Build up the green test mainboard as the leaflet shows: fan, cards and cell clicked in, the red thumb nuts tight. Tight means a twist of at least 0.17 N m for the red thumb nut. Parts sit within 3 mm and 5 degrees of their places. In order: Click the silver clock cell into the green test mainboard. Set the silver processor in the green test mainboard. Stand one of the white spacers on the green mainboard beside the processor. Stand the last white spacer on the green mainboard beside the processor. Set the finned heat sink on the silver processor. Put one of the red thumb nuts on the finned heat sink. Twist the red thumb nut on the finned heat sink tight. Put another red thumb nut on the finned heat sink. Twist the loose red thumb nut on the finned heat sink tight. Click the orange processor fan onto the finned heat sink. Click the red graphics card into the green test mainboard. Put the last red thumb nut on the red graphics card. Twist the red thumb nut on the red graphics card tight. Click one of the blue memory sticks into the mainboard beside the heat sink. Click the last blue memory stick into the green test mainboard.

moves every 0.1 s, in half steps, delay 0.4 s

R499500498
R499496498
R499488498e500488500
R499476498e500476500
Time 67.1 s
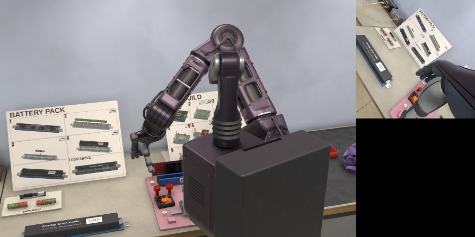C523 R467655548500600500448500586081t513490603i518589604m503590605r489590602l476588586e526575561

R499464498e498462501
R499456498e500456500
R499444498e506450500
R499444498e506450500
R499448498e504452499
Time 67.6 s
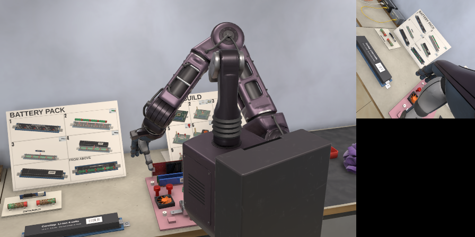C523 R467653548499600500448500586081t513490603i518589604m503590605r489590602l476588586e526573561

R497454499e500454500
R497456499e498456501
R497454499e498454501
R499452498e500452500
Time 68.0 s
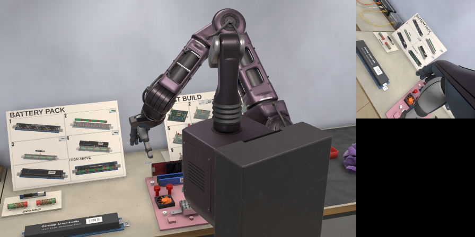C523 R467643548500600500448500586081t513490603i518589604m503590605r489590602l476588586e527563561

R499452498e500452500
R499454498e500452500
R499454498e500454500
R499454498e500454500
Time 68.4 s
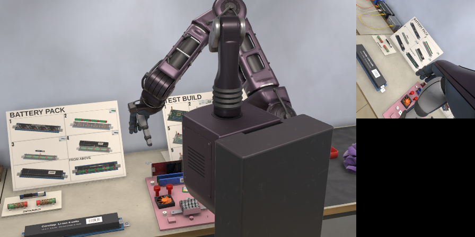C523 R467634548500600500448500586081t513490603i518589604m503590605r489590602l476588586e527554561

R499454498e500454500
R499456498e498454501
R499456498e498454501
R499454498e500454500
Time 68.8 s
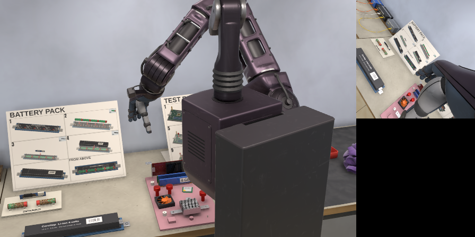C523 R467624548500600500448500586081t513490603i518589604m503590605r489590602l476588586e527545561

R497454499e500454500
R497460499e496456499
R499472498e492462501
R499486498e494478500
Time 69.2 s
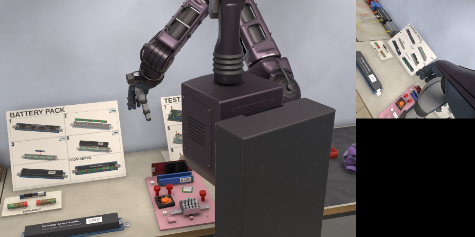C523 R467615548500600500448500586081t513490603i518589604m503590605r489590602l476588586e527536561

hold
hold
hold
hold
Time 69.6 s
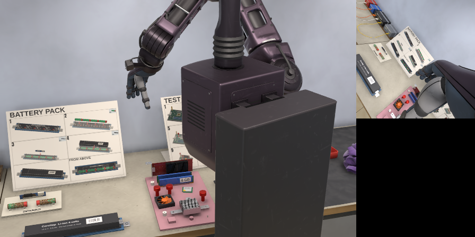C523 R467608548499600500448500586081t513490603i518589604m503590605r489590602l476588586e526527561

hold
R499498498 B500498504
B499493516
B497487531
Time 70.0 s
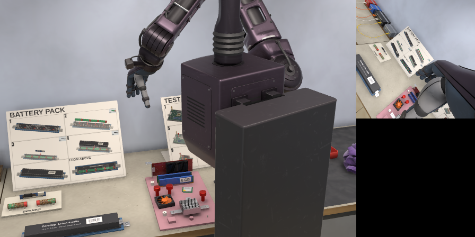C523 R467607548500600500448500586081t513490603i518589604m503590605r489590602l476588586e526526561

B496480546
B496475557
B496471567
B495470571
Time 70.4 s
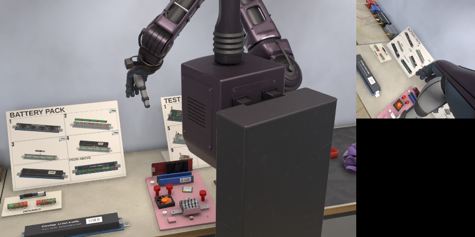C523 R467607547500600500447500585081t513490603i518589604m503590605r489590602l476588586e526526561

B495469573
B495470569
B496473561
B496477552
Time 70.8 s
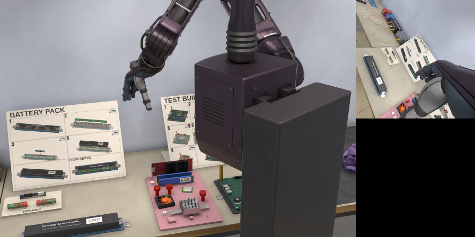C523 R467607540500600500434500575081t513490603i518589604m503590605r489590602l476588586e522526564

B497483540
B498490525
hold
hold
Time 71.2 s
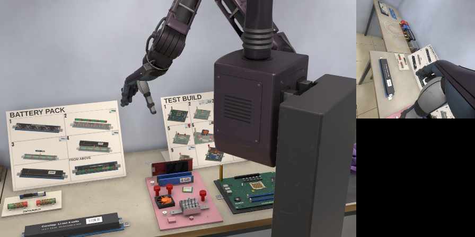C523 R468607532500600500419500558081t513490603i518589604m503590605r489590602l476588586e517526567

hold
hold
hold
hold
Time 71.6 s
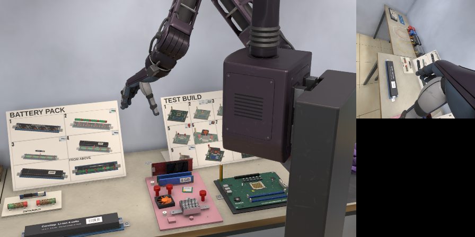C523 R469607529500600500415500553081t513490603i518589604m503590605r489590602l476588586e515526567

R497500497498498501500
R488502496494494500500
R477506495487490500500
R466510499481484500500e487540555
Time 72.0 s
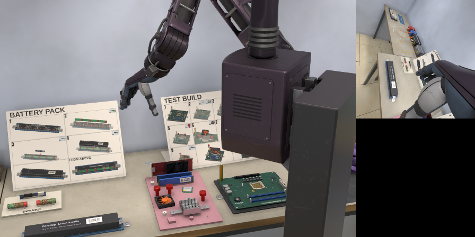C523 R469607529500600500415500553081t513490603i518589604m503590605r489590602l476588586e516526567

R455514505475480502500e485558575
R446518514472476503500e488576589
R439526527469476508500e495590597
R437536544470476512500e505606602
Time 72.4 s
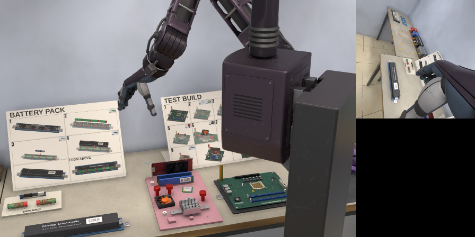C523 R467607529500600496413502550081t513490603i518589604m503590605r489590602l476588586e515528570

R438554567474480517500e517622602
R446574590479482520500e533634597
R459598611488486521500e549640589
R482622628496490520500e566642577
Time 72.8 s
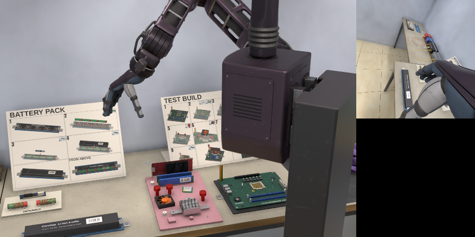C523 R457611531500597477407508535081t513490603i518589604m503590605r489590602l476588586e513542586

R509648640506492517500
R542664644515492514500
R574672638522492508500e610622537
R605674629528490501500e620612525
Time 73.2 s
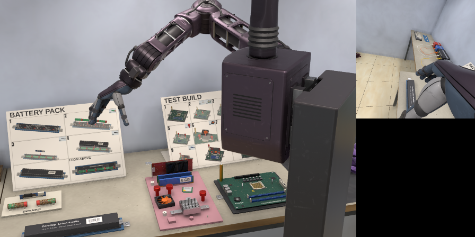C523 R446624547492593463403501522081t513490603i518589604m503590605r489590602l476588586e518566605

R628666617530488496500e620588512
R641648598532486494500
R644628578528484490500
R639604561525484487500
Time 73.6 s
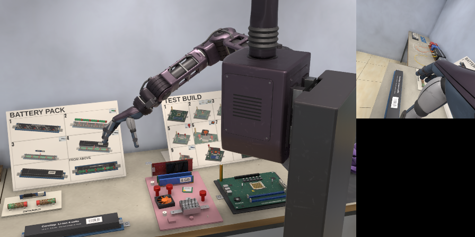C523 R452655575486594470402490516081t513490603i518589604m503590605r489590602l476588586e536591615

R622578548521486487500
R596556533518488490500
R563536519510492492500
R532518508505496496500
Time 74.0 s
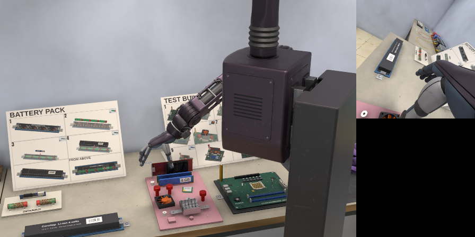C523 R479686597492599488400492505081t513490603i518589604m503590605r489590602l476588586e557605616

hold
R501500497
hold
hold
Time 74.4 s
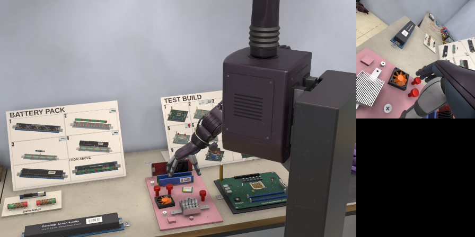C523 R499698605499600499400499495081t513490603i518589604m503590605r489590602l476588586e568607615

hold
hold
R497498497
hold
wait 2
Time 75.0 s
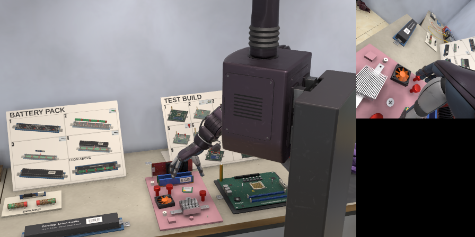C523 R501699605500600500400500495081t513490603i518589604m503590605r489590602l476588586e569607615

hold
Ri499500500m500494500r500499500
Ri498500500m500472495r500483501l501493503
Ri496500500m501453477r501456489l503469505
Ri496500500m502458464r502448464l506449488
Rm502478468r502466456l505456464
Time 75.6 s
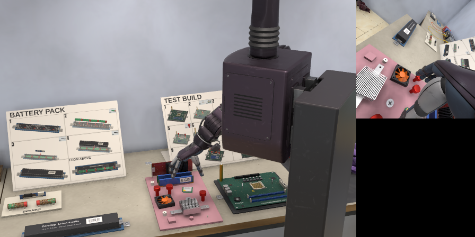C523 R500699605500600500400500495081t513490603i518589604m503589605r489590602l476588586e569607615

Rm501494482r501489470l504480461
Rm500498493l500498478
Rm500500495l500501493
R499502496500498500500t500505501i500495501m500500497r500500496l500500498
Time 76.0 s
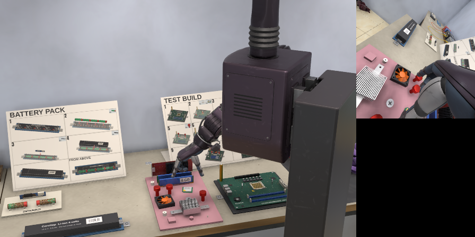C523 R500699605500600500400500495062t513490603i513589604m505539576r491537578l480542583e569607615

R499518496500488500500t500510499i500489496
R499538498500476500500t500513494i500488491
R500552500502466499500t500513488i500491487
R498554501502464499500t500511488i500492489
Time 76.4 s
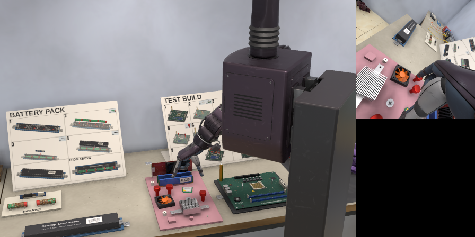C523 R500699605500600500400500495060t513490603i513587604m505537563r491533559l482533551e569607615

R497550499500464500500t501511493i501490495
R499544498499470498500t500507498i500499500
R499526498501480497500t500508498i501491498m500500499r500501499l500500499
R499510498502492499500t500503499i500495499m501500500r500501500l501500500
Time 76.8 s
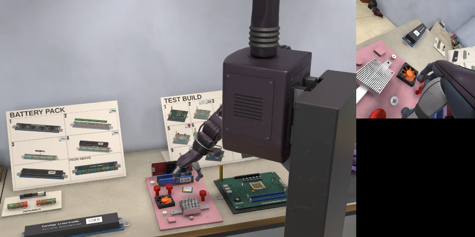C523 R500707605500600500402500478035t513507596i513571595m505537563r491533555l482533550e563609615

Rt500502499m501500500
Rm500500501r500500501
Rm499500500
Rt501508498i502490497m499500499r500500499l500500499
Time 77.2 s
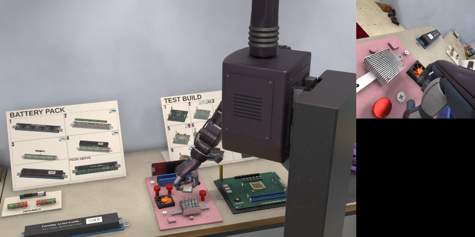C523 R500714605501600500408501461020t513517591i514562591m505537562r491534555l482533550e553612614

R501502497t501500500i500500501m500500499r500499500l499500500
R503514497i499503501m501500500
R503528497i499505501m500500501
R501538497l501500500
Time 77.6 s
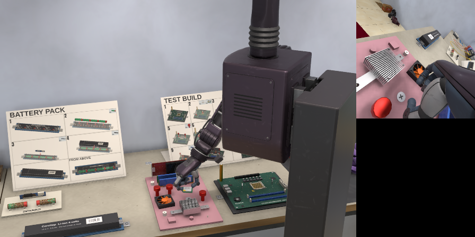C523 R500714605500600501408500461018t513518590i514560591m505537563r492534556l483533550e553612614

R501540497r500501500
R501534497
R499524498
R501514497
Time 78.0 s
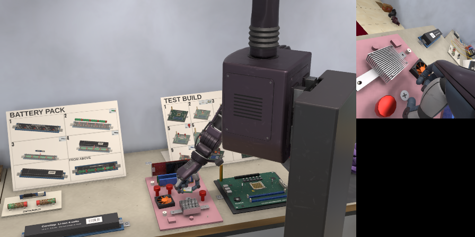C523 R501718605500600500408500461018t514518590i514560591m505537562r492533556l481533550e552615613

R499504498500500500500
hold
hold
hold
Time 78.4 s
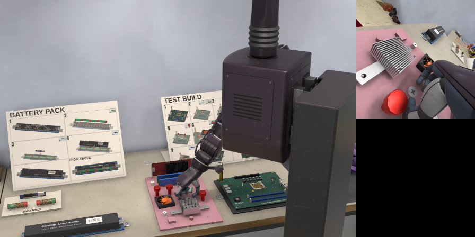C523 R501724605500600500408500461018t514518590i514560591m505537563r492534556l482533550e551621610

Rt500505500i500495500
hold
Ri501495500
Rt500502500i500495500
Rt500502500i500495500
Rt500502500i500495500
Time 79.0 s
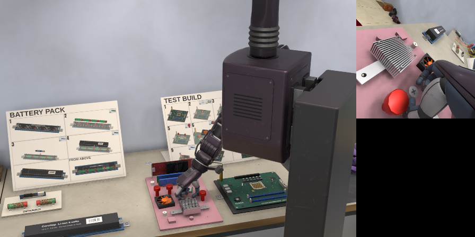C523 R500724605500600500408500461015t514520590i514558591m505537563r492534556l482533550e550621610

Rt500503500i500495500
Rt500499500i500499500
Rt501502499i501497498m500500498r500500498l500500499
Rt501503498i501496497m500500497l500500498
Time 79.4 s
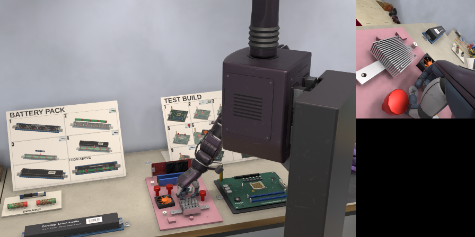C523 R500724605500600500408500461008t514524590i515552592m505537563r492534556l482533550e550621610

Rt501505498i501496498r500500497
Rt500505498m500500497l501500498
R499498498t500504498r500500498l501500498
R499496498m500500497r500500498
R499492498r500500498l500500498
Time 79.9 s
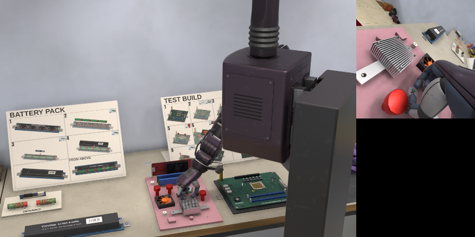C523 R500724605500600500408500461007t515524591i515551591m505537561r492534554l482533549e550621610

R501486497
R501474497i500495498m500500498r500501498l500500498
R499456498
R509440497
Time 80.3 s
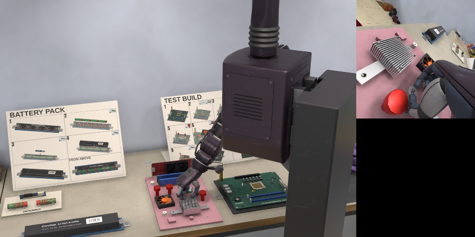C523 R500724605500600500408500461007t515524591i515552592m505537557r492534552l483533547e550621610

R526430495500498500500
R557446493500494500500m500501499r500501499l500501500
R587478490498490501500
R609504486498486501500
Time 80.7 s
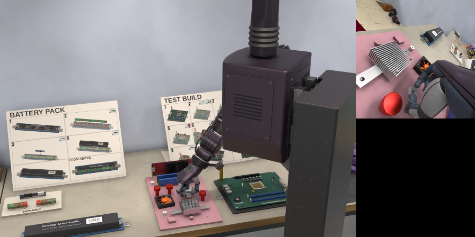C523 R501719605500600500408500461007t515524590i515552592m505537555r492534549l482533545e552617612

R618514486500486500500
R615516484500486500500e563496492
R615518484499486498500e556496490
R595520487499488498500
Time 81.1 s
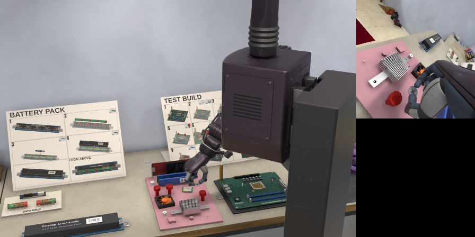C523 R510709604500600500409500458007t515524590i515552592m505537554r492535549l482534544e562607616

R565526493500492500500
R532524495500496500500
R511516496
hold
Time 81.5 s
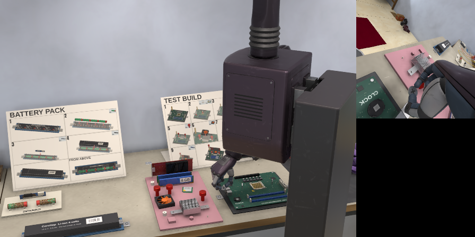C523 R533712601500600500414500450008t515524590i515552592m505538554r492535549l482534544e576607614

hold
hold
R501508496
R503518495503500501500
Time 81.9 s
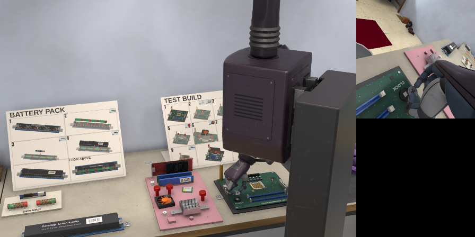C523 R543717600500600500416500446008t515524590i515552592m505538554r492535549l482534544e579609612

R501522496
R501520496
R499512498
hold
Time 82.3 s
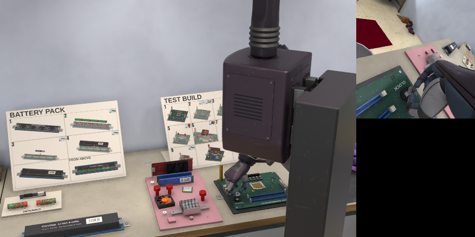C523 R543718600500600500416500446008t515524590i515552592m505538554r492535549l482534544e579610612

hold
Rt500502499i501496498m500500501
Rm500499502r500500501
Rt500501500i501498499m500500501
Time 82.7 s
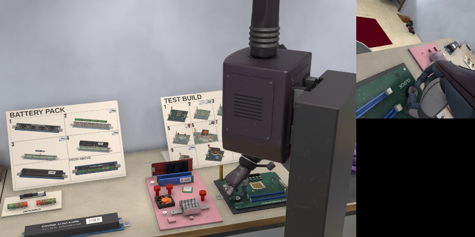C523 R543721600499600501416500446008t515525590i515552592m505538554r492535549l482534544e578613611

Rt500500499i499500500m500500499r500500499
R499500498t500498500i499502500r500500499
Rt499495501i499505500
Rt499497501i499506500m500500502r500500502l500500501
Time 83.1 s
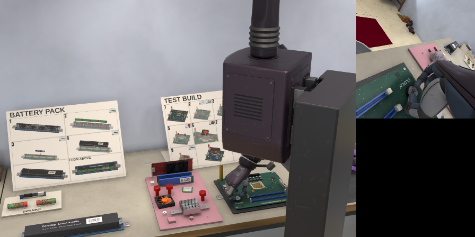C523 R543721600499600501416500446007t515525591i515552592m505537555r492535549l482534544e578614611

Rt500499500
Rm500499504r500498502l500500502
Ri500500499m500499504r500498503l500500502
R499496498m500500505r500499504l500500502
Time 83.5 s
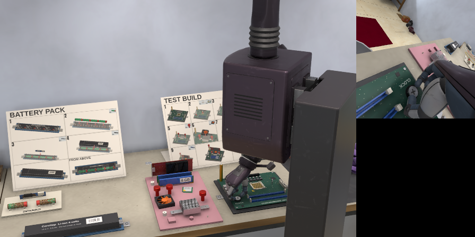C523 R543721600499600501416500446012t514521591i514555592m505537554r492535549l482534544e578614611

R500490500499500498500
R500488500l500500501
R498492501m500500501r500500501l501499503
Rr500500501
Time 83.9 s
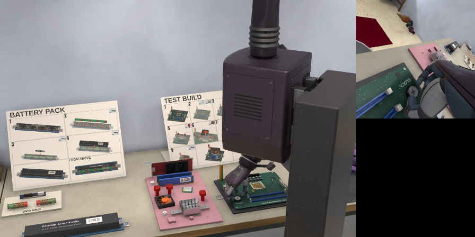C523 R543721600499600501416500446013t514521591i514558592m505536559r492533552l482534547e578614611

Rm500500501l500500501
Rl500499500
Rt500505500i500495501
R499500498
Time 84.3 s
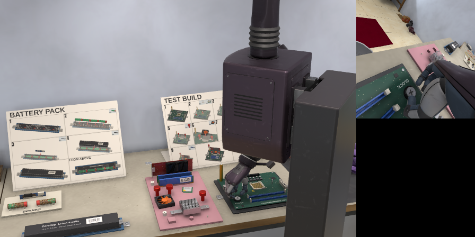C523 R543720600500600501416501446013t514521591i514558591m505537562r492534555l482533549e578612611

R499502498i501495500
Ri501494500l500501500
R499502498t500501500
R499502498t500502500i500496500
R499504498t500502500
R499508498t500503500
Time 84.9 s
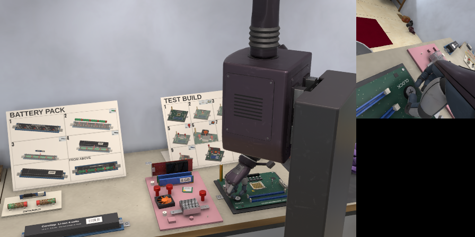C523 R543720600500600501416501446007t514526591i515553592m505537562r492534555l482532550e578612611

R499512498t500501499i500498499
R499516498t501506496i502493496m500500498r500500499l500500499
R499522498t501511494i502489494m500500497r500500497l500500498
R502526499t502515492i503486492
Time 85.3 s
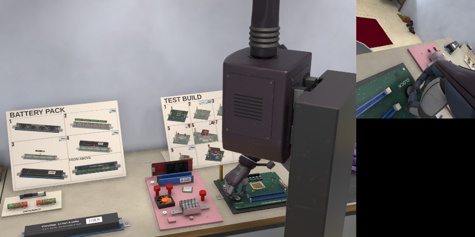C523 R543720600500600501416501446002t515528591i515548592m505537562r492534555l482533550e578613611

R503526501t502511496i501491496m500500497r500500498l501500498
R503526501t502510497i501492497r500500498l501500498
Ri501491497m500500497r500500498
Rt502511497r500500498l500500498
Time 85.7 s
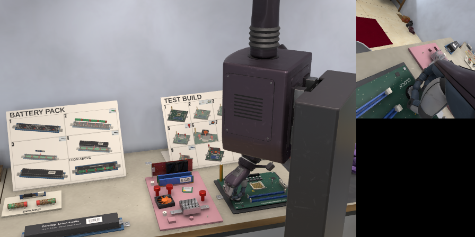C523 R542722599500600500416500446000t514533587i517542587m505537561r492534554l482533549e577615611

Rt503511496m500500497r500500498l500500498
Ri501490496r500500498
R503510501t502509498i501493498
R503484503t500497504i499505504m500500503r500500501l500500501
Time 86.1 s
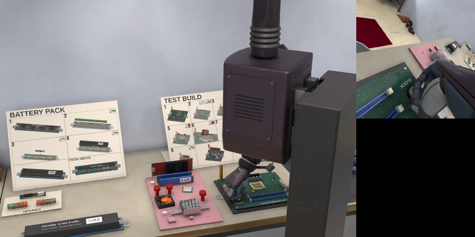C523 R542723599499600500416499446000t514533586i517542586m505537557r492534551l483533546e577615610

R492458507500502500500t499484506i497520505m500499506r500500503l500500503
R468434513500510500500t498478504i496525503m500500504r499501505
R441440520500522500500i497519501m500500505
R414466533500532500500t499491500r500501503l500500501
R396494543500538500500t500496499r500500502l500500501
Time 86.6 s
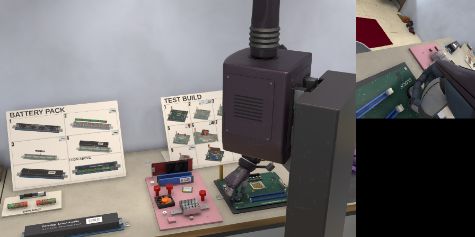C523 R543722600500600500416500446000t514533587i516543588m505537555r492533549l482533545e577614611

R389506548500540500500l500500501
R389508546500540500500l500500501
R389508546500540500500l500500501
R400508540502536499500
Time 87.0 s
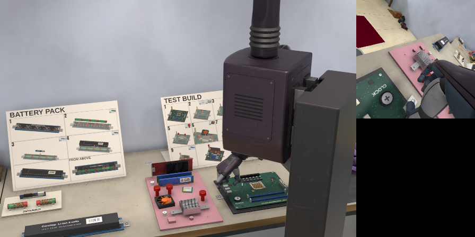C523 R533712604500600500409500457027t512512591i513567591m505536562r492534554l482533548e578607613

R422506531503530501500
R449502519501520502500
R477500508l501500501
R494500502
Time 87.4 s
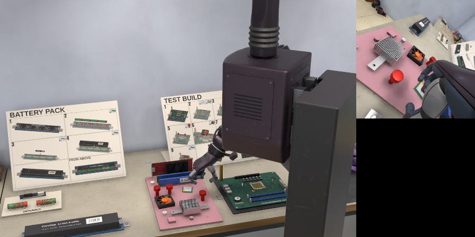C523 R512713614500600499401500483029t513510591i513568591m505536563r492534555l482533549e566612614

R499500498502500499500
hold
hold
R502514499
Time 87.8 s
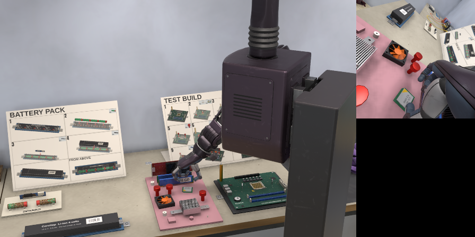C523 R500714619500600499400500498029t513510591i513568591m505536563r492534555l482533550e559615613

R502528499
R502540499
R499540498
R499532498
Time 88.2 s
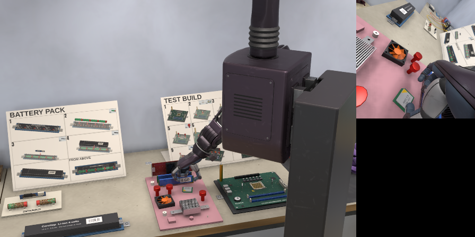C523 R500714619500600500400500498029t513510591i513568591m505536563r492534555l482533550e559615613

R501524497
hold
hold
R500500500
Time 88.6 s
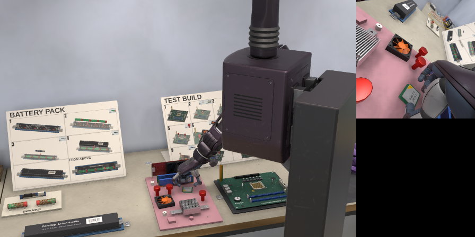C523 R500721619500600500400500498029t513510591i513568591m505536563r492534555l482533550e556621610

hold
Rl500499500
Rt501505500i501495500
R499500498
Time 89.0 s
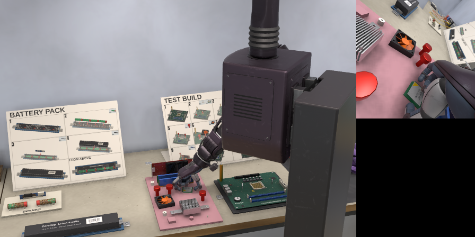C523 R500724619500600500400500498029t513510591i513568591m505536563r492534555l482533550e555624609

Ri501495500
Rt500503500i500495500
Ri500495500
Rt500502500i500495500
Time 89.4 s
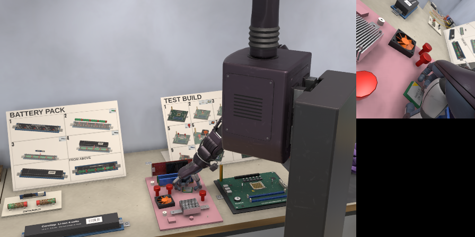C523 R500724619500600500400500498028t513511591i513567591m505536563r492534555l482532550e555624609

Rt500499500i500499500
Rt500502499i501497499m500500498r500500498l500501499
Rt500504499i501496499m500500497l501500498
Rr500500497l501500498
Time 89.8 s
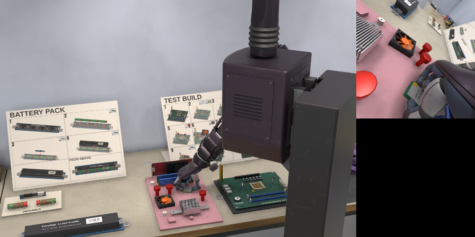C523 R500724619500600500400500498020t513516591i514561591m505536563r492534555l482532550e555624609

Rt500505498i500493498m500500497l501500498
R499498498r500500498l500500498
Ri501493498m500500497r500500498l500500498
R499496498
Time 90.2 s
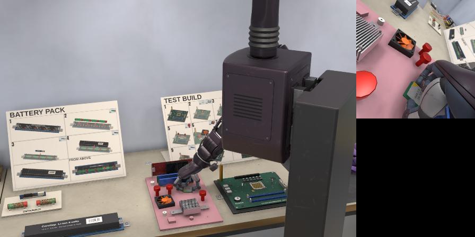C523 R500724619500600500400500498020t514516591i514561591m505536560r492534554l483533549e555624609

R499492498m500500497r500500498l500500498
R499486498
R499476498m500500498r500500498l500501498
R501462497
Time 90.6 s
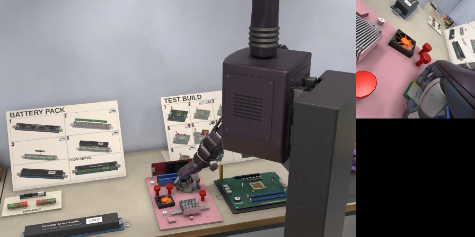C523 R500724619500600500400500498020t514516591i514561592m505536557r492534551l483533546e555623609

R516452499500498500500
R544452500500494500500m500501499r500501499l500501499
R576462500500490500500
R597478499500488500500
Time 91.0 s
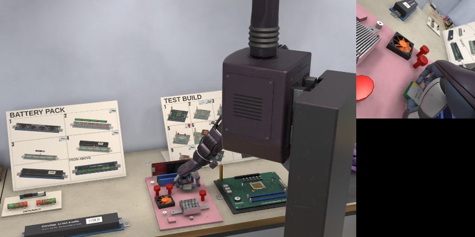C523 R500720619500600500400500498020t514516591i514561592m505536554r492534549l482534544e557620611

R611490498500488500500
R614496500498488501500m500501499r499501499l500501500
R616496501498486501500
R614496502500486500500e545478495
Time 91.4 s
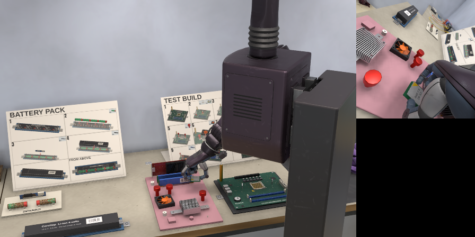C523 R510712619500600500400500494021t514516591i514561592m505537553r492534548l482534543e565613613

R614496502500486500500e542480492
R614496502500488500500e539484491
R612500500499488498500
R603506499499488498500
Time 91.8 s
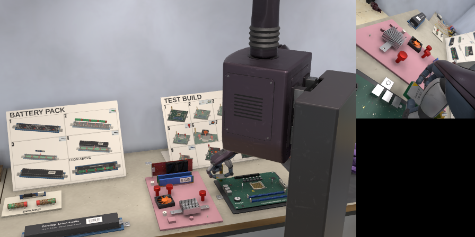C523 R533712620500600500401500485021t514516591i514561592m505538552r491535547l482535543e579608613

R580518500500490500500
R549530500500494500500
R518532498
R503518497
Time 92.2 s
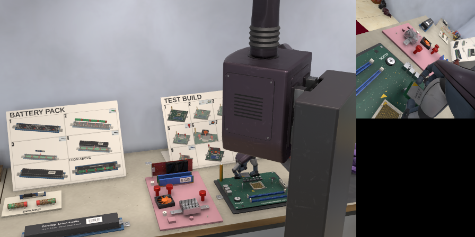C523 R555711620500600500403500477021t514516591i514561592m505538552r491535547l482535543e587605611

hold
hold
hold
hold
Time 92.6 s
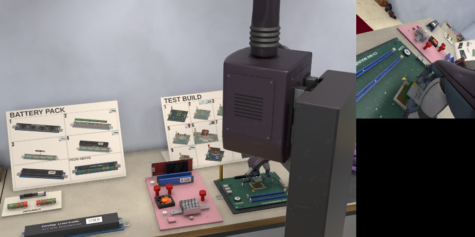C523 R564717620500600500404500473021t514516591i514561592m505538552r491535547l482535543e587609609

R497512499500494500500
R497522499501490502500
R497526499
R497522499
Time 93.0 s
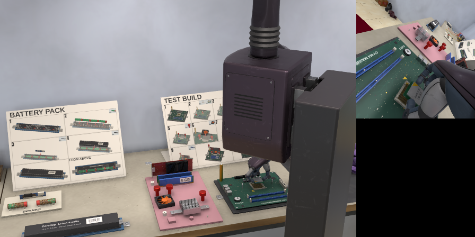C523 R564717620500600500404500473021t514516591i514561592m505538552r491535547l482535543e586610609

hold
R499504496
hold
hold
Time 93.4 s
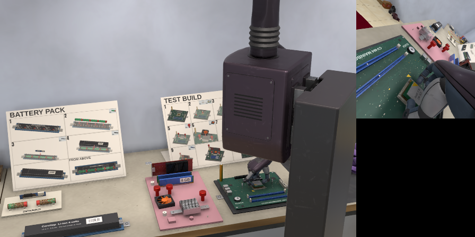C523 R564721620499600500405499469021t514516591i514561592m505538552r491535547l482535543e584614608

Rt500502499i501496499
Rt500500501i500499500
Rt500498500i500502500
Rt499496500i499504500
R499504498
hold
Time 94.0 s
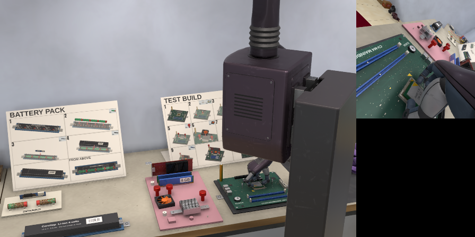C523 R564721620499600500405499469021t514516591i514561591m505538552r491535547l482535543e583616608

Rt501497501
hold
R500490500t501496501
R500468500
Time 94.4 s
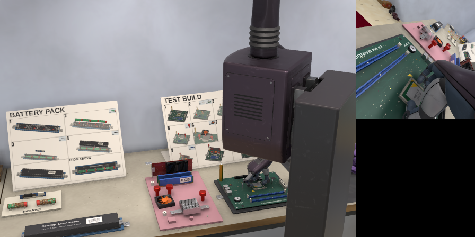C523 R564722620499600500405499469025t513514590i513565591m505538552r491535547l482535543e583616608

R499450498t500499500m500499501r500500501l500499501
R499442496t500501499m500499505r500498503l500500502
R499454496t500502499m500498506r500499505l500499503
R499474498m500499506l501498505
Rm500500505r500500502
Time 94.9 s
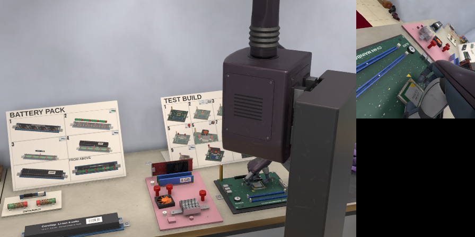C523 R564719620499600500405499469028t514511591i513565591m505538552r491535547l482535543e585613609

Rr500500502l500500501
R497500499m500500502l500500502
Ri500501500
Rt500499503i500503504m500500504
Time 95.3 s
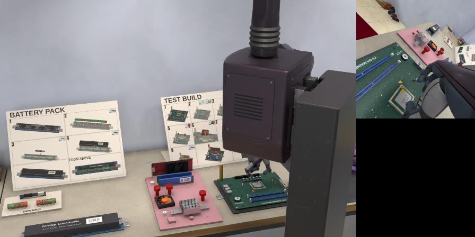C523 R564711620499600500405499469025t514513590i513565591m505536559r491534552l482534546e589604610

Rt501494510i501510511m499504519r500500501
Rt500486513i502518512m499523536
Rt499480509i504519507m500544537r500500501
Rt500484504i505509503m501546522
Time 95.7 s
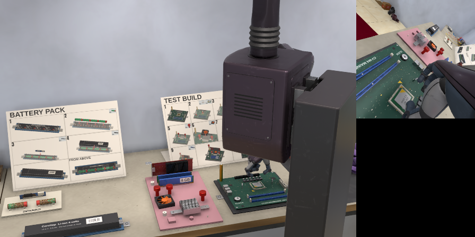C523 R564711620499600500405499469026t514513591i513567593m505536563r491534554l482533550e589604610

Rt499492500i505504500m501529505r500500501
Rt499497499m501514499
hold
Rm500503500
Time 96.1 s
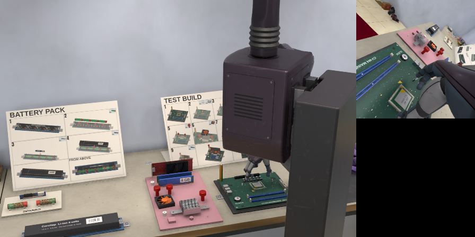C523 R564711620499600500405499469077t514493604i517588604m505576606r491534555l482533550e589604610

hold
hold
hold
R490482495500496500500t500507501i500496501m500495500
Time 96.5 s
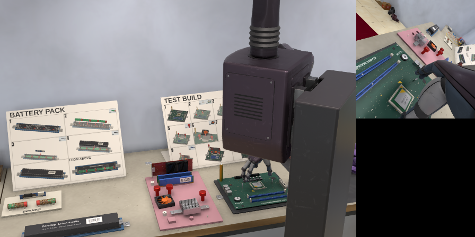C523 R564711620499600500405499469081t513490603i520589604m505589605r491534555l482533550e589604610

R475466487500492500500t500517501i500488501m500487500
R442470473500482500500t500516501i500487500m500487500
R414488457500472500500t500514500i500489499m500488500
R392502450499466498500t500514500i500489500m500488500
R387506447499464498500t500515500i500487500m500488500e439516519
R387504447500464500500i500487500m500488500e425516521
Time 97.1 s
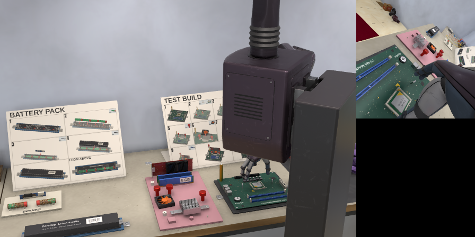C523 R562708619499600500406499467073t513497604i520583606m505584605r491534555l482533550e590602610

R389504447500464500500t500503500i500489500m500489500e420516519
R389504447500464500500t500502500i500496500m500495500e410522514
R390504448500464500500t500499500i500501500m501500500e404516509
R390504448500464500500t501512497i499495499m500495498r500500499l501500499e399518502
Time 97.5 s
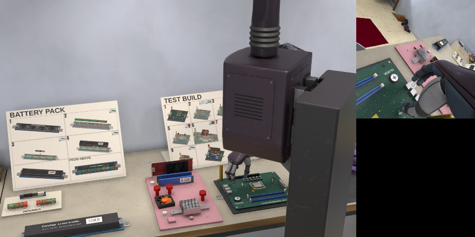C523 R541707609500600500416499445034t513518604i520565605m505565605r491534555l482533550e580603614

R389506447502464499500t500502500i500498500m500497500r501500500l501500500
R391506446502464499500t501515495i499492498m499492497r500500499l500500499
R389504445500464500500t500496501i500501501m500501501r500500501l500500501
R391504446500464500500e394526468
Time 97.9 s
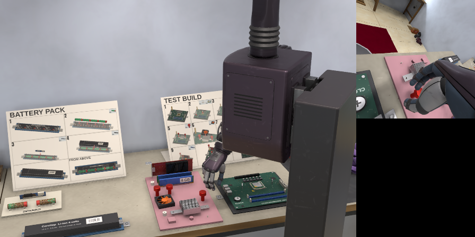C523 R522708601500600500430499428025t513521604i520559605m505559605r491534555l482533550e566606616

R394504447501466502500
R413504455500472500500
R433502465500478500500
R464500481
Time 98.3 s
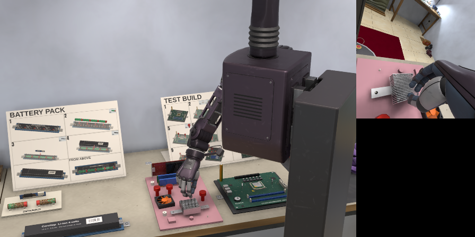C523 R500709591500600500450500413010t513531602i519553604m505553603r492534555l482533550e544609614

R486500490501494502500
hold
hold
hold
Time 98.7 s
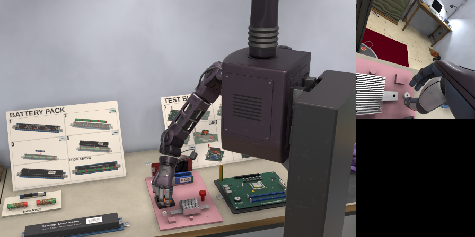C523 R482710582500600500468500405021t513523604i520556606m505556605r492534556l482533551e527614606

hold
R502500499
hold
hold
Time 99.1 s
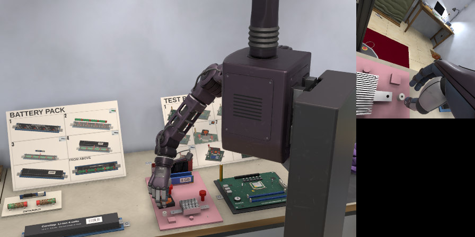C523 R480710581500600500471500404021t513523604i520556606m505556605r492534556l482533551e525615605

hold
R501522496
R499542496
R499550496
R499540498
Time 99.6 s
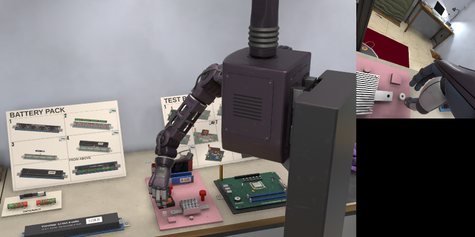C523 R480710582500600500471500404021t513523604i520556606m505556605r492534556l482533551e525615605

R501524497
hold
hold
hold
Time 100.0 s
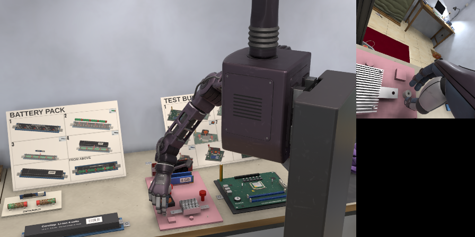C523 R480718582500600500471500404021t513523604i520556606m505556605r492534556l482533551e524621601

R500500500t500505500i500494499m500495500
R500502500
Ri500494500m500495500
Rt499503500i500496500m500495500
Rt499503500i500496500m500495500
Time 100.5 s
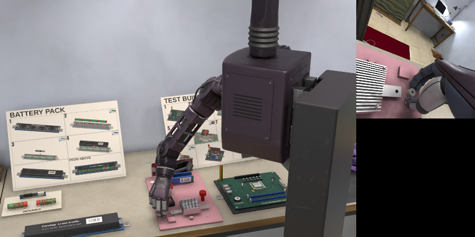C523 R480720581500600500471500404020t513523604i520556606m505556605r492534556l482533551e524624599

Rt500499500i500499500m500495500
Rt501503499i500499499m500499499r500500499l500500499
R501498497t501508498i499497499m500498498r500500498l500500498
R501484497t501512497i499496499m500497498r500500497
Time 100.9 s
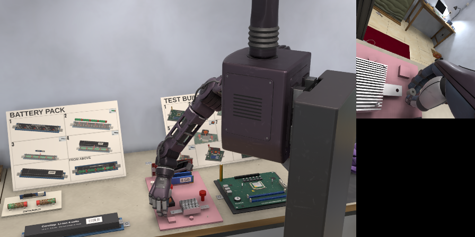C523 R480720582500600500471500404009t513528604i520549605m505549606r492534556l482533551e524624599

R502468499500502500500t501510497l501500498
R510452505500512500500t501509497i499494498m499495498r500500498l501500498
R525448511500526500500r500500498
R547462520500546500500t501509497i499493497r500500498l500500498
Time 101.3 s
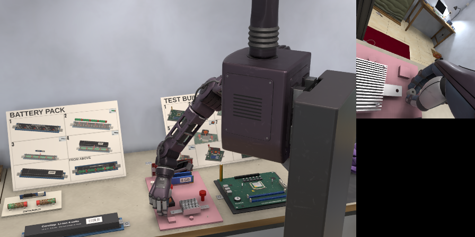C523 R480720582500600500471500404007t513529604i520549605m506548605r492534554l482533549e524624599

R563480530500562500500t501510497m500495498r500500498l500500498
R573492535499570498500r500500498
R573496536499574498500r500500498l500501498
R573498536500574500500r500501498
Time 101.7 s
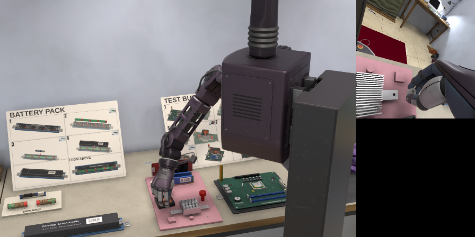C523 R483712583499600500460500408006t513530604i520549605m505547605r492534552l483533547e528616606

R571498535500574500500
R571496535500572500500
R573496536500574500500r500501499l500501499
R573496536500574500500
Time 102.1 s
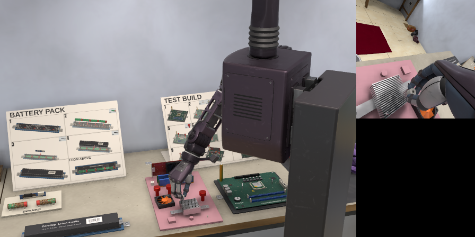C523 R497710590500600500422500437005t512530604i520548605m505547605r492534549l482534545e546611614

R574496538502574499500
R572496539502572499500
R570496538500572500500
R570498538500572500500
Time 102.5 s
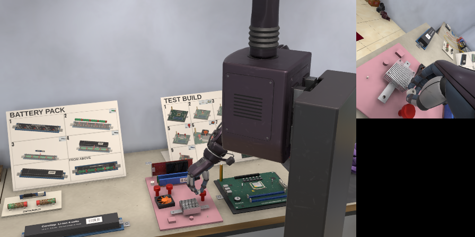C523 R511710598501600500402500483005t512530604i520548605m505547605r492535548l482535544e568612614

R570498538500574500500
R571498535502574499500e521486495
R571498535502574499500e515482499
R572496537502574499500
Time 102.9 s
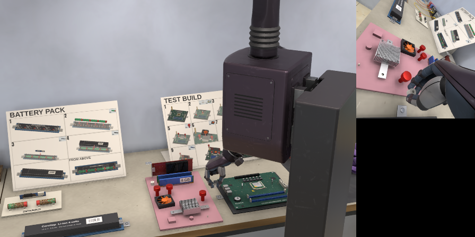C523 R526709605501600499405501532005t512530604i520548605m505547605r492535548l482535543e585612609

R567500536500570500500
R553510526500554500500
R535518516500536500500
R515516508
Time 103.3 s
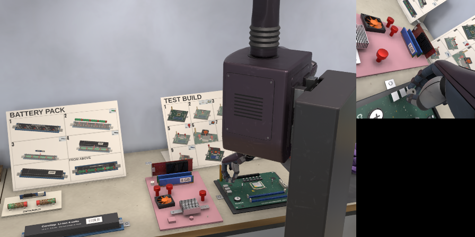C523 R540708613500600500432501573005t512530604i520548605m505547605r492535548l482535543e591609608

R503508501499506498500
hold
hold
hold
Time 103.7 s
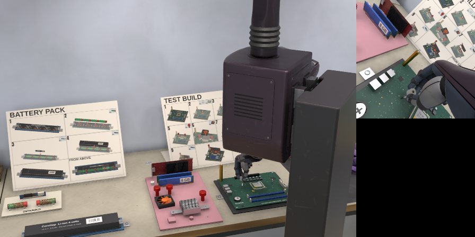C523 R550710618500600499460500592005t512530604i520548605m505547605r492535548l482535543e592608607

hold
hold
R497498499
hold
R498498501
R498500501
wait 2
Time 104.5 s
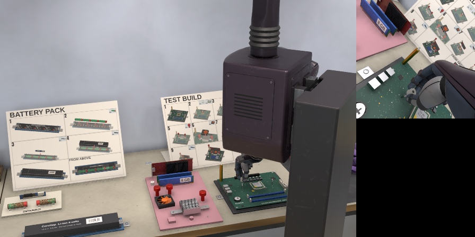C523 R550711618501600499461501592005t512530604i520548605m505547605r492535548l482535543e592609607

R499508496503500501500
R501516496505500503500t502511496m500496498r499501499
R501520496
R499520498
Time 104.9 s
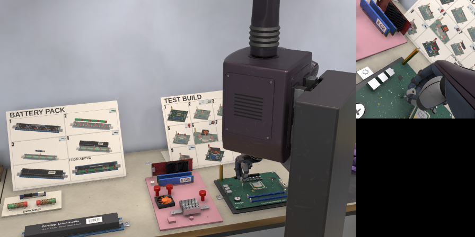C523 R550711618501600499461501592005t512530604i520548605m505547605r492535548l482535543e592609607

R497520499
R499520498
R499520498
R500518500
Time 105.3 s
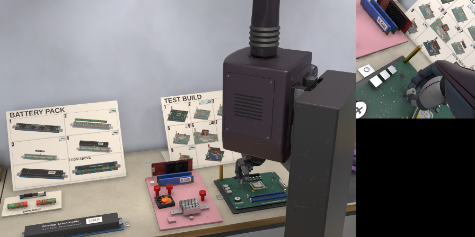C523 R550714618499600501461499592005t513530604i520548605m505547605r491536547l482535543e591612606

R497512499
hold
hold
Rt501508498i499495499m500497499
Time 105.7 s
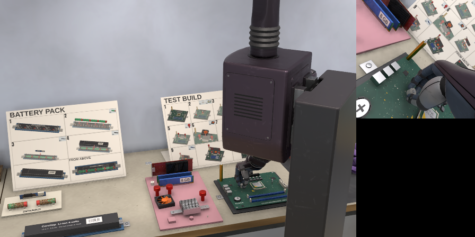C523 R550718618499600501461499592005t513530604i520548605m505547605r491536547l482535543e590615605

R499498498t500503499i500498499m500499499
Rt500499500i500501500m500501500
R500494500t500497500i500503500m500503500
R497474499t500495500i500505500m500505500
R496450499t500494500i500507500m500508500r500498502l501498502
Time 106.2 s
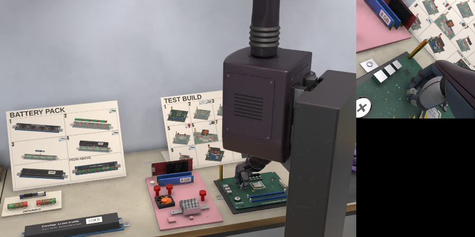C523 R550719618499600501461499592006t513530604i520548605m505547605r491536547l482535543e590617605

R487430500t500497500i500505500m500506500r501497503l500499502
R473424503501496497500r500500504l500499505
R443436507503492495500r500500503l500499504
R415458512504490492500l500500503
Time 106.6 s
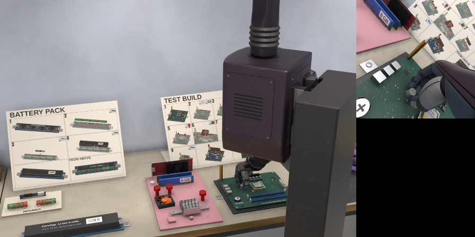C523 R550717618499600501461499592012t512526604i520551605m505551605r491536547l482535543e591615605

R395482514505488490500t500499500r500500502
R389498514505488490500r500500502l501500501
R388506512507486489500e434552505
R386506513507486489500r500500502e425550504
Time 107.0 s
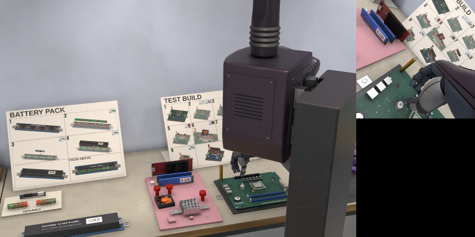C523 R543703619501600503458498591021t512523604i520556605m505556605r491534552l482533548e591607608

R388506512507486489500l500500501e420544502
R391506514506488492500
R391506514508488491500
R389506514508486491500
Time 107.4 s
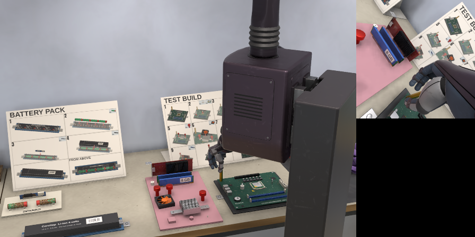C523 R525702622507600506452498587021t512522604i520556605m505556605r492534553l482533549e583614609

R388506512508486491500
R391506514505486490500
R393506513505488490500e397516478
R396504512506488492500e396510474
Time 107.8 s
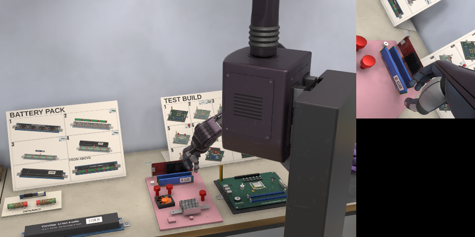C523 R500704626514598512443499582021t512522604i520556605m505556605r492534555l482533550e562625608

R412502509506490494500
R437502507505492496500
R467500503
R489498499502498499500
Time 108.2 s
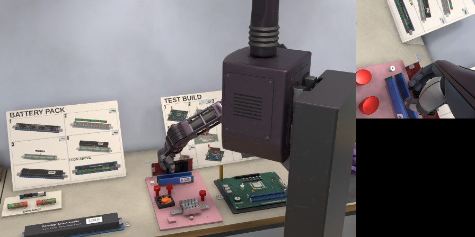C523 R482705629520597516437500577021t512522604i520556605m505556605r492534555l482533550e547628605

hold
hold
hold
hold
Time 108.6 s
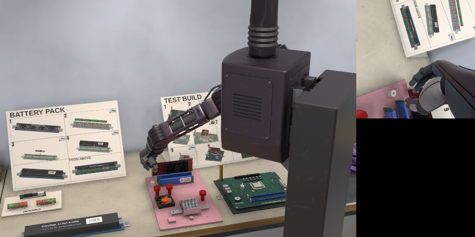C523 R468706631522596519432501574021t512522604i520556605m505556605r492534555l482533550e533629600

hold
R504500499
hold
hold
hold
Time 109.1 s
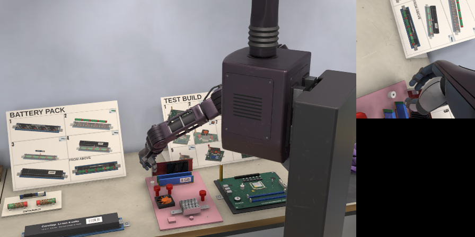C523 R468706631522595520432500573021t512522604i520556605m505556605r492534555l482533550e533629600

R499518498
R499538498
R501554496
R501554496
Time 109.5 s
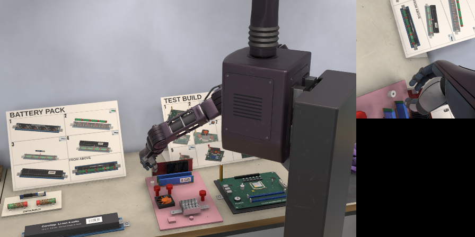C523 R468706631522596520432500574021t512522604i520556605m505556605r492534555l482533550e533629600

R499546498
R501536497
R501520497
hold
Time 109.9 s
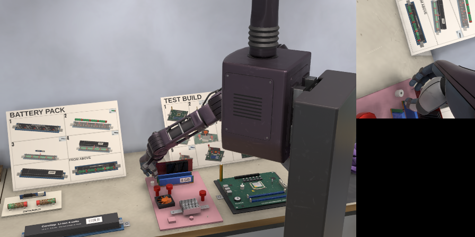C523 R468715631522596520432501574021t512522604i520556605m505556605r492534555l482533550e529634595

hold
Ri499500500
hold
R499500498t500504500i500496500m500496500
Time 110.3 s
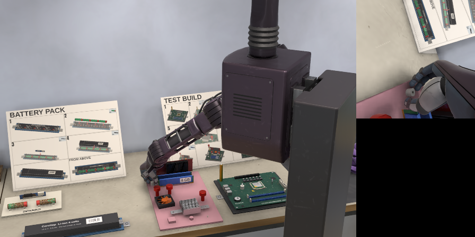C523 R468720631522596520432500574021t512522604i520556605m505556605r492534555l482533550e526636591

R499502498
Rm500496500
Rt500503500i500495500m500496500
Rt500503500m500496500
Rt500503500i500494500m500495500
Rt500503500i500493499m500495500
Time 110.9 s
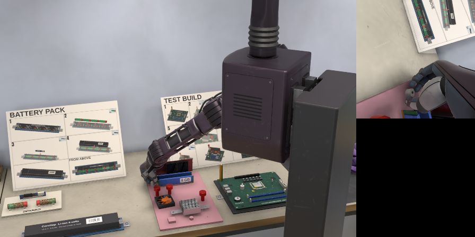C523 R468720631522595520432500574016t512525604i520554605m505553605r492534555l482533550e526636590

Rt500503500i500492499m500495500
Rt500499500i499491499m500500499
Ri499491499m500501499
R502496493t500503499i499495498m500498499
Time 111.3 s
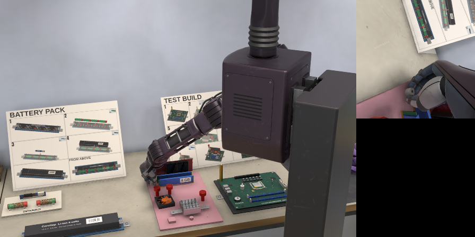C523 R468720631522596520432500574009t513528604i520552606m505548605r492534555l482533550e526636590

R504482492t501509498i498494497m500495499l501500499
R503456497t502514496i498495497m500493498r500500498l501500498
R504428499t501511497i499496499m500496499e537462553
R522420497500496500500i499495498r500500498l500500498
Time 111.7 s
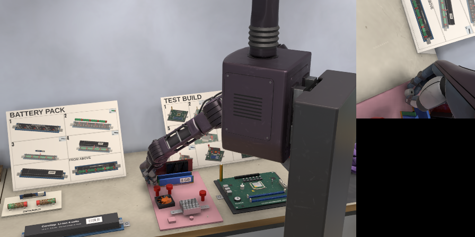C523 R468720631522596520432500574008t512527604i521548607m505547605r492534555l482533550e526636591

R555432494500492500500t501511497i499494498m499495498r500500498l500500498
R588452491500488500500t501512496i499493498m499494497r500500498
R609472491500486500500t501513496r500500498l501500498
R619486490500484500500r500500498
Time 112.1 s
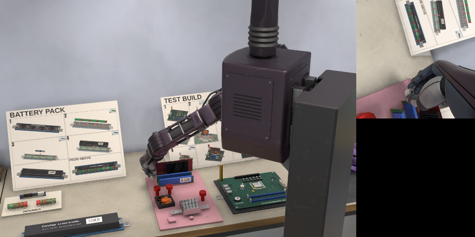C523 R469708631522596520432500573006t513529604i520549606m506546606r492534553l482533548e534630600

R621492491499484498500m500494497r500500498l500500498
R621492491499484498500r500500498e604452520
R620492491499484498500
R621492491498484501500t501512496i498493497r500501498l500501499
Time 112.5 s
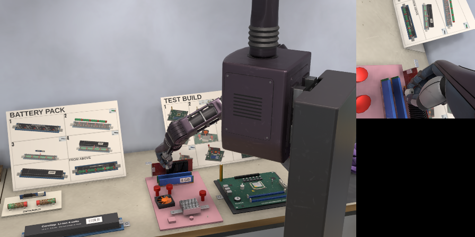C523 R486702630520595522426499568005t513529604i521548606m505546605r492534551l483533546e550625607

R621494491498484501500
R620492491500484500500t501510497i498494498m499494497l500501499
R620492491499484498500t501509497i498495498m499495497r500501499l500501499
R617492490499484498500
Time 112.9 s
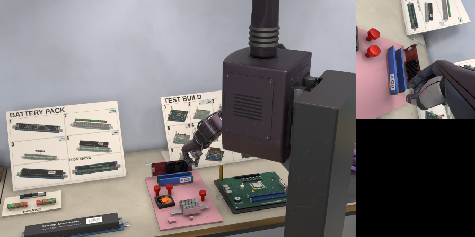C523 R510700628518595524419500559005t513529604i521548606m506546605r492534549l482533544e571617611

R618492492500484500500t500509497
R620492491500484500500t500510497i499495499m500496498
R620492491500484500500
R620496491499484498500
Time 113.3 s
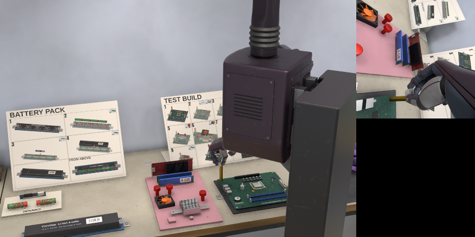C523 R533699626515595526413500549006t513529605i520548606m505545605r492535547l482535543e588606610

R618502492500484500500
R603520493500486500500
R582546493500488500500
R553564495500492500500
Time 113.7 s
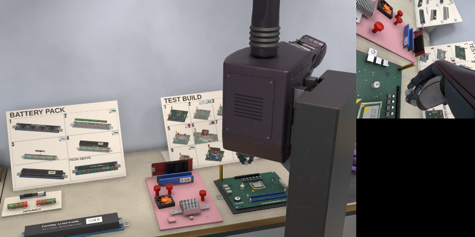C523 R557697625512595528408500540006t513528605i520549606m506545605r492536547l482535543e597594608

R524562496500496500500
R508546497
R499522498
hold
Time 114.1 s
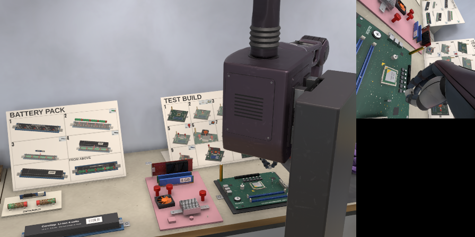C523 R576703624509595529405500531006t513528605i520548606m506545605r492536547l482535543e599593607

hold
hold
hold
hold
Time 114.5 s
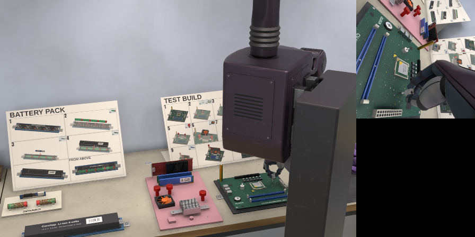C523 R579711623509595529405500530006t513528605i520548606m506545605r492536547l482535543e598602606

R494498500
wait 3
R497502503487498504500
R498504507475498508500
R499504509477500508500i499496498m499495498
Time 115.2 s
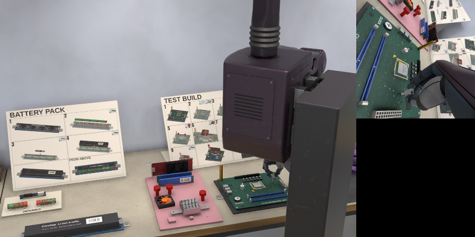C523 R578711623509595529405500530006t513528605i520548606m506545605r492536547l482535543e598602606

R499506504486502503500
R497510499494500500500
R499516496498500501500
R499518498
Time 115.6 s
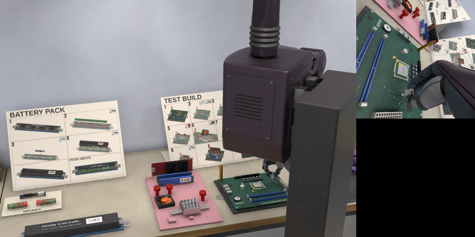C523 R578711624506598521404499529006t513528605i520548606m506545605r492536547l482535543e597602606

R499522498
R499528496t501511497m500494497e487530498
R499530496t502512497i499495499m500493497
Rt503507498i499494498m500498499
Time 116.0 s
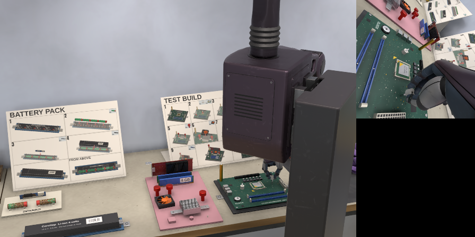C523 R578713625504599515405500530006t512529604i520549606m505545605r492536547l482535543e597604606

Rt503507497i499496498m500498499
R497500497
Rt503508497i499497499m500497499
hold
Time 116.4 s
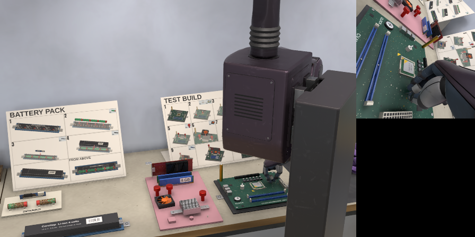C523 R578718624504599515405500530000t511534603i520545605m505542603r492536547l482535543e595609605

Rt500495500i500499500m499500500l501500500
Rt500496500m500500499
Rt501496500
Rt500495500
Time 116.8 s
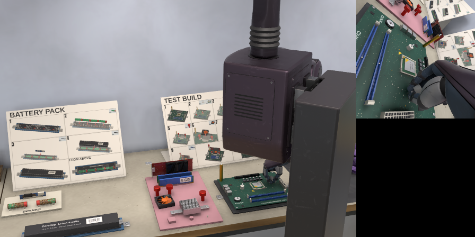C523 R578719625504599515405500530000t511534603i519544604m505542604r492536547l482535543e595609605

Rt500497500i500501500m500500501
Rt499499500
Rt499501500
hold
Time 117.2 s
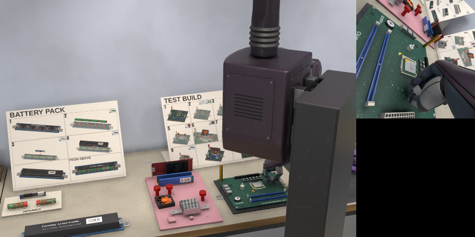C523 R578719624504599515405500530000t511530603i519543604m505542603r492536547l482535543e595610605

Rt500501500i500499500
hold
hold
R497498499504500505500
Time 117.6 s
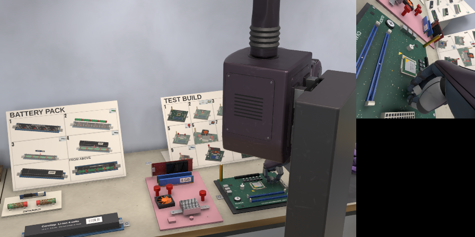C523 R578719624504599515405500530003t510528603i519544604m505542604r492536547l482535543e595610605

R499498498508500510500
R499500498509500514500
R499500498511500515500
R499500496512500517500
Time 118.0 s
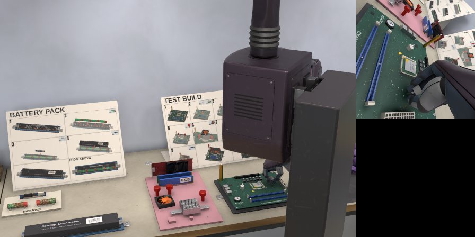C523 R578719624504599515405500530002t510528603i519544604m505542604r492536547l482535543e595610605

R499498498513500521500
R499498498515500520500t500498501
R501500497515500520500t500497501
R499500496513500519500
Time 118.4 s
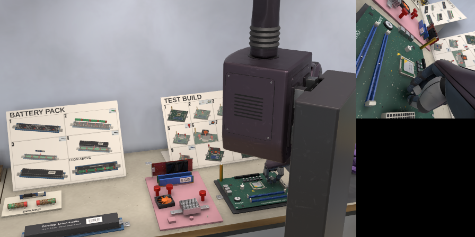C523 R578719625495598521405488529002t510528603i519543604m505542604r492536547l482535543e595614603

R499500498513500519500
R497500499511500515500t501498501
R497500499508500512500t502498501
R497500499504500507500t503498501
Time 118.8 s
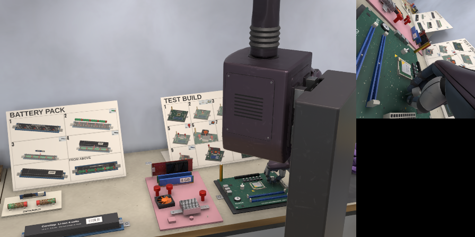C523 R578718625483594530407474528003t510527604i519543604m505542604r492536547l482535543e595618601

Rt503498501
Rt503498501
R497502499500500500500t503497501
Rt502496501
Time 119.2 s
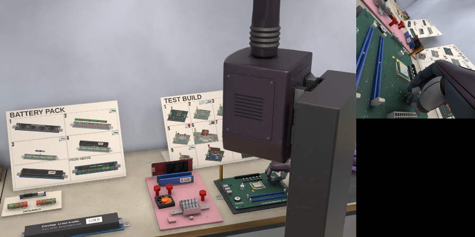C523 R578718625473589536411463525004t510526604i519543604m505542604r492536547l482535543e596624597

Rt502495501
Rt502494501
Rt502493501
Rt501492501
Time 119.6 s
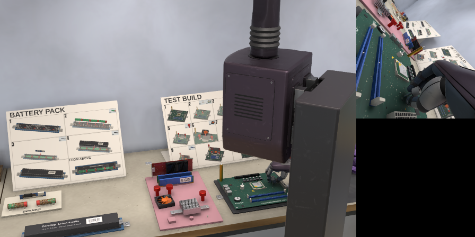C523 R578718625471588537411461525005t511526604i519543604m505542604r492536547l482535543e596624597

hold
hold
hold
hold
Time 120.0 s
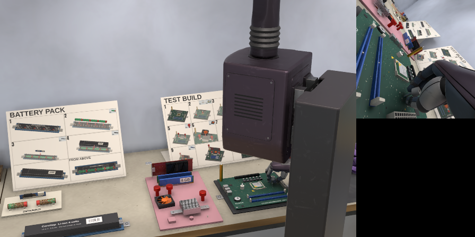C523 R578718625471588537411461525005t511525604i519543604m505542604r492536547l482535543e596624597

R499504498495516504500t502499500i500512501m500513501r500498506l500498505
R497504499490528508500t503497500i500514501m500515501
R497504497488530508500t503496500e512500492
R497502497490526508500t504494501e524498483
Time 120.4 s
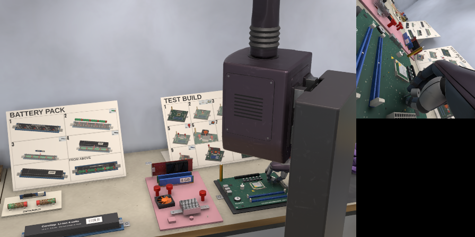C523 R577718625471588537411461525006t511524604i519543604m505542604r492536547l482535543e596624597

R497502497492522507500t504494501r500500502l500500501e532498476
R497502497492522507500t505493501l500500501e535498473
R497502497490526508500t505493502r500500502l500500501e532498475
R497502497488534508500t505492502l500500501
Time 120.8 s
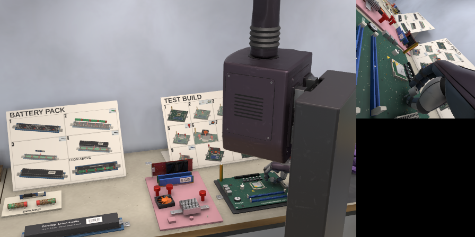C523 R578718625473589537417459538018t510525603i519556605m505555605r492534553l482533548e597624596

R497502497487538511500t504492502l500500501e518500483
R495504497485538513500t504491502
R495504497485538513500
R495504497485538511500t504491502
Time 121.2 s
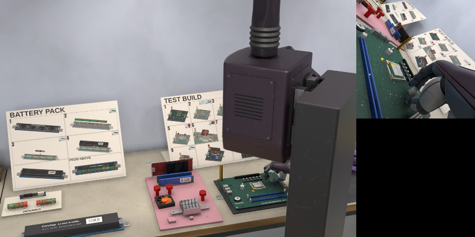C523 R578718625474589537427457553020t512524603i519557605m505557605r492534555l482533549e603623592

R495504497485540511500
R492504496485538511500t503491501
R492504496485538513500t502491501
R495504497485540513500
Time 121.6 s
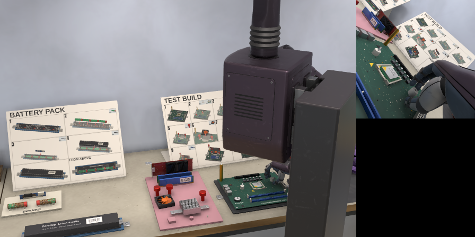C523 R578717625476590535446457573021t513523604i519557605m505557605r492534555l482533550e606622590

R495504497485540511500t501492501
R493504498485538511500
R493504498485538511500t500492501
R495504497485538513500e507504489
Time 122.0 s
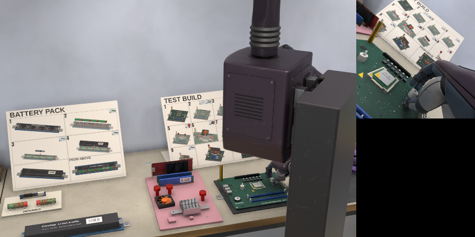C523 R578717625477592533471461588023t514521605i519557605m505557605r492534555l482533550e607622590

R495504497485540513500t500493501e513508481
R495504497485538511500e517510475
R493502498485538511500t500494501e516512473
R493502498485538513500t500495501e516514471
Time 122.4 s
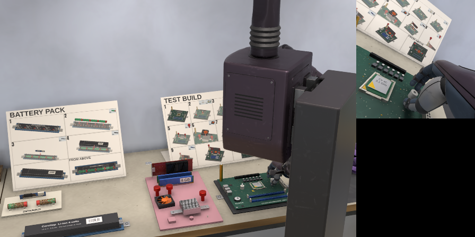C523 R578718625478593530498469595024t514521605i519557605m505557605r492534555l482533550e607621590

R493502498487540513500e514518468
R493502498487540513500t499498500e512520466
R493500498487538513500e511522463
R494500500487538513500t499500500e508524461
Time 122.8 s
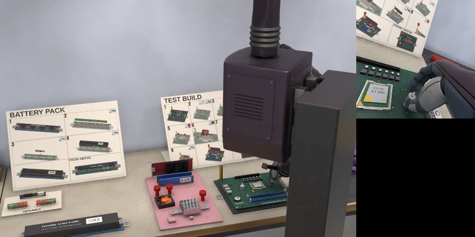C523 R578718625479594527525479594026t514519605i519557605m505557605r492534555l482533550e610622586

R496500501487538511500t500504499e506526462
R497498499487538511500t500505499
R497498499485538513500
R496498501487538513500
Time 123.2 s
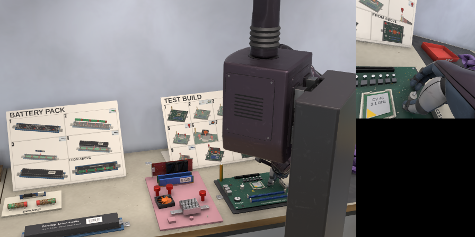C523 R578718625477594525551490585028t513516605i519557605m505557605r492534555l482533550e612626580

R496500501487538513500
R497500499487538511500
R499500498487538511500
R501502497487540511500
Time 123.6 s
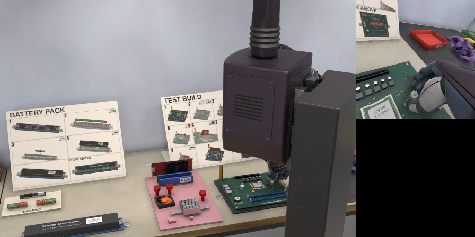C523 R578718625476594522572502570024t513520605i519557605m505557605r492534555l482533550e613629575

R501502496485540511500
R501504491484536510500m498499500
R501504489484524497500
R502502493484512484500e475502532
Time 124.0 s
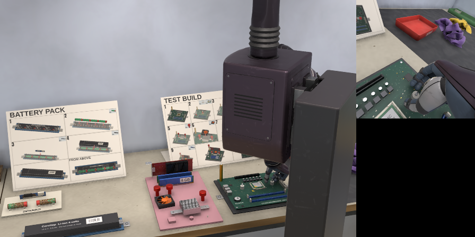C523 R577718625473594521586514548024t513521604i519557605m506558605r492534555l482533550e611631575

R501504496482504477500m498502501
R500504500481502475500e464504537
R498504501483500476500m498504501e463494546
R497502499486498477500e459474567
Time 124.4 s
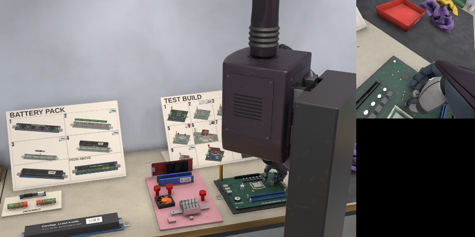C523 R577718625473595518594521526023t513521604i519557605m506555605r492534555l482533550e609633575

R497500499487500481500m499505501e461468566
R503498501490500484500e467472553
Rm501504501
R503498501m501504501
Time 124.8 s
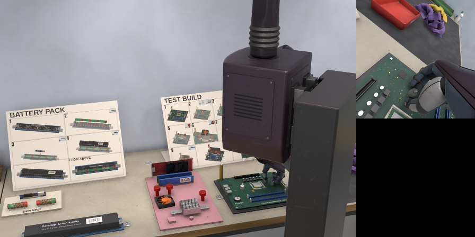C523 R577718624489599507597509522022t513521604i519557605m504554605r492534555l482533550e603633583

Rm501504501
hold
Rm501503501
Rt500505499i500498499m501499499
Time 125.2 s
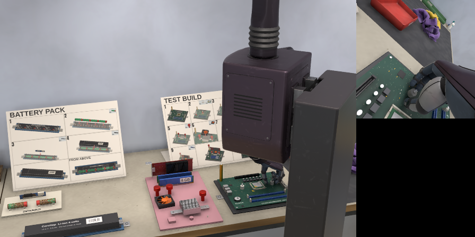C523 R578718624499600500597501522023t513521604i519557605m504556605r492534555l482533550e596628594

R499500498t502520494i499491498m500491497r500500499l501500499
R499498498t504535484i498483494m499482492r500500497l501500498
Rt506539475i498479491m499479489
R500484500500498500500t503529482i499487495m500484492l501500498e501480515
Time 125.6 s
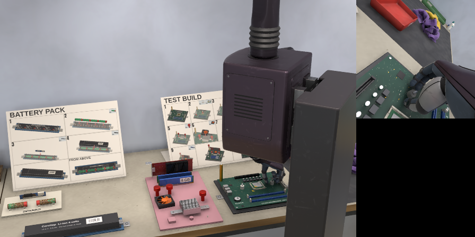C523 R578718625499600500597501522024t513521604i519557605m505558605r492534555l482533550e596628594

R499464498500494500500t500518490i498496499m501488494r500500498l500500498e505458526
R495454497500478500500t497511494i497500500m500492496r500500498e510446530
R489464491499456498500t497503498i499503501m499495498r500500498l500500498e511452521
R484480489499436498500t497495502i500506502m499499500r500500498
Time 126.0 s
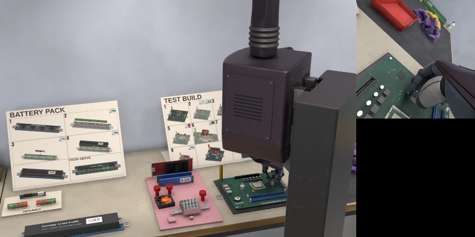C523 R578717624499600500597501523000t519538600i522544601m505552604r492533553l483533547e597627594

R479490488500430500500t498491503i500507502m500501500r500500498l500501498
R479496488500426500500t498491503
R480498490500426500500t498491502i501503501m500502501r500500504l500499503
R480500490500426500500t499494502l500499503
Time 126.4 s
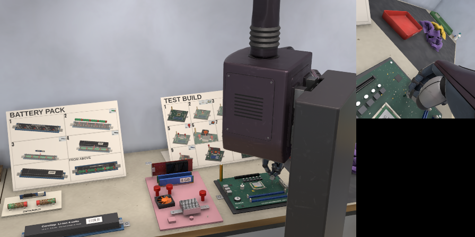C523 R577711624500600500591500542000t515537600i519548603m505552604r492533550l482533545e598619598

R480500490500426500500m500501501
R477498487500428500500l500500501
R474498486500428500500r500500502l500500501
R469498483498428501500l500500501
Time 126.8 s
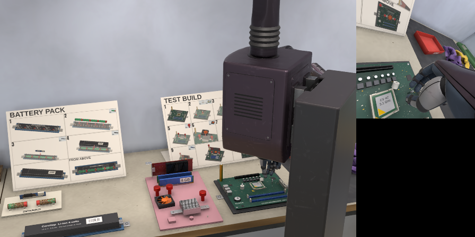C523 R572710622500600500554500584016t513526604i520555605m505554605r492533552l482533547e601613600

R462498481500428500500l500500503
R452496476501428502500r499501501
R444498470501428502500
R433496465500426500500
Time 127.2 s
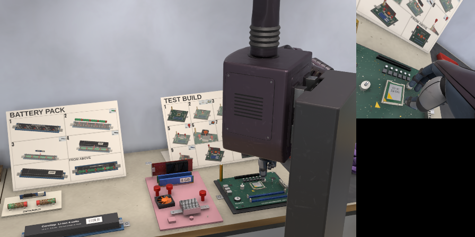C523 R568710619501600499507501600018t513524605i520555605m505554605r492533555l482533548e602610601

R419496460500426500500
R406496453500426500500
R398496448498428501500
R395494447498428501500
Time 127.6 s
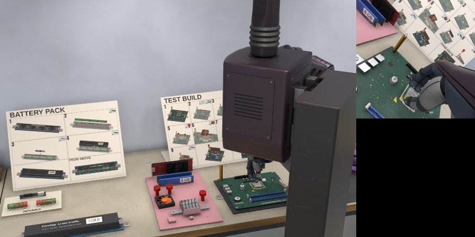C523 R557710614500600500459500591018t513524605i520555605m505554605r491534556l482533550e602609601

R394494447501428502500
R394494447501426502500
R394494447500426500500
R395496447500428500500
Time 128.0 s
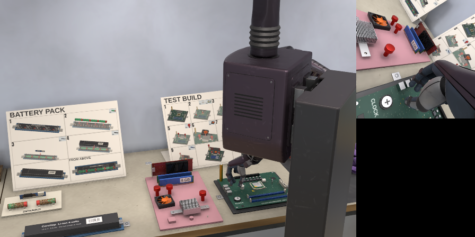C523 R541709606501600500424501565018t513524605i520555605m505554605r491534556l482533550e600612601

R395496447498428501500
R406494452498434501500
R422494463500446500500
R450496477502466499500
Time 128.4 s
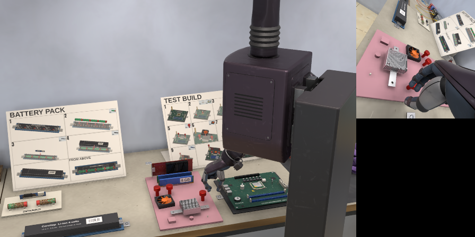C523 R520708596501600500402500520018t513524605i520555605m505554605r491534556l482533550e591618603

R478496491502484499500
hold
R501500497
hold
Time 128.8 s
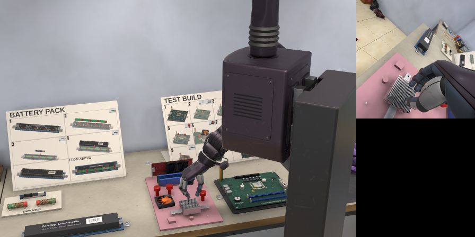C523 R503708587500600500402500480018t513524605i520555605m505554605r491534556l482533550e573619609

Rt500495500i500505500m500505500
Rt500483500i500517500m500517500
Rt500475500i500525500m500525500
hold
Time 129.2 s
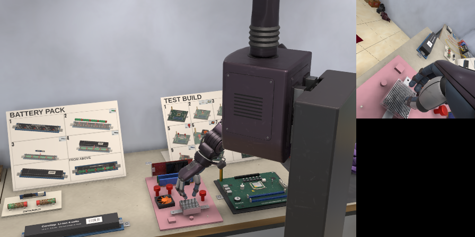C523 R501707587500600500403501476018t513524605i520555605m505554605r491534556l482533550e569618610

hold
Rt500496499
R499502498
R499520498
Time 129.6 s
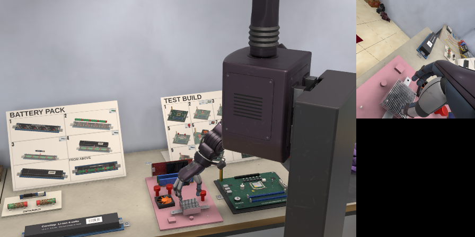C523 R501707587500600500403501476057t512505605i520575606m505575606r491534556l482533550e569619610

R499540498
R499548498
R500540500
R501522497
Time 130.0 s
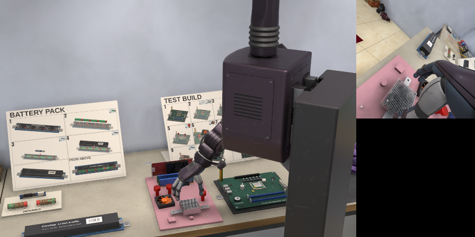C523 R501708587500600500403501476069t512498604i520581605m505580605r491534556l482533550e569619610

R501508497
hold
hold
hold
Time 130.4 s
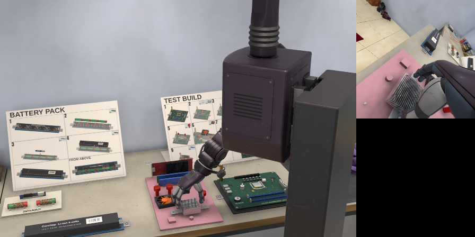C523 R501716587500600500403501476070t512498604i520581605m505580605r491534556l482533550e567625608

R497500499t500506500i500495500m500495500
hold
R499502498t500505500i500495500m500495500
Rt500505500i500495500m500495500
R499500498t500505500i500495500m500495500
Rt500501500i500495500m500495500
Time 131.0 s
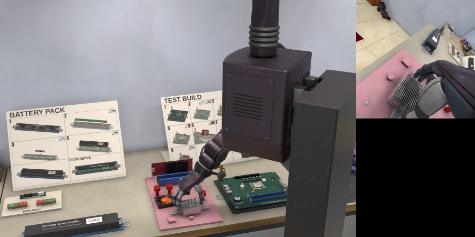C523 R501717587500600500403501476064t512501604i520578605m505578605r491534556l482533550e567625607

Rt500504500i500499500m500499500
Rt501512500i499497500m500496499r500500498l501500498
Rt501519499i499494500m500494499
R499496498t501519499i499492500m500493499r500500497l501500498
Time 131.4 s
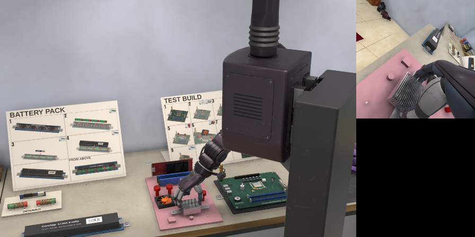C523 R501717587500600500403501476055t513504604i520572605m505572605r491534556l482533550e567625607

R499484498i500491500m500491499l501500498
R499466498r500500498
R504442501r500500498l500500498e512456523
R515430506r500500498l500500498
R541442520
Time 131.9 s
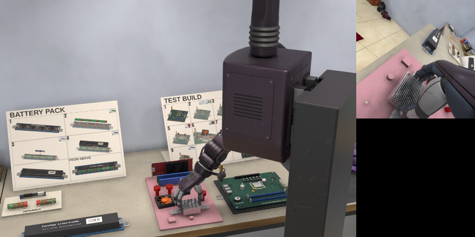C523 R501717587501600500403501476053t513506605i520572605m505572605r491534553l482533549e567625607

R569470536t500518498r500500498l500500498
R590492548
R598504552498500501500
R598508553498502501500t501518498r500501498l500501499
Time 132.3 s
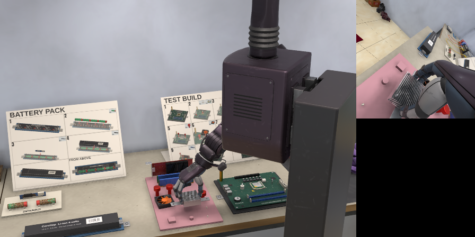C523 R502707587500600501403500476053t513506605i520572606m505572605r492534551l482533546e570618611

R596510552500502500500
R598508553
R598508553
R596508552
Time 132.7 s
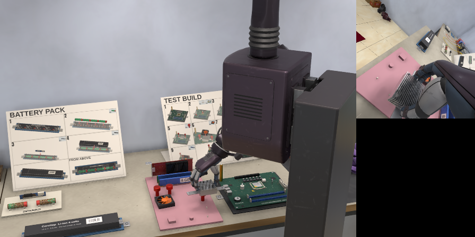C523 R518704596500600500403500476053t512507605i520572606m505572605r492534549l482533544e581608612

R596508552499502498500
R596508552
R593506551502502499500
R575506540
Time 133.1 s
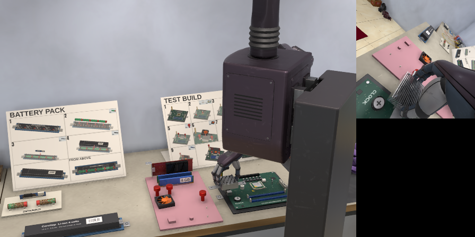C523 R537706607500600500403500477053t512507605i520572606m505572605r492534548l482534544e589603610

R554504530
R528502514
hold
hold
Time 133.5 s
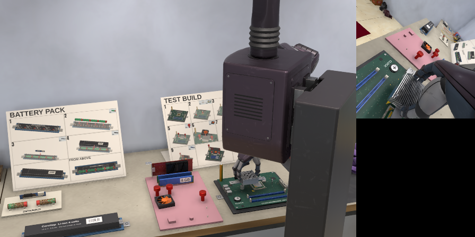C523 R556707617500600500403500478053t512507605i520572606m505572605r492534548l482534544e593601609

R497498499
hold
R499504498499502498500
R499512498
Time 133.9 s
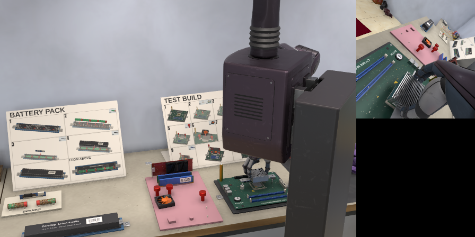C523 R564708621500600500402500478053t512507605i520572606m505572605r492534548l482534544e593602609

R497518499
R498518501500502500500
R497516499
R499514498t502518498r500501499l500501499
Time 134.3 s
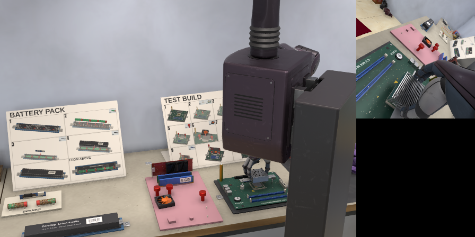C523 R564709621501600500402501478053t512507605i520572606m505572605r492534548l482534544e593602609

R499510498
hold
R497500499
hold
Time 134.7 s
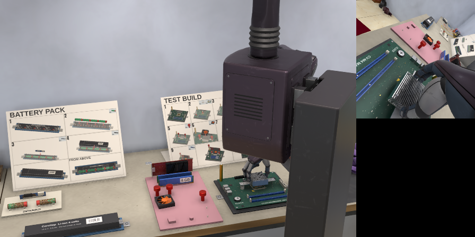C523 R564712621501600500402501479053t512507605i520572606m505572605r492535548l482534543e591605608

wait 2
R499490498
R499480498
R497466499
R492458494
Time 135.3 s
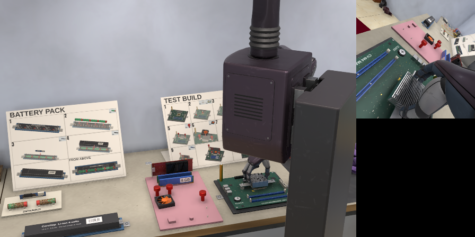C523 R564714621501600500402501479053t513507605i520572606m505572605r492535547l481535543e591607608

R467458484
R437462469
R409472457
R396478448
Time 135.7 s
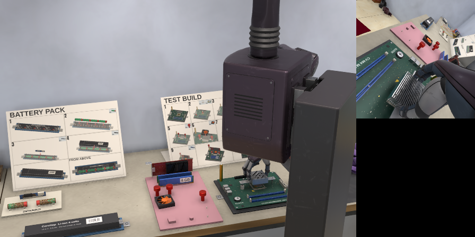C523 R564709621501600500402501479053t513507605i520572606m505572605r492535547l481535543e592604609

R389482447498498501500
R392482448
R389484447
R390482448
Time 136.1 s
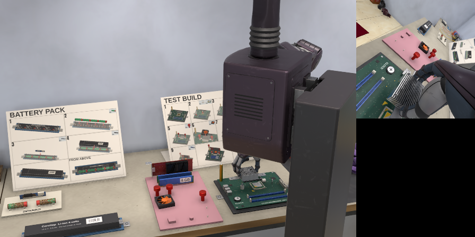C523 R551703615501600500402501479053t513507605i520572606m505572605r492535547l481535543e594598609

R390482448
R392482450
R394488447
R399500450
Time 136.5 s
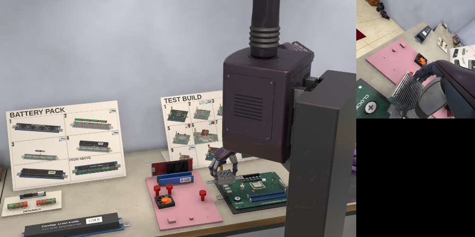C523 R530700605501600499402501479053t513507605i520572606m505572605r492535547l481535543e588600611

R424532462
R452564478
R482582489
R496580495
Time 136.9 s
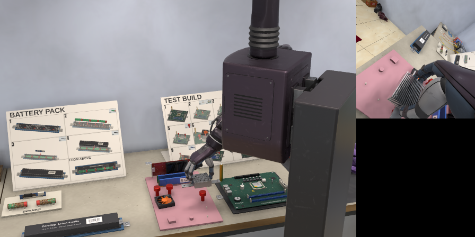C523 R509698595501600499402501479053t513507605i520572606m505572605r492535547l481535543e573602616

R503560497
R503538497
R501516497
hold
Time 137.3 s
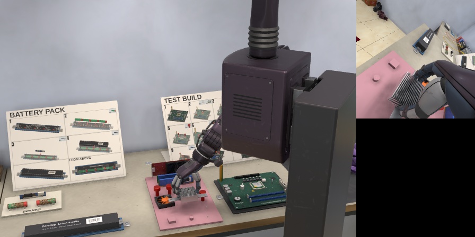C523 R500710592501600499402501478053t513507605i520572606m505572605r492535547l481535543e561613614

R500500500
hold
hold
R500500500502500499500t500509500i499495500m500496500
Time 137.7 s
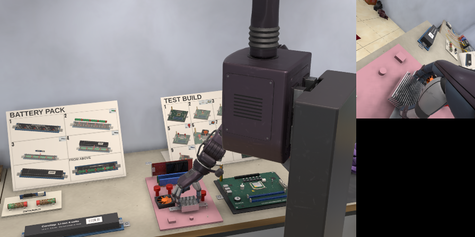C523 R500717591501600499402500479053t513507605i520572606m505572605r492535547l481535543e561621610

R500498500t499500500i499500500m500499500
Rt500498500i500502500m500502500
R499496498t500496500i500504500m500504500
R499486498t500495500i500506500m500506500r500500501l500500501
R499476498i500504500r500499505l501498502
R499478498m500502500r500499504l501498504
R499490498t499499500l500499503
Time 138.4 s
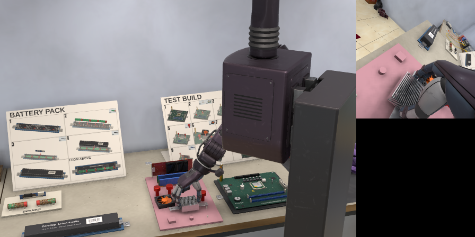C523 R500717592501600500402501479057t513504605i520574606m506574605r492535547l481535543e561620611

Rr500500502l500500502
Rl500500503
Rr500500502
Rr500500502
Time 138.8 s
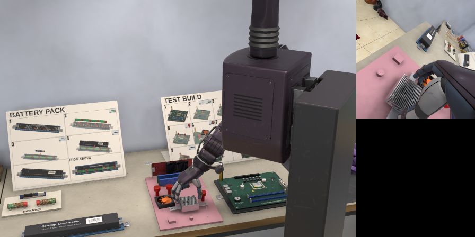C523 R500713592501600500402501479066t513500605i520579606m506579606r492534551l482533545e561618612

Rl500500501
Rr500500502
R501500496l501500501
hold
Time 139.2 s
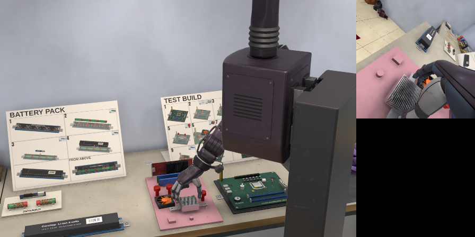C523 R500713592501600500402501479067t512500605i520579606m506579606r492534553l482533549e561617612

hold
hold
hold
Rt500499500i499502500m499495499
Rt500496500i497505500m498480493
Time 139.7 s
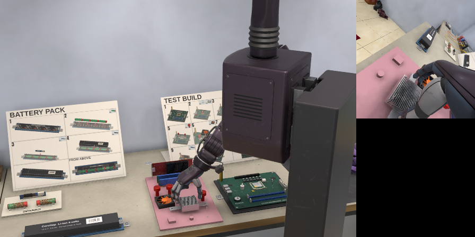C523 R501713591501600500402501479067t512500605i520579606m506579606r492534555l483533550e561618612

Rt500493499i494508499m499463475
Rt500492499i494507498m501466462
Rt500494499m502481467
hold
Rm500499494
Ri500504499
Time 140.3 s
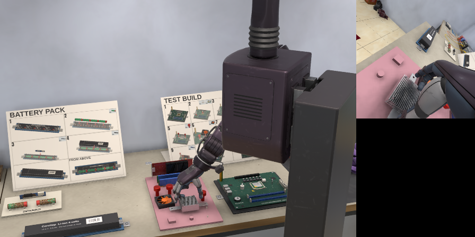C523 R501713591501600500402501479060t512494604i516586605m504547589r492534555l483533550e561618612

R500496500t500505501i499495500
R505482503498504501500t500511501i499488500
R515470506497510503500t500515501i500489500
R528474514493518504500t500512500i500494499
R540486518490524508500t500511500i500492500
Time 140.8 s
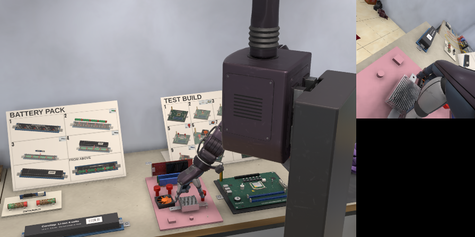C523 R501713591501600500402501479059t512490603i513586605m505536563r492534555l483533550e561618612

R546496523488528508500t500512500i500489500
R548498524488530508500t500511500i500490500
R546500525488530508500t500509500i500488500
R548500524489532510500t500509500i500494500
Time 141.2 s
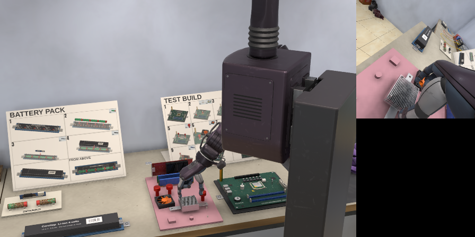C523 R504709593499600497401498487036t512506605i512573606m505536563r492534555l483533550e570616612

R548502524489532510500t500503500i500494500
R549502526488532508500t500504500
R549502526488532508500t500507498i501491498m500500499
R549502526489532510500t500502500i500499500m500501500
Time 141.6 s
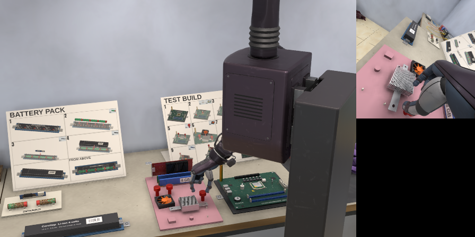C523 R512709597492599490400493505019t513517605i512561606m505536562r492534555l483533550e582617608

R549504526489532510500i500501500
R551504527488534508500m500500501
R567504535485544511500
R585504545480554515500i500501500
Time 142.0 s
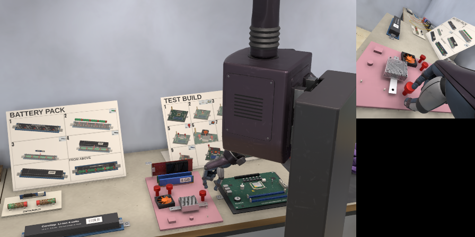C523 R521709602484597484404488526009t513524604i513554605m505536562r492534555l483533550e596621599

R599504549478560516500
R601504548476564517500
R598506547476564517500
R594506548477564518500
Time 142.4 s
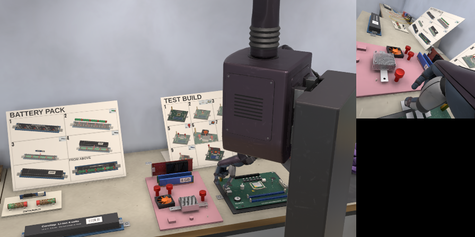C523 R532710607473594481415485550010t512523605i513554605m505537563r492534555l483533550e607624588

R592506549479562518500
R592506547478562516500
R575504536481550513500
R553502526486538509500
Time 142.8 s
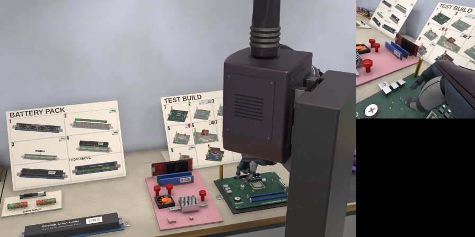C523 R554710618452586482449489585010t512523605i513555605m505537563r492534555l483533550e616627572

R528502514493522504500
R508500506
R498500501
hold
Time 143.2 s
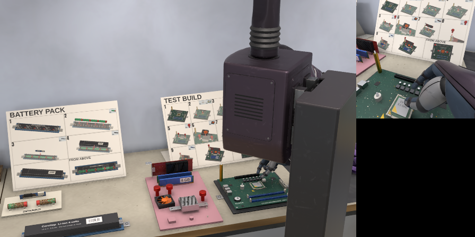C523 R569711626439578490482498598010t512523605i513555605m505537563r492534555l483533550e618628568

hold
hold
hold
R494500500
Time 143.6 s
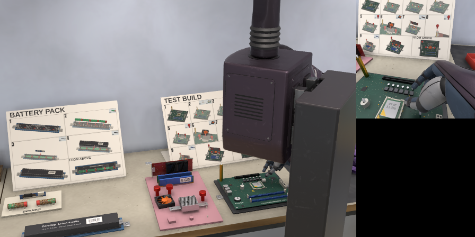C523 R573711628436577494491500600010t512523605i513555605m505537563r492534555l483533550e618628567

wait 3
R497512499
R497524499
R497528499
R497524499
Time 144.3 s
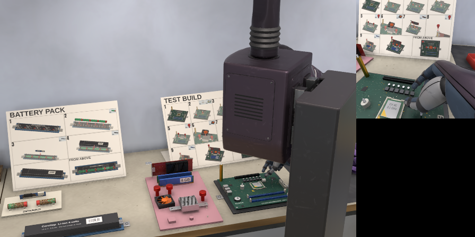C523 R573712628436577494491500600010t512523605i513555605m505537563r492534555l483533550e618629567

R497518499500500500500
R497514499
hold
hold
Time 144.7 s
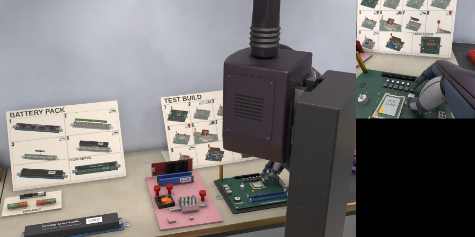C523 R573716628436577494491500600010t512523605i513555605m505537563r492534555l483533550e615631567

hold
Rt500505499i500496499m500500499
R499502498t501514496i501488496m500500498r500500498l500500499
Rt502522492i503480492m500500497l500500498
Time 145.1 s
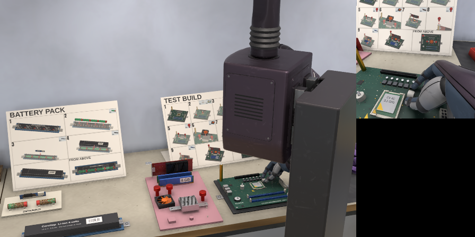C523 R573718628436577494491500600010t512523605i513555605m505537563r492534555l483533550e613634568

Rt502521491i503481492m500500497r500500497
R500502500t500510496i502490496m500500497l500500498
R498504501t500509497m500500497r500500498l501500498
Rt500503499i496496498r500500498
Rt500499500i498501500m500500497r500500498l500500498
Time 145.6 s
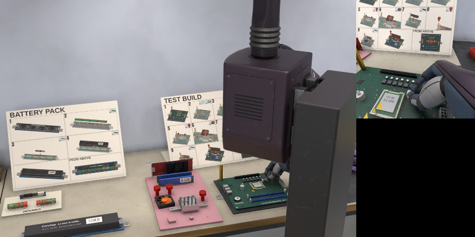C523 R573718628436577494491500600000t514534602i516547603m505537560r492534553l482533548e613634568

Rt500499500r500500498
Rt500498501i500501501
Rt499498501i499503501r499501499l500501499
Rm500500501r499501500l500501500
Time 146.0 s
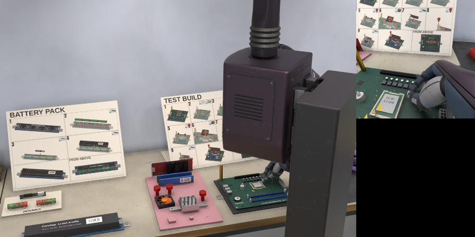C523 R573718628436576494491500600000t513534602i514546603m505537557r492534551l483533546e613634568

R497504497t498498501i499503501r500501501
R496504495t498497501m500500502r500500502l500500502
R496502493i499502501m500500502
R497502491t499498500m500500503r500499502
R497502491t500498500i500501500l501499501
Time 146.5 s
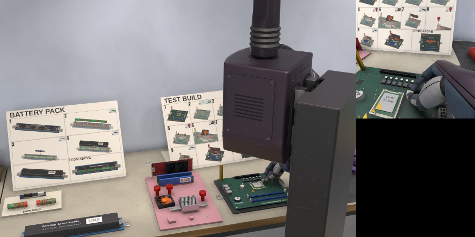C523 R573718628436577494491500600000t514531603i514549604m505537555r491535549l482534545e613634568

R497500492t500500501i500499500m500500502r500500502l501499502
R497498492
Rt500502500i500497500
Ri500498499
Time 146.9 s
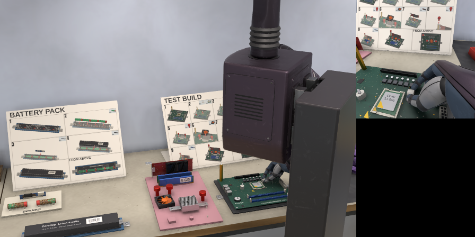C523 R573719627436577494491500600003t512529604i513552605m505537558r492534552l482534547e613634567

Rt500503499i500497499r500500499l500500499
Ri500498500
Ri500499500
Rt500502500r500500501l500500501
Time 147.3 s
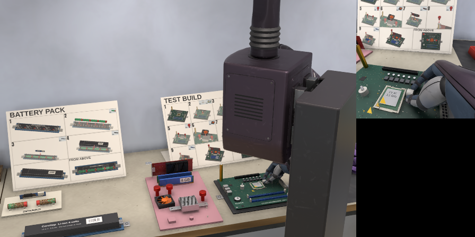C523 R573719626436577494491500600003t513528605i513551605m506537560r492534553l482533548e614634566

Rt500501500i500499500l500500501
R497498499t500499500i500499500r500501500l501500500
Rt500498500i500502500r500500499l500500499
Rt500496500i500504500
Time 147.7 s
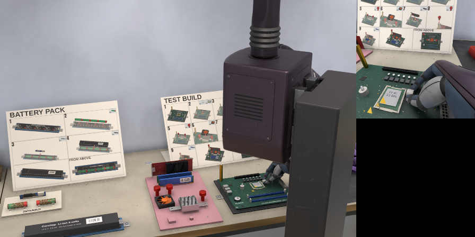C523 R573719626436577494491500600003t513529604i513551605m506537560r492534553l482533548e614634566

Rt500496500
Rt500496500m500500501r500500501l500500501
Rm500500502r500500502
hold
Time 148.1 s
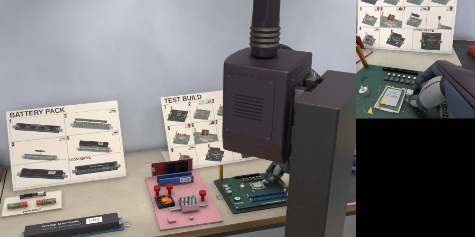C523 R573719626436577494491500600004t512527605i513552605m506537560r492535553l482533548e614634566

Rl501500501
Rr500500501
Rl500500501
Rl500500501
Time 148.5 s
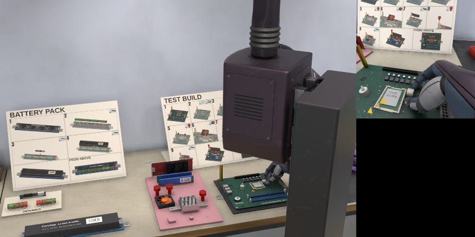C523 R573719626436577494491500600011t512523605i513555606m506537561r492534554l482533548e614634566

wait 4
R496500499
R496502499
R494502502
R494502502
hold
hold
Ri500501500
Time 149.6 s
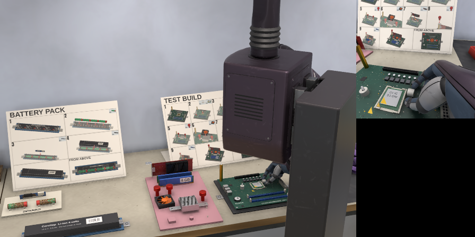C523 R573719626436577494491500600011t512523605i513555606m506537562r492534555l482533550e613634566

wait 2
Rt500505500i500494500
hold
Rt500505500i500494500
Rt500505500i501494500
Rt500501499i501497499
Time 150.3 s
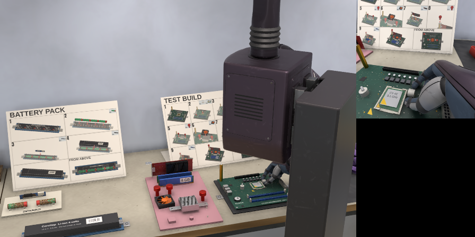C523 R572719626436577494491500600010t513523605i513555606m506537562r492534555l482533550e613635566

Rt500505498i501494498
Rt501510497i502490496m500500498r500500498l500500498
Rt501510497i501492497m500500497l501500498
Rt500506498i500495498r500500498l501500498
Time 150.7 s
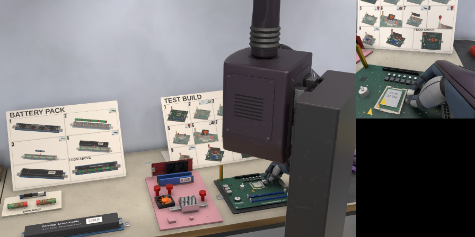C523 R572719626436577494491500600004t513527605i513550606m506537562r492534555l482533550e613634566

Rm500500497r500500498l501500498
Rt501505499r500500498l500500498
Rm500500498r500500498
hold
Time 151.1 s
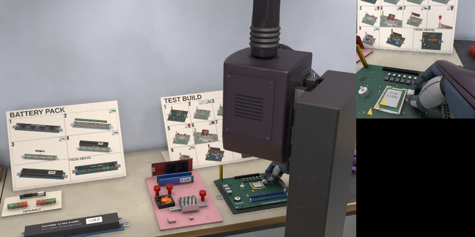C523 R572719626436577494491500600002t513528604i514549605m506537560r492534553l482533548e613635566

hold
hold
R497496499
R497492499
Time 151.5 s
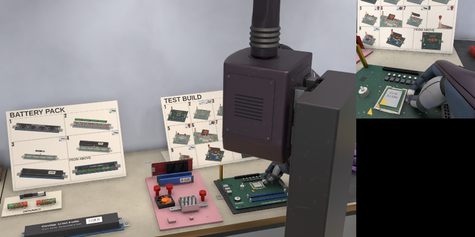C523 R572719626436577494491500600003t513527604i513549605m506537557r492534551l482533546e613635566

R497488499
R497484499
R497478499
R497480499
hold
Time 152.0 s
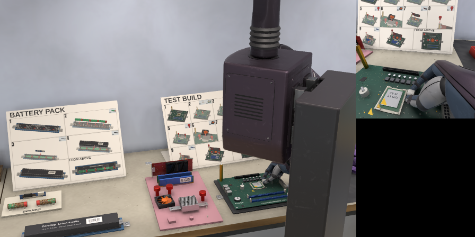C523 R572719626436577494491500600003t513527605i513549605m506537557r492534551l482533546e613634566

hold
hold
R497492499503496495500
R496486499508494487500
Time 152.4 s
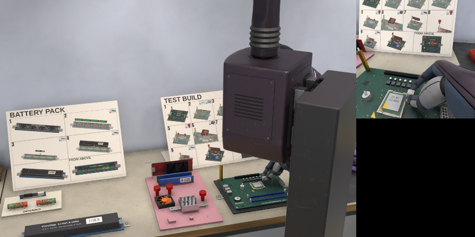C523 R572715626436577494491500600003t513527605i513549605m506537557r492534551l482533546e616631566

R496484499514490478500
R495484497516488471500
R494486496519486468500
R492488496518486466500
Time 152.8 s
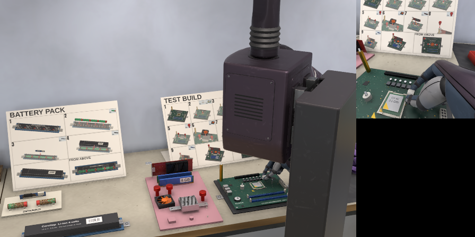C523 R572714626438578494490500599003t513527605i513549605m506537557r492534551l482533546e616631566

R495492497518486466500
R495492497518486466500
R495494497519486468500
R496496495521486468500
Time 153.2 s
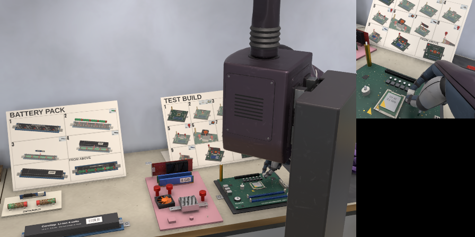C523 R572712626454589499481491598003t513527605i513549605m506537557r492534551l482533546e619628564

R496498495521484468500
R496500495518486466500e497502499
R496500495518486466500
R497500497519486468500
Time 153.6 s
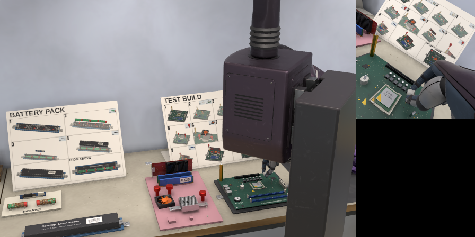C523 R572711626475597507469485594003t513527605i513549605m506537557r492534551l482533546e620627561

R498502494519486468500
R498502494518486466500
R500502494518486466500
R500504494518486466500
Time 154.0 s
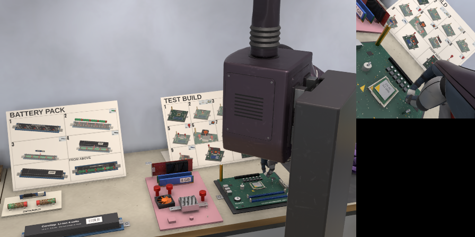C523 R573711625498598520454481587003t513527605i513549605m506537557r492534551l482533546e620629559

R502504493519486468500
R502506493519486468500e492512494
R502506493518486466500
R502506493518486466500
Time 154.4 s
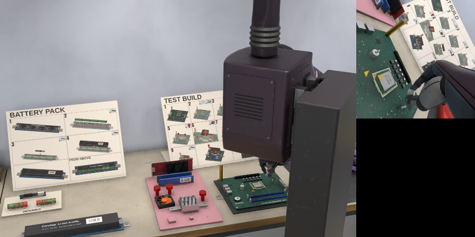C523 R574711625515594531444482581003t513527605i513549605m506537557r492534551l482533546e619630558

R504506492518486466500
R504506492519486468500
R504506494519486468500
R504506494517486469500
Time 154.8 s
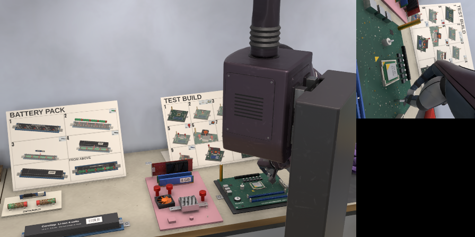C523 R575712624531584545433486573003t513527605i513549605m506537557r492534551l482533546e617633556

R503504495512490479500
hold
hold
hold
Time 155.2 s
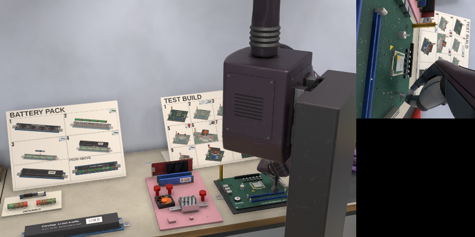C523 R577713623544567559423495563003t513527605i513549605m506537557r492534551l482533546e615637553

hold
R498500501
R500500500
R500500500
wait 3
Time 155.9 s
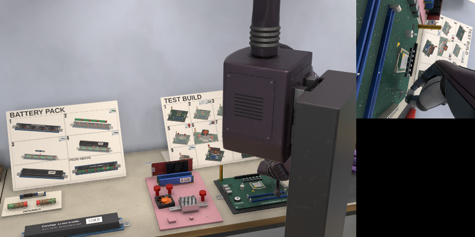C523 R577713623546564562421496562003t513527605i513549605m506537557r492534551l482533546e614638553

R497500499
R496502499
R496504499
hold
R497502499
hold
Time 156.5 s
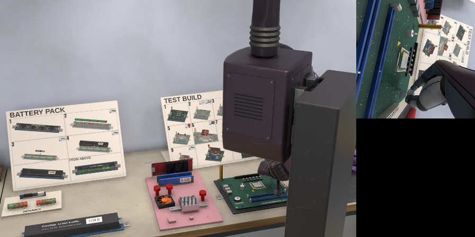C523 R578713623546564562422496562003t513527605i513549605m506537557r492534551l482533546e614638553

Rt500506498i501496499r500501499l500501499
hold
hold
R498500501
R498502501
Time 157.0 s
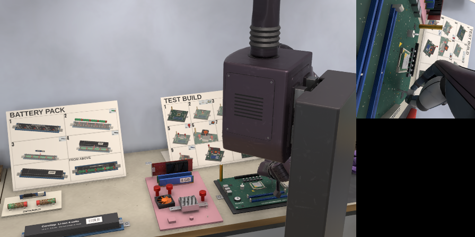C523 R577714623546564562422496562003t513527605i513549605m506537557r492534551l482533546e614638553

R498504501
R497506499
R497510499
R497512499
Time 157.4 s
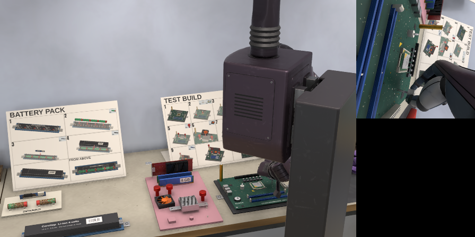C523 R577714623546564562422496562003t513528604i514550606m506537557r492535550l482534545e614638553

R497514499
R497514499
R497512499
R498510501
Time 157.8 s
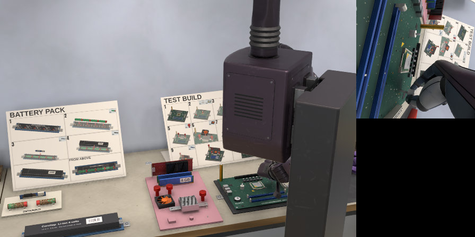C523 R577715623546564562422496562003t513528604i514550606m506537557r492535550l482534545e613639553

R498508501
R497506499
hold
hold
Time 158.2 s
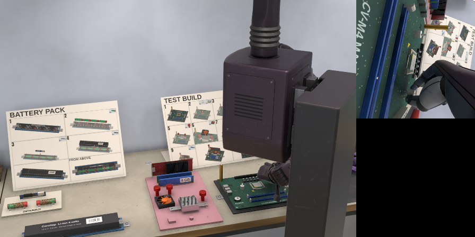C523 R577718623546564562421496562003t513528604i514550606m506537557r492535550l482534545e611641552

hold
Rt501504499i500496499
Rt500501500i500499500
Rt500499500i500501500
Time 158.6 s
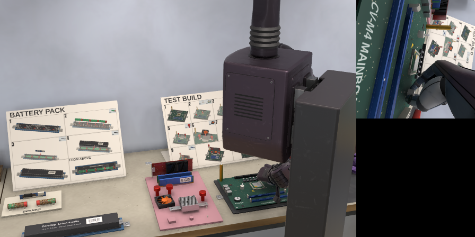C523 R577719623546564562422496562003t513528604i514550606m506537557r492535550l482534545e611642552

Rt500497500i500503500
Rt500495500i500505500
Rt500492500i500509500m500500502r500500502l500500501
Rt500494500m500501503r500498503l500499502
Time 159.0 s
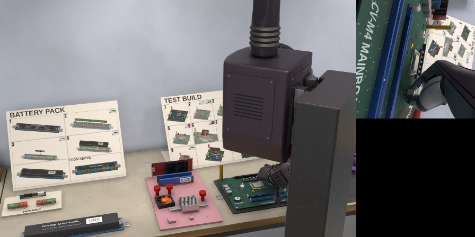C523 R577719623546564562422496562003t513528604i513550606m506537557r492535550l482534545e611642552

Rt500497500i499504499l500498503
Rm500500503r500499502
Rm500499503r500501503l500500501
R498496501m500500501r500500502l501500501
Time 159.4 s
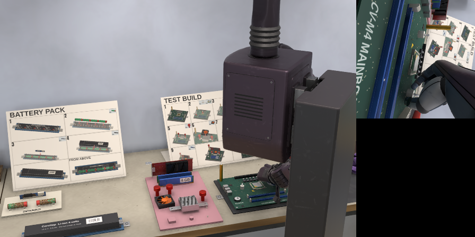C523 R577719623546564562421496562011t513522604i513556606m506537557r492535550l482534545e611642552

R498480501m500500501r500500501
R497462499l500500501
R497446499
R493440498e533460516
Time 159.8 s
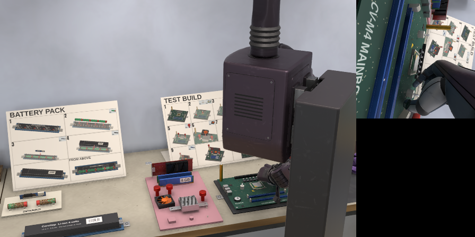C523 R577719623546564562421496562016t513519604i513560605m506537561r492533554l482532548e611642552

R469446489490492501500l500501501e529458530
R439462474480482503500e521460544
R414480464472472503500e507468559
R399492458466468505500e495474573
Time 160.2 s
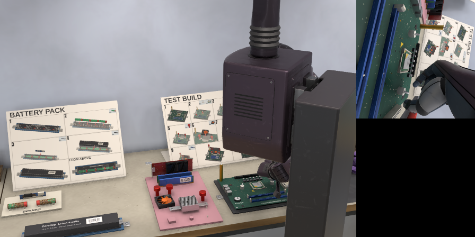C523 R577713623546564562422496562017t513519604i513560605m506537562r492533555l482532549e614638552

R394500455465466508500e481480582
R392502456463466508500e470484586
R392502456465466508500
R389500457462464506500
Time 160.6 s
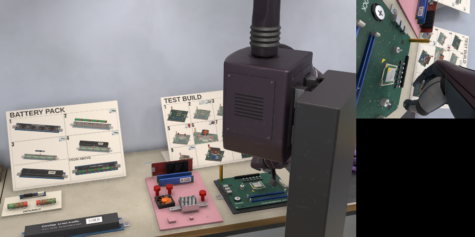C523 R567705619538572558416501554017t513519604i513560605m506537562r492533555l482533550e618630560

R390500455462464506500
R390500457462466506500
R391502459463466508500
R389502459463466508500
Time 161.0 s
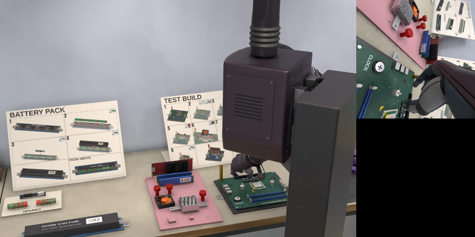C523 R544706609521587545405508529017t513519604i513560605m506537562r492533555l482533550e611627580

R392502461463466508500
R394502460463468508500
R409500469470474506500
R431500477479480505500
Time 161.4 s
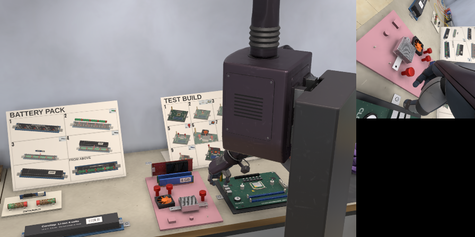C523 R525707601510596528401508507017t513519604i513560605m506537562r492533555l482533550e601628590

R459500486487488504500
R483498493
hold
hold
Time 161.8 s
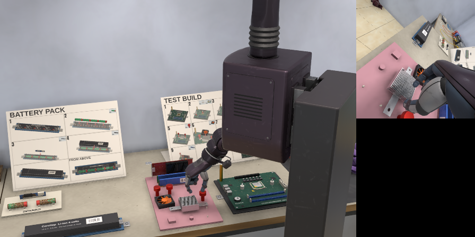C523 R506707593502600506401503484017t513519604i513560605m506537562r492533555l482533550e584629600

hold
Rt500499500i500501501m499500501
Rt500493501i501509502m499500510
R499500498t500482502i503518502m498508527
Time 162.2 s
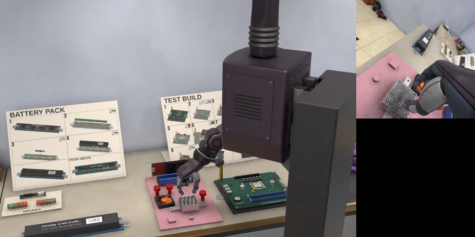C523 R500707591500600500402500479017t513519604i513560605m506537562r492533555l482533550e579629602

Rt500475500i505523499m498532539
Rt500478497i505519497m500550530
Ri505511497m501539514
Rm502524502
hold
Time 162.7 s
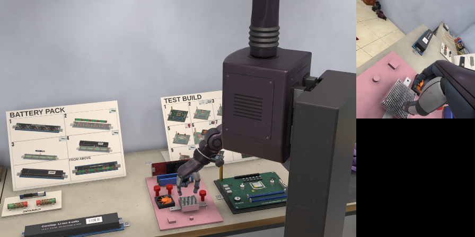C523 R500707591500600500402500479030t512511606i514570607m505537575r492533555l482533550e579629602

hold
hold
hold
hold
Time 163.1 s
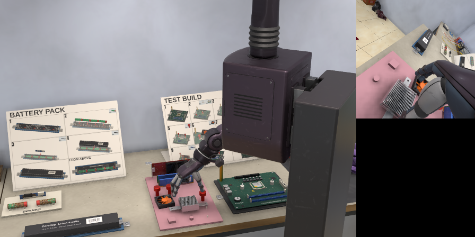C523 R500707591500600500402500479081t512490603i520589604m504585606r492533555l482533550e579629602

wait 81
R499522498t500506501i500496501m500497499
R500542500t500509501i500491501m500495499
R499548498
R497538499m500494500
R499524498
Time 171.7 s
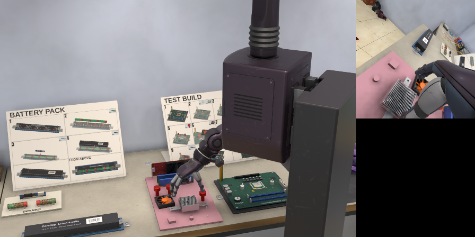C523 R500707591500600500402500479081t512489603i520589604m505589606r492533555l482533550e579629602

hold
hold
hold
hold
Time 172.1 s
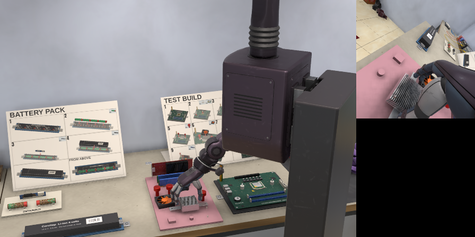C523 R500716591500600500402500479070t513498604i520580605m505582605r492533555l482533550e576633600

hold
R501498496
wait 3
R499500498t500507500i500494500m501495500
R499502498
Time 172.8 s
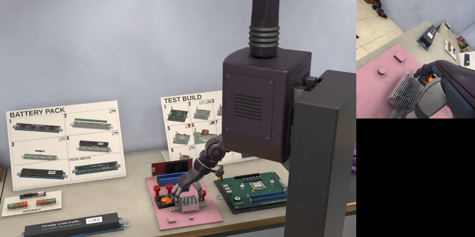C523 R501716591500600500402500479070t512498604i520580605m505581605r492533555l482533550e576633600

Rt500507500i500494500m500495500
Rt500506500i500494500m500495500
Rt500506500i500494500m500495500
Rt500501500i500499500m500495500
Rt500506500i499497500m500499500
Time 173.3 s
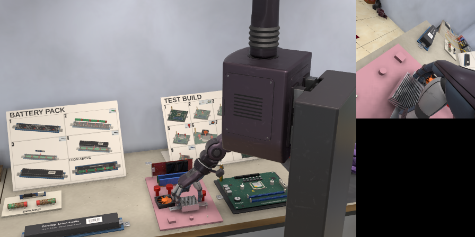C523 R501717591500600500402500479061t513503604i520575605m506577605r492533555l482533550e576633600

R499496498t501513500i499494500m500496500r500501498l500500498
R499484498t501520499i499491500m500494499r500500497
R499466498m500492499l501500498
R502440499t501518498i499489500r500500498l501501498
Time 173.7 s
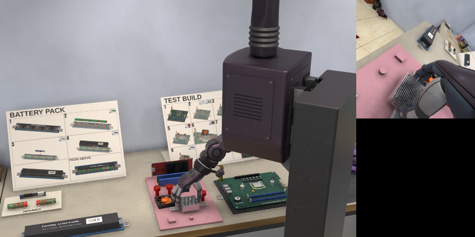C523 R501717591500600500402500479055t512505604i520573605m506573605r492533555l482533550e576633600

R507424502m499491499r500500498
R534434514r500500498l500500498
R562456528r499500498l500500498
R586482541
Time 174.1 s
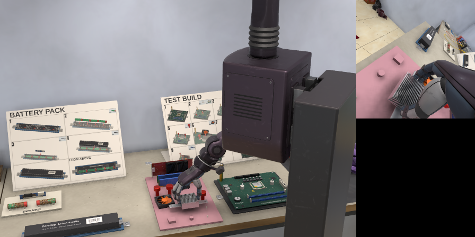C523 R501711591500600500402500479053t513507605i520573605m506573605r492534552l483533548e579630601

R592502541r500501498l500500498
R575508534
R550506523
R535504516
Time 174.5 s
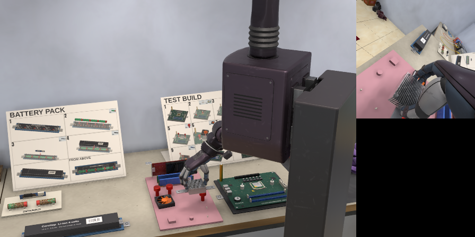C523 R509701595500600500402500479053t513507605i520573605m505573605r492534550l482534546e585622605

R532504514m500492499r499501499l500501499
R532502513
R534502514499498498500
R539504514
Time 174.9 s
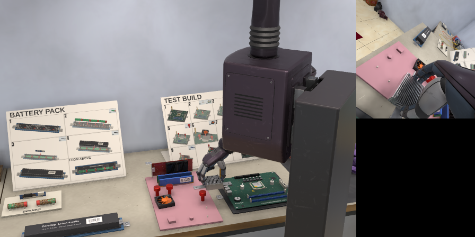C523 R524703602499600500402500479053t513507604i520572605m505573605r492534548l482534544e590610608

R544506517
R547506520
R552504523
R567506530
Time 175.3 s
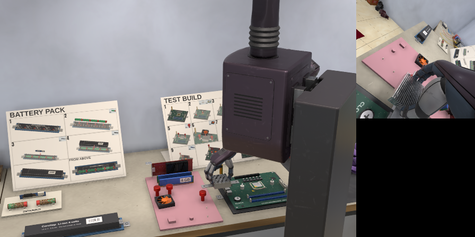C523 R530704605500600500402500479053t513507604i520572605m505573605r491535547l482535543e592608607

R586510541e545510466
R596512546e550522454
R598512547502500499500e543526454
R582508538
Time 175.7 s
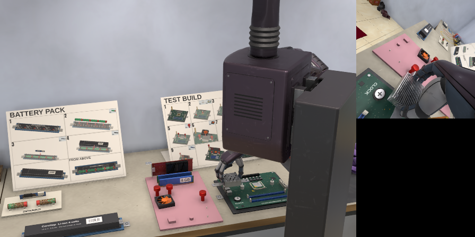C523 R540705609500600500402500478053t513507604i520572605m505573605r491535547l482535543e598608604

R558506527t500518498r500501499
R530502513
hold
R498498501
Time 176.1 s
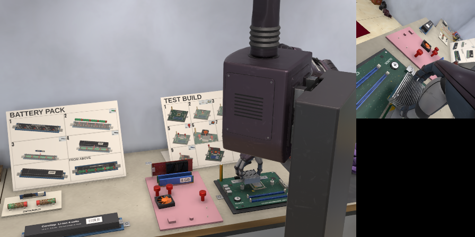C523 R559707618500600500402500478053t513507604i520572605m505573605r491535547l482535543e607611596

hold
hold
hold
hold
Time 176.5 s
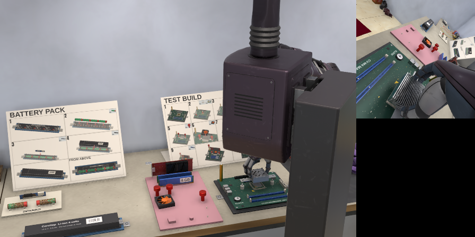C523 R565708621500600500402500478053t512507604i520572605m505573605r491536547l482535543e609613593

R496498501
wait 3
R497506497
R499514496
R499518496
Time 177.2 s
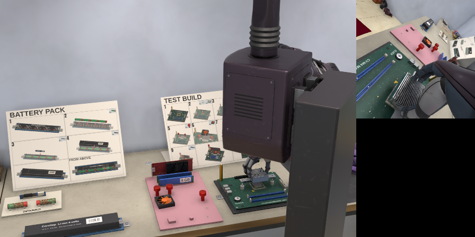C523 R564708621500600500402500478053t512507604i520572605m505573605r491536547l482535543e608613594

R497518497
R497516499
R497514499
R497508499
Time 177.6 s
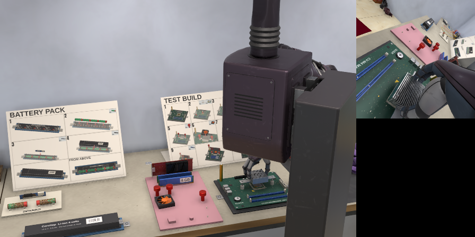C523 R564710621500600500402500478053t512507604i520572605m505573605r491536547l482535543e608614593

hold
hold
hold
R499500498500502500500
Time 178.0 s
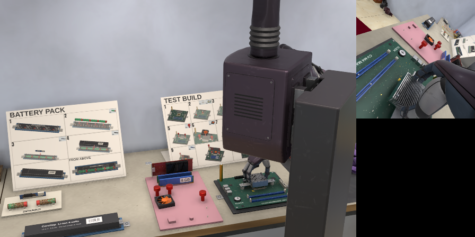C523 R564713621500600500402500478053t512507604i520572605m505573605r491536547l482535543e607618592

R501500497
hold
hold
hold
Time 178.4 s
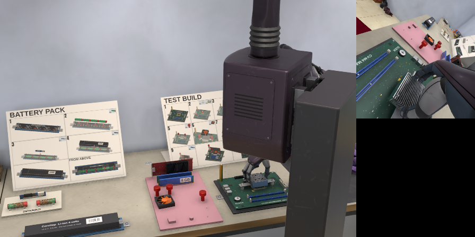C523 R564713621500600500402500478053t512507604i520572605m505573605r491536547l482535543e607618592

Rt501509500i500495500m500496500
Rt501500500i500499500m500499500
R499498498t500498500i500502500m500502500
R500494500t500496500i500504500m500504500
R500472500t500495500i500506500m500506500r500500501l500500501
R497450499i500504500m500503500r500497503l501498502
R497440497t501498500i500501500r500498505l500499504e524452502
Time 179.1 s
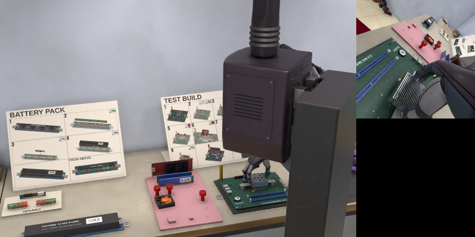C523 R564713621500600500402500479055t512506604i520573605m505573606r491536547l482535543e607618592

R497444497r500499503l500499503e522462497
R499462498r500500502
Rr500500502l500500501
Rl501500501
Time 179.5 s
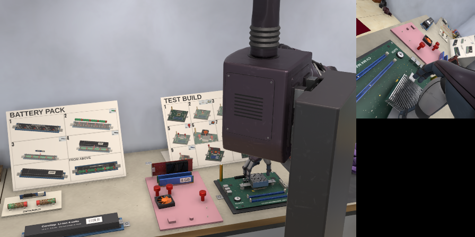C523 R565708621500600500402500479065t512501604i520578605m505578606r491535548l482534544e609613593

Rr500500502l501500501
Rr500500502l501500501
Rl500500501
Rr500500502l500500501
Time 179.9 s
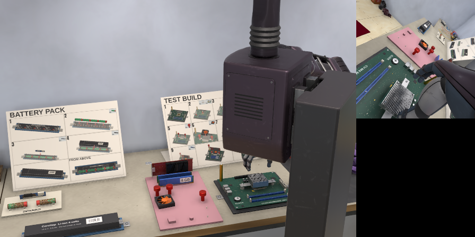C523 R564701621500600501402500479065t512500604i520578605m505578606r491534552l481533547e612608592

Rl500500501
Rl500500501
hold
R499498498
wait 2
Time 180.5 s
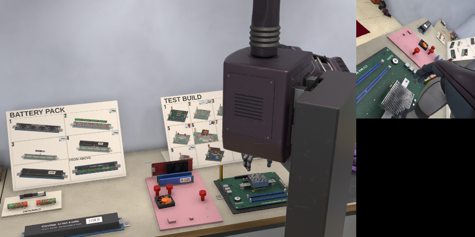C523 R564701621500600500402500479065t512500604i520578605m505578606r492534556l482533550e612608592

R497500497
R489500493498500501500
R477502487495498504500e497524492
R464504481493498504500e499538484
R447506474489498506500e495552479
R430506467487496506500e486562477
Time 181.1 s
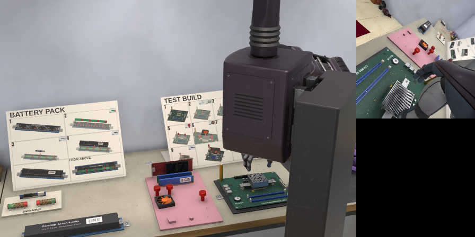C523 R564701620500600500402500479065t512500604i520578605m505578606r492534556l482533550e612608592

R410506465487496504500e475574477
R396506466490496501500e462584475
R380504471491496499500e446590476
R366496478497498497500e428590482
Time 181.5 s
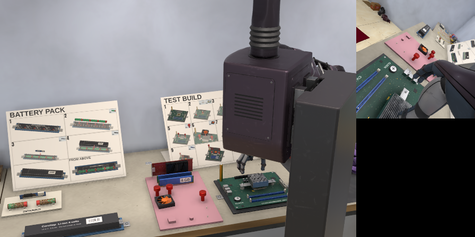C523 R555702615496600493403495478065t512500604i520578605m505578606r492534556l482533550e611617589

R356488487501502496500e411586488
R351474497506508494500e400576491
R351462504509512495500e392564494
R360450511511516496500e392548498
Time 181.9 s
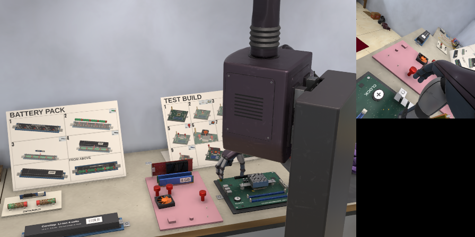C523 R532703610497599487403494475065t512500604i520578605m505578606r492534556l482533550e601633585

R374444515513518496500e396536499
R391442516512518498500e410524501
R413448512511518501500e427514501
R439460508509514501500e448508501
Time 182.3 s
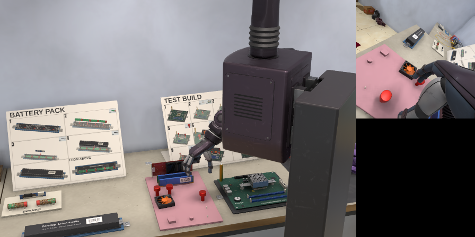C523 R507698610499600491402498481065t512500604i520578605m505578606r492534556l482533550e586644584

R465474503e468504500
R485488501
hold
hold
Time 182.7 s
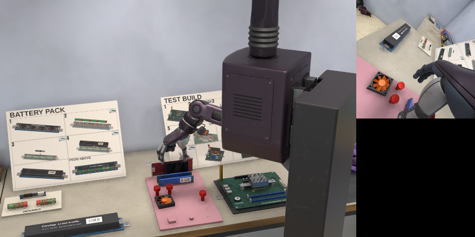C523 R487687614500600498400500492065t512500604i520578605m505578606r492534556l482533550e568650584

hold
hold
R516510492500496500500t500507500i500493500m500493500e525494504
R533524485500490500500t500512500i500489500m500488500e545488508
R556540477500484500500t500512500i500489500m500488500e562488502
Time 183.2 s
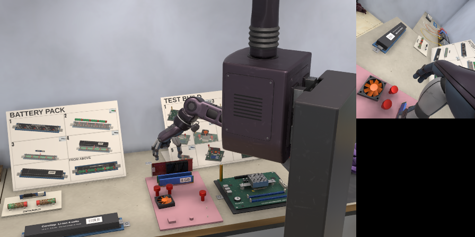C523 R484685614500600500400500494065t512500604i520578605m505578606r492534556l482533550e563650584

R566548471501478502500t500504500i500498500m500498499e564492491
R574552469501476502500t501520497i499490499m500490498r500500498l501500499e564496483
R576554468502474499500t500503500i500497500m500497500r500500499l501500500
R576554468502474499500t501509498i500494499m500494499
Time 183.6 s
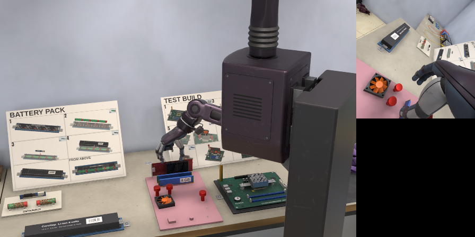C523 R490689612500600500401500489045t513510605i520568606m505567606r492534556l482533550e570649585

R570552470500476500500t500494501i501502500m500502501r500500501l500500501
R557542476500482500500
R540530482499486498500
R520516489
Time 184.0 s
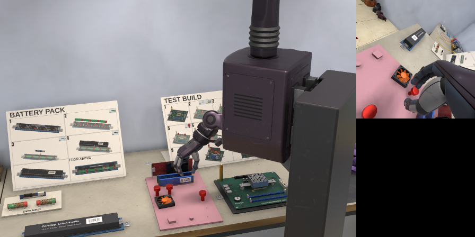C523 R503699607499600501403500474030t513520604i519562605m505562605r492534555l482533549e580648582

hold
hold
R500500500500500500500
R500500500
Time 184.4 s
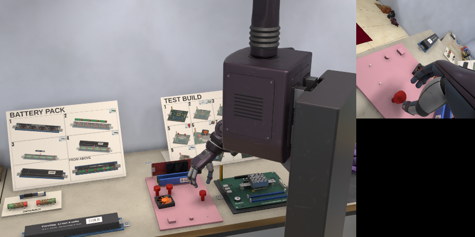C523 R513706602500600500407500462035t513516605i520564605m505563605r492534556l482533550e588646579

hold
hold
R497518499
R496536499
R495540497
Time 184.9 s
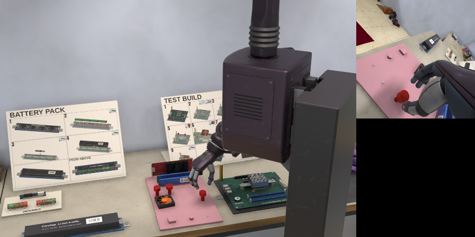C523 R514707602500600500408500462036t513515605i520564605m505564605r492534556l482533550e588646579

R497532497
R499518498
hold
hold
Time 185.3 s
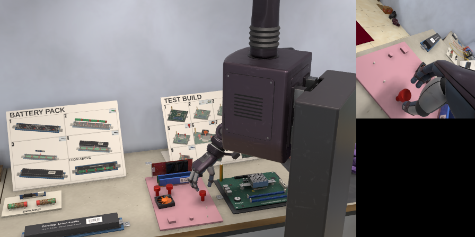C523 R513711602500600500407500462036t513515605i520564605m505564605r492534556l482533550e586648578

R499500498
hold
Rt500506500i500495500m500495500
R497500499
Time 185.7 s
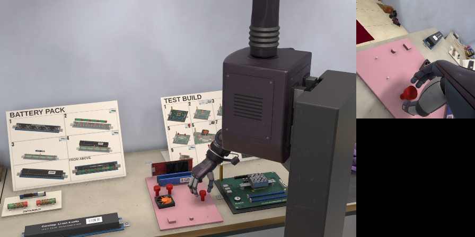C523 R513714602500600500408500462036t513515605i520564605m505564605r492534556l482533550e585649578

R497502499t500506500i500495500m500494500
Rt500505500i500495500m500494500
R499500498t500505500i500495500m500494500
Ri500495500m500494500
Rt500501499i500499500m500499499
Rt500509497i499497499m500497498r500500499l500500499
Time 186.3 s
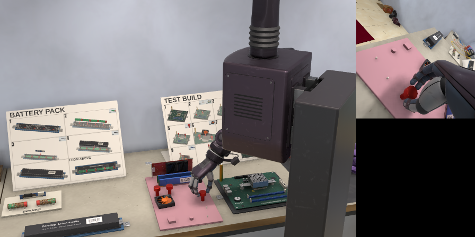C523 R513715602500600500407500462025t513521605i520559605m505558606r492534556l482533550e584649578

Rt501516495i499494498m500494497r500500497l500500498
Rt502519494i498491498m500491497l501500498
R499492498i499491497l501500498
R499482498r500500498l501500498
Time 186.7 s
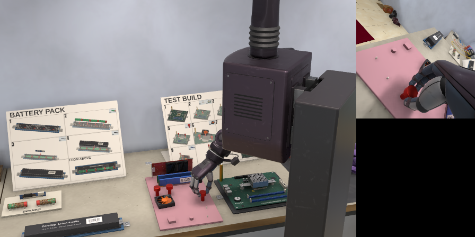C523 R513715602500600500407500462020t513522605i520555606m505554606r492534556l482533550e584649578

R505468503500498500500r500500498
R515458506r500500498l500500498
R537460517500494500500
R568476528500490500500m499492496r500500498l500500498
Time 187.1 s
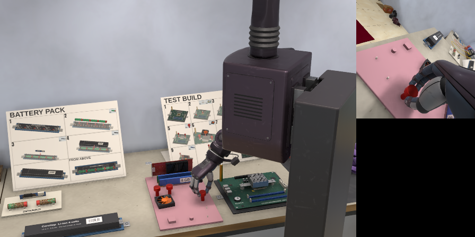C523 R513714602500600500408500462017t513525604i520555605m505554605r492534553l482533548e585649578

R589490538500488500500
R598494541500486500500
R598494541500486500500i498492498r500501498l500501499e534470507
R596494541499486498500
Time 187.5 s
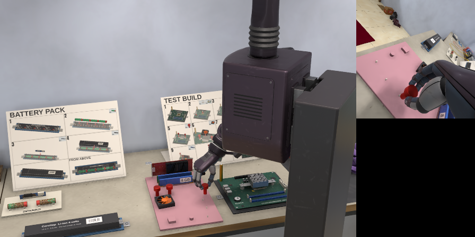C523 R517707604500600500408500460017t513524604i521555605m505553605r492534551l482533546e589645580

R584496537499488498500
R566496528502490499500
R542498518e512482511
hold
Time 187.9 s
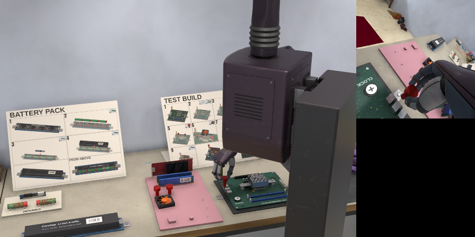C523 R535706612499600500412499452017t513524604i520555605m505553605r492534549l482533544e598638582

R503498501
R497498499499500498500
hold
R497502499
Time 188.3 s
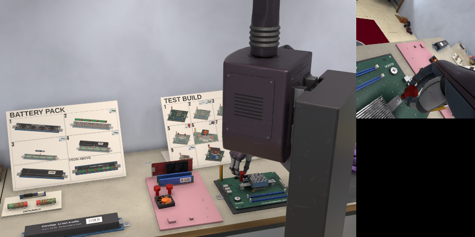C523 R549705618499600500416499446017t513524604i520555605m504553605r492534548l482534544e602634583

R500510500496500499500
R498518501490500501500e478506516
R496522501492500501500e479504518
R498518501e485500513
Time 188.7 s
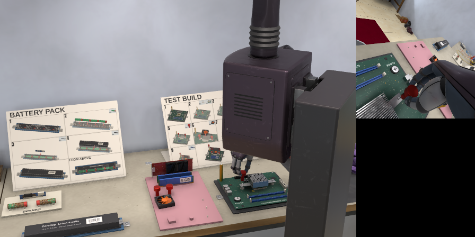C523 R550705618500600500416500446017t513524604i520555605m504553605r492534548l482534544e602633584

R499512498
R497504499500504500500
R499502498500520500500
R499502498500542500500
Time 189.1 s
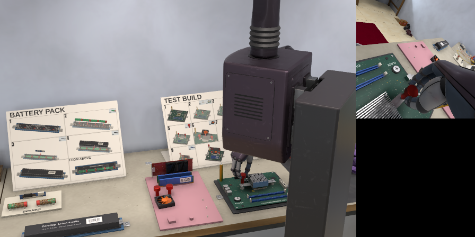C523 R550709618499600495416497446017t513524604i520555605m504553605r492534548l482534544e599634586

R499502498500566500500
R501502497502584499500i499491497m500493498r500501499l500501499
R501502497502592499500
R499502498500592500500
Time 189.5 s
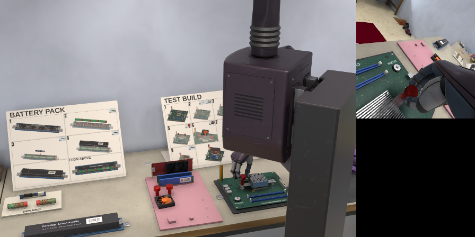C523 R550709618499600495413497450017t513524604i520555605m504553605r492534548l482534544e599634586

R499502498500576500500
R499502498500560500500
R499502498500550500500
R499502498500548500500
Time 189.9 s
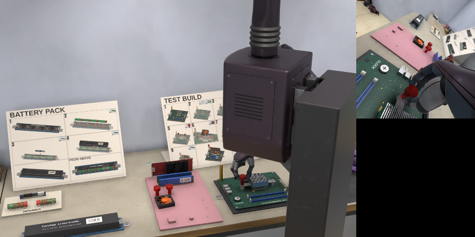C523 R550709618498600497400498499017t512525604i521555605m504553605r492535547l482535543e608634576

R499502498502548499500
R497502499502548499500
R499502498502548499500
R499502498500550500500
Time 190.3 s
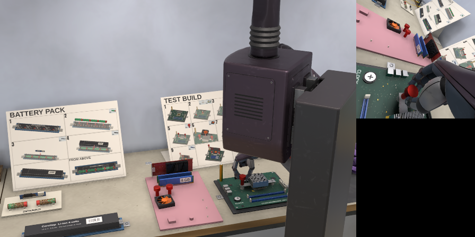C523 R550709618496600498411497545017t512525604i521555605m505553605r492535547l482535543e612635565

R497502499500566500500
R497502497499578498500e409568406
R499502496499576498500e421550429
R499502498501558497500e449526460
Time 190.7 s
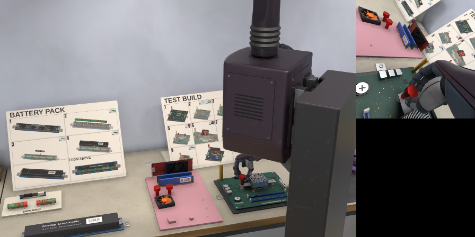C523 R551709618496600500429497571017t512525604i521555605m505553605r492535547l482535543e607645551

R499502498502534499500
hold
hold
Rt505517495r499501500
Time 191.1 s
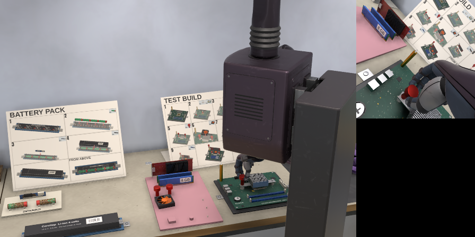C523 R550709618496600501464497593017t511525604i521555605m504553605r492535547l482535543e595654539

hold
R497500499499500496500t502509498i499495499m500496499
R496496499496500493500t499500500i500499500m500501500r501499500e505500515
R496494499495502491500t499498500i500502500m500502500e509498520
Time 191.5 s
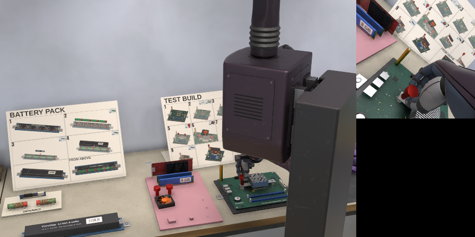C523 R551709618496600503478497597017t512525604i521555605m504553605r492535547l482535543e591656536

R495496497t500496500i500504500m500504500
R496496493t500490500i500511500m500512500r500500501l500500501e513494508
R495498491t501479500i500522501m500522500r500499505l500498504e515492506
R492500490t501481500i499518500m501519500r499499504l500499503e515492506
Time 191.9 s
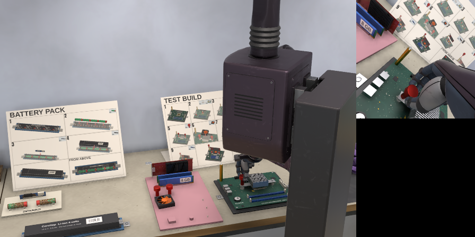C523 R550709617498600501478498597018t512524604i521556605m504554606r491536547l482535543e591656537

R488500489l501499505e508496504
R484500484r500500502e506496500
R484500478l500499503e506496494
R491500473r500500502e509494490
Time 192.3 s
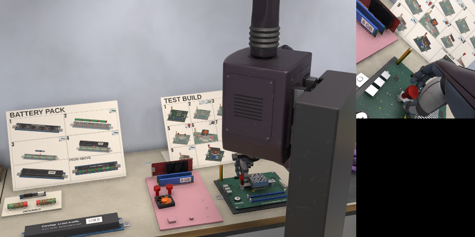C523 R550708616501600500479500598052t512508605i521573606m504572606r492534550l482534545e594655539

R500500475r500500502l500500501e518490490
R513500483e528484501
R524500496r500500502e535480509
R530500502
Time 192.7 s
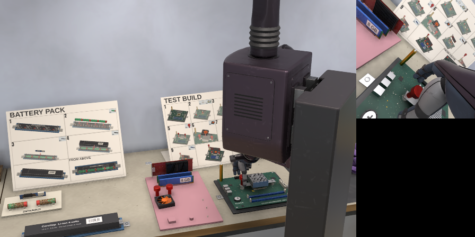C523 R548709614501600500479500598066t513500604i520579605m505578606r492534553l482533549e594654539

R535500505m498496500
R534500499m499495499
R532500487
R519500475i498494501m500499500e520486483
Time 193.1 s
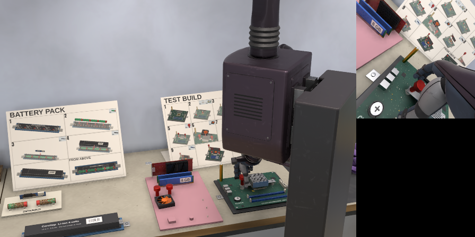C523 R550709611501600500478500598068t513500604i520579605m506582605r492534555l482533550e600651539

R504500467i499492501m500501500e513490481
R487500468i500489502e501498485
R473500475i501488502m500501500
R459500484i504490502
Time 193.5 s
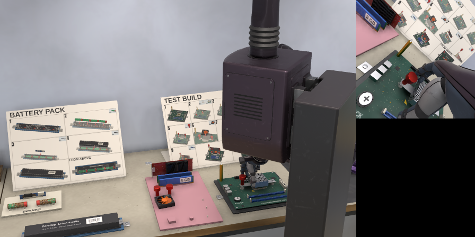C523 R556709611501600500478500598068t513500604i521585604m505577605r492534556l482533550e604648538

R452502489e490508514
R458502500i504499500e496504527
R464504512i501504500m502505501
R475504527i500506499m502509501
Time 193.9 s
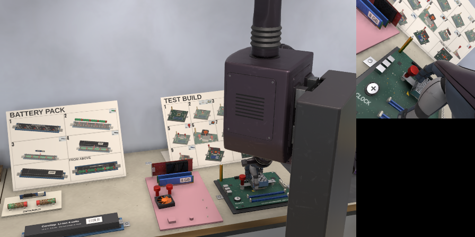C523 R556708606501600501480500598066t513500604i514578605m505578605r492534556l482533550e604648534

R491504535m503513501
R510506535m503517501
R528504526m501518501
R539502516m500513500
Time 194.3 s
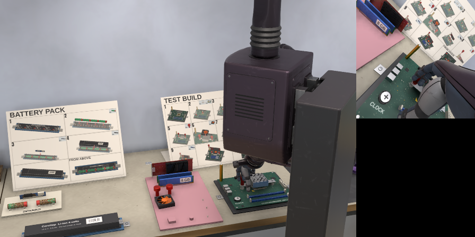C523 R549708605501600501479499598059t513500604i520573606m503569604r492534556l482533550e602649537

R536500507m499504499
R531500498m498495500
R527500485m498492500
R517500475i498494501m498493500
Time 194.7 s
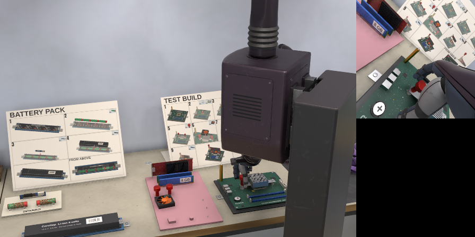C523 R549709610501600500478500598068t513500604i520578605m508583605r492534556l482533550e602649542

R504500467i499492502
R487500468i500490502
R470500474i501489502
R459500484i503491501
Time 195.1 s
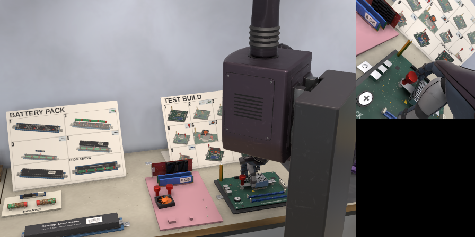C523 R556709610501600500479500598070t513500604i520585604m506581605r492534556l482533550e607646540

R452500489i506495501
R458500500i503501500
R460502512i501504500m503504501
R470504525i500505499m504509501
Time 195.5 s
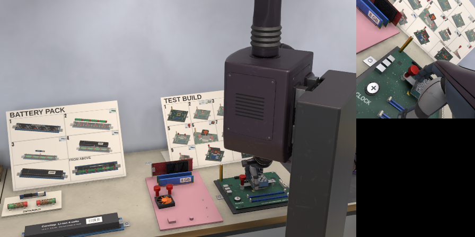C523 R556709606501600500480500598066t513500604i515578605m505579605r492534556l482533550e606647536

R489504535m503514501
R508506535m503518501
R526504527i500501500m501519501
R537502517m500513500
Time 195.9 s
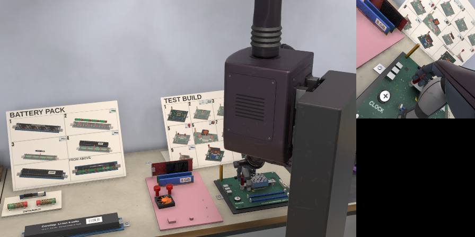C523 R549708605501600501480499598059t513500604i520574606m503568604r492534556l482533550e601650536

R536500507m498503500
R531498498m498495500
R527500485m498492500
R516500473i498495501
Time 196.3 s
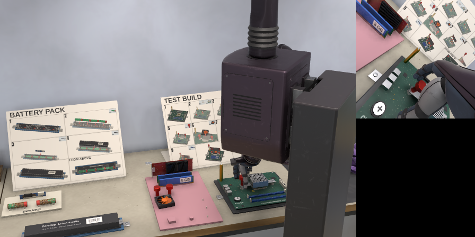C523 R549709611501600500478500598068t513500605i520578605m508583605r492534556l482533550e601650541

R503500465i499493501e509492478
R487500467i500490502e500500481
R471500476i501489502e488510489
R459500484i502491501
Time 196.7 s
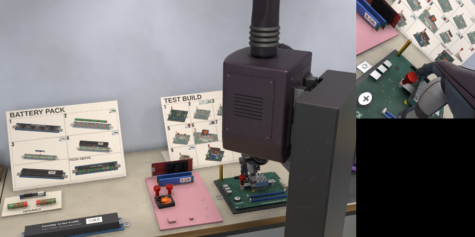C523 R556709611501600500479500598070t513500604i521584604m506582605r492534556l482533550e606647541

R452502489i504495501
R458502500i503501500
R460502512i502504500
R470502525i501505499m504509500
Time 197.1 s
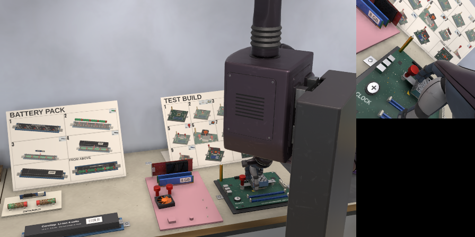C523 R556709606501600500480500598066t513500604i515578605m505579605r492534556l482533550e606646536

R486504534m503514501
R507506533i500502500m502518501
R526506527i500501500m501520501
R537502517m498514499
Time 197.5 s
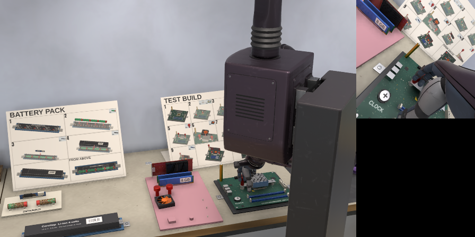C523 R549709605501600501480499598059t513500604i520575606m504567604r492534556l482533550e601650538

R537500509
R526498502m498495500
Rm499492501
Ri499496501m499493501
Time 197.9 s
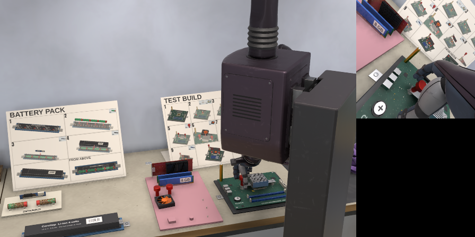C523 R549709610501600500478500598068t513500605i520578605m509583605r492534556l482533550e602650541

R499500498i499495501
Ri499494501
R501500497i499493501m500499500
R508500493
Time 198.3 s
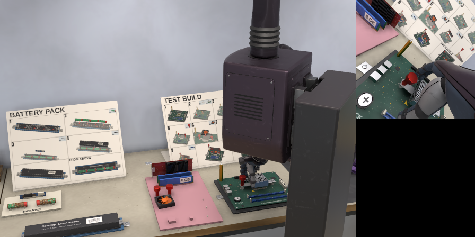C523 R555709612501600500479500598069t513500604i520582605m506581605r492534556l482533550e605647542

R512500492i499493501
R503500509i499493501
R484500527
R449500519i500495500
R426500493i501502500
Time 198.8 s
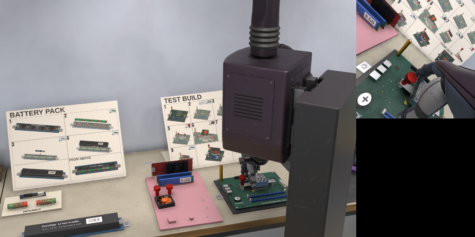C523 R556709612501600500479500598067t513500604i520581605m505579605r492534556l482533550e605647541

R445498468i501504499
R482498460i501504499
R513500475
R522500497i500501500
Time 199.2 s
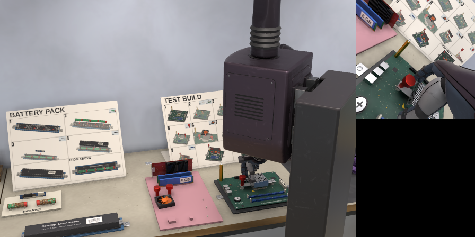C523 R551710614501600500479500598064t513500604i519573606m505579605r492534556l482533550e601650544

R526500508
R528500508m497496500
R529500505
R530500502m497492500e523484507
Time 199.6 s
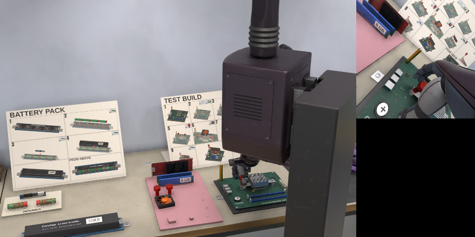C523 R547709609501600500479500598067t513500604i520578605m506581605r492534556l482533550e600651540

R531500498m498492500
R528500497i498495501m499494500
R513500515i498492502m501500500
R491500530i498490502m501503500
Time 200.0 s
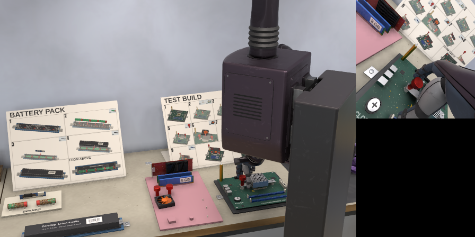C523 R551709611500600500478500598069t513500604i521581605m506583605r492534556l482533550e603649541

R452500520
R426500493i500500499
R443500469i501503499
R482498460
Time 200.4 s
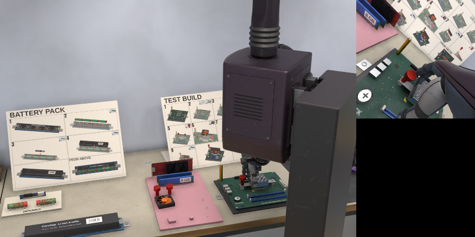C523 R556709612501600500479500598066t513500604i520581605m504575605r492534556l482533550e606646542

R513500475
R522500497
R526500508
R530500507m498496500
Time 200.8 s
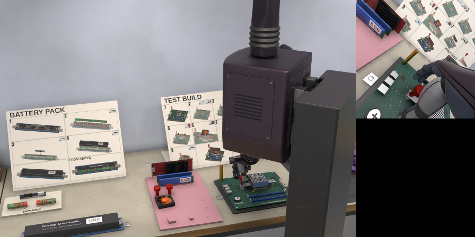C523 R546709612501600500479500598065t513500604i519577605m505578605r492534556l482533550e600651543

R529500505m497494500
R530500501m497492500
R531500498i499497501m498492501
R529500499m499494500
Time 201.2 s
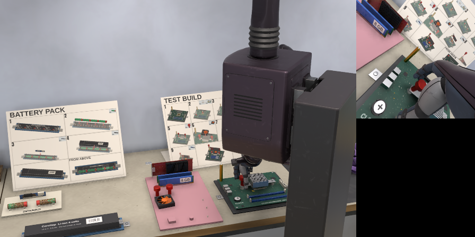C523 R549709610500600500478500598068t513500604i520579605m508583605r492534556l482533550e602650541

R514500516i497491502m500500501
R489500531i498490502m501503500
R451500518
R427500491i500501500e458528508
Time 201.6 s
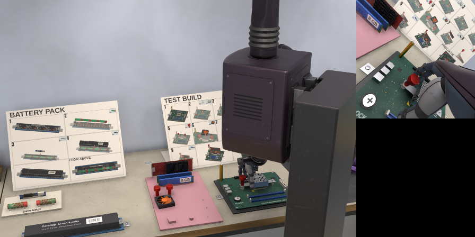C523 R554709611500600500478500598069t513500604i522585604m504577605r492534556l482533550e605647541

R445500468e472518486
R483498461
R513500477
R522500497
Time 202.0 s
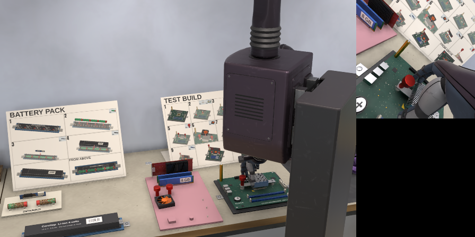C523 R553709615501600500479500598064t513500604i519576606m505578605r492534556l482533550e604648545

R525500506
R528500508m497496500
R531500504m497494500
R530500502m497492500
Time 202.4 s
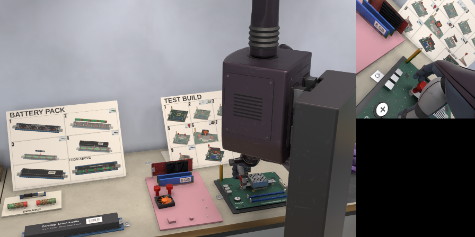C523 R547709609501600500479500598067t513500604i519578606m506581605r492534556l482533550e601650541

R532500500i499498500m498491500
R530500496i497495500
R518500509i497492500m501500500
R503500520i498491501m501503500
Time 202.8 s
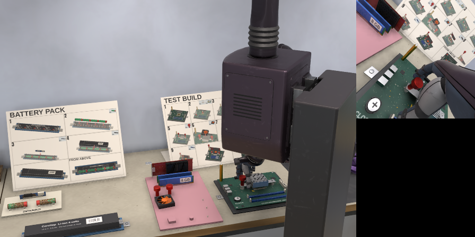C523 R551709611500600500478500598069t513500604i521580606m506584605r492534556l482533550e604648542

R492500522
Ri501500500
Ri501502500
hold
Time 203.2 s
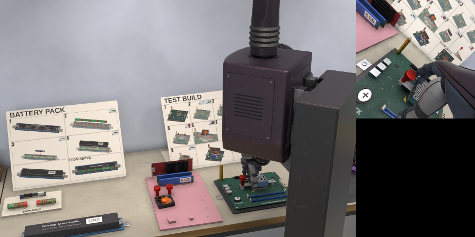C523 R557709611501600500479500598065t513500604i519581605m504575605r492534556l482533550e607646542

hold
R494500506500478500500t500505500i500494500m500495500
R486502515500452500500i500494500
R481502519500428500500t500505500i500495500m500495500
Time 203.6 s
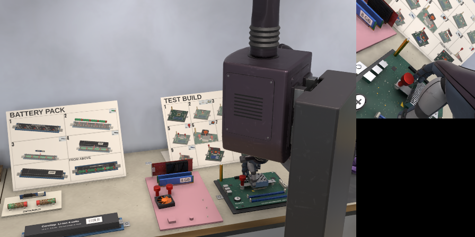C523 R556709614501600500479500598065t513500604i520577605m505578605r492534556l482533550e606646545

R478502516500414500500t500505500i500495500m500495500
R473500507500404500500t500505500i500495500m500495500
R473500501498404501500t500505500i500495500m500495500
R485500499498422501500t500504500i500495500m500495500
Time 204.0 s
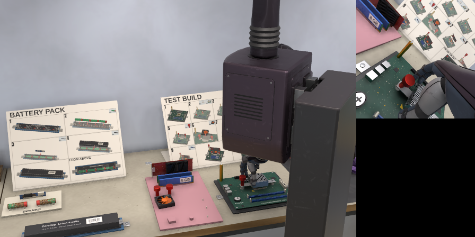C523 R555710615501600500465500594058t513503604i520573605m505575605r492534556l482533550e610643550

R494498502498440501500t500504500i500495500m500495500
R499498498498450501500t500504500i500495500m500496500
R499496498500452500500t500504500i500495500m500496500
R502496499500452500500t500504500i500495500m500496500
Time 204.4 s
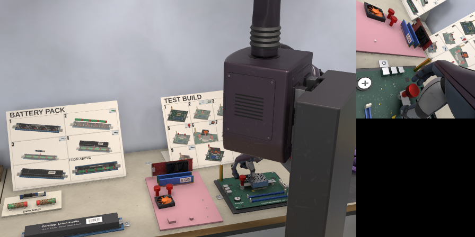C523 R550710617501600501417500556047t513509605i520568605m505569605r492534556l482533550e614623580

R502496499500452500500t500504500i500495500m500496500
R505498496499450498500t500504500i500495500m500496500
R503500495499448498500t500504500i500495500m500496500
R501500496497434499500t500505500i500495500m500496500
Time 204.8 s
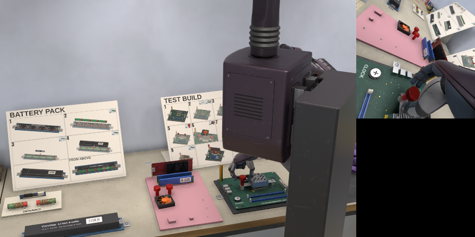C523 R549710617500600501402500521036t513514605i520561605m505563605r492534556l482533550e603610600

R501500496497418499500t500505500i500499500m500496500
R501502497499422498500t500505500i500501500m500496500
R501502497501440497500t499500500m500496501
R501500497499466498500t500505499i499494499m500498500
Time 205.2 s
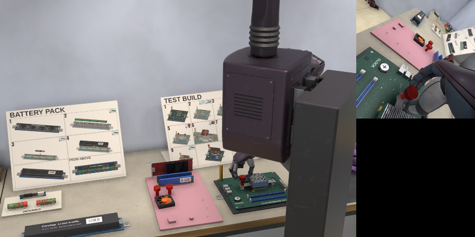C523 R550710618500600501401500488026t513518605i520555605m505558605r492534556l482533550e595606606

Rt501516495i499488497m500494497r500500498l500500498
R501500497500498500500t502525491i498486496m500489494
Rt502526489i498485494m500487493r500500497l501500498
Rl501501498
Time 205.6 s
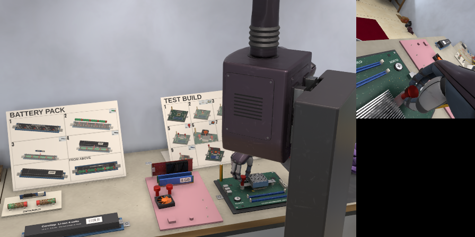C523 R550710618500600500418500443021t513522605i520556606m505554606r492534556l482533550e589609608

Rt502525490r500500498
Rr500500498l500500498
Rr500500498l500500498
hold
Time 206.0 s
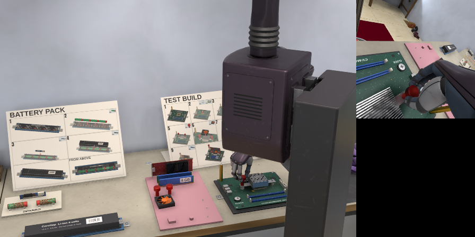C523 R550710618500600500422500438017t514525604i520554606m505554605r492534553l482533548e588610608

R499498496500512500500i497486495r500500498l500500498
R499498496500534500500
R497498497501558502500
R497498497503580501500t503522492i497488496m499489495r500501498l500501499
R497498499502582499500t504524490i497487495m499487494
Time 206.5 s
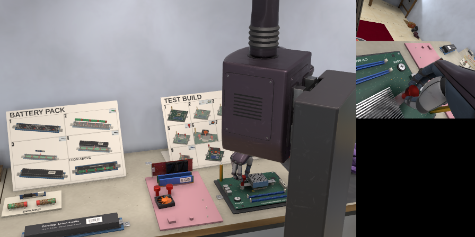C523 R550710618500600500422500438017t514525604i521554605m505554605r492534550l482534545e588610608

R497498499500570500500t504522492i498489496m499489495
R497500499500556500500t504517494i499490497m500491496r499501499
R496500499500550500500
R495500497500550500500t505519493i498490497m500490496r499501500
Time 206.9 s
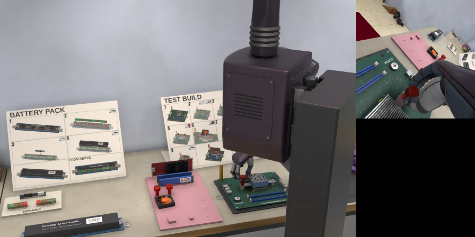C523 R550710618500600500403500475017t512524604i520553605m505554605r492534548l482534543e594606607

R495500497500550500500t506523492i497490497m500489496r500501500
R497498499500550500500t508527490i497490496m500489495e571562411
R500498500501550502500t509528489i498489496m500488495
R498498501503560501500
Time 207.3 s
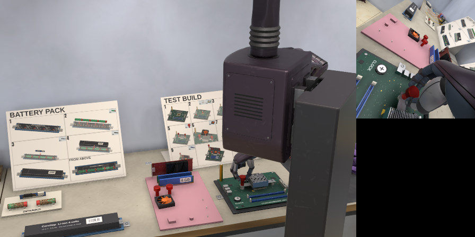C523 R550710618500600500400500509017t511524604i521552605m505554605r491535547l482535543e599607604

R496498501502578499500m500487494e523626336
R498498501502592499500
R498498501502598499500t510526489
R498500501502590499500
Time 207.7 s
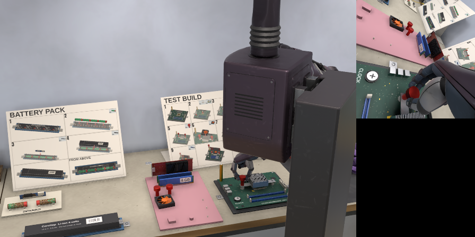C523 R550710617500600499409501541017t510524604i520552605m505554605r492536547l482535543e611617589

R496500501502574499500i496486495m498485493
R496500501502548499500
R498498501502524499500t511525490
hold
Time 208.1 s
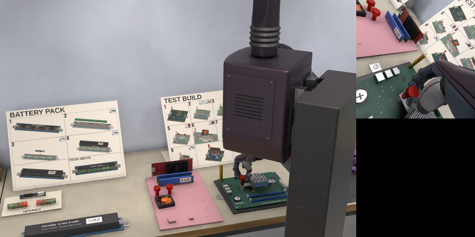C523 R550710617501600499445501583016t510525604i522553605m506555605r492536547l482535543e610641557

Rt513526489
hold
Rt510520493i497489496m499489495
Rt503507499i499496499m500496499
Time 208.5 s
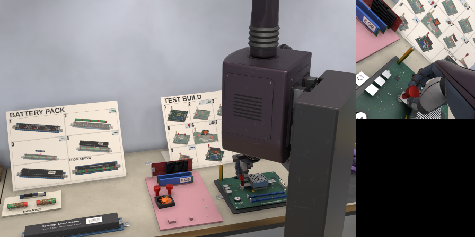C523 R550710617501600500477500597016t509525604i521553605m505555605r492536547l482535543e598652544

Rt499499500i500501500m500501500
Rt499497500i500503500m500503500
Rt500496500i500504500m500505500
Rt502493500i499508499m500508500r500500501l500500502
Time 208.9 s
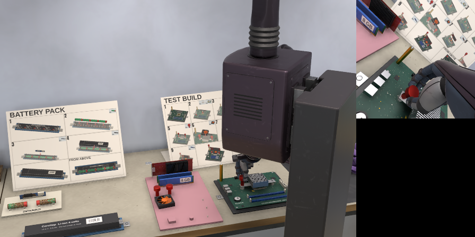C523 R550710618501600500478500597017t510524604i521553605m505554605r492536547l482535543e598652544

Rt502495500m500504500r500498505l500499503
Rt502497500i499503500r500499504l500498505
R496500499t501500500l500499503
Rt501500500r500499503l500500502
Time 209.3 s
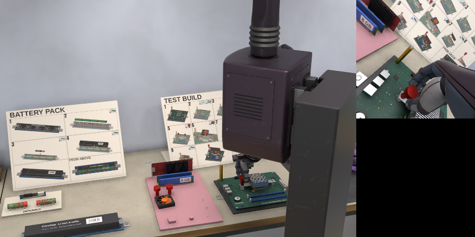C523 R550710618501600500478500598023t509521604i521557606m505557605r492536547l482535543e598652544

Rl501500501
Rr500499503l501500501
R497498499500496500500l500500501
R497498499500478500500l500500501
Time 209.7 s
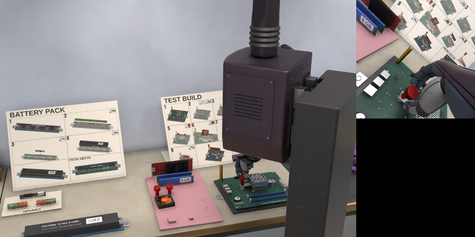C523 R550710618501600500478500598032t512517604i520562605m505561605r492535552l482533547e598652544

R499500498500456500500l500500501
R500502500500432500500
R500500500500414500500
R497500499498404501500
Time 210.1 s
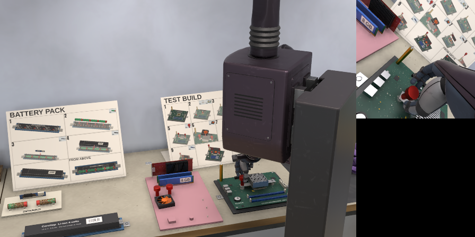C523 R550710618501600500477500597032t512517604i520562605m505561605r492533555l482533549e598652544

R497500497498406501500
R500498500498428501500
R501498502500450500500
R497498499498464501500
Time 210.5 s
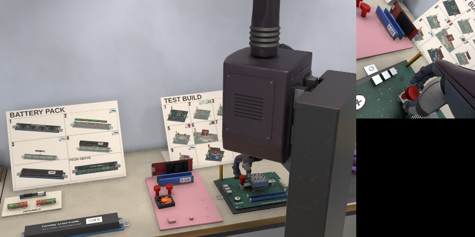C523 R550710618501600501440500580032t512517604i520562605m505561605r492533555l482533549e610640558

R497498497498466501500
R499498498500468500500
R501496502500468500500
R501496497500462500500
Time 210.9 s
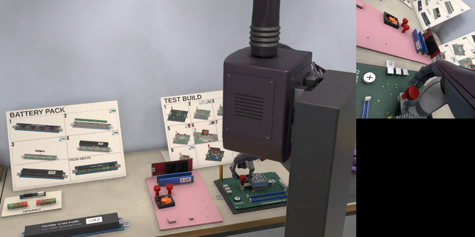C523 R550710618500600501409500541032t512517604i520562605m505561605r492533555l482533549e611618587

R503496497499456498500
R502500493499452498500
R500500494499448498500
R500500494500432500500
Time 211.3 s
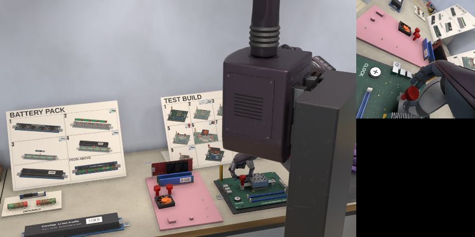C523 R549710618499600501401499517032t512517604i520562605m505561605r492533555l482533549e599607604

R501500496497416499500
R501502497499406498500
R499502498499406498500
R499500498499420498500
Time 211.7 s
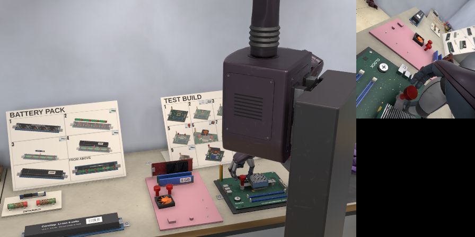C523 R550710618499600501401500489032t512517604i520562605m505561605r492533555l482533549e594606607

R499500498499440498500
R499500498500466500500
hold
hold
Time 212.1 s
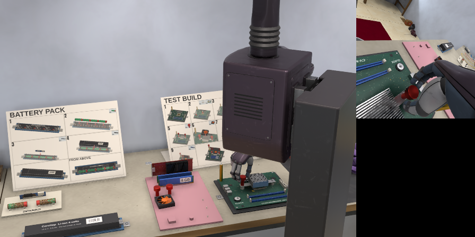C523 R550710618499600500424500435032t512517604i520562605m505561605r492533555l482533549e587609609

hold
Rt500504500i500495500m500496500
hold
Rt500504500i500495500m500496500
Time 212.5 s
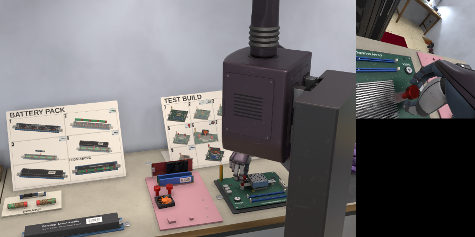C523 R550710618500600500445500416032t512517604i520562605m505561605r492533555l482533549e583612610

Rt500503500i500495500m500496500
Rt500503500i500495500m500496500
Rt500503500i500499500m500496500
Rt501500500i499498499m501500500
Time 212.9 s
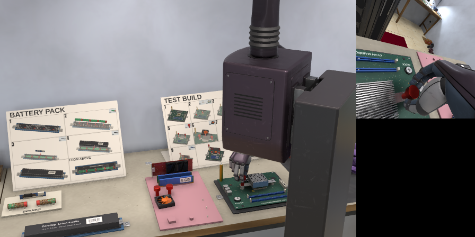C523 R550710618500600500445499416024t512520604i520557605m505557605r492533555l482533549e583612610

Rt502517495i498489497m500492497r500501499
Rt504533485i497481493m499484492r500500498l500500498
Rt505538480i497478491m499481490r500500497l501500498
Rt505537479i497478490
Rt506540477i494476489m497479489r500500498l501501498
Rt506542474m495478488r500500498
Ri498475488r500500498l500500498
Rr500500498l500500498
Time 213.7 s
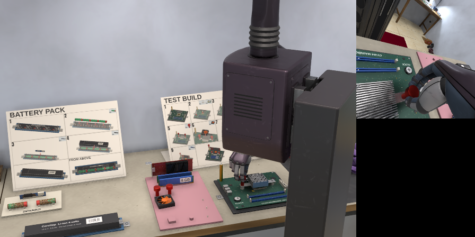C523 R550710618499600500445499417016t513525604i522553605m507554605r492534553l482533548e583612610

R497498499502502499500
R497498499502518499500r500501498l500500498
R497498499500538500500
R497498499500562500500
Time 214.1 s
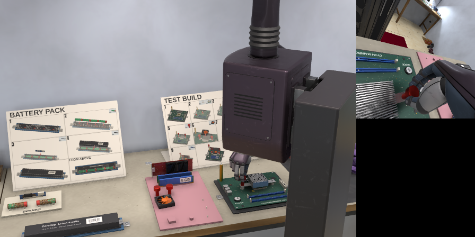C523 R550710618500600500445499417016t512525604i520553605m504553605r492534551l482534546e583612610

R497498499500576500500
R497498499500584500500t511542474r500501499l500501499
R496498501502582499500
R497498503502568499500t518541474i495480490
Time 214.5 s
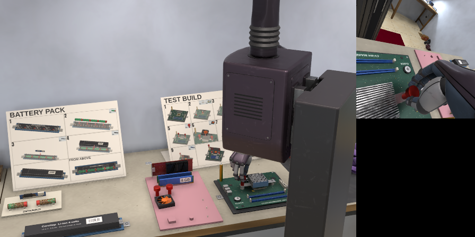C523 R550710618500600500436500423015t510525604i521552605m504553605r492534548l482534544e585611609

R497498505502552499500t520541474m500476487r499501499
R498498507502530499500
Rt523541473
hold
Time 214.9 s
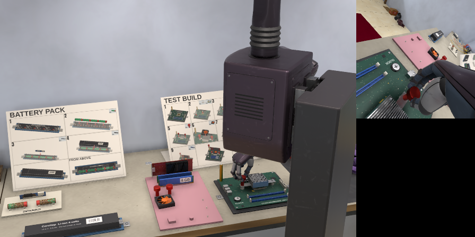C523 R550710617500600500406500466012t502526602i521548604m504554605r492535547l482535543e592607608

hold
Rt523541472i495480489
R497496505502510499500
R496496506502524499500
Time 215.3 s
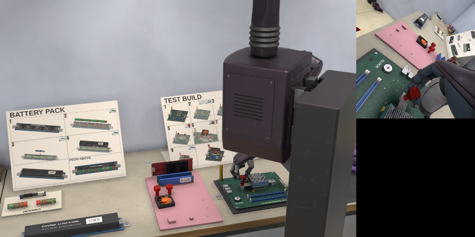C523 R550710617500600500401500488012t501527602i521548604m504554605r491536547l482535542e594606607

R497498503502536499500i495477488
R497498503502542499500
R499498503502534499500
R499498503500520500500
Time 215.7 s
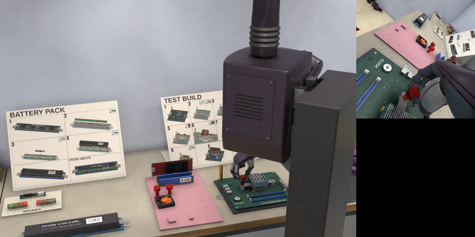C523 R550710617500600500400500490013t503526602i521550605m503554605r491536547l482535542e595606606

Ri494476487
hold
R499498503502502499500
hold
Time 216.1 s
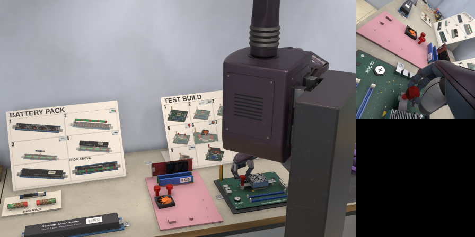C523 R550710617500600500401500514012t504527602i522550605m504553605r491536547l482535542e599607604

hold
R498498501502512499500i494475486
R498498501502522499500
R498498501500528500500
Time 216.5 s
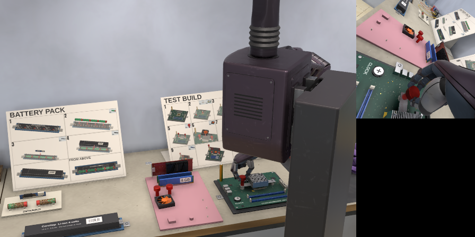C523 R550710617500600500401500516012t504527602i522550605m504553605r491536547l482535542e600607603

R499498503500528500500
R499498503502530499500e548552429
R501498504502528499500e543552426
R501496504502520499500
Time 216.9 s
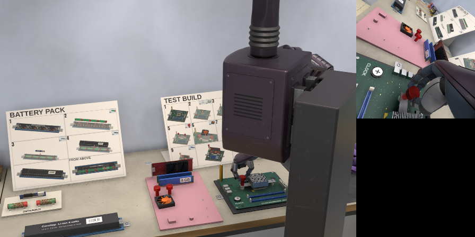C523 R550710617500600500403500524012t503527602i521549605m504553605r491536547l482535542e605610598

hold
hold
Rm501477486
hold
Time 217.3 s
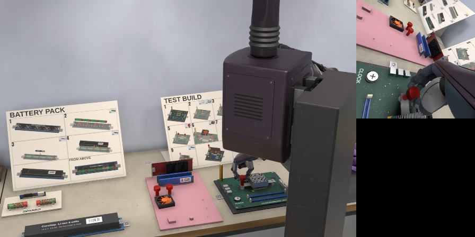C523 R550710617500600500408500539011t502527602i521549604m504553605r491536547l482535542e611617589

R499498503502510499500
R499498503502526499500
R501496502502530499500
hold
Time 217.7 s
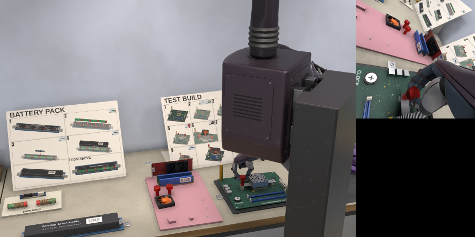C523 R550710617500600500409500542011t502527602i521549604m503553605r491536547l482535542e612619586

hold
hold
Rt520535482i494481491m501482491
R501494502t508512497i498494497m501494497
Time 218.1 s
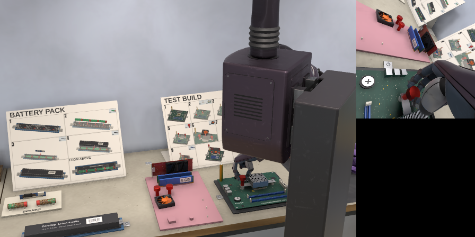C523 R550710617500600500415500553011t501528602i522549604m503553604r491536547l482535542e614626577

Rt500499500i499501500m498500500
R498492501502502499500t499496500i498503500m496501500
R496474501t499494500i499503500m499502500
R489458499500502500500t505486501i499511499m499512499r500499503l501498502
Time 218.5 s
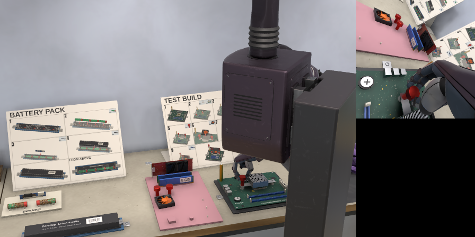C523 R550710618500600500416500554011t502528602i524549605m508554605r491536547l482535542e614627575

R463458498500506500500t508489502i497512499m501510500l500499504
R433470495500512500500t508493502i497508500m501504500r500498506l500499503
R407488493500516500500t506499502i498502501l500500505
R394500493500518500500t504500501i499499501m501498500r500500503
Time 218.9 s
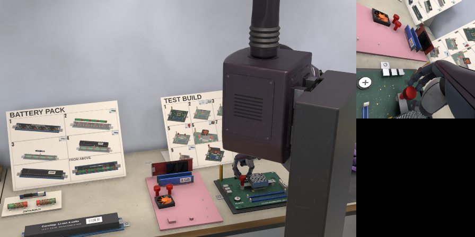C523 R550707618500600501417500555020t501524602i523554605m504557605r491536547l482535542e615626575

R388508493500520500500r500500502l501500503
R390508493500520500500r500500502
R390508493500520500500
R392508492502518499500
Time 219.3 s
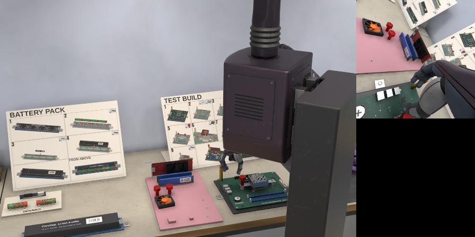C523 R537702617500600500421500562037t511514605i520564605m504564605r491534553l482533548e611634571

R392508492502518499500
R392508492500518500500
R394508491500520500500
R398508492500518500500
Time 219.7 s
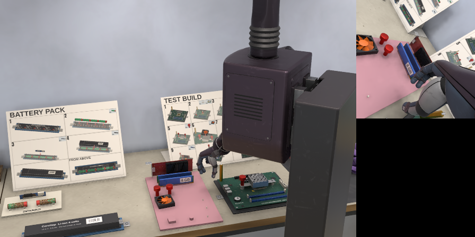C523 R516704616500600500431500572036t512515605i520563605m505563605r491534555l482533550e593650567

R415506493502514499500
R437504496503510501500
R467502496501506502500
hold
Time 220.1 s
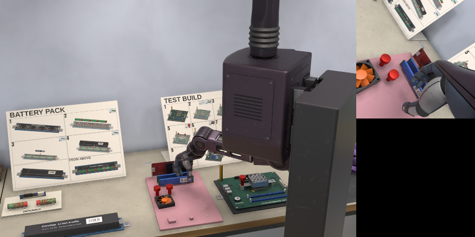C523 R495706615501600500441501580036t512515605i520563605m505563605r491534555l482533550e571659564

hold
hold
R499498498
R499502498
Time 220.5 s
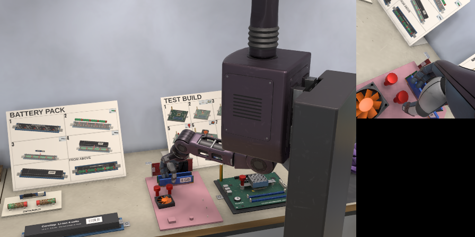C523 R484707614501600500446500584036t512515605i520563605m505563605r491534555l482533550e557660562

R501518497
R501534497
R501540497
R499532498
R499518498
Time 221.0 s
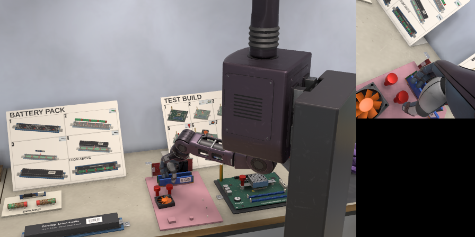C523 R484707614500600500446500584036t512515605i520563605m505563605r491534555l482533550e556660562

hold
hold
hold
hold
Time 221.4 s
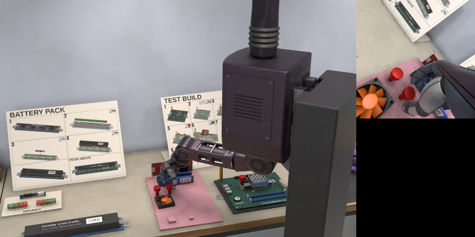C523 R485714614500600500446500584036t512515605i520563605m505563605r491534555l482533550e556661561

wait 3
R500500500t500506500i500495500m500496500
hold
Rt500505500i500494500m500496500
R499500498t500505500i500494500m500496500
Rt500505500i500494500m500496500
Rt500505500i500494500m500496501
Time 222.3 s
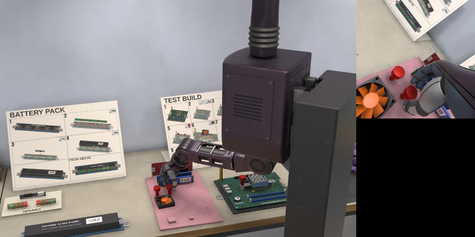C523 R485715614500600500446500584031t512517605i520561606m505561605r491534555l482533550e555661561

Rt500500499i500499499m500496500
Rm500495500
Rm500495500
R499498498m500497500
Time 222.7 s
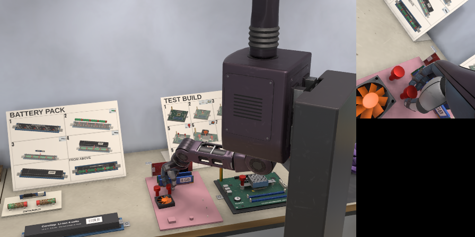C523 R485715614500600500446500584021t512522605i520555606m505556605r491534555l482533550e555661561

R499486498t501508499i499497500m500498499
R501468497t502515497i499494499m500496497r500500498l500500498
R506444500t502519495i499491498m500493496
R517432501500496500500m500492496r500500498
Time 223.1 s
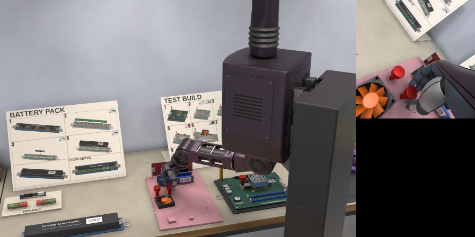C523 R485715614500600500446500584020t512520604i520555605m505552606r491534555l482533550e555661561

R553444506500486500500t501512497i498492498m500493498r500500498l501500498
R589466508500476500500t501514496m499493497r500500498
R614484512500470500500t501516495i498491497m499492496r500500498l501500498e632466536
R620488512500468500500t501518495i499490497m500491496r500500498l500500498e637450538
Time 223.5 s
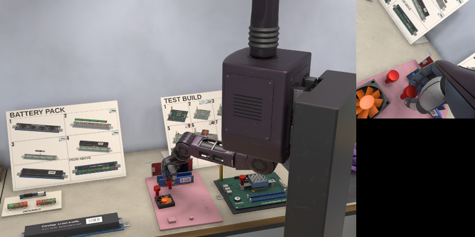C523 R486707615500600500446500584017t513523604i521554605m505552605r491534553l482533548e557661561

R620490512499468498500r500500498e634434539
R618492511499468498500r500501498l500500498
R618492511500468500500r500501498l500501498
R618492511500468500500t501512497i498493498m499494498
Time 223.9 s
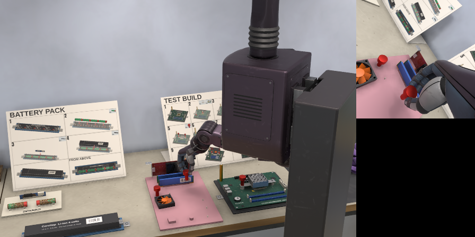C523 R503701617500600501433500574017t512523604i520554605m505552605r492534551l482533546e575657566

R618492513498468501500r500501499
R614494512498470501500r500501499l500501499
R594494510500474500500m500494497
R572494507499480498500
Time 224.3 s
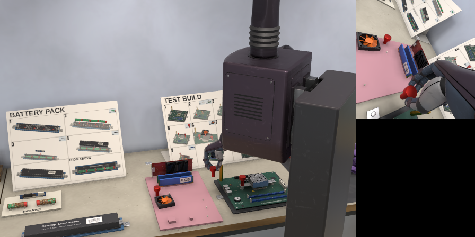C523 R530699619500600501416500555017t512523605i521554605m506552605r492534548l482534543e605637575

R554496505499484498500e498408558
R550498504499486498500e499442530
R551498506500488500500e520494478
R554494505500486500500e533532440
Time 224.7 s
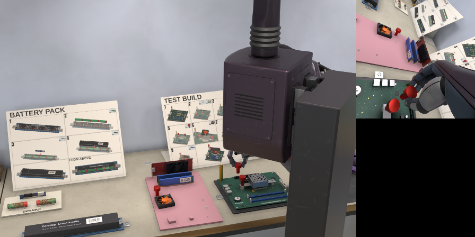C523 R548698621500600501408499540017t512523605i520554605m505552605r492535547l482535543e615618583

R558494502500484500500t502513496r500501499e533548428
R558494504500482500500e523546435
R567506505500482500500t502514496e510548448
R575520509500478500500t501513497e499544465
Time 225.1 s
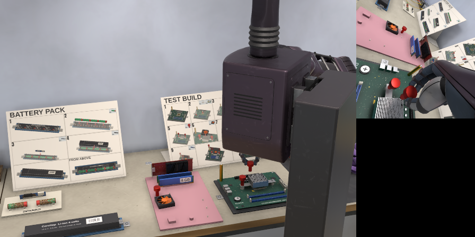C523 R559698623500600500405500531017t512523605i520554605m505552605r492535547l482535543e616606588

R563536506500482500500t501514496
R535544503500490500500t502516495i499491497m500493497
R510536499
R500518500501498497500t501513497i499493498m500494498
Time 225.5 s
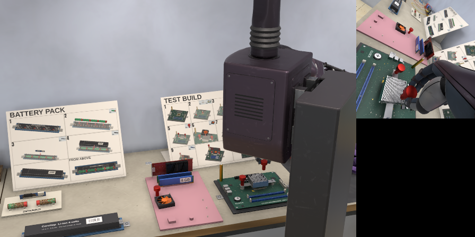C523 R574698624500600500402500518017t512523604i520554605m505552605r492536547l482535542e621617573

hold
hold
R497498499
hold
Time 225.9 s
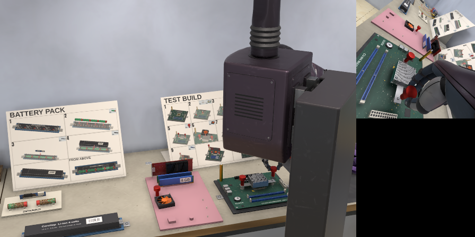C523 R579705624499600500401499513017t512523604i521554605m506552605r492536547l482535542e619623572

Re494518489
Re488536477
Re483546470
R498504501497500499500e479542482
R497512503494500500500e477532499
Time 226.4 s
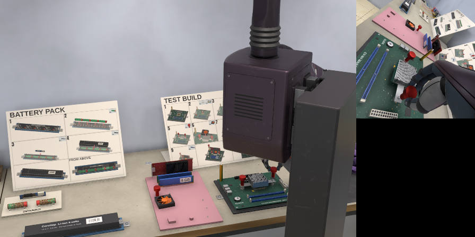C523 R579705624500600501401500513017t512523605i521554605m506552605r492536547l482535542e618624572

R497518503494500500500e478522510
R496518501496500499500e482514508
R497514499
Rt503514496
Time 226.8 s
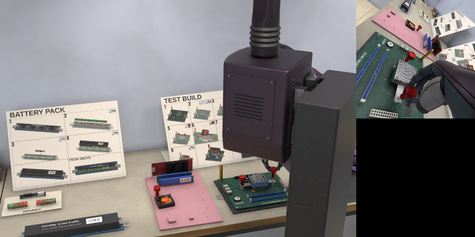C523 R579705624500600500401500513017t512523605i521554605m506552605r492536547l482535542e616630568

R499508496499512498500t503516495i498492497m499493497
R499508498499532498500t503518495
R499508498500546500500t504519494i498491497m499492497
R499506496500550500500
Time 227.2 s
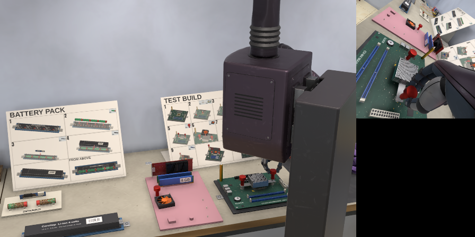C523 R578708625500600497401500513017t511523605i520553605m506552605r492536547l482535542e613633569

R500500500502548499500t503514496i499491498m500494498
R500500500502546499500t502516495i498489497m500494497
R498500501502544499500t502517495m500493497
R498500501500538500500
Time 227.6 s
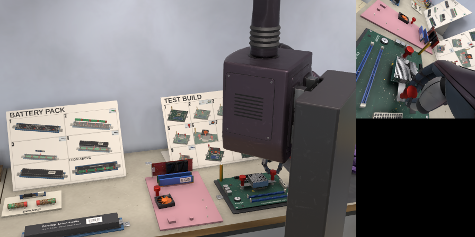C523 R578709625500600496406501533016t512524604i520554605m505551605r492536547l482535542e615634563

R498500501500534500500
R498500501500530500500
R498500501502530499500
R498500501500530500500
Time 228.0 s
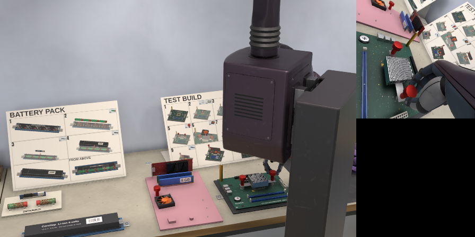C523 R579709625499600497418501558016t512524604i520554605m504551605r492536547l482535542e616634559

R498500501500534500500
R500500500500540500500
R500500500502546499500
R500500500501546497500e460544456
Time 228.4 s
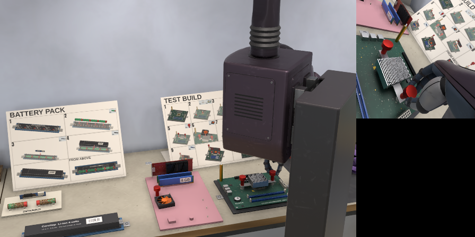C523 R579709625498600498435501576016t512523604i520554605m504550605r492536547l482535542e616636553

R497500499499556498500
R499502498500572500500e428558455
R499502498500586500500t502518494m500495497e424552462
R499502498499592498500e433540483
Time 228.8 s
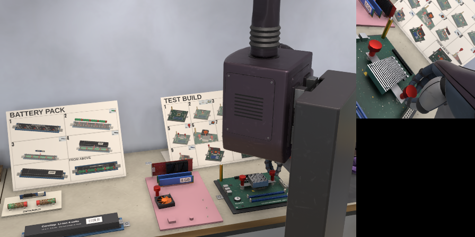C523 R579709625498600498454501589016t512523604i520554605m504550605r492536547l482535542e612641547

R497500499499584498500e449528498
R497500499502568499500e467518509
R498500501502544499500e485508511
hold
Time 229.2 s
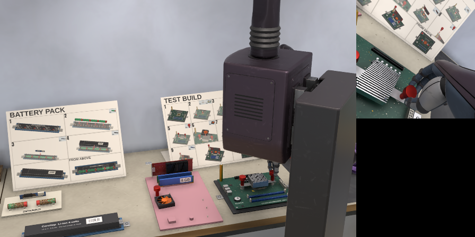C523 R579709624497600499498501600016t512523604i520554605m504550605r492536547l482535542e600651538

hold
hold
R496498501499500496500t503514497i499493498m500496499
R494496500497500492500t501505499i500498499m500499499e508498512
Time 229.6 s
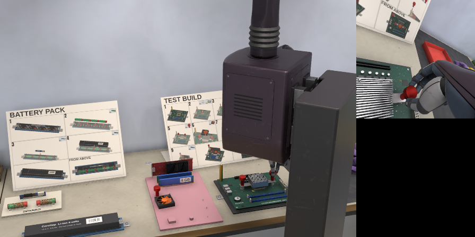C523 R579709624497600501544500590016t510523604i520553605m504550605r492536547l482535542e592655538

R493496498t500499500i500501500m500501500e515494512
R492498496t500497500i500503500m500503500e516492509
R490498495t500495500i500505500m500505500e513492508
R487498494t502484500i500517500m500519500r500499503l500499503e511494509
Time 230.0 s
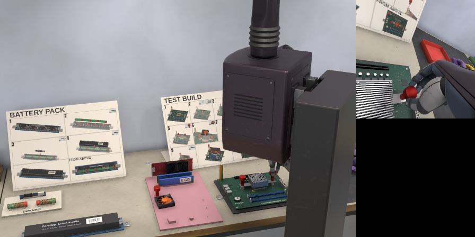C523 R579709624498600501546500589016t510523604i520553605m504550605r492536547l482535542e592655539

R482500496t502480500i499522500m501530498e508496510
R480500498t502484500m501524499r500498505l501499505e504498511
R475500496m501509500r500499503l500499502e498500507
R475500489i500502500m500499501l500500501
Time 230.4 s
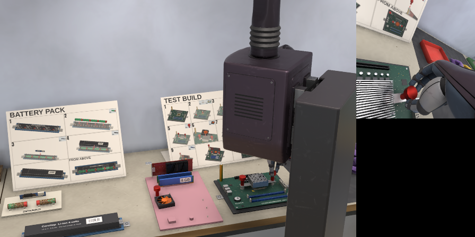C523 R578708624501600500546500589023t510520604i520557605m504555605r492536547l482535542e594654541

R481500481r500500502l500500501
R490500478m500498500e512494492
R508500478l500500501e530484496
R521500480r500500502l500500501e534482495
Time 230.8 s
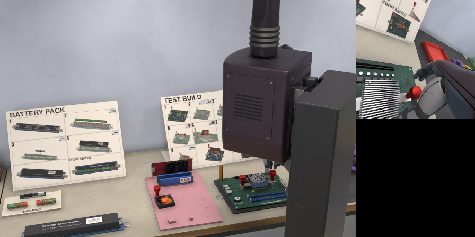C523 R575708623501600500546500589067t512500605i519578605m505582605r492534552l482533547e595654542

R530500482l500500501
R527500480m500497500r500500502l501499502
R519500475m500498500e525482485
R504500469e527480491
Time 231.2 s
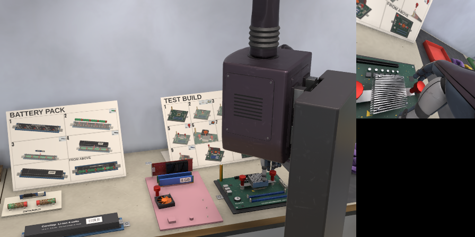C523 R573708620501600500546499589068t512499605i520579606m506581605r492534553l482533548e597653540

R488500470i499495500e515488493
R475500477i500493501
R466500493i501492501
R460498507i502492501
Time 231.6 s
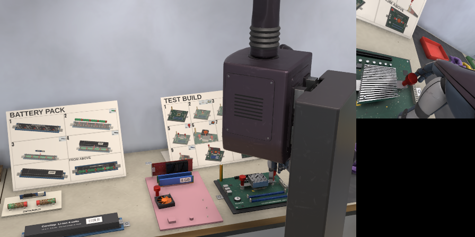C523 R579709615501600500546500589069t512499605i520583605m505578605r492534556l482532550e603649537

R455500517m500501500
R453500524i506496501m501501500
R470502531i504503500
R484502539i502504500
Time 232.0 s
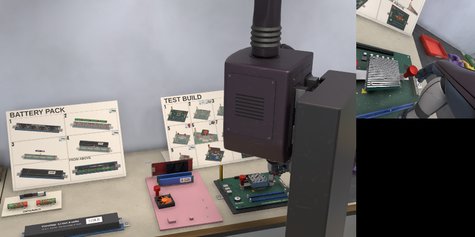C523 R576709611501600500547500588067t512499605i514580605m505578605r492534556l482532550e602650536

R504504537i501504500m504512501
R522504528i500503500m503516502
R535504511m501518501
R538502494m500515500
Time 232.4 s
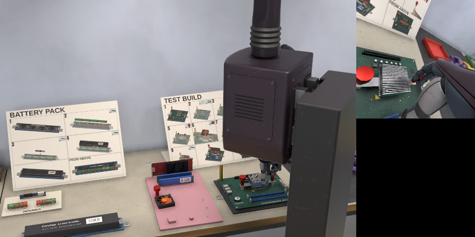C523 R570708614501600500547499588060t512499605i519574606m502569604r492534556l482532550e598652539

R534500482m499507499
R525498481m498497500
R517500475m498493500e520486483
R504500469m498493500e512490479
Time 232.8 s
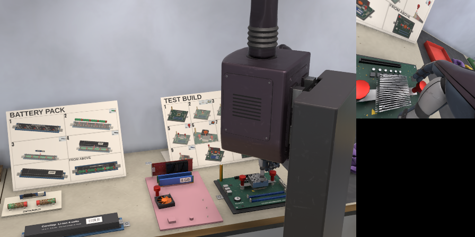C523 R572709620501600500546500589067t512499605i520578606m508581606r492534556l482532550e599651543

R488500470i499495500
R475500477i499493501
R464500493i500492501
R460498507i501492501
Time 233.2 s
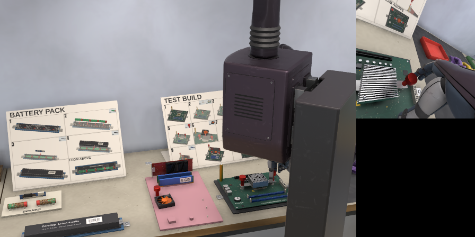C523 R579709616501600500546500589070t512499605i521582605m506582605r492534556l482532550e603649539

R455500517i505493501
R453500524
R468500532i506502501
R481502538i502504500m504505501
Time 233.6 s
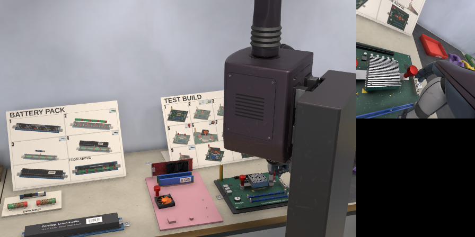C523 R577709611501600500547500588068t512499605i515581605m505579605r492534556l482532550e602649536

R503504539i500504500m504512502
R522506528i499504500m503516502
R535506511i499502500m503519501
R540504495m501517500
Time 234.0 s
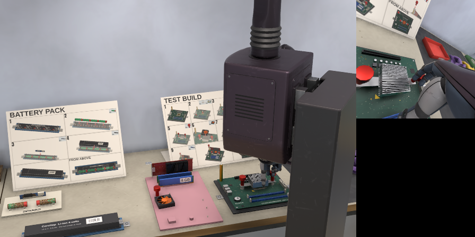C523 R570708614501600500548499588059t512499605i520574606m501569604r492534556l482532550e598652539

R537500483m500508499
R527496480m498498500
R516498473i499499500m497493500e520486483
R502500470i499497500m497493500
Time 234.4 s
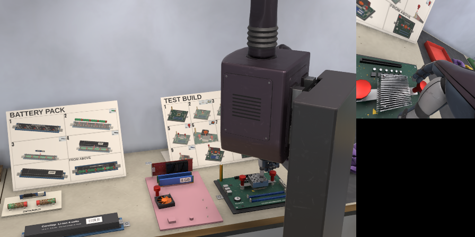C523 R572709619501600500546499589067t512499605i520578606m509580606r492534556l482532550e599651542

R487500473m499496500
R476500479i500494500
R466500493i501493501
R460500507i502492501
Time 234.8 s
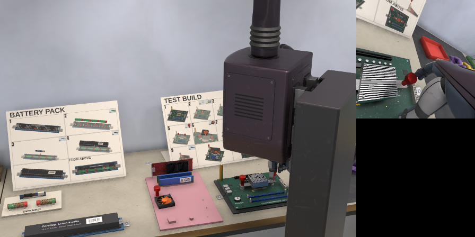C523 R579709616501600500546500589070t512499605i520582605m506583605r492534556l482532550e603649538

R455500517i505494501
R453500524
R469500534i506503500
R482502540i502504500m503505500e486510526
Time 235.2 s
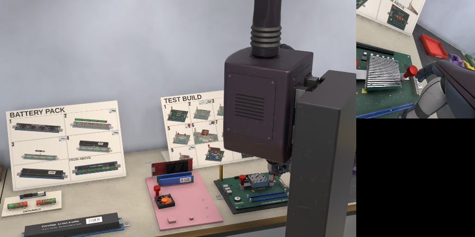C523 R577709611501600500547500588068t512499605i516581604m505579605r492534556l482532550e602649535

R502504537i500504500m503512501e494504521
R520506529i499503500m503517502
R534506512m503520502
R540504495m501520500
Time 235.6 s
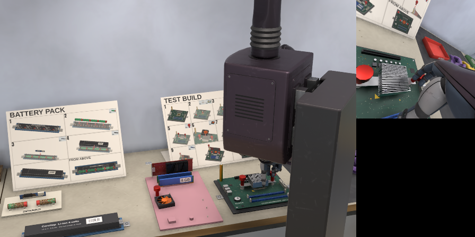C523 R571709614501600500548499588059t512499605i520574605m502568604r492534556l482532550e598652539

R539500483
R528496482m498498500
R515498487m498492500
hold
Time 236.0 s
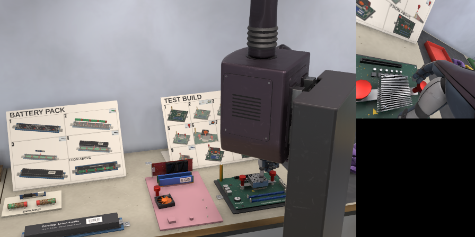C523 R572709619501600500546499589066t512499605i520578605m509579606r492534556l482532550e598652542

Ri499497500m499496500
Ri499496501
Ri499496501
R497500492i499495501m500499500
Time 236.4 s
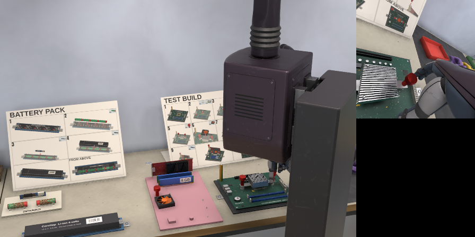C523 R578709617500600500546500589070t512499605i521581605m506583605r492534556l482532550e602650538

R499500479e509492490
R492500471e519486494
R482500472i500493501e514490497
R470500485e499502504
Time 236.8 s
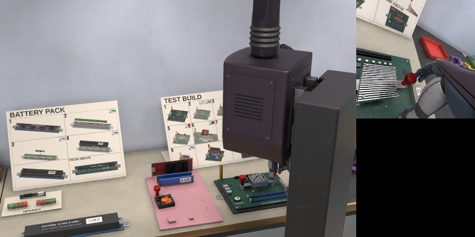C523 R579709616501600500546500589068t512499605i519580605m505579605r492534556l482532550e602650538

R462500500
R458500512i503495500
R456500519
R463502521i504503499
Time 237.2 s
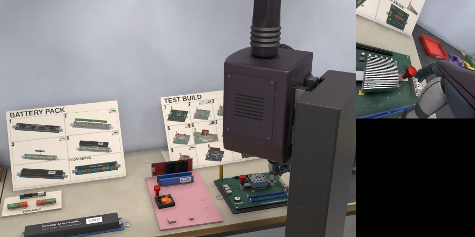C523 R578709612501600500547500589067t512499605i517580605m506579605r492534556l482532550e604648536

R464502518i503504500m503504501e477514512
R474502522i501505500m503509501e477512512
R485504530m503511501e484508522
R501502535i499502500m503509500
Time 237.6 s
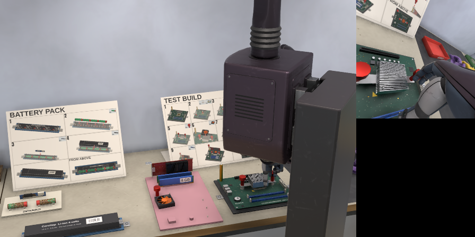C523 R572709613501600500547499588061t512499605i519573605m501573604r492534556l482532550e601651538

R516498535m502503500
R517496518m500498500
R509498495m499497500
R506498481
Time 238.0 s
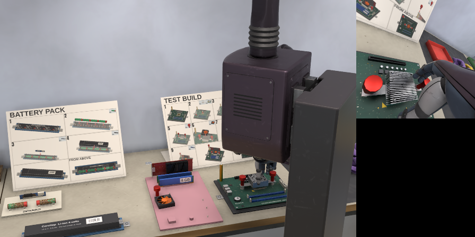C523 R567710618501600500546500589067t512499605i521578605m505580606r492534556l482532550e596653541

R514500485m499499500
R520500489
R525500487m498497500
R526500483m497496500
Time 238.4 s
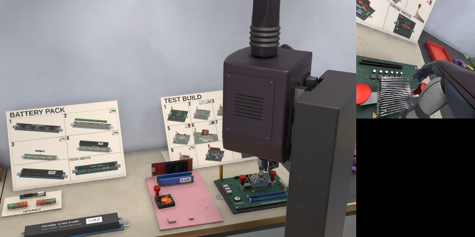C523 R570709620501600500546500589067t512499605i520578605m506580605r492534556l482532550e597652544

R524500483m497494500
R523500482m498493500
R520500478m499495500
R520500489i497494501m501500500
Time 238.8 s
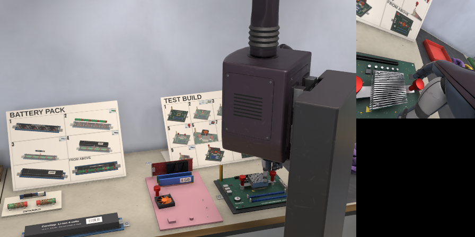C523 R574709618501600500546500589069t512499605i520579605m507583605r492534556l482532550e600651541

R518500517i498492501m501502500
R494500540
R453500548i500499500e472520554
R432500525i501502500
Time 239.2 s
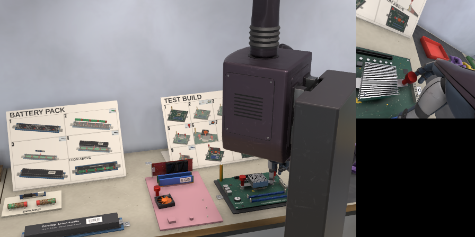C523 R579709615501600500546500589068t512499605i520583605m504576605r492534556l482532550e603649538

R446498491
R478498472
R507500477
R521500489
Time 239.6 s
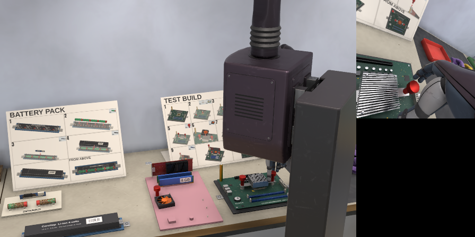C523 R575709622500600500546500589066t512499605i519577605m505578605r492534556l482532550e601650543

R525500487
R526500483m498496500
R524500483m498494500
R523500482m498493500
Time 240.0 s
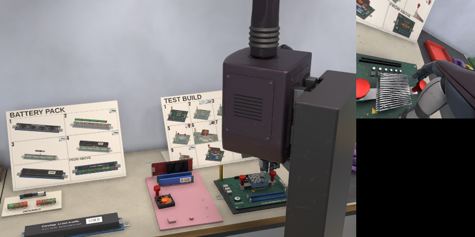C523 R571709619500600500546500589068t512499605i520578606m507582605r492534556l482532550e598652542

R522500478i497497500m499493500
R520500485i497494501m500499500
R517500507i497492501m501502500
R513500519i499493501
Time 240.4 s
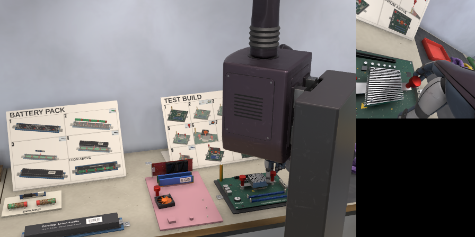C523 R576709617501600500546500589069t512499605i522582605m505580605r492534556l482532550e601650540

Ri500498500
Ri501501500
Ri501502500
Ri501502500
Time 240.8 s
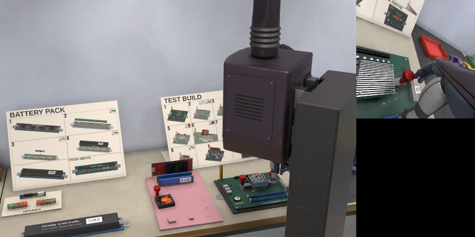C523 R580709616501600500546500589066t512499605i519578605m505578605r492534556l482532550e603649538

hold
R498500501
R497500505500488500500t501504500i500495500m500495500e517486513
R497500516500466500500
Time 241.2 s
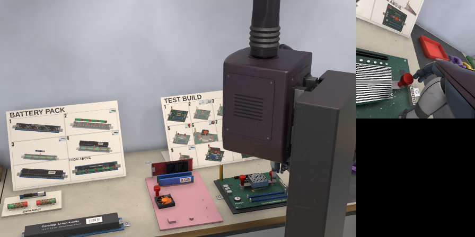C523 R581709617501600500546500589066t512499605i520578605m505578605r492534556l482532550e604648539

R499500522500442500500t500504500m500495500
R496502525500420500500t500504500i500495500m500495500
R491502522500408500500t500504500m500495500
R485500518500402500500t500504500i500495500m500495500
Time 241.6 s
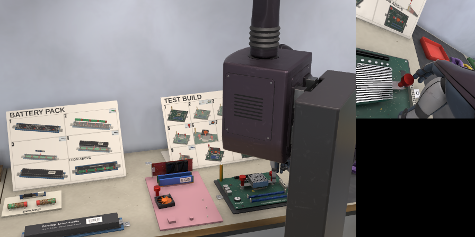C523 R581709618501600500541500591062t512501605i520576605m505576605r492534556l482532550e605648540

R485500511500402500500t500504500i500495500m500495500
R489500504498402501500t500504500i500495500m500495500
R496498499498404501500t500504500i500495500m500495500
R497498499498404501500t500504500i500495500m500495500
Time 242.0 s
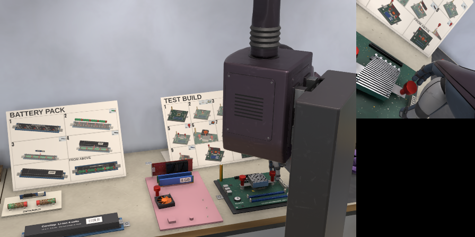C523 R580710623501600500489500599051t513506605i520570605m505570605r492534556l482532550e617636550

R497498499500404500500t500504500i500495500m500495500
R497498499500402500500t500504500i500495500m500495500e439466594
R499496498498412501500t500505500i500494500m500495500
R501496497497430499500t500505500i500494500m500495500
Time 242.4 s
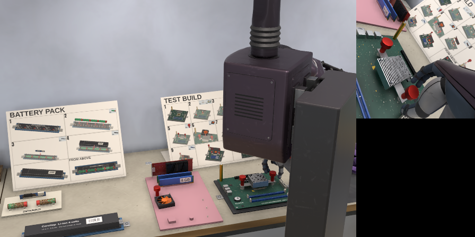C523 R578710624500600501424500565039t513511605i520563605m505563605r492534556l482532550e620611580

R501496497497456499500t500505500i500494500m500495500
R499498498500478500500t500505500i500499500m500495500
Rt500505500m500501500
R501500497500500500500t500505500m500501500
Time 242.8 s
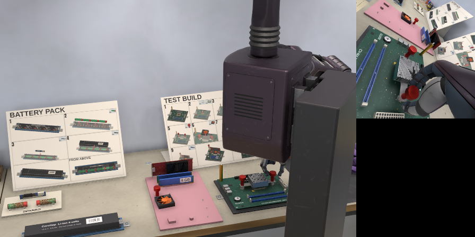C523 R578710624500600501401500517028t513516605i520557606m505557605r492534556l482532550e612607593

Rt500505500
Rt500505500
Rt500505499i499495499m500497499
Rt501515495i499489497m500491497r500500498l500501498
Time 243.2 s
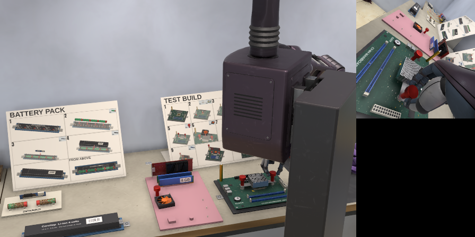C523 R579710624500600500400500502022t513522605i520556606m505556606r492534556l482532550e608607596

Rt503524490i498485495m499487494l500500498
R497498497500504500500t503527488i498483494m499486493r500500497l501500498
R497498497500522500500t503527488m499486494l501500498
R495498497500544500500r500500498
R495498497500570500500r500500498l500500498
R495498497500588500500t506527488i496485495m501488495r500500498l500500498
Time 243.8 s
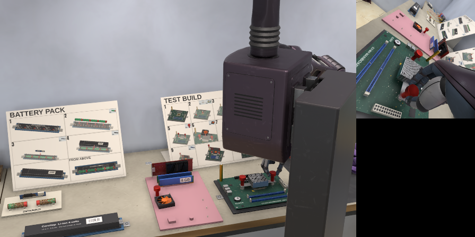C523 R579710624500600500400500503017t513526604i521556606m505555605r492534554l482533548e608608596

R497498499502596499500
R498498501502598499500t508528488r500500498l500500498
R498498501500598500500
R496498501500598500500r499500498l500501499e505608363
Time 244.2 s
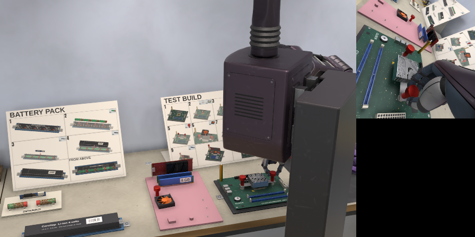C523 R579710624500600500407500536015t510525604i522554605m504553605r492534551l483533546e612607593

R496498501502596499500
R496498501502598499500t508526489i497486495m499489495r500501499l500501499e445616392
R496498501502598499500t508528488i496485495m499488495r500501499
R497498503502596499500r500501499l500501499
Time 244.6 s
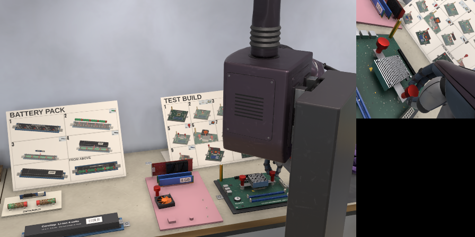C523 R579710624500600500449500586016t511525604i521554605m505554605r492534549l482533544e622617571

R497498503501580497500t509528487r500501499
R497498503499560498500i497485494
R499498503499534498500
R499498503502514499500
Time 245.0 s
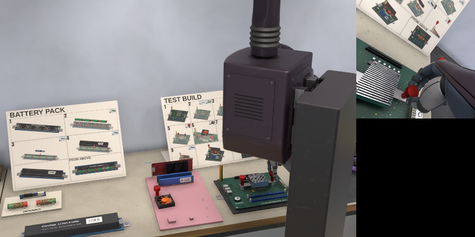C523 R579710624500600500512500599016t510525604i521554606m504553605r492535548l482534543e613640549

hold
Rt512529487r500501500
hold
Rt506516496i499493498m500494498
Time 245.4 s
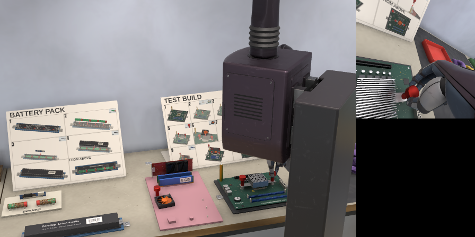C523 R578710624500600499546501589016t509525604i520553605m504553605r492535547l482535543e600651544

Rt499500500i500499500m500499500r500499500
Rt500498500i500502500m500502500
Rt500497500i500504500m500504500
Rt502493500i500509500m500509500r500500501l500500501
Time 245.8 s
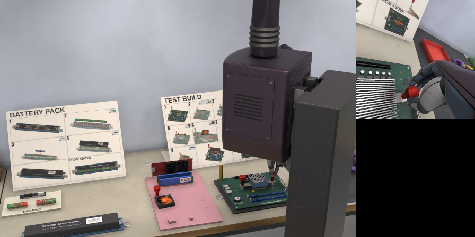C523 R578710624500600500546500589017t509524604i520554605m505553605r492536547l482535543e599651544

Rt504494500i500506500m500506500r500500503l500498504
Rt503496500r500499503l500499503
Rt502500500m501501500r500499506l501498503
Rl501499504
Rt501501500
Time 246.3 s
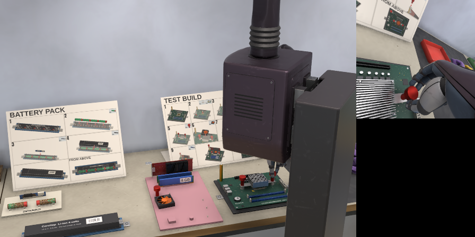C523 R579710624501600500546500589030t509518605i520560605m505560605r492535548l482535543e600651544

Rr500500502
hold
R497498499500486500500
R497500499500464500500l500500501e544468511
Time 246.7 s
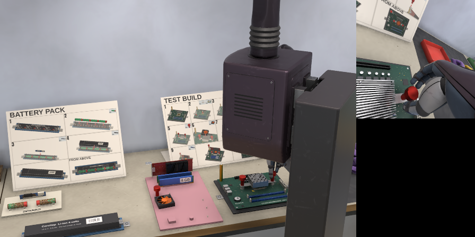C523 R579710624501600500546500589033t512516605i520561605m505562605r492534554l482532547e600651544

R499500498500434500500
R500500500500410500500
R499500498498396501500
R499500498498392501500
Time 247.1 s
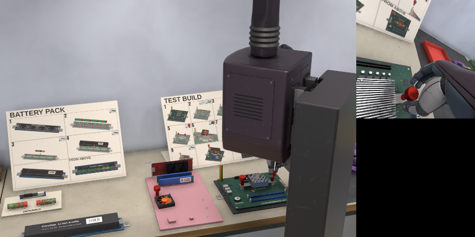C523 R578710624501600500541500591033t512517605i520561605m506562605r492534555l482532550e600651544

R499498498500390500500
R498498501501390502500
R496498499499388503500
R497498499498388501500e437418650
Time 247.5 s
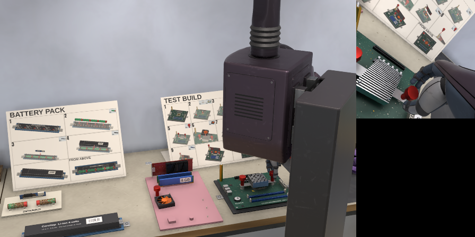C523 R579710624501600500481500598033t512517605i520561605m506562605r492534556l482532550e616636552

R498498501500390500500
R499496498499390498500
R502494499499400498500
R504494499497420499500
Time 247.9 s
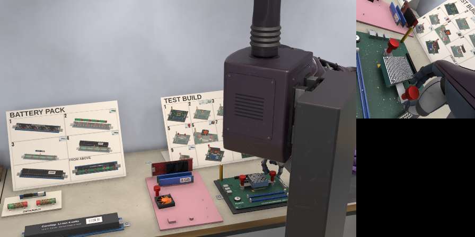C523 R578710624500600501419499559033t512517605i520561605m506562605r492534556l482532550e620612580

R502498499497448499500
R499500498499474498500
hold
hold
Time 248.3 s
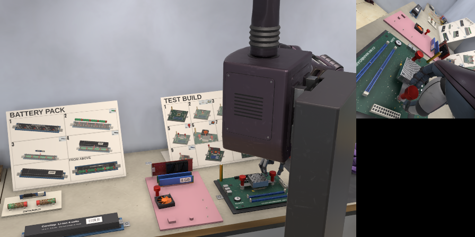C523 R578710624500600501400500493033t512517605i520561605m506562605r492534556l482532550e607607597

hold
R497498499
Rt500505500i500495500m500495500
hold
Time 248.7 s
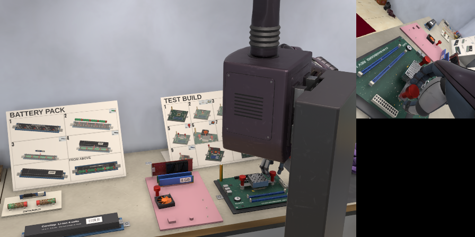C523 R579710624500600500403500476033t512517605i520561605m506562605r492534556l482532550e604609599

Rt500505500i500495500m500495500
Rt500505500i500495500m500495500
Rt500504500i499499500m500495500
Rt500504500m499500500
Rt501516494i498490497m499492496r500500499l500501499
Rt504532485i498481493m499484492r500500497l500500498
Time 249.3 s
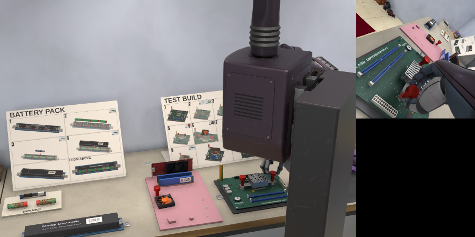C523 R579710624500600500403500476023t513521605i520557605m506557605r492534556l482532550e604609599

Rt505537479i497477491m499479490
Rt505537479i496477490r500500498l501500498
Rt506539476i496475489m498478489r500500498l501500498
R499498498500500500500t506542473i498474488m496477487r500500498
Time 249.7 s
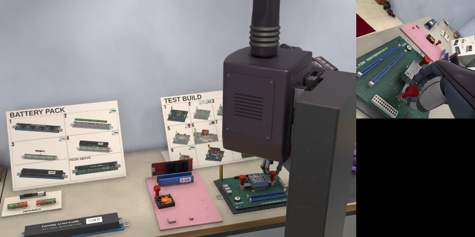C523 R579710624500600500403500476018t512525604i520556605m505555605r492534555l482533550e604609599

Rm498478488r499500498l500500498
Rr499500498l500500498
R497498499500510500500
R497498499500526500500i495475489r500501498l500501498
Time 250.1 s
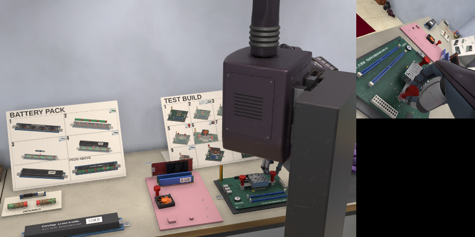C523 R579710624500600500403500476016t512526604i519555605m505554605r492534552l483533547e604609599

R497498499500546500500
R497498499500564500500
R496498499502576499500
R496498501502578499500r500501499l500501499
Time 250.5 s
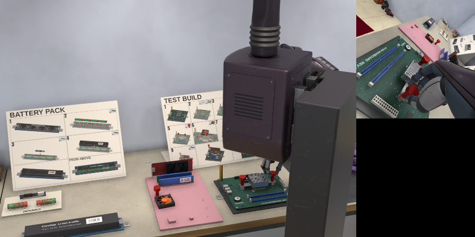C523 R579710624500600500402500480015t512526604i522554605m504553605r491534550l482533545e604609599

R497498503499572498500
R499498504499558498500t516541474m500478488r500501499
R500498506502538499500
R502498506502518499500t519541473m499477487
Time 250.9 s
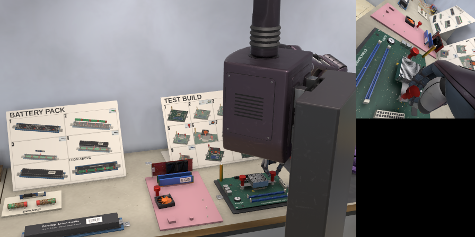C523 R578710623500600500403500523014t505527603i520553605m504554605r492535548l482534544e609607596

hold
Rt520541473
hold
R501498504501506497500t521541472
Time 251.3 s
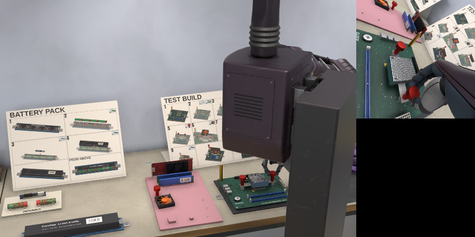C523 R578710624500600500416500554013t503527603i520551605m507554605r492536547l482535543e616608587

R501498504501532497500
R501498502502556499500t521542471m498477487
R501498502502548499500
R501498502
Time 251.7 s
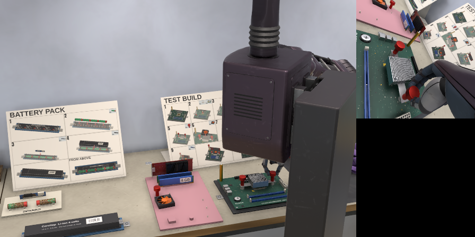C523 R578710624500600500417500555013t503527603i520552605m506554605r492536547l482535543e617608586

Rt520541471i496475487m500479488
Rm501481489
hold
R497498499500518500500
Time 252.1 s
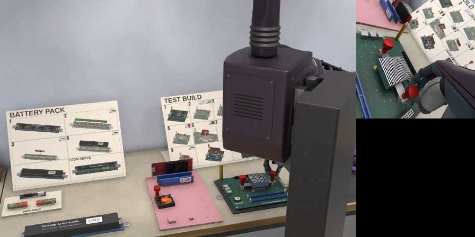C523 R579710624500600500434500575013t505527603i521553605m504552604r492536547l482535543e621615575

R498498501500544500500
R498498501500550500500i495473487m501482491
R497498499502532499500
Rt518540472i495472486m501485492
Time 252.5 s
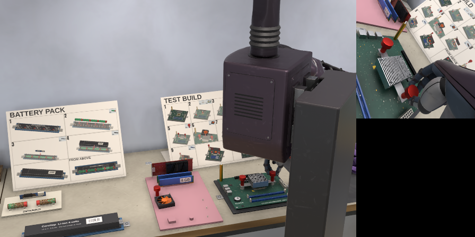C523 R579710624500600500437500578013t507527603i521554605m503551604r492536547l482535543e622616573

R493496498499502498500i494471484m500484490
Ri494470484m501487492
Ri494469483m503496498
R491496497500502500500
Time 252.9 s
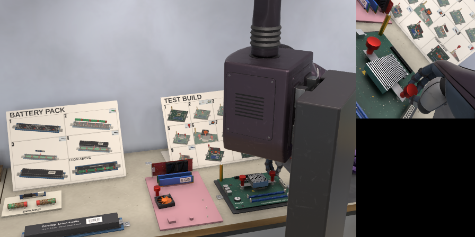C523 R579710624500600500456500590011t508529603i522554606m504550604r492536547l482535543e622624562

R488496496500516500500e494520483
R488496496500528500500e489536466
R486496496500522500500e489530472
Re492516488
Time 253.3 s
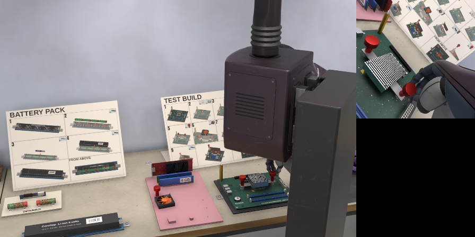C523 R580710625501600500456501590007t510529603i520556606m504543601r492536547l482535543e622624562

R484496497500502500500
hold
R486496496501500502500i496468482m500499500
hold
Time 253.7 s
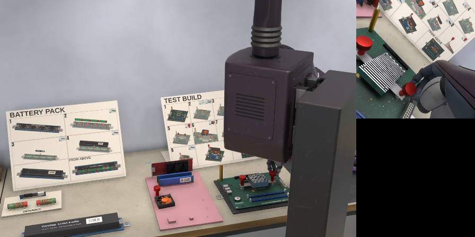C523 R580710624501600500469501595006t510530602i520556606m504541600r492536547l482535543e621629557

hold
hold
R484496497t510521490i497482493m500499500
Rt500499500i500499500m500500499
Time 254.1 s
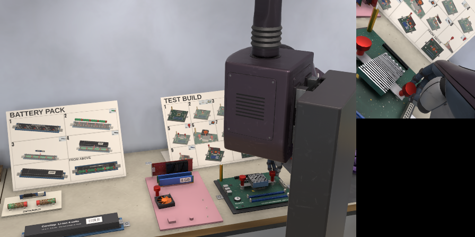C523 R580710624501600500470500595005t510531602i520556606m504541600r492536547l482535543e620630556

Rt500498500i500502500m500502500
R485496499t501497500i500504500m500505501
Rt502489501i500509500m500515503r500500501l500500501
Rt504485501i500511499m501522504r500499504l501498502
R485496501t503489501i500504499m501526504r500499503l500499504
Rt502496501i500498500m502519502r500499505l500499503
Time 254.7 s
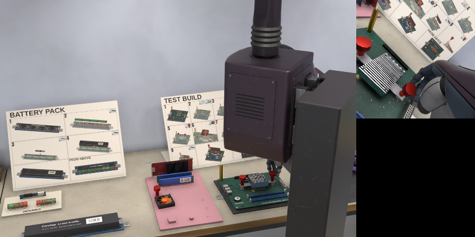C523 R580710624501600500470501595010t508528602i520558606m504542600r492536547l482535543e620630556

Rm501503501r500499504
Rm500496501r500499504l500500501
Rm499494501r500500502l500500501
R497498499l500500501
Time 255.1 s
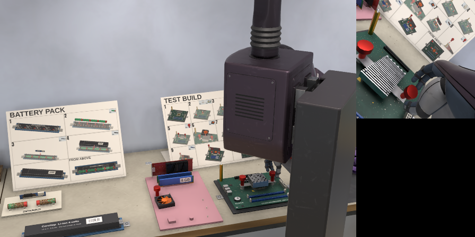C523 R578710624500600500469500595039t512515604i520567605m505566604r492535551l482533546e620630556

R497494499l500500501
R497490499l501500502
R497488499
R497486499
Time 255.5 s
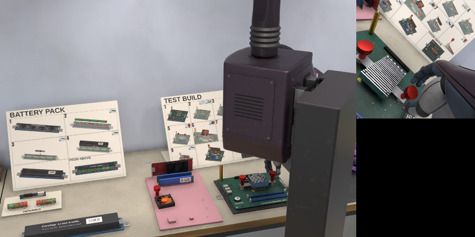C523 R579710624500600500469500595037t512515604i520564606m505565606r492534555l482533548e620630556

R497486499500488500500
R498488501500466500500
R498494501502440499500
R498498501500420500500
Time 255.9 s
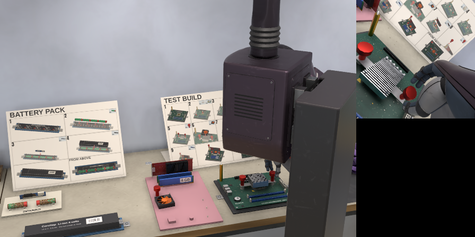C523 R579708624500600500469500595036t512515604i520564606m505564606r492534555l482533549e621629556

R498500501500408500500
R496498501500402500500e439414645
R495498497500402500500
R496498495497400499500
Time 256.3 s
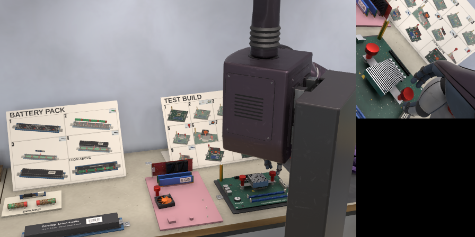C523 R579706624500600500450500587036t512515604i520564606m505564606r492534555l482533550e624620564

R499496498497412499500
R500494500497428499500
R499496498498444501500
R497498497500450500500
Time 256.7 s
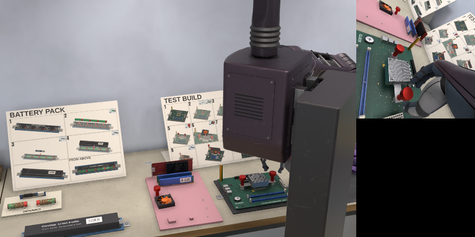C523 R578707624500600501408499539036t512515604i520564606m505564606r492534555l482533550e615603591

R497500497500442500500
R497498497500424500500
R497498497500418500500
R497498499500430500500
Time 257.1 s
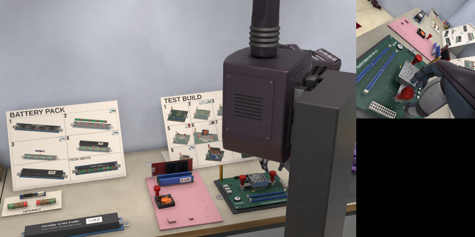C523 R579706624500600500401500488036t512515604i520564606m505564606r492534555l482533550e606604600

R497504499499454498500
R497510499499478498500
R497514497
R499514496
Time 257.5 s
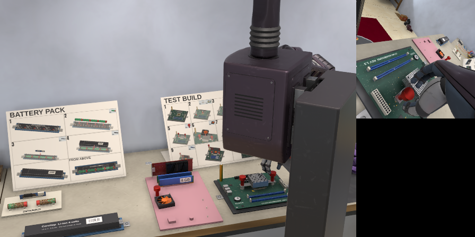C523 R579706624499600500417500444036t512515604i520564606m505564606r492534555l482533550e601609601

R499512498
R499508498
R497504499
hold
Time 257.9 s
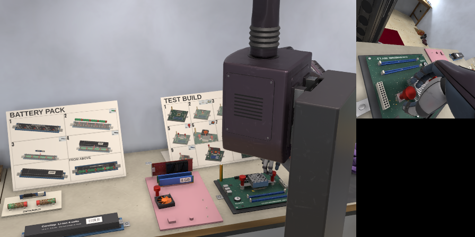C523 R578708624500600500430500428036t512515604i520564606m505564606r492534555l482533550e598614601

hold
hold
hold
hold
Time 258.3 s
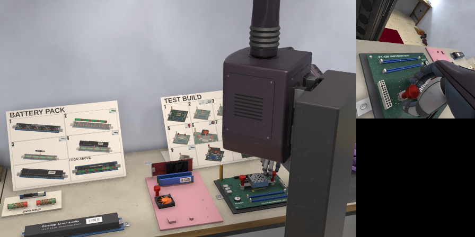C523 R579710624500600500430500429036t512515604i520564606m505564606r492534555l482533550e598616601

hold
R497498497
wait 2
R499498498
hold
Rt500505500i500494499m500494499
hold
Ri500495500m500495500
Rt500504500i500496500m500495500
Rt500504500i500496500m500495500
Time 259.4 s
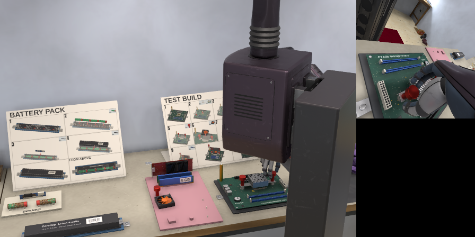C523 R578710624500600500430500429036t512515604i520564606m505563606r492534555l482533550e598616601

Rt500504500i500496500m501495500
Rt500504500i500501500m501500500
Rt501508498i499497499m500496498
Rt503525490i498488496m499487494r500500498l500500499
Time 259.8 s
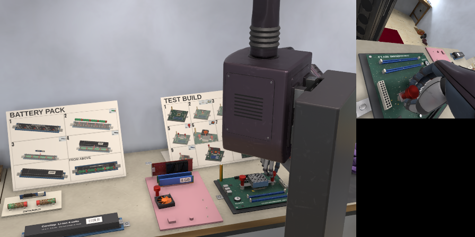C523 R578710624500600500430500429023t512521604i520557605m505556605r492534555l482533550e598616601

Rt505538479i497479492m499479489l500500498
Rt506541474i497476490m499477487r500500497
Rt507541474i497476489m501477487l500500498
Ri498475489m503480490r500500498l501500498
Rm502480489r500500498
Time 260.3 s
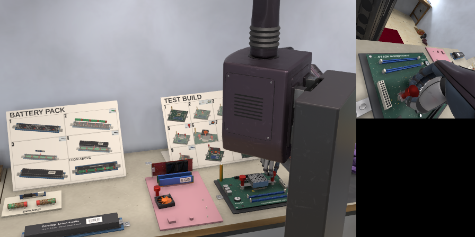C523 R579710624500600500430500429017t513525604i520555605m505554605r492534554l482533549e598616601

Rr500500498l500500498
R499498496500506500500
R499498496500532500500t506540474r500500498l500500498
R497498497500564500500
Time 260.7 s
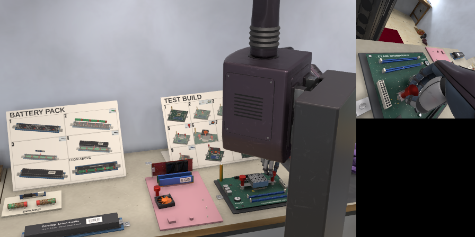C523 R578710625500600500430500429015t513526604i519555605m504552605r492534551l483533546e598616601

R497498497500584500500
R497498499502582499500t510541474m502479488r500501499l500501499
R498498501502556499500
hold
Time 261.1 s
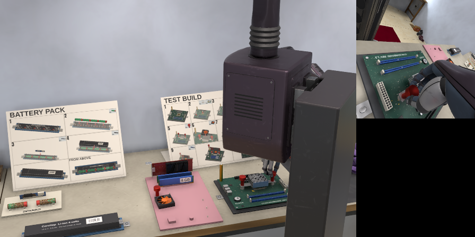C523 R579710624500600500421500438015t510526604i518555605m502552605r492534549l482533544e599615601

Rt519541475i499480491m500477487r499501499l500501499
hold
hold
R499498503502530499500t519542474i502478490m499478488r500501499
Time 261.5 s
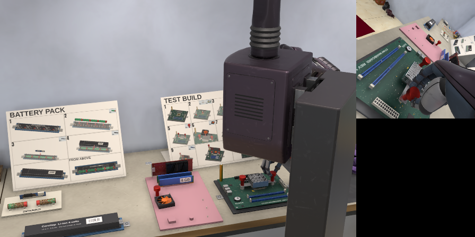C523 R578710623500600500402500479013t501527602i518551604m504553605r492535548l482534543e605609598

R499498503502556499500
R500498500499550498500t519542473
hold
R501498496
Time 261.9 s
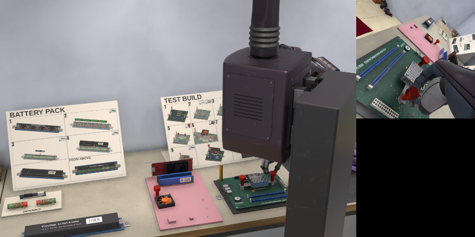C523 R578710624499600500401499485014t503526603i517553605m505552605r491536547l482535542e606609598

Rt520539473i494478489
hold
R499498496502508499500
R499498496502522499500t521540472i496476488
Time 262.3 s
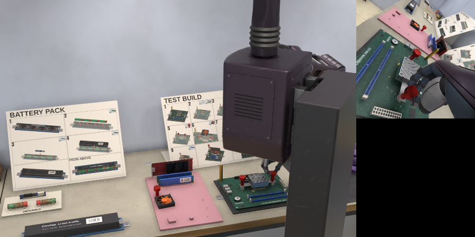C523 R578710624500600499400500508010t504528602i523552604m504551604r492536547l482535542e608607596

R500498494502526499500m500482490
R499498492500518500500
R498496488t519538474i497473487m500486491
hold
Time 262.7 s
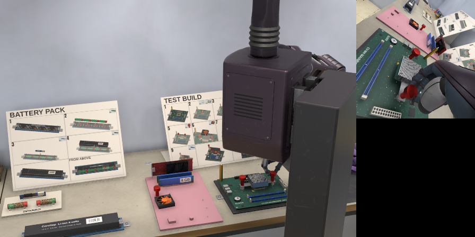C523 R578710625500600500401500511010t505529602i520554605m504549604r492536547l482535542e609607596

hold
Rt516532482i497479491m500490494
Rt506511497i499492498m500496498
Rt500499500i501501500m500501500
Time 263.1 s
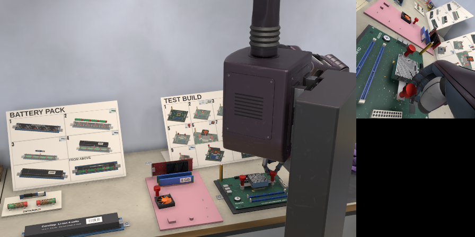C523 R579710625500600500402500522008t507530602i519554605m504547603r492536547l482535542e611607594

Rt500497500i503503500m500504500
R498496488500498500500t501495500i502504500m500505500
R497496491t505486501i501512500m501515501r500499503l501498502
Rt507485502i501511500m501517501l500498504
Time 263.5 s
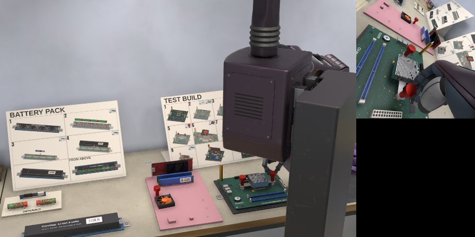C523 R579710625500600500402500522009t507529603i517555605m504547604r492536547l482535542e611606594

Rt505491501i500503500m502514500r500498506l500499503
Rt502498501i500497500m501503500r500500504l500500505
Rm500498500r500500503
Rt500502500r500500502
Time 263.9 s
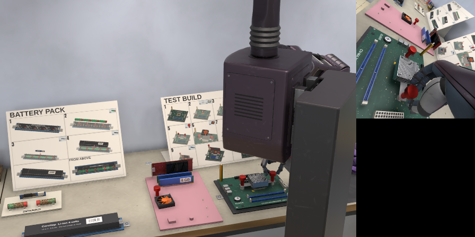C523 R579710624500600500402500522035t510516604i520567605m504562605r492535549l482533544e611606594

hold
R497496499r500500501l500500501
R497492499r500500501
R497488499
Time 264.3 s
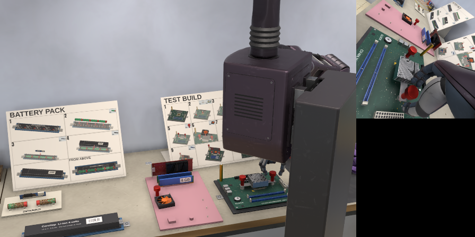C523 R579710624500600500402500521038t512514605i520564605m505565605r492535553l482533549e611606594

R499486498
R499484498500496500500
R497486499500478500500
R496490499500456500500
R497494499500432500500
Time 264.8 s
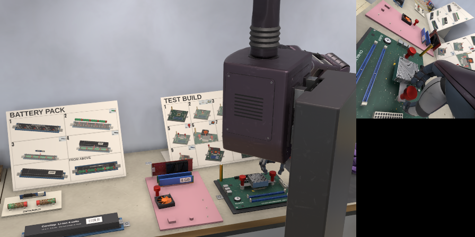C523 R578709624500600500402500521036t512515604i520564605m505564605r492534555l482533550e611605595

R497496499500416500500
R499498498500408500500
R499498498500406500500
R499498498499406498500
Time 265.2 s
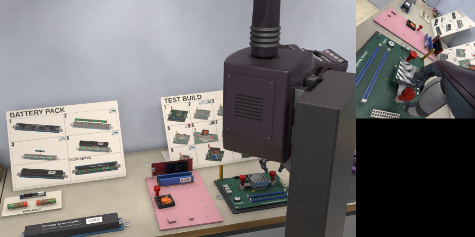C523 R578706624500600500400500508036t512515604i520564605m505564605r492534555l482533550e609603597

R499498498499406498500
R497498499499408498500
R497500497500408500500
R497500497500406500500
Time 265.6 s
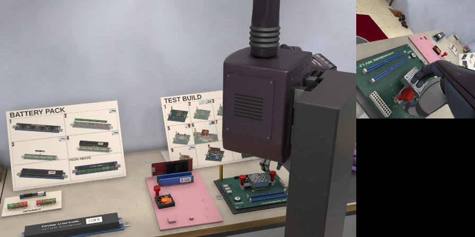C523 R578706624499600500413499450036t512515604i520564605m505564605r492534555l482533550e602608601

R497500497500408500500e461506517
R497498499500424500500
R498498501500444500500e477494514
R499506498499470498500
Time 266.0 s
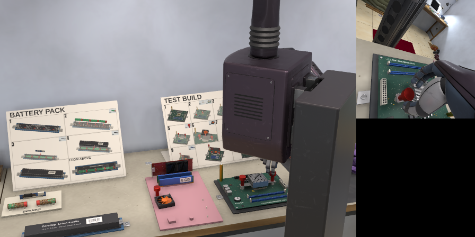C523 R579706624499600500460500409036t512515604i520564605m505564605r492534555l482533550e595614603

R499512498
R499516496500498500500
R499514496
R497510499
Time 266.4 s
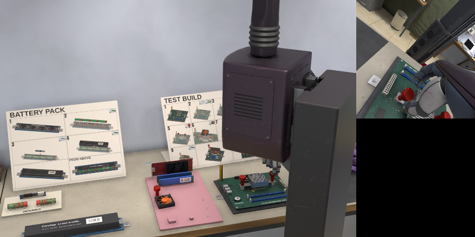C523 R578706624499600499515499401036t512515604i520564605m505564605r492534555l482533550e589614606

R497506499e489504504
hold
hold
hold
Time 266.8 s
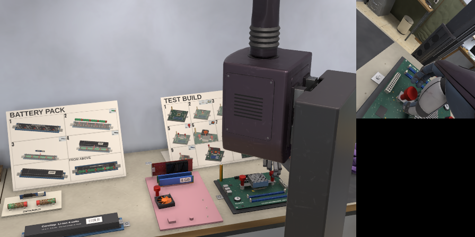C523 R578709624500600499517499401036t512515604i520564605m505564605r492534555l482533550e588617606

Rt500504500i500495500m500496500
hold
Rt500504500i500495500m500496500
Rt500504500i500495500m500496500
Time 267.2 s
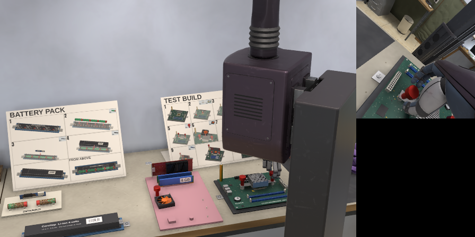C523 R578710624500600499517499401036t512515604i520564605m505564605r492534555l482533550e586617606

Ri500495500m500496500
Rt500503500i500495500m500496500
Rt500504500i500499500m500496500
Rm501496500
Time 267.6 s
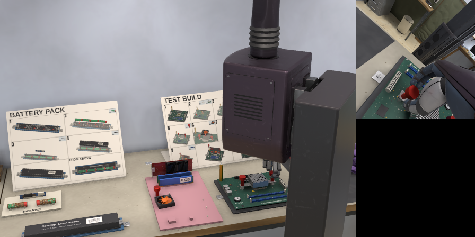C523 R578710624500600499517499401027t512519604i520558605m505560605r492534555l482533550e586617606

Rt500499500i500498499m501500500
Rt502517495i499489497m500493497r500500499l501500499
Rt504531487i498482494m499486493r500500498l501500498
Rt504532485i497482493m499484493
Rt504533484i496481493m499484493r500500498l500500498
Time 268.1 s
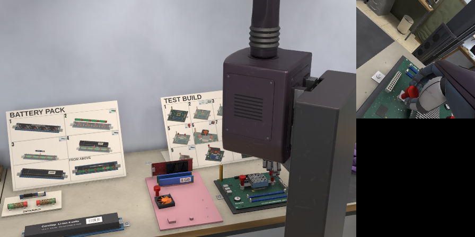C523 R578710624500600499517499401020t512522604i520555605m506555605r492534555l482533550e586617606

Ri496480492m499484492r500500498l500500498
Rt505534483i497479492m499483492r500500498
Rt506535482r500500498l500500498
Rt506535481i497479491r500500498
Rt507539477i497476489m502482490r500500498l500501498
R497498497500516500500t508542473i499474487m502480488r500500498
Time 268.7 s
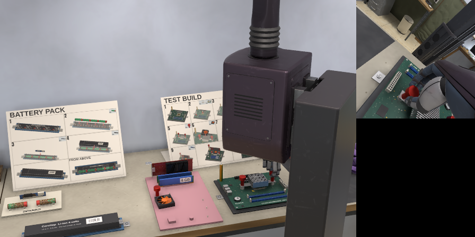C523 R578710624500600499517499401016t512525604i519554605m504554605r492534552l482533547e586617606

R495498497500542500500m503480489r500501498l500501498
R499498496502562499500m504482490
R501500497502570499500i495474488l500501499
R501500497500560500500t508539476i495476489m500481490r499501499
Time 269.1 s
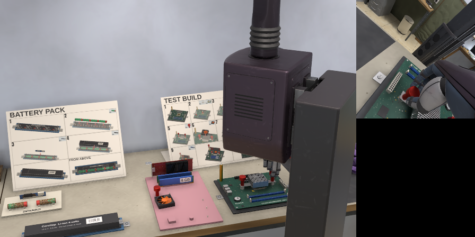C523 R579710624500600499517499401015t511526604i518554606m500552604r492534549l482534545e587617606

R497498499500532500500t511533483i495482492m501484492l500501499
Rt515536480i495481491m500481490
Rt517539476i496478490m499478489
Rt517541473i497475488m498478488r500501500
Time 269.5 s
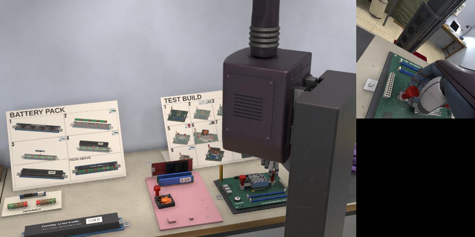C523 R579710624499600499477499403013t506527603i522551605m503553604r492535548l482535543e589617605

R500498500502506499500
R499498498502532499500t516541473
R499498498500556500500
R501498497500548500500
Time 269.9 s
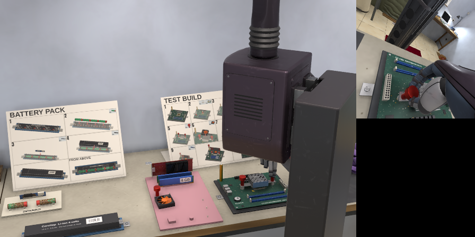C523 R578710624500600499469499405015t506526603i520553605m507554605r491536547l481536542e590617605

Rt519540473
hold
Rt521541472m498478487
hold
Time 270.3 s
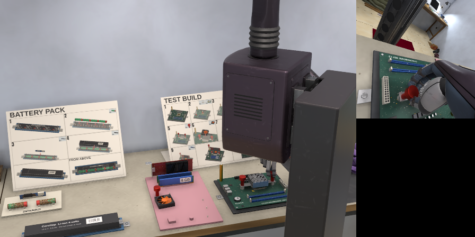C523 R578710624500600499447499415012t504527602i522551605m506553604r491536547l481536542e592616604

Rt513524491i496487495m499488495
Rt499500500i499500500m499500500
R497496499t500498500i500502500m500502500
R498496501t500496500i500504500m500503500
R498484501t504489500i500510500m500509500r500500501l500499502
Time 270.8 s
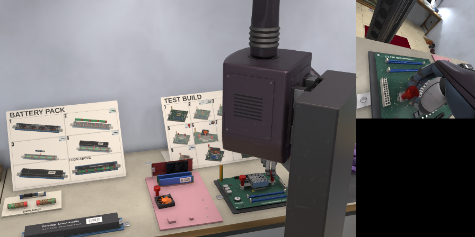C523 R578710624499600499444499417013t504527603i523551605m506554605r491536547l481536542e593615604

R497462499t506478501i500522499m500524499r500498505
R481448494500504500500t507476501i499526499m500524500r500499503l500499503
R454450484500508500500t505483501i497517500m500514500r500498505l501498504
R425468477500514500500t504492500r500499504l501499503
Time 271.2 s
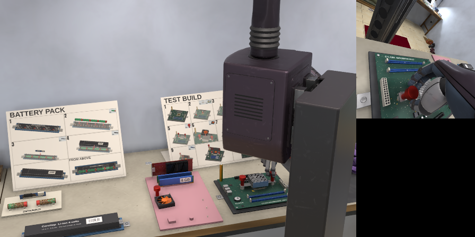C523 R578709624499600500443499418020t503524603i523555605m506557605r491536547l481536542e594615604

R404490473500518500500t502498500r500499504
R394506473500520500500l500500501
R391512471500522500500l500500501
R390512469500522500500l500500501
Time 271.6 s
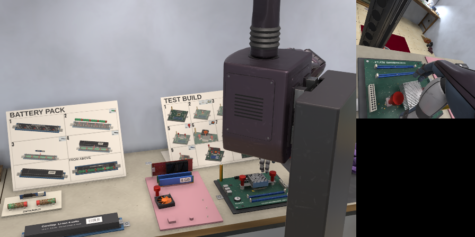C523 R573701623500600500440500420070t511499604i521581605m506581605r491534552l482533547e596605606

R390512469500522500500l500500501
R389514470500522500500
R389514470500522500500
R391512471501520502500l501500501
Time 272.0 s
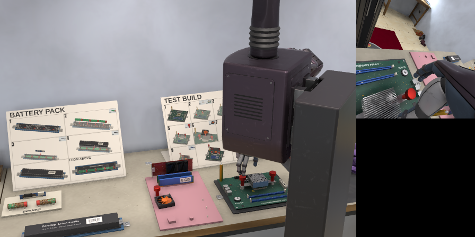C523 R553702618500600500430500429070t512498604i520581605m506581605r491534555l482533548e594605607

R390512469501520502500
R390512469500522500500
R390512467500522500500
R390512469500522500500
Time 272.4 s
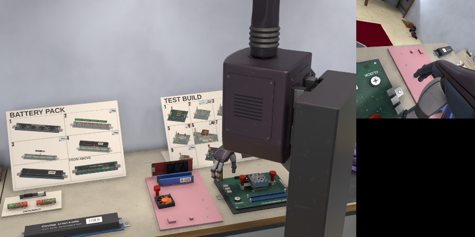C523 R531705612500600500420500440070t512498604i520581605m506581605r491534555l482533549e589612607

R390514469500522500500
R390512469500522500500
R390512469500522500500
R404510473501520502500
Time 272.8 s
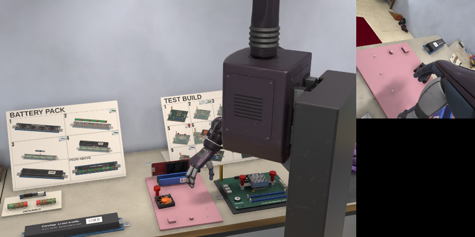C523 R510707607500600500413500451070t512498604i520581605m506581605r491534555l482533550e579620608

R425508479501516502500
R453504486500510500500
R478502491
hold
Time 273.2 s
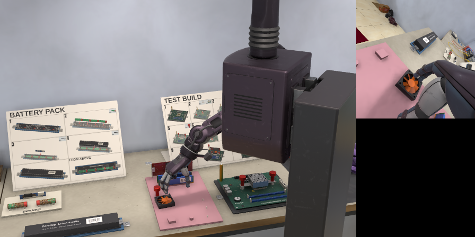C523 R488710602500600500406500465070t512498604i520581605m506581605r491534555l482533550e564627607

hold
hold
hold
hold
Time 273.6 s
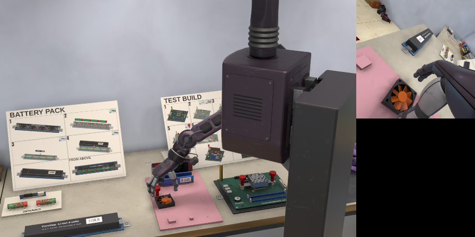C523 R480711599500600500405500470070t512498604i520581605m506581605r491534555l482533550e556630605

R502500499
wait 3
R499520496
R498538494
R499544496502502499500
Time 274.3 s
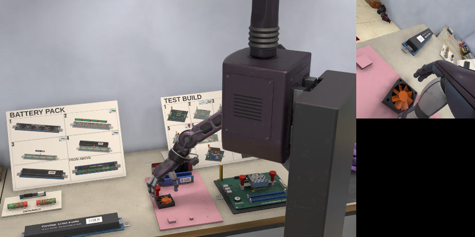C523 R480711599500600500405500470070t512498604i520581605m506581605r491534555l482533550e556630605

R499536496
R499522498
R501508497501500502500
hold
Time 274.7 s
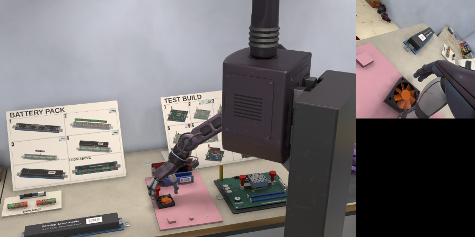C523 R480716599500600499405500470070t512498604i520581605m506581605r491534555l482533550e554633602

hold
hold
R499500498t501506500i500495500m499495500
hold
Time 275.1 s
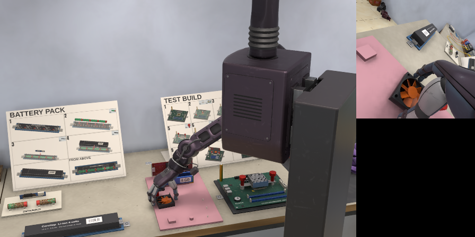C523 R480720599500600500404500471070t512498604i520581605m506581605r491534555l482533550e553635601

R499500498t500506500i500496500m500495500
Rt500506500i500496500m500495500
Rt500506500i500495500m500495500
Rt500501500m500495500
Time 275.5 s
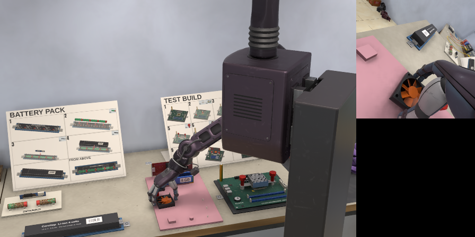C523 R480720599500600500404500471064t512501604i520578605m505578605r491534555l482533550e553635601

Rt500503500i500499500m500499500
Rt500511500i500497500m500497499r500500499l500500499
Rt501518499i499494500m500494499r500500497l500500498
R499496498t501519499i499492500m500492499
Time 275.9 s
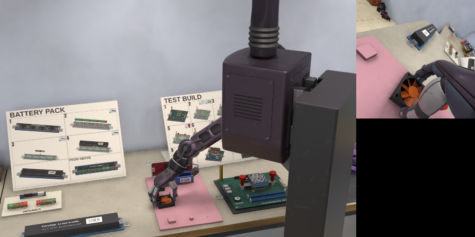C523 R480720599500600500404500471055t513506604i520574605m505574605r491534555l482533550e553635601

R499484498t501518498i499491500m500490499l501500498
R504470499500498500500r500500498l501500498
R525460504500488500500r500500498
R551456512500474500500r500500498l500500498
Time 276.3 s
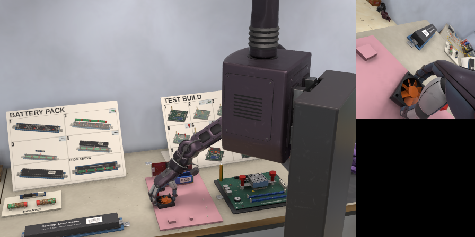C523 R480720599500600500404500471054t513507604i520574605m505574605r491534554l482533548e553635601

R583464521499460498500
R603474524499448498500r500500498l500500498
R612480526498442501500
R613480527498442501500
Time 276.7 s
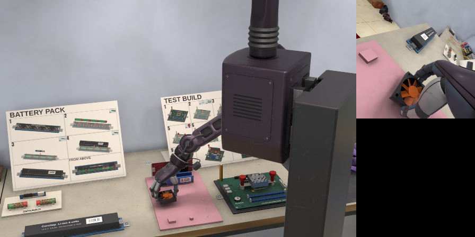C523 R483715600500600500406500466053t513508605i520573605m505573605r492534551l483533546e556632603

R613480527500442500500i500491500r500501499l500501499
R613480527500442500500
R613482527500442500500
R613482529499442498500
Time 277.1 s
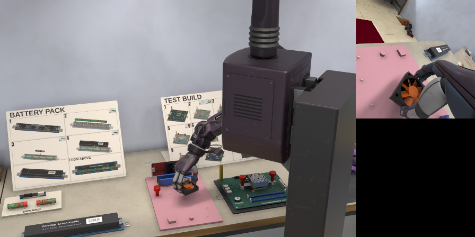C523 R503709605500600500423500436053t513508604i520573605m505573605r492533549l482533544e568626607

R613482529499442498500r500501499l500501499
R613482529499442498500
R613482529499442498500
R613484527499442498500
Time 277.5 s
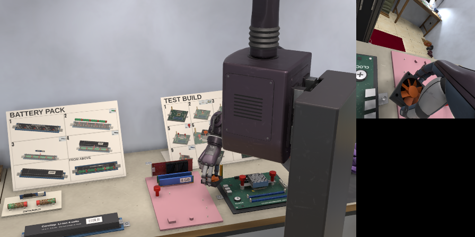C523 R525706610499600500453500412053t513508604i520573605m505573605r492534548l482534543e577620608

R608488527502444499500r500501499
R597498524502450499500
R566514516499464498500
R534528507499482498500
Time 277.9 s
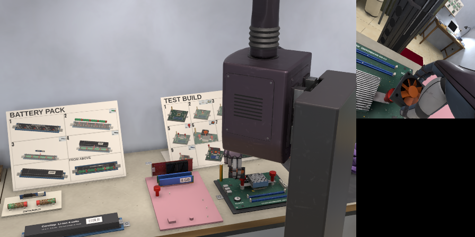C523 R550702617499600499496499400053t513508604i520573605m505573605r492535547l482535543e584613609

R511524501
hold
hold
hold
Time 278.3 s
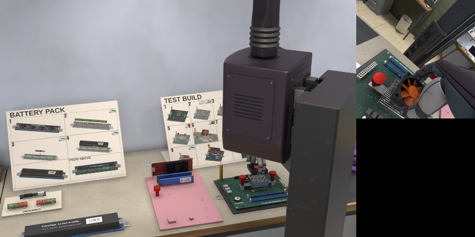C523 R564703620500600499520499402053t513508604i520573605m505573605r492536547l482535542e586611609

R497500499
hold
R497504499
R497512497
R497518497
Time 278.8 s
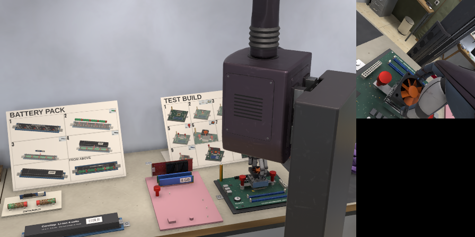C523 R565705621500600499521499402053t513508604i520573605m505573605r492536547l482535542e585613609

R497520499
R497514499
R499506498
hold
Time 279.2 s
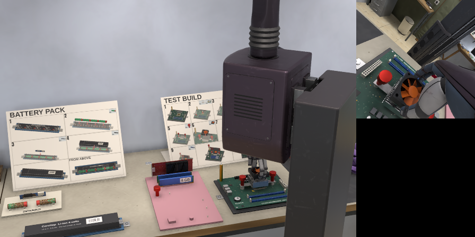C523 R564707621500600499521499402053t513508604i520573605m505573605r492536547l482535542e584615608

hold
R499500498t501523496i499489499m499488498r499500501l500500501
Rt503539490i498480498m499481496l500499501
R499502498t505550480i498473495m499474492
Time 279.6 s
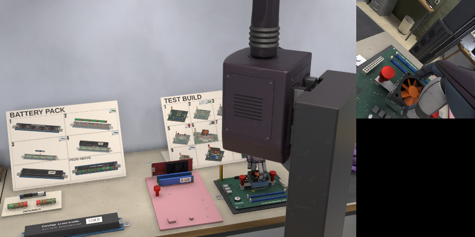C523 R564709621500600499521499402053t513508604i520573605m505573605r492536547l482535542e582617608

R499504498
R499510498t506551478i498472494m500472491r500500499
R499518496l501501499
R499524496m499472492
R499528498
R499528498
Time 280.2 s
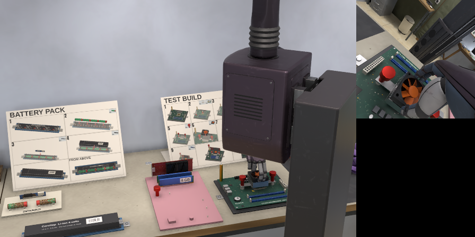C523 R564710621500600500521500402051t512509605i520573605m505573605r491536548l481535543e582617608

hold
hold
R497518499
R497508499
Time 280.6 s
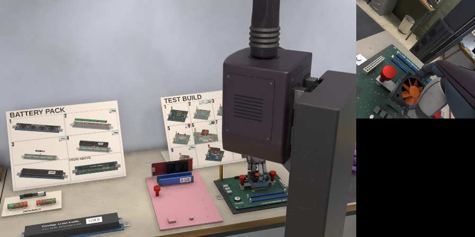C523 R564711621500600500521500402051t512508604i519572605m504572604r491536547l482535542e581619607

R497500499
R497494499
R497494497
hold
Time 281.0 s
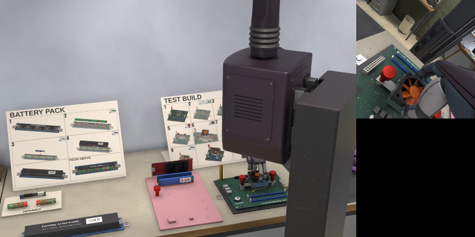C523 R564710621500600500521500402051t512508604i519571605m504572604r491536547l482535542e581619607

hold
R497494499t504542487i499479497m501480495
Rt501515499i500493500m500493499
Rt500499500i500501500m499501500
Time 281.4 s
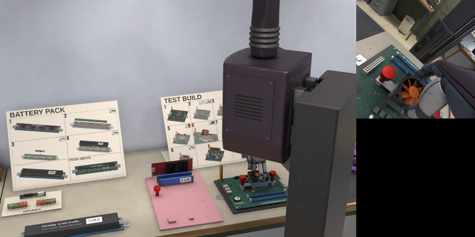C523 R564710621500600499521499402051t512508604i519572605m504572605r491536547l482535542e582618608

R499490498t500497500i499503500m499503500
R499476498t500496499i499505500m499504500
R499466498t500488499i500511500m500511500r500500503l500499503
R499472498t500493500i501507500m501508500r500499503
Rt500498500i501500500m501501500r500498506l501498505
Rt500503501i500495500m501496500r500500503l500500503
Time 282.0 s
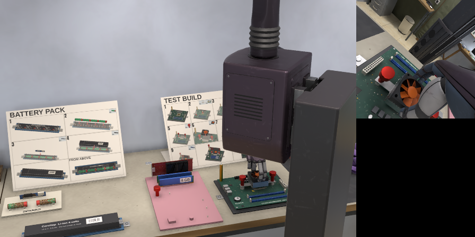C523 R564708621500600500521500402059t512504604i519575605m504575605r491536547l482535542e583616608

Rr500500503l500500502
Rt500502500l500500501
Rr500500502l500500501
R499496498t500505500i500494500m500494500r500499502l501499502
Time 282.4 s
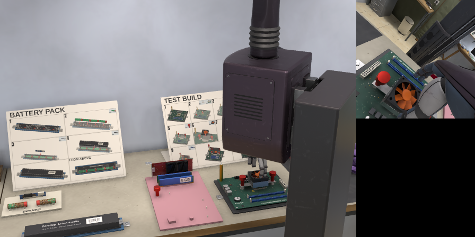C523 R564704621500600500521500402070t512498604i520581605m505581605r491534552l482534547e585613609

R497476499500504500500t500513500i500488500m500488500
R496456499500512500500t500513500i500488500m500488500
R492450501500532500500t500511500i500488500m500488500
R488458502500552500500t500509500i500495500m500495500
R482474504500566500500t500503500i500495500m500495500
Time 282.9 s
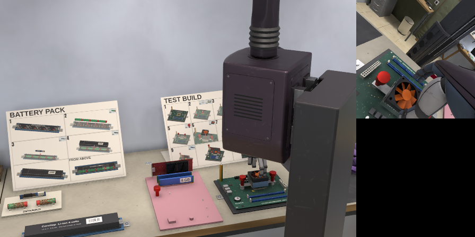C523 R564704621500600499521499402059t512503604i520574605m505575605r491534555l482533549e585613609

R480490504500572500500t500503500
R480500504500574500500t500504499i500496499m500496499
R483500506500574500500t501517496i499491498m500491497r500500498l500500498
R480500504501574502500t500501500i500501500m501500500r500500501l500500501
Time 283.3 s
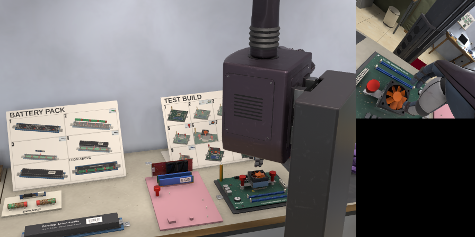C523 R562695621500600500496500400033t512517605i520562605m505563606r491534555l482533550e589606610

R479500505501574502500t500496501m500503501r500500501l500500501
R476502504502572499500
R473502507502572499500
R465502510500572500500
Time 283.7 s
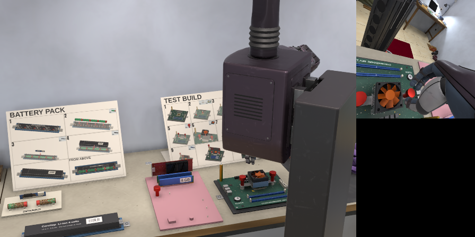C523 R559695623500600500448500414016t513527603i519555604m505555604r491534554l482533549e592602609

R458502512501574502500
R448502513501574502500
R440504516500572500500
R429506522500572500500
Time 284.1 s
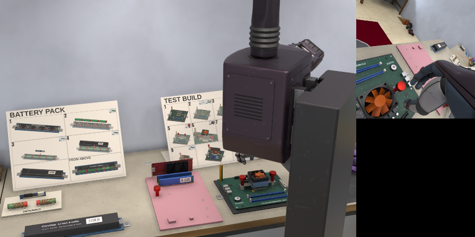C523 R554696624500600500414500449027t513520604i520560605m505560605r491534556l482533550e595598608

R420508525502570499500
R424506524502560499500
R431502521503546501500
R443500517501538502500
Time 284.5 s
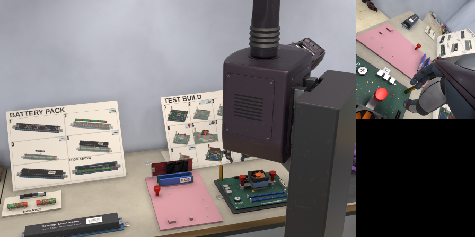C523 R542697628500600500400500503028t513520604i520560605m505560605r491534556l482533550e595598608

R443502517500538500500
R427504522502550499500
R408506529502562499500
R398508530502570499500
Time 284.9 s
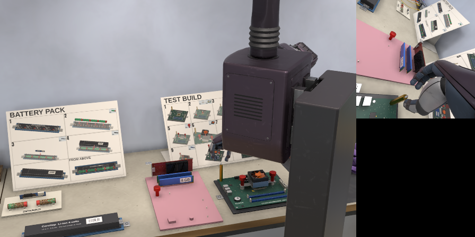C523 R530698632500600500406500535028t513520604i520560605m505560605r491534556l482533550e591600610

R395508533500574500500
R394508531500574500500e394554498
R398506530502572499500
R413504525502562499500
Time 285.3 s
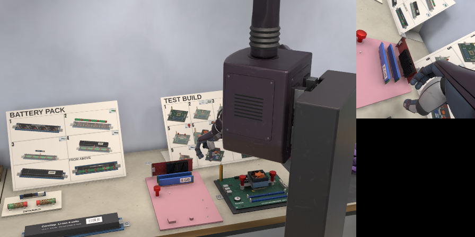C523 R516699637500600501424500565028t513520604i520560605m505560605r491534556l482533550e582606612

R434504518502546499500
R463502510503526501500
hold
hold
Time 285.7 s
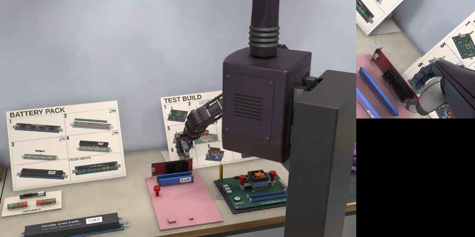C523 R496701644501600500464500593028t513520604i520560605m505560605r491534556l482533550e562617612

hold
hold
R502520499
R502540499
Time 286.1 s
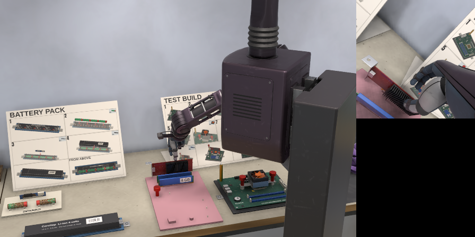C523 R489701646501600500480500598028t513520604i520560605m505560605r491534556l482533550e551621610

R504548499
R501540497
R501524496
hold
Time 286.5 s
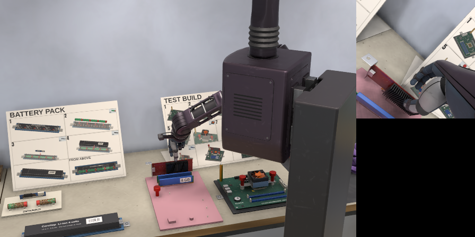C523 R490705646500600500480500598028t513520604i520560605m505560605r491534556l482533550e549623608

R499498498
hold
hold
hold
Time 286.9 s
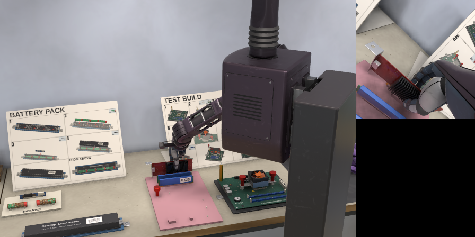C523 R490710646500600500480500598028t513520604i520560605m505560605r491534556l482533550e547627606

R499500498t500505500i500496500m500495500
hold
Rt500505500i500496500m500495500
Rt500504500i500496500m500495500
Rt500503500i500496500m500495500
Rt500504500i500495500m500495500
Rt499500500i500495500
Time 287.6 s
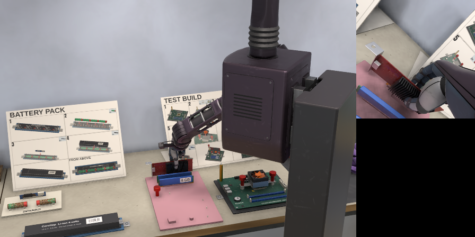C523 R490711646500600501480499598019t513524604i520556605m505555605r491534556l482533550e547627606

Rt500499500i500495500m500500499
R501500497t500505499i500499500m500498499
R501498497t501511497i500499499m500496498r500500498l500500498
R501486497t501515496i499497498m500494498l501500498
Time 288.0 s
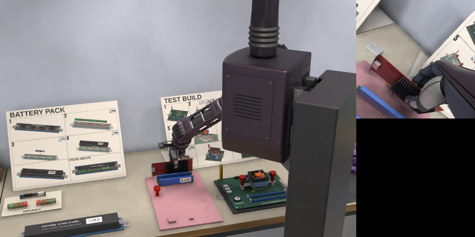C523 R490711646500600501480499598013t513526605i520552605m505551606r491534556l482533550e547627606

R501470497t501512496i499495498m500493497r500500497l501500498
R499452498t501512496i499494498l501500498
R506440498m499492497r500500498e525460525
R532440500r500500498l500500498
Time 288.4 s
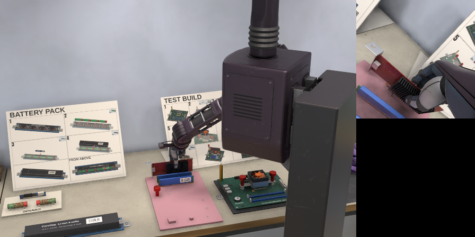C523 R490710646500600501480499598011t513527604i520551606m505551605r491534555l482533549e547627606

R565450504
R595472506m500493497r500500498l500500498
R612488507
R623498507500498500500r500500498l500501498
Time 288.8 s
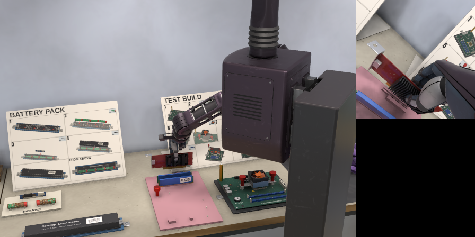C523 R490701646500600501480499598010t513528604i520551605m505550605r492533552l483533547e551622609

R623500507
R622500505
R620500506r500501499l500501499
R622500505
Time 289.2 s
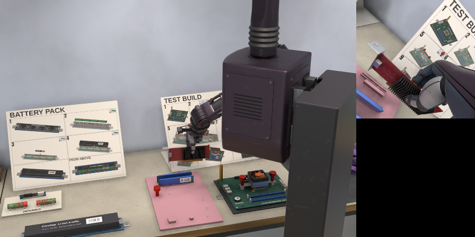C523 R509697648500600501480499598010t513528604i520551605m505550605r492533550l482533545e566614613

R618504500497498499500
R601508487
R579512471r500501499
R556516458
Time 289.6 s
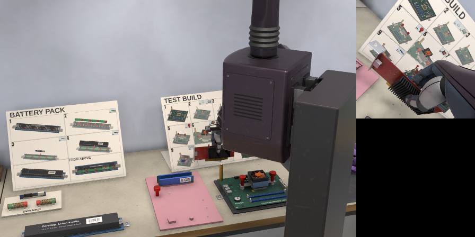C523 R533697649500600501479499598010t513528604i520551605m505550605r492534548l482534543e583606612

R539520453
R528520451
R518518454
R511510469
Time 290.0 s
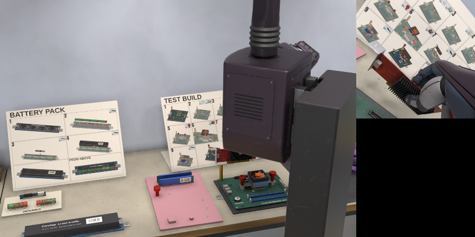C523 R552699646500600500478500597010t513528604i520551605m505550605r492535548l482535543e592599610

hold
hold
hold
hold
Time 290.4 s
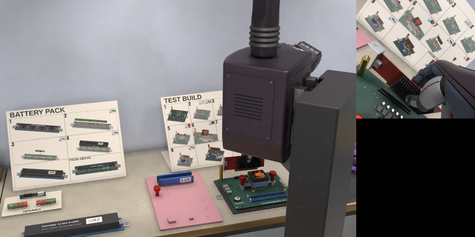C523 R557703637500600500478500598010t513528604i520551605m505550605r492535547l482535543e594599609

hold
R497498499
hold
R497500499
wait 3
R499506498504496499500
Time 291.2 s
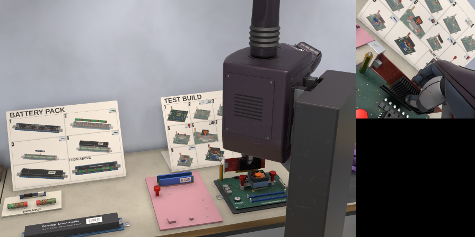C523 R558703636501600500478500598010t513528604i520551605m505550605r492535547l482535543e594600609

R499514498503492497500
R501512497503494497500
R499504498
hold
hold
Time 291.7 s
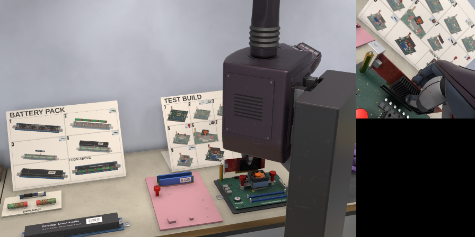C523 R558704636501600501476499597010t513528604i520551605m505550605r492535547l482535543e594600609

R497500499
R497502499
R497506499t500511497m500492496r500501499
R499510498
R499512498
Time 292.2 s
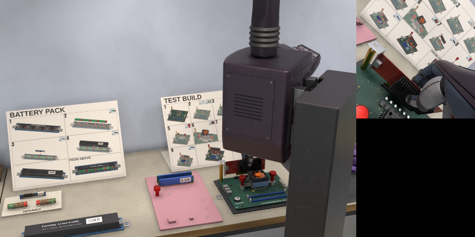C523 R558705636502600502475499597010t513528604i520551605m505550605r492535547l482535543e593602609

R499510498
R497506499
hold
hold
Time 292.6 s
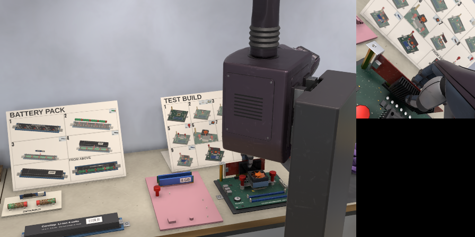C523 R558707636502600502475499597010t513527605i520550605m506550605r492536547l482535543e593603608

hold
R499500498t502524490i498490496m498488493r500500501l500500501
Rt505537479i497482492m498481489
R499502498t507544470i496478489m498477485
R499504498
R497510499i494478489m499477485l500500499
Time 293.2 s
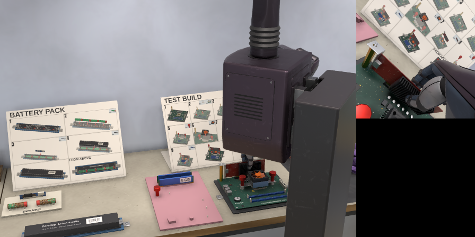C523 R558708636502600502475499597010t513527605i520550605m506550605r492536547l482535543e592604608

R497516499r499500499
R497524499e487520500
R498530501e485520501
Rt507543470m499478487
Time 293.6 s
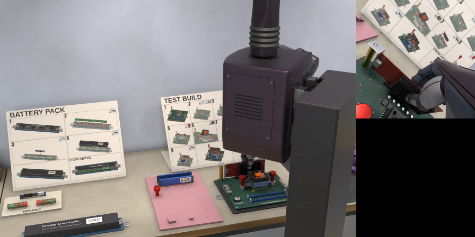C523 R558709636502600502475498597008t513529604i521550605m505549605r492536548l481535544e592605608

R497528499
hold
hold
R497518499
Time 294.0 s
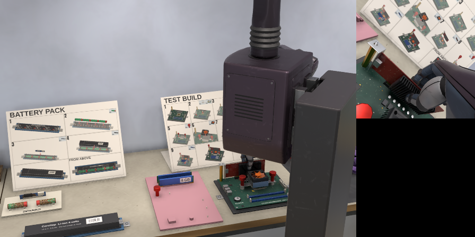C523 R558709636502600503475497597008t513529604i521549605m505549604r491536547l481535543e591606609

R497508499
R497500499
R497494499
R497492499
hold
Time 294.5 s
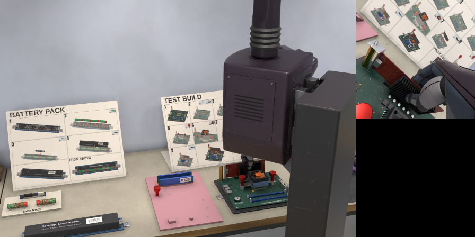C523 R558709636502600503475498597008t513529604i521549605m505549604r491536547l481535543e591606609

hold
Rt504536480i495483492m499482490
Rt501513495i498494498m500494497
R498492501t500499500i502501500m500501500
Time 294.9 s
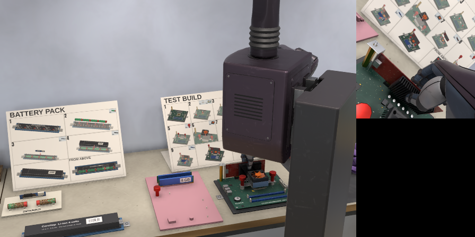C523 R558709636502600502475499597008t514529604i521550605m505549605r491536547l481535543e592604609

R500488500t501497500i504503500m500503500
R497470499t501496500i502505500m500505500
R497450497500498500500t500487499i501514500m500514500r500500503l500500502
R483438493500492500500i500510500m500511500r500499503l500499503
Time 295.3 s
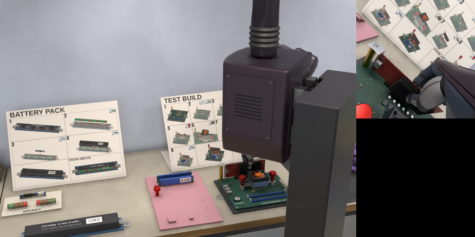C523 R558708636502600502474499597011t513527604i520551605m505550605r491536547l481535543e592604609

R464438487498486501500t499493500i499506500r500498506l501498505
R436462479498476501500r500500503l501499503
R418492475498468501500t499501500i499501500r500500503l500501502
R406510471500462500500t500501500l501500501
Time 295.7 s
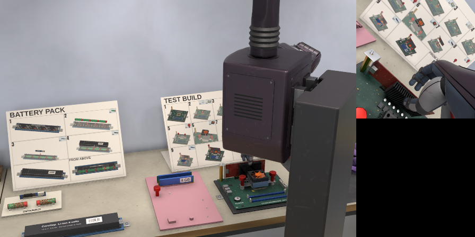C523 R557700636502600502473498596034t513516604i521562605m505562605r491535549l481534545e594597609

R404514471500462500500r500500502l501499502
R404514471500460500500
R404514471498460501500r500500501
R404514471498462501500
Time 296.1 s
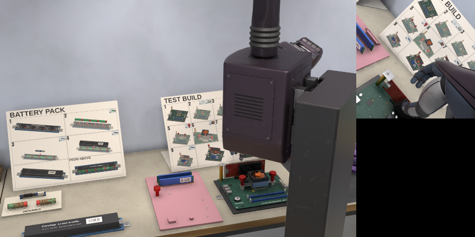C523 R545696633501600502457499590037t513514604i520563605m505563605r491535553l481534548e594596609

R404514471500462500500r500499501
R403514469500462500500e444532508
R403514469500462500500
R404514471498462501500
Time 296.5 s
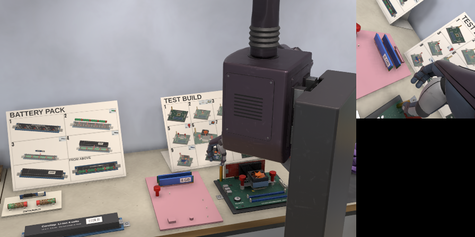C523 R526699627501600501435500576036t513515604i520564605m505563605r491534555l482532550e588604610

R404514471498460501500
R406512471499460503500
R406512471501462502500
R406514471500464500500
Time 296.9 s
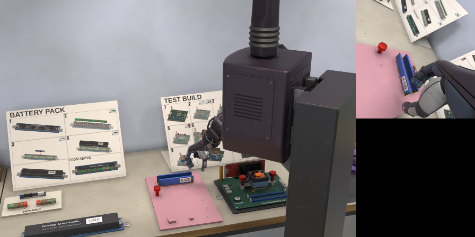C523 R505702621501600501416500554036t513515604i520564605m505563605r491534555l482532550e574613612

R408514470500464500500
R422510476500468500500
R440506480500474500500
R467502490
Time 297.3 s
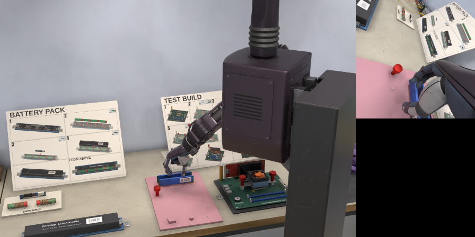C523 R488705617500600501406500533036t513515604i520564605m505563605r491534555l482532550e563616613

hold
hold
R501500497501500502500
R501500497
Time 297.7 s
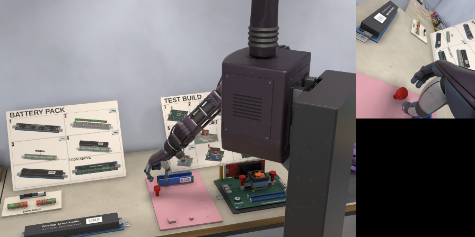C523 R474707613500600500401500513036t513515604i520564605m505563605r491534555l482532550e545616611

hold
hold
hold
hold
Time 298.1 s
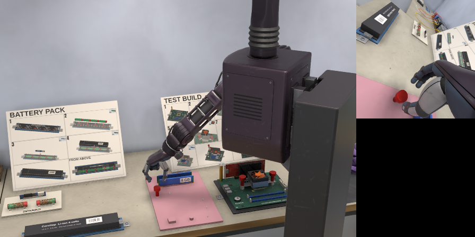C523 R473707613500600501401499513036t513515604i520564605m505563605r491534555l482532550e543616611

R501498496
hold
R501498497
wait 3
R499518496
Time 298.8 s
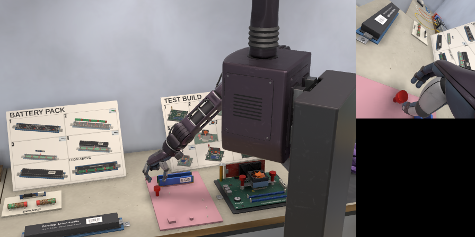C523 R473707612499600501401499513036t513515604i520564605m505563605r491534555l482532550e544616611

R499536496
R499540496
R499532498500500500500
R501518497
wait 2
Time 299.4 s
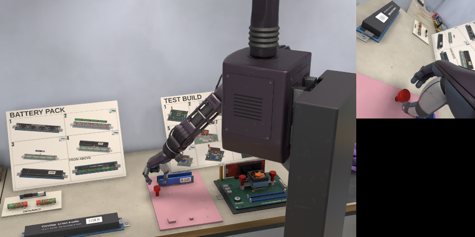C523 R473710612499600500401499513036t513515604i520564605m505563605r491534555l482532550e543619610

hold
R499500498t500505500i500495500m500495500
R499502498
Ri500496500m500495500
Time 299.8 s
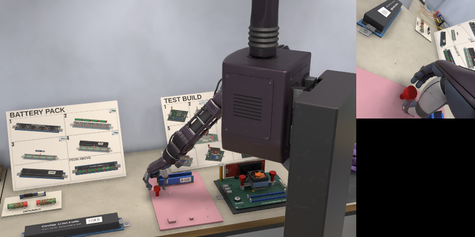C523 R473714612499600500401499513036t513515604i520564605m505563605r491534555l482532550e542622608

Rt500504500i500496500m500495500
Ri500496500m500495500
Rt500503500i500496500m500495500
Rt500504500i500496500m500495500
Rt500499500i500495500m500495500
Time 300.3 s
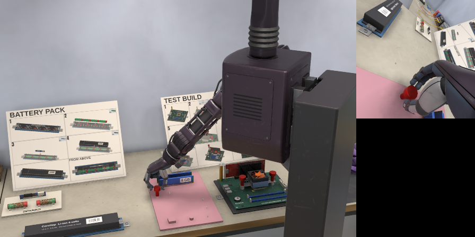C523 R473715612499600500401499513027t513519604i520559605m505559605r491534555l482532550e541622608

Rt500504499i500499499m500498499
Rt501512497i499497499m500497498r500500498l500501499
Rt501519495i499494498m500494497l501500498
R501496496t501518495i499492498m500493497r500500497l501500498
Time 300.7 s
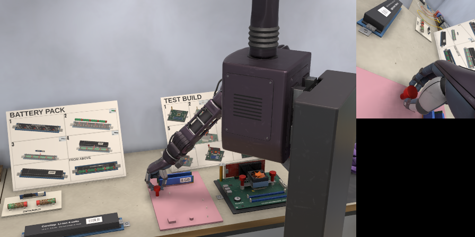C523 R473715612499600500401499513020t513521604i520555605m505553606r491534555l482532550e541622608

R501486496t501517495i498490497m500491496l501500498
R504472499i498490497r500500498l500500498
R514458504500496500500m499491496r500500498l500500498
R530452509500490500500r500500498l500500498
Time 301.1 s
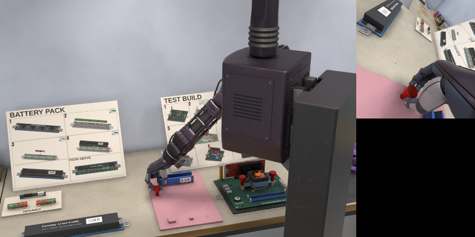C523 R473715612499600500401499513018t513523604i520555605m505552605r491534554l482533549e541622608

R559456518500478500500
R585464528500470500500r500501498l500501498
R600470534500466500500
R604472534499466498500
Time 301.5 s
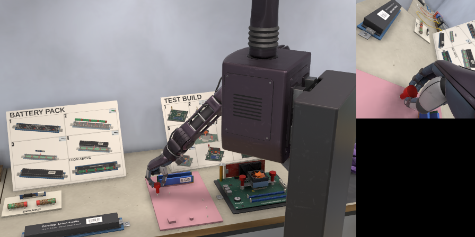C523 R474710613500600500401499512017t513523604i520554605m506552605r492533551l482533546e544618610

R604472534499464498500m500492497r500501498l500501499e545448514
R604472534499464498500e556462509
R606472534499464498500e565474504
R604472533499464498500e567482499
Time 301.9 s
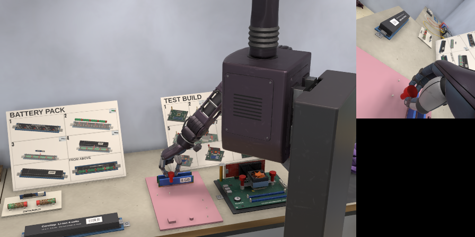C523 R491702619499600501400499491017t513523604i520554605m505552605r492534549l482534544e554603617

R604472533500464500500e568488494
R599474532500466500500e564496491
R581478528500472500500e548502492
R560484520499480498500e533504493
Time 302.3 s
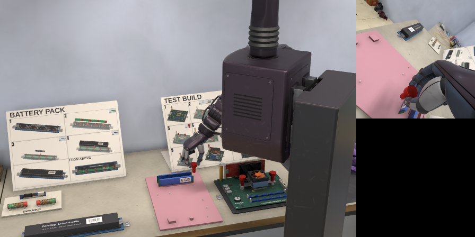C523 R509697625499600500404499471017t513523604i520554605m505552605r492535547l482535543e563598618

R531490511
hold
hold
hold
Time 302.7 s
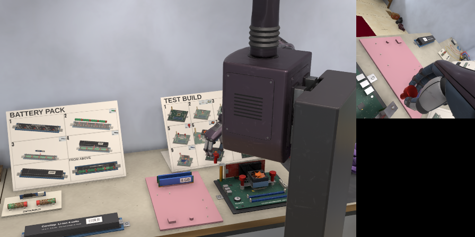C523 R528693631499600500414499450017t513523604i520554605m505552605r492535547l482535543e575596616

hold
hold
hold
R497498499
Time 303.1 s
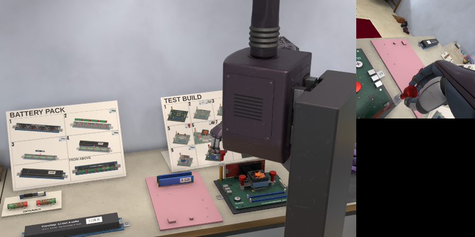C523 R532691632499600500416499446017t513523604i520554605m505552605r492535547l482535543e577597616

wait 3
R497508499
R495518497498498501500
R495520497
R497518499e492520496
R499510498
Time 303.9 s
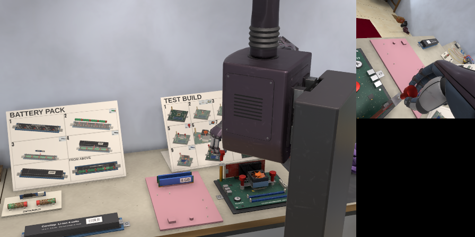C523 R532692633499600500416499446017t513523604i520554605m505552605r492535547l482535543e577597616

R503508497500504500500
R503508497500522500500
R502508499499544498500
R499500498500566500500
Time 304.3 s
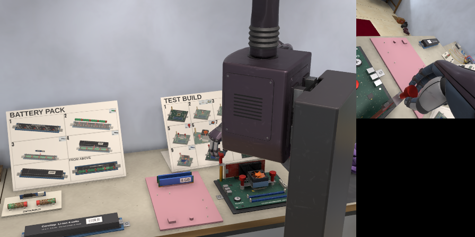C523 R531695633499600499416498446017t513523604i520554605m505552605r492535547l482535543e575600616

R499500498500580500500
R499500498500574500500
R499500498500562500500
R497500499500552500500
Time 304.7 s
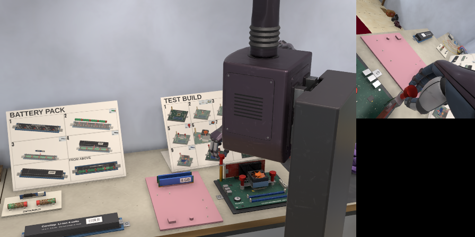C523 R532696633499600499405499468017t513523604i520554605m505551605r492535547l482535543e580599614

R497500499500546500500
R497500499500536500500
R497502497500526500500
R497502497500520500500
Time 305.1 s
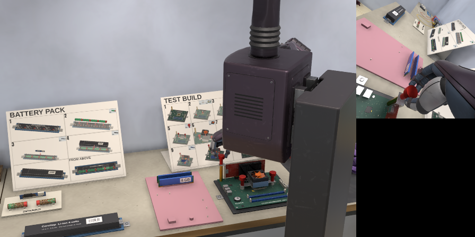C523 R532695633498600500400498509017t512523604i520554605m505551605r492535547l482535543e586597613

R497502497500522500500
R497502499500526500500
R497500499500528500500
R497500499500530500500t504518494m500493497r500501499e521524482
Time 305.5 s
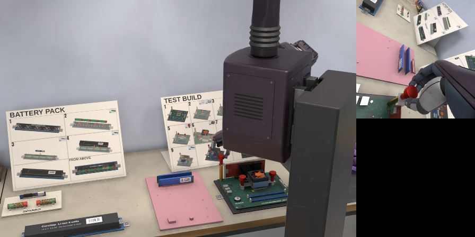C523 R532696633499600500405499531017t511523604i520553605m505551605r492535547l482535543e591599610

R497502497500548500500
R499502496500572500500
R499500498502588499500e517556469
R499500496502594499500
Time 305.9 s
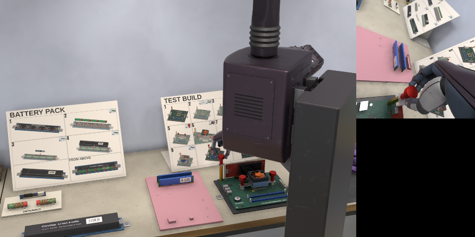C523 R532695633499600500411499546017t511523604i520553605m505551605r492535547l482535543e595602608

R497500497502580499500t505517495
R497500497501562502500
R497500497500540500500
hold
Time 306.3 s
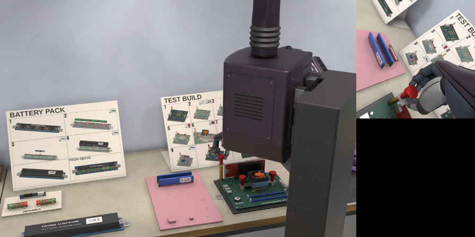C523 R533695633499600500443499582017t512523604i520554605m505551605r492536547l482535543e599610602

hold
hold
R495498497t503512497i499494498m500495498
R494496496499500498500t501503500i500498500m500499500
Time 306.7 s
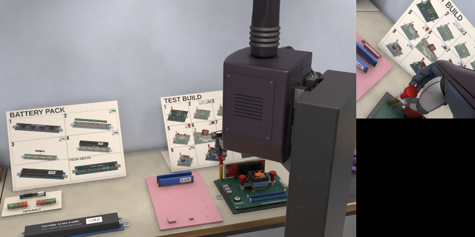C523 R533695632499600501477499597017t512523604i520554605m505551605r492536547l482535543e598621598

Rt500498500i500501500m500501500
R494496494t500496500i500503500m500503500
R492498490t500494500i500506500m500508500r500500501l500500501
R490498489t500482500i500520499m500522499r500499503l500500502
R487498487t500481500i500521499m500529497r500497504l500499502
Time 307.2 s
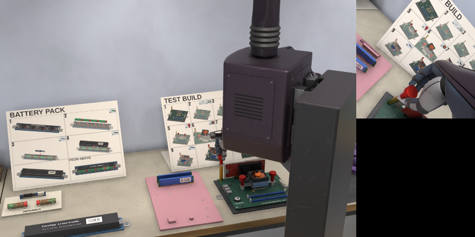C523 R533695632500600500478500597019t512522604i520555605m505552606r492536547l482535543e598621597

R485498486i499515500m500520498r500499505l501498505
R485500480t501493500m500506500l500499503
R487500475i500501500m500497501r500499503l500500503
R497500473r500500502
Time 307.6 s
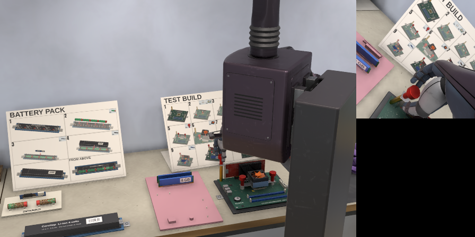C523 R531695631500600500478500597046t512510605i520569605m505569606r492535549l481534544e598622597

R508500478r500500502
R520500489l501500502
R527500499r500500501l501500501
R534500506e516464511
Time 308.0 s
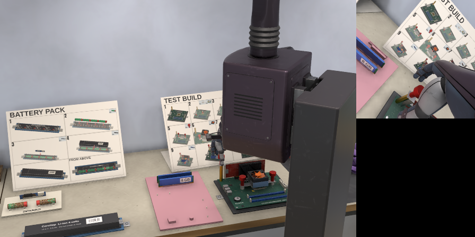C523 R529695627500600500478500597067t513500605i520579605m505580605r492533554l482533548e597625596

R535500503m500496501
R532500494m500496501
R525500481i498496501m500499500
R511500469
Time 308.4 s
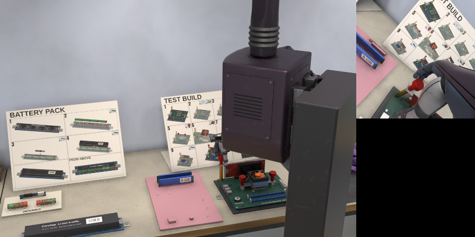C523 R533695626500600500477500597068t513500605i520579605m505582605r492534555l482533550e599623596

R497500465i498491502
R481500468i500488502
R466498475i503485503
R456498481i506485503
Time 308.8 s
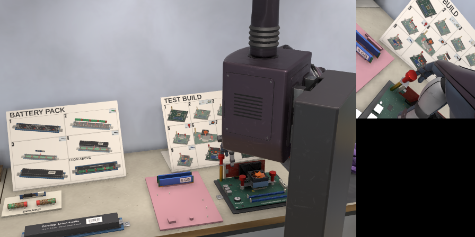C523 R538695625500600501478500597070t513500605i520586604m505578605r492534555l482533550e602617597

R449500488
R453502505i506498500
R465504520i501505499m502506501
R484506533i500507499m502510501
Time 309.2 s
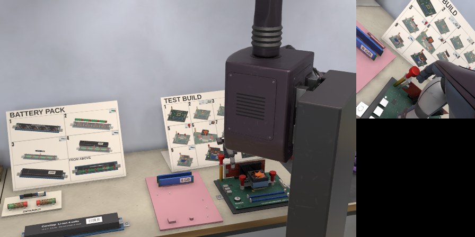C523 R536695619500600501480499598063t513500605i515574606m504578605r492534555l482533550e601622594

R503504535m502511501
R520502527i500503500m501511500
R530500515m500507500
R534498507
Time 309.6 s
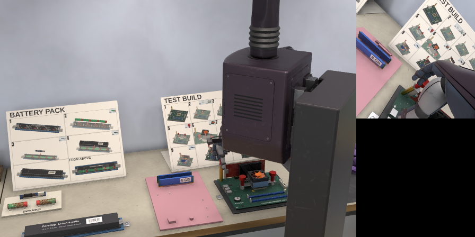C523 R529695621500600501478499598061t513500605i520574606m505571605r492534555l482533550e598626594

R530498502m499498500
R529500492m499495500
R525500481i498496500
R513500470i498493501
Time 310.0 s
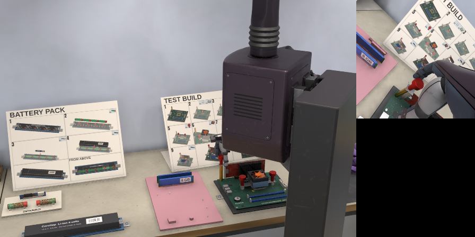C523 R533695626500600500477500597069t513500605i520579606m507584605r492534555l482533550e599622596

R497500465i498490501
R479500469i500488502
R465498476i503487502m500499500
R454498482i505489502e480526498
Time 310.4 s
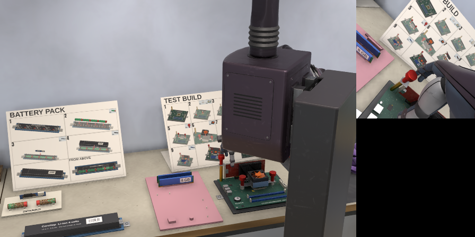C523 R539695624500600501478500597071t513500605i519586604m506580605r492534555l482533550e603618596

R447500488i508492501
R455502505i504499500
R465504520i501505500m504508500
R484504533i500507500m503511500
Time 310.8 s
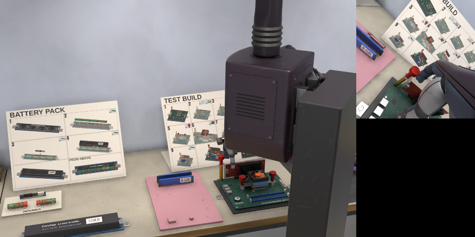C523 R536695620500600501479499598063t513500605i516573606m504577605r492534555l482533550e601622594

R503504535m501512500
R519500525m500509500
R529500511
R532498506m499501500
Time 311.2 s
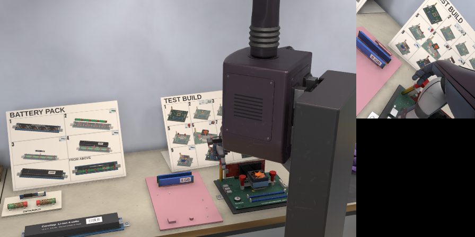C523 R529695621500600501478499598061t513500605i520575606m506572605r492534555l482533550e598626594

R531498504m499496500
R530500494m499495500
R525500481i498496500
R511500469i498494501
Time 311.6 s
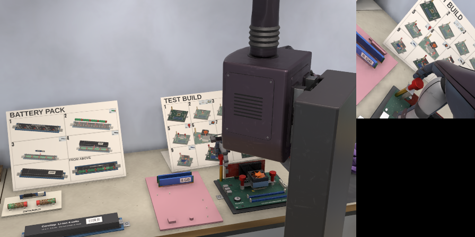C523 R533696626500600500477500597069t513500605i521579606m507584605r492534555l482533550e599622596

R496500463i498491501
R480500467i500489502
R466498475i502487502
R454498484i504489502
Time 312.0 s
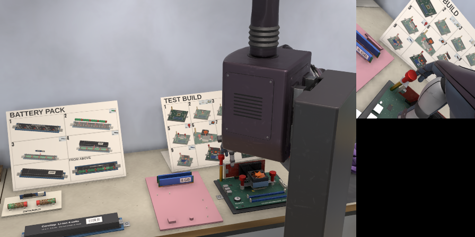C523 R539695625500600501478500597070t513500605i520585604m506579605r492534555l482533550e602618596

R448500490i507493501
R455504505i504499500
R465504520i502504500m504507501
R484506533i501506500m503510501
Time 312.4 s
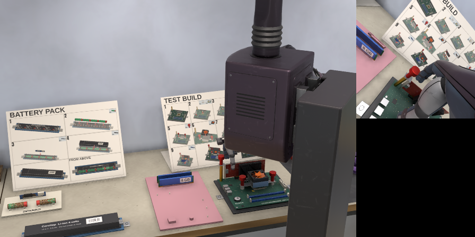C523 R537695620501600501479499598064t513500605i514575605m504578605r492534555l482533550e602621594

R501504535i500506500m502512501e497484516
R519502525m500510500
R530500513
R534498506m498501500
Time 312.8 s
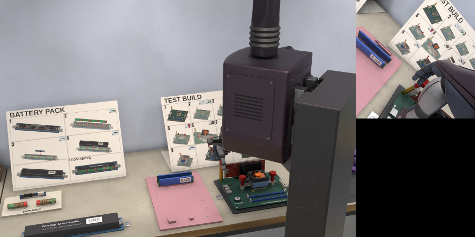C523 R529695622500600501478499598063t513500605i520576606m507574605r492534555l482533550e598626594

R529498505m499496500
R520498504m499495500
Ri499496500
R501500497i499495500
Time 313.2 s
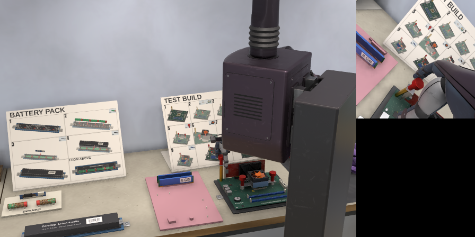C523 R533696626500600500477500597070t513500605i520580606m507584605r492534555l482533550e599623596

Ri499495500
Ri499495500
R502498493i499494500
R511498488
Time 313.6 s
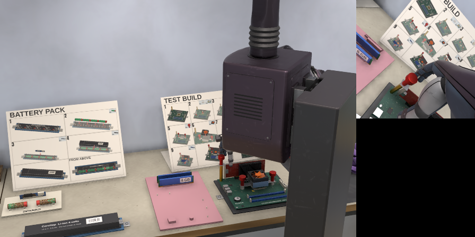C523 R537696627500600500478500597068t513500605i520581605m505579605r492534555l482533550e601619597

R512500498i500493501
R498500520
R470500523i500492502
R434500505i500497501
R432500479i500503500
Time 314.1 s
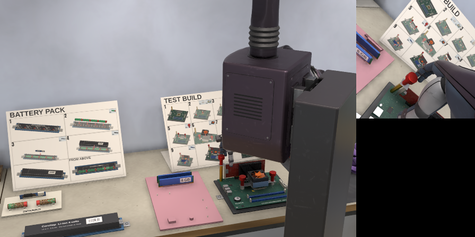C523 R537696626500600500478500597068t513500605i520582604m505579605r492534555l482533550e602618596

R463498460
R501498466i500504499
R521498487
R523498505
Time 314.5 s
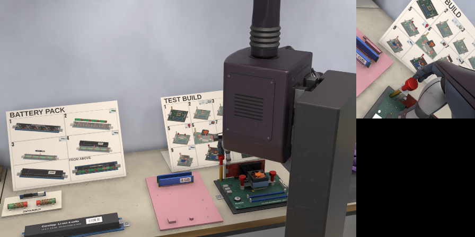C523 R533696629500600500478500598064t513500605i519574606m505579605r492534555l482533550e599622596

R526500508
R529500505m497496500e514470510
R528500503
R530500501m497493500
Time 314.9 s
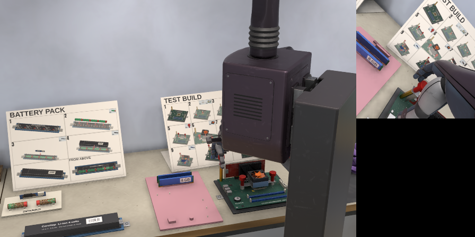C523 R529696623500600500477500597067t513500605i520578605m507580605r492534555l482533550e598626595

R532500495i499497501m499493500
R525500504i498494501
R504500524i498491502m501501500
R469500527i499492502
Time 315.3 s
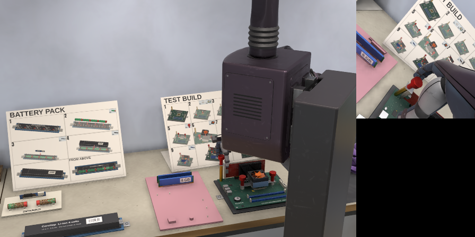C523 R534696625500600501477500597070t513500605i521581605m505582605r492534555l482533550e600621596

R434500505i500498500
R431500477i500501500m500501500
R463498460i500502499
R501498466
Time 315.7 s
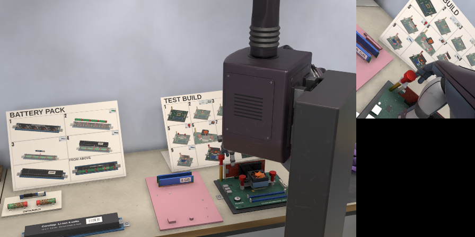C523 R538696627500600500477500597065t513500605i520579605m505576605r492534555l482533550e602617597

R521498487
R523500505
R526500508
R529500505
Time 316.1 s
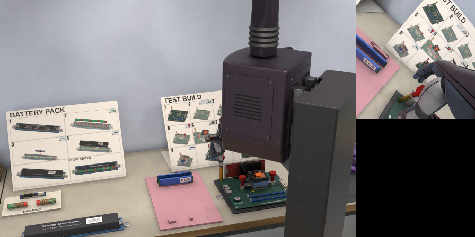C523 R528696625501600500478500597066t513500605i519577606m505578605r492534555l482533550e596626595

R530500502m497495501
R532500500m497493501
R532500495i499497501m498493500
R523500505m500497500e507476508
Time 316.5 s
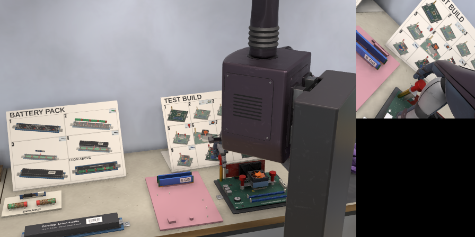C523 R531696625500600500477500597068t513500605i519578605m507583605r492534555l482533550e599623595

R504500524i498491502m501501500
R471500527i499492502
R434498505i500497500m501502500
R432498479i500501500
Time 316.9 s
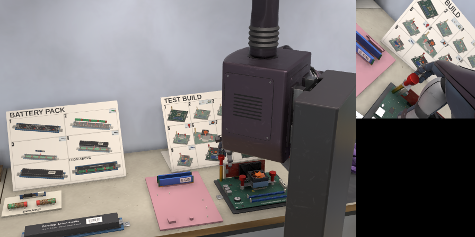C523 R537696626500600500477500597069t513500605i521585604m504577606r492534555l482533550e602619596

R463498460
R501500466i500502500
R521500487
R523498505
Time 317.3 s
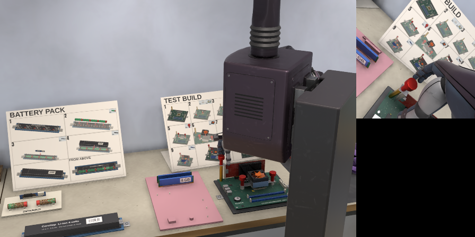C523 R533696629500600500478500597065t513500605i520576606m505578606r492534555l482533550e598622597

R526500508
R529500505m497496500
R530500502
R530500501m497493500
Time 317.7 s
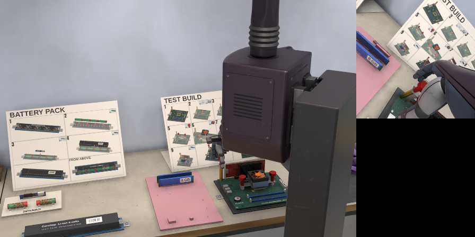C523 R529696624500600500477500597067t513500605i520578606m507580605r492534555l482533550e598625595

R532500495i499497500m498493500
R523500501i498494501m500497500e510474509
R510500516i498491501m501501500
R497500522i499492501m501502500
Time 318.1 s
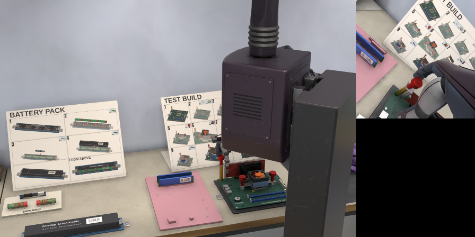C523 R534696625500600500477500597070t513500605i521581605m506582605r492534555l482533550e600621596

R495498516i499495500
Ri500501500
hold
Ri501503500
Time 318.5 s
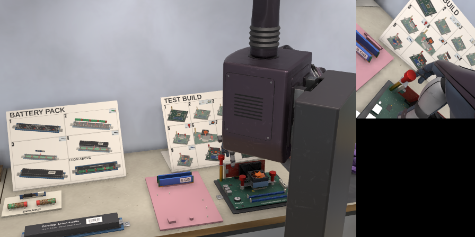C523 R538696627500600500478500597065t513500605i520578605m505577605r492534555l482533550e601617598

R497500499500496500500t500504500i500496500m500495500
R491500505500478500500i500496500
R485502513500456500500t500504500i500496500m500495500
R480502517500432500500t500504500i500496500m500495500
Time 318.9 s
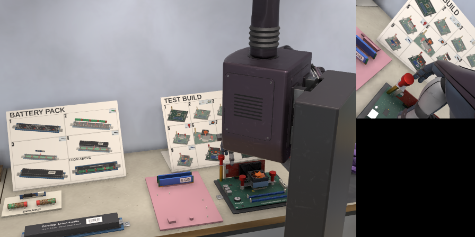C523 R538696629500600500478500597065t513500605i519577605m505578605r492534555l482533550e601617598

R477500514500414500500t500504500i500496500m500495500
R477500508500406500500t500504500i500496500m500495500
R479500501498408501500t500504500i500496500m500495500
R485498499498432501500t500504500i500495500m500495500
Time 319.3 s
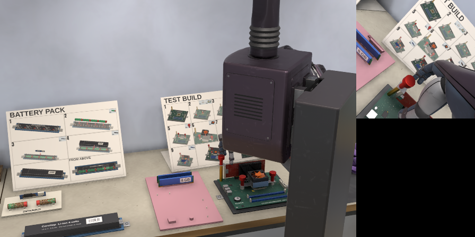C523 R537696630500600500464500593058t513503605i520574605m505573605r492534555l482533550e601614599

R492496501501456502500t500504500i500495500m500495500
R497498497501472502500t500504500i500495500m500495500
R499500496500476500500t500504500i500495500m500495500
R499500496500480500500t500504500i500495500m500495500
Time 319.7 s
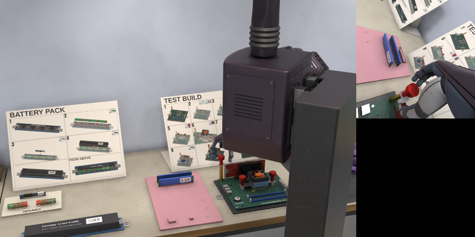C523 R533697632501600500418501557048t513508605i520569605m505567605r492534555l482533550e597606605

R499498498500484500500t500505500i500494500m500495500
R501500496500486500500t500505500i500494500m500495500
R501500496500486500500t500505500i500494500m500495500
R501500496499482498500t500505500i500494500m500495500
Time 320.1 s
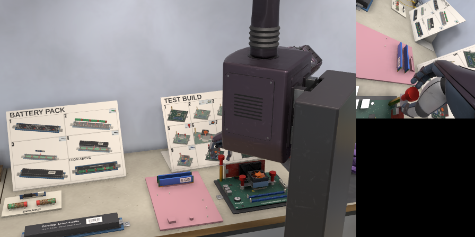C523 R532696632500600500406500535036t513513605i520563606m505561605r492534555l482533550e593602609

R499500496499468498500t500505500i500494500m500495500
R497500499500446500500t500501500i500494500m500499500
R499500498500428500500t500510498i499495498m500496498
R501500497499414498500t500522493i499492496m500492496r500500498l500500498e449508513
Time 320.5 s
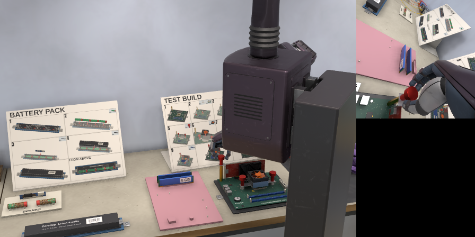C523 R532696632499600501403499524023t513519605i520554606m505553605r492534555l482533550e588598612

R502500499501410497500t501531488i498487494m500488494e453524510
R502500499499422498500r500500497l500500498
R501500497499442498500i497485494m499487494l500500498e473524501
R501500497500468500500r500500498
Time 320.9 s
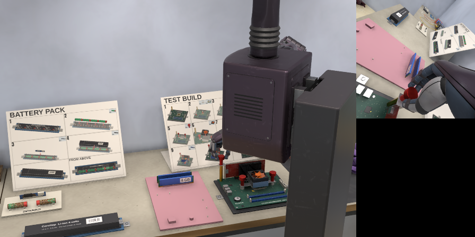C523 R531696632498600501400498492019t514519605i520551606m505551605r492534555l482533550e581596615

Rr500500498l501500498
hold
Rt500527489i497484494r500500498l500501498
hold
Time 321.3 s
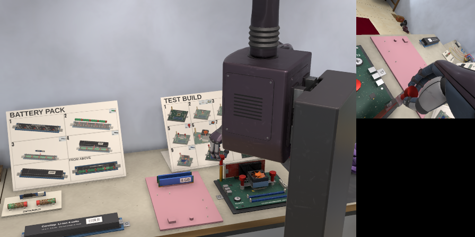C523 R532696632500600500417499444017t515522604i521552605m505551605r492534552l482533547e573600616

Rt499527489r500501498l500500498
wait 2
R500500500501532497500
R498500501501566497500r499501499l500501500
R498498501500586500500
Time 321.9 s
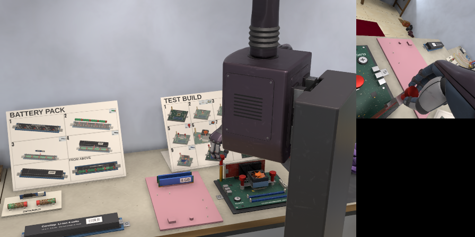C523 R532696632499600500420499439016t514523604i520552605m504551605r492534549l482534544e573601616

R500498500500584500500
R500500500500556500500
hold
R499500498502506499500
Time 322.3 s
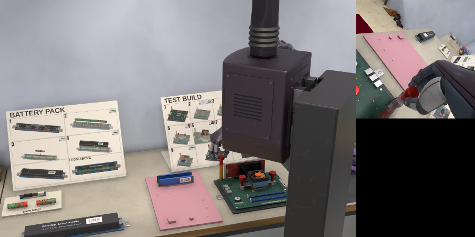C523 R532696632500600500407500463016t513522604i520552605m504551605r492535548l482534543e577600615

hold
hold
hold
R498500501500520500500
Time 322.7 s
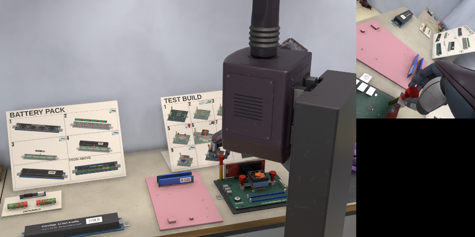C523 R532696632500600500400500495016t512522604i520552605m504551605r491535548l482535543e584598613

R498500501500540500500
R498498501500542500500
R498500501500532500500
R498500501500524500500t505527489m500485493r500501499
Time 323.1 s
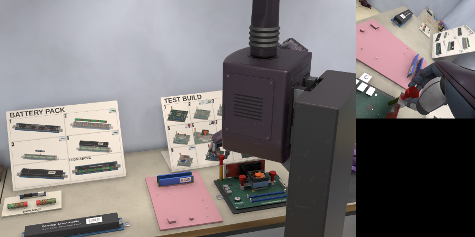C523 R532696632500600501400500496016t512522604i520551605m504551605r491535548l482535543e584598613

R499500498500522500500
R500500500500520500500
R500500500500514500500
hold
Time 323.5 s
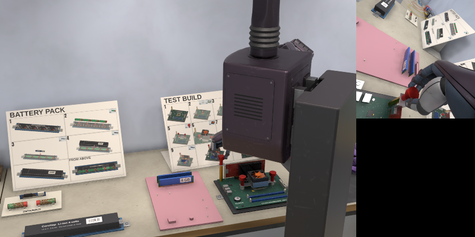C523 R532696632500600500402500521016t510522604i520551605m504551605r491535548l482535543e588598612

Rt507528489
hold
hold
Rt508533486i497483493m501483492
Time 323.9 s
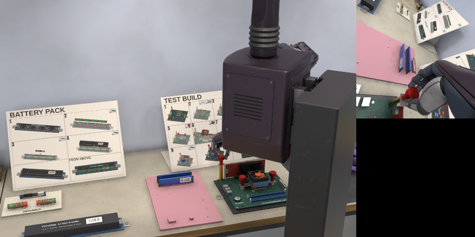C523 R532696632500600500405500531016t510522604i520550605m503551605r491536547l482535543e591600610

R500500500500504500500t510543476i496477489m500478487
R499500498500512500500t510544474i495476488m500477486
R499500498499522498500t510544473i495476487
R499500498499530498500
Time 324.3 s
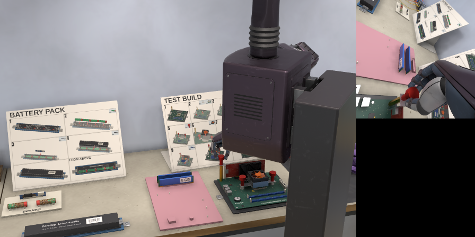C523 R532696632500600500405500532016t510522604i520550605m504551605r491536547l482535543e591600610

R499500498502532499500
R500498500502522499500
Rt514544473
R500500500500504500500
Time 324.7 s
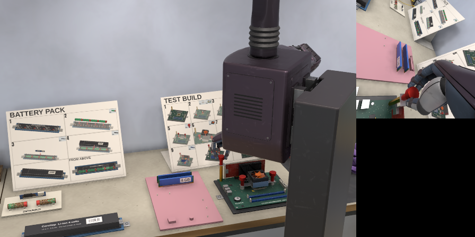C523 R532696632500600500409500541015t509523604i521550605m505551605r491536547l482535543e593601609

hold
R500498500500500500500
Rt515544472i495476487m499476485
hold
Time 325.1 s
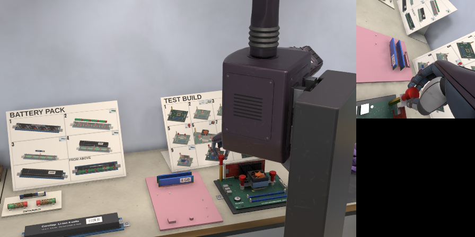C523 R532696632500600500414500552015t508523604i521549605m505551605r491536547l482535543e594603608

R499500498500514500500
R499500498500544500500e509522489
R499498498500556500500
R499498498500538500500t516545472
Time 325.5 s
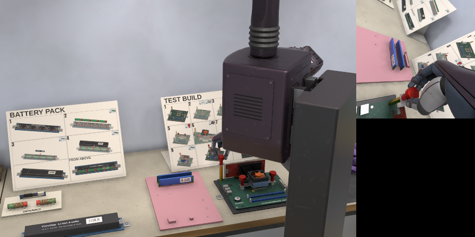C523 R532696632500600500415500552015t509523604i521550605m505551605r491536547l482535543e595603608

hold
hold
R499500498499532498500
R499500498499558498500
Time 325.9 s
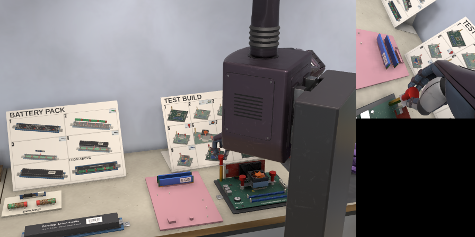C523 R532696632500600500430500572015t509523604i521549605m505551605r491536547l482535543e596606606

R499498498500552500500t518545471
hold
hold
hold
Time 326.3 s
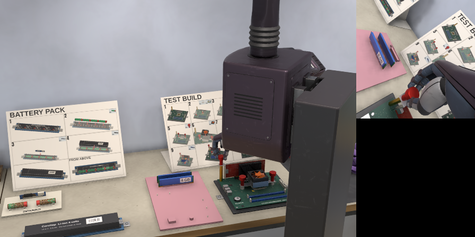C523 R532696632500600500446500584014t506523603i521549605m504551605r491536547l482535543e596609605

R502500499499518498500i495476486m499475484
R500500500499530498500
R502498499500528500500
R502498499
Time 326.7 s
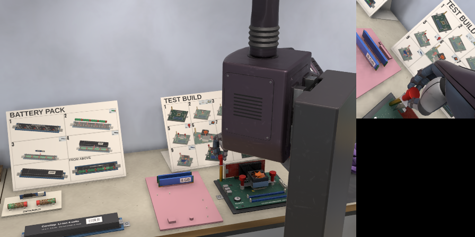C523 R531696632500600500454500589014t506523603i521548605m504552605r491536547l482535543e596611604

hold
Rt521544471i495478487m498473483
hold
Rt513526491i497488495m499485493
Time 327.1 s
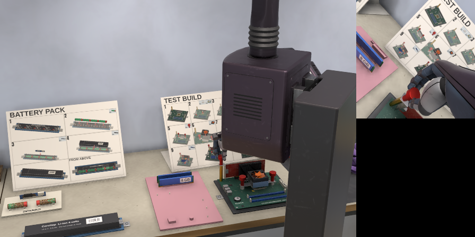C523 R531696632500600500467500594014t505524603i520547604m506553605r491536547l482535543e595614603

Rt499500500i499500500m500499500
R502496499t500498500i500502500m500502500
Rt501496500i500504500m500503500
R501492497t504492500i500510500m500509499r500500501l500500501
R501482497t507492501i500513500r500497503l500499503
R499476496t506496501i498511500m500505500r500499504l500499502
R497474499t504500500i499505500r500499503l501499504
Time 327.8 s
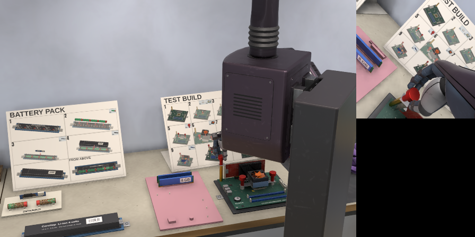C523 R531696632500600500468500595019t503521603i521550605m506555606r491536547l482535543e595614603

R497480499t502502500i499500500r500501504
Rt502502500l500499503
Rr500500502l500499502
Rr500500501l500500501
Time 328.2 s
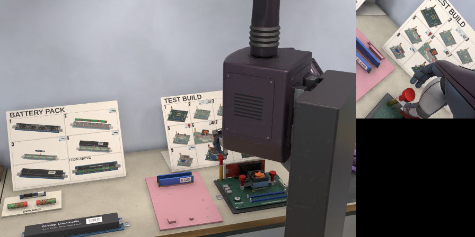C523 R532693632500600500468500595036t510514604i520563605m506563605r491534550l482534546e596611604

Rr500500501l500500501
R497498497t500505501i500495501m500494500r500499502
R492486496t501504500i500497500m500497499r500499501
R482478498t502520495i499491498m499490497r500500499l501500499
R459494497502504499500t500505500i500494500m500495500r500500501l501500500
R432518493502506499500t499501501i500497501m500497501r500500501
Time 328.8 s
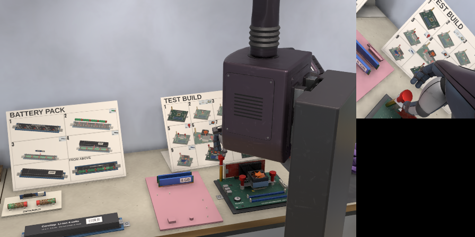C523 R532691632500600500468500595034t512516604i520562605m506563605r492535554l482533549e596609605

R413538491500508500500t499497502i500498501m500498501
R404546490499508498500t501514495i499492497m499492497r500500499l500500499
R402548491500508500500t500501500i500498500m500499500r500500499l500501500
R404548490500508500500i501501501m500501501r500499500l500500501e407576474
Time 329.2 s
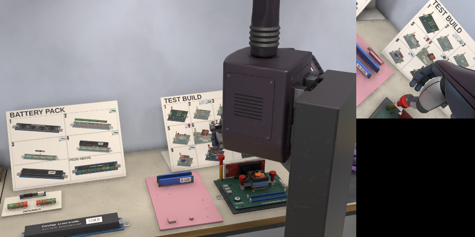C523 R528689632500600500469500595012t514529603i520554605m505554604r492534555l482533549e594611605

R406548490500508500500r500500501l500500501e405562475
R412546490502508499500i500501500e406550472
R427536491503506501500
R447526494
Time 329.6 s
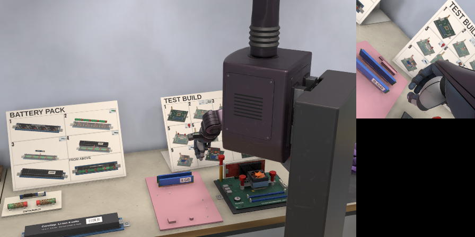C523 R511697631501600500474500597003t513533602i519549604m505549604r492534555l482533549e581631600

R472514497501502502500
hold
hold
hold
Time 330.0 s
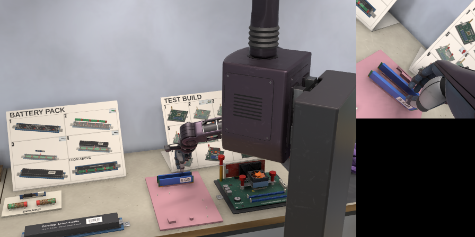C523 R494706629501600500479500598012t513527604i520552605m505552605r492534556l482533550e563642595

hold
hold
hold
R502498499
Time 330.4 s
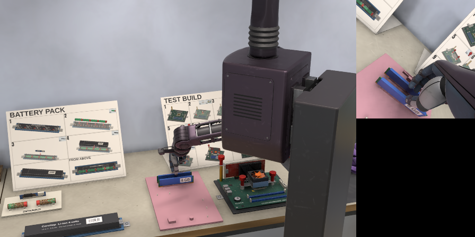C523 R490708629500600500480500598013t513527604i520552605m505552605r492534556l482533550e559643593

hold
R501500497
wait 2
R501516497
R503532497
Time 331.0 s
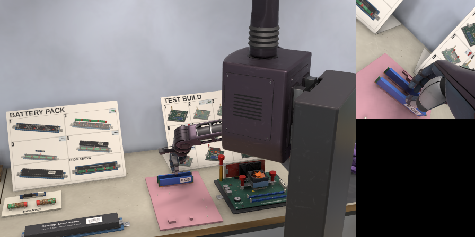C523 R490708629500600500480500598013t513527604i520552605m505552605r492534556l482533550e559643593

R503538495
R501530496
R499516498
R499506498
hold
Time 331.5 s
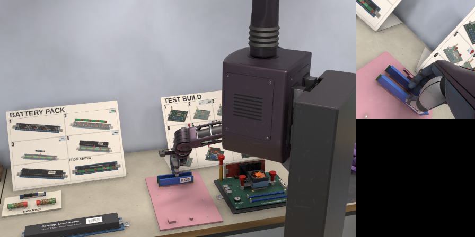C523 R491711629500600500480500598013t513527604i520552605m505552605r492534556l482533550e558644592

hold
Rt500505500i500495500m500495500
hold
R500500500t500505500i500495500m500495500
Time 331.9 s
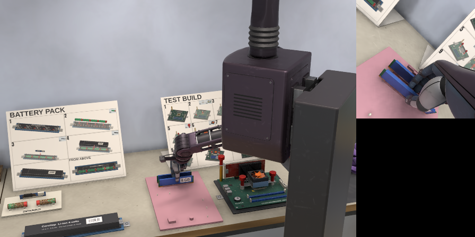C523 R491715629500600500480500598012t513527604i520552605m505552605r492534556l482533550e557645591

R499500498t500505500i500494500m500495500
R499500498t501509497i499495498m500496498r500500499l500500499
Rt503527487i497487494m499488493r500500498l500500498
Rt507540472i495480488m499481487r500500497
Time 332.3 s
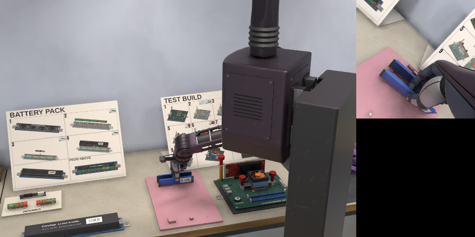C523 R491715629500600500480500598005t513530605i520548606m505548605r492534556l482533550e557645591

R499498498t508542468i495477486m499479485l501500498
R499484498t508542468i494476486m499478485r500500498l501501498
R501468497t508541469r500500498
R501444497r500500498l500500498
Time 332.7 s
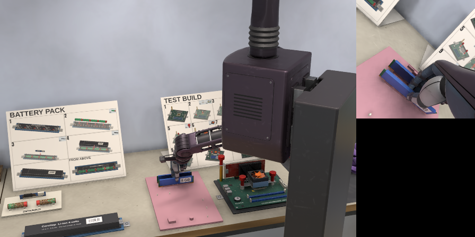C523 R491716629500600500480500598001t512533604i520546605m504546605r492534554l482533549e557645591

R507428496t507541469r500500498l500500498
R528426490e546470529
R555440481r500500498l500500498e568466528
R582466474
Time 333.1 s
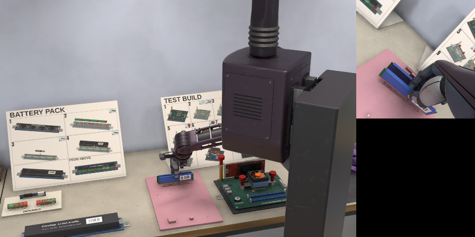C523 R491712629500600500480500598000t513534604i520546605m506546605r492534552l482534547e558645591

R599486469
R607498468r500501498l500501499
R607502466499498498500
R605502467
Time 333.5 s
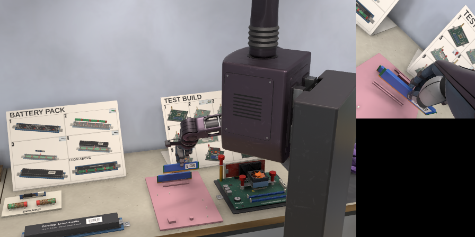C523 R498699627500600500480500598000t513534604i520546605m506546605r492534549l482534544e567640596

R605502467e573432509
R607502466r499501499l500501499e565424512
R607502466e553420514
R607502466
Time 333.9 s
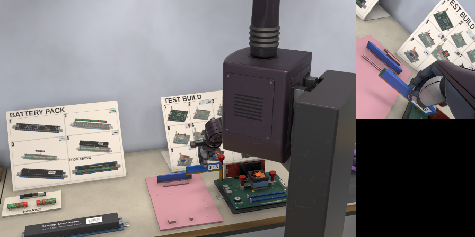C523 R519699621500600500479500598000t513534604i520546605m506546605r492534548l482534543e586632597

R607502468500498500500
R607502468
R603504467
R594518471
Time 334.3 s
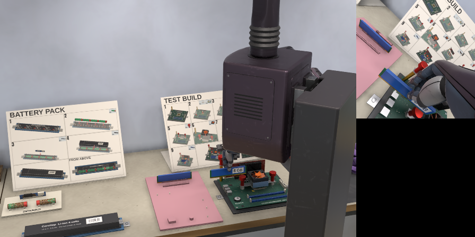C523 R540699614500600500479500598000t513534604i520546605m506546605r491535547l481535542e599618599

R578534476
R549544483499500498500
R522544490
R505528496
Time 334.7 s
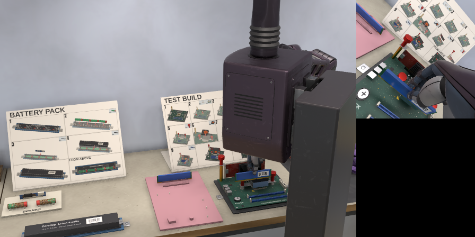C523 R561700608500600500478500597000t513534604i520546605m506546605r491535547l481535542e604604601

hold
hold
hold
R497500499
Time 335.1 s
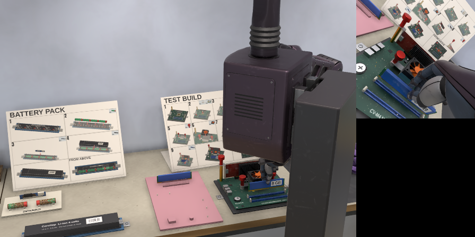C523 R570708605500600500478500597000t513534604i520546605m506546605r491535547l481535542e607606598

R497500499502500499500
R499502498507498496500
R501506497514498491500
R501510496511498490500
R497512497508500491500
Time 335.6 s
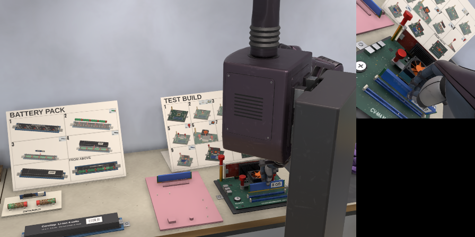C523 R570709605500600500478500598000t513534604i520546605m506546605r491535547l481535542e608608597

R496512499
R497510499
R496504499
R495502497
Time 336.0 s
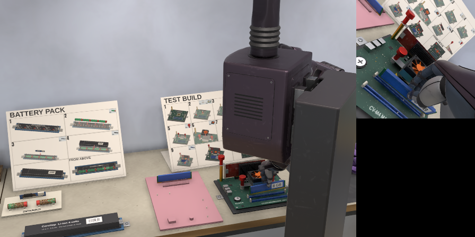C523 R570710605505600507476495597000t513534604i520546605m506546605r491535547l481535542e609612594

R496504499499500504500
R500506500497500509500t507540470m497477484r500501500
R504506499496500512500
R504506499498500511500
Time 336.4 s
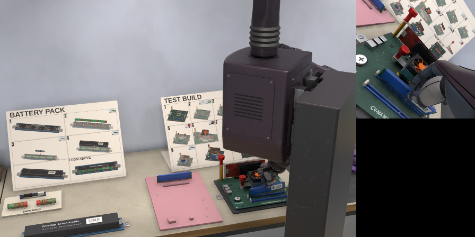C523 R570712605507599508477494597000t513534604i520546605m506546605r491535547l481535542e609614593

R504504499
hold
hold
R499508498
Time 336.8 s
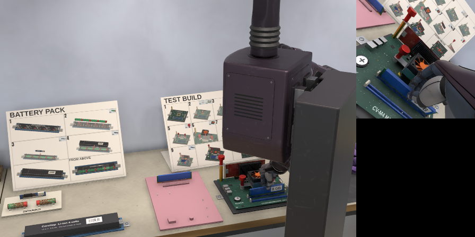C523 R570713605501600506477495597000t513534604i520546605m506546605r491536547l481535542e609614592

R497516499
R499522498
R499528498t507541468m498478485
R500528500
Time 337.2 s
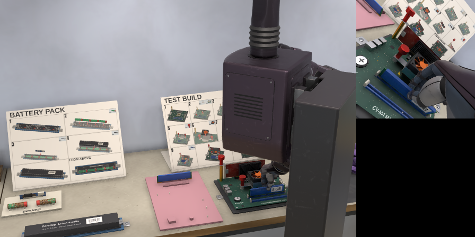C523 R570713605499600506477494597000t513534604i520546605m506546605r491536547l481535542e610614592

hold
hold
R502516499
R502508499
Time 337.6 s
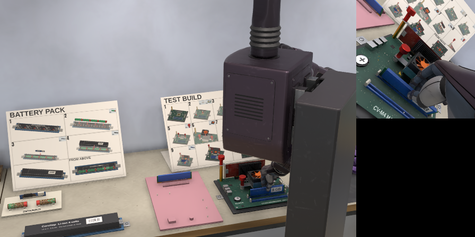C523 R570714605498600507477493597000t513534603i520546605m505546604r491536547l481535542e610615591

R500500500
R499494498
R499494498
hold
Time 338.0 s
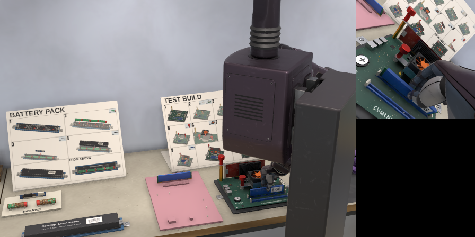C523 R570714605498600506477494597000t513534603i520546605m505546604r491536547l481535542e610615591

hold
Rt505534479i495481490m499482489
R500494500t501513495i498493497m500493497
Rt500499500i500501500m500501500
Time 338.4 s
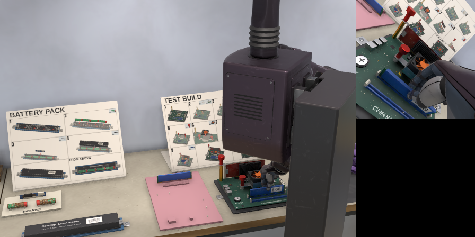C523 R570714605499600506477494597000t513534603i520546605m505546605r491536547l481535542e610614591

R499490498t500497500i500503500m500503500
R499470498t500496499i500505499m500505499e489472525
R497446499i500504500
R491424503t500497500m500502500r500500501l500500501
R481414506t499498501r500499503l500499503
R458418514i499500500r500497504l501498505
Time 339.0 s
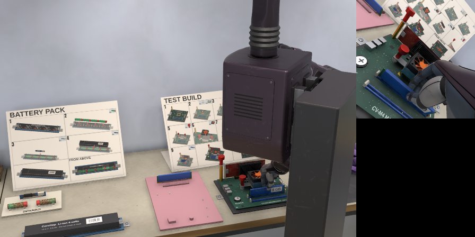C523 R570713605499600506477494597005t513531604i521549606m505548606r491536547l481535542e610614592

R436432522498500501500r500498505l500499503
R412458532497500499500l501499504
R400482536i500499500l501499503
R393502540498502501500r500500502
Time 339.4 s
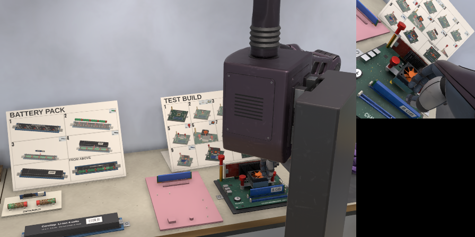C523 R569700606499600506477494597012t513528604i521553606m505552605r491536548l481535544e605601601

R391510541498502501500
R389514540r500500502l500500501
R387514540498500501500
R387516540
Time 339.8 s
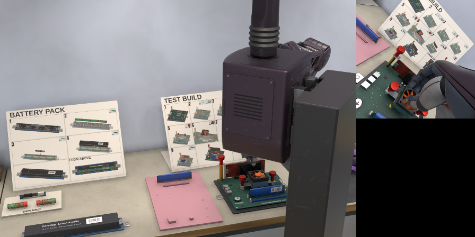C523 R554690611500600505477495597012t513527604i520552606m505552605r491534553l482533549e600597605

R389514540497500499500
R391514539e412572496
R389514540e404560497
R391514539500502500500e398550497
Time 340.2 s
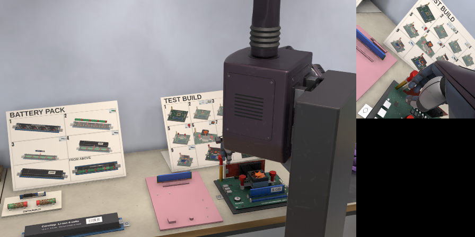C523 R533693620499600503479497598012t513527604i520552606m505552605r491533555l482533550e598618599

R393516538
R402528535
R417540530500500500500
R448550520
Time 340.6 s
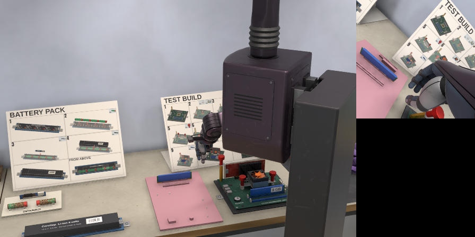C523 R512696628500600501479499598012t513527604i520552606m505552605r491533555l482533550e582633598

R476548510
R496532501
hold
hold
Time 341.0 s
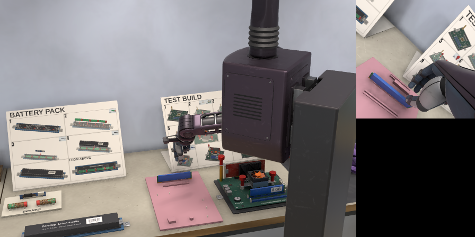C523 R492701635501600500480500598012t513527604i520552606m505552605r491533555l482533550e561641596

hold
hold
R501516497
R501532497
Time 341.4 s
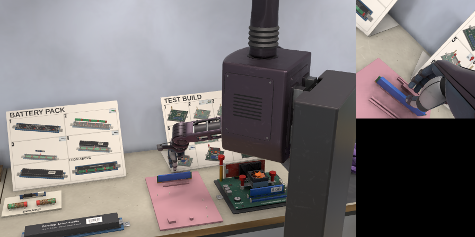C523 R489708637501600500480500598012t513527604i520552606m505552605r491533555l482533550e555643593

R501538496
R499530496
R501518497
hold
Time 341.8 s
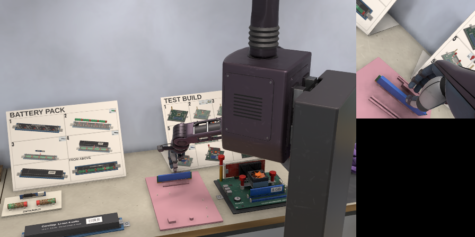C523 R489710637501600500480500598012t513527604i520552606m505552605r491533555l482533550e555643593

hold
hold
Rt500504500i500494500m500495500
R499500498
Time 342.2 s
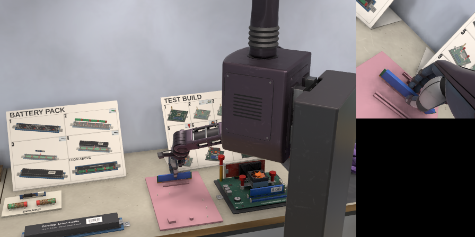C523 R489715636501600500480500598012t513527604i520552606m505552605r491533555l482533550e553645591

Rt500504500i500493499m500495500
R499500498t500504500i500497499m500495500
Rt500501500m500499500
R499500498t502518492i497490496m499492495r500500499l500500499
Rt505534480i495481491m499484490r500500498l501500498
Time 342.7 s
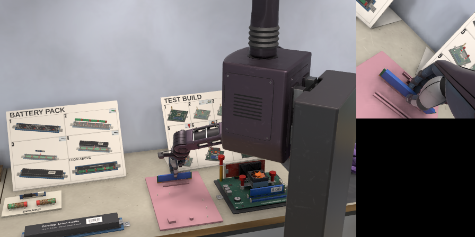C523 R489715636501600500480500598006t513530604i520548606m505548605r491533555l482533550e553645591

R499496498t508542468i494475486m498479485r500500497
R499482498t508541470l501500498
R501468497498498501500m499478485r500500498l501500498
R506462494498482501500t507540470i494475485r500500498
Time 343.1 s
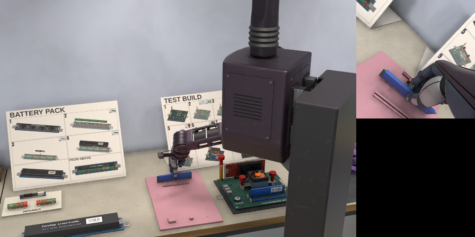C523 R489715637501600500480500598001t513532604i520546605m505546605r491533555l482533550e553645591

R513464494500462500500r500500498l500500498e553472533
R518476492500442500500e561462536
R520488491500430500500r500500498l500500498e557458538
R520496489501424502500e550454536
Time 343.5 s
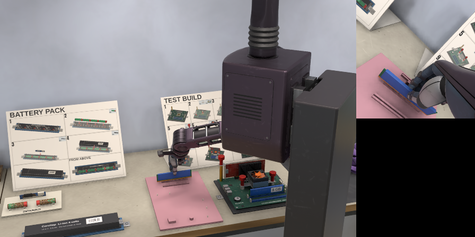C523 R489712636500600500478500598000t513533603i520546606m505546605r492533552l483533547e556644593

R519498487500424500500
R519496487498424501500r500501499l500501499
R520496489498426501500
R517496494501442502500
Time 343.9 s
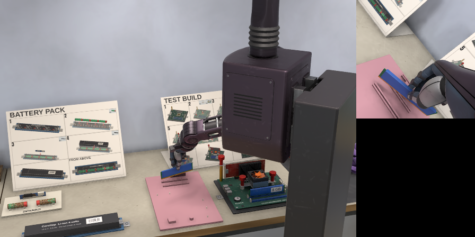C523 R492708635500600500448500585000t513533603i520546606m505546605r492533550l482533545e565638598

R513496496501462502500
R511498494500472500500r500501499l500501499
R510496492500476500500
R508496493500476500500
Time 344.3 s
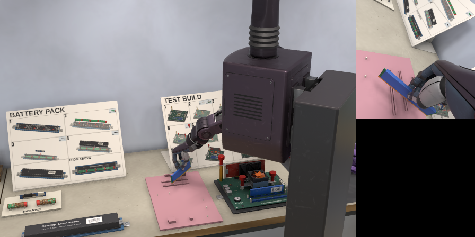C523 R496708633500600500412500548000t513533603i520546606m505546605r492534549l482534544e570628605

R511498494500474500500
R515498493500470500500t507540471r499501499
R517496488500466500500
R520494485500462500500
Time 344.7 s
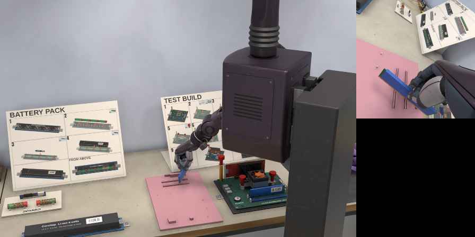C523 R498707632500600500403500525000t513533603i520546606m505546605r492535548l482535543e569620610

R522494484500460500500
R535494480500448500500
R552494474500434500500
R573490465500426500500e527492499
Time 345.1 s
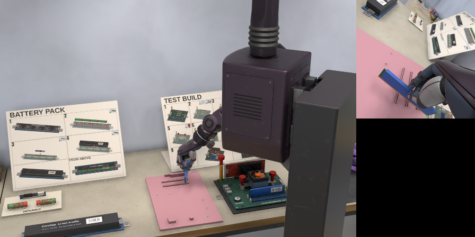C523 R501707632500600500400500508000t513533603i520546606m505546605r491536547l482535543e570620610

R587490458500424500500e532480502
R600488454500424500500
R608488451500426500500
R609488448500428500500
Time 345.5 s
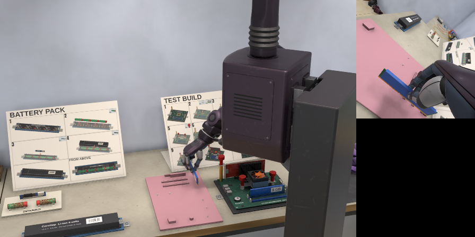C523 R508706628500600500404500474000t513533603i520546606m505546605r491536547l482535543e574622608

R611488448500426500500
R611488448500426500500
R611488448499428498500
R611488448499428498500
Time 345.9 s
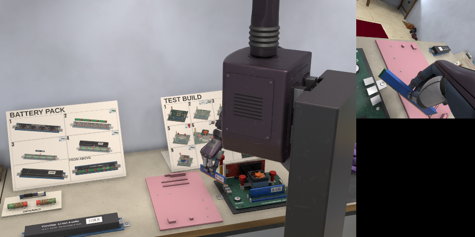C523 R526704620499600500428499430000t513533603i520546606m505546605r491536547l482535543e581618608

R610492450499428498500
R602504453499434498500
R586520461502444499500
R558536472502462499500
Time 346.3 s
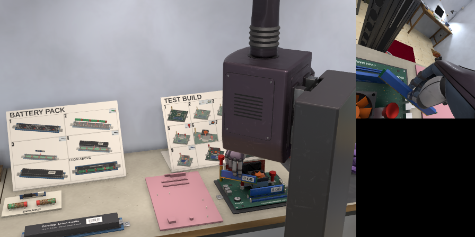C523 R548702609498600500470499405000t513533603i520546606m505546605r491536547l482535543e590610608

R527542485499480498500
R507530496499494498500
R499512498t506539471
hold
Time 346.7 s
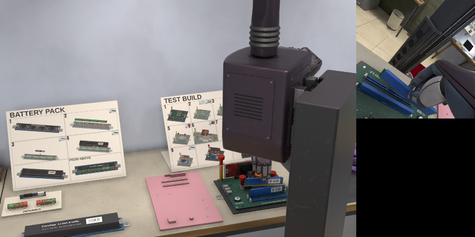C523 R568703600499600499513500401000t513533603i520546606m505546605r491536547l482535543e594604608

hold
hold
hold
R497500499
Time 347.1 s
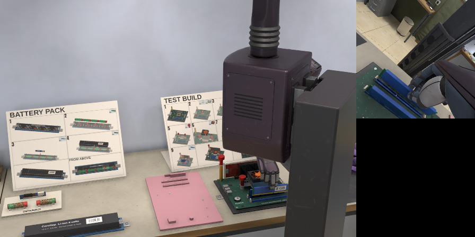C523 R571708599499600499522499402000t513533603i520546605m505546605r491536547l482535543e593608606

R496500499
hold
hold
hold
R498502501492500503500
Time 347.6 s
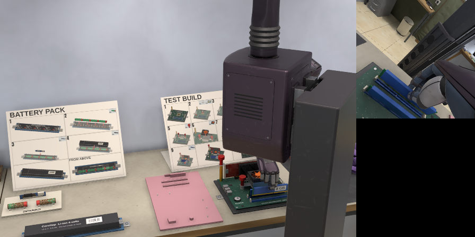C523 R571709599499600499522499402000t512534603i520546605m505546605r491536547l482535543e593608606

R496504501485500507500e488512502
R498510501488500508500
R500512500494500508500
R501512497
R500508500
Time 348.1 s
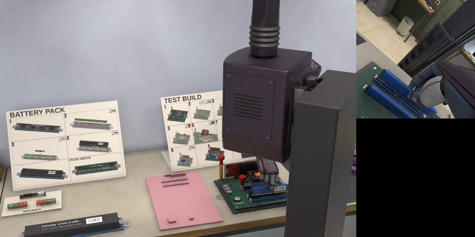C523 R571709599499600498522498402000t512534603i520546605m505546605r491536547l482535543e593609606

R502504499
R502502499
R500504500503500495500
R496506499503500491500
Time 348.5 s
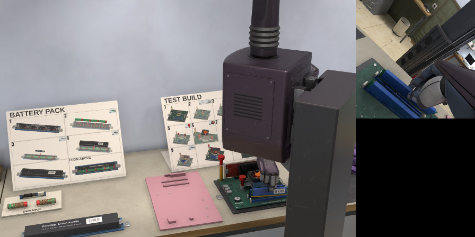C523 R571711599494599492522493403000t512534603i520546605m505546605r491536547l482535543e592611606

R493506498502500489500
R492506496502500489500
hold
R497502499501500496500
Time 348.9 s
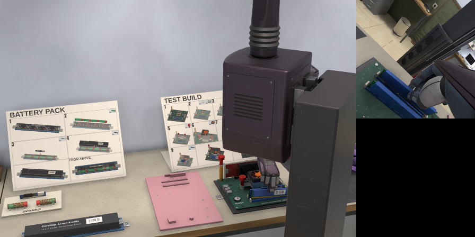C523 R571712599495600492522494403000t512534603i520546605m505546605r491536547l482535543e591612606

Rt506539473i493474485
hold
hold
R498504501
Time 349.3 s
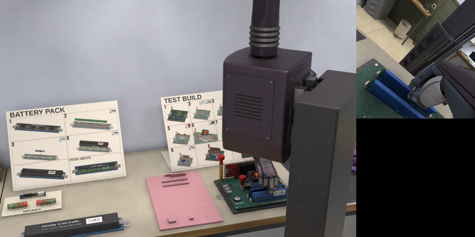C523 R571713599502600494522494403000t512534603i520546605m505546605r491536547l482535543e590614606

R497510499
R497514499
R497520499
R498524501t508540470i493476486
R498526501
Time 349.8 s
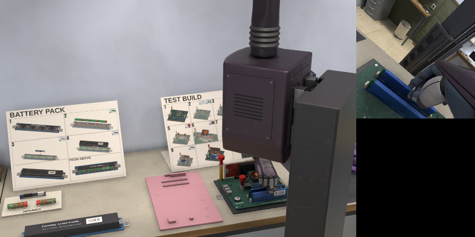C523 R571713599502600494521493403000t512533603i521545606m505546605r491536547l482535543e590615606

R498526501
hold
hold
R498516501
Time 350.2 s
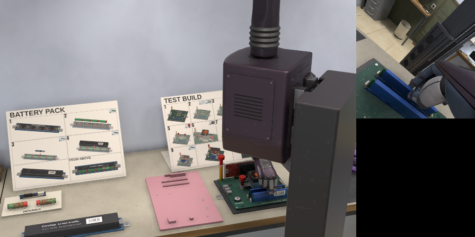C523 R571714599503600494521493403000t513534603i520545606m505546604r491536547l482535543e589616606

R498508501
R498500501
R497494499
R497494499
hold
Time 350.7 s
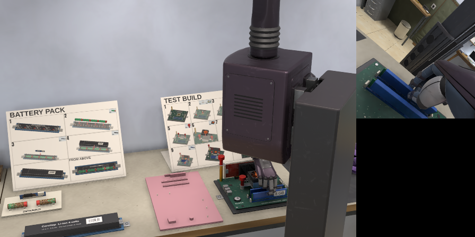C523 R571714599503600494521493403000t513534603i520545606m505546604r491536547l482535543e589616606

hold
Rt505533479i495481490m499483489
R498494501t501512495i498493497m500494497
Rt500499500i500501500m500501500
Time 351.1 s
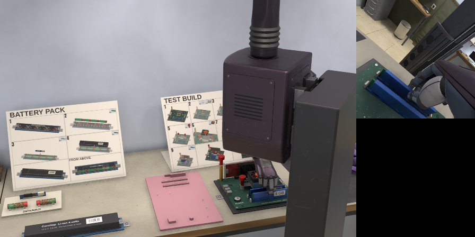C523 R571713599502600493521493403000t513534603i520546606m505546605r491536547l482535543e590615606

R497492499t500497500i500503500m500503500
R499482498t500495500i500504500m500504500
R499472498t500495500i499505499m500504499r500500503l500500501
R500468500t500496501i500503499m500502500r500499503l501498505
R499472498r500498506l500499503
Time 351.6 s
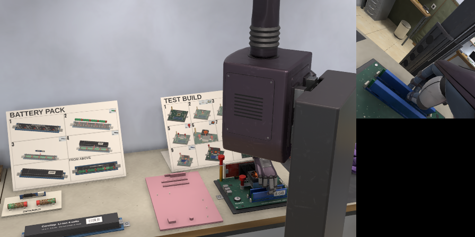C523 R571713599502600494522493403004t513532604i521548606m505548606r491536547l482535543e590615606

R499482498t500500501r500500504l501498503
Rr500500503l501499502
Rl501499502
Rr500499502
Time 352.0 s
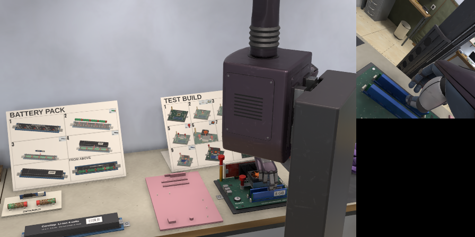C523 R571708599502600494522494403013t513527604i520552605m505552605r491535550l482534546e591611607

Ri500499500r500500502l500500501
R499486498t500488500i500511500m500512500
R499464498t500476500i500523500m500524500r500500501l500500501
R499438492
R502422480
R505414465l500501500
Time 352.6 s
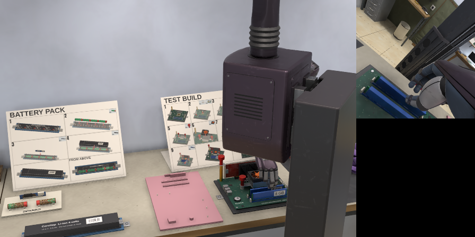C523 R571706599502600494522493403012t513527605i520552605m505552605r491534555l482532549e592609607

R511412450
R512422447
R510438454
R504462469
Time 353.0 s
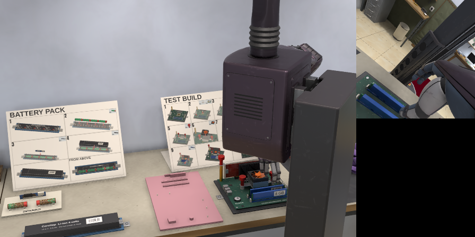C523 R571696598502600494521494403057t513505605i520574605m505575605r491534556l482532550e594599608

R501482485
hold
R497500499
hold
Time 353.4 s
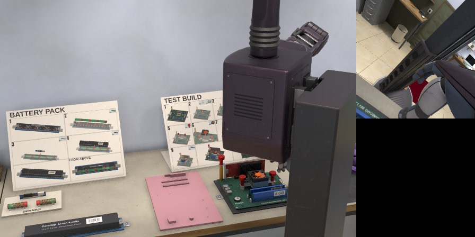C523 R573681589502600494522494403060t513503605i520575605m505576605r491534556l482533550e597583608

hold
hold
hold
hold
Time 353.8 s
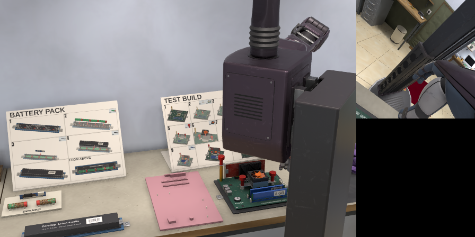C523 R574679587502600494522493403060t513503605i520575605m505576605r491534556l482533550e597580608

hold
hold
hold
hold
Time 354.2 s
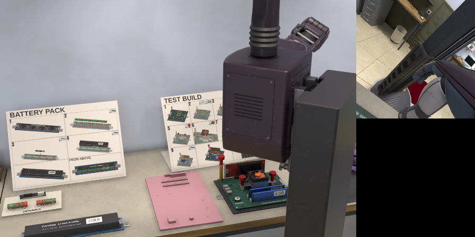C523 R573679587502600494522493403060t513503605i520575605m505576605r491534556l482533550e597580608

hold
hold
hold
hold
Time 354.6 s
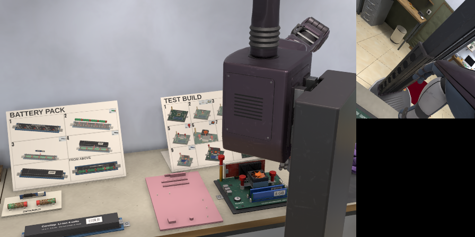C523 R573679587502600494522493403060t513503605i520575605m505576605r491534556l482533550e597580608

done
